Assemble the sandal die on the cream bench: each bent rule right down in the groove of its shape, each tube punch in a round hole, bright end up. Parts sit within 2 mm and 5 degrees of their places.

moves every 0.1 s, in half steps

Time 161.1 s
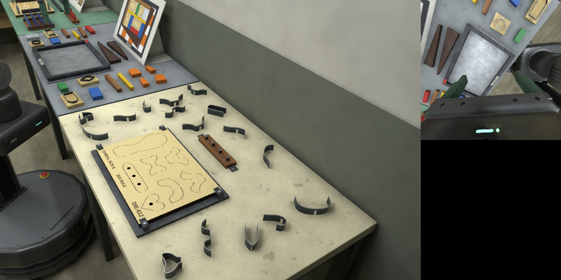C536 R353615608500600500464500407110e303538533

R500500498
R512500478
R528500448
R545498422
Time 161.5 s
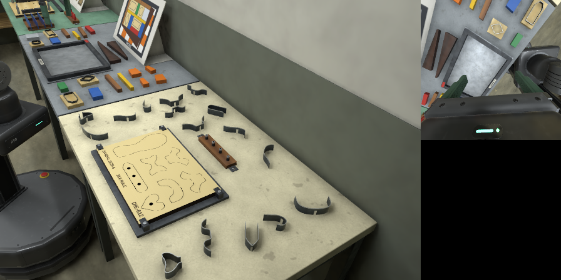C536 R358615601500600500464500407110e301538531

R557498404
R561500396
R561500394
R561500394
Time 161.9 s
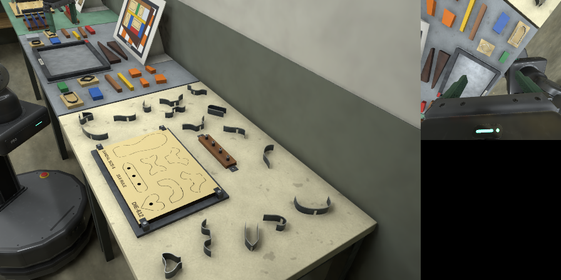C536 R371615579499600501464500407110e295539530

R563500394
R563498394
R563498396
R563500394
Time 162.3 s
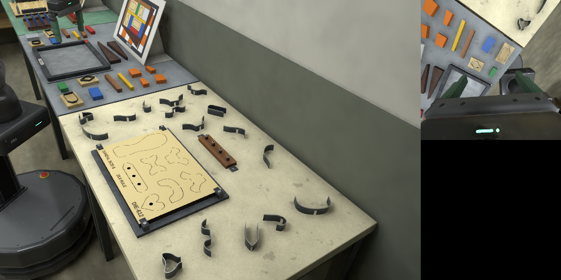C536 R384615556499600501464501407110e295538536

R563500394
R563500394
R563500394
R563500394
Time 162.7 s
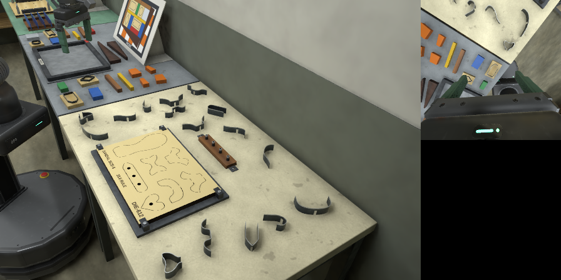C536 R398615533500600501464501407110e306537541

R563500394
R563500394
R563500394
R557500402
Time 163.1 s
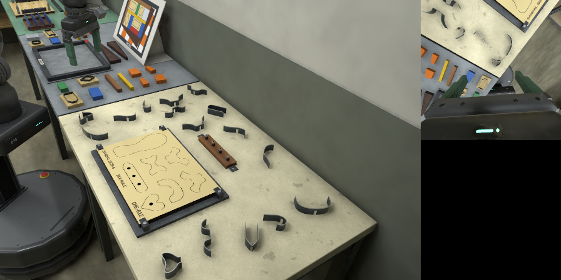C536 R411615510500600501464501407110e323539539

R551500414
R538500436
R522500460
R510500482
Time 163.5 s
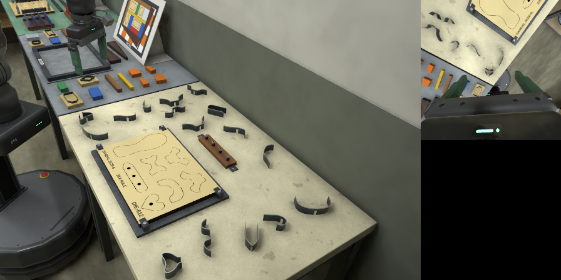C536 R418615498500600500464500407110e334541534

R502498494
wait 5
R498498502
hold
hold
hold
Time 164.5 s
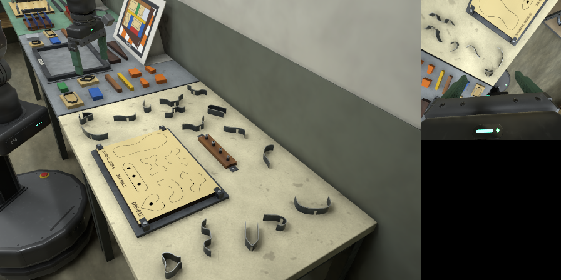C536 R419615498500600500464500407110e335542534

B501498502
B503492506
B506483512
B509475518
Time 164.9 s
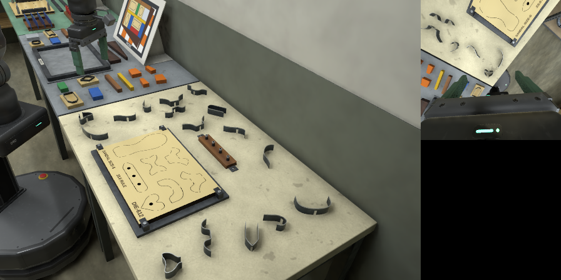C536 R420615497500600500466500406110e335542531

B511468523
B514461528
B517455534
B519450538
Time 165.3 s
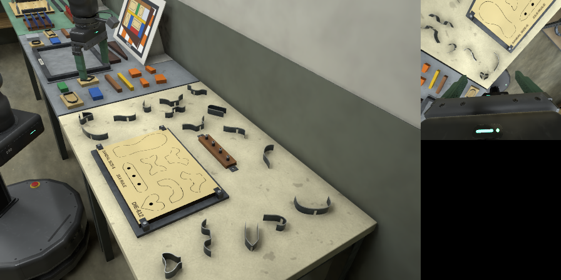C536 R423615490500600500474500404110e336542517

R498500498 B521445541
B523441544
B524438546
B525436547
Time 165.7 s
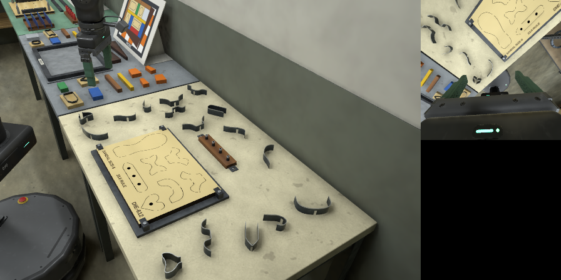C536 R430615480500600500487500401110e340541496

B525436548
B525436548
B524438547
B523440545
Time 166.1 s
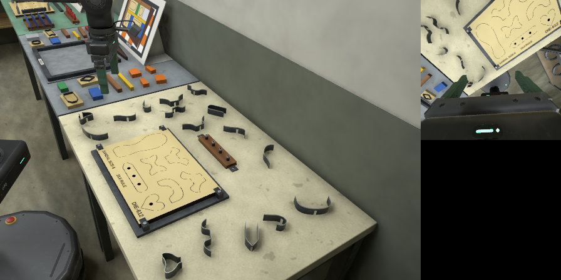C536 R439615471500600500502500400110e348541473

B522443542
B520447539
B518452535
B516458531
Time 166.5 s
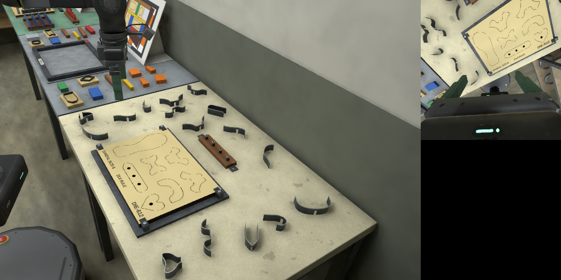C536 R448615464500600500514500401110e357541455

B513465526
B510472521
B507480515
B504488509
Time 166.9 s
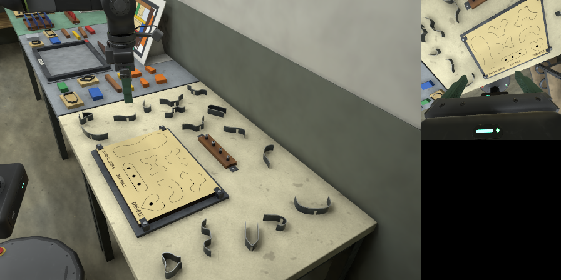C536 R453615460500600500520500402110e363541446

B502495504
B504494505
B509486512
B515476520
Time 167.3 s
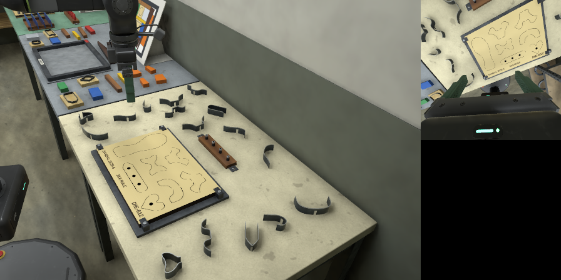C536 R455615461500600500523500403110e366541444

B521467526
B526460533
B530454538
B533450542
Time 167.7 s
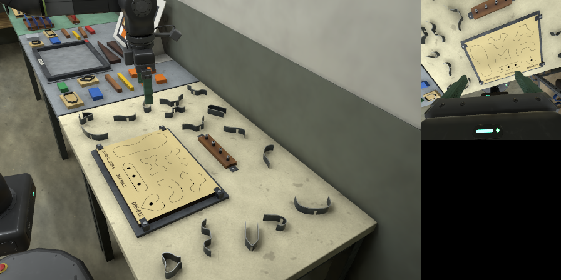C536 R466615460500600500532500405110e379541434

B536448544
B537447545
B536447545
B534449543
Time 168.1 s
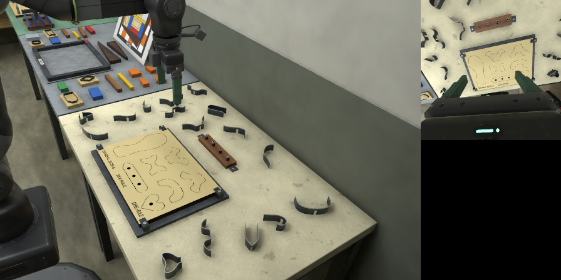C536 R482615460500600500545500411110e399541423

B531454539
B527459534
B522466529
B517474522
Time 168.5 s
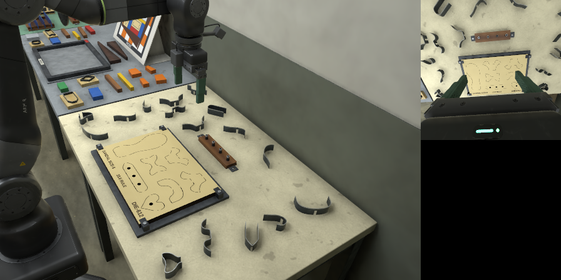C536 R495615462500600500554500416110e416541416

B511483515
B505492507
hold
hold
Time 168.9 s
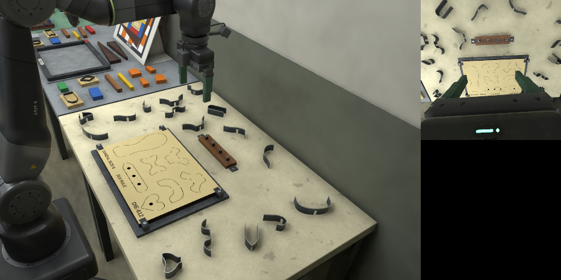C536 R497615463500600500556500417110e420541415

hold
hold
hold
hold
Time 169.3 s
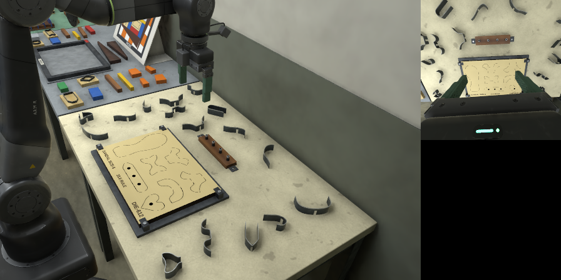C536 R497615463500600500556500417110e420541415

R510526508500500500460
R522558518500502500460
R532584524500504500460
R536596526
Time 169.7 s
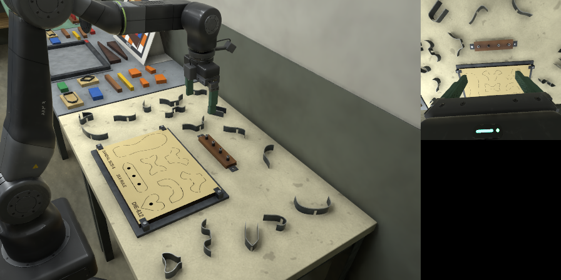C536 R503629467500600500555500416102e426544420

R538608528
R538614528500502500460
R534612526500504498460
R528598522502504498470
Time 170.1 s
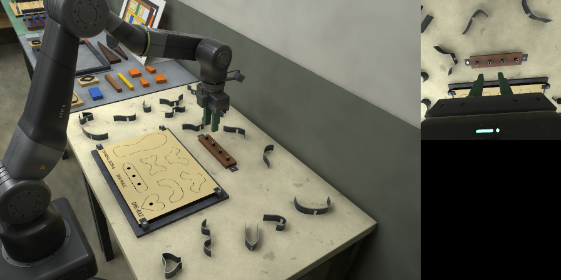C536 R511654474500600499553500415023e439552431

R518566514
R510536508
R502514504
hold
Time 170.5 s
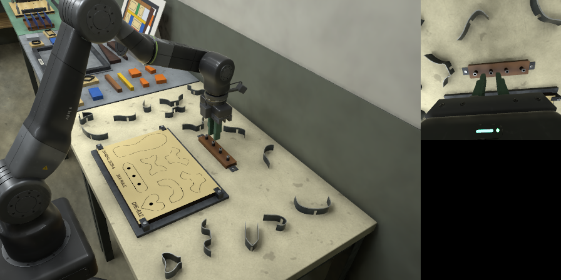C536 R513662476500600500553500415022e444556436

hold
hold
R498512498
R498526498
R498528498
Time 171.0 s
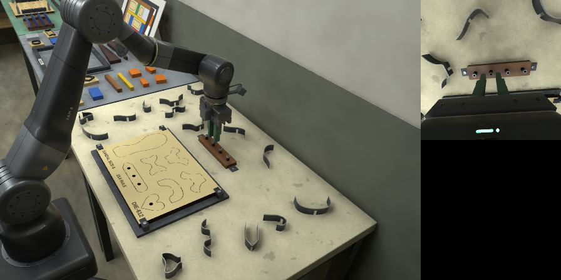C536 R513665475500600500553500415022e444557436

R498522498
R498514498
R500508498
hold
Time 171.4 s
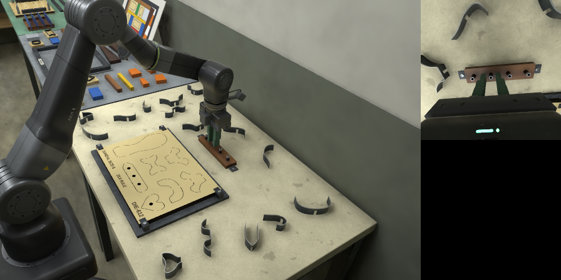C536 R513668475500600500553500415022e446558437

hold
R498498500500500500478
hold
hold
hold
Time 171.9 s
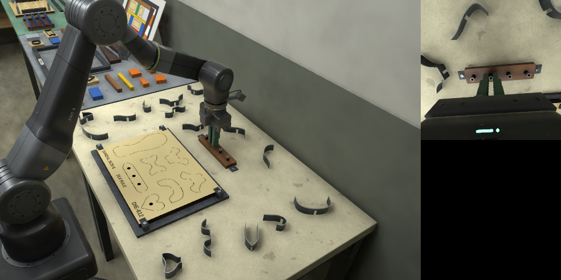C536 R513668475500600500553500415009e446558438

R500496498
R498482498
R498464498
R498450500
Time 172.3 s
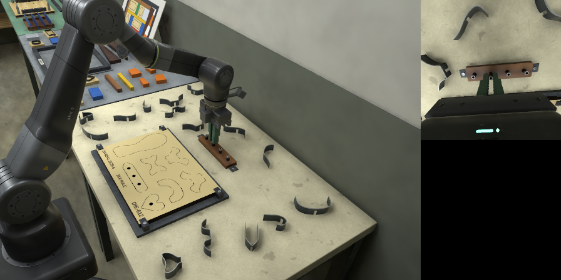C536 R513665475500600500553500415009e444557436

R500448500
R498466498
R498488498
hold
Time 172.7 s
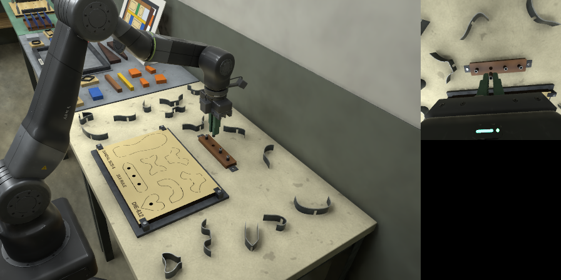C536 R513657475500600500553500415009e442555434

hold
R476496482498500498500
R450492462494500496500
R430490448492500494500
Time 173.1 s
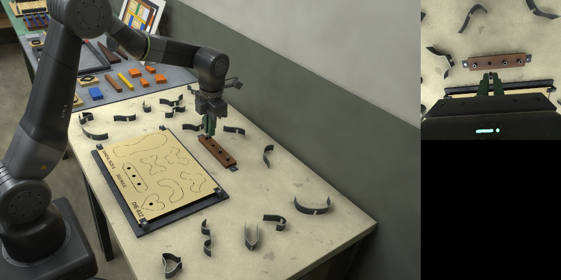C536 R508657472501600498553498415009e438552432

R420492441490500494500
R414494437490500494500
R414496435490500494500
R414498437488500494500
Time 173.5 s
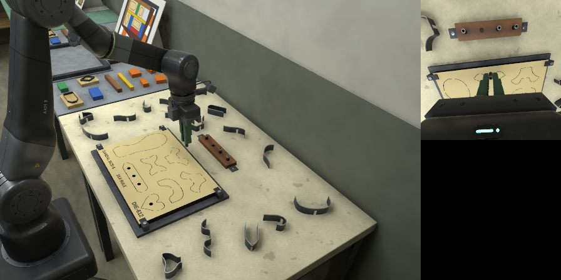C536 R490656458507599491553489416009e423544422

R416502437488500494500
R416506437490500496500
R416508437490500496500
R414508437490500494500
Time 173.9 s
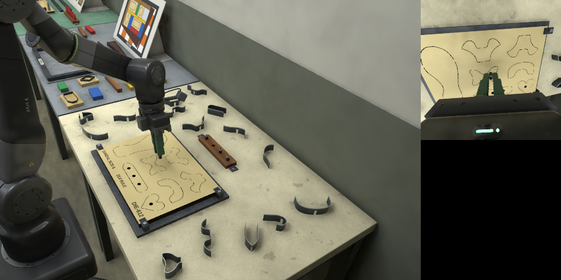C536 R471657444511598483552480417009e411539411

R418506439490500494500
R436510452492500496500
R456516468494500498500
R478520484
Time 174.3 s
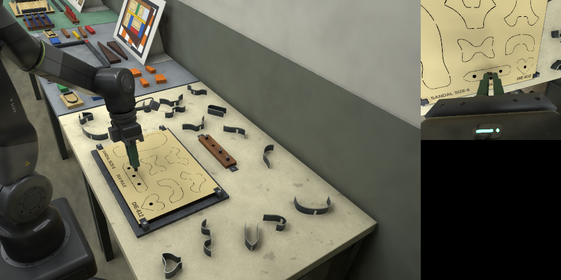C536 R457660434515596477551472419009e402538402

R494522496
R500518500
R500512500
R498506502
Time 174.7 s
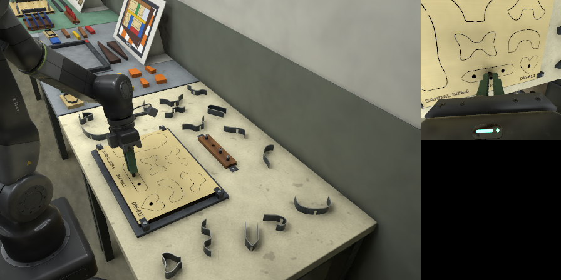C536 R456664433515596477551472419009e404538405

R498504504
R496504506502500502500
R496504504506500504500
R500504500514500510500
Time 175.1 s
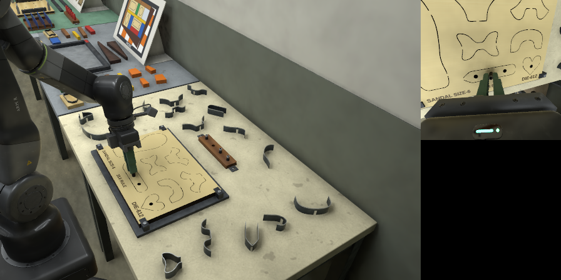C536 R456664434514597478551474418009e404538405

R502502496524500516500
R502502494530502518500
R504500494528500516500
R502500496516500510500
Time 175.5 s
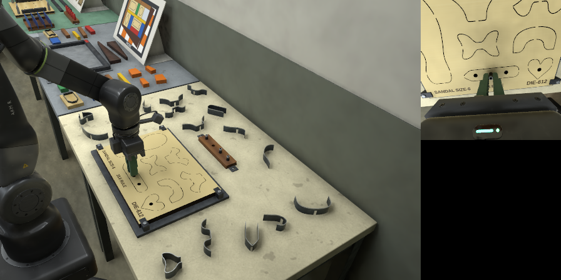C536 R456665433501600498553498415009e403538401

hold
hold
R500506500
R500512498
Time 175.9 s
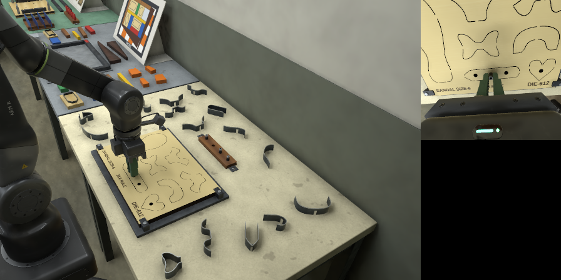C536 R456665433500600500553500415009e404538401

R500516498
R500514498500500500514
R500506498500500500508
R500500498
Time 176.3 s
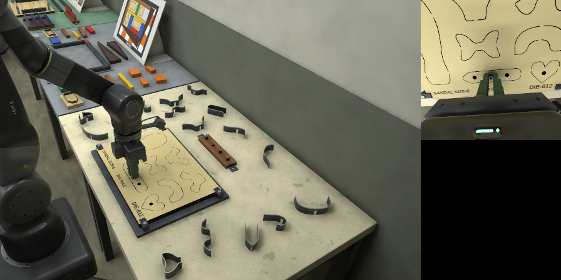C536 R457667433500600501553500415009e405538403

hold
R500498500
hold
hold
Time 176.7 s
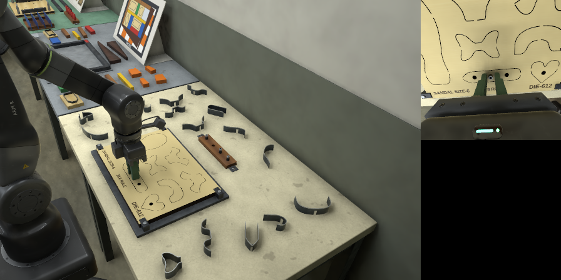C536 R457667433500600500553500415017e405538402

hold
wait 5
R500480500
R506462502500500500505
R530466514
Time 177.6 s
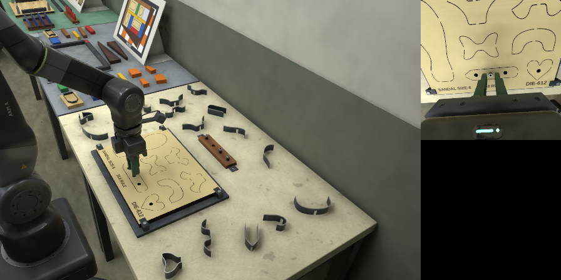C536 R458662434500600501553500415017e402538400

R558482530
R582490545
R596490553
R600490553
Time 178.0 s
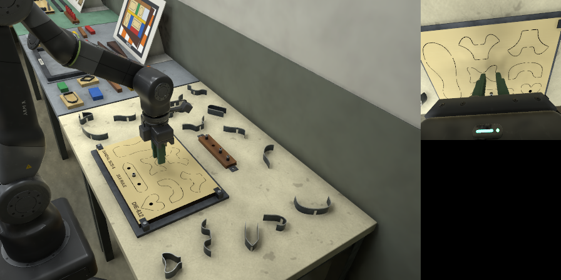C536 R476659444500600500553500415022e413539409

R600494553
R600498553
R598502553
R598504551
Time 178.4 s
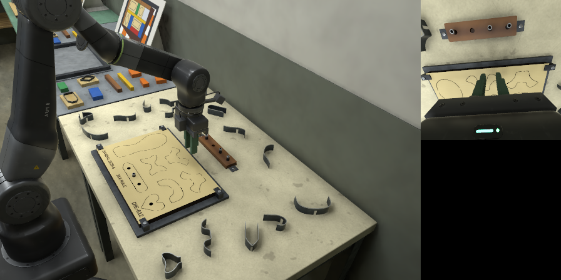C536 R499659456500600500553500415022e429545421

R596506551
R588508547
R574508539
R550506524
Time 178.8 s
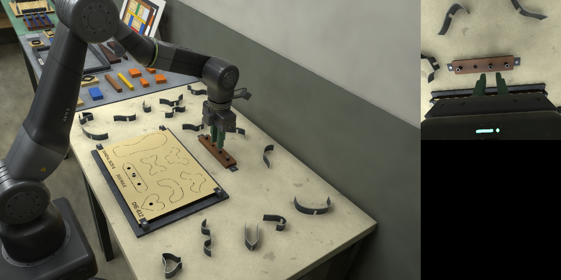C536 R517661465500600500553500415022e444554430

R526504514
R510500506
hold
hold
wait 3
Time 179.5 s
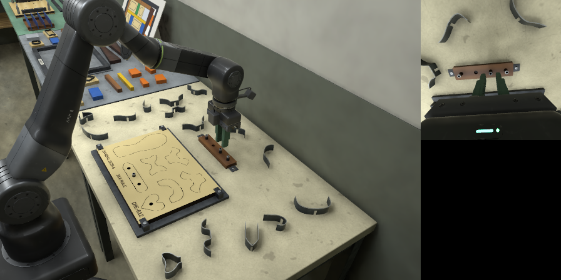C536 R519662467500600500553500415022e447556432

R496498498
hold
hold
hold
R498512500
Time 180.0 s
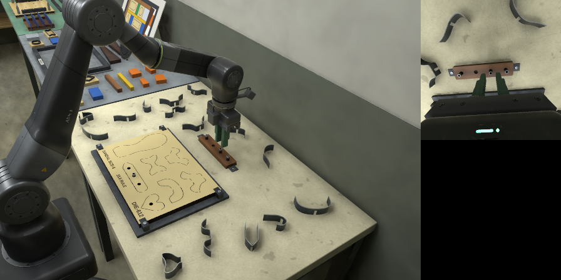C536 R519662466500600500553500415022e446556432

R498526500
R496528498
R498522498
R498514498
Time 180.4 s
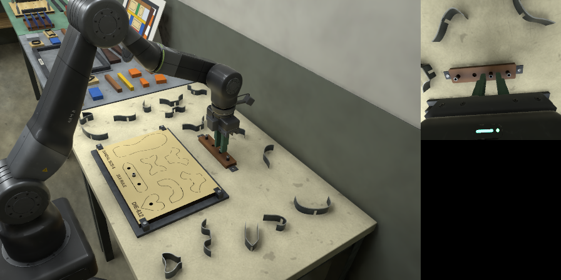C536 R519667466500600500553500415022e448558433

R498508500
R498502500
hold
R500500498500500500478
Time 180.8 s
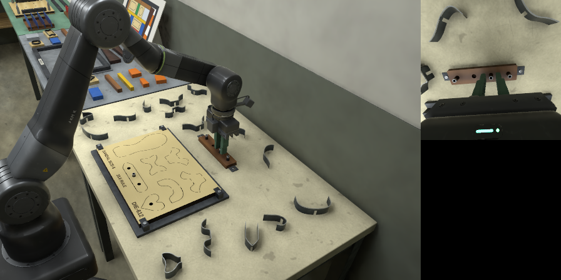C536 R519668467500600500553500415022e449558434

hold
hold
hold
hold
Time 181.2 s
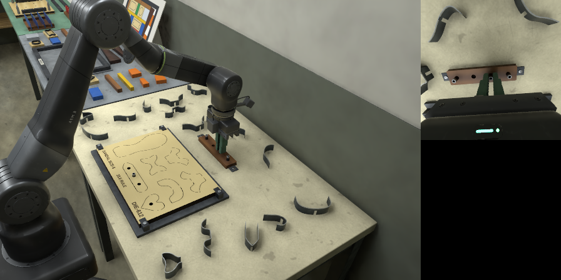C536 R519669466500600500553500415009e449558434

hold
R498494500
R498480500
R498464498
R498450498
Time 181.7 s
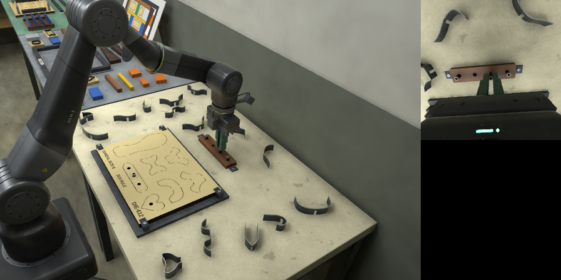C536 R519665466500600500553500415009e447557433

R498448500
R498466500
hold
hold
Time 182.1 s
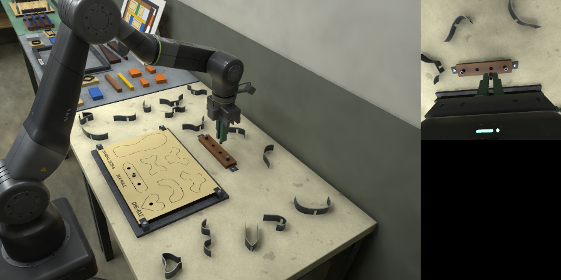C536 R519657467500600500553500415009e445555431

hold
R474496482496500498500
R448492464494500496500
R428488450492498494500
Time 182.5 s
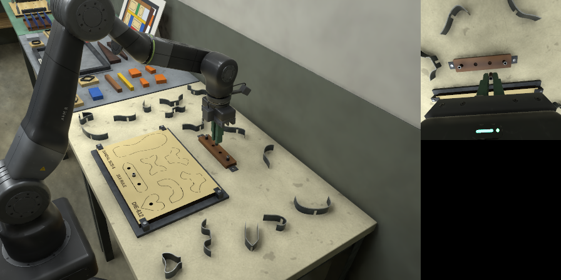C536 R513657463502600498553497415009e440552428

R420492441490500494500
R416494437488500494500
R414496437488500496500
R412500439490500496500
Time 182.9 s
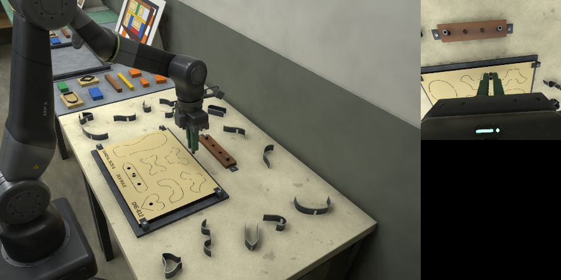C536 R495656450506599490553488416009e426544419

R414502439490500494500
R414504437490500494500
R414508439490500494500
R414508439490500494500
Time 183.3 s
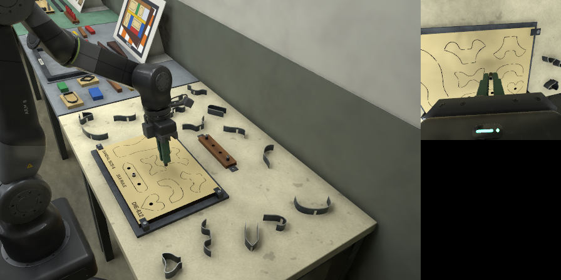C536 R476657436511598483552479417009e411539409

R418506441490500496500
R436510454492500496500
R456516468494500498500
R478520484
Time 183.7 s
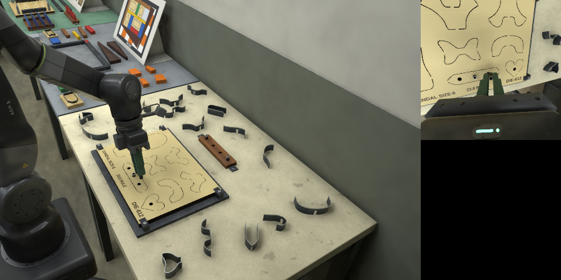C536 R462659426515596477551473419009e402538400

R492522496
R500518500
R500512500
R498508502
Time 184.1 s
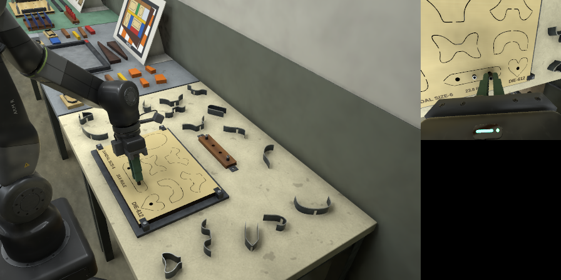C536 R461663425515596477552473419009e404538403

R498504504
R498502506
R496502506506500504500
R498502500516500510500
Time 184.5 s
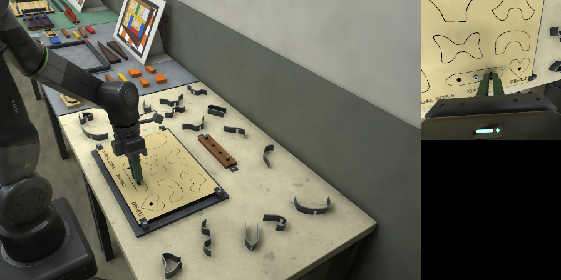C536 R461664426514596478552474419009e405538403

R500504496526502516500
R502504494528502518500
R502502494526500516500
R502500498516500510500
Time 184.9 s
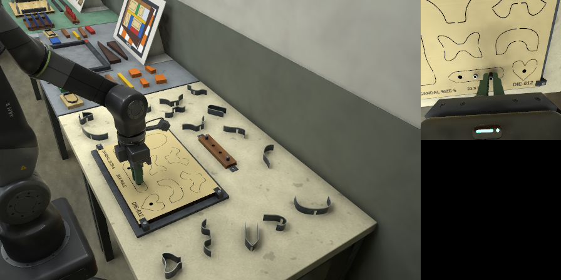C536 R461665425501600498553497415009e404538400

hold
hold
hold
hold
hold
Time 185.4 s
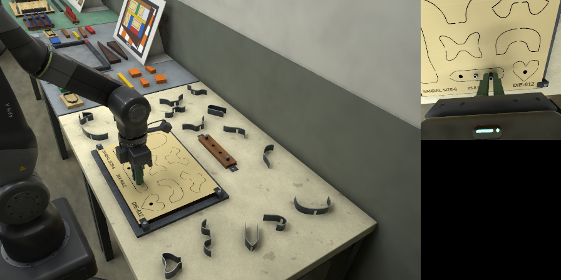C536 R461665425500600499553500415009e404538400

R502500500
hold
hold
R502506498
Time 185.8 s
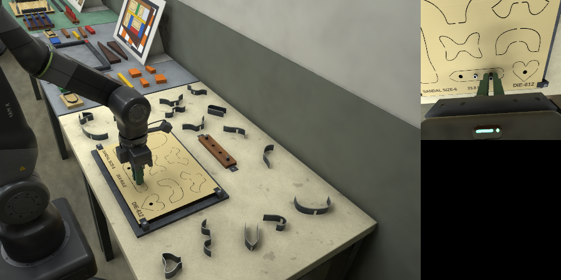C536 R461665425500600499553500415009e405538400

R502514498
R500516500
R500514500500500500514
R500506498500500500508
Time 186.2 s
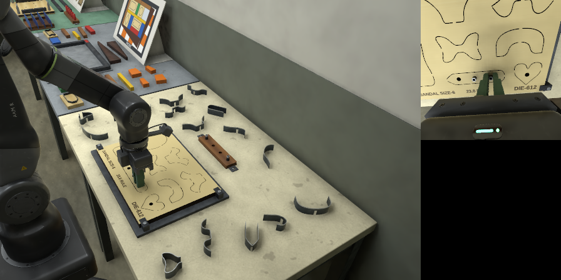C536 R462668425500600500553500415009e407538402

R498498498
hold
hold
hold
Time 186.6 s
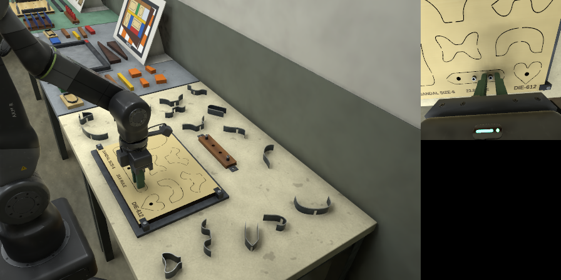C536 R461667425500600500553500415017e407538402

hold
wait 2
R500478500
R506460502500500500505
R530466514
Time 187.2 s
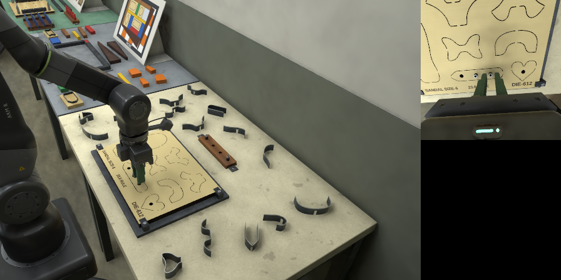C536 R463662426500600500553500415017e404538399

R558482530
R584490543
R596490551
R600492553
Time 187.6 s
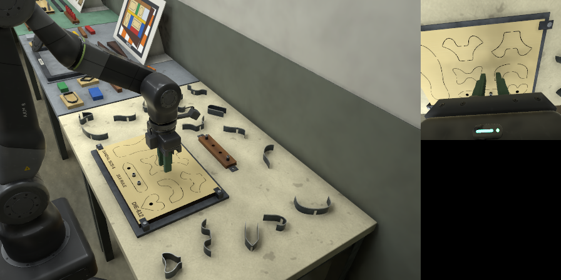C536 R482659436499600499553500415022e415540408

R600494551
R600498551
R600500551
R600504551
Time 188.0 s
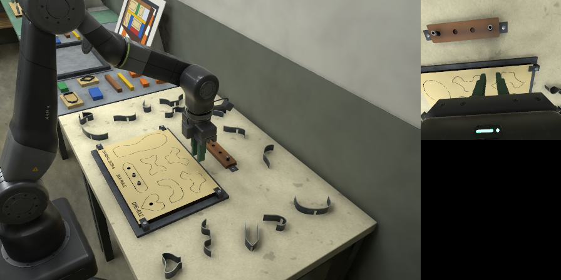C536 R504659447499600499553500415022e432546418

R596508549
R588508545
R574506539
R550506524
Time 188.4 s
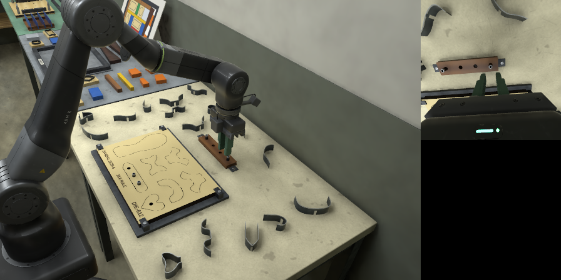C536 R522661456499600499553500415022e447555427

R526504512
R510502504
hold
R498498500
hold
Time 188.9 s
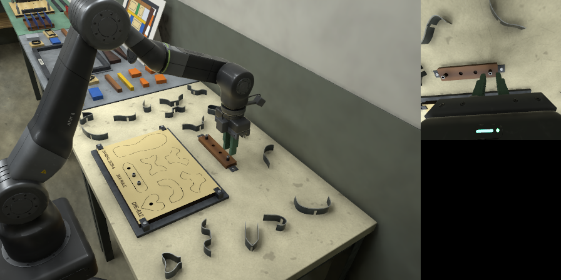C536 R525662458500600500553500415022e450557429

hold
hold
hold
R496498498
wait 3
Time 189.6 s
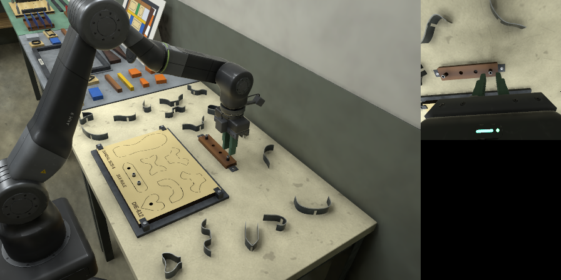C536 R524662457500600500553500415022e450557428

R498512500
R498526500
R498528500
R496522498
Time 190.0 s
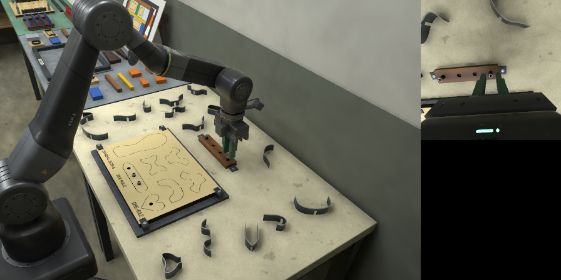C536 R524666458500600500553500415022e451558430

R498514498
R498508500
hold
hold
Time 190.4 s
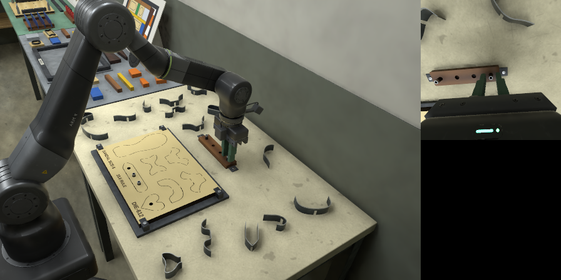C536 R524668458500600500553500415022e452559430

R498498498500500498478
hold
R500498500
hold
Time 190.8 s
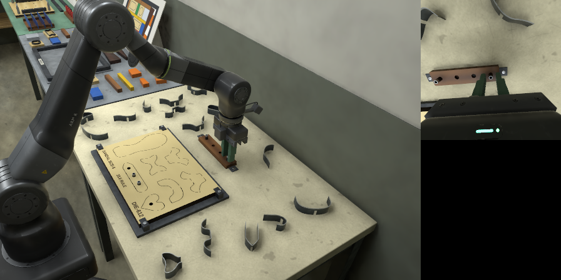C536 R524668458500600500553499415019e452558430

hold
hold
R498496498
R498482498
R498464500
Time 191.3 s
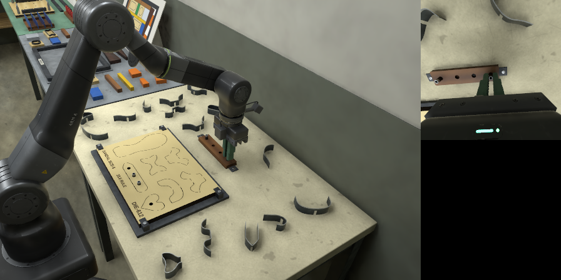C536 R524667457500600500553499415009e451558430

R498450500
R498448500
R498466498
R498488498
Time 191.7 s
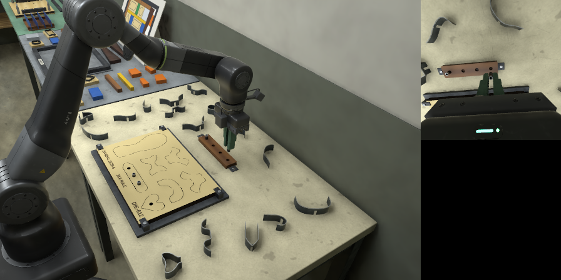C536 R524657457501600500553499415009e448555428

hold
hold
R476496480498500498500
R454494456496500498500
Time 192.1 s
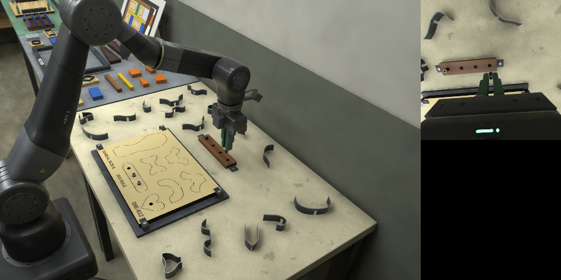C536 R521657455501600499553498415009e446554427

R436490438492500496500
R426492429490500494500
R420492427490500494500
R421494425488500494500
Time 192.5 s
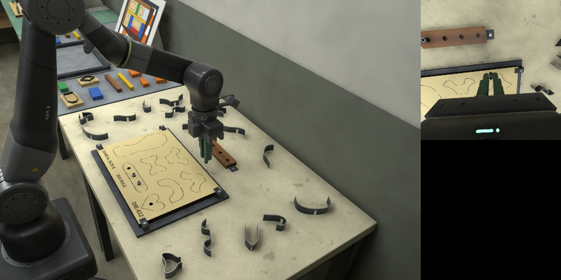C536 R505656439506600492553490416009e433546418

R423500425488500494500
R423504425490500494500
R421506425490500494500
R421508425488500494500
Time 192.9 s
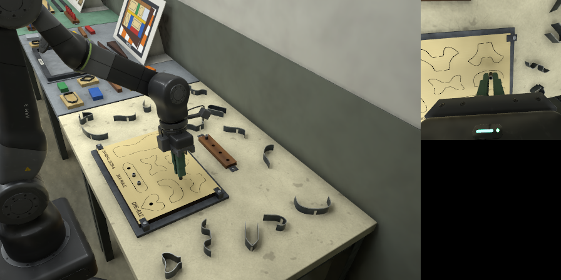C536 R488657422511598484552481417009e418540408

R422506427488500494500
R426506429490500496500
R440510444492500496500
R458516462
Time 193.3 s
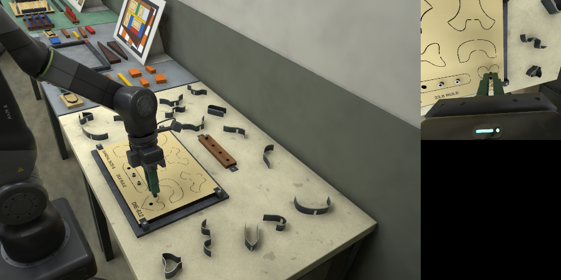C536 R473659409515596478551473418009e405538400

R478520482496500500500
R494522494
R500518500500500500500
R500512500
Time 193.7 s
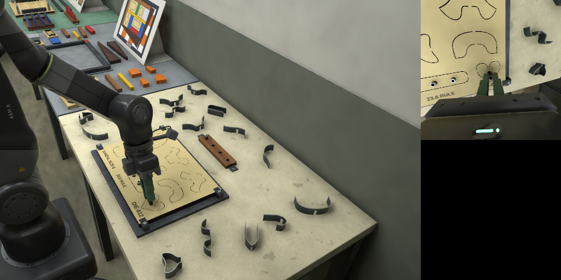C536 R472663407515596477551472419009e406538401

R500506502
R498504506
R496504506502500502500
R496502504506500504500
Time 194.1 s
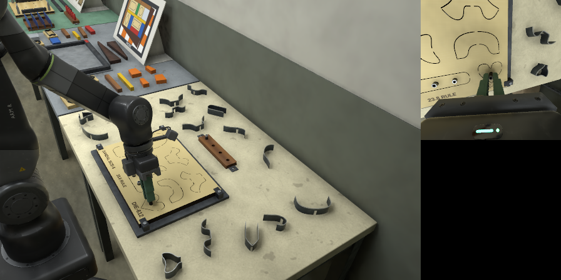C536 R472664408514596477552473419009e407538401

R498502500514500510500
R500502498524500516500
R502502494530502518500
R502502494528500516500
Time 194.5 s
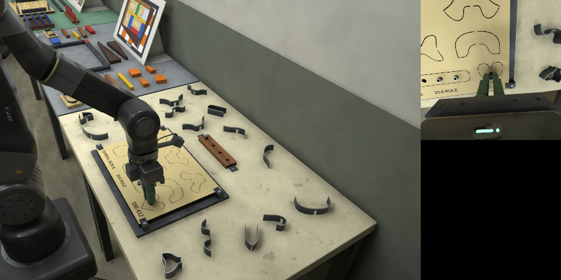C536 R472665407503600496553495415009e408538400

R502500498516500510500
hold
R500500500
hold
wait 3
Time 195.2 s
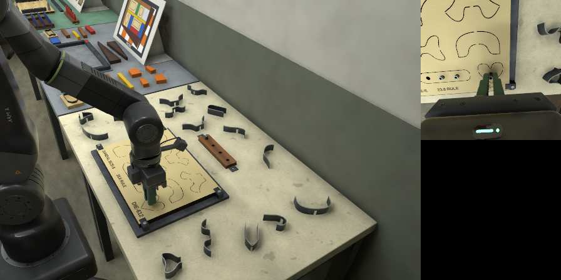C536 R472665407500600500553500415009e410538400

R502500500
hold
hold
hold
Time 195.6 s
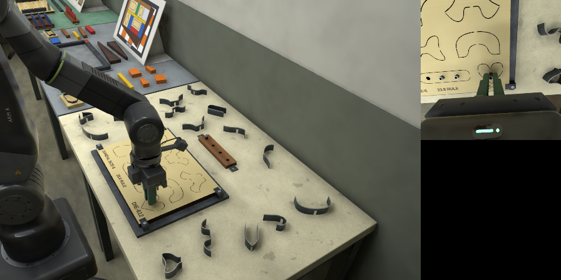C536 R472665407500600500553500415009e410538400

R500508500
R500514500
R500516500
R500514500500500500515
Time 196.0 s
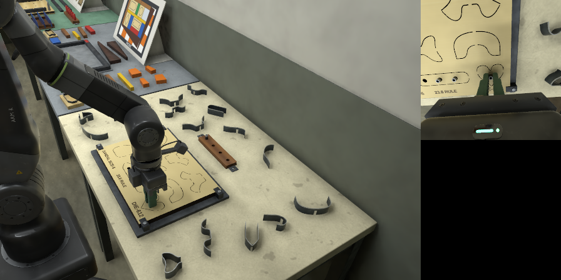C536 R472667407500600500553500415009e412538401

R500506500500500500508
R500500500
hold
hold
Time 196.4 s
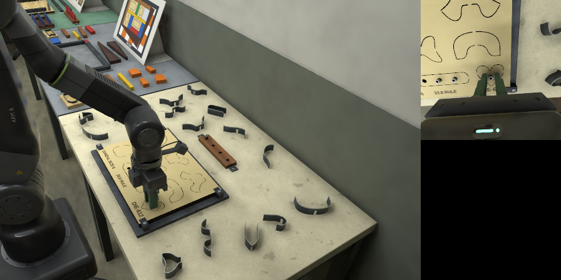C536 R472667407500600500553500415017e413539401

hold
hold
R498478500
R502460504500500500505
R514466530
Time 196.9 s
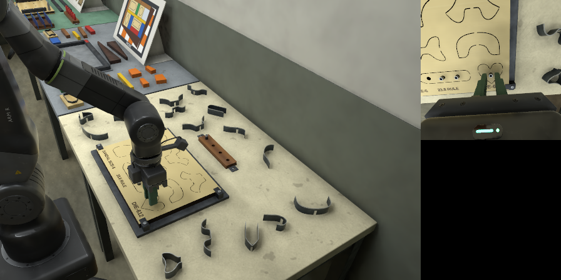C536 R473663407500600500553500415017e409538399

R528482562
R539490586
R545490600
R547492604
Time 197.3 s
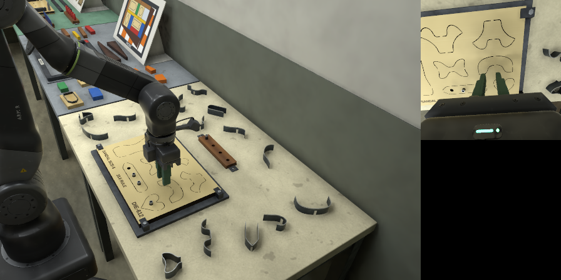C536 R481660425500600499553500415022e415539405

R547494604
R549496606
R547498604
R547500604
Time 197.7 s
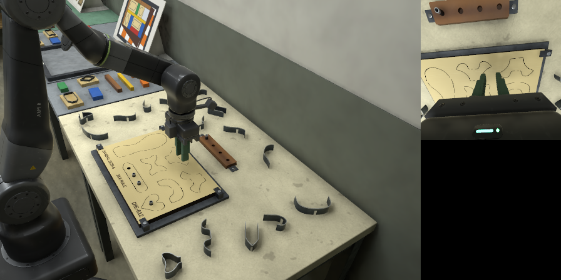C536 R491659448500600499553499415022e426543417

R547502604
R547506604
R547508602
R541508592
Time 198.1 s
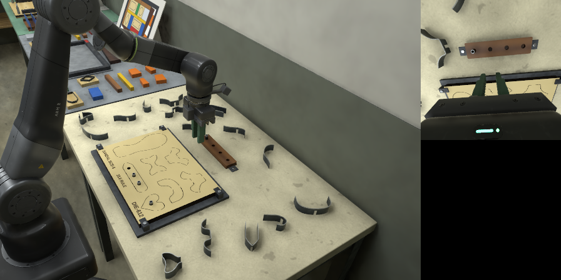C536 R502660472499600499553500415022e436551431

R533506576
R524504550
R514504528
R504502510
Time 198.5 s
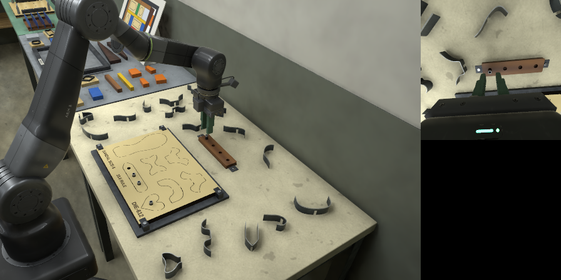C536 R508662484499600499553500415022e441557439

R500498502
hold
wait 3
R498498496
hold
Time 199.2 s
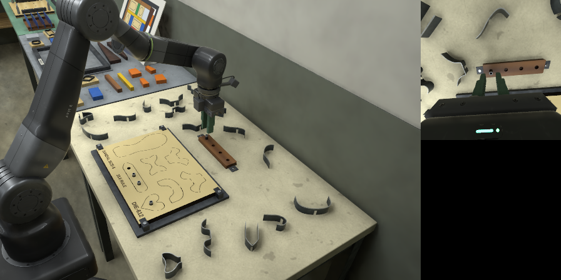C536 R508662484500600500553500415022e441557439

hold
hold
R498512498
R498526498
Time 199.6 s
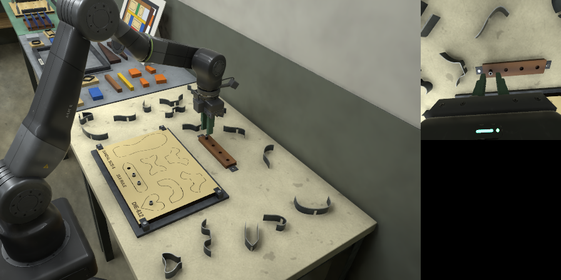C536 R508664484500600500553500415022e441557440

R500528498
R500522498
R498514498
R498508498
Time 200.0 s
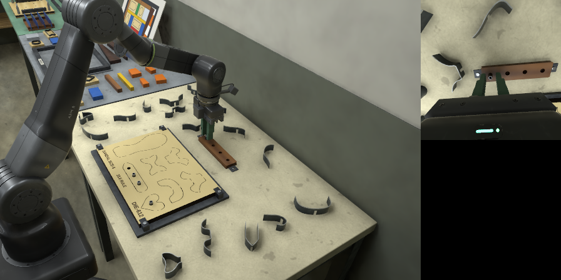C536 R508668484500600500553500415022e443559441

hold
hold
R498498500500500498478
hold
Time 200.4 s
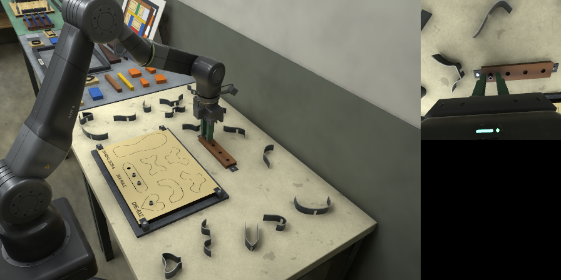C536 R508669484500600500553499415022e443559441

hold
R500498498
hold
hold
R500496498
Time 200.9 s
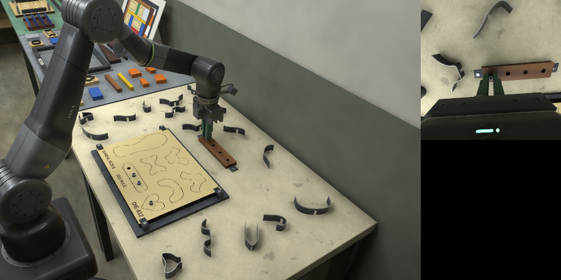C536 R508668484500600500553500415009e443559441

R500482498
R500464498
R498450498
R498448498
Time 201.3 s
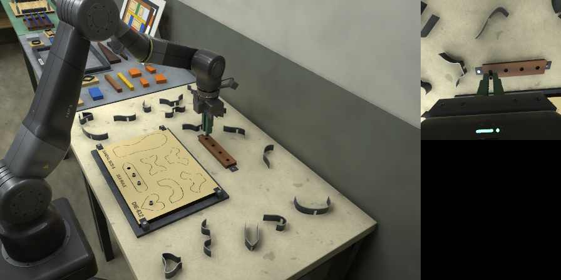C536 R508662484501600500553499415009e441557439

R498464498
hold
hold
hold
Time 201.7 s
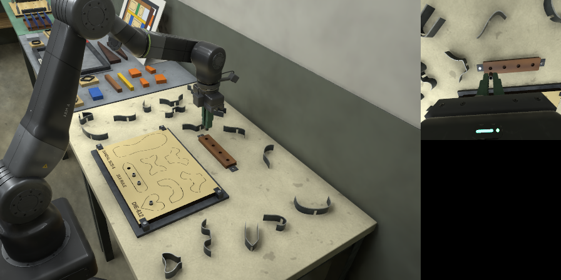C536 R508657484500600500553499415009e440555438

R476496482498500500500
R450494462496500498500
R430490448492500494500
R420490439490500494500
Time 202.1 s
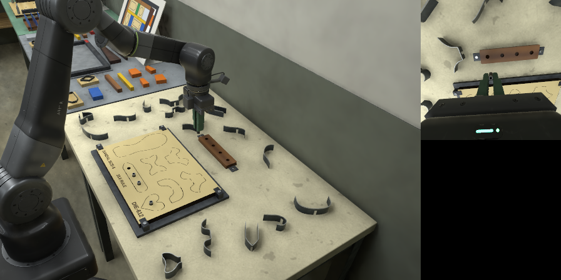C536 R498657477503600496553496415009e432550433

R416492437490500494500
R416496435490500494500
R416500435488500494500
R416502435488500494500
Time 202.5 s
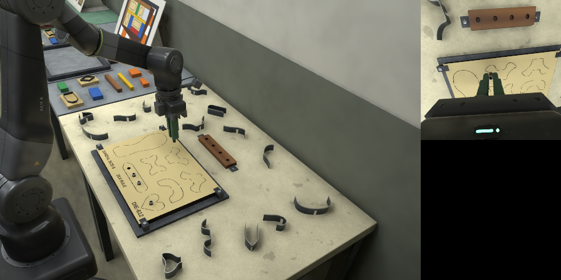C536 R480656463508599489552486416009e419543422

R416506437490500496500
R416508435490500496500
R416508435490500494500
R418506439490500494500
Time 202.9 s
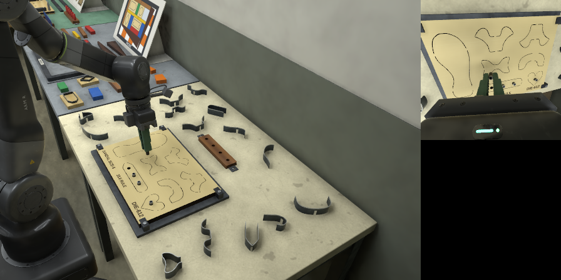C536 R462658449513597481552477417009e407539411

R436510452492500496500
R456516466494500498500
R478520484
R494522496
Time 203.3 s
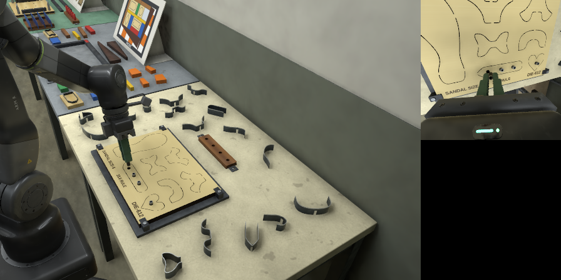C536 R451661441515596477551472419009e403538406

R500518500
R500512500
R498506502
R498502504
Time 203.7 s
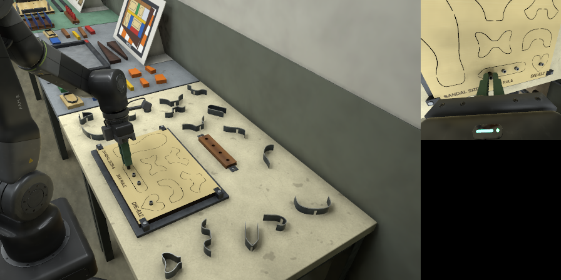C536 R451664442515596477551472419009e404538408

R498504506502500502500
R498504504506500504500
R498504500516500510500
R500502496524500516500
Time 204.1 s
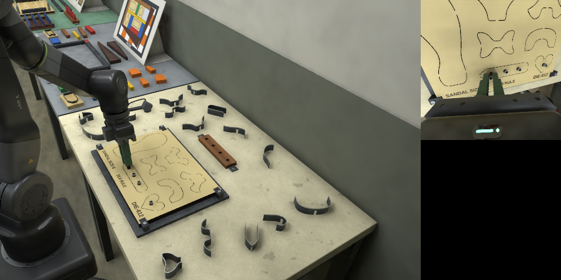C536 R451664442512598482552478417009e404538407

R502502494528500518500
R504502494528500516500
R502500496516500510500
hold
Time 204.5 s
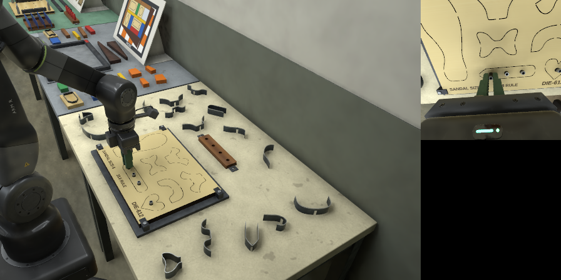C536 R451665441500600500553500415009e403538402

R500500498500500500500
hold
hold
R500506498
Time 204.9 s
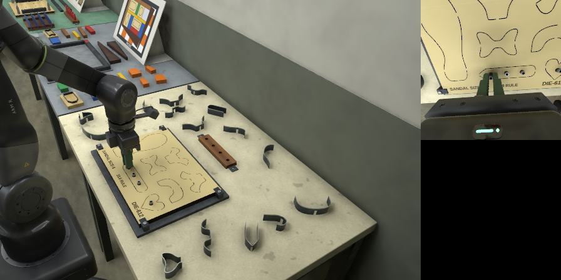C536 R451665441500600501553501415009e403538402

R500512498
R500516498
R500516498498500500514
R500506498498500500508
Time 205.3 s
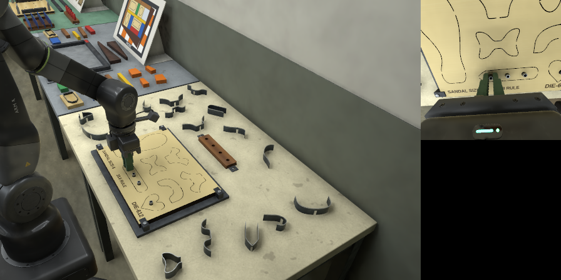C536 R452667441500600501553500415009e404538404

R498500498
hold
R500498498
hold
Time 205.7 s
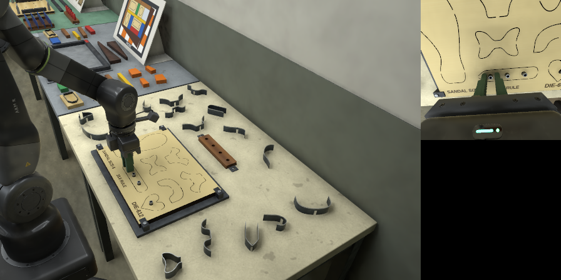C536 R451667441500600500553500415017e404538404

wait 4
R500500500
R500502502
hold
hold
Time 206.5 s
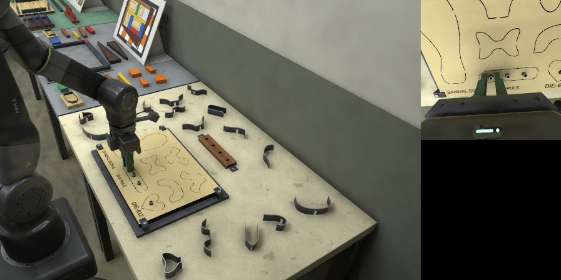C536 R451667441500600500553500415017e405538404

hold
R500478500
R504460496500498500496
R524466476500486500500
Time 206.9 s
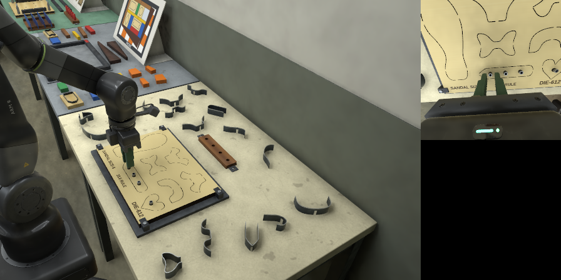C536 R452662440500600500555500417017e402538401

R548484454500474500500
R566492436500466500506
R577492427498458500500
R581492423498456500500
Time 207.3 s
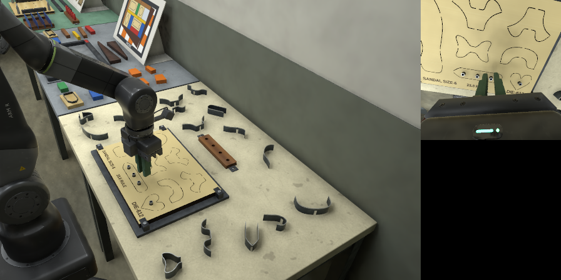C536 R467660426499600501576501435013e404538400

R581494421498456498500
R583498421498454498500
R583500423498454498500
R583504423498456498500
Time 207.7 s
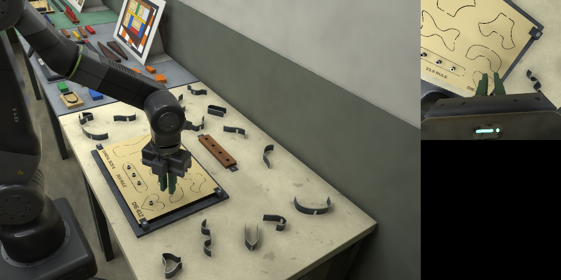C536 R485659409500600501593501464013e415539402

R581506423498456498500
R581508421498454500500
R579508423498456500500
R572508430498460498500
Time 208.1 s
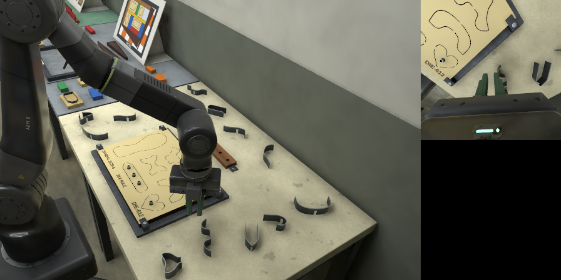C536 R503661393499600500600501497013e430543400

R560506440500466498500
R542506460500476498500
R522508478498486498500
R508504492
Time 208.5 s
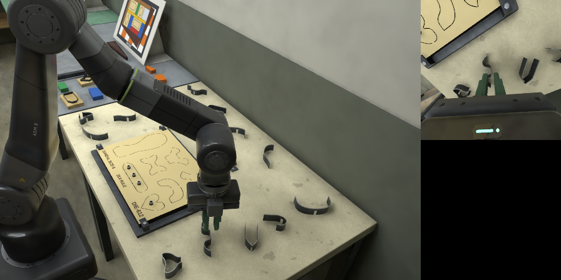C536 R511663385500600500599500513013e440546397

hold
R498500500500500500500
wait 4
R498498502
R496498502
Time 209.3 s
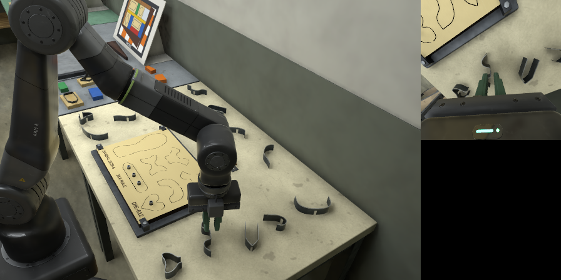C536 R511663385500600500599500513013e440546397

hold
hold
hold
R498512500
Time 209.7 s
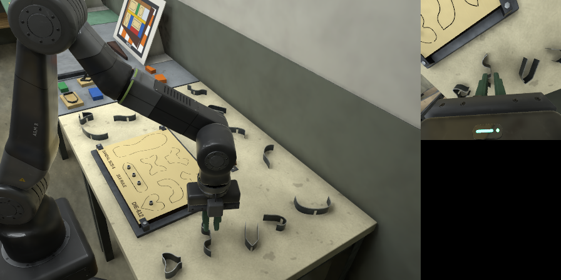C536 R511663385500600500599500513013e440546397

R498526500
R498528500
R498522500
R498514500
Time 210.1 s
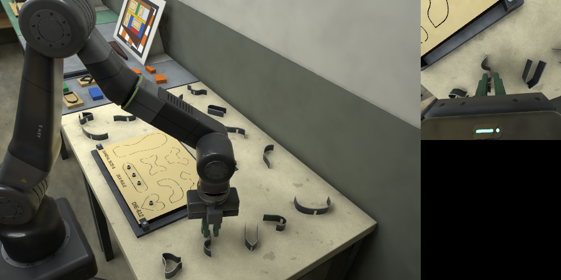C536 R511669385500600500599500513013e443547397

R498508502
hold
R498500500
R498500500500500500487
hold
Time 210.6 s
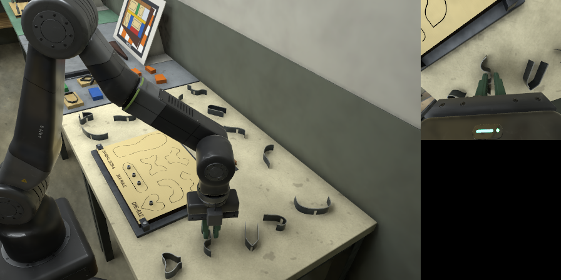C536 R511670385500600500599500513013e444548398

hold
hold
R498494500
R498480500
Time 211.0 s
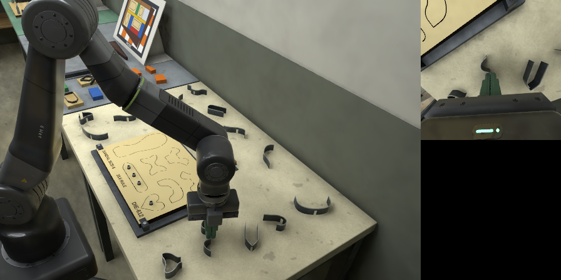C536 R511669385500600500599500513001e444548398

R498464500
R498450500
R498446500
R498466500
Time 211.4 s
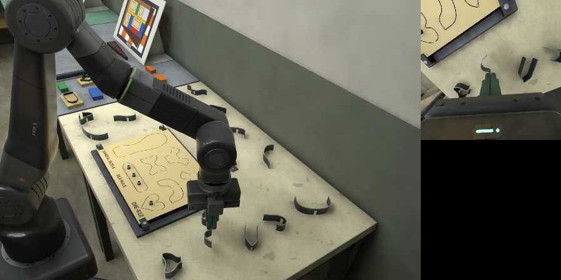C536 R511660385500600500599500513001e438545397

hold
hold
hold
R490492530498492500500
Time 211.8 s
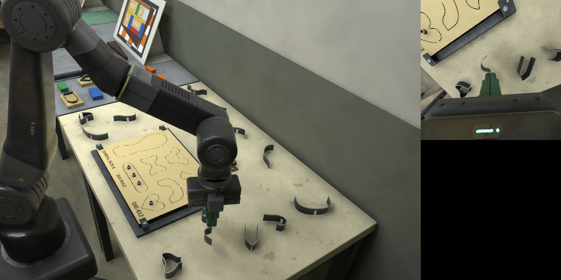C536 R511659385500600500599500513001e437545397

R480486560496484500500
R471486582494478498500
R469490592494474498500
R469494598494472500500
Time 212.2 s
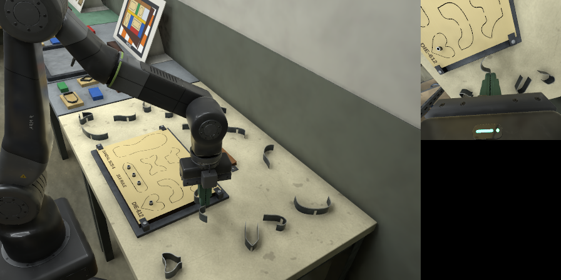C536 R506656401501600496596500528001e431543403

R469498600494472500500
R467504600494472500500
R469508594494474498500
R477512576496480498500
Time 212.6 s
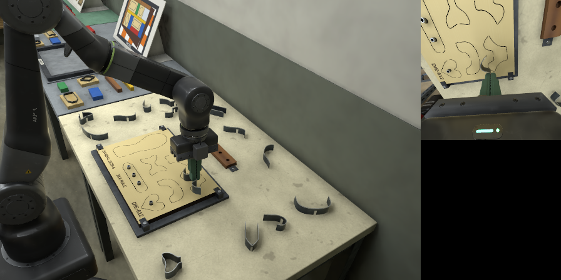C536 R499657423503600491588502548001e427542410

R484516552498486500500
R490520524
R496520506502498500500
R498516500
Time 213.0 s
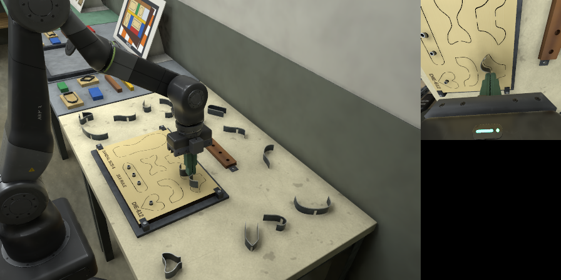C536 R497661430504599490584502553001e428543414

R498510500
R502504498
R504502498
R506502498
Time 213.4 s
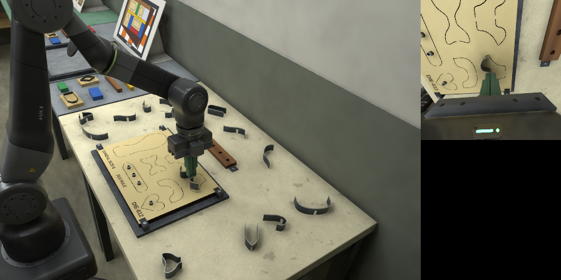C536 R497662430503599491584502554001e429544414

hold
R504500496
hold
R500500500
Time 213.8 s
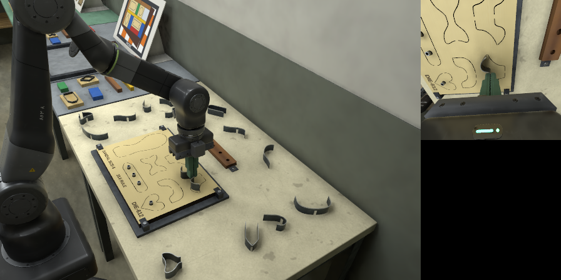C536 R498663430503600491584503554001e430544414

R496500502
R494500504
R494500504
R496502502504500500500
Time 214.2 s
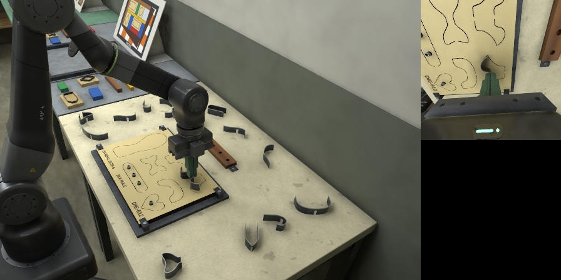C536 R498663430504599490585502553001e429544414

R500504500508500502500
R500506498510500504500
R498506494510500504500
R498508496508500504500
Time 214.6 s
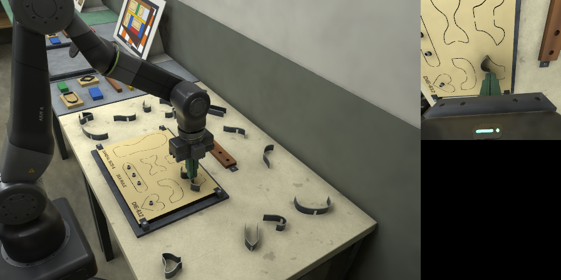C536 R498663430502600497584500554001e430544413

R498508500506500504500
R498508502504500502500
hold
hold
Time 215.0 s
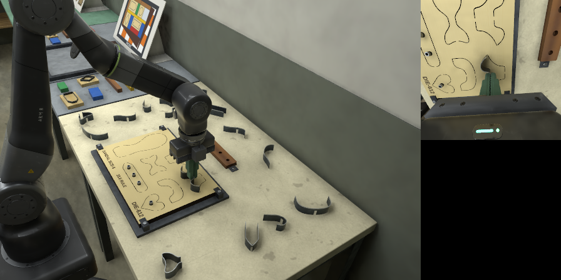C536 R498664430500600500584500554001e430544412

R498500502
R498486502498500500500
R496472502490500496500
R494470500482500492500
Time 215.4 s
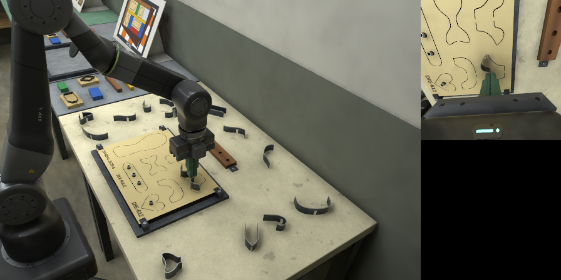C536 R498661430501600496585501553001e429543412

R494480500488500494500
R498492500496500498500
hold
hold
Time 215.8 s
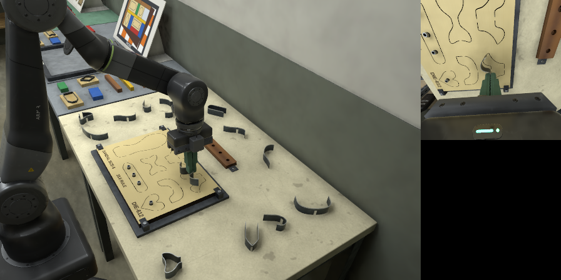C536 R497659430504599490585502553001e427543413

hold
hold
R498500498
hold
R498500498
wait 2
R498510500
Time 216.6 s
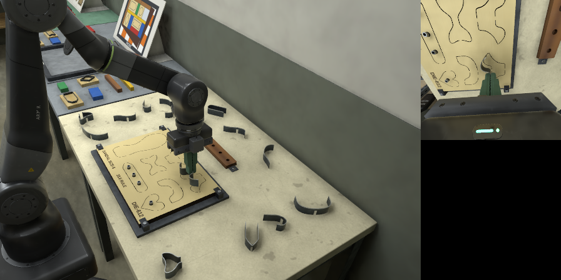C536 R497659430504599490585502553001e427543413

R498520500
R498516500
R498508500
R500504498
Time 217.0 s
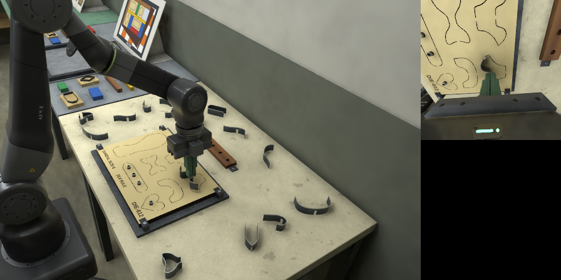C536 R497662430504599490585502553001e429544414

R504502496
R506502496
hold
R504500498
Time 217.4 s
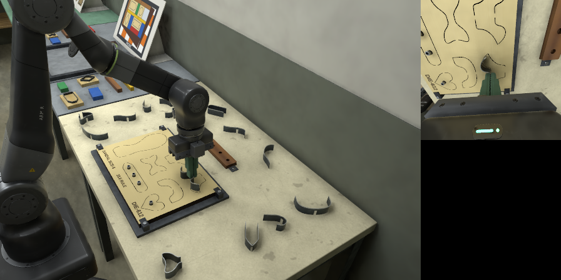C536 R498663430503600491585502553001e429544414

hold
R500500500
R496500502
R494500504
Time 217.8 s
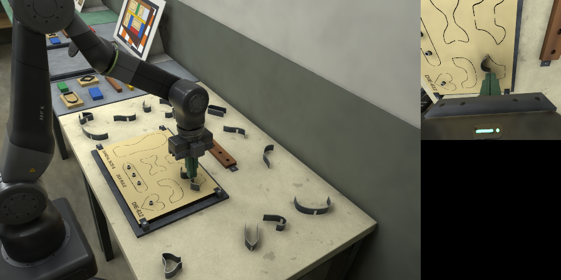C536 R498663430504599491584502553001e429544414

R494502504
R496504502504500502500
R500504500508500502500
R500504498508500504500
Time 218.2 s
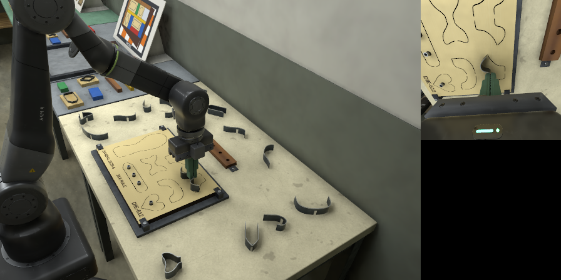C536 R498664430503600494585501553001e430544414

R498504494510500504500
R498504496510500504500
R498502500508500502500
R500502502
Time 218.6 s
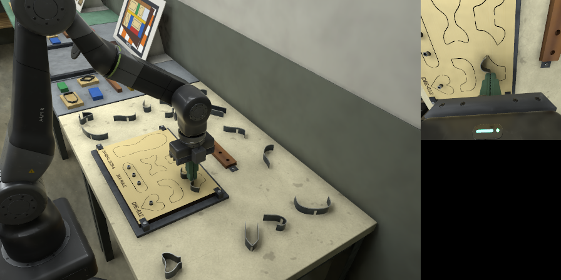C536 R498665430500600500585500553001e431544413

hold
hold
R498504500
R498512500
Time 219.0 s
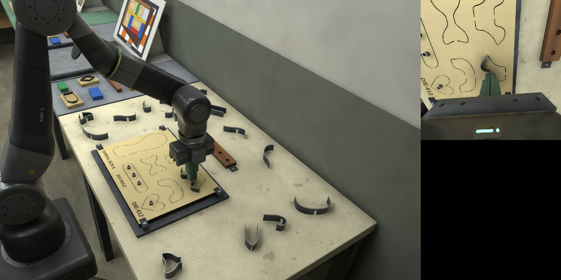C536 R498666430500600500585500553001e431544413

R498516500
R498512500500500502514
R498504500500500502508
R498500498
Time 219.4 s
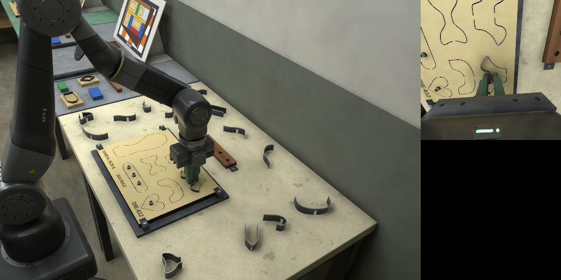C536 R498668430500600500584500553015e433545414

R498498498
hold
hold
hold
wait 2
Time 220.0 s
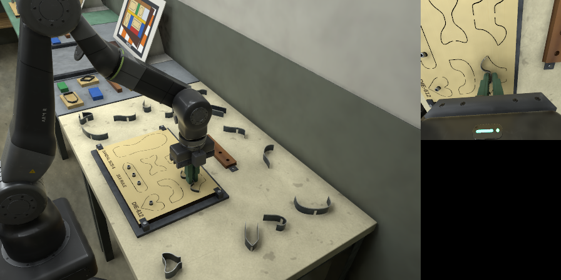C536 R498667429500600500585500553007e433545413

R498478500
R504460504500500500507
R526466518500510498500
R550484534500520500500
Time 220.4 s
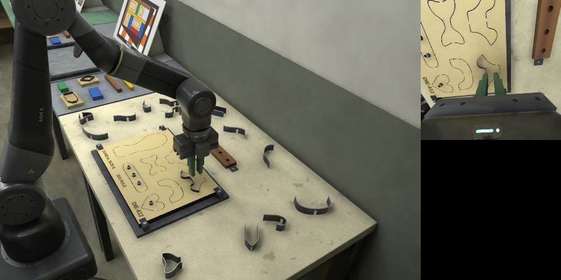C536 R502661432500600500587500549014e431544413

R572490548500528500500
R584490557500532500500
R586492559500534500500
R586496559500534500500
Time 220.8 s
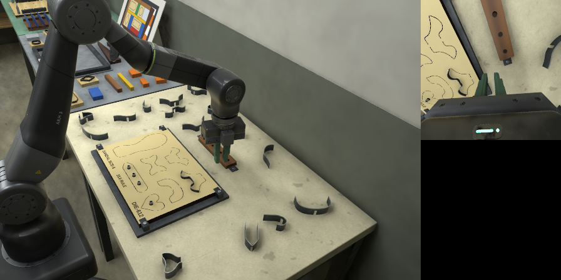C536 R520659445499600500597501526014e443551420

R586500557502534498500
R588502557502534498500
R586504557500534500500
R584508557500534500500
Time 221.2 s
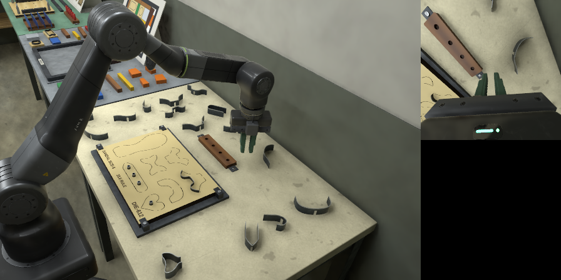C536 R540660458499600500600501500014e458562429

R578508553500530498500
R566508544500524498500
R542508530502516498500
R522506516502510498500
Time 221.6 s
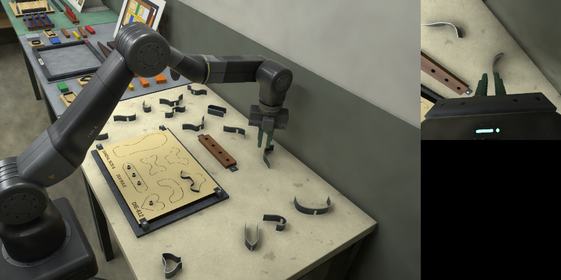C536 R552663466500600500599500484014e469575436

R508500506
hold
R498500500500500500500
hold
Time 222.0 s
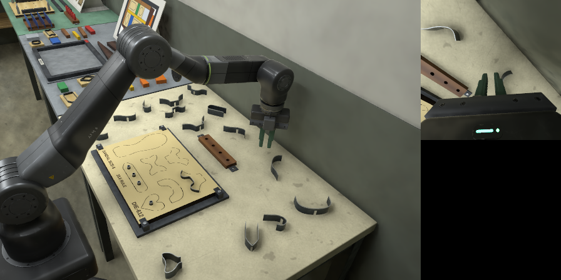C536 R553663467500600500598500482014e470576437

R498498500
R498488498
R498478498500496500540
R500476494500478500540
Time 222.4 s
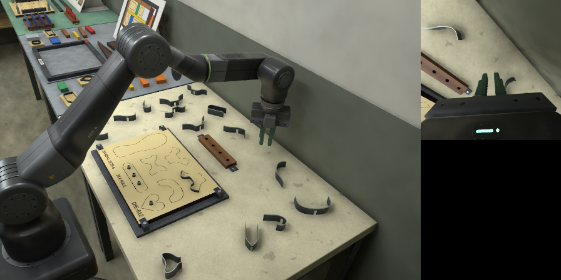C536 R553660467500600500599500486014e469576437

R500476488500456500540
R498472484500440500540
R498470480500430500540
R500472480500426500529
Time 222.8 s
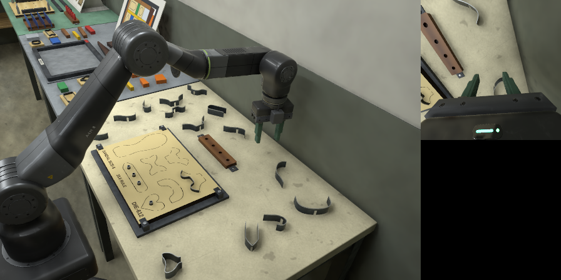C536 R553654463500600500594500533059e468573434

R500476480500428500500
R498480484500434500500
R498484486500442500500
R498490490500460500500
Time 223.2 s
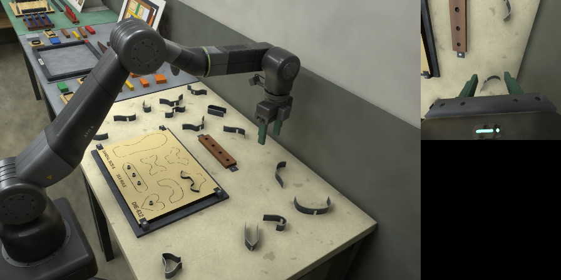C536 R553651460500600500569500572060e467571432

R498494494500480498500
R498498496500492498500
R498498498
hold
hold
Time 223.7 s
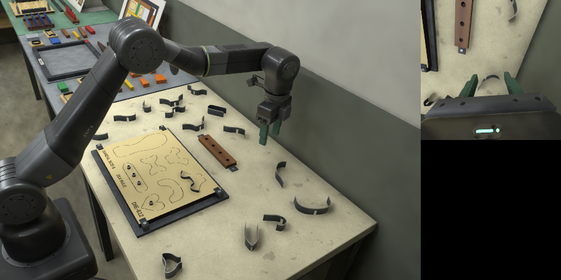C536 R553650459500600500565500576060e467571432

R486494522
R476490544
R472494556
R474502552
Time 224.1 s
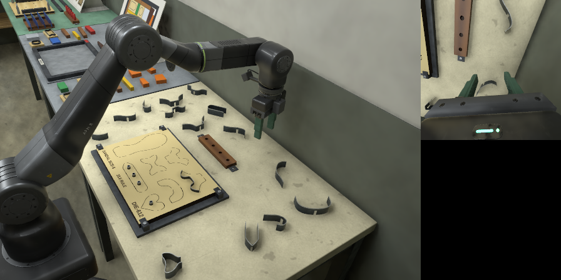C536 R550649467500600500565500576060e465570435

R480504538
R488502520
R494500508
hold
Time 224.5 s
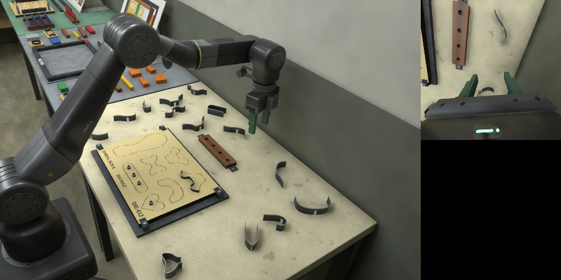C536 R547650473500600500565500576060e463571438

hold
hold
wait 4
R510492464
R522486430
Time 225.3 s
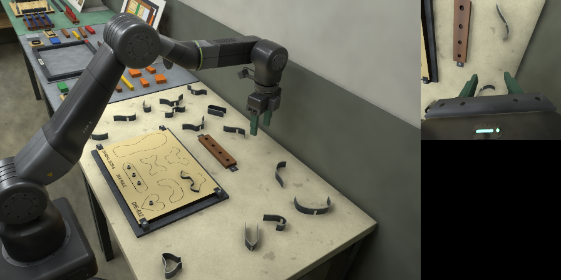C536 R549649467500600500565500576060e464570436

R527492414
R523502420
R516506442
R508504466
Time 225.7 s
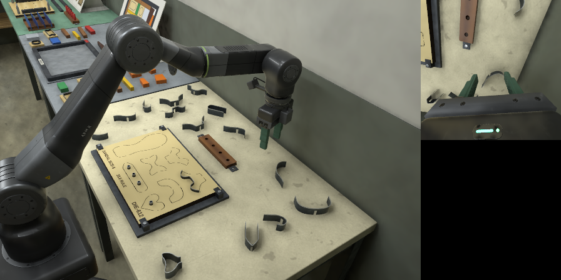C536 R553650453500600500565500576060e466569429

R502502486
R500500496500500500500
hold
hold
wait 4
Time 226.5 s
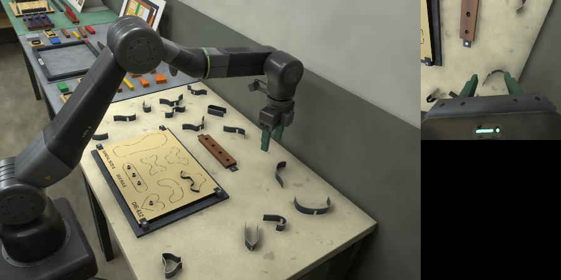C536 R554650452500600500565500576060e467569428

R496498502
hold
R498498500
hold
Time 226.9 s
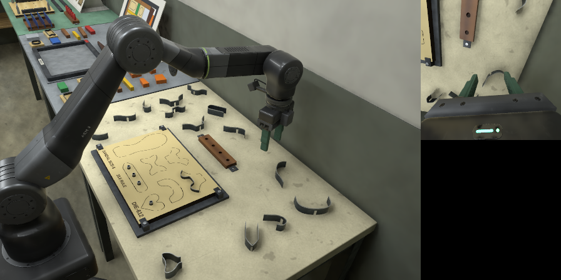C536 R554650452500600500565500576060e467569428

R500502496500510500460
R504508492500530500460
R510516488500550500460
R512520486500564500460
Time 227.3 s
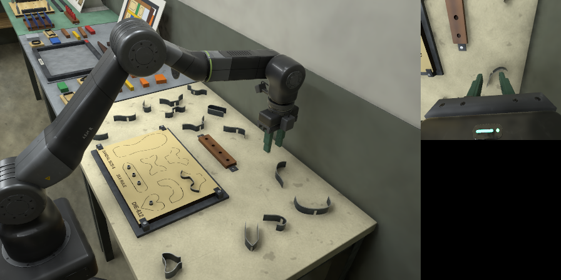C536 R556653450500600500583500555026e468570428

R512524484500568500477
R512530484500570500500
R512532484500566500500
R512528486500558500500
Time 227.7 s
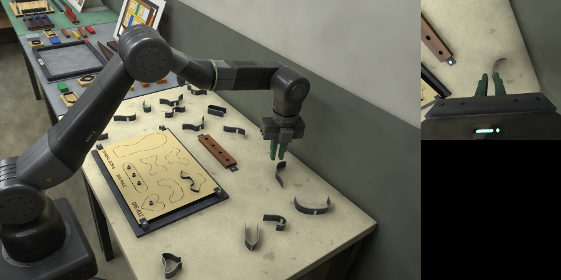C536 R559660447500600500600500507014e472573427

R508522490500544500500
R504514494500528500500
R500506498500514498500
hold
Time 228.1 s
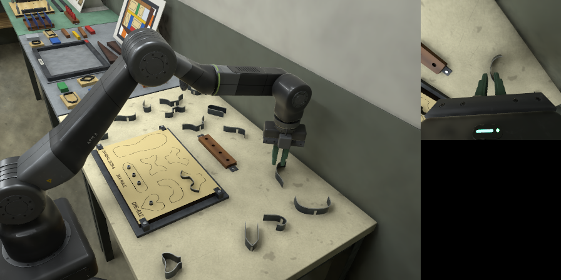C536 R560663446500600500599500488014e474575427

R498498500500500500500
hold
hold
R496512500500504500500
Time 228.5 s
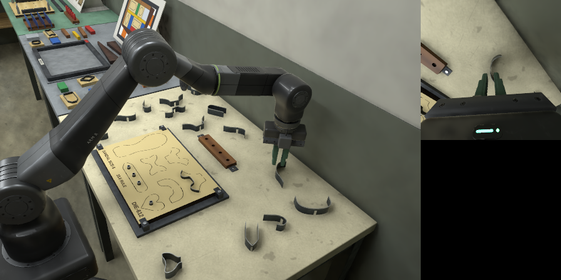C536 R560663446500600500599500488014e474575427

R496526500500508500500
R496528500
R496522500
R498514500
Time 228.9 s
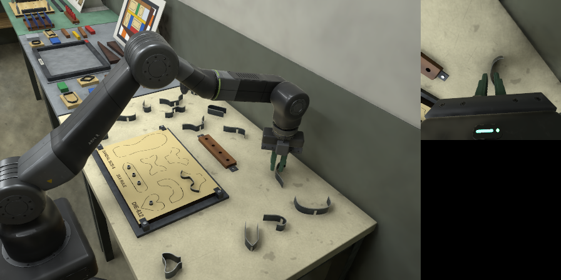C536 R560669446500600500599500485014e475577427

R498506500
R498502500
hold
R498498500
R498498500500500500486
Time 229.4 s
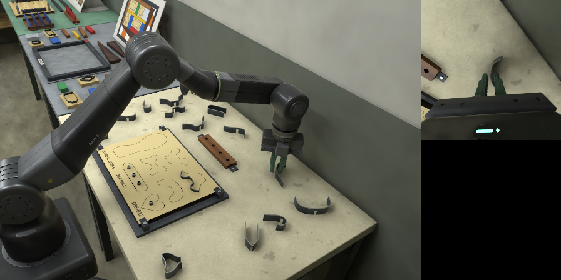C536 R560670446500600500599500485014e475577428

hold
hold
hold
hold
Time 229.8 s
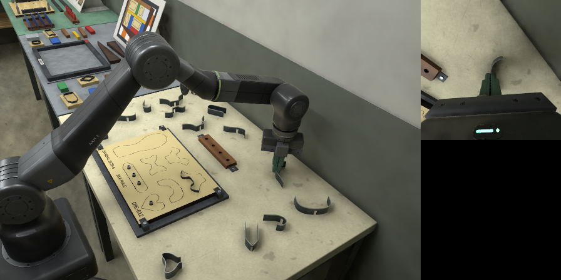C536 R560670446499600500599501485001e475577428

hold
R498488500
R498472500
R498456500
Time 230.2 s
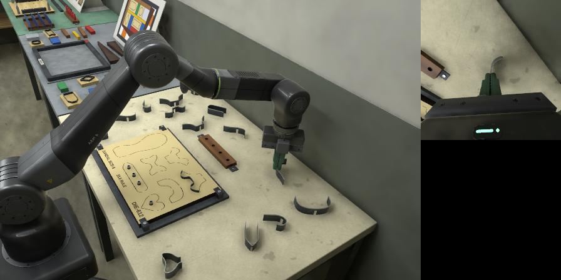C536 R560666446500600500599500485001e475576427

R498446500
R498454500
R498476500
hold
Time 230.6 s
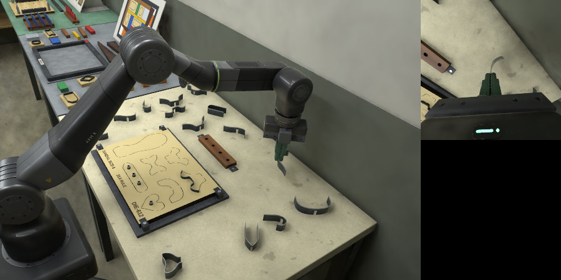C536 R560659446500600500599501485001e473574427

hold
hold
R470492510500506498500
R440486522502514498500
R416486531502520498500
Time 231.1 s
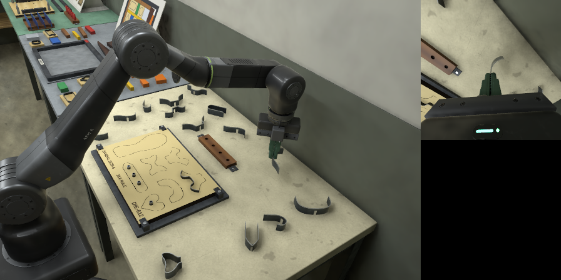C536 R554657448500600501598500480001e468569427

R406494533502522500500
R402496537502524500500
R400494537502524498500
R400492537502524498500
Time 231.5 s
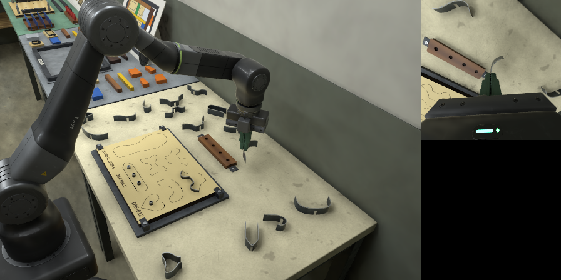C536 R532656456502600502593499463001e452558427

R400494537504524500500
R402496537504524500500
R402496535502524498500
R402498535502524498500
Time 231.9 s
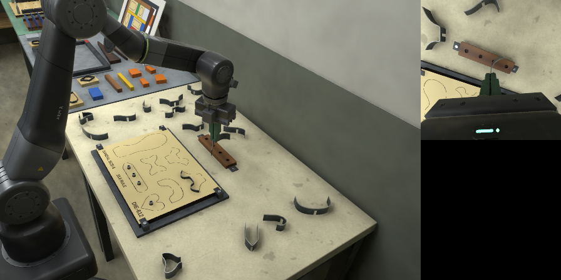C536 R511656464504600504584499446001e437550426

R400500537502524498500
R402502537502524500500
R402504535502524500500
R402504535502524498500
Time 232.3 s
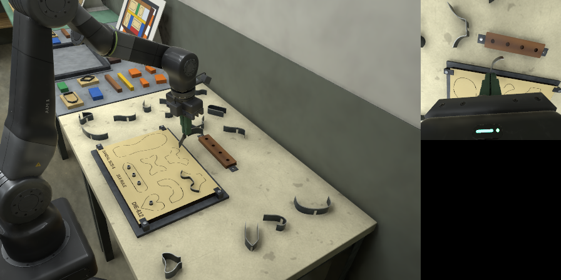C536 R489656473506600504573498431001e424545425

R402502535502524498500
R402500535502524498500
R406500533502522498500
R424506525502518500500
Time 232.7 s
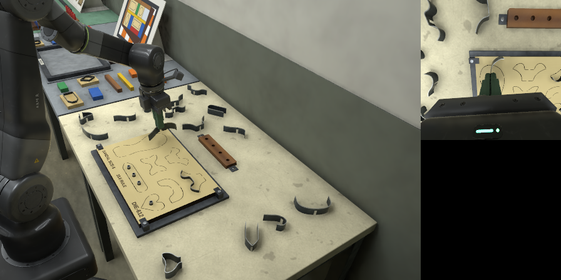C536 R467657481509600503559497419001e414542424

R450514518502512500500
R476520508502506500500
R492520502
R500516498
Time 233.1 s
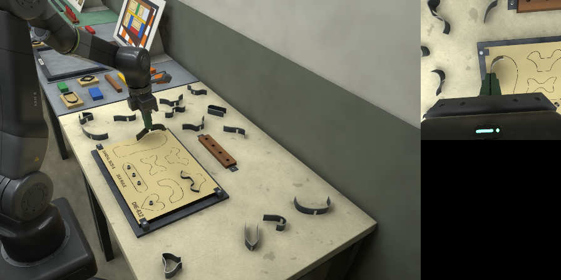C536 R461661483510599504554498416001e412543425

R500510498
R498504500
R496500502
R496498502
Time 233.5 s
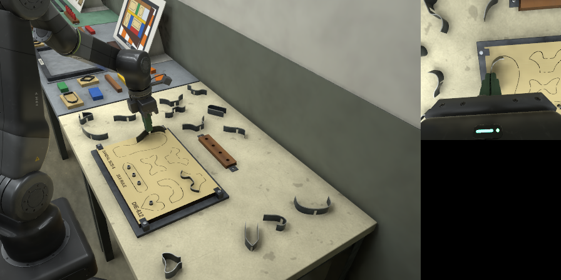C536 R460663483510599504554498416001e412543426

R496498504
R496500504
R496500502
R500500498
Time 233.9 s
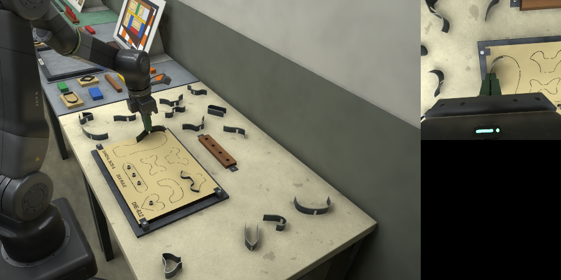C536 R460663484510599503555497416001e412543427

R502500494
R502502492
R502502494500502502500
R500500496500500504500
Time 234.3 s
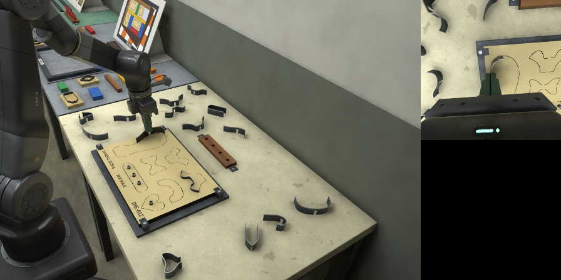C536 R460663483509600504554498416001e412543427

R498502500498500506500
R500504504496500508500
R502506506496500510500
R500504502498500508500
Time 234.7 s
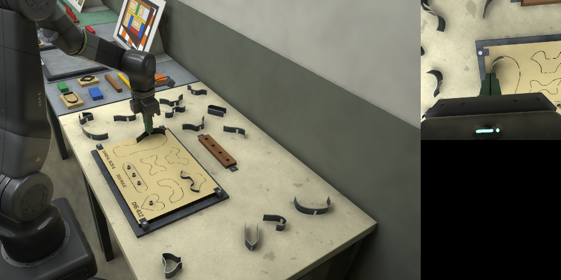C536 R461664483503600501554499416001e415544429

R498502498498500508500
hold
hold
hold
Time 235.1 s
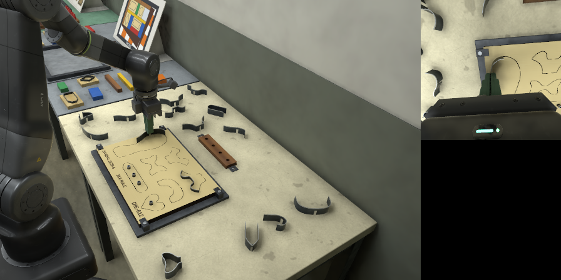C536 R461664483500600500554500416001e416545430

R498506500
R498512500
R498516500
R498514500500500500514
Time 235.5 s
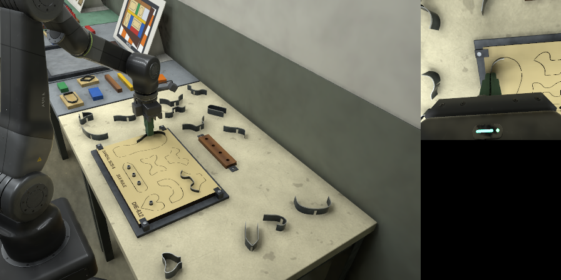C536 R461667483500600500554500416001e416545432

R498504500500500500508
R498498500
hold
hold
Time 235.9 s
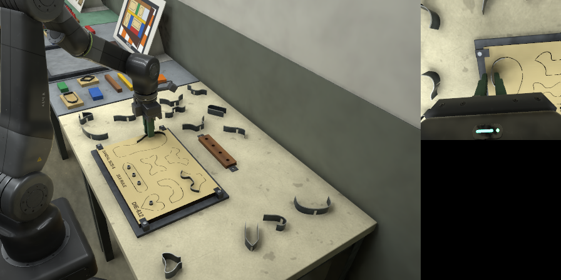C536 R460667483500600499554500416009e416546432

hold
hold
hold
R500498498
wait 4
R502500496
hold
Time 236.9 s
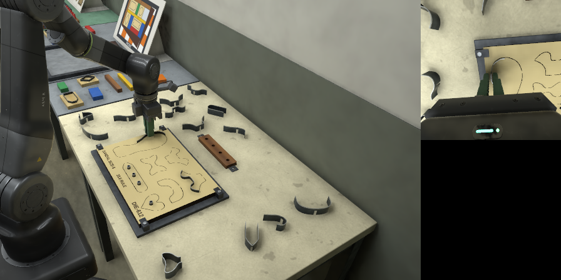C536 R461667483500600500554500416008e417546432

hold
hold
R498478498
R504460502502500500505
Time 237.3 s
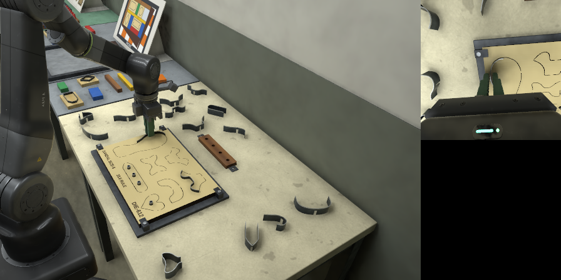C536 R461666483500600499554500416008e416545431

R530464512502498500500
R560480524500494500500
R584488535498492500500
R596490541500492500500
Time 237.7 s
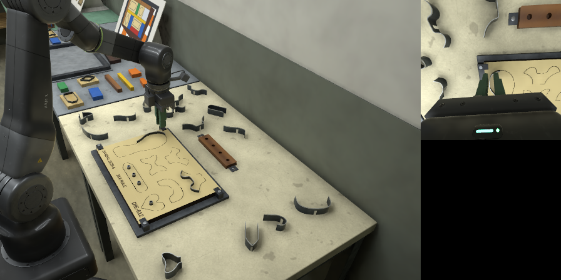C536 R473660488500600500557500418013e421547434

R600498543500492500500
R600506543500492498500
R590510539500492498500
R576510533500494500500
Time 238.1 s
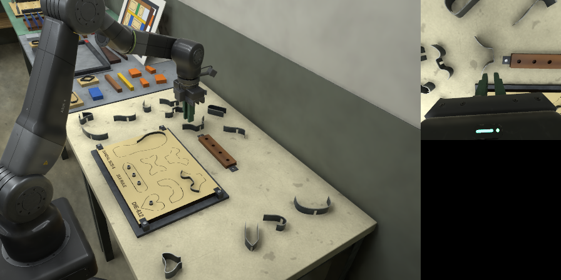C536 R494661498500600499562500422013e434556444

R550510520502496500500
R528508510502498498500
R510502504
R502500500
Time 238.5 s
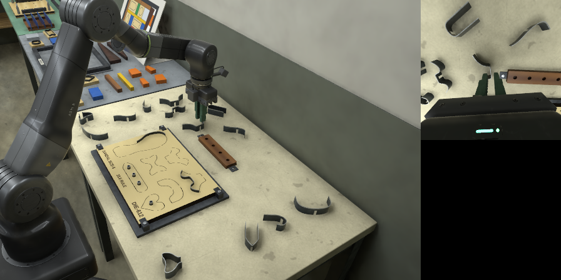C536 R502663501500600500564500423013e439561448

hold
hold
R498512498
R498526498
R500528498
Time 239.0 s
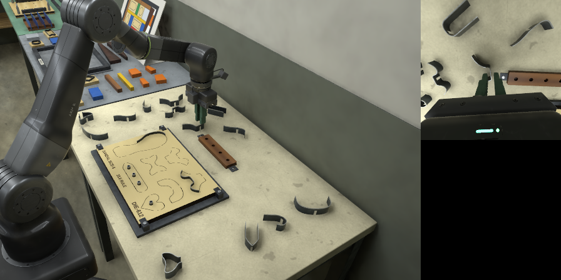C536 R502666501500600500564500423013e440562449

R500522498
R498514498
R498508498
hold
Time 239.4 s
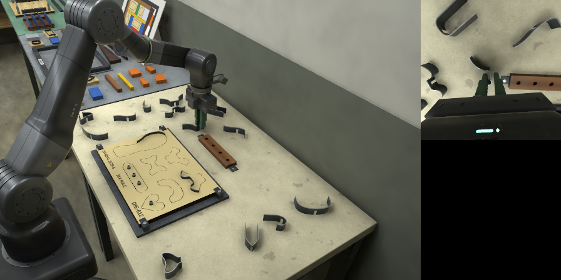C536 R502670501500600500564500423013e441563450

hold
R500498498500500500487
hold
hold
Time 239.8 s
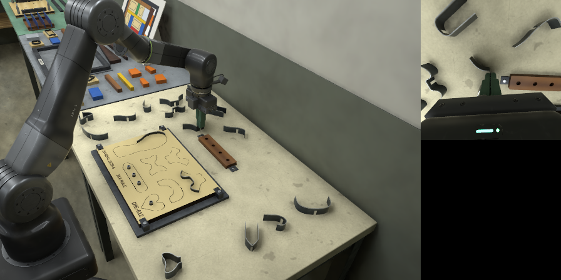C536 R502670501500600500564500423000e441563450

hold
R498496498
R498480498
R498462498
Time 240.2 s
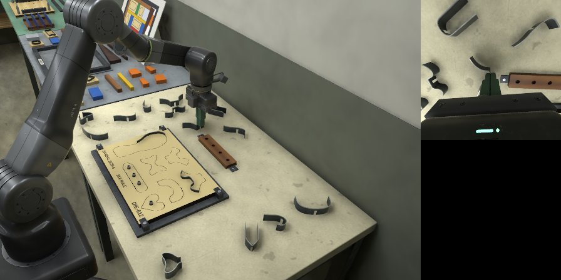C536 R502667501500600500564500423001e441563450

R500450498
R500448498
R500466498
hold
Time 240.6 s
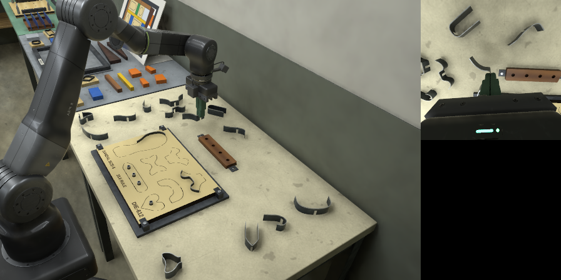C536 R502659501500600500564500423001e438560447

hold
R500490466498480500500
R500482428498458502500
R503484400496442502500
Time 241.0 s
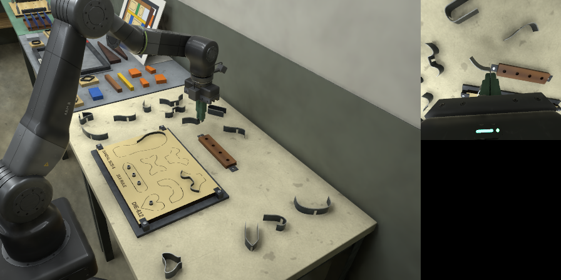C536 R502657491499600499579500438001e438557442

R503492386494432500500
R505494380494428500500
R505494378494426500500
R505498380494426498500
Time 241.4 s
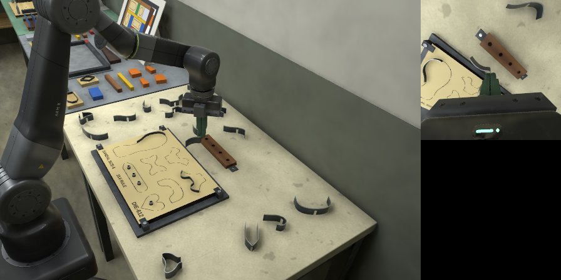C536 R504656465502600495599498489001e435550430

R505502380494426498500
R505504380494426498500
R505504384496430496500
R503508408496444496500
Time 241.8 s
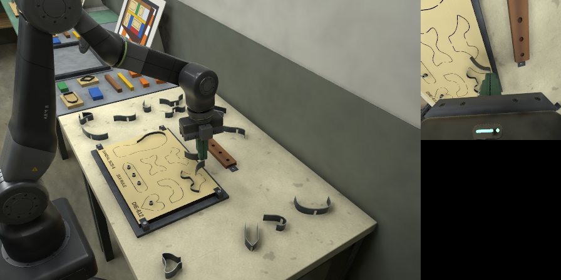C536 R505657440507600495591496541001e431545418

R502512438496462496500
R500508470498480498500
hold
hold
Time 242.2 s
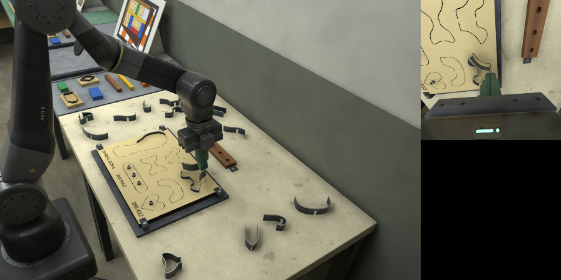C536 R505659434509599495585496553001e430544414

R500500500
hold
R500510500
R498518500
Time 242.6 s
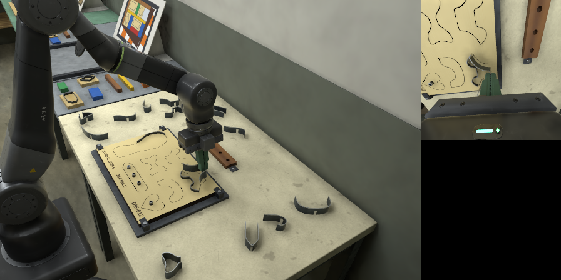C536 R505660434509599494585496553001e431544415

R498516498
R498510498
R500504502
R500500504
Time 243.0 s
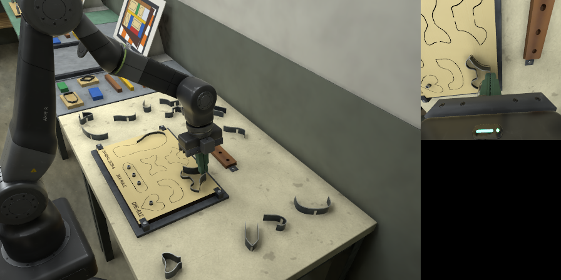C536 R505662434508599494585496553001e432545416

R502500504
R502500504
R502500504
hold
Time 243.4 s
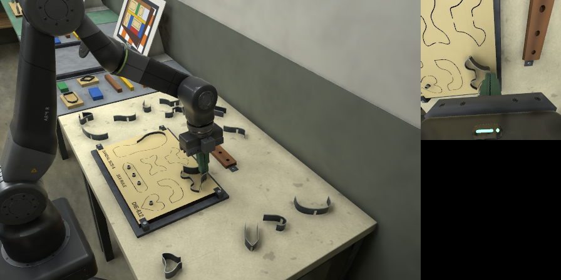C536 R506662435508599494585496553001e433545416

R498500498
R494500496
R492500496
R492500496
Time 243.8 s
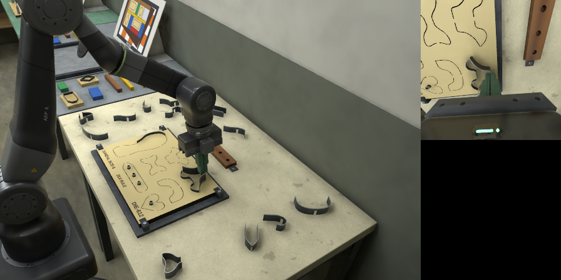C536 R505663435509599495585495553001e432545416

R496502498502500504500
R500504500504500506500
R504506500504498508500
R506506498506498508500
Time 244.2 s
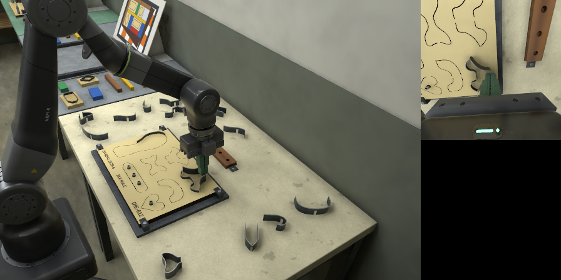C536 R505664435504600497585498553001e434546416

R502506498506500508500
R500504498504500506500
hold
R498500500
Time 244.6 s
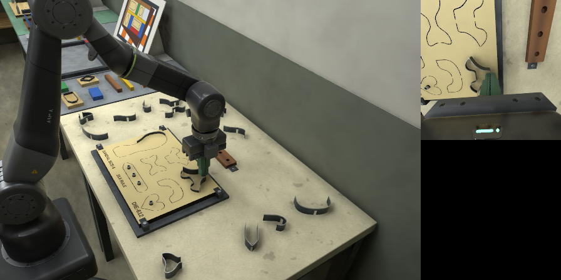C536 R505665434500600500585500553001e437547416

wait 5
R498498500
hold
hold
R498504500
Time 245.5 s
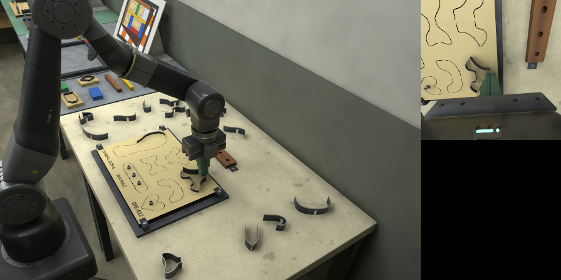C536 R505665434500600500585500553001e437547416

R498512498
R498516498
R498514500500500500514
R498504500500500500508
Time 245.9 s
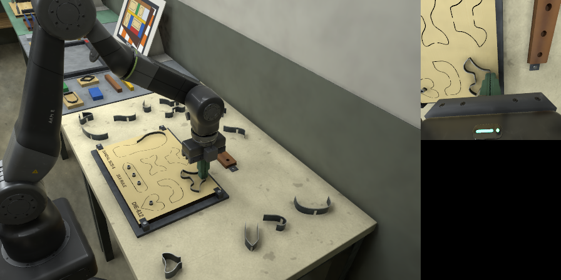C536 R505667434500600500585500553001e438547417

R498498500
hold
hold
hold
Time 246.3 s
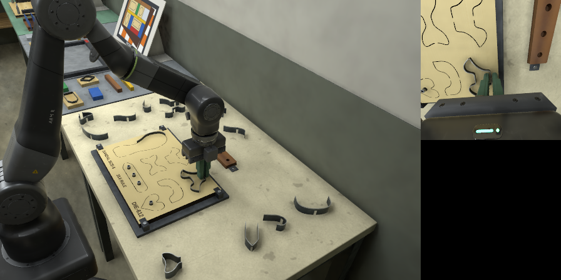C536 R505667434500600500585500553007e438547417

hold
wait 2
R500478498
R498460494500500500508
R488466466500504500500
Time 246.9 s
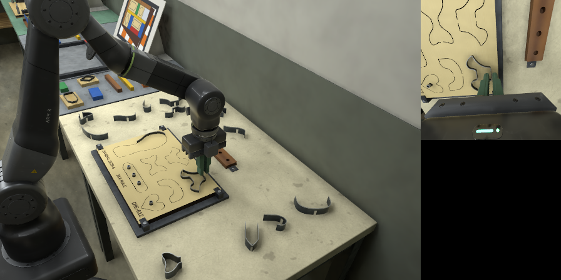C536 R505662433500600500585500553007e436546415

R478482434500508500500
R473490406500512500500
R469490394500514500500
R467490390500514500500
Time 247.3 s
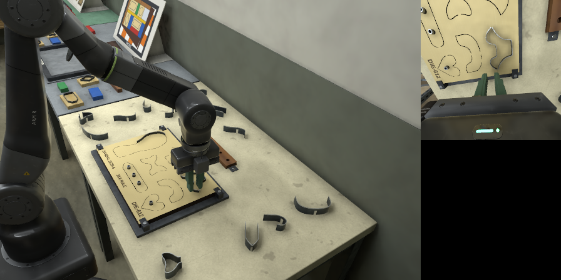C536 R499660412500600501589500545015e429543406

R467494388500512500500
R469498388498512500500
R469502388498514500500
R467506388498514500500
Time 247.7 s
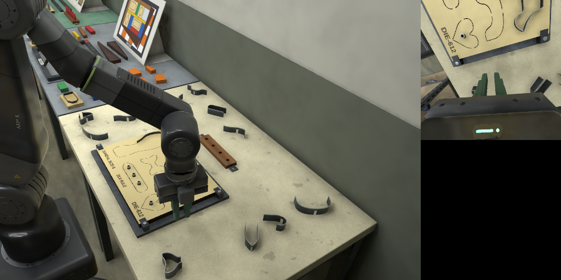C536 R492660388500600501594500535015e424540398

R467510390498512500500
R471508400498512500500
R475506414498510500500
R482506442498506500500
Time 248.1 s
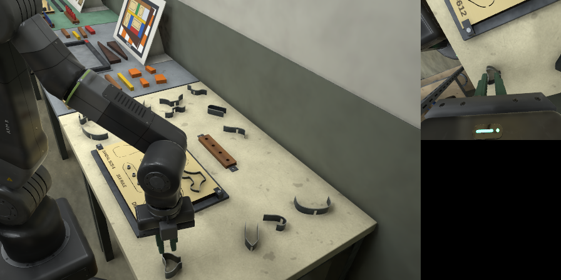C536 R486662367500600501596500528015e423540392

R490508468498504500500
R498506486
hold
hold
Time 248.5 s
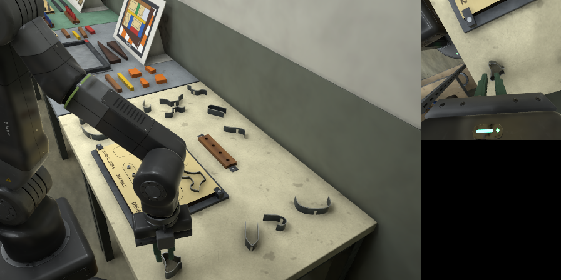C536 R486663364500600500596500526015e424541391

R498498502
R498502502
R498514502
R500526502500498500500
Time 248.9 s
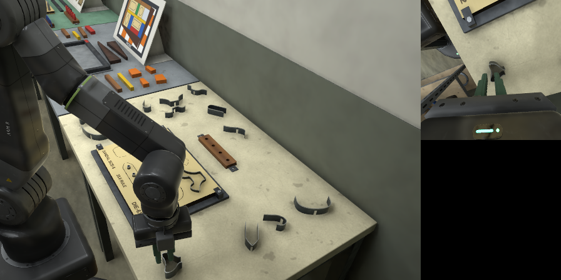C536 R486665364500600500596500527015e425541391

R500528502
R498522502
R498514500
R500508500
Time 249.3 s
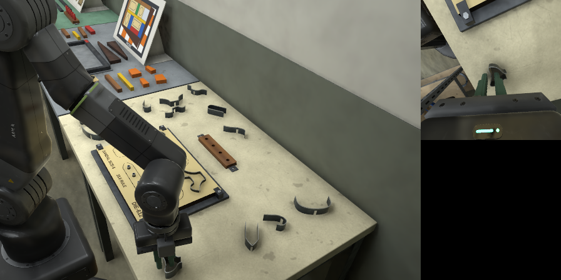C536 R486669364500600500596500527015e429542390

hold
hold
R498498502500500500485
hold
hold
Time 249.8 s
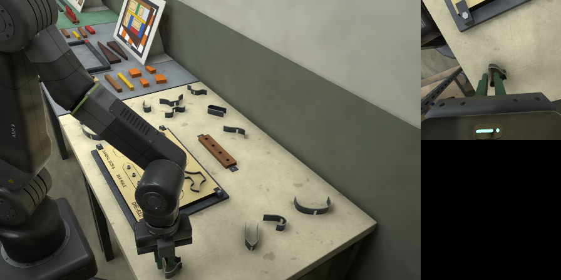C536 R486670365500600500596500527003e429542390

hold
R498496500
R498482500
R500466500
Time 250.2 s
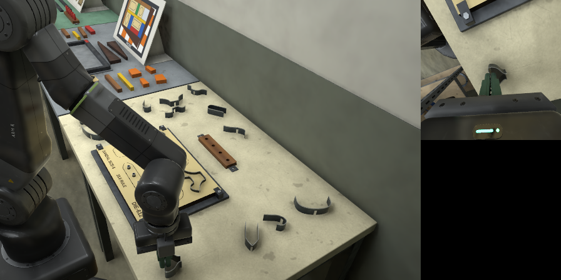C536 R486668364500600500596500527002e428542390

R498452502
R498448502
R498464502
hold
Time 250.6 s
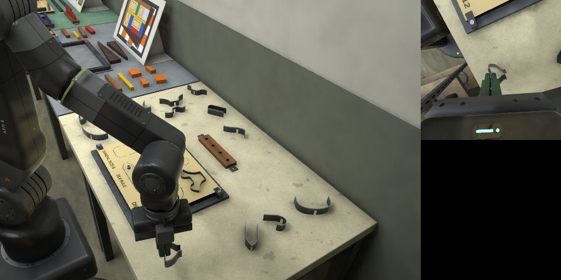C536 R486658365500600500596500527002e421540391

R500500500
hold
hold
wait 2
R500500504
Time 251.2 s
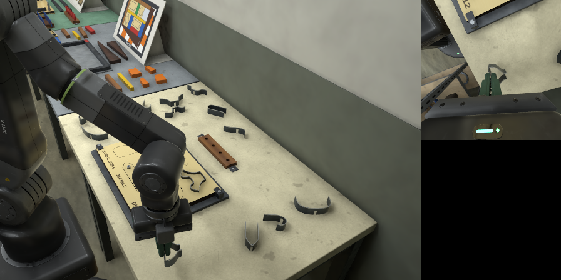C536 R486659365500600500596500527002e421540391

hold
hold
hold
R492494522500508500500
R486488546500520502500
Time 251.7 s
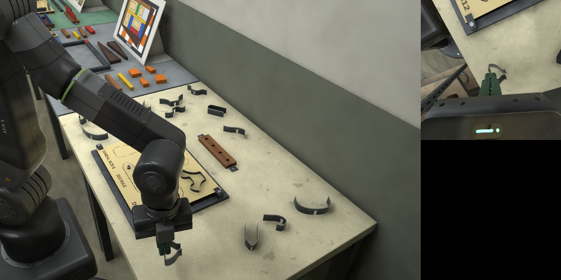C536 R486658367500600500597500525002e420540392

R482490566500526502500
R479496576502530502500
R479498580502534504500
R479494580502534504500
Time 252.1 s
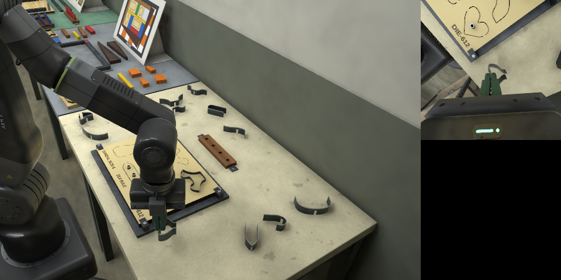C536 R481657382498600501600502502002e413538396

R479494580504534502500
R477494580504534502500
R479496580504534502500
R479498582504534502500
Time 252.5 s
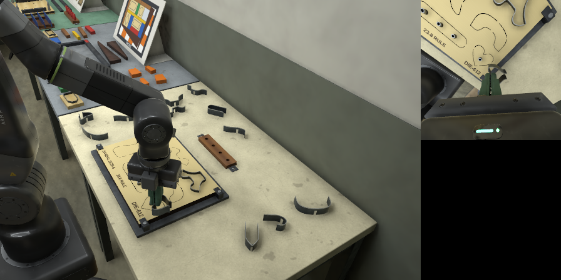C536 R477656400497600503597504477002e408538397

R479500582504532502500
R479500580504532502500
R479500580504534502500
R481502582504534502500
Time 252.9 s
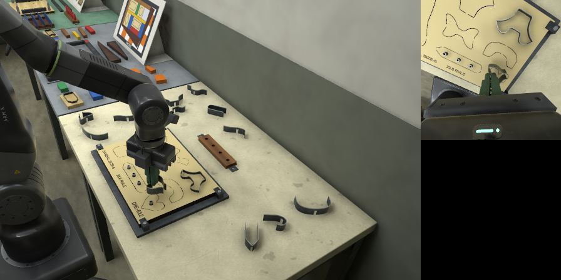C536 R472656417497600505588506453002e405538399

R481504582504534502500
R481504580506534502500
R481502580506534502500
R481502582504534502500
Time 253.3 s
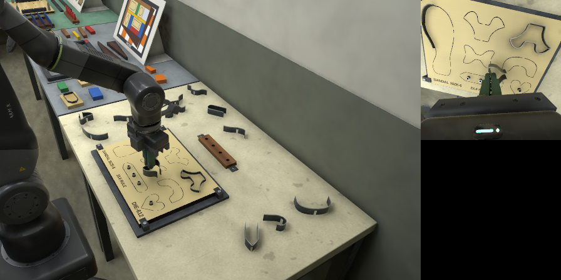C536 R468657435497600509573508432002e406538401

R481502582504532500500
R481504578506532500500
R486508562504526500500
R492512542502518500500
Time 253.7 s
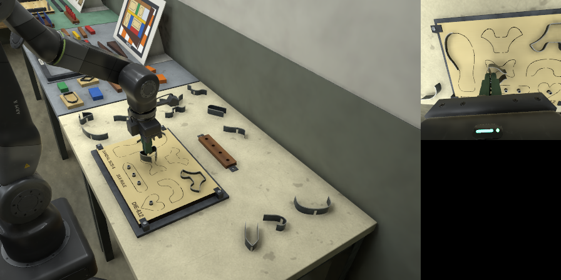C536 R464658451499599511556509417002e407538406

R496518522
R498520506502502500500
R500516500
R502510498
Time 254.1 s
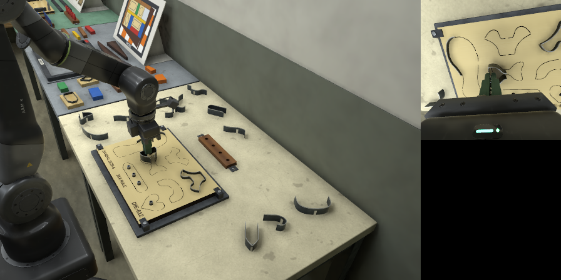C536 R464662454500599512552510415002e410539409

R498504496
R494502496
R494502496
R496502496
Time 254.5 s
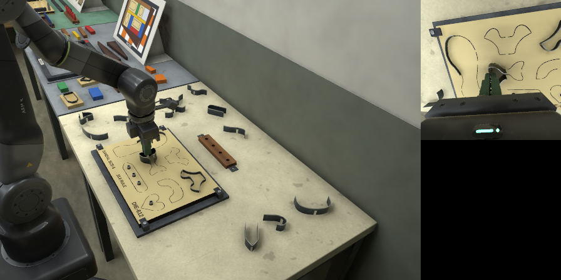C536 R463663454500599512553510415002e410539409

R496502496
hold
R500502498
R504504500
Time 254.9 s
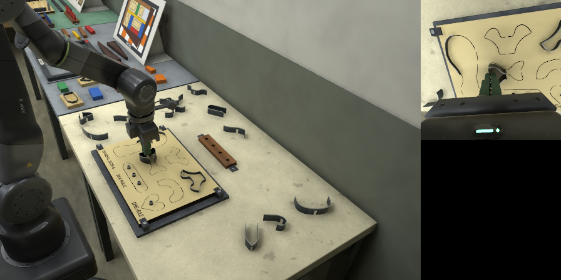C536 R463663454500599512553510416002e409539409

R506504500
R508504500
R504506498496500500500
R500506498494500500500
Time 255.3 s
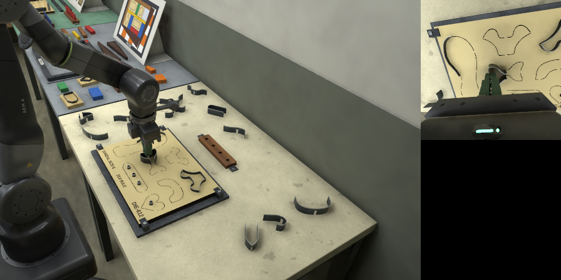C536 R464663454499599510552509415002e411539410

R498504502490500498500
R496504506488500498500
R498504504488500500500
R500502500492500502500
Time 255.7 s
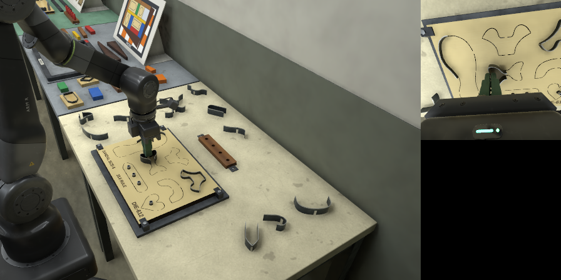C536 R464664454500600502552501415002e412540413

hold
R500500500
hold
hold
R500506500
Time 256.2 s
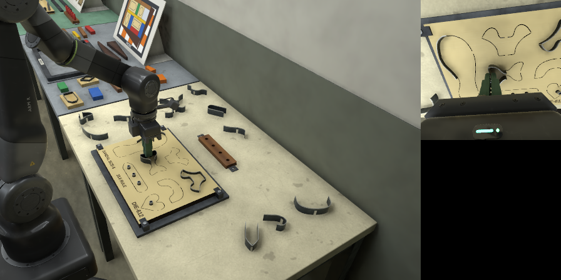C536 R464665454500600500552500415002e413540414

R500512500
R500514500
R498514500500500500514
R500506502500500500508
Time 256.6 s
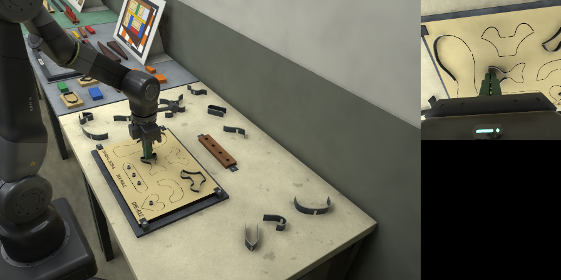C536 R464667454500600500552500415002e414541416

R500502502
R500500502
hold
hold
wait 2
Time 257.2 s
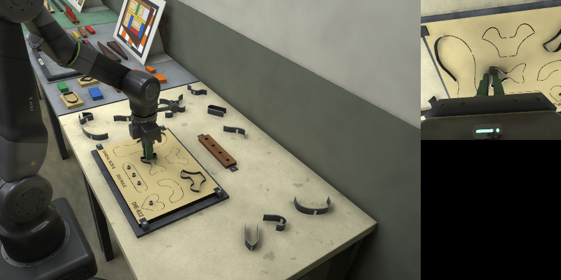C536 R464667454500600500552500415009e414541416

hold
R498500498
R500500496
hold
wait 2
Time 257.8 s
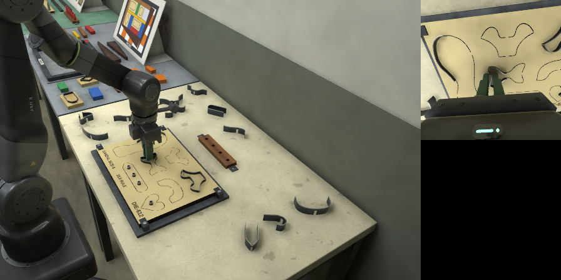C536 R464667454500600500552500415009e414541416

R498478498
R500460504500498500504
R506466536500496498500
R512484570500494500500
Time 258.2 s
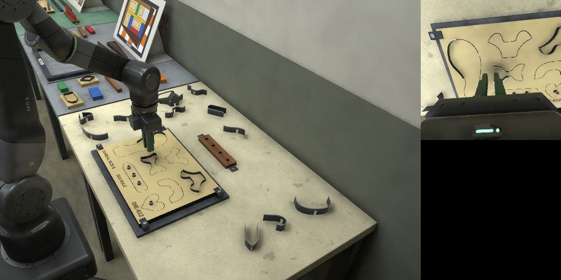C536 R465661459500600500554500416013e412540414

R517492598500492500500
R521490612500492500500
R521492618500492500500
R521496618500490500500
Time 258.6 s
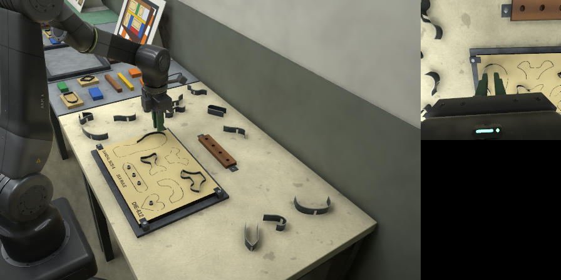C536 R469659484500600499559499419013e418544428

R521500618502490500500
R521502618502490500500
R521506618502490500500
R519508616502490500500
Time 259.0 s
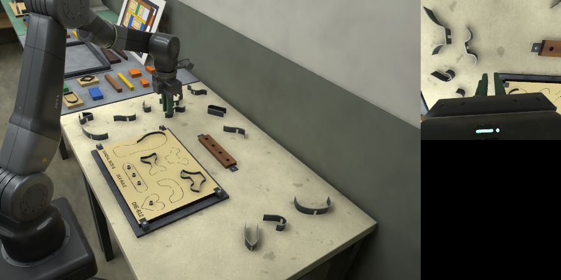C536 R474661511500600500565500424013e424554446

R517508604500492500500
R515506586500494500500
R512506558502496500500
R506506530
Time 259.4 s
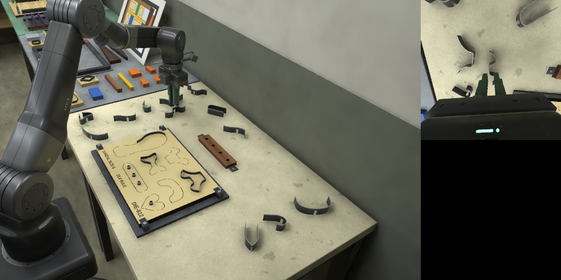C536 R477662528500600499568500427013e428564460

R502502510502498500500
R500500502
hold
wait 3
R500496496
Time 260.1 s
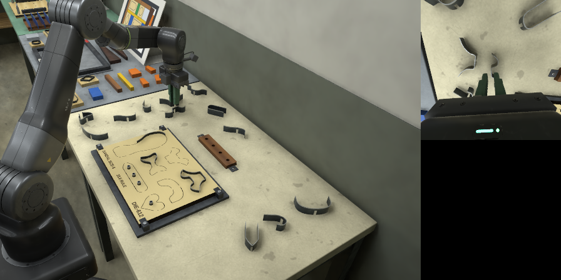C536 R477663529500600500569500427013e428565461

hold
R500496496
hold
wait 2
R500514498
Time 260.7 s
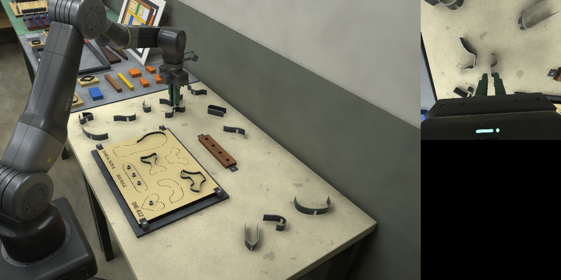C536 R477663529500600500569500427013e428565461

R500526496
R500528496
R498522496
R498514498
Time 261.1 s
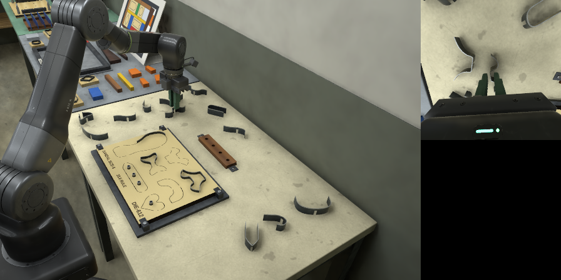C536 R477668529500600500569500427013e429567462

R500508498
R500502498
hold
R500496498500500498487
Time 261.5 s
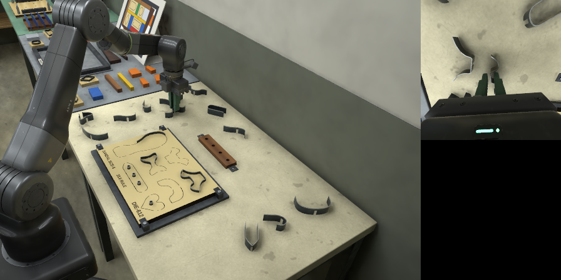C536 R477670529500600500569500427013e429567463

hold
hold
hold
hold
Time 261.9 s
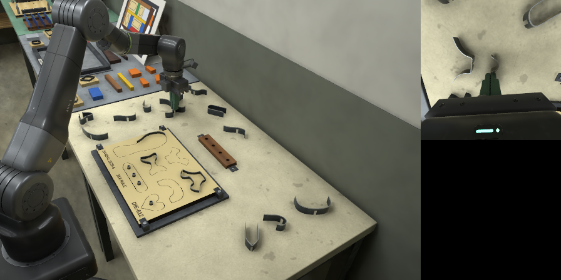C536 R477669529500600499569499427001e429567463

hold
R498496498
R498482498
R500464498
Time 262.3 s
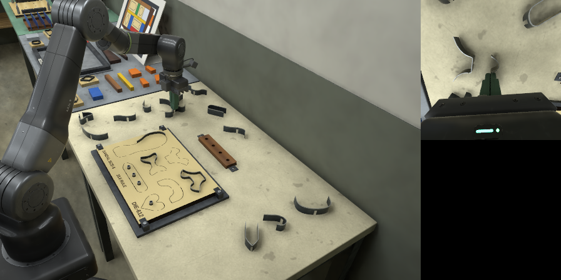C536 R477668529500600499569499427001e429567462

R500448496
R500446496
R500464498
hold
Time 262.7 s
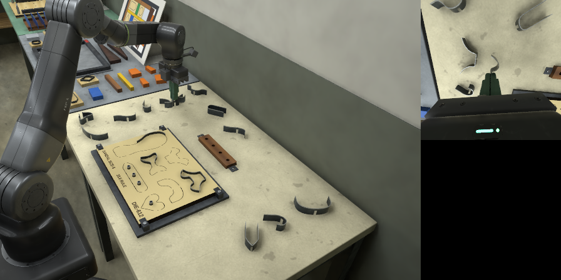C536 R477658529501600500569499427001e427564459

hold
hold
R502492466502484500500
R508486434502468498500
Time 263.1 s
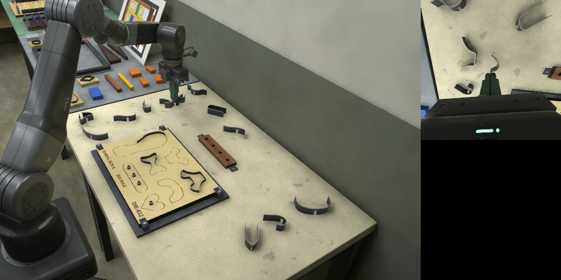C536 R477658526500600500572500431001e427562457

R513484410504454498500
R513492398504444498500
R513492390504442498500
R513492390502442498500
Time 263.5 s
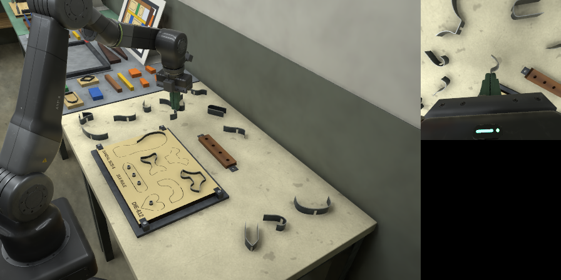C536 R480656505501600504593500464001e426552442

R513496392502442498500
R513500392504442498500
R513502390504442498500
R513504390504442498500
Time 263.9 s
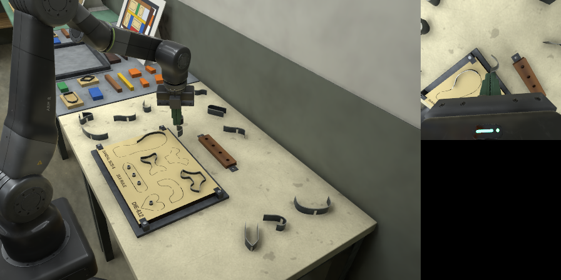C536 R483656481500600507600499508001e424546428

R513502392504440500500
R511500396504442500500
R507506416502456500500
R504514444500470500500
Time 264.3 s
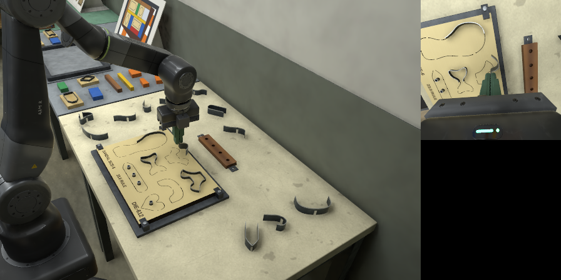C536 R486657459497599510589498546001e423543418

R502510472500484500500
hold
hold
R500498500498500500500
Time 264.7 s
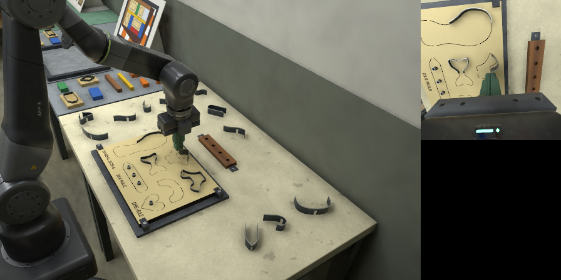C536 R486659456496599510585498553001e424543417

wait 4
R498500500
hold
hold
hold
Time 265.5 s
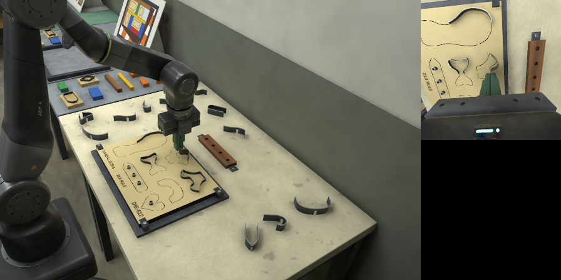C536 R486659456496599509585499553001e424543417

R500510500
R500520500
R500518500
R498510498
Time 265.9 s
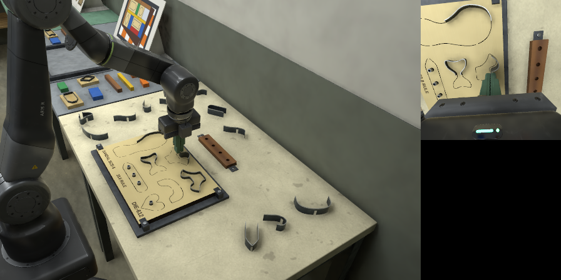C536 R487662456496599509585499553001e426544419

R496502498
R492502500
R492502502
R494502502
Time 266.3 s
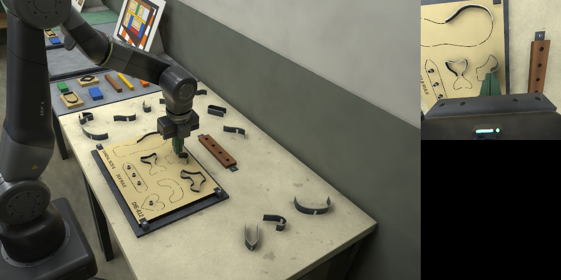C536 R486663456496600509585498553001e425544419

R494500500
R494500500
R498500498
R502502496
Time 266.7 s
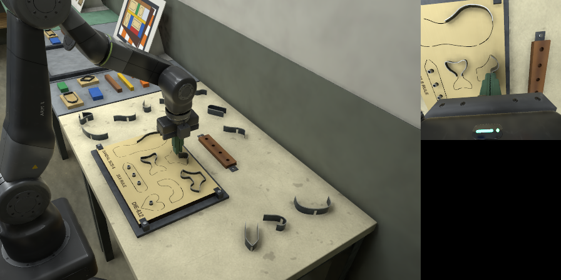C536 R486663456496600509585498553001e425544419

R504502496
R504500496500500500500
R500502496498500498500
R498502498494500496500
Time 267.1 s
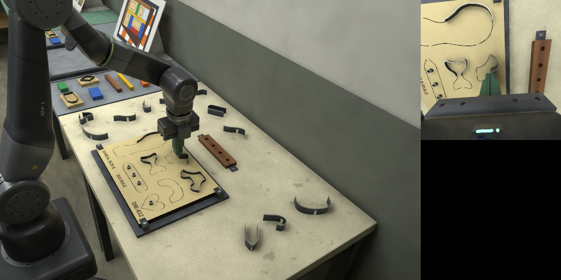C536 R486663456496600509585499553001e426544419

R498504502492500496500
R498504504490500496500
R498504502490500496500
R498502498492500496500
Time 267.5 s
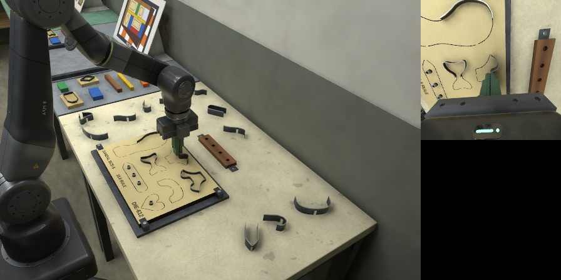C536 R486664456499600502585500553001e426544421

hold
hold
hold
R500506498
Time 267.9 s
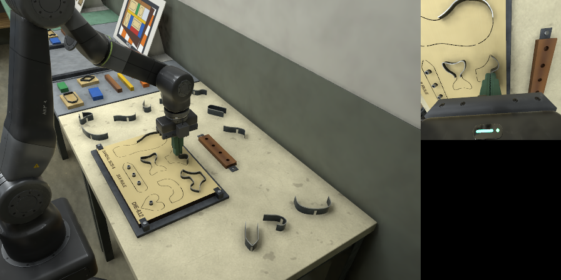C536 R486665456500600500585500553001e426544422

R500512498
R498516498
R498514498500500500514
R498504498500500500508
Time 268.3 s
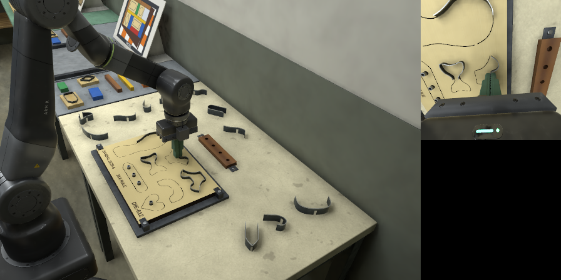C536 R486667456500600500585500553001e427545423

R500500500
hold
R498498498
R498498498
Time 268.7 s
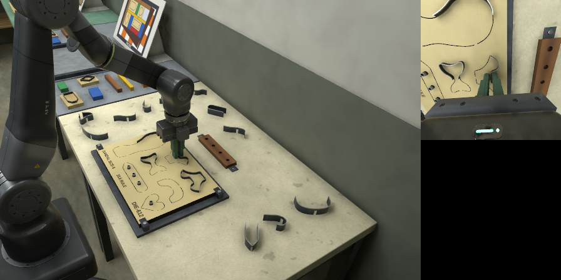C536 R486667456500600500585500553007e427545423

hold
hold
hold
R498478498
R498460504500502500506
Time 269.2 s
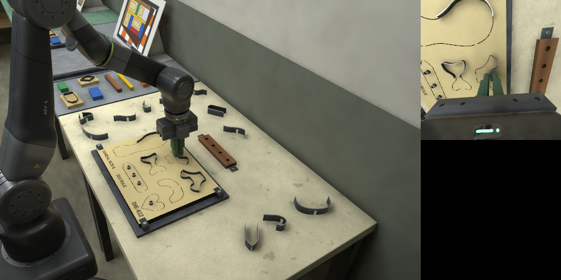C536 R486664456500600500585500553007e426545422

R494466534500518500500
R492484568500538500500
R489492594500554500500
R487492608500562500500
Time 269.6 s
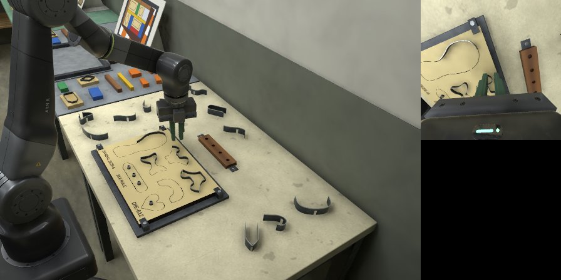C536 R484660473500600500597500523013e425546426

R487492614500564500500
R487494614500566500500
R485496614502566500500
R485498612502566500500
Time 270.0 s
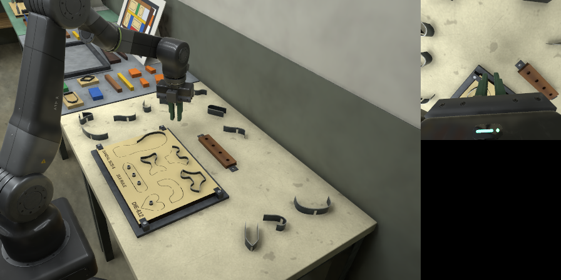C536 R481659498500600499596500474013e426551440

R487502612502566500500
R487504612502564500500
R487506612502564500500
R487506610502564500500
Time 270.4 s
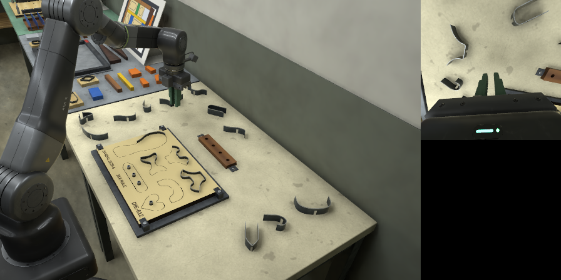C536 R478661524500600500572500431013e428561455

R487506600502560500500
R489504584502550500500
R494506556502534500500
R496506530502518500500
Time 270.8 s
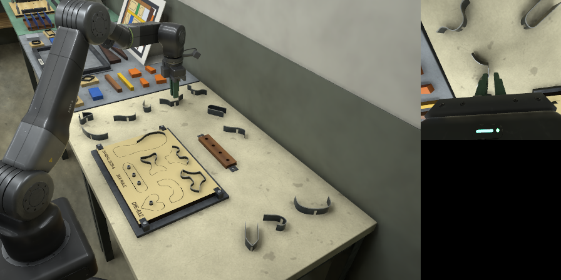C536 R476662540500600500546500411013e428571467

R498502510500508500500
hold
hold
hold
R500498498502500500500
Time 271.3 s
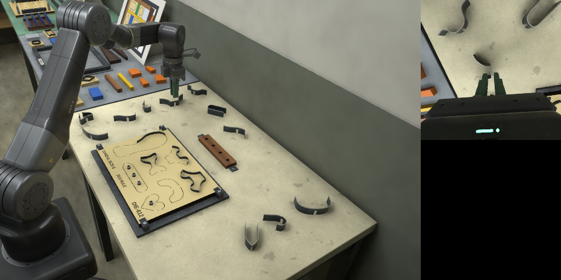C536 R476663541500600500544500410013e428572468

R500500498
R500512496
R500526496
R500528498
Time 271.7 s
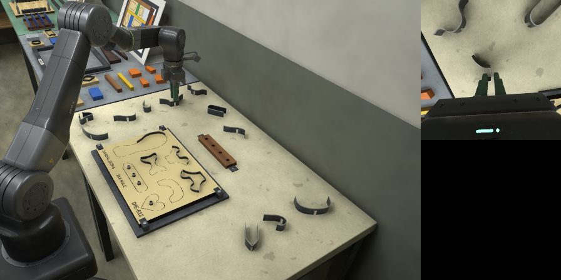C536 R476667541500600500544500410013e429573469

R500522498
R500514496
R500506498
hold
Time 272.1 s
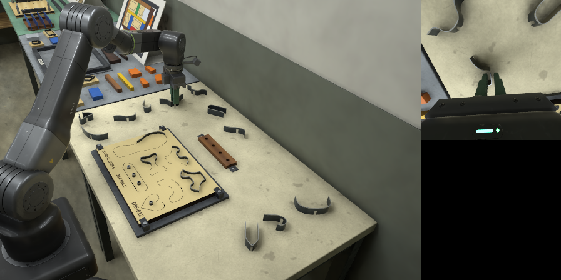C536 R476670541500600500544500410013e429574470

hold
R498498498500500500487
hold
hold
R500498496
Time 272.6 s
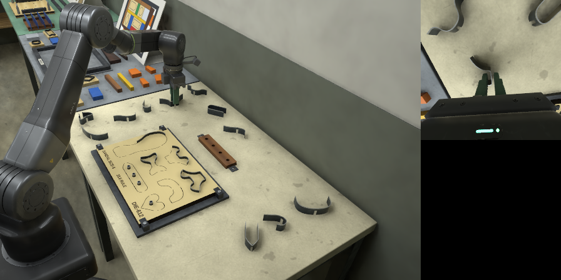C536 R476670541500600500544500410010e429574470

hold
hold
R500494498
R500480498
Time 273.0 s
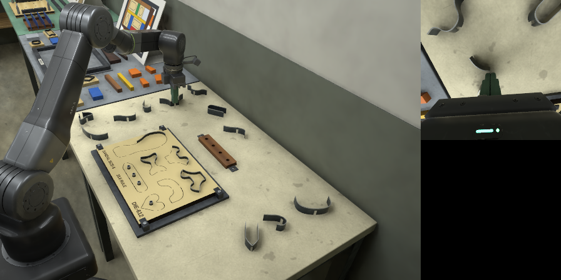C536 R476669541500600500544500410001e429574470

R500464498
R500450498
R500446498
R498464496
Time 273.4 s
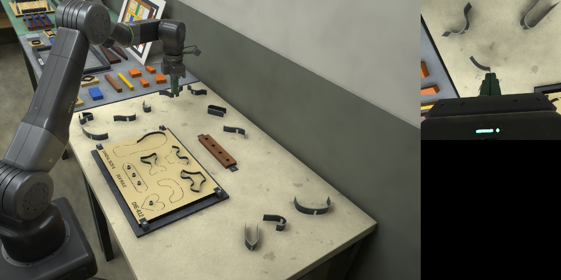C536 R476659541500600500544500410001e428571468

hold
hold
R500498498
R500496492500502500500
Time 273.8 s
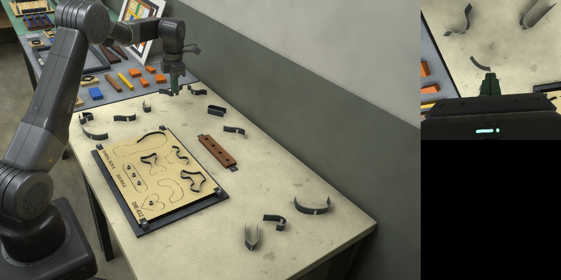C536 R476659541500600500544500410001e428571467

R500490466500516500500
R502484434500530502500
R503486406498542502500
R501494390498550502500
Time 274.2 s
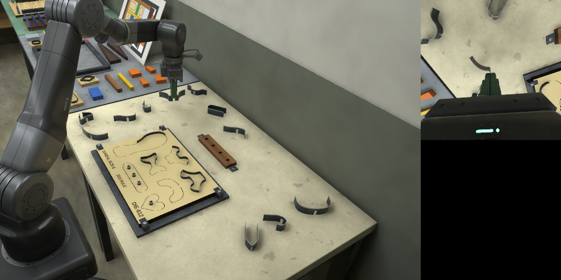C536 R477657525499600499520499402001e427563459

R501494384498552504500
R501492384498554504500
R503494386498554504500
R503496386498554504500
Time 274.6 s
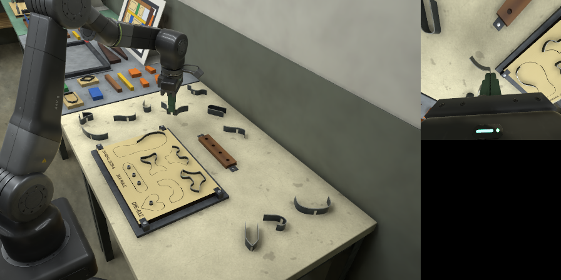C536 R477656500495600500478499402001e426553443

R501498384498554504500
R501500384498552504500
R501502386500552504500
R503502388500554504500
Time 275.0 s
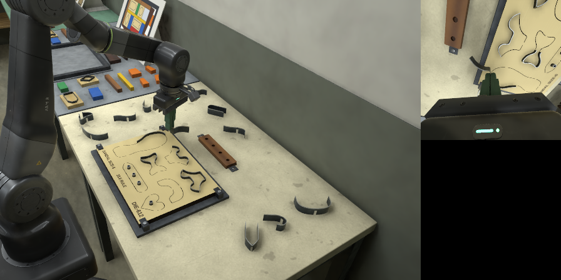C536 R478657475492600502441497419001e423546428

R503500386500554504500
R501500390500550504500
R501506414500540502500
R500512442500528500500
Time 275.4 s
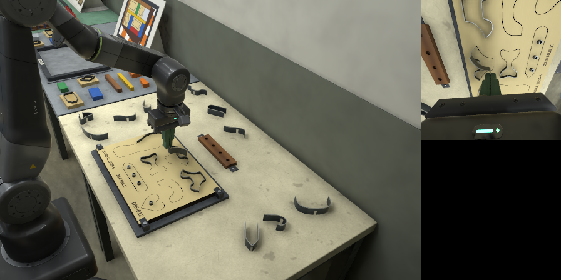C536 R478658454491599506417496444001e420542416

R500510470498514500500
hold
hold
hold
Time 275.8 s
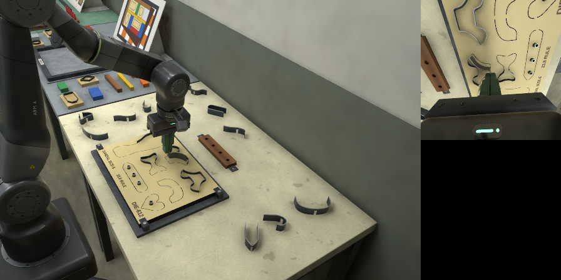C536 R478659452491599505415495447001e420542415

R500510500
R500518500
R500516500
R498510500
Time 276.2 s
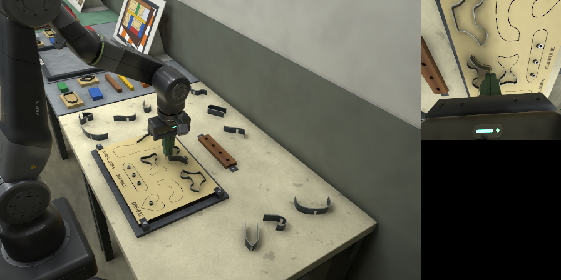C536 R479662452491599505415495447001e422542416

R496504496
R496500494
R496500494
R496500496
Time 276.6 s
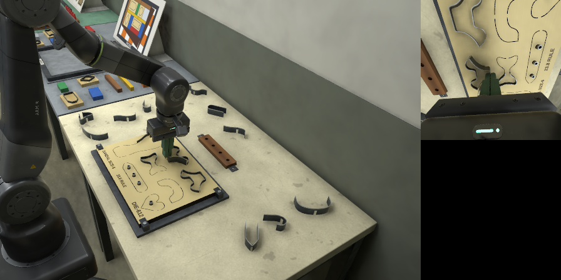C536 R478662451492599505415496447001e422542416

R496500496
hold
R500500500
R502500502
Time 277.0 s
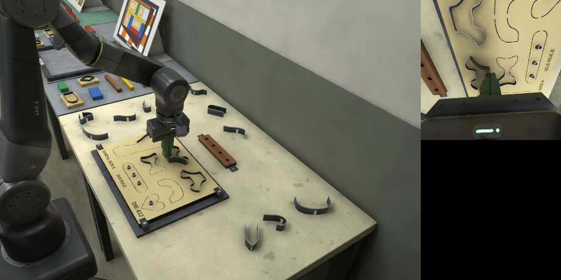C536 R478662451492600505415496447001e422542416

R504502504
R506502502500500500500
R502502498498500498500
R498504498498500494500
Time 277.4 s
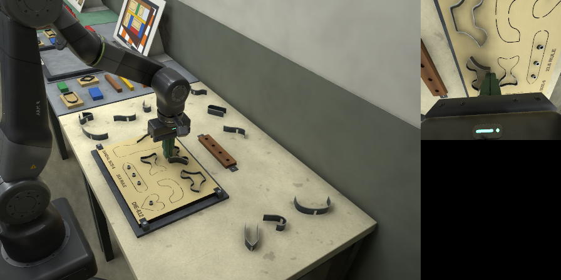C536 R479663451492600504415496447001e423542417

R496506500496500492500
R494504502496500492500
R496504500496500492500
R498504498496500492500
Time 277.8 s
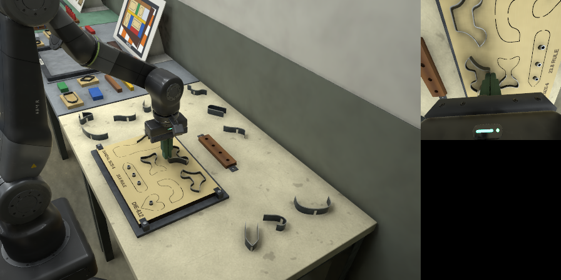C536 R478664452499600501415499447001e421542417

R500502498
hold
hold
R500506500
R498512500
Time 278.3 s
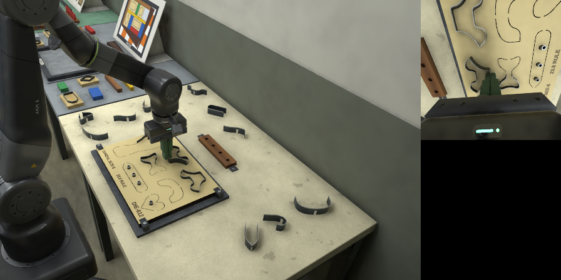C536 R478665452500600501415500447001e421542418

R498516500
R500514498498500500514
R500504498500498500508
R500498500
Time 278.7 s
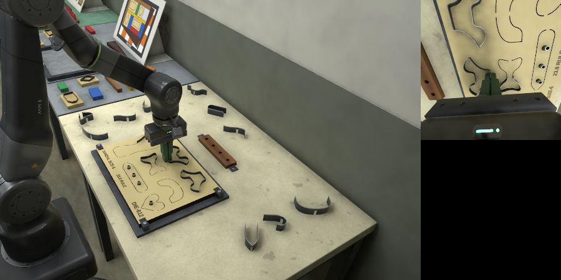C536 R478667452500600500415500447011e422543419

hold
hold
R498498498
hold
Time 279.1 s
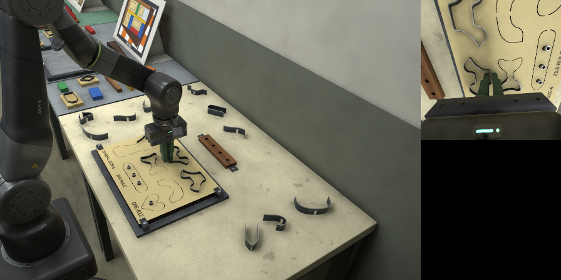C536 R478667452500600500415500447007e422543419

hold
hold
R500478500
R494460502500500500507
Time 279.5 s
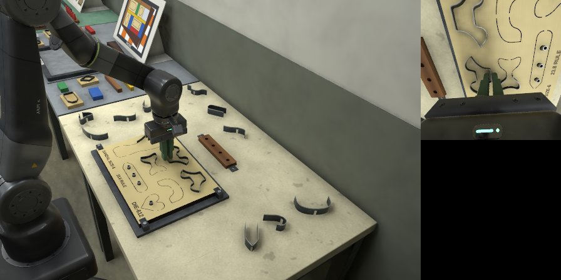C536 R478664452500600500415500447007e421542418

R466468514500494500500
R436484530500484500500
R412490541500478500500
R400488547500476500500
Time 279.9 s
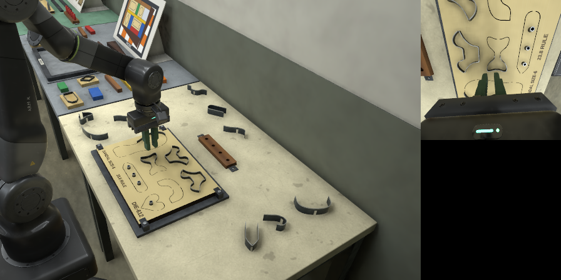C536 R463660459500600500423500437014e412540414

R394490549500476500500
R394496551500474500500
R394500551500474502500
R394504551500474502500
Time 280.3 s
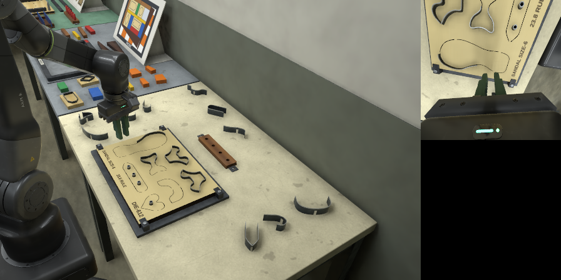C536 R440659470501600499436500423014e404539412

R394506551502474502500
R396508549502476502500
R406508545502478502500
R418508539500480502500
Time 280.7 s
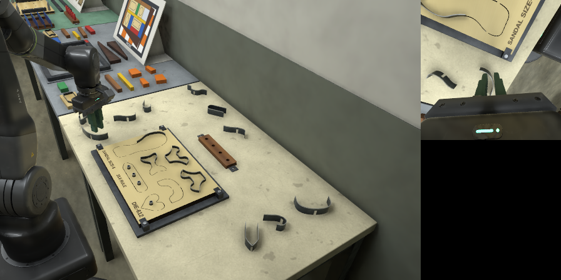C536 R418661481501600500451500413014e399539415

R444508528500486502500
R470508514502492502500
R488504506
hold
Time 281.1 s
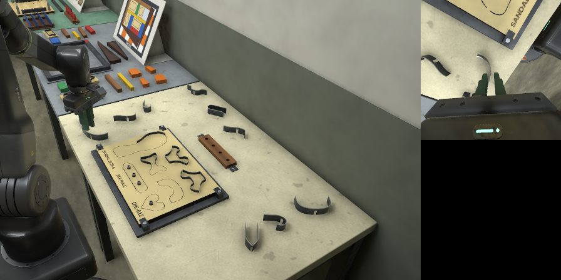C536 R412662484500600500456500410014e397540418

hold
R502500498
hold
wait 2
R502500500
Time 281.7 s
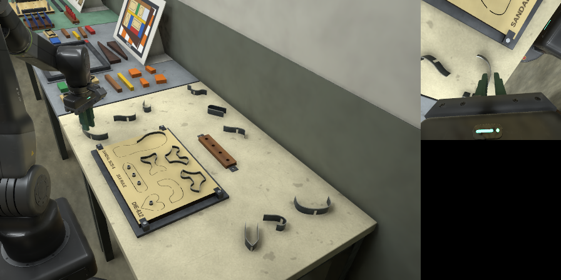C536 R412663484500600500456500410014e397540418

hold
hold
hold
R500514498
R500528498
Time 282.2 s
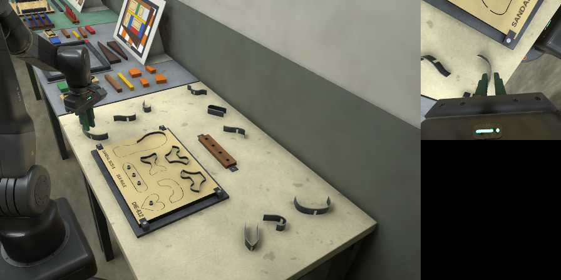C536 R412664484500600500456500410014e397540419

R500528498500502500500
R500522498
R502514498500500500500
R502508498
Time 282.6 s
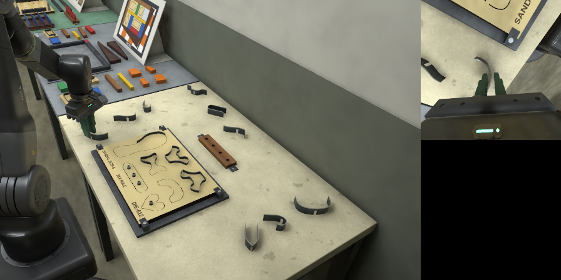C536 R412669484500600500455500411014e397541424

R500504498
hold
hold
R502498498500500500486
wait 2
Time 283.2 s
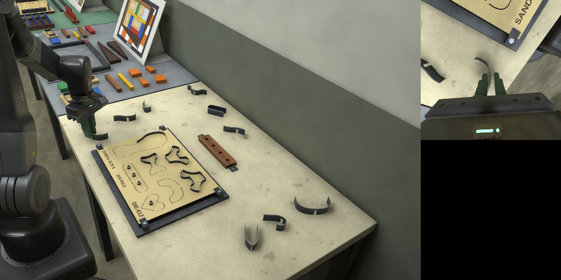C536 R412670484500600500455500410014e397541424

hold
R500500498
hold
R500498498
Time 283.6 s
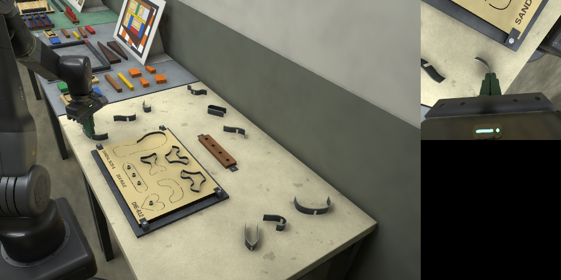C536 R412670484500600500455500410001e397541424

R500482498
R500464500
R500450500
R500448498
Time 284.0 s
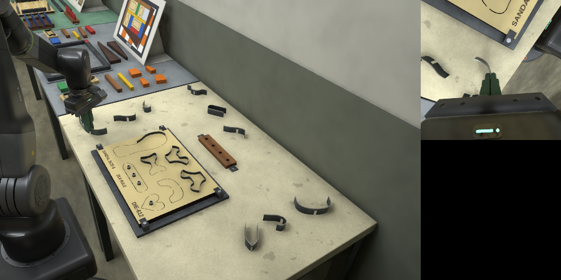C536 R412663484500600500455500410001e397540419

R500466498
hold
hold
hold
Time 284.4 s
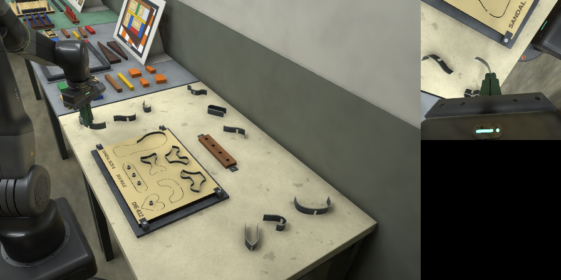C536 R412659484500600500455500410001e397539415

R530492492500482502500
R562486484498462504500
R588488479498450504500
R600492475498440504500
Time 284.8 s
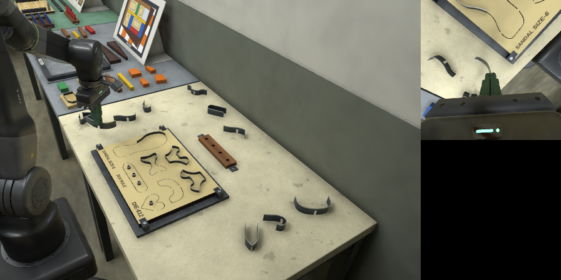C536 R423657481498600499478499402001e400539414

R606494473496436504500
R606496473496436502500
R606500473496434502500
R608504473496434502500
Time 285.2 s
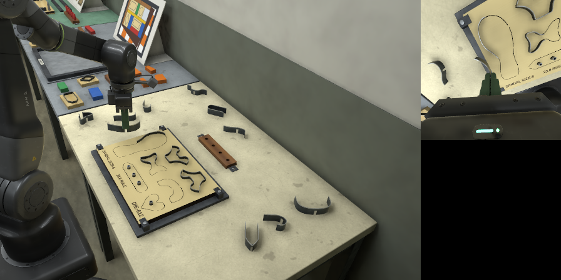C536 R447656475496600495527496404001e407540418

R608504473494436500500
R604504475494438498500
R582510479496450500500
R558514484496466500500
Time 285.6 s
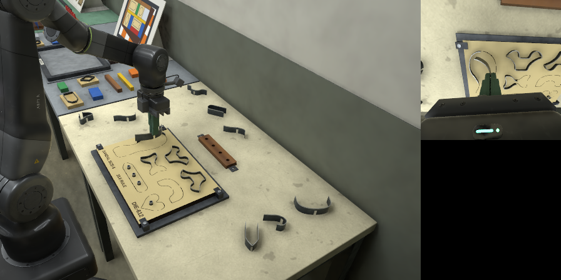C536 R468658470498600491566494425001e417543424

R530510492498482498500
hold
hold
hold
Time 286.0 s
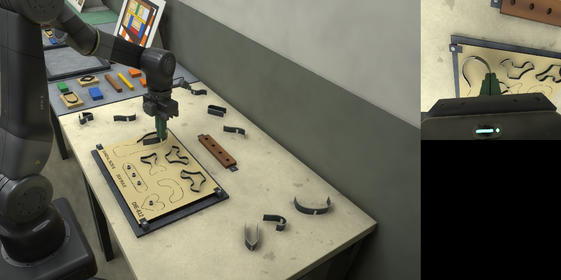C536 R472659469499599490572493431001e419544426

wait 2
R498498498
hold
R498498500
R498498500
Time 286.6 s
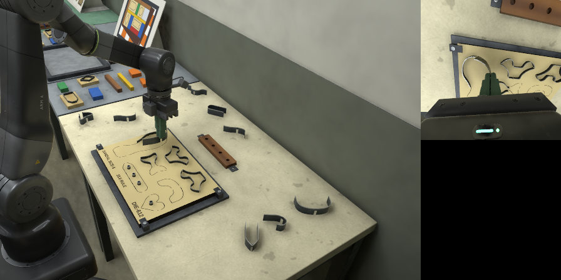C536 R472659469499599490572493431001e419544426

hold
hold
R500510498
R500520498
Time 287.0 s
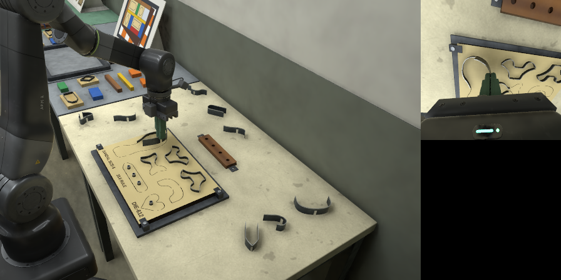C536 R472660469499599489572493431001e419544426

R500516500
R498508498
R496504496
R494502496
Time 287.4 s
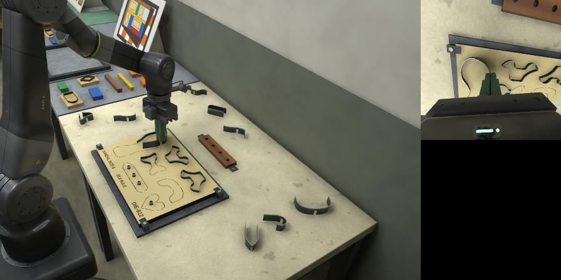C536 R472662469500599490572493431001e420545427

R494502496
R494502496
hold
hold
R500500498
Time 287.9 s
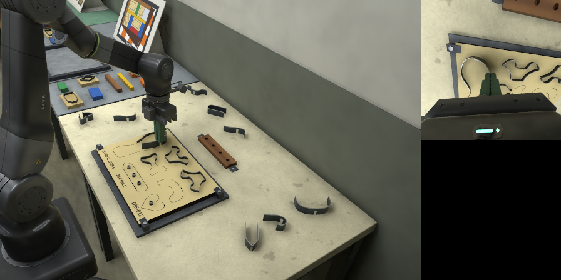C536 R471663469500600490572493431001e419544427

R502500500
R504500502
R502500504502498500500
R500502502504500500500
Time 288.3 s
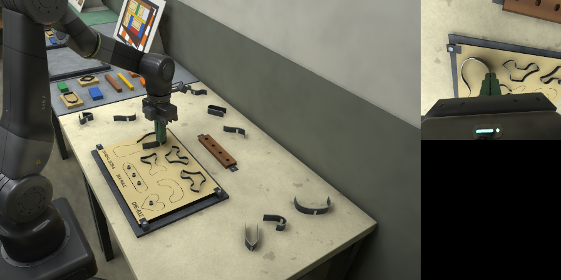C536 R471663469499599490572494431001e420545428

R498504500506500498500
R498506496510500498500
R500506494512500500500
R500504496510500500500
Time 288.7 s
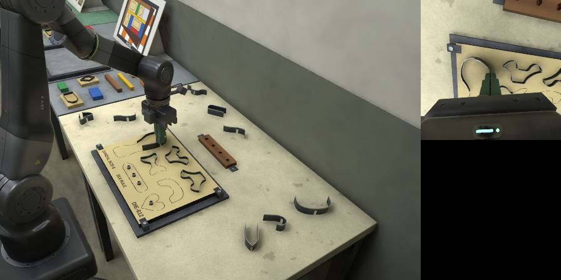C536 R471664469500600496572498431001e419544425

R498502500508500498500
hold
hold
hold
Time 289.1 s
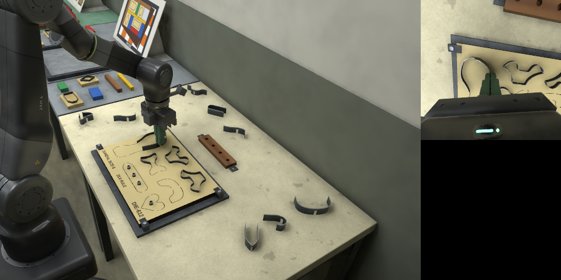C536 R471665469500600500572499431001e419544424

R500506500
R500512498
R500516498
R500514498500500500514
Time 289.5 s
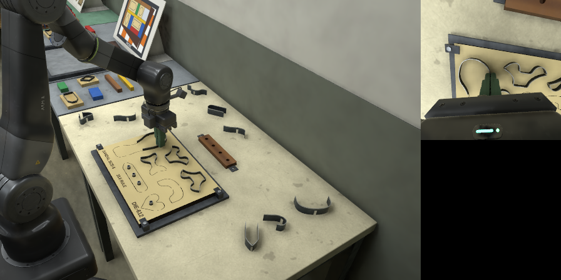C536 R471667469500600500572499431001e420544426

R500504498500500500508
R498500498
hold
R500498500
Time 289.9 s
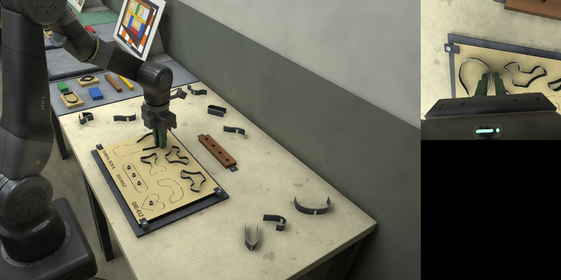C536 R471667469500600500572500431009e420544426

R500498500
hold
hold
hold
R500478498
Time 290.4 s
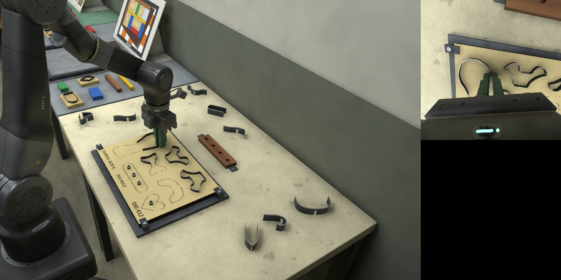C536 R471667469500600500572499431008e420544426

R494460500502500500507
R470466514
R444484532500498500500
R422490545498496500500
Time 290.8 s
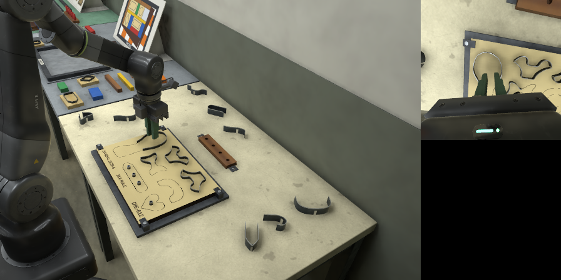C536 R463661474501600500573500431015e415542422

R410490551500496502500
R404492553
R404494551500496500500
R404496553500496500500
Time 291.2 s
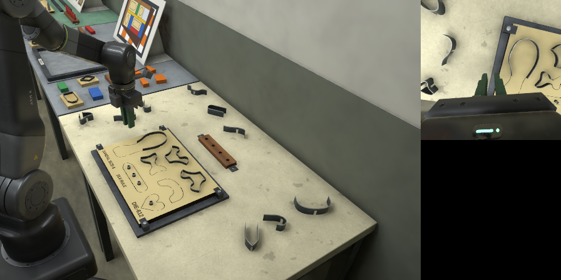C536 R442659486501600500575499434015e407542423

R406498553502496502500
R406502553
R406506553500496502500
R406506555
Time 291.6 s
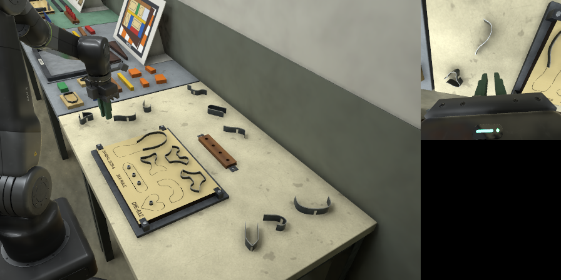C536 R421660498501600499576499436015e401543428

R406508553500496502500
R414506547
R428506540502498500500
R452508528502498500500
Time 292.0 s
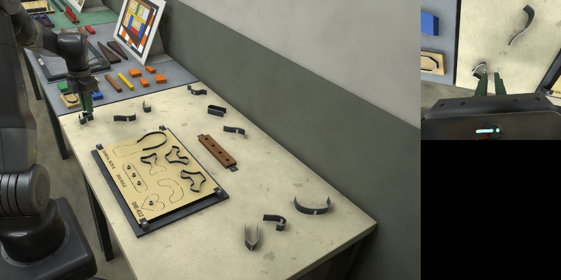C536 R403662508501600500578499437015e394545435

R474508516
hold
R498500500
hold
hold
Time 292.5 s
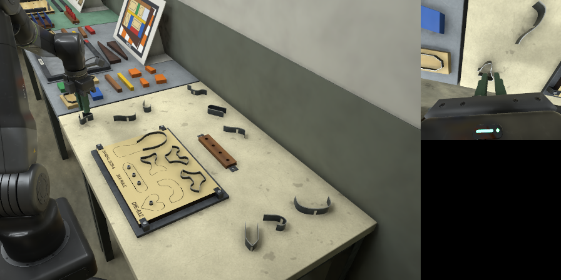C536 R401663509501600500578500437015e393546437

hold
hold
R502500498
R504500498
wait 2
R500498498
hold
R500506498
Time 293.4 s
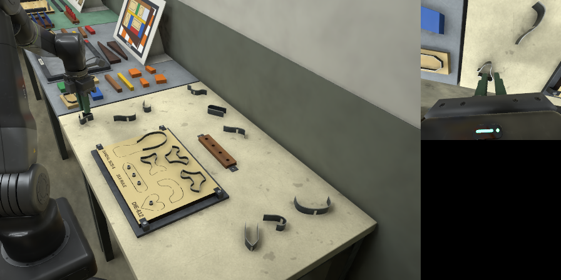C536 R401663509500600500578500437015e393546437

R500520498
R500528498500502502500
R502526496
R502518498
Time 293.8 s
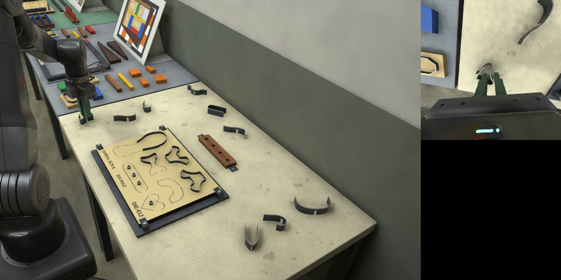C536 R401668509500600500577500437015e393547440

R500510498
R500506498
hold
hold
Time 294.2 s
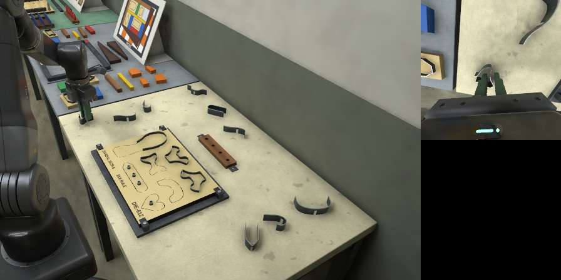C536 R401670509500600500577500437015e393548442

R500498498500500500485
hold
hold
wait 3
R502496498
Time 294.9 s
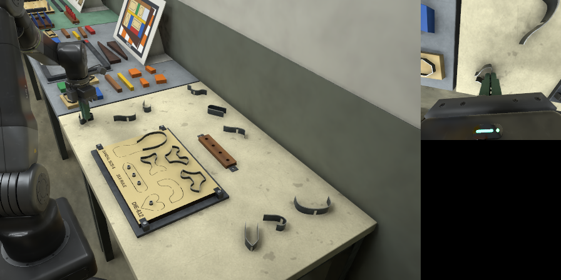C536 R401670509500600500577500437002e393548442

R502480498
R500464500
R500452498
R500448498
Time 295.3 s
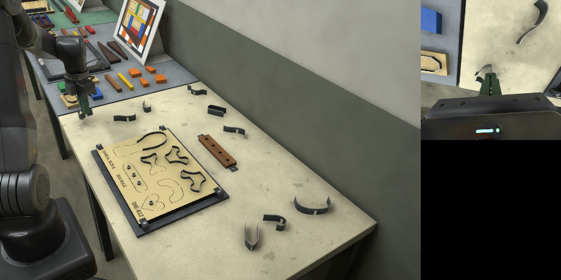C536 R401663509500600500577500437002e393546437

R500464498
hold
hold
hold
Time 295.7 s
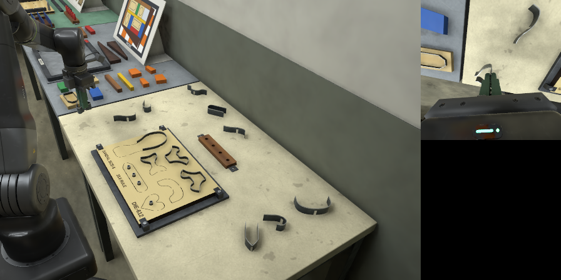C536 R401659509500600500577500437002e393545435

R522494478500502498500
R542490456498506498500
R558490440498508500500
R568494432496508500500
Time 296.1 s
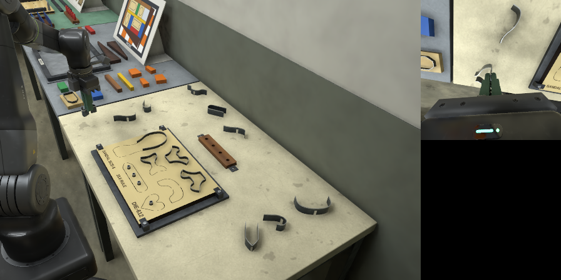C536 R409657501500600499575499434002e396543429

R572496428496508498500
R570494428496508498500
R570494428496510498500
R572494428496510498500
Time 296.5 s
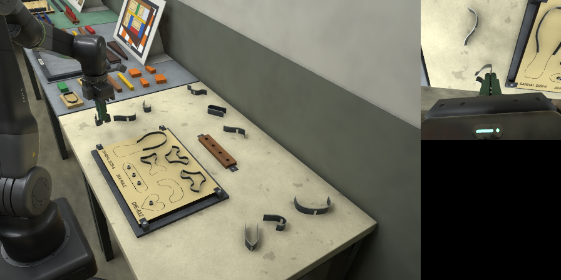C536 R425656486500600496570497429002e401540419

R572496428496508498500
R572498428496508498500
R572500428496508498500
R572502428494510498500
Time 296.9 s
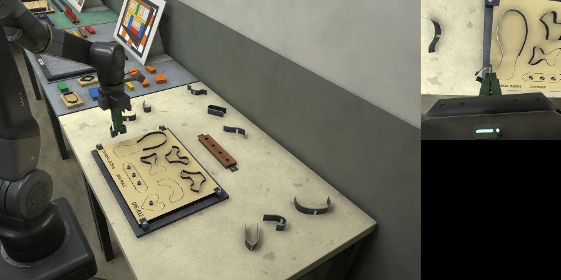C536 R441656470501600494566495425002e404539412

R572504428494510498500
R572504428496508498500
R572504428496508498500
R572502428496510498500
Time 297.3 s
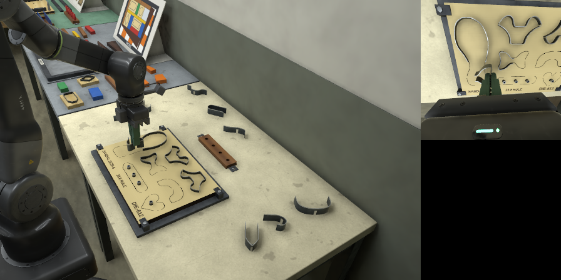C536 R457657455500600491560493420002e407539410

R572502430496510498500
R568502432494508498500
R554506446496506498500
R538514462496504498500
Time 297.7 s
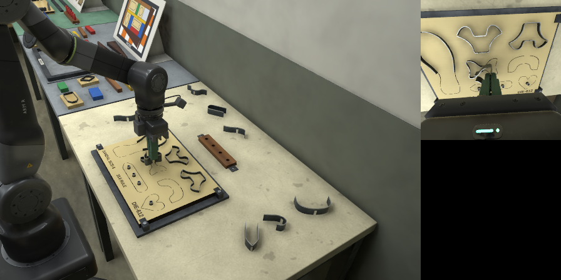C536 R471658441500599489555491417002e412539409

R520520482
R506522496
R500516498500500500500
R498510498
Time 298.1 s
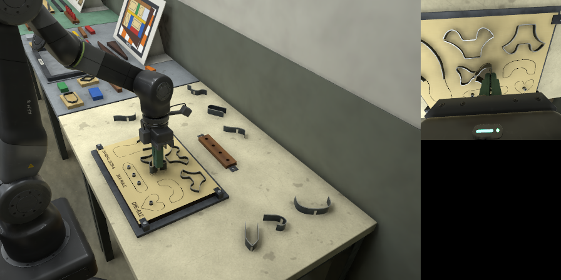C536 R473662438500599487554489417002e416540412

R500504500
R504502502
R506502504
hold
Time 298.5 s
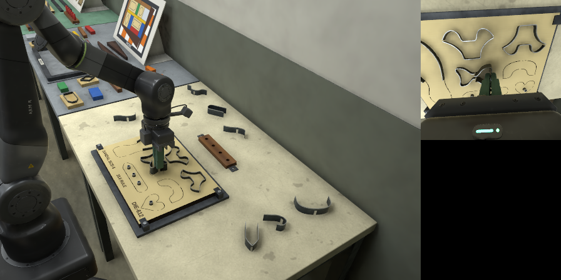C536 R474663438500599487554489417002e417540413

R504500504
hold
R500502502
R496502500
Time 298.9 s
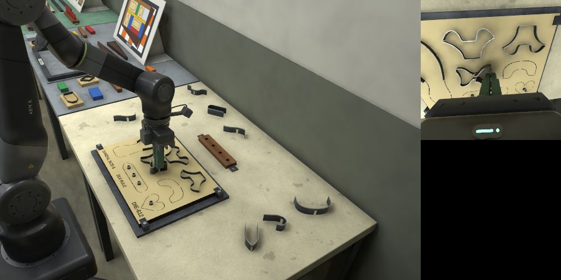C536 R474663438500599487554489417002e417541413

R494502500
R494504500502500500500
R496506500504500500500
R500506500508500500500
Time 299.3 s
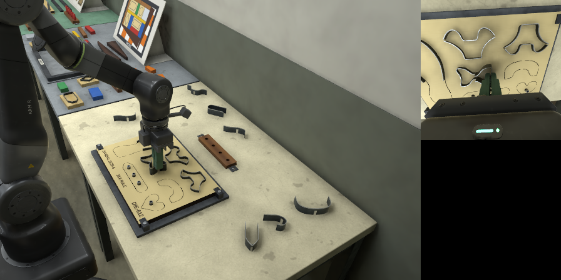C536 R473664439501599490554491416002e416540412

R504504498510500500500
R504502494512500500500
R502502496510500500500
R500502498508500500500
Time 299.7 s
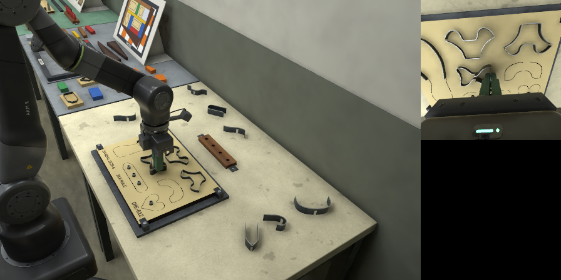C536 R473664438500600498554499416002e416540410

R500502500
R500500500502500498500
hold
hold
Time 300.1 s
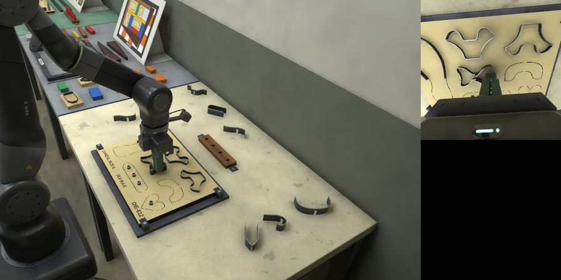C536 R473665438500600500554500416002e415540410

R500506500
R500512498
R502516498
R502514498500500500514
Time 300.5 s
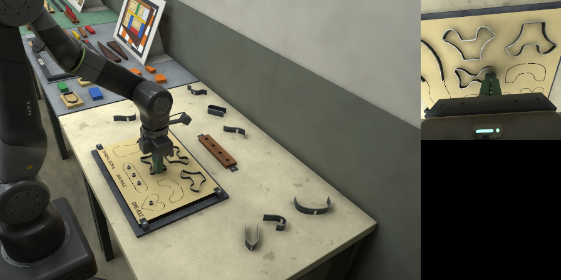C536 R473667438500600500554500416002e417540411

R502504498500500500508
R502500498
hold
R498498500
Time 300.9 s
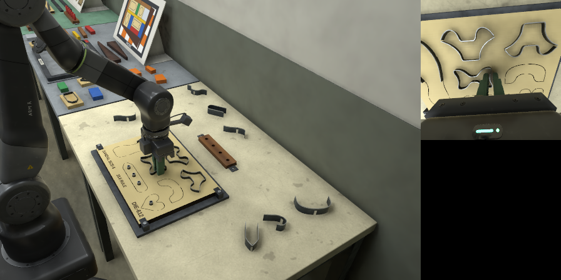C536 R474667438500600500554500416009e417540411

R498498500
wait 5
R498500500
hold
R498498500
hold
hold
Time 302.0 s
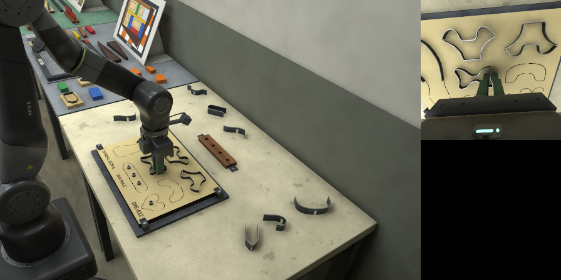C536 R473667438500600500554500416009e417540411

R498480500
R502462496500498500534
R524468478500490500500
R550484458500480500500
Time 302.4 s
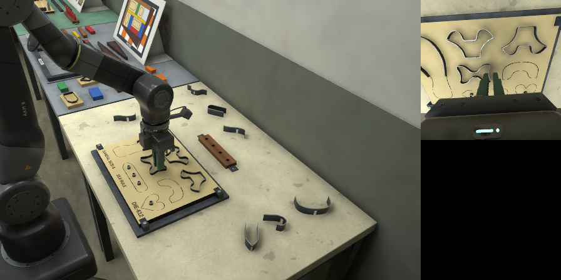C536 R475662436500600500557500418011e415539408

R570490442500472500500
R580490433500466500500
R584492429498464500500
R585494427498464498500
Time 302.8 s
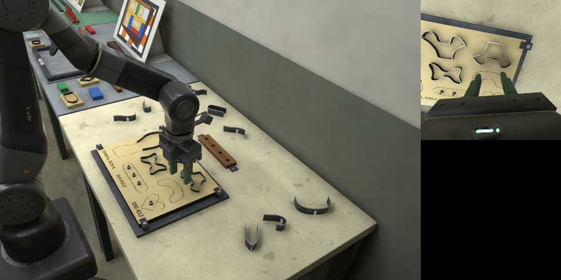C536 R492660423499600500575501434043e424541407

R584498429498464498500
R584500429498464500500
R584502429500464500500
R584504429500464498500
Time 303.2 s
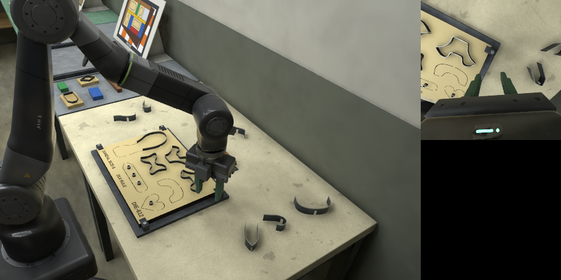C536 R511659407499600501590501457043e438545405

R584506429498464498500
R582508431498464498500
R574508437500468498500
R562506446500474498500
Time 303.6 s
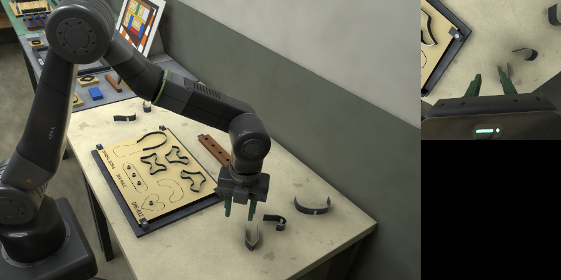C536 R530661392500600501598500483043e452552400

R540506464498482500500
R522506482498490500500
R508502494500496498500
hold
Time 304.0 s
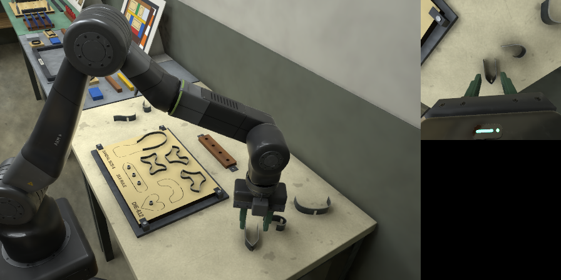C536 R536663386500600500600500492043e458556398

R496498500
hold
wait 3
R496496502
hold
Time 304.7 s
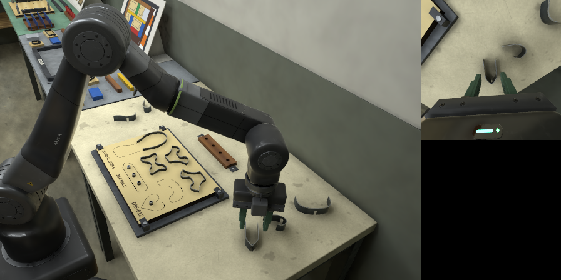C536 R536662386500600500600500492043e458555398

hold
hold
R496514502
R496528502500498500500
R498528502
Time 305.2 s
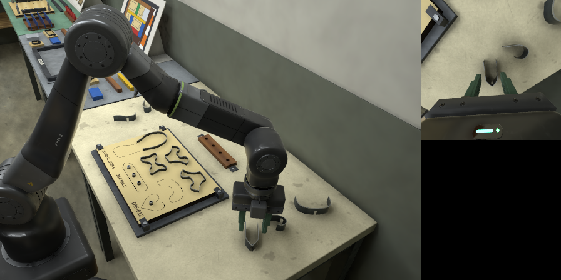C536 R536666387500600500600500492043e459556398

R498520500
R498512500
R496506500
R496502500
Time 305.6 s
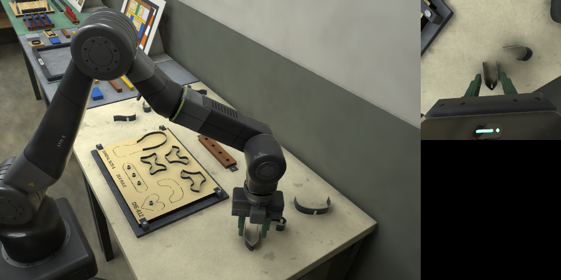C536 R536669387500600500600500493043e461557399

hold
R498498500500500500460
R498498500500500500460
R498498502500500500460
hold
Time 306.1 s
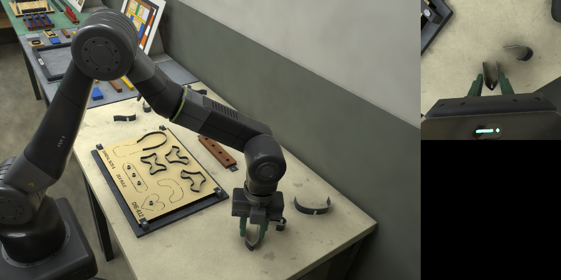C536 R536669387500600500600500493030e461558398

R496498500500500500470
hold
R498496500
R498480500
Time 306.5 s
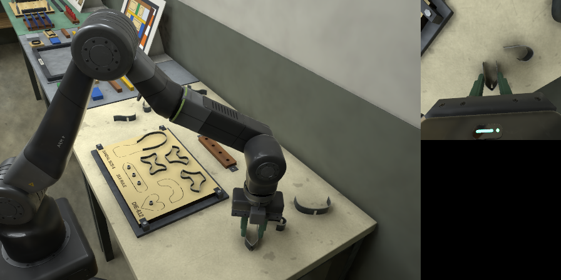C536 R536669386500600500600501493030e461558398

R498464500
R496450500
R496446502
R498464502
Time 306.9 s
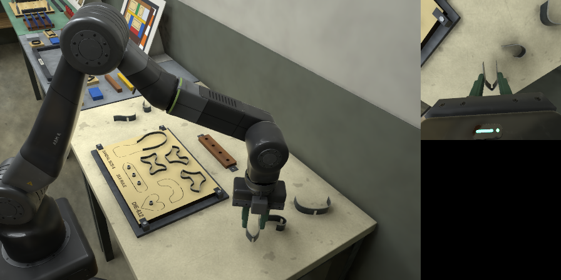C536 R536660386500600500600500493030e456555398

hold
R498498500
hold
R492496502500504500500
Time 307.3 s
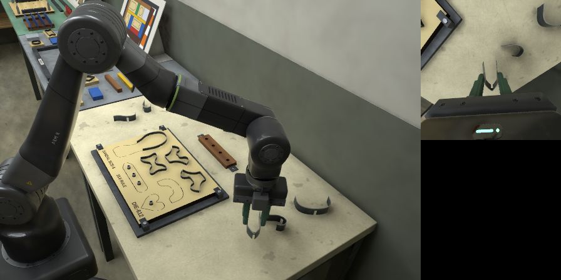C536 R536659387499600500600501493030e456554398

R474492514498520500500
R452490530498540500500
R430490544498556502500
R418494549498566502500
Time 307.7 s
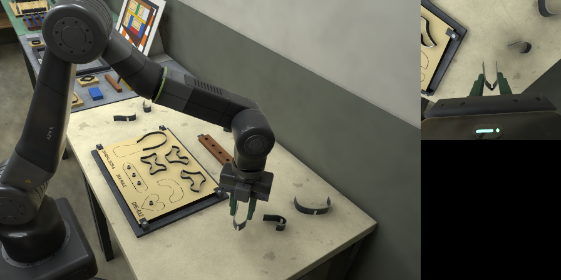C536 R526657392499600499594501465030e448550401

R414494551498570504500
R414492551500570504500
R414494551500570504500
R414494553500572504500
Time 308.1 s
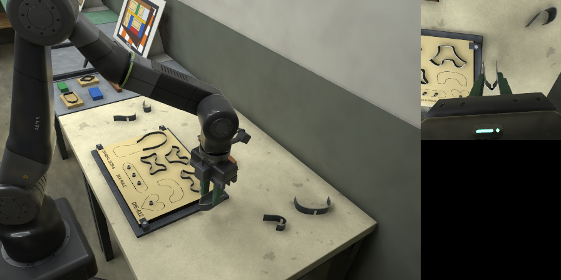C536 R508656404497600499563502422030e434544403

R414496553502572504500
R416498553502572504500
R416500553502572504500
R416500553504570504500
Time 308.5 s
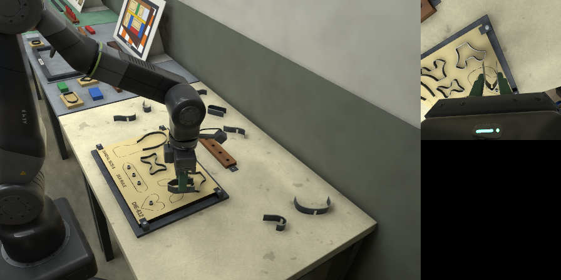C536 R489656415495600502513503401030e420540404

R416502553504570504500
R416504553504572504500
R418504553504572502500
R418502553504572502500
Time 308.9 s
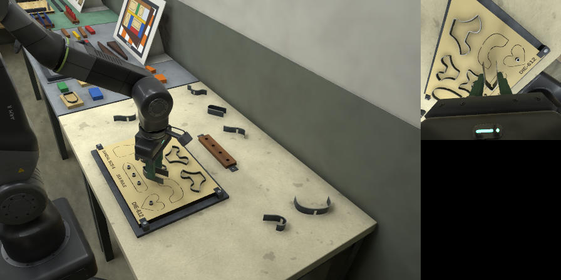C536 R471657427496600507459505409030e407538400

R418500555506572502500
R422500553506568502500
R438506542504554502500
R458512528504538500500
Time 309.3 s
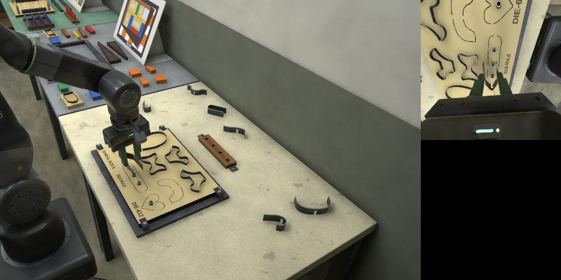C536 R454658438500599511421506439030e397537394

R480510514502520500500
hold
hold
R500498502
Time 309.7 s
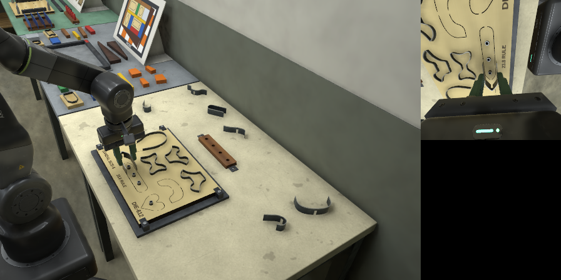C536 R451659439501599512416507446030e396537393

hold
R500500500
R502510500
R500520500
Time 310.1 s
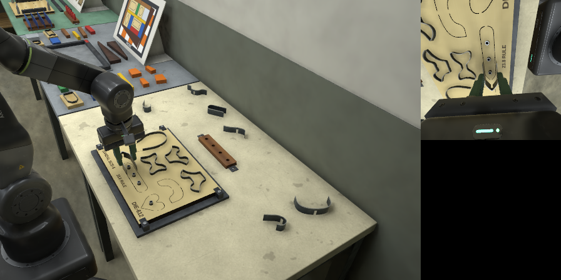C536 R451660440501599512416507446030e397537394

R500518500
R500510500
R502504500
R504502502
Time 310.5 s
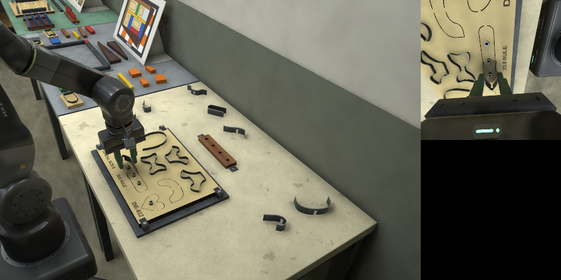C536 R451662440501599512416507446030e399537396

R506502504
hold
R504502502
hold
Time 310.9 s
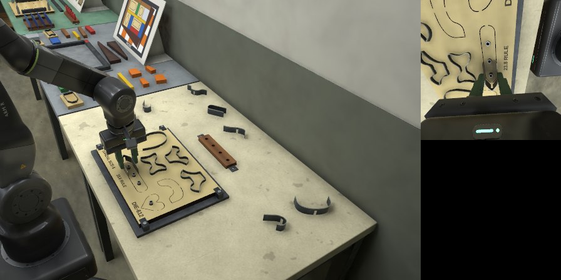C536 R452663440500599512416506446030e400537397

R502500500
R498500496502500498500
R498502494
R498502494498502500500
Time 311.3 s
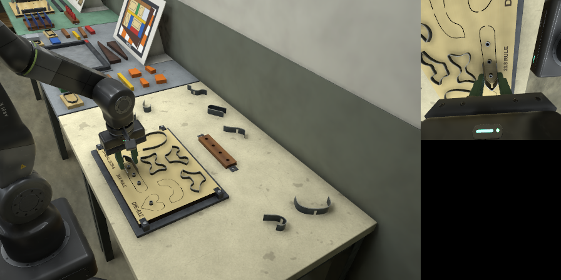C536 R452663440501599513416508447030e399537396

R498502496494502502500
R500504500492500502500
R500506502488500502500
R498506506488500502500
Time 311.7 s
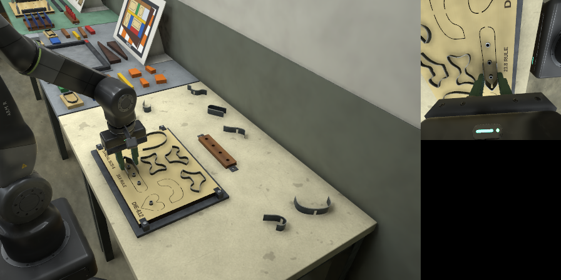C536 R452664440500600507416504447030e401537399

R498504504488500500500
R500502500492500500500
R500502500496500502500
hold
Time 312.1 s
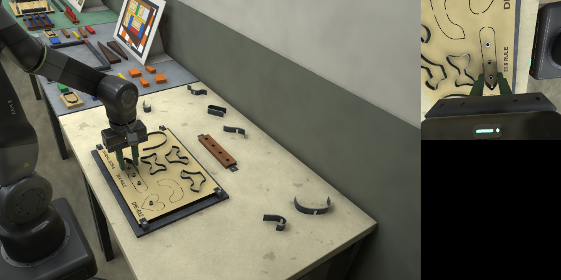C536 R452664440500600500415500447030e403538402

hold
hold
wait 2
R500500498
hold
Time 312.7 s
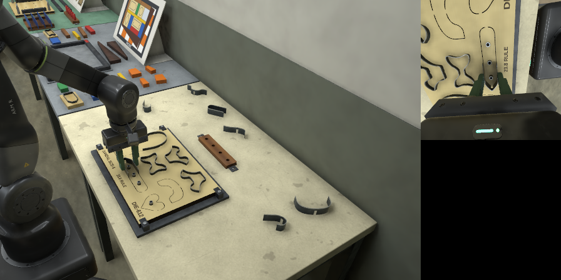C536 R452665440500600500415500447030e403538402

R500500498
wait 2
R500506498
R500514500
R500516500
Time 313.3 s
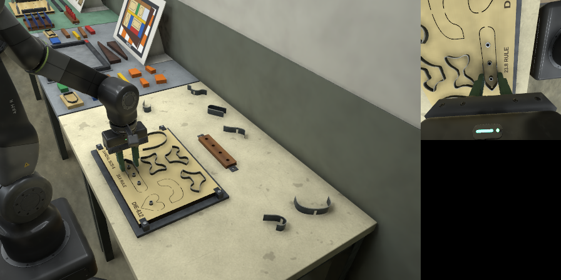C536 R452666440500600500415500447030e404538403

R500514500500500500515
R500504500500500500508
R500502500
hold
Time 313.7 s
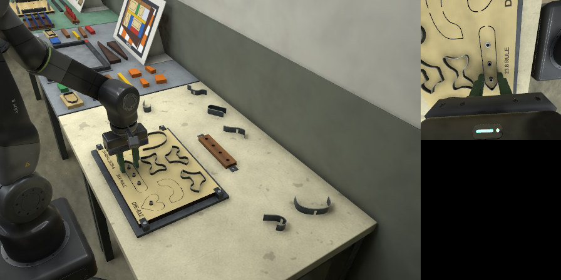C536 R452667440500600500415500447033e405538404

R500500500
hold
hold
hold
hold
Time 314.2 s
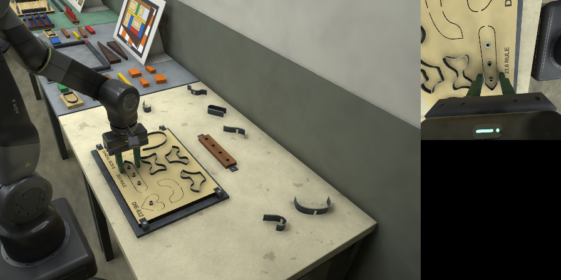C536 R452667440500600500415500447038e405538404

R500480498
R500462504500500500477
R498468536500502500500
R496484572500504500500
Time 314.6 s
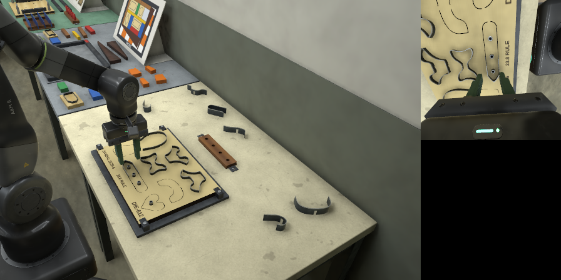C536 R452661445500600500415500448036e402538401

R495492602500506500500
R493492618500506500500
R493492622500506500500
R493494622502508500500
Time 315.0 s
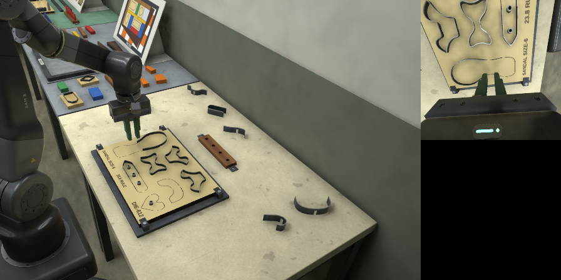C536 R451659471500600499412500452015e407540414

R493498622502508500500
R493500624502506500500
R495502624502506502500
R495504622502508502500
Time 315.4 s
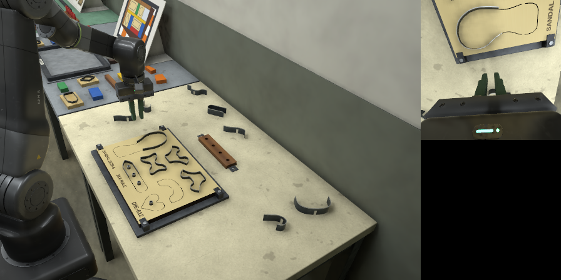C536 R449660499500600500410500457015e411545433

R495506622502508500500
R493508620502506500500
R493508608500506500500
R495506590500506500500
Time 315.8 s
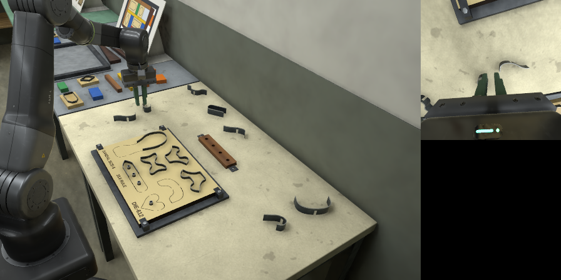C536 R448662524500600499408500461015e413554451

R498506560
R498506532
R500504512
hold
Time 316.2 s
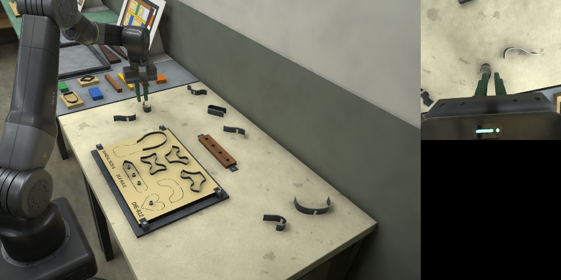C536 R448663531500600499408500462015e413559458

hold
hold
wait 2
R500496494
hold
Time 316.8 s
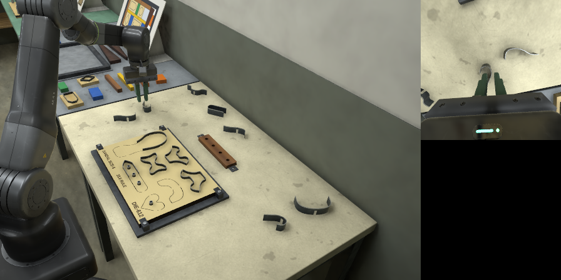C536 R448663531500600499408500462015e413559458

hold
hold
R498512498502502500500
R498526498502504500500
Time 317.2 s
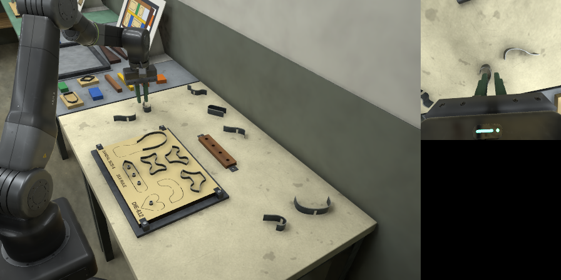C536 R448665531500600500407500463015e413559458

R498528498
R500522498
R500514498
R500506498
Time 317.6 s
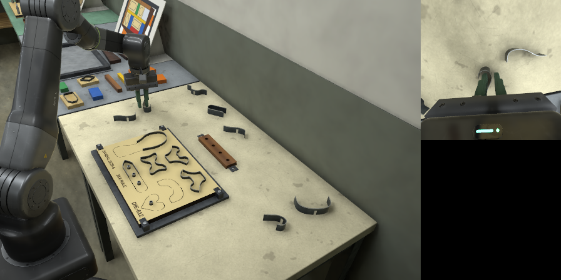C536 R448669531500600500407500464015e414561460

hold
hold
R500498496500500500485
hold
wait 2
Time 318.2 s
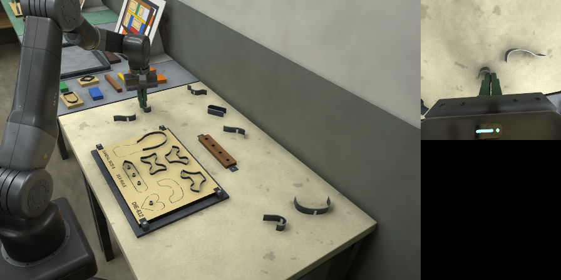C536 R448670531500600500407500464002e414561460

hold
hold
R498490498
R498472498
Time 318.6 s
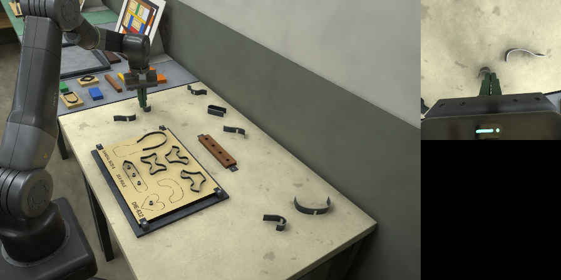C536 R447668531500600500407500464002e414560460

R500456498
R500446498
R500454498
R500476498
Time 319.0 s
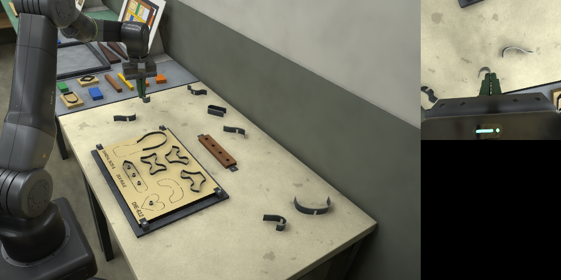C536 R448659531500600500407500464002e413557456

hold
hold
hold
R506494468500490500500
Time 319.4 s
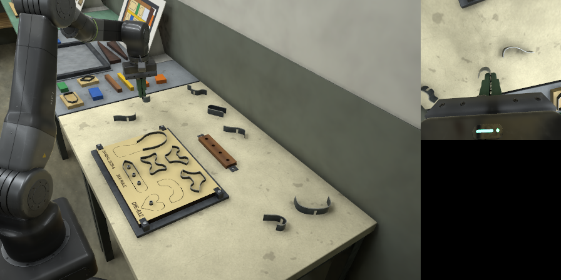C536 R448659530500600500407500463002e413557456

R512488436498480498500
R519488410498474498500
R521494398498470498500
R523496392498468498500
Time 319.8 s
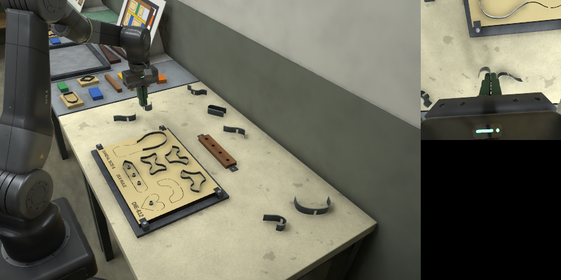C536 R452657510501600499417501444002e413550444

R523494392498466498500
R523494392498466498500
R525494392498468496500
R523496394496468496500
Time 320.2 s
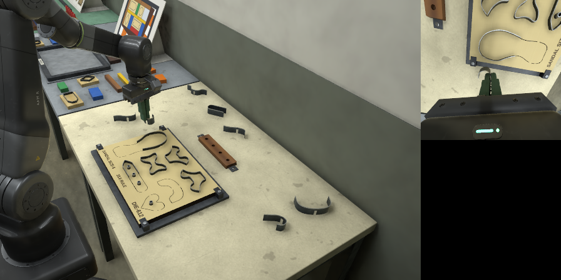C536 R457656487504600499434502425002e412544429

R523496394496466496500
R525496394498466496500
R523498394498468498500
R523500394498468498500
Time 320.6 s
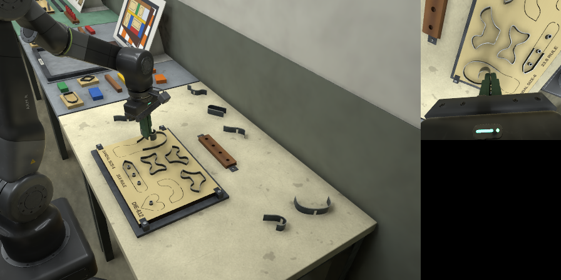C536 R463656464506600499456502410002e409540414

R525500394498468496500
R525500394500468496500
R523502396500466496500
R523504396498466496500
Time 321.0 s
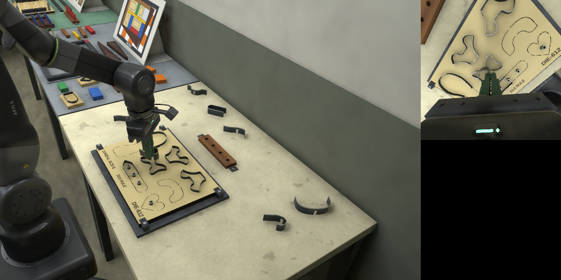C536 R468656440508600501480503402002e405538403

R525504396498468496500
R525502396498468496500
R525500396498468496500
R525500396500466498500
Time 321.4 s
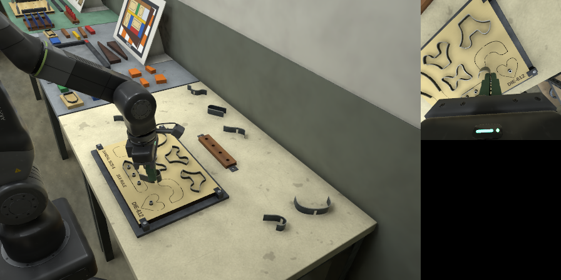C536 R473657417510599504506503400002e401537397

R525500400500468498500
R519506420498476496500
R512514446498484498500
R508520474498492500500
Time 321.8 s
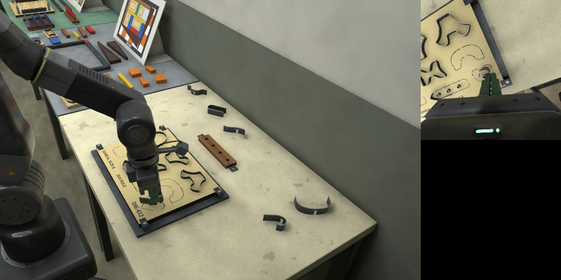C536 R476659402511599506522504403002e402537396

R506522492
R502518500
R500510502
R498504500
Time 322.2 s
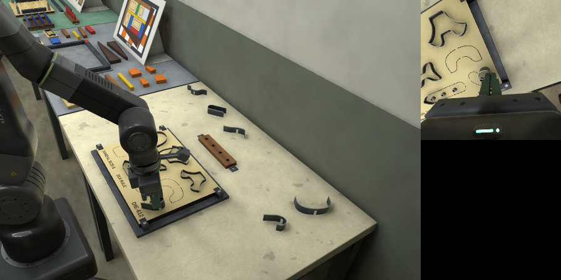C536 R477663402511599505523503403002e406538397

R498500496
R498500494
R498500492
hold
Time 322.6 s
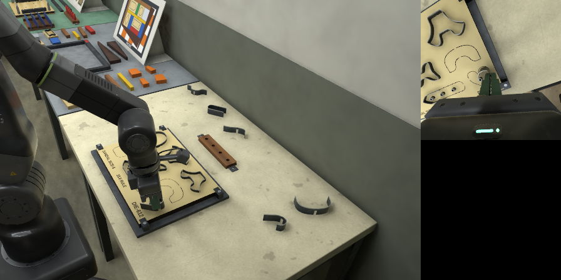C536 R477663401511599506522504403002e406538397

hold
R498502502
R498502506
R498504508
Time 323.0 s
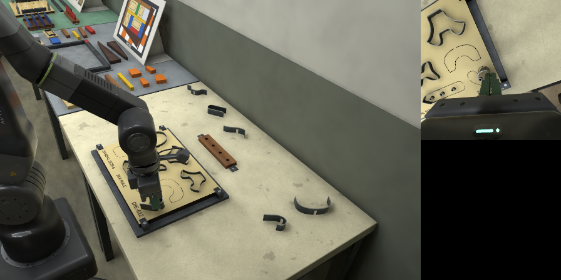C536 R477663401510599505523503403002e406538397

R498504508500502500500
R496506504500502504500
R498506500498500506500
R502506498496500508500
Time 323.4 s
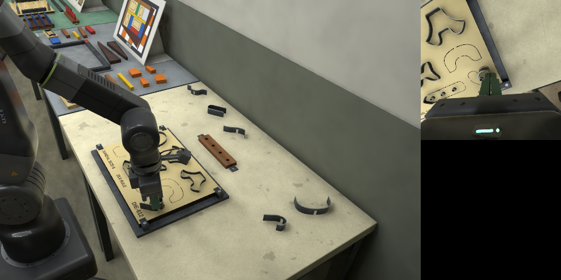C536 R476663401507600504522502402002e408538398

R506506498494500510500
R504506500494500510500
R500508502494500508500
R498508502
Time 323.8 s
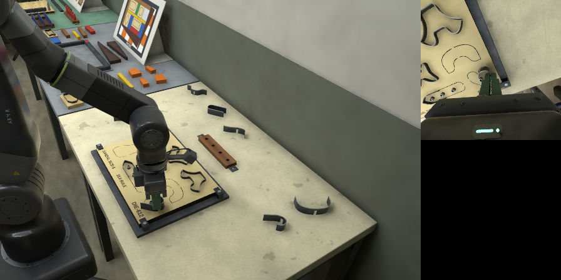C536 R477663401501600500522500402002e412538399

R498508502500500502500
hold
hold
R500498498
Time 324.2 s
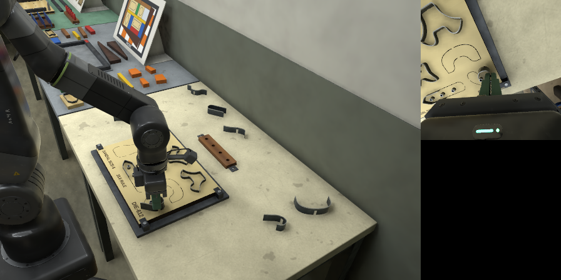C536 R477663401500600500522500402002e412538399

R500490498500500498500
R500478500506500488500
R500472502510498480500
R498482502508498484500
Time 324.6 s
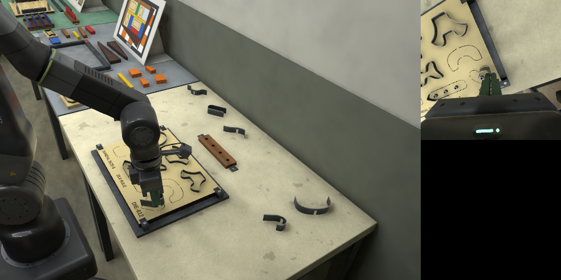C536 R477659401510599505523502403002e405538397

R498494502
hold
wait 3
R500500502
R500502504
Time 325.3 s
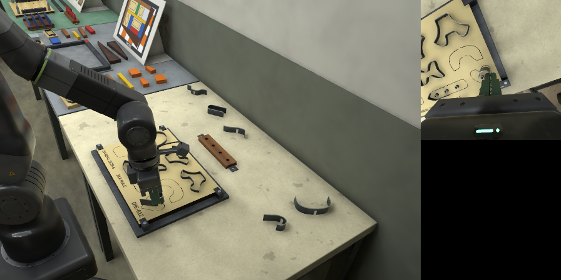C536 R477659402511599506523503403002e403537396

hold
hold
hold
R500510500
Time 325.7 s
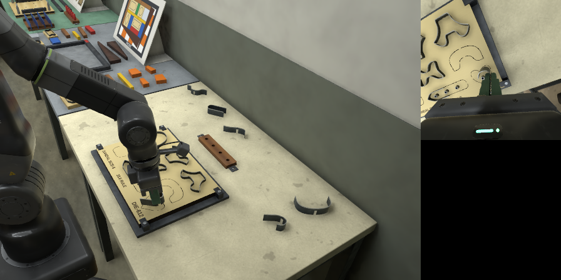C536 R477659402511599506523503403002e403538396

R500520500
R500518502
R500510502
R498504498
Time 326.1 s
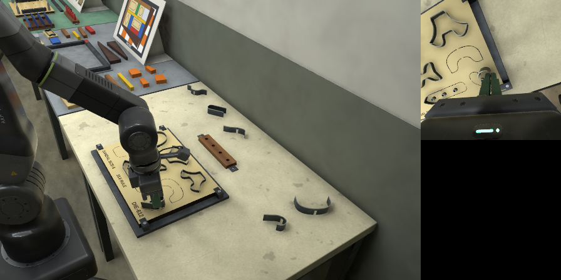C536 R477663402511599506523503403002e407538397

R498502494
R498502492
R498502494
R498502496
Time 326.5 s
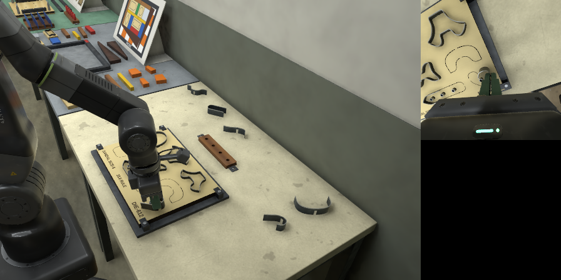C536 R477663401511599506523503403002e407538397

hold
R498502500
R498502504500500500500
R498502506
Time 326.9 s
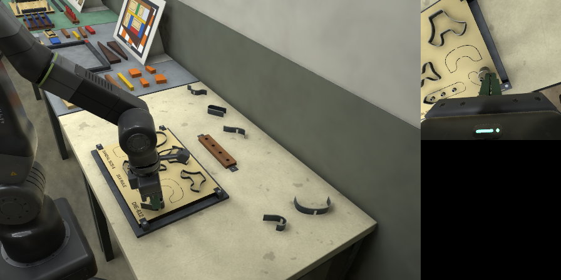C536 R477663402511599506523503403002e407538397

R498504506498502502500
R498502504498502504500
R498502500498500506500
R502504498496500508500
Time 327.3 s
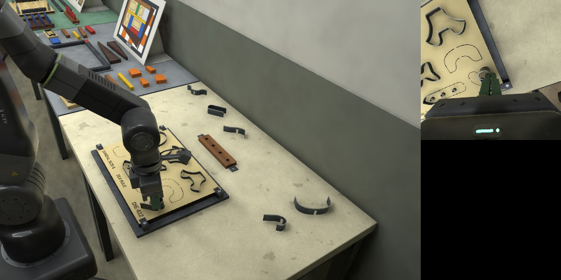C536 R477664402507600504522502403002e408538398

R506506498494500510500
R504504500494500510500
R500504500496502508500
R498502500498502504500
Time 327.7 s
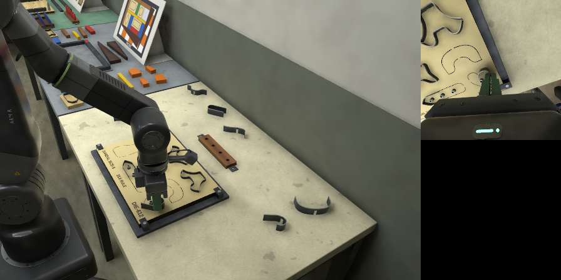C536 R477665402500600500522500402002e413539400

hold
hold
R498506500
R500514500
R500518500
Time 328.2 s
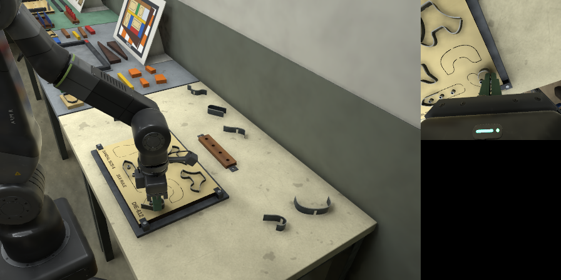C536 R477666402500600500522500402002e415539400

R500514500500500500514
R500504500500500500507
R500500500
hold
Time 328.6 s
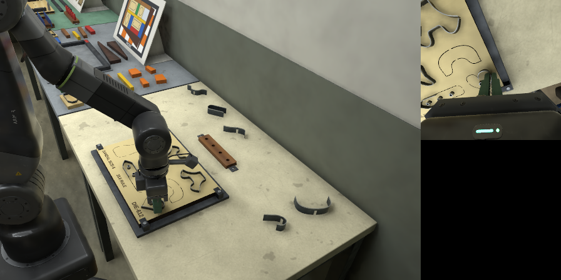C536 R477667402500600501522501402014e416539400

hold
hold
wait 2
R498478500
R504460500500502500507
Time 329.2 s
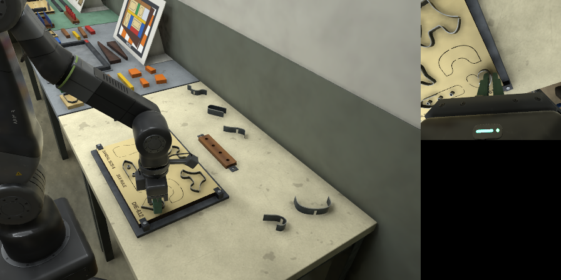C536 R477666402500600500522500402008e415539400

R536466498500508500500
R574484499500516500500
R604492499500522500500
R616490499498524500500
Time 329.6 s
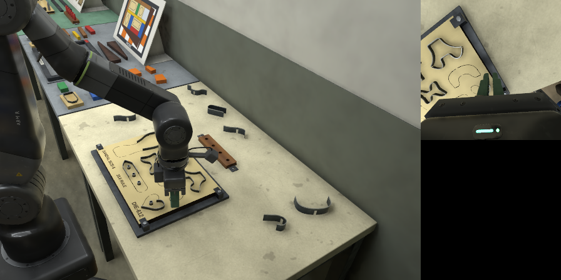C536 R492660402500600501511501401008e423540401

R622492497498526500500
R622496497500526498500
R622500497500526498500
R622502497500528498500
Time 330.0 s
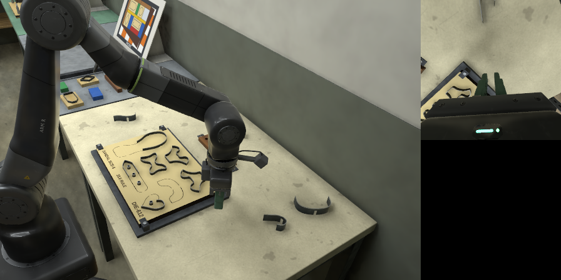C536 R519659401500600500491500400015e443548403

R622506499500528498500
R618508499500526498500
R608508497500522500500
R590506497500520500500
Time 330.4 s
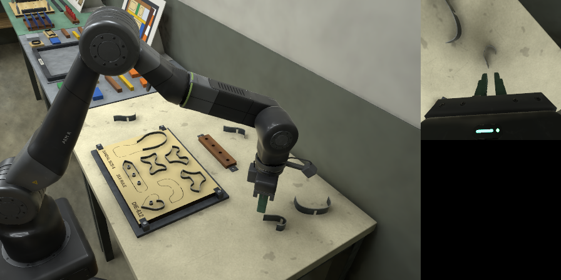C536 R545661400499600500472500404015e463560405

R560506498500514498500
R532506500500508496500
R512502500
hold
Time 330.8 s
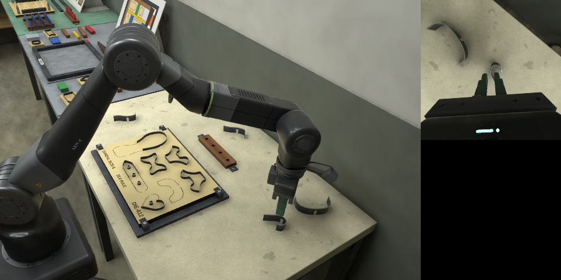C536 R555663400500600500465500406015e470566405

hold
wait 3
R496496502
hold
hold
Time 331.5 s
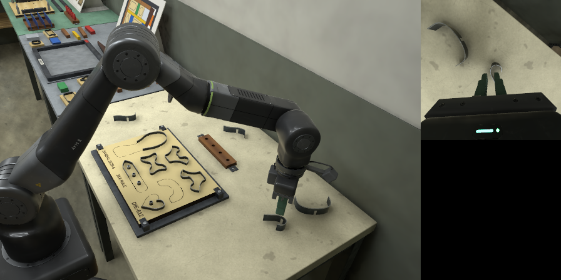C536 R555663400500600500465500406015e470565405

hold
R496512500
R496526502
R496528502
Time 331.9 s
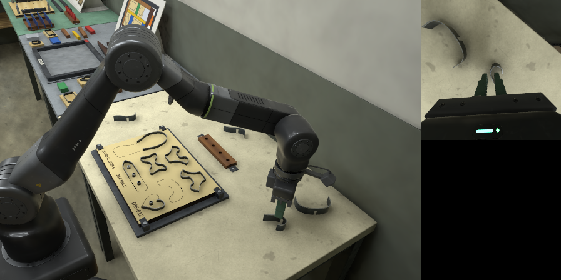C536 R554666401500600500465500406015e471566405

R498522502500498500500
R498514500
R498508500500500500500
hold
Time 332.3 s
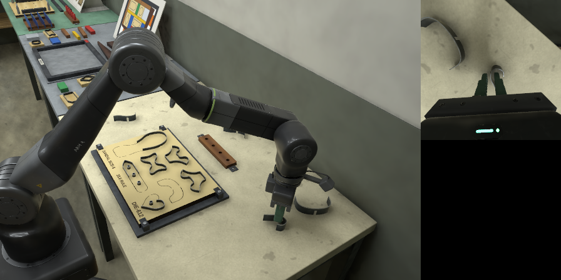C536 R554670401500600500465500406015e472568405

hold
R496498500500500500485
hold
hold
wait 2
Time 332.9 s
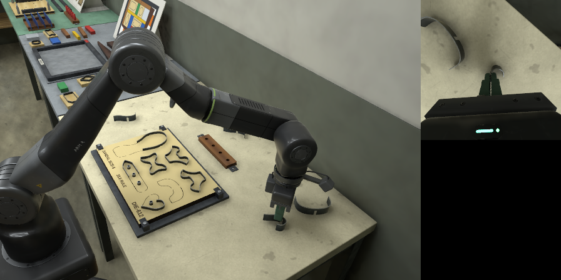C536 R554670400500600500465500406002e472568405

hold
R498494502
R498480500
R498462500
R498450500
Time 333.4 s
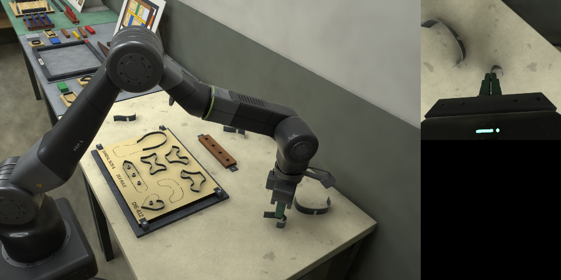C536 R554666400500600500465500406002e471566405

R498446502
R498466502
R498488500
R498498500
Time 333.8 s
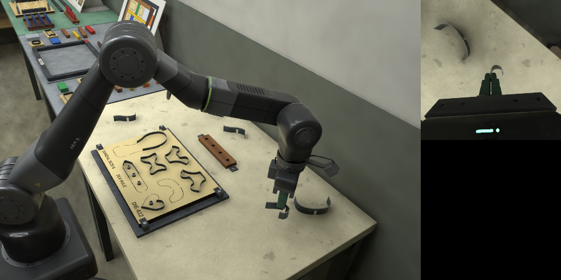C536 R554659401500600500465500406002e469564405

hold
R494496500
R476494504500490500500
R454490506500480498500
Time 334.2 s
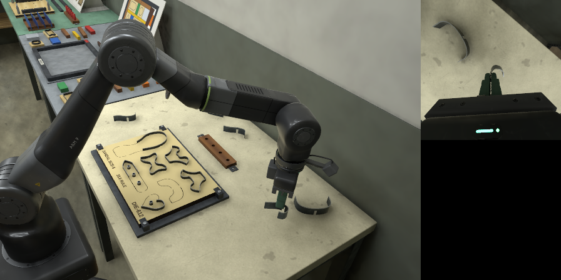C536 R553658401500600500468500405002e467563405

R436490510498472496500
R426494511498468498500
R422494511498466498500
R422492509498464498500
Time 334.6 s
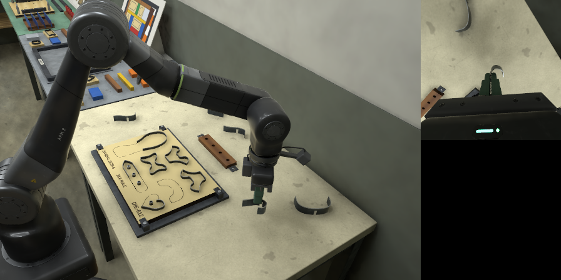C536 R538657403502600499491499400002e455554405

R422492511498464498500
R424494511498466498500
R422496511500466498500
R422496511500464498500
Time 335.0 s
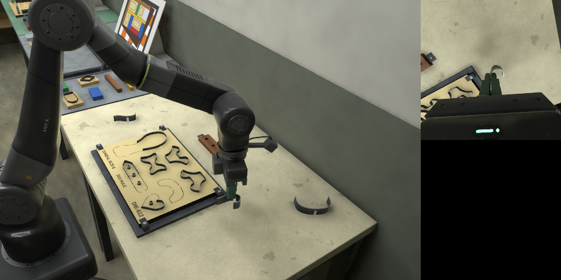C536 R521656405505600499518498402002e440547405

R422498511500464498500
R422500511500466498500
R422500511500466496500
R424500509500466496500
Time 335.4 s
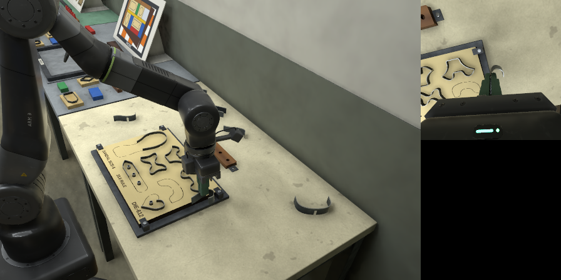C536 R504656408507600501544497410002e426541403

R424502511500466498500
R422504511500464498500
R422504511502464498500
R424502511502466498500
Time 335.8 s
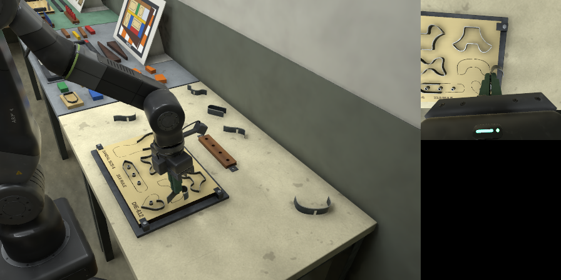C536 R487657410509600503567496426002e412538400

R424502511502466498500
R426504511502466498500
R440508510502474498500
R460512508500482500500
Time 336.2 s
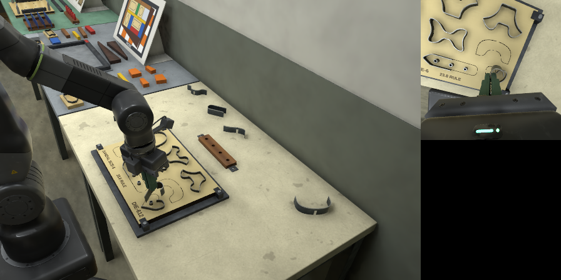C536 R471658413510599507582495443002e399537395

R480518504
R494520500
R500516500
R502510500
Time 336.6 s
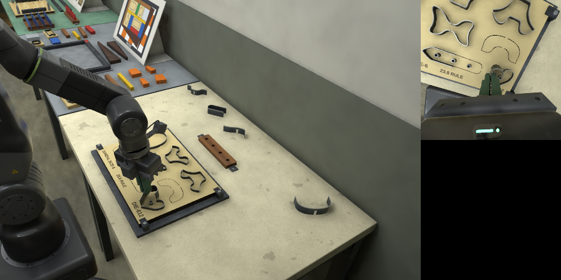C536 R469662413510599507584495447002e400537396

R498506500
R494502502
R494500502500498500500
R492500502
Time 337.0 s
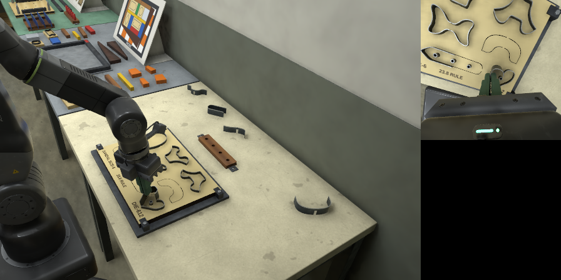C536 R469663413510599507585495447002e400537396

hold
hold
R498502500
R502502498
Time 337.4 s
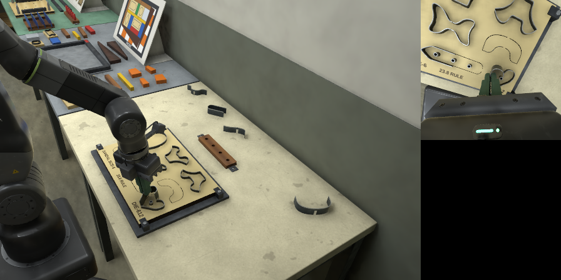C536 R469663413510599507585495448002e400537396

R504502496
R504502496500500502500
R500502498498500504500
R498504500496500504500
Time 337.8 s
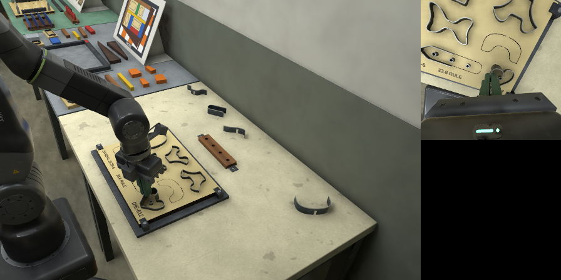C536 R469663413508600506585497447002e402537397

R498504504494498506500
R500504508492500510500
R500504504494500510500
R500504500496500508500
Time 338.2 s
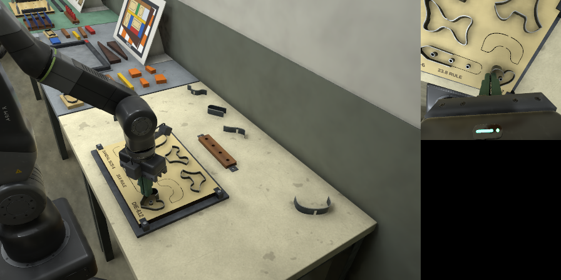C536 R469664413502600501586499448002e406538399

hold
hold
hold
R498498500500500502500
hold
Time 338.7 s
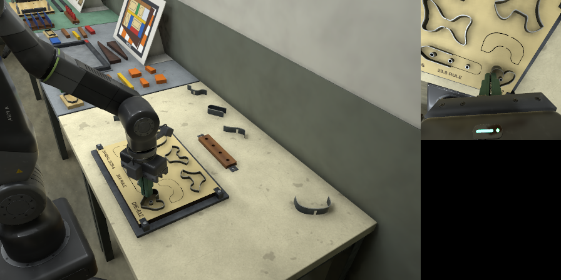C536 R469664413500600500585500448002e408538400

R498504500
R498510502
R498514502
R498514502
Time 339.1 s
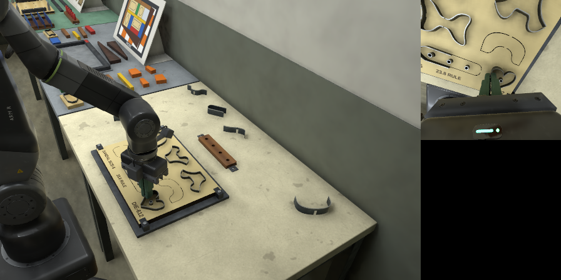C536 R469666413500600500586500448002e409538401

R498510502500500500514
R498502502500500500507
R498498502
hold
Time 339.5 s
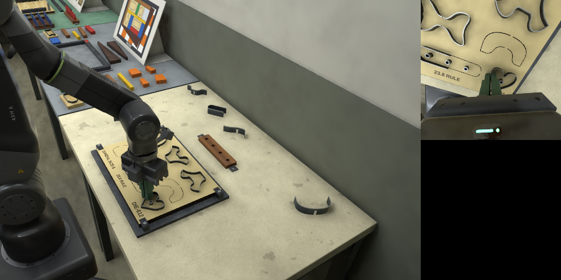C536 R469667413500600499586500448002e410538401

hold
R500498500
hold
hold
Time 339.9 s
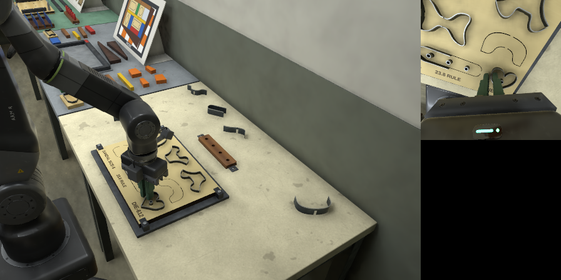C536 R469667413500600500586500448008e410538401

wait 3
R500502498
hold
R500500500
hold
hold
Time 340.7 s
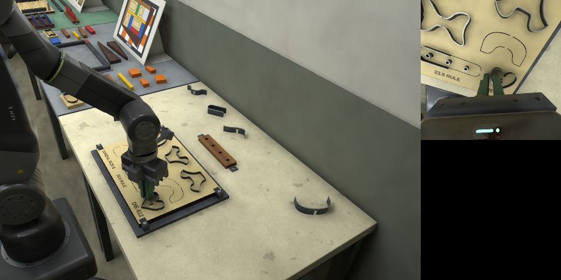C536 R469667413500600500585500448008e410538401

R500480500
R506462500500502500505
R534468498500510500500
R568484496500518500500
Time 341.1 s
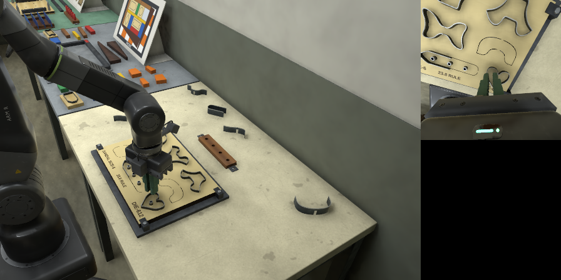C536 R474661413500600500583500444008e408538400

R596492495500524500500
R610494495500528500500
R614494493500530500500
R614494493500530500500
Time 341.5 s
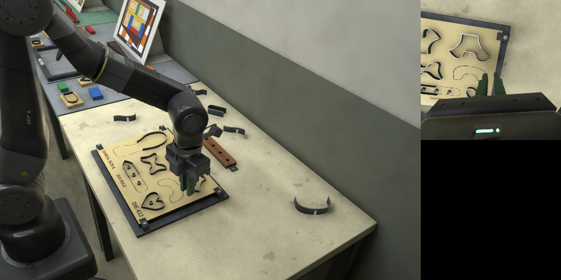C536 R499660411499600500569501427013e426541405

R614496493500530498500
R614498495500530498500
R614498495500530498500
R614498493498530498500
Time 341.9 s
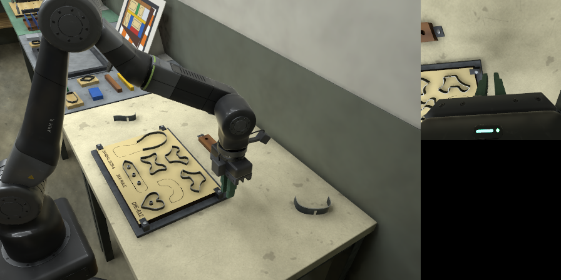C536 R524659410499600500550500413013e445549407

R614500493498530498500
R612502495500530500500
R612504493500528498500
R612506493500528498500
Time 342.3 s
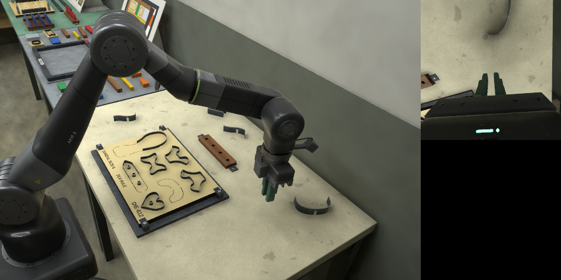C536 R550660409499600500529500404013e464561409

R612504495500530498500
R612504495500530498500
R600504495500526498500
R584504495500522498500
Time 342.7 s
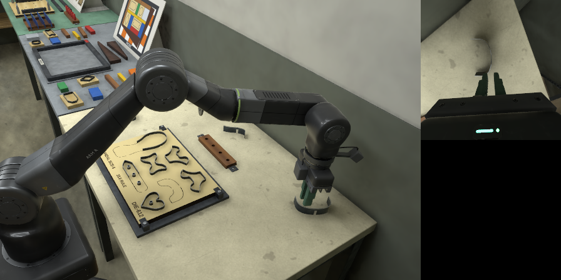C536 R574662407499600500508500400013e482579409

R556504496500516498500
R530506500500508498500
R512502502500504498500
hold
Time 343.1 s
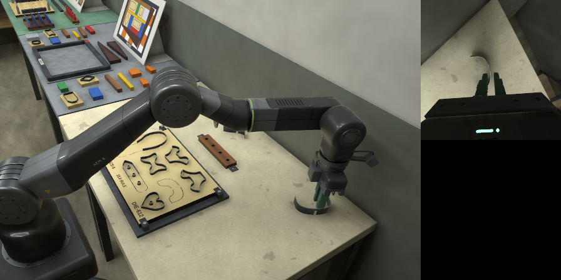C536 R580663407500600500502500400013e489589409

hold
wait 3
R496496500
R496494502
hold
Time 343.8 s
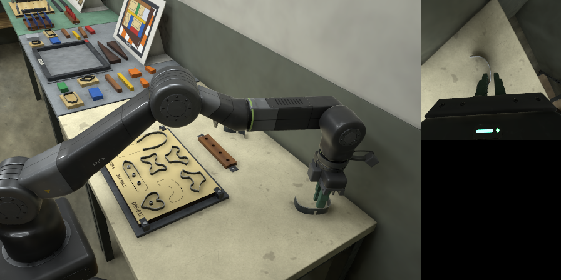C536 R580663407500600500502500400013e489588409

hold
hold
R496512500
R496526500
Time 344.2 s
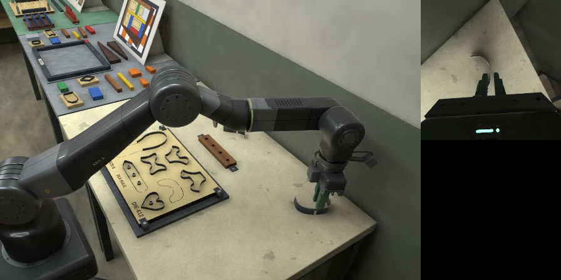C536 R580665407500600500502500400013e489588409

R498528500
R498522502
R496514502
R496508500
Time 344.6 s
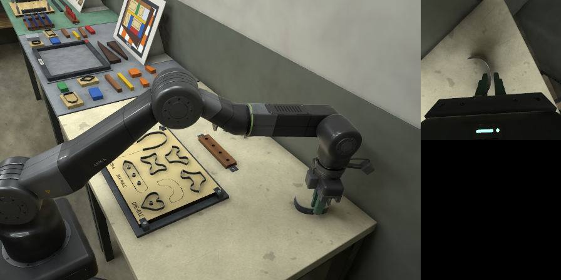C536 R580669407500600500502500400013e489590410

R498502500
hold
hold
R498498500500500500487
hold
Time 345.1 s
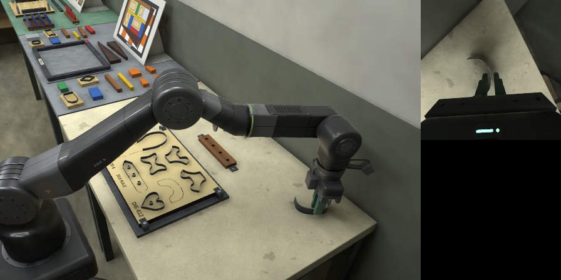C536 R580670407500600500502500400013e490590410

hold
hold
R496494500
R496480500
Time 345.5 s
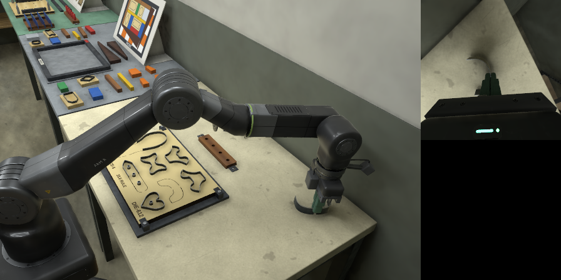C536 R580669407500600500502500400001e490590410

R498464500
R498450502
R496446502
R496462500
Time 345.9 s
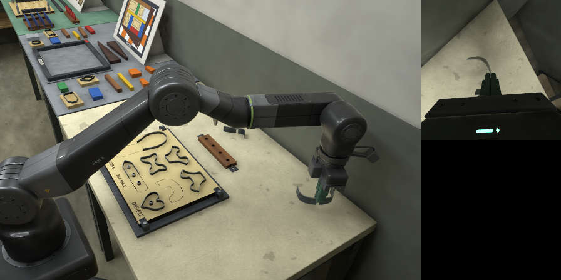C536 R580659407500600500502500400001e488588409

hold
hold
hold
R464490508500478500500
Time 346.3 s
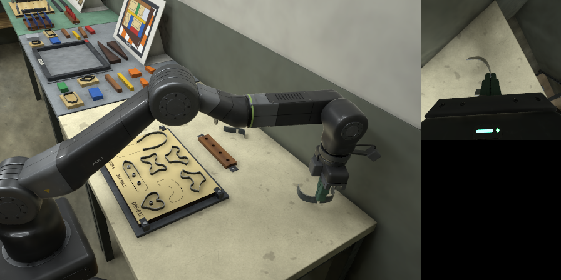C536 R579659407500600500504500400001e488588409

R430482514498456500500
R402482517498440500500
R388494519496428502500
R382494521496424502500
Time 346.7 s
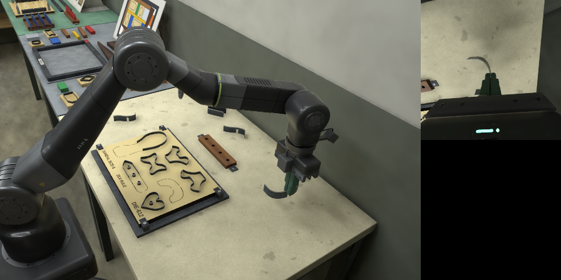C536 R558657411500600497551498414001e473569410

R382492521496424500500
R382492521496424500500
R382494521494422500500
R384498521496422500500
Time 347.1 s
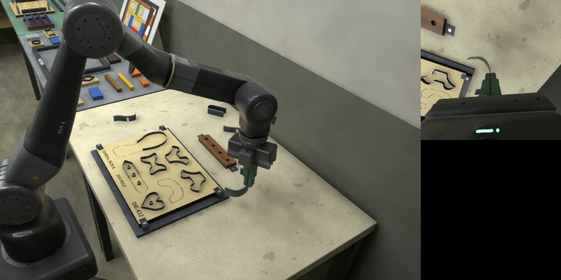C536 R532655416503600495590495458001e452553411

R384500521496424498500
R384502521496424498500
R384502523498424498500
R384502523498424498500
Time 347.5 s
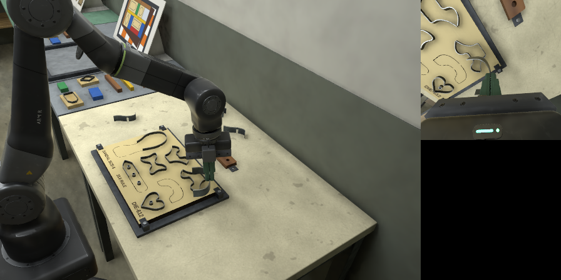C536 R507656421508600496599492515001e431544409

R388500521498426498500
R410506517500442498500
R440512512500462498500
R470510506500480500500
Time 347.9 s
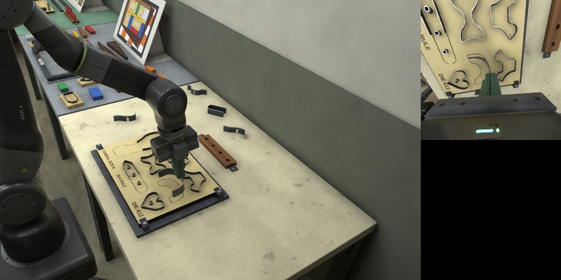C536 R489658424512599499585491552001e416539405

hold
hold
hold
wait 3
R500500498
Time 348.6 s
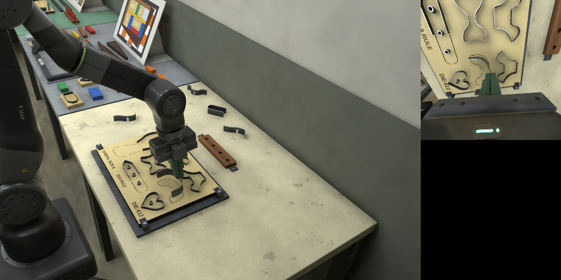C536 R489658424511599499585491552001e416539405

hold
R500500500
hold
hold
R498510500
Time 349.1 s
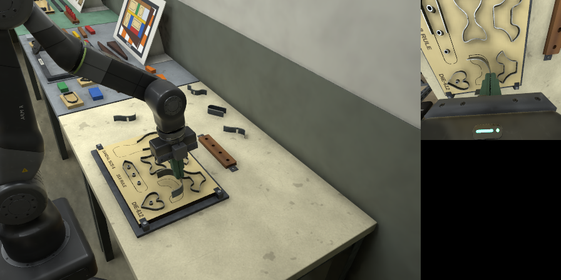C536 R489658424511599499585491552001e416539405

R498520500
R500518500
R500510498
R498504500
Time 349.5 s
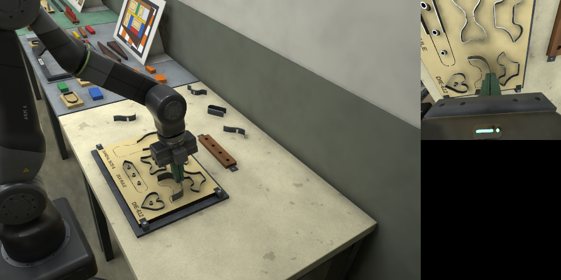C536 R489662424511599499585491552001e418540407

R496502504
R496500506
R496500504
R496500504
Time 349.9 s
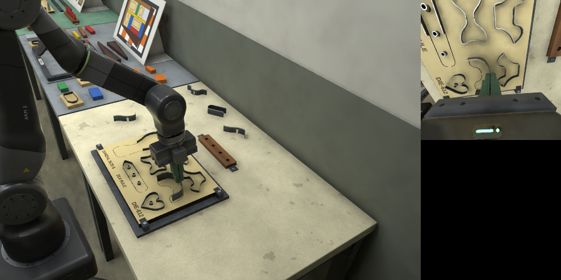C536 R489662425511599499585491552001e418540407

R496502504
R498502500500498500500
R498502496
R498502494
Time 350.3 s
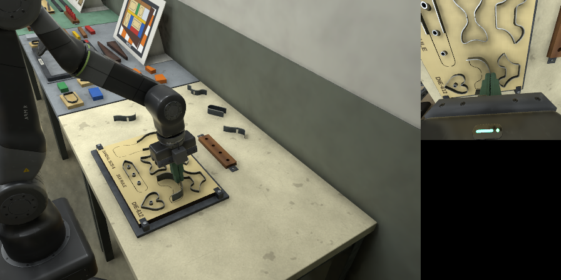C536 R489662425511599499584491553001e419540407

R500502494502500502500
R498502498502500504500
R498504500500500506500
R502506502500500508500
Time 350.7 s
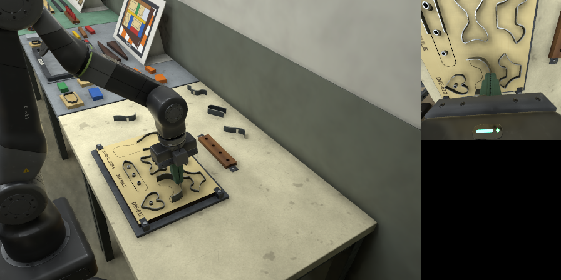C536 R489663424508600500584493553001e420540407

R504508504500500510500
R502506502500500510500
R500504500500500508500
R498502498500500504500
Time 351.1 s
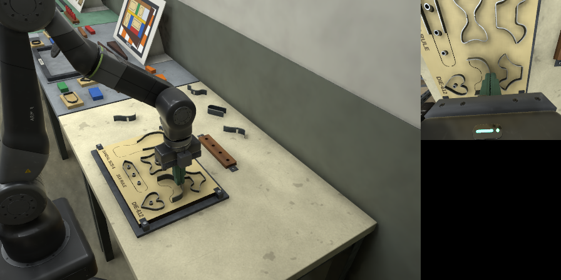C536 R489665425501600500585499553001e424542409

hold
hold
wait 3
R498498498
hold
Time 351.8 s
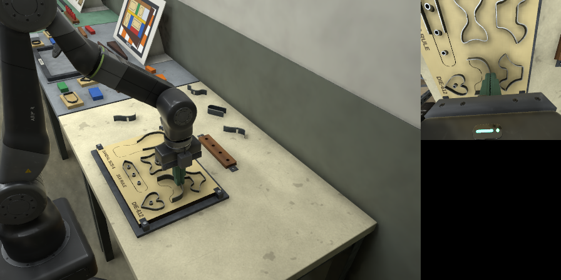C536 R489665424501600500585500553001e424542409

hold
R498506498
R498512500
R498516500
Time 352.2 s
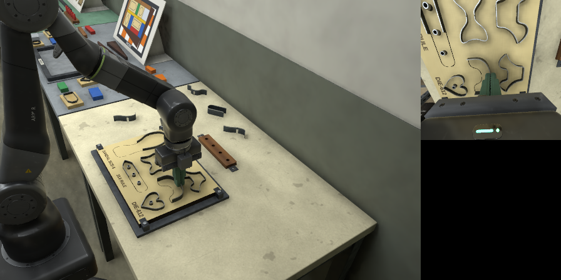C536 R489666424501600500585500553001e425542409

R498514498500500500514
R498504498500500500508
R498500498
R500498500
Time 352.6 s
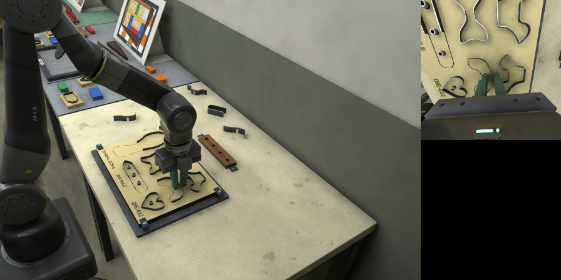C536 R489667424500600500585500553015e426542410

hold
hold
hold
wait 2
R498478500
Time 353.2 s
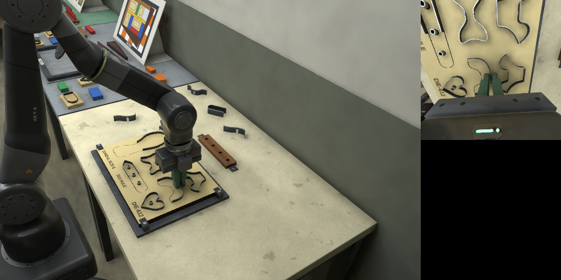C536 R489667424500600500585500553007e426542410

R502460504500498500506
R516468530500490500500
R534484560500482502500
R549492582500474502500
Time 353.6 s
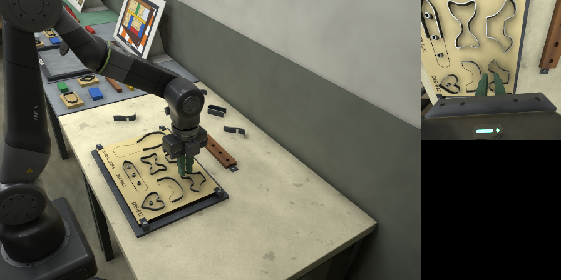C536 R495661433500600500579500561013e426542411

R557492594500470500500
R557492600500468500500
R557494600502468500500
R559496600502468498500
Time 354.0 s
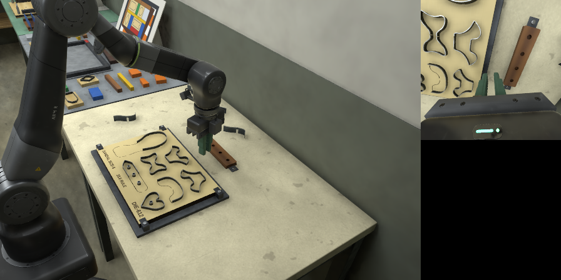C536 R508659456500600499562501579013e436548423

R557498600502468498500
R557502598502468500500
R557504598500468500500
R559506598500468500500
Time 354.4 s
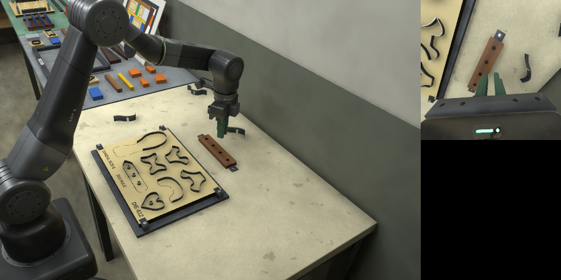C536 R521660478500600499540501591013e447559436

R557506598502470500500
R551506588502472498500
R541506574502476498500
R530506548502484500500
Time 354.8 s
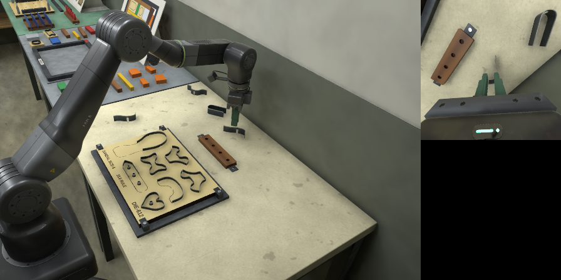C536 R532662496500600499521501598013e456572449

R516506526502492500500
R506504510
R500500502
hold
hold
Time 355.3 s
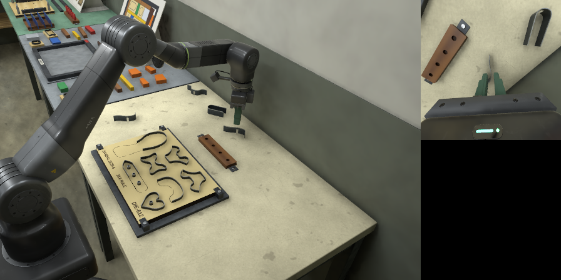C536 R533663499500600500519500598013e458576451

R498512498
R498526498
R500530500
R500522500
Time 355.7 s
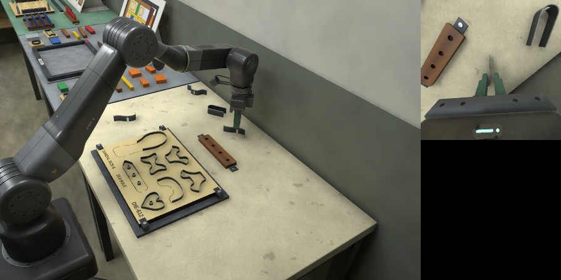C536 R533667499500600500520500598013e459577452

R498512498
R498506498
hold
hold
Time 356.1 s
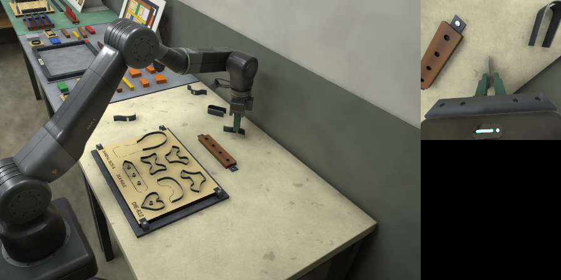C536 R533670499500600500520500598013e460578453

R498498498500500500487
hold
hold
hold
R500496498
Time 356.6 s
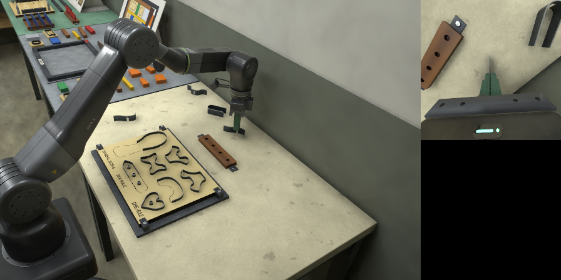C536 R533670499500600500520500598001e460578453

R500482498
R498464498
R498450500
R498446500
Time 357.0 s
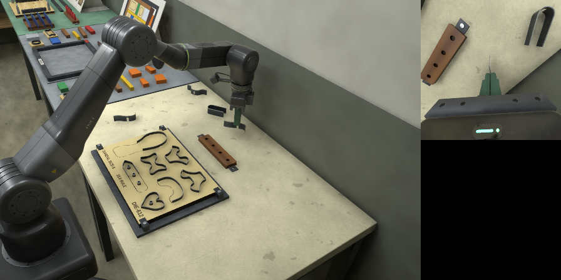C536 R533663499500600500520500598001e458576451

R498466498
R500488498
hold
hold
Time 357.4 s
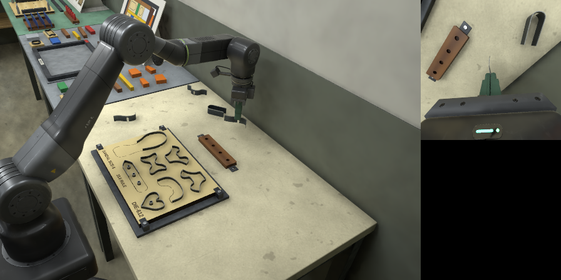C536 R533659499500600500520500598001e458575451

R472492486498520498500
R442488472498544498500
R420486459498560498500
R412494451498570500500
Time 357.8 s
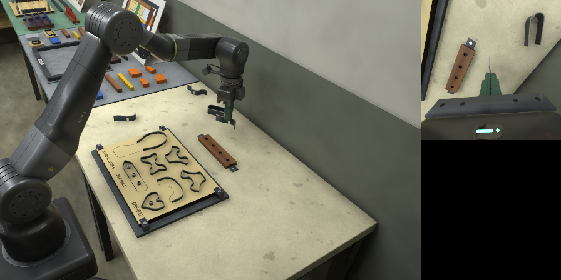C536 R523657494501600499547501588001e450566446

R406494451496576500500
R404492451496576500500
R404494449496576500500
R404496449496576502500
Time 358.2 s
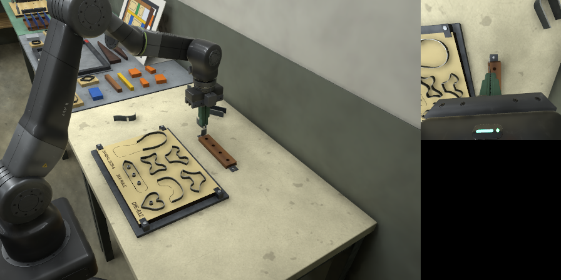C536 R502656483500600496588502548001e436553437

R404496451496576502500
R404498453496576502500
R404500451496578504500
R404502451498578504500
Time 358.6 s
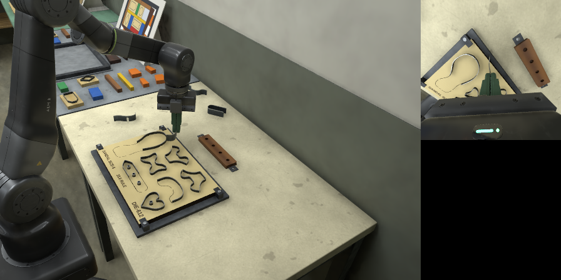C536 R481656472496600495600504491001e424546427

R402504451498576504500
R402504453498576504500
R404502453498576504500
R408500455500572504500
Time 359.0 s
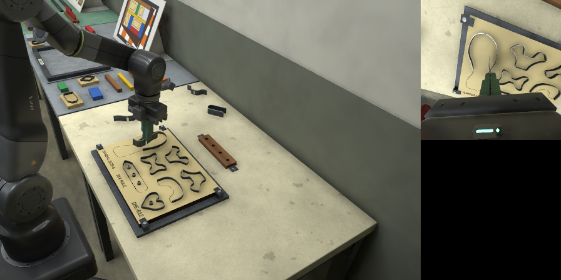C536 R460657462492600498578505438001e412540415

R426506463500558504500
R452512476500540504500
R476510490500522502500
hold
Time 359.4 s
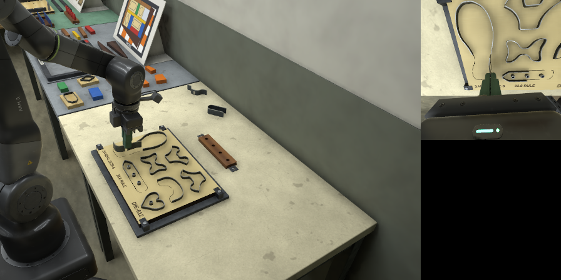C536 R448659456490599501554506416001e406538407

hold
hold
hold
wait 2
R502500500
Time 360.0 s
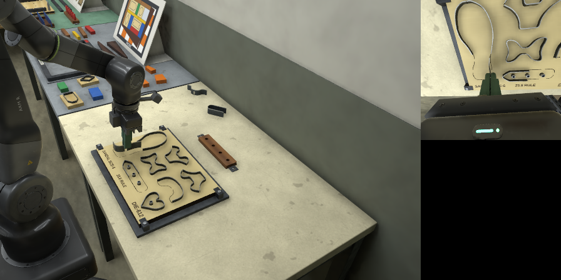C536 R448659456490599501554506416001e406538408

hold
hold
hold
R500510498
R500518498
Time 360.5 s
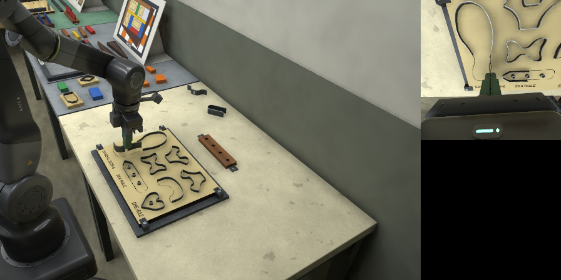C536 R448660456490599501554506416001e406539408

R500516500
R498510500
R500506498
R502502494
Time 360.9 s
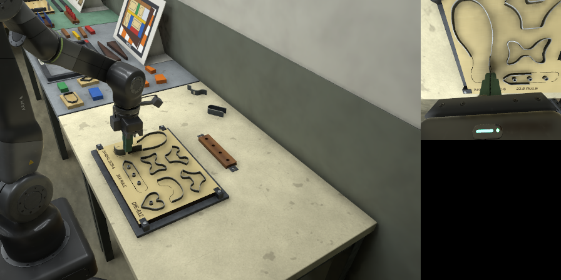C536 R448663456490599501554506416001e407539410

R502502494
R502502494
R500500494
R500500494
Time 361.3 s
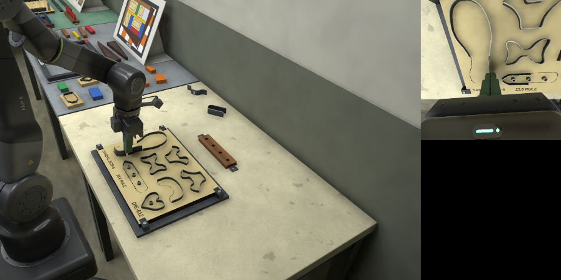C536 R448663456490599501554507416001e407539410

R500500498
R498500504
R500502506
R502502506
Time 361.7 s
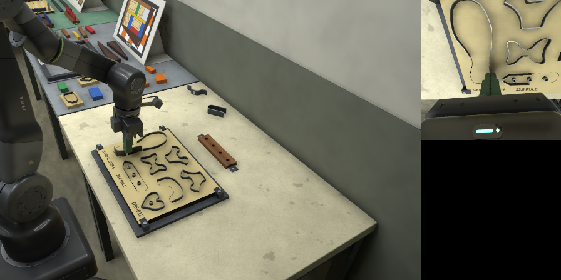C536 R448663456490599501554506416001e408539411

R502502502500500496500
R502502498500500494500
R498504498500500492500
R494506498500500490500
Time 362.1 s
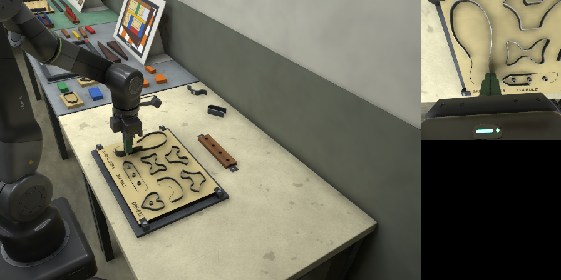C536 R448663456494600500554504416001e407539410

R496508498500500490500
R500508500500500492500
hold
R502498500500500498500
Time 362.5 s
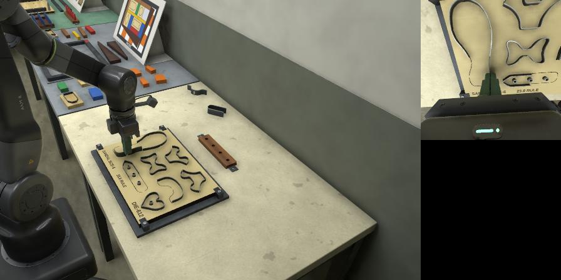C536 R448665456499600500554501416001e406539410

hold
hold
R500506500
R500512500
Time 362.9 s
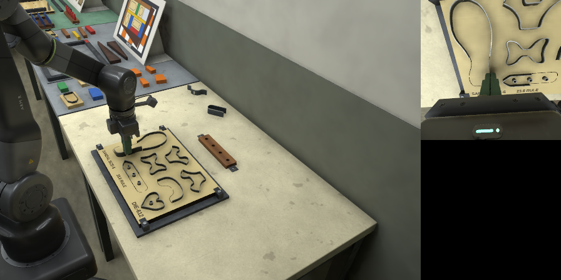C536 R448665456500600500554500416001e406539410

R500516500
R500514500500500500514
R500504500500500500508
R500500500
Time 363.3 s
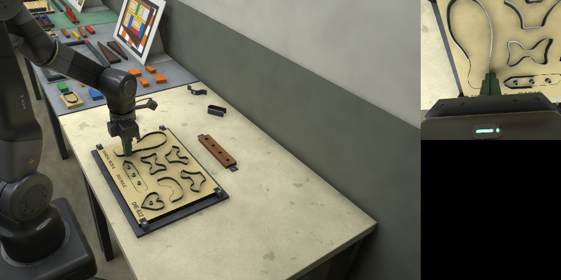C536 R448667456500600500554500416001e407539412

hold
hold
hold
hold
hold
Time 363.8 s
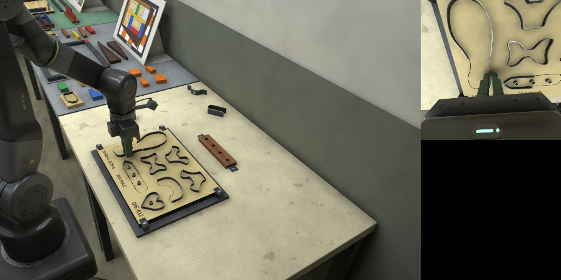C536 R448667456500600500554500416008e407539412

R500478498
R504460502500496500535
R524466524500478498500
R548484550500456500500
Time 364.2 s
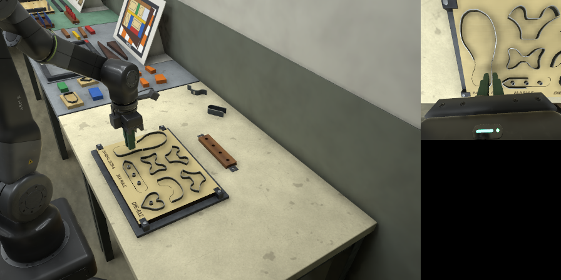C536 R452661460500600500564500423008e406539409

R566494572500440500500
R577494583500430500500
R579494585500426500500
R579494587500426500500
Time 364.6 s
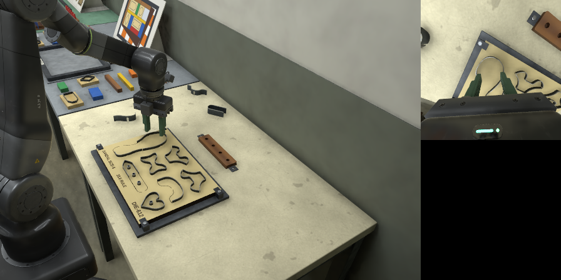C536 R468660478499600499594500466043e416543425

R579494587502426500500
R581496585502426498500
R579500585502426498500
R579502585500426500500
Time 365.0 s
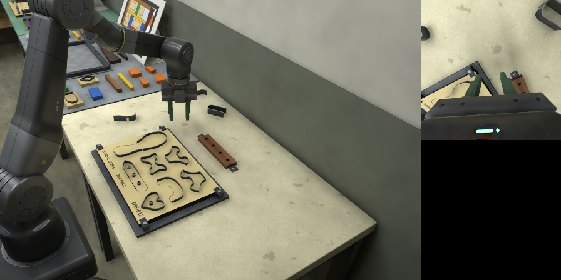C536 R486659498499600500598501522043e428552440

R579504585500426500500
R579504585502426498500
R579504585502426498500
R577504583502426500500
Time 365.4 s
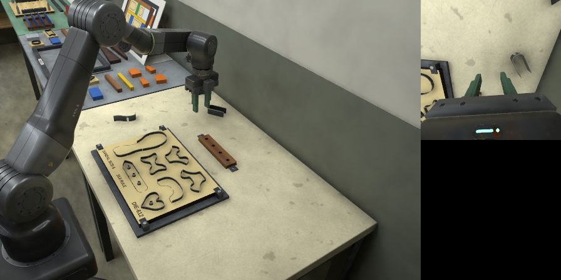C536 R504661517499600499570501571043e440567456

R569506574502432500500
R560506562502444498500
R540504542502462498500
R522506522502478500500
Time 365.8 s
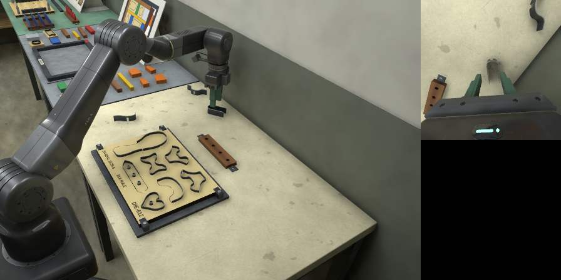C536 R516662529500600499539501592043e450583466

R508502508
R502500500
hold
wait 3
R498496498
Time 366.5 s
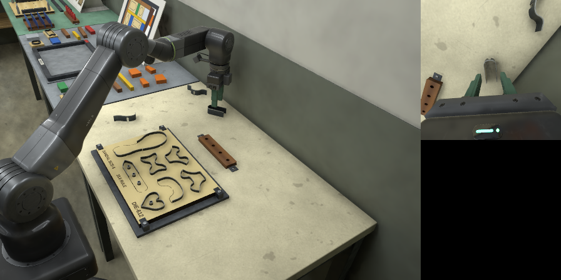C536 R516663530500600500538500593043e451585467

hold
hold
hold
R498514496
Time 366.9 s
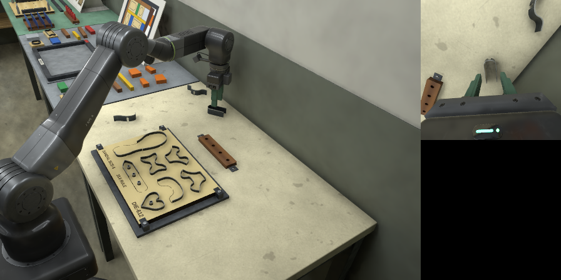C536 R516663530500600500538500593043e451585467

R498526496500498498500
R500528498
R498522498500500500500
R500514498
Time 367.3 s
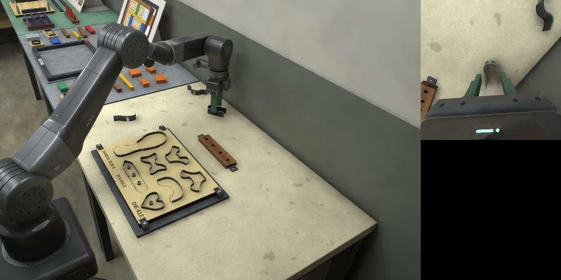C536 R516669530500600500537500593043e451586468

R500506498
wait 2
R498498498500500500460
R498498498500500500460
R500498498500500500460
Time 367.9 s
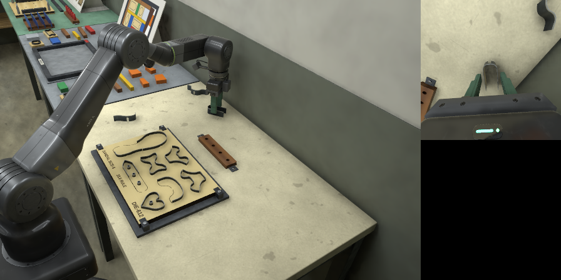C536 R516669530500600500537500593043e451586468

hold
R500498498502500500469
hold
R498496496500500500500
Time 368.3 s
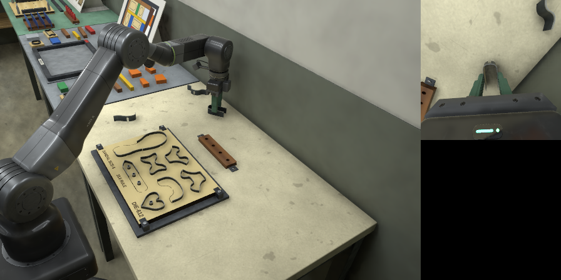C536 R516669530500600500537500593030e451586468

R498482498
R498464498
R500448498
R500446498
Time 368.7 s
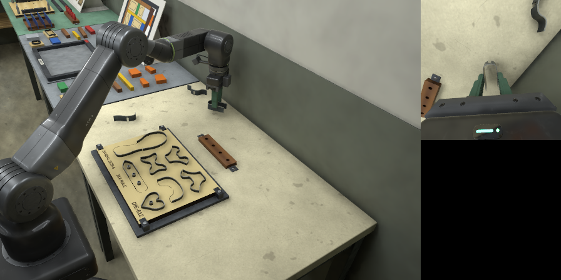C536 R516663530500600500537500593030e450584467

R500466498
R500488498
hold
hold
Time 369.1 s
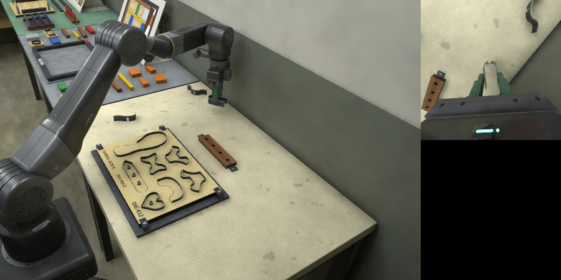C536 R516659530500600500537500593030e450584467

R488492478500520500500
R476488456502544500500
R468486440504560500500
R464494432502568502500
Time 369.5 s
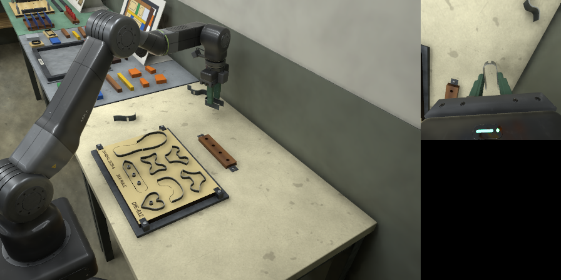C536 R512657522500600501562499578030e446574460

R462496428502574502500
R462496428502574500500
R462494428502574500500
R462494428502574500500
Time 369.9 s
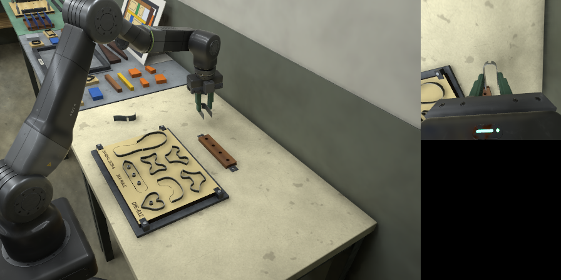C536 R504657507501600503594498533030e439561448

R462494428500574500500
R462494428500574500500
R464496428502574498500
R464496428502576498500
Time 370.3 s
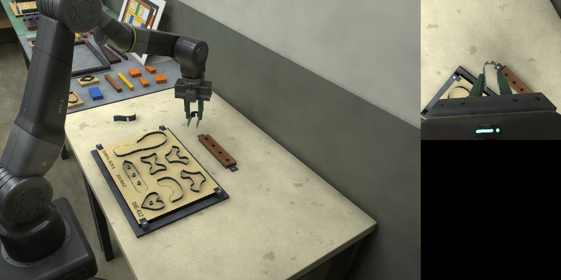C536 R496656491504600503597497476030e432552437

R462496428500576498500
R463498426500574498500
R463500426500574498500
R463500426500574498500
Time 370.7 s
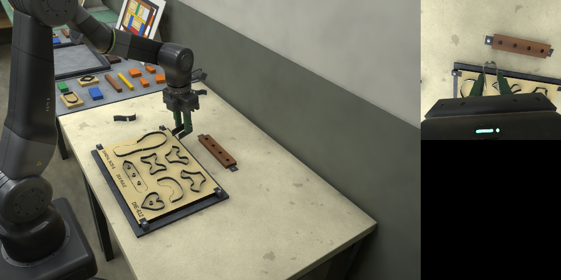C536 R488656475507600501568496427030e424545427

R462500428500574498500
R460500428500574498500
R462502428498574498500
R463502426498576498500
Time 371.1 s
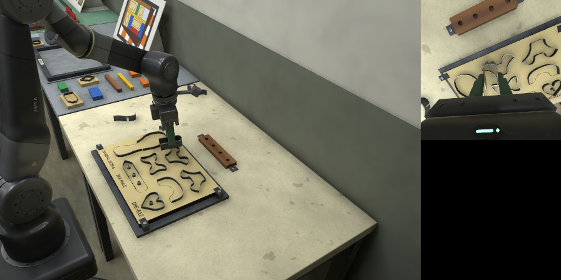C536 R480656459508600497518495402030e416541417

R461502426498576498500
R461502426498574500500
R462502428498574500500
R462500428498574498500
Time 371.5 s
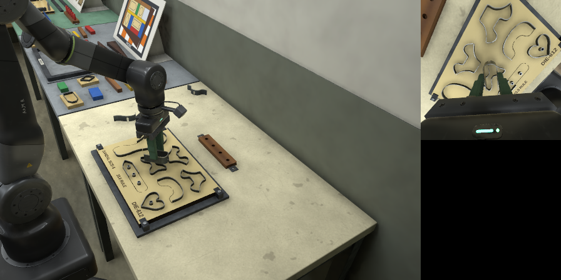C536 R471657443505600492462494408030e410539408

R460500428496574498500
R460502430496572500500
R468508446498558500500
R478510464498540500500
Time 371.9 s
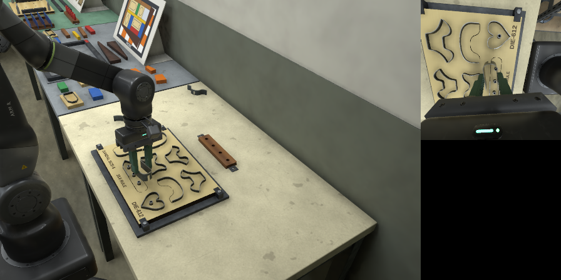C536 R463658428501599488421494439030e404538401

R490508482498520500500
R498502494
hold
hold
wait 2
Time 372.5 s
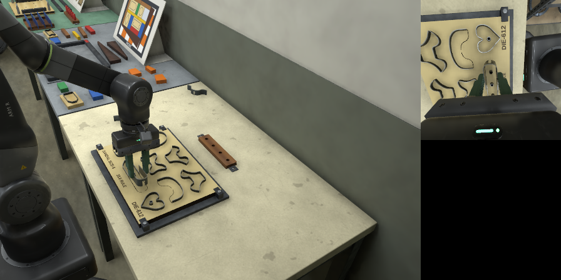C536 R462659426500599487416493447030e403538400

hold
R500502502
hold
R500500500
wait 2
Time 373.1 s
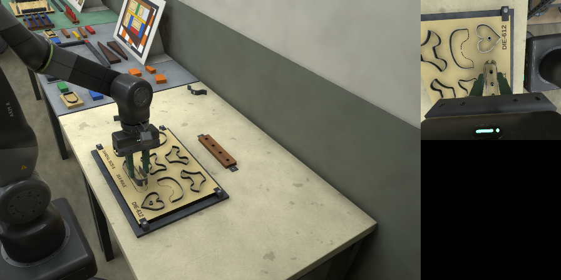C536 R462659426500599487416493447030e404538400

R500510500
R500520500
R500518500
R500510500
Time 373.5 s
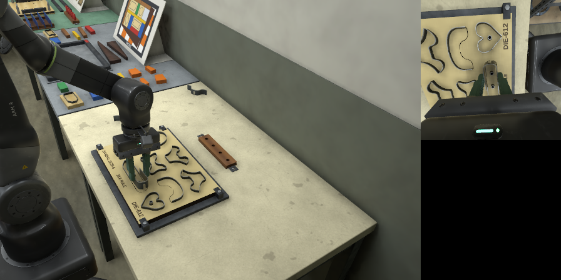C536 R462662426500599487416493447030e406538402

R498504498
R496504496
R494504496
R494502496
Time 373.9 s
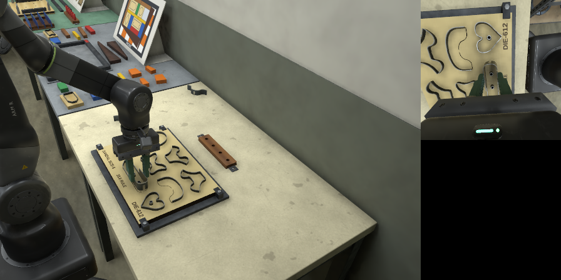C536 R462663426500599488416493447030e406538402

R494502498
R494502496500500502500
R498502498
R502502502
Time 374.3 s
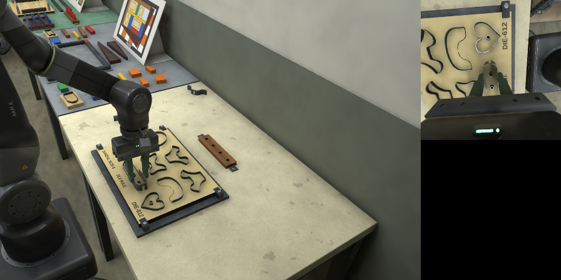C536 R462663426500599489415494447030e406538402

R502502504
R502500506502502500500
R500502504506502498500
R498502502508500498500
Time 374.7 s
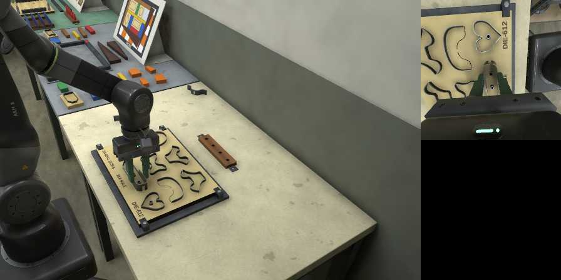C536 R461663426499599489415493447030e406538403

R500504498512500498500
R502504494514500498500
R502506496512500500500
R500506500510500500500
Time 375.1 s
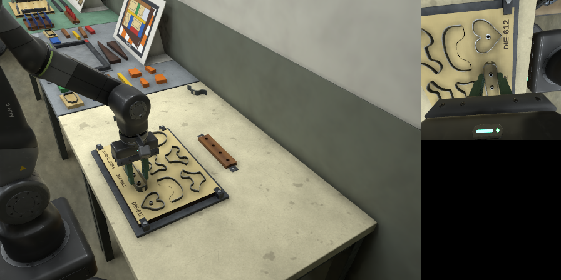C536 R461664425500600498415499447030e405538401

R498502502
hold
hold
R500504502
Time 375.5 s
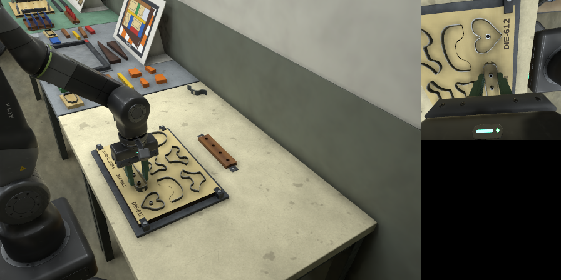C536 R461665425500600500415500447030e404538400

R500512500
R500516500
R500514500500500500515
R500504500500502500508
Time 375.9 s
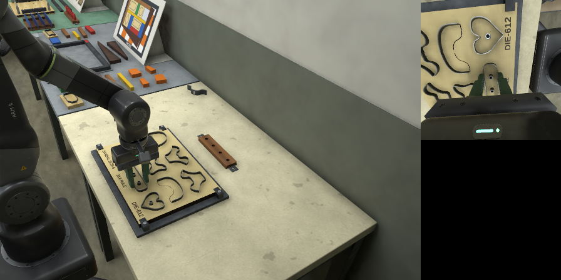C536 R461667425500600500415500447030e407538402

R500500500
R500500500500500500500
hold
hold
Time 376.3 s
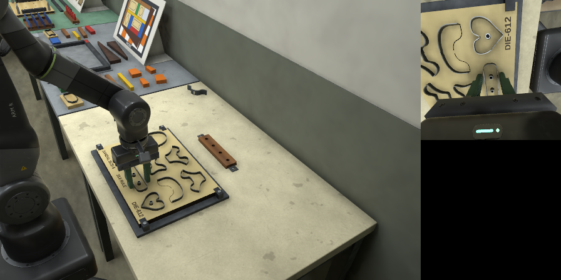C536 R462667425500600500415500447038e407538402

hold
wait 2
R500478500
R498462502500496500476
R494468516500478500500
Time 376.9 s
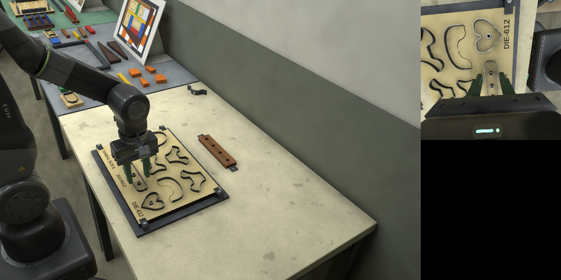C536 R461662426500600500417500444038e403538399

R490484532500456500500
R488494544500440500500
R486498550500430500500
R484498552500426502500
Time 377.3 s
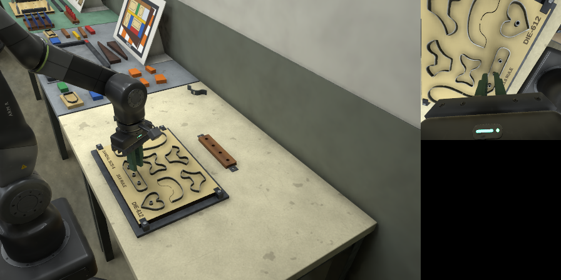C536 R458661436500600500452500412014e402538400

R484498554500426502500
R486496554502426500500
R486496552502426500500
R484496552500426500500
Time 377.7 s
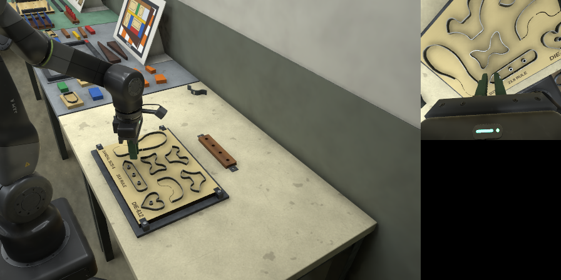C536 R455660448500600500507500400014e404538403

R484496552500426500500
R484496552500426502500
R484498552500426502500
R484498552502426500500
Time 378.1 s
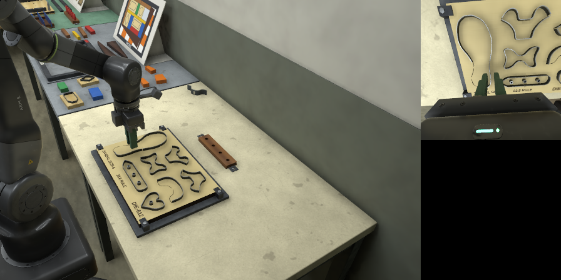C536 R451659460500600499560499420014e405538408

R486498552502426500500
R486500552500426500500
R486500554500426500500
R484500552500426502500
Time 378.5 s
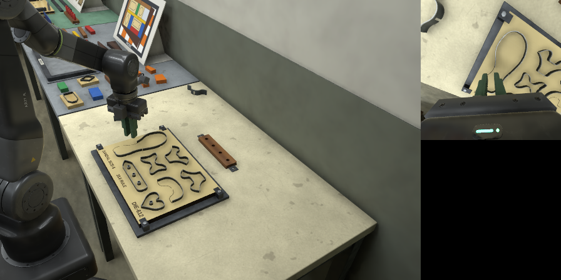C536 R448659472500600500594500466014e406540415

R484500550500426502500
R484502552502426500500
R484502552502426500500
R484502552500426500500
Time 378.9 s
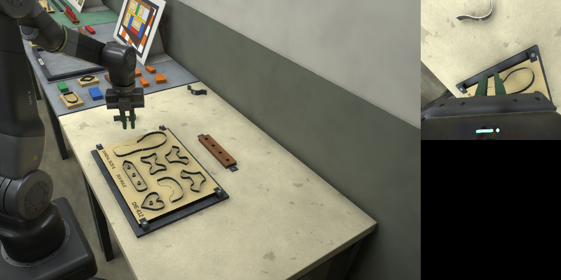C536 R444660483500600500597500522014e407541422

R486502552500426500500
R486504552500426500500
R486504550502426500500
R484502550502424500500
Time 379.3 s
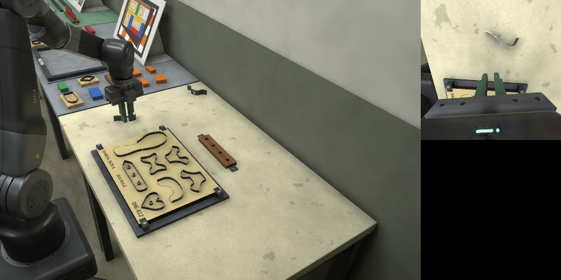C536 R441661495500600500570500572014e407544430

R484502550500426500500
R484500552500426500500
R486500550500426502500
R488504546502434502500
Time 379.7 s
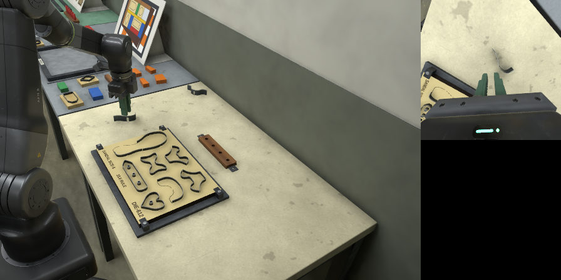C536 R438661507500600499520501598014e407547438

R490508538502444500500
R492506524500462500500
R494502512500478500500
R498500504
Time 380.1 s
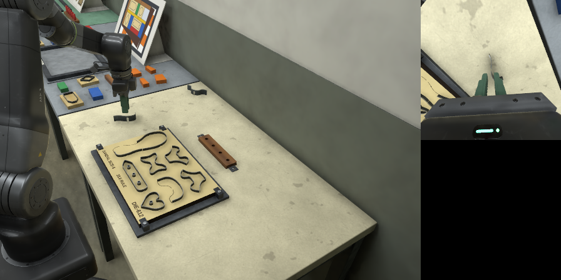C536 R436663512500600499495501600014e407549443

R500500500502498500500
hold
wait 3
R500498496
R500496494
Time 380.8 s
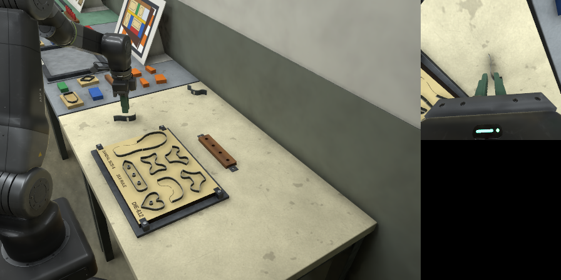C536 R436663512500600500495500600014e407549443

hold
hold
hold
R500514498
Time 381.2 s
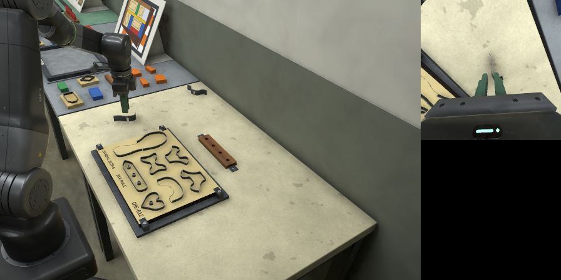C536 R436663512500600500495500600014e407549443

R500528498
R500528500
R500520498
R500514496
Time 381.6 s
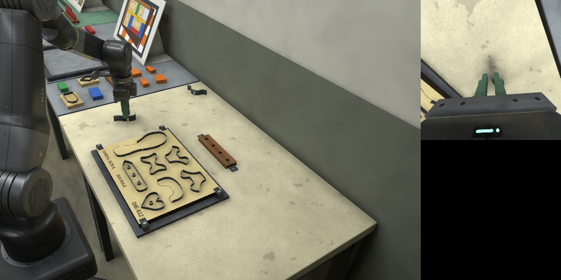C536 R436669512500600500495500600014e407551446

R500508498
R500502498
hold
R500498498500500500486
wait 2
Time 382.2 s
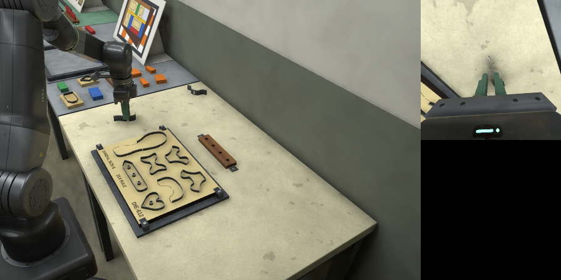C536 R436669512500600500495500600014e407551447

hold
hold
hold
R500496496
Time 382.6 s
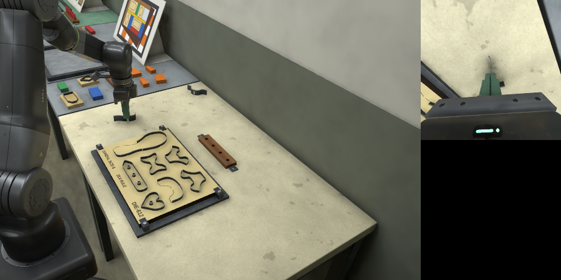C536 R436669512500600500495500600001e407551447

R500482496
R500464498
R500450498
R500448498
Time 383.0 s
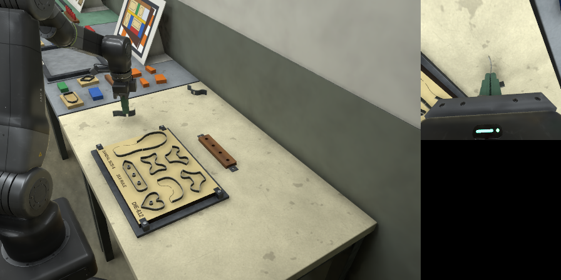C536 R436663512500600500495500600001e407549443

R500464498
hold
hold
hold
hold
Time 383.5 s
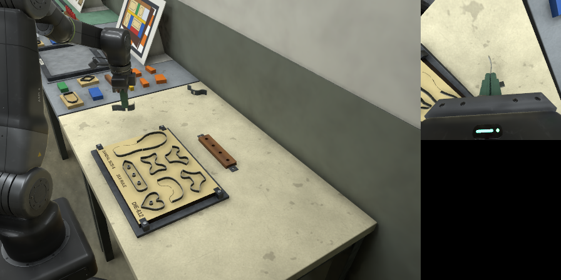C536 R436658512500600500495500600001e406548441

R502492486500520500500
R502488474500542502500
R502490464498558502500
R502496460498568502500
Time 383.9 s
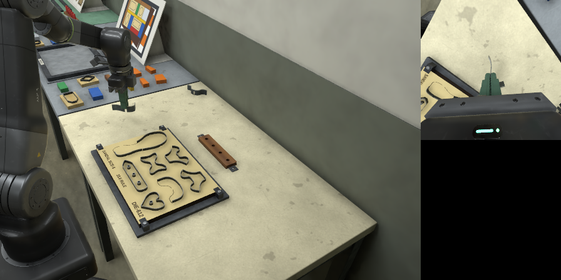C536 R436657507499600499523501597001e406546437

R502496458498572502500
R504494458498574502500
R504494458498574502500
R502494458498574504500
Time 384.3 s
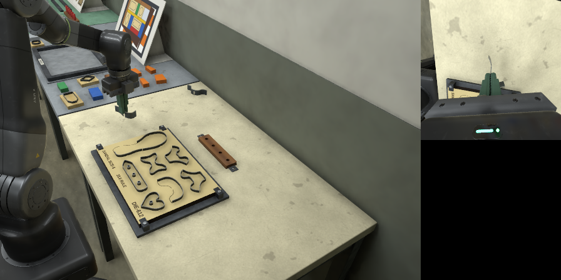C536 R437656498497600499571503570001e406544431

R502494458500574504500
R502498458500574504500
R502498458500574502500
R504498460500572502500
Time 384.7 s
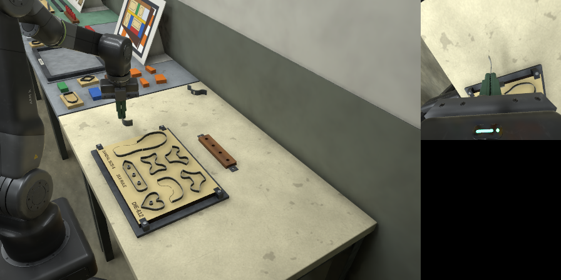C536 R438656489494600502598505520001e406541423

R504500460502572502500
R504502460502574502500
R504504458502574502500
R504504460502574502500
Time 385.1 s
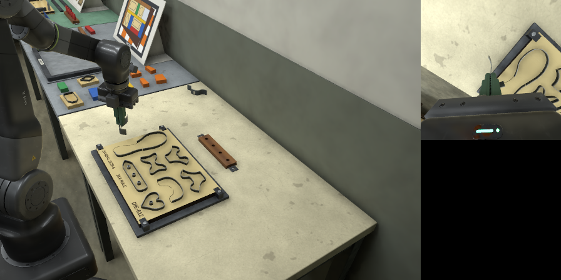C536 R439656481495600506593507465001e404539415

R504502460502574502500
R504502460504572502500
R506504460504572500500
R506508460502572500500
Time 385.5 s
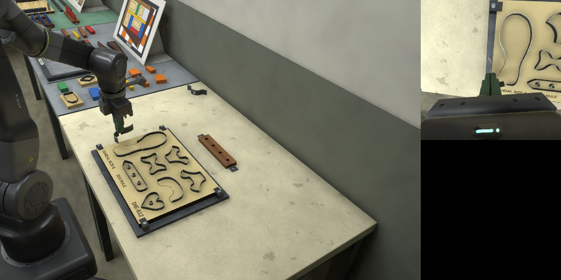C536 R440657472499599511560509421001e402538407

R504508470502558500500
R502506480502538500500
R500504488500518500500
R500502496500506500500
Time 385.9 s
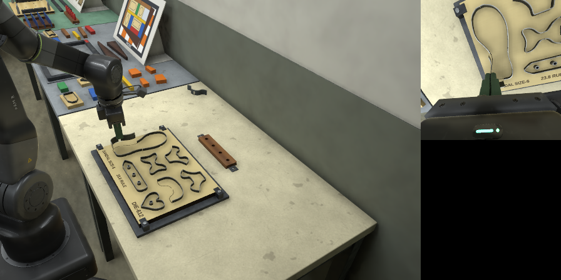C536 R440659467502599512533510406001e401538404

R500500500
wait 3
R500500500
hold
R500500500
hold
hold
R500510500
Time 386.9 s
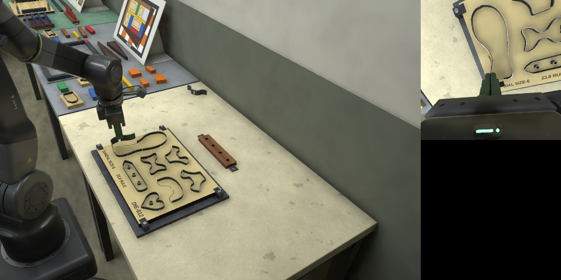C536 R440659467502599512532510406001e401538404

R500520500
R500518500
R500510498
R502504500
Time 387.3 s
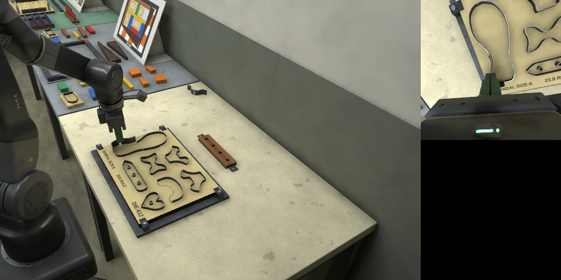C536 R440662467502599512532511406001e402538407

R504502500
R506502502
R506502502
hold
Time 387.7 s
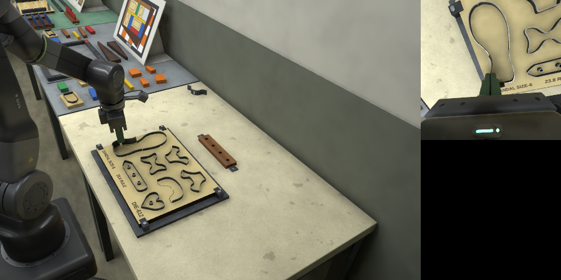C536 R441663468502599511532510406001e403538408

R504500502
R502500500
R498500496
R498502494500502498500
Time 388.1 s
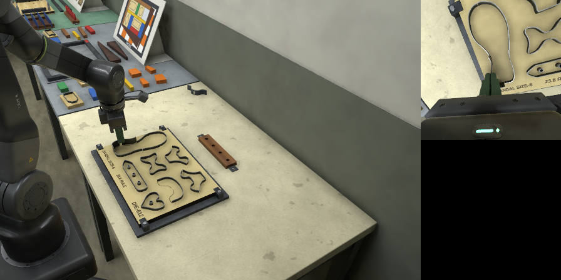C536 R441663468502599512532510406001e403538408

R498502492
R500504494496500502500
R502506498492500502500
R500508502490500502500
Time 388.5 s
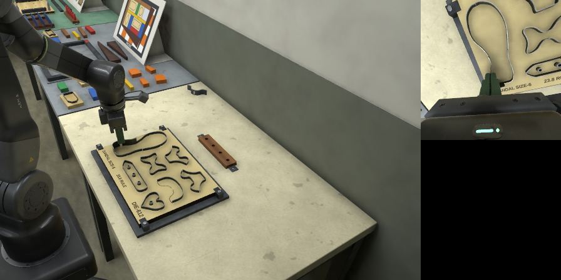C536 R441663467502600509531508405001e403538409

R498508506488500502500
R500504502488500504500
R500502500490500504500
R500502498
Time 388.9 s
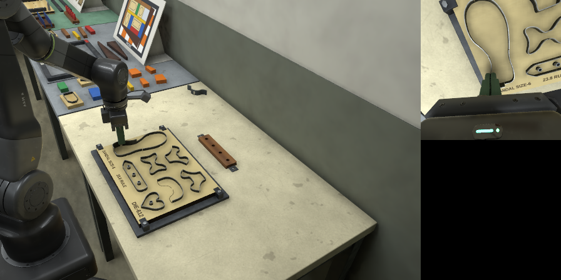C536 R441665468500600500531500405001e405539415

hold
hold
R500504498
R500512500
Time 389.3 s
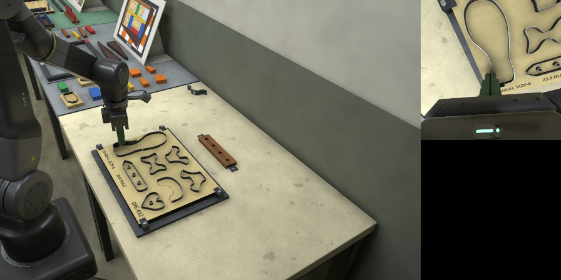C536 R441665468500600500531500405001e405540415

R500516500
R500514498500500500514
R500508498500500500508
R500504498
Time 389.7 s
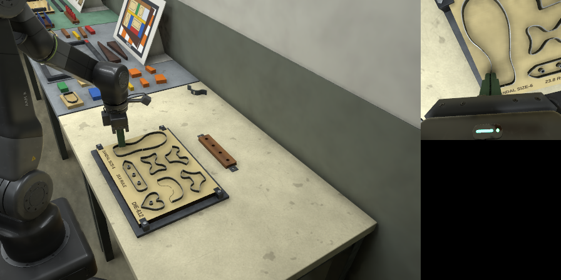C536 R441667468500600500531500405001e406540417

R500500500
hold
hold
hold
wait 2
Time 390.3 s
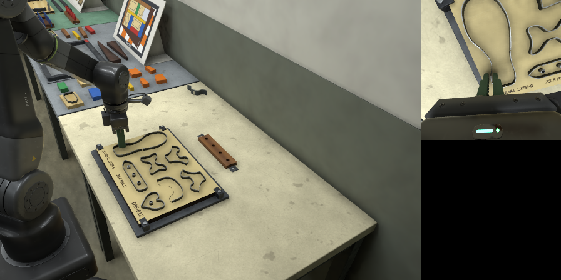C536 R441667468500600500531500405008e406540417

R500460498
R500428498
R500446498
hold
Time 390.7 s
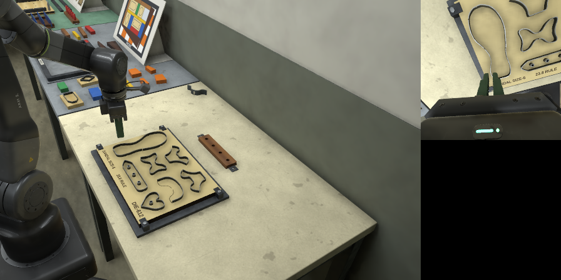C536 R441657468500600500531500405008e403538409

hold
R500500500
B500501500
B500510497
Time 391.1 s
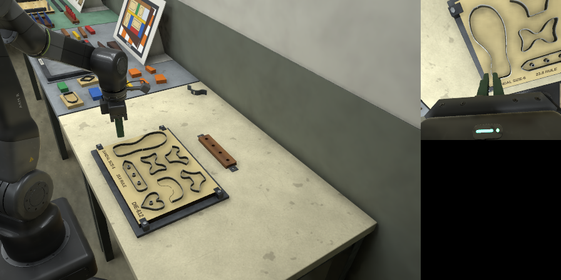C536 R441657468500600500531500405008e403538409

B501525493
B501539490
B501544489
B501539490
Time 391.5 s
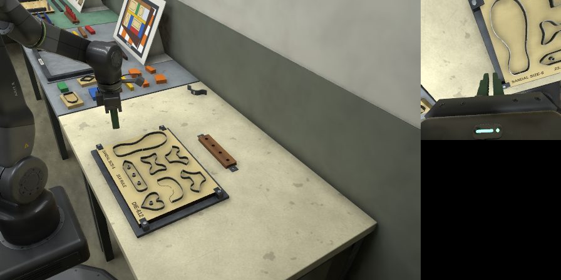C536 R434657481500600500528500404008e396538421

B501526493
hold
hold
hold
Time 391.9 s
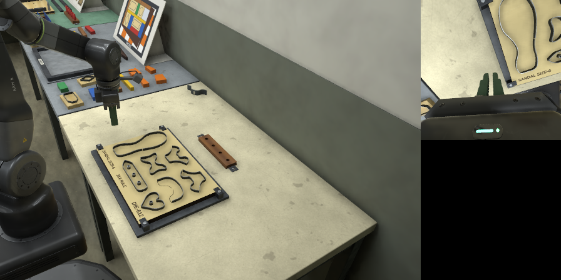C536 R433657483500600500528500404008e392538426

hold
R498500502
hold
hold
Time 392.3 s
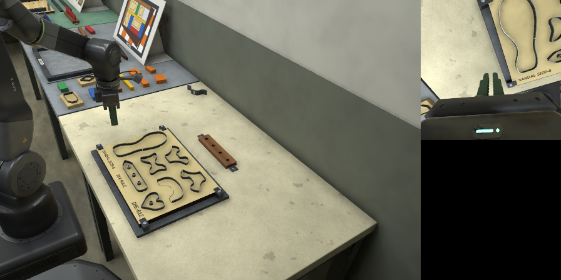C536 R433657484500600500528500404008e393538426

R522498528500508500506
R546496558500516500500
R561498580500522500500
R569498588500524500500
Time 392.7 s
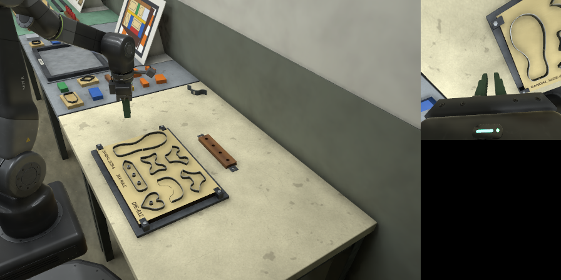C536 R443657497499600500515500401014e398541437

R571498592500526500500
R571498594502526500500
R571500594502526498500
R571502592500526498500
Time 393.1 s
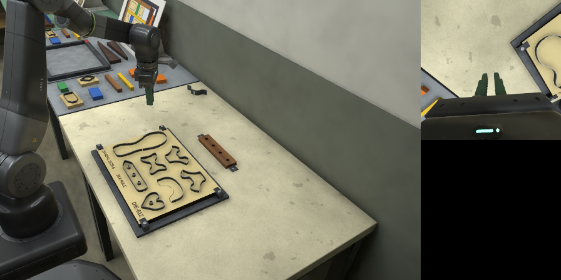C536 R459657519500600500495499400014e408548455

R571504592500526498500
R571508594502524500500
R571510594502524500500
R571510592502526498500
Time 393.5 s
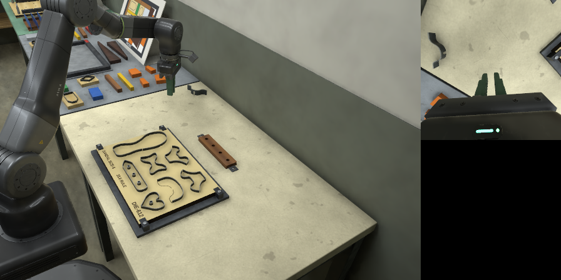C536 R475659540499600499476499403014e420562473

R571512590502526498500
R569512590502526498500
R563510582502522500500
R554506570502518500500
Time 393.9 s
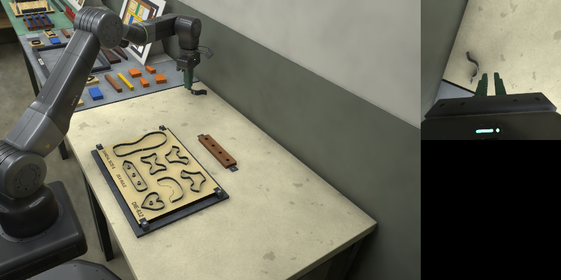C536 R490661559499600500458499409014e430582488

R536506546502514498500
R520506524502508498500
R508500508
hold
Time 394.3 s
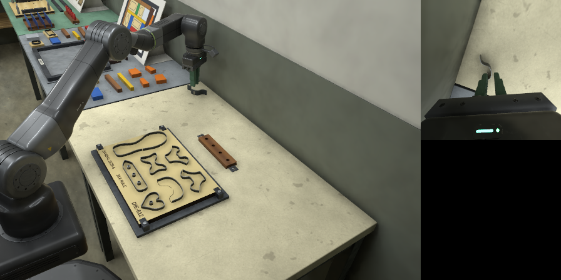C536 R494663565500600500454500411014e434593494

R500498498500500500500
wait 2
R498498498
hold
R498498496
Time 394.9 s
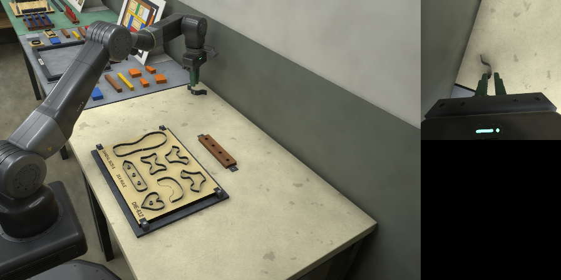C536 R494663565500600500454500411014e434593494

hold
R498496496
hold
hold
hold
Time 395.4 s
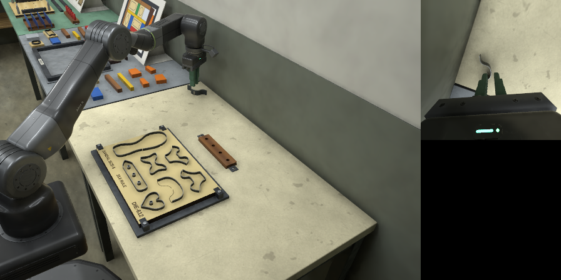C536 R494662565500600500454500411014e434593494

R500512498
R500526498
R500530498
R498522496
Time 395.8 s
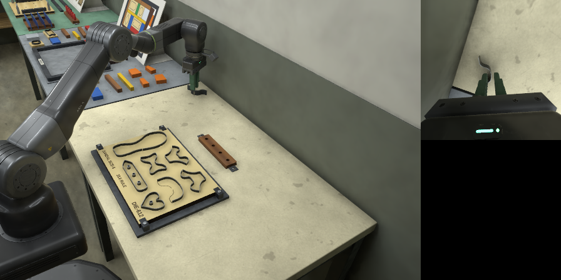C536 R494667565500600500454500411014e435594495

R498512496
R500504498
R500502498
hold
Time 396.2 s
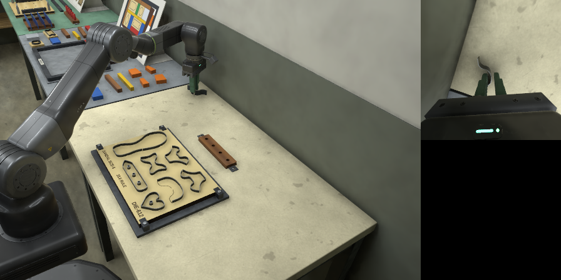C536 R494670565500600500454500411014e435594495

hold
R498496498500500500486
hold
hold
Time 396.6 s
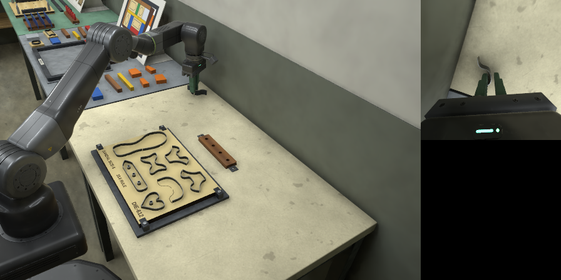C536 R494670565500600500454500411013e435594495

R500498496
R500496496
R500480498
R500462498
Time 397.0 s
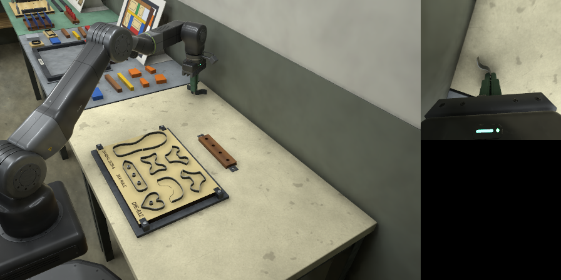C536 R494668565500600500454500411001e435594495

R500448498
R500446496
R498466496
hold
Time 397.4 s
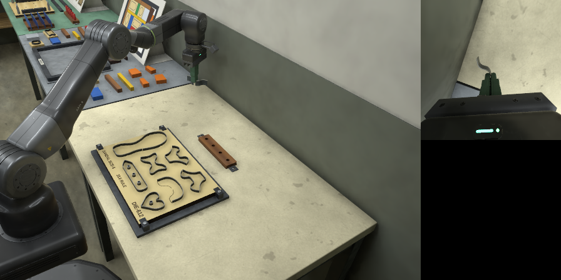C536 R494658564500600500454500411001e434592494

hold
R500498498
hold
R500496492500498500500
R496492464500484500500
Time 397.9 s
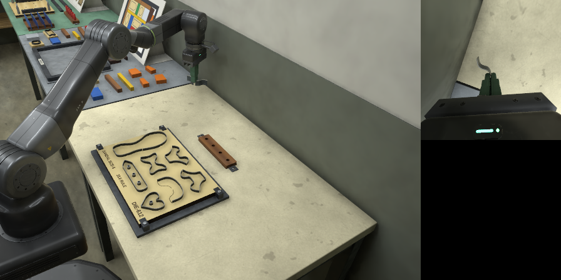C536 R494659563500600499456499410001e434592494

R494486432500466498500
R493486404500452498500
R493494388500444498500
R493496380498440498500
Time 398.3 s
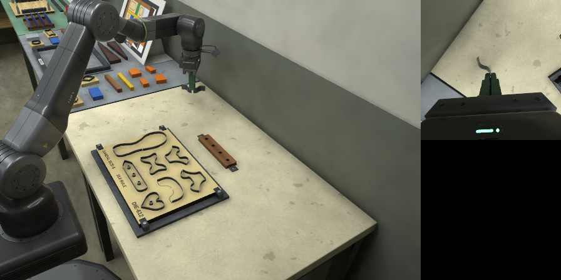C536 R493657542501600500492500400001e431573480

R491494380498438498500
R491494380498440498500
R493494380500440498500
R493494382500438498500
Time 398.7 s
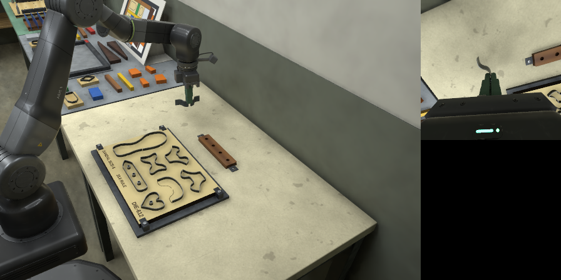C536 R491656516503600501538500408001e426558463

R491494382498438498500
R491496382498440496500
R493498382500440498500
R491498382500440498500
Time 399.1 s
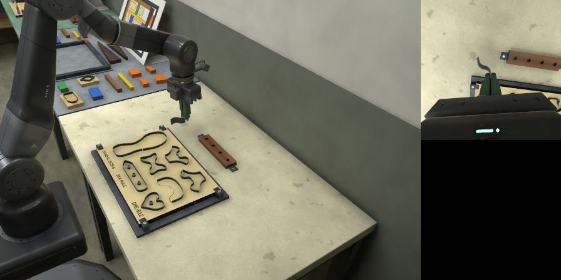C536 R489656490504600503576499435001e421549447

R491498384500438498500
R491500384500438498500
R491502384502440498500
R489502382502440498500
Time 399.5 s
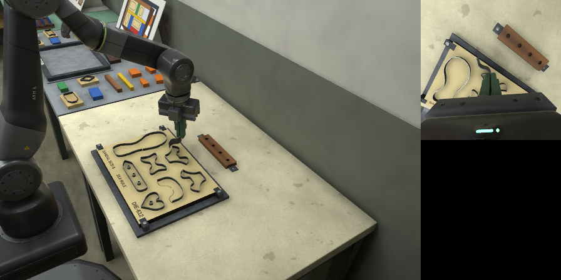C536 R487656464504600507597498476001e416544434

R491502384500438498500
R491502384500438498500
R491500384500440500500
R491498382500440500500
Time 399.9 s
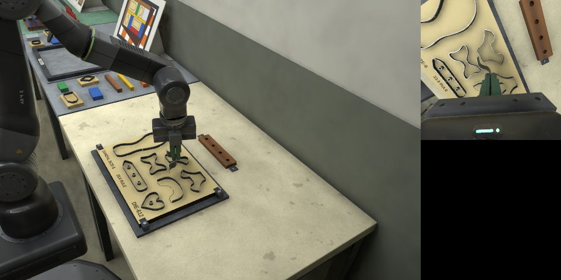C536 R486657438501600509598497522001e413541423

R489500388502440500500
R491506410502452500500
R494512438500468500500
R498510470498484500500
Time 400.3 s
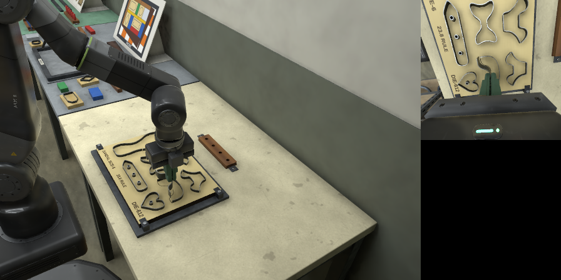C536 R484659421498599511586496551001e414541418

hold
hold
hold
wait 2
R500500502
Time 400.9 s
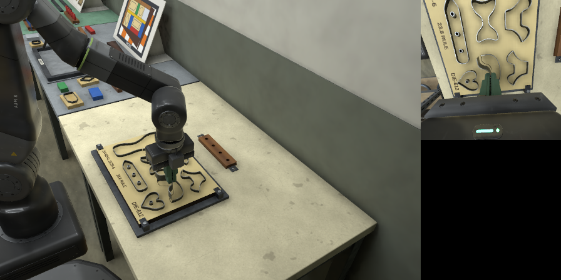C536 R484659420498599510586497551001e414541418

hold
hold
hold
R498510500
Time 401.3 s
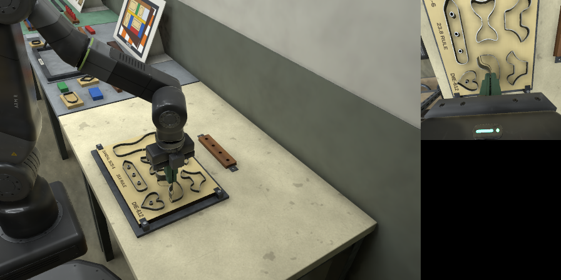C536 R484659421498599510586497551001e414541418

R498520500500498500500
R498518500
R498510500
R500504502
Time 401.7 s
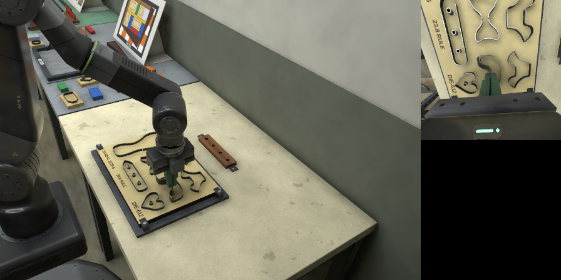C536 R484662421498599510585497552001e417542418

R502500504
R504500504
R504500504
R504500504
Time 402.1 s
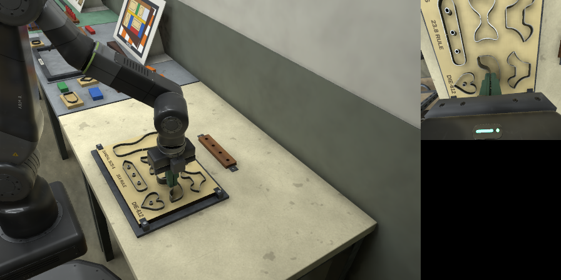C536 R485663421497600509585497552002e418542419

hold
R500500500
R498500498
R496500496500500498500
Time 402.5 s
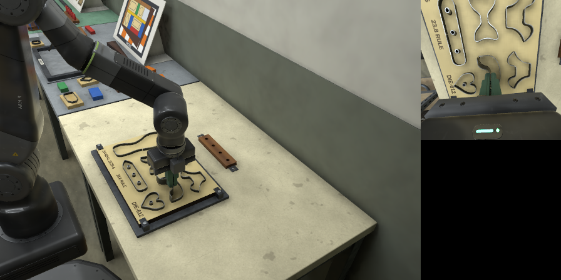C536 R485663421498599510585497552001e418542418

R496502494
R500502498496500500500
R502504500494500500500
R500506504492500498500
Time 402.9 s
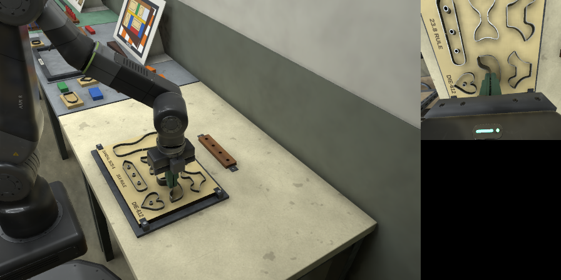C536 R485663421498600507585498552001e418542419

R498506506490500496500
R500504504490500496500
R500502500492500498500
hold
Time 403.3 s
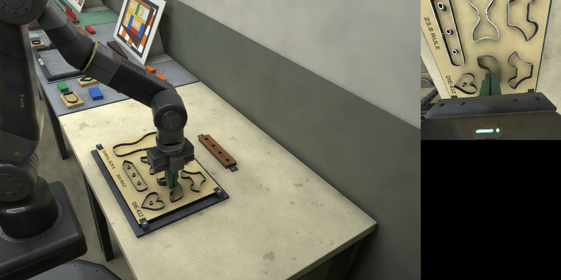C536 R485664421500600500586500552001e418542420

R500500500498498500500
hold
hold
R500506500
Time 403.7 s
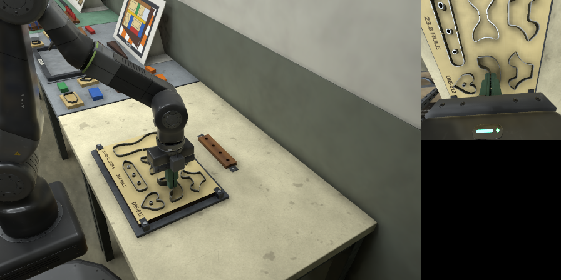C536 R485665421500600500585501552001e418542421

R498512500
R498516500
R500514500500500500514
R500506500500500500508
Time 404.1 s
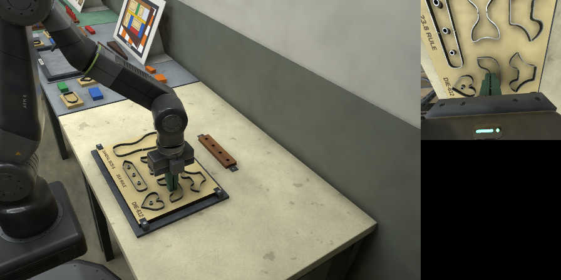C536 R485667421500600500586500552003e420543421

R500500500
hold
R498496500
hold
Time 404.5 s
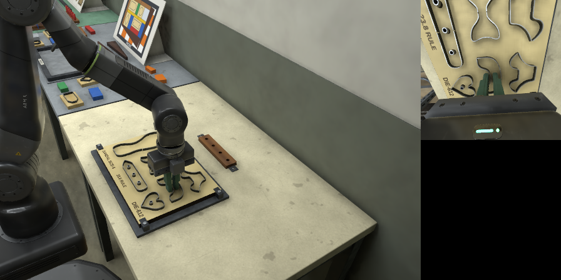C536 R485667421500600500585500552009e420543421

hold
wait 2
R498470500
R498442502500504500540
R494440512500522500540
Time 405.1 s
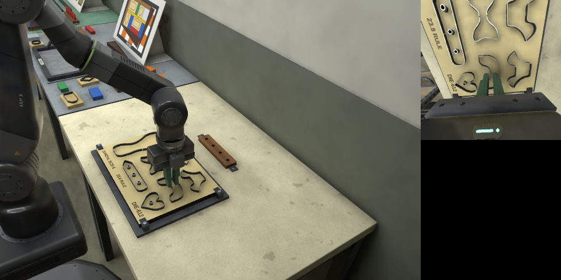C536 R485661421500600500586500551009e415541420

R490452524500542500540
R488450532500558500540
R486444538500566500540
R484444540500570500540
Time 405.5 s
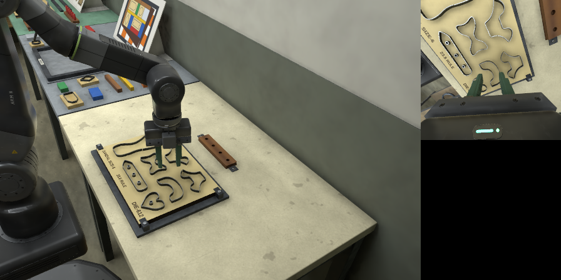C536 R482649428500600500599500513047e406539419

R484448540500572500540
R486450538502572500540
R486454538502572500524
R486460540500572502500
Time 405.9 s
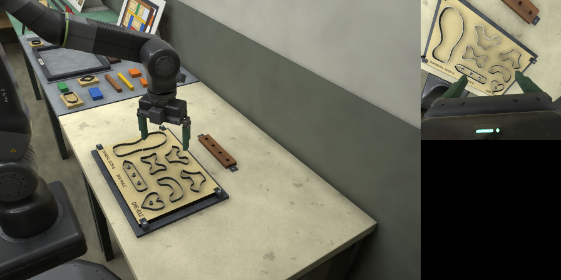C536 R479638436500600500591499459110e398538418

R486464540500570502500
R486468536502564500500
R488474528502556500500
R492484520500538500500
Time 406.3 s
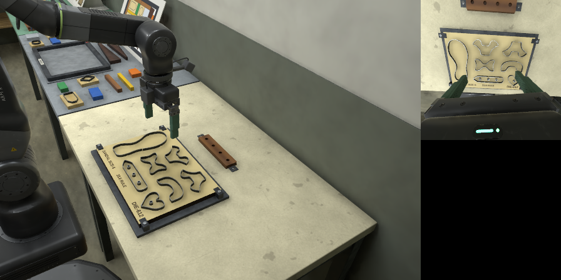C536 R476631444500600500561500421110e395538417

R496490512500520500500
R498496504500508500500
hold
hold
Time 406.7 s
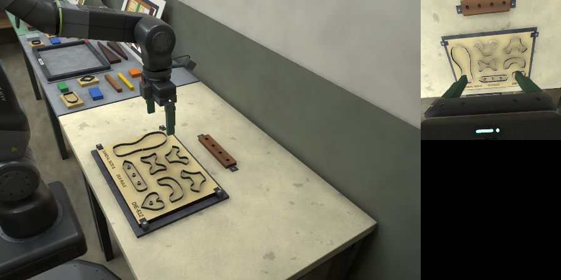C536 R476630446500600500553500415110e395538417

hold
hold
hold
hold
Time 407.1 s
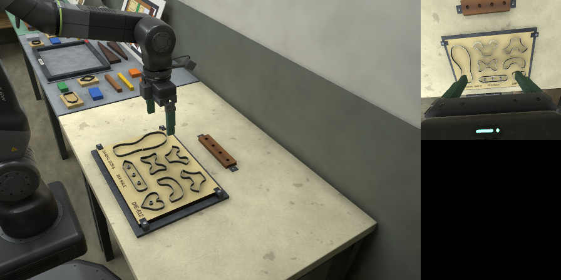C536 R476630446500600500553500415110e395538417

hold
hold
hold
hold
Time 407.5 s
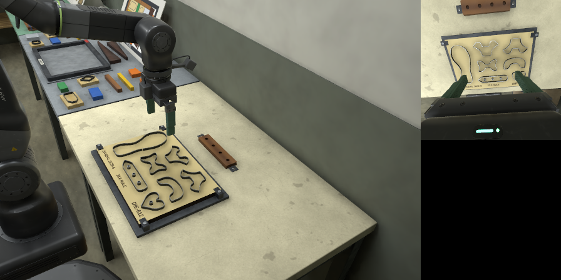C536 R476630446500600500553500415110e395538417

done
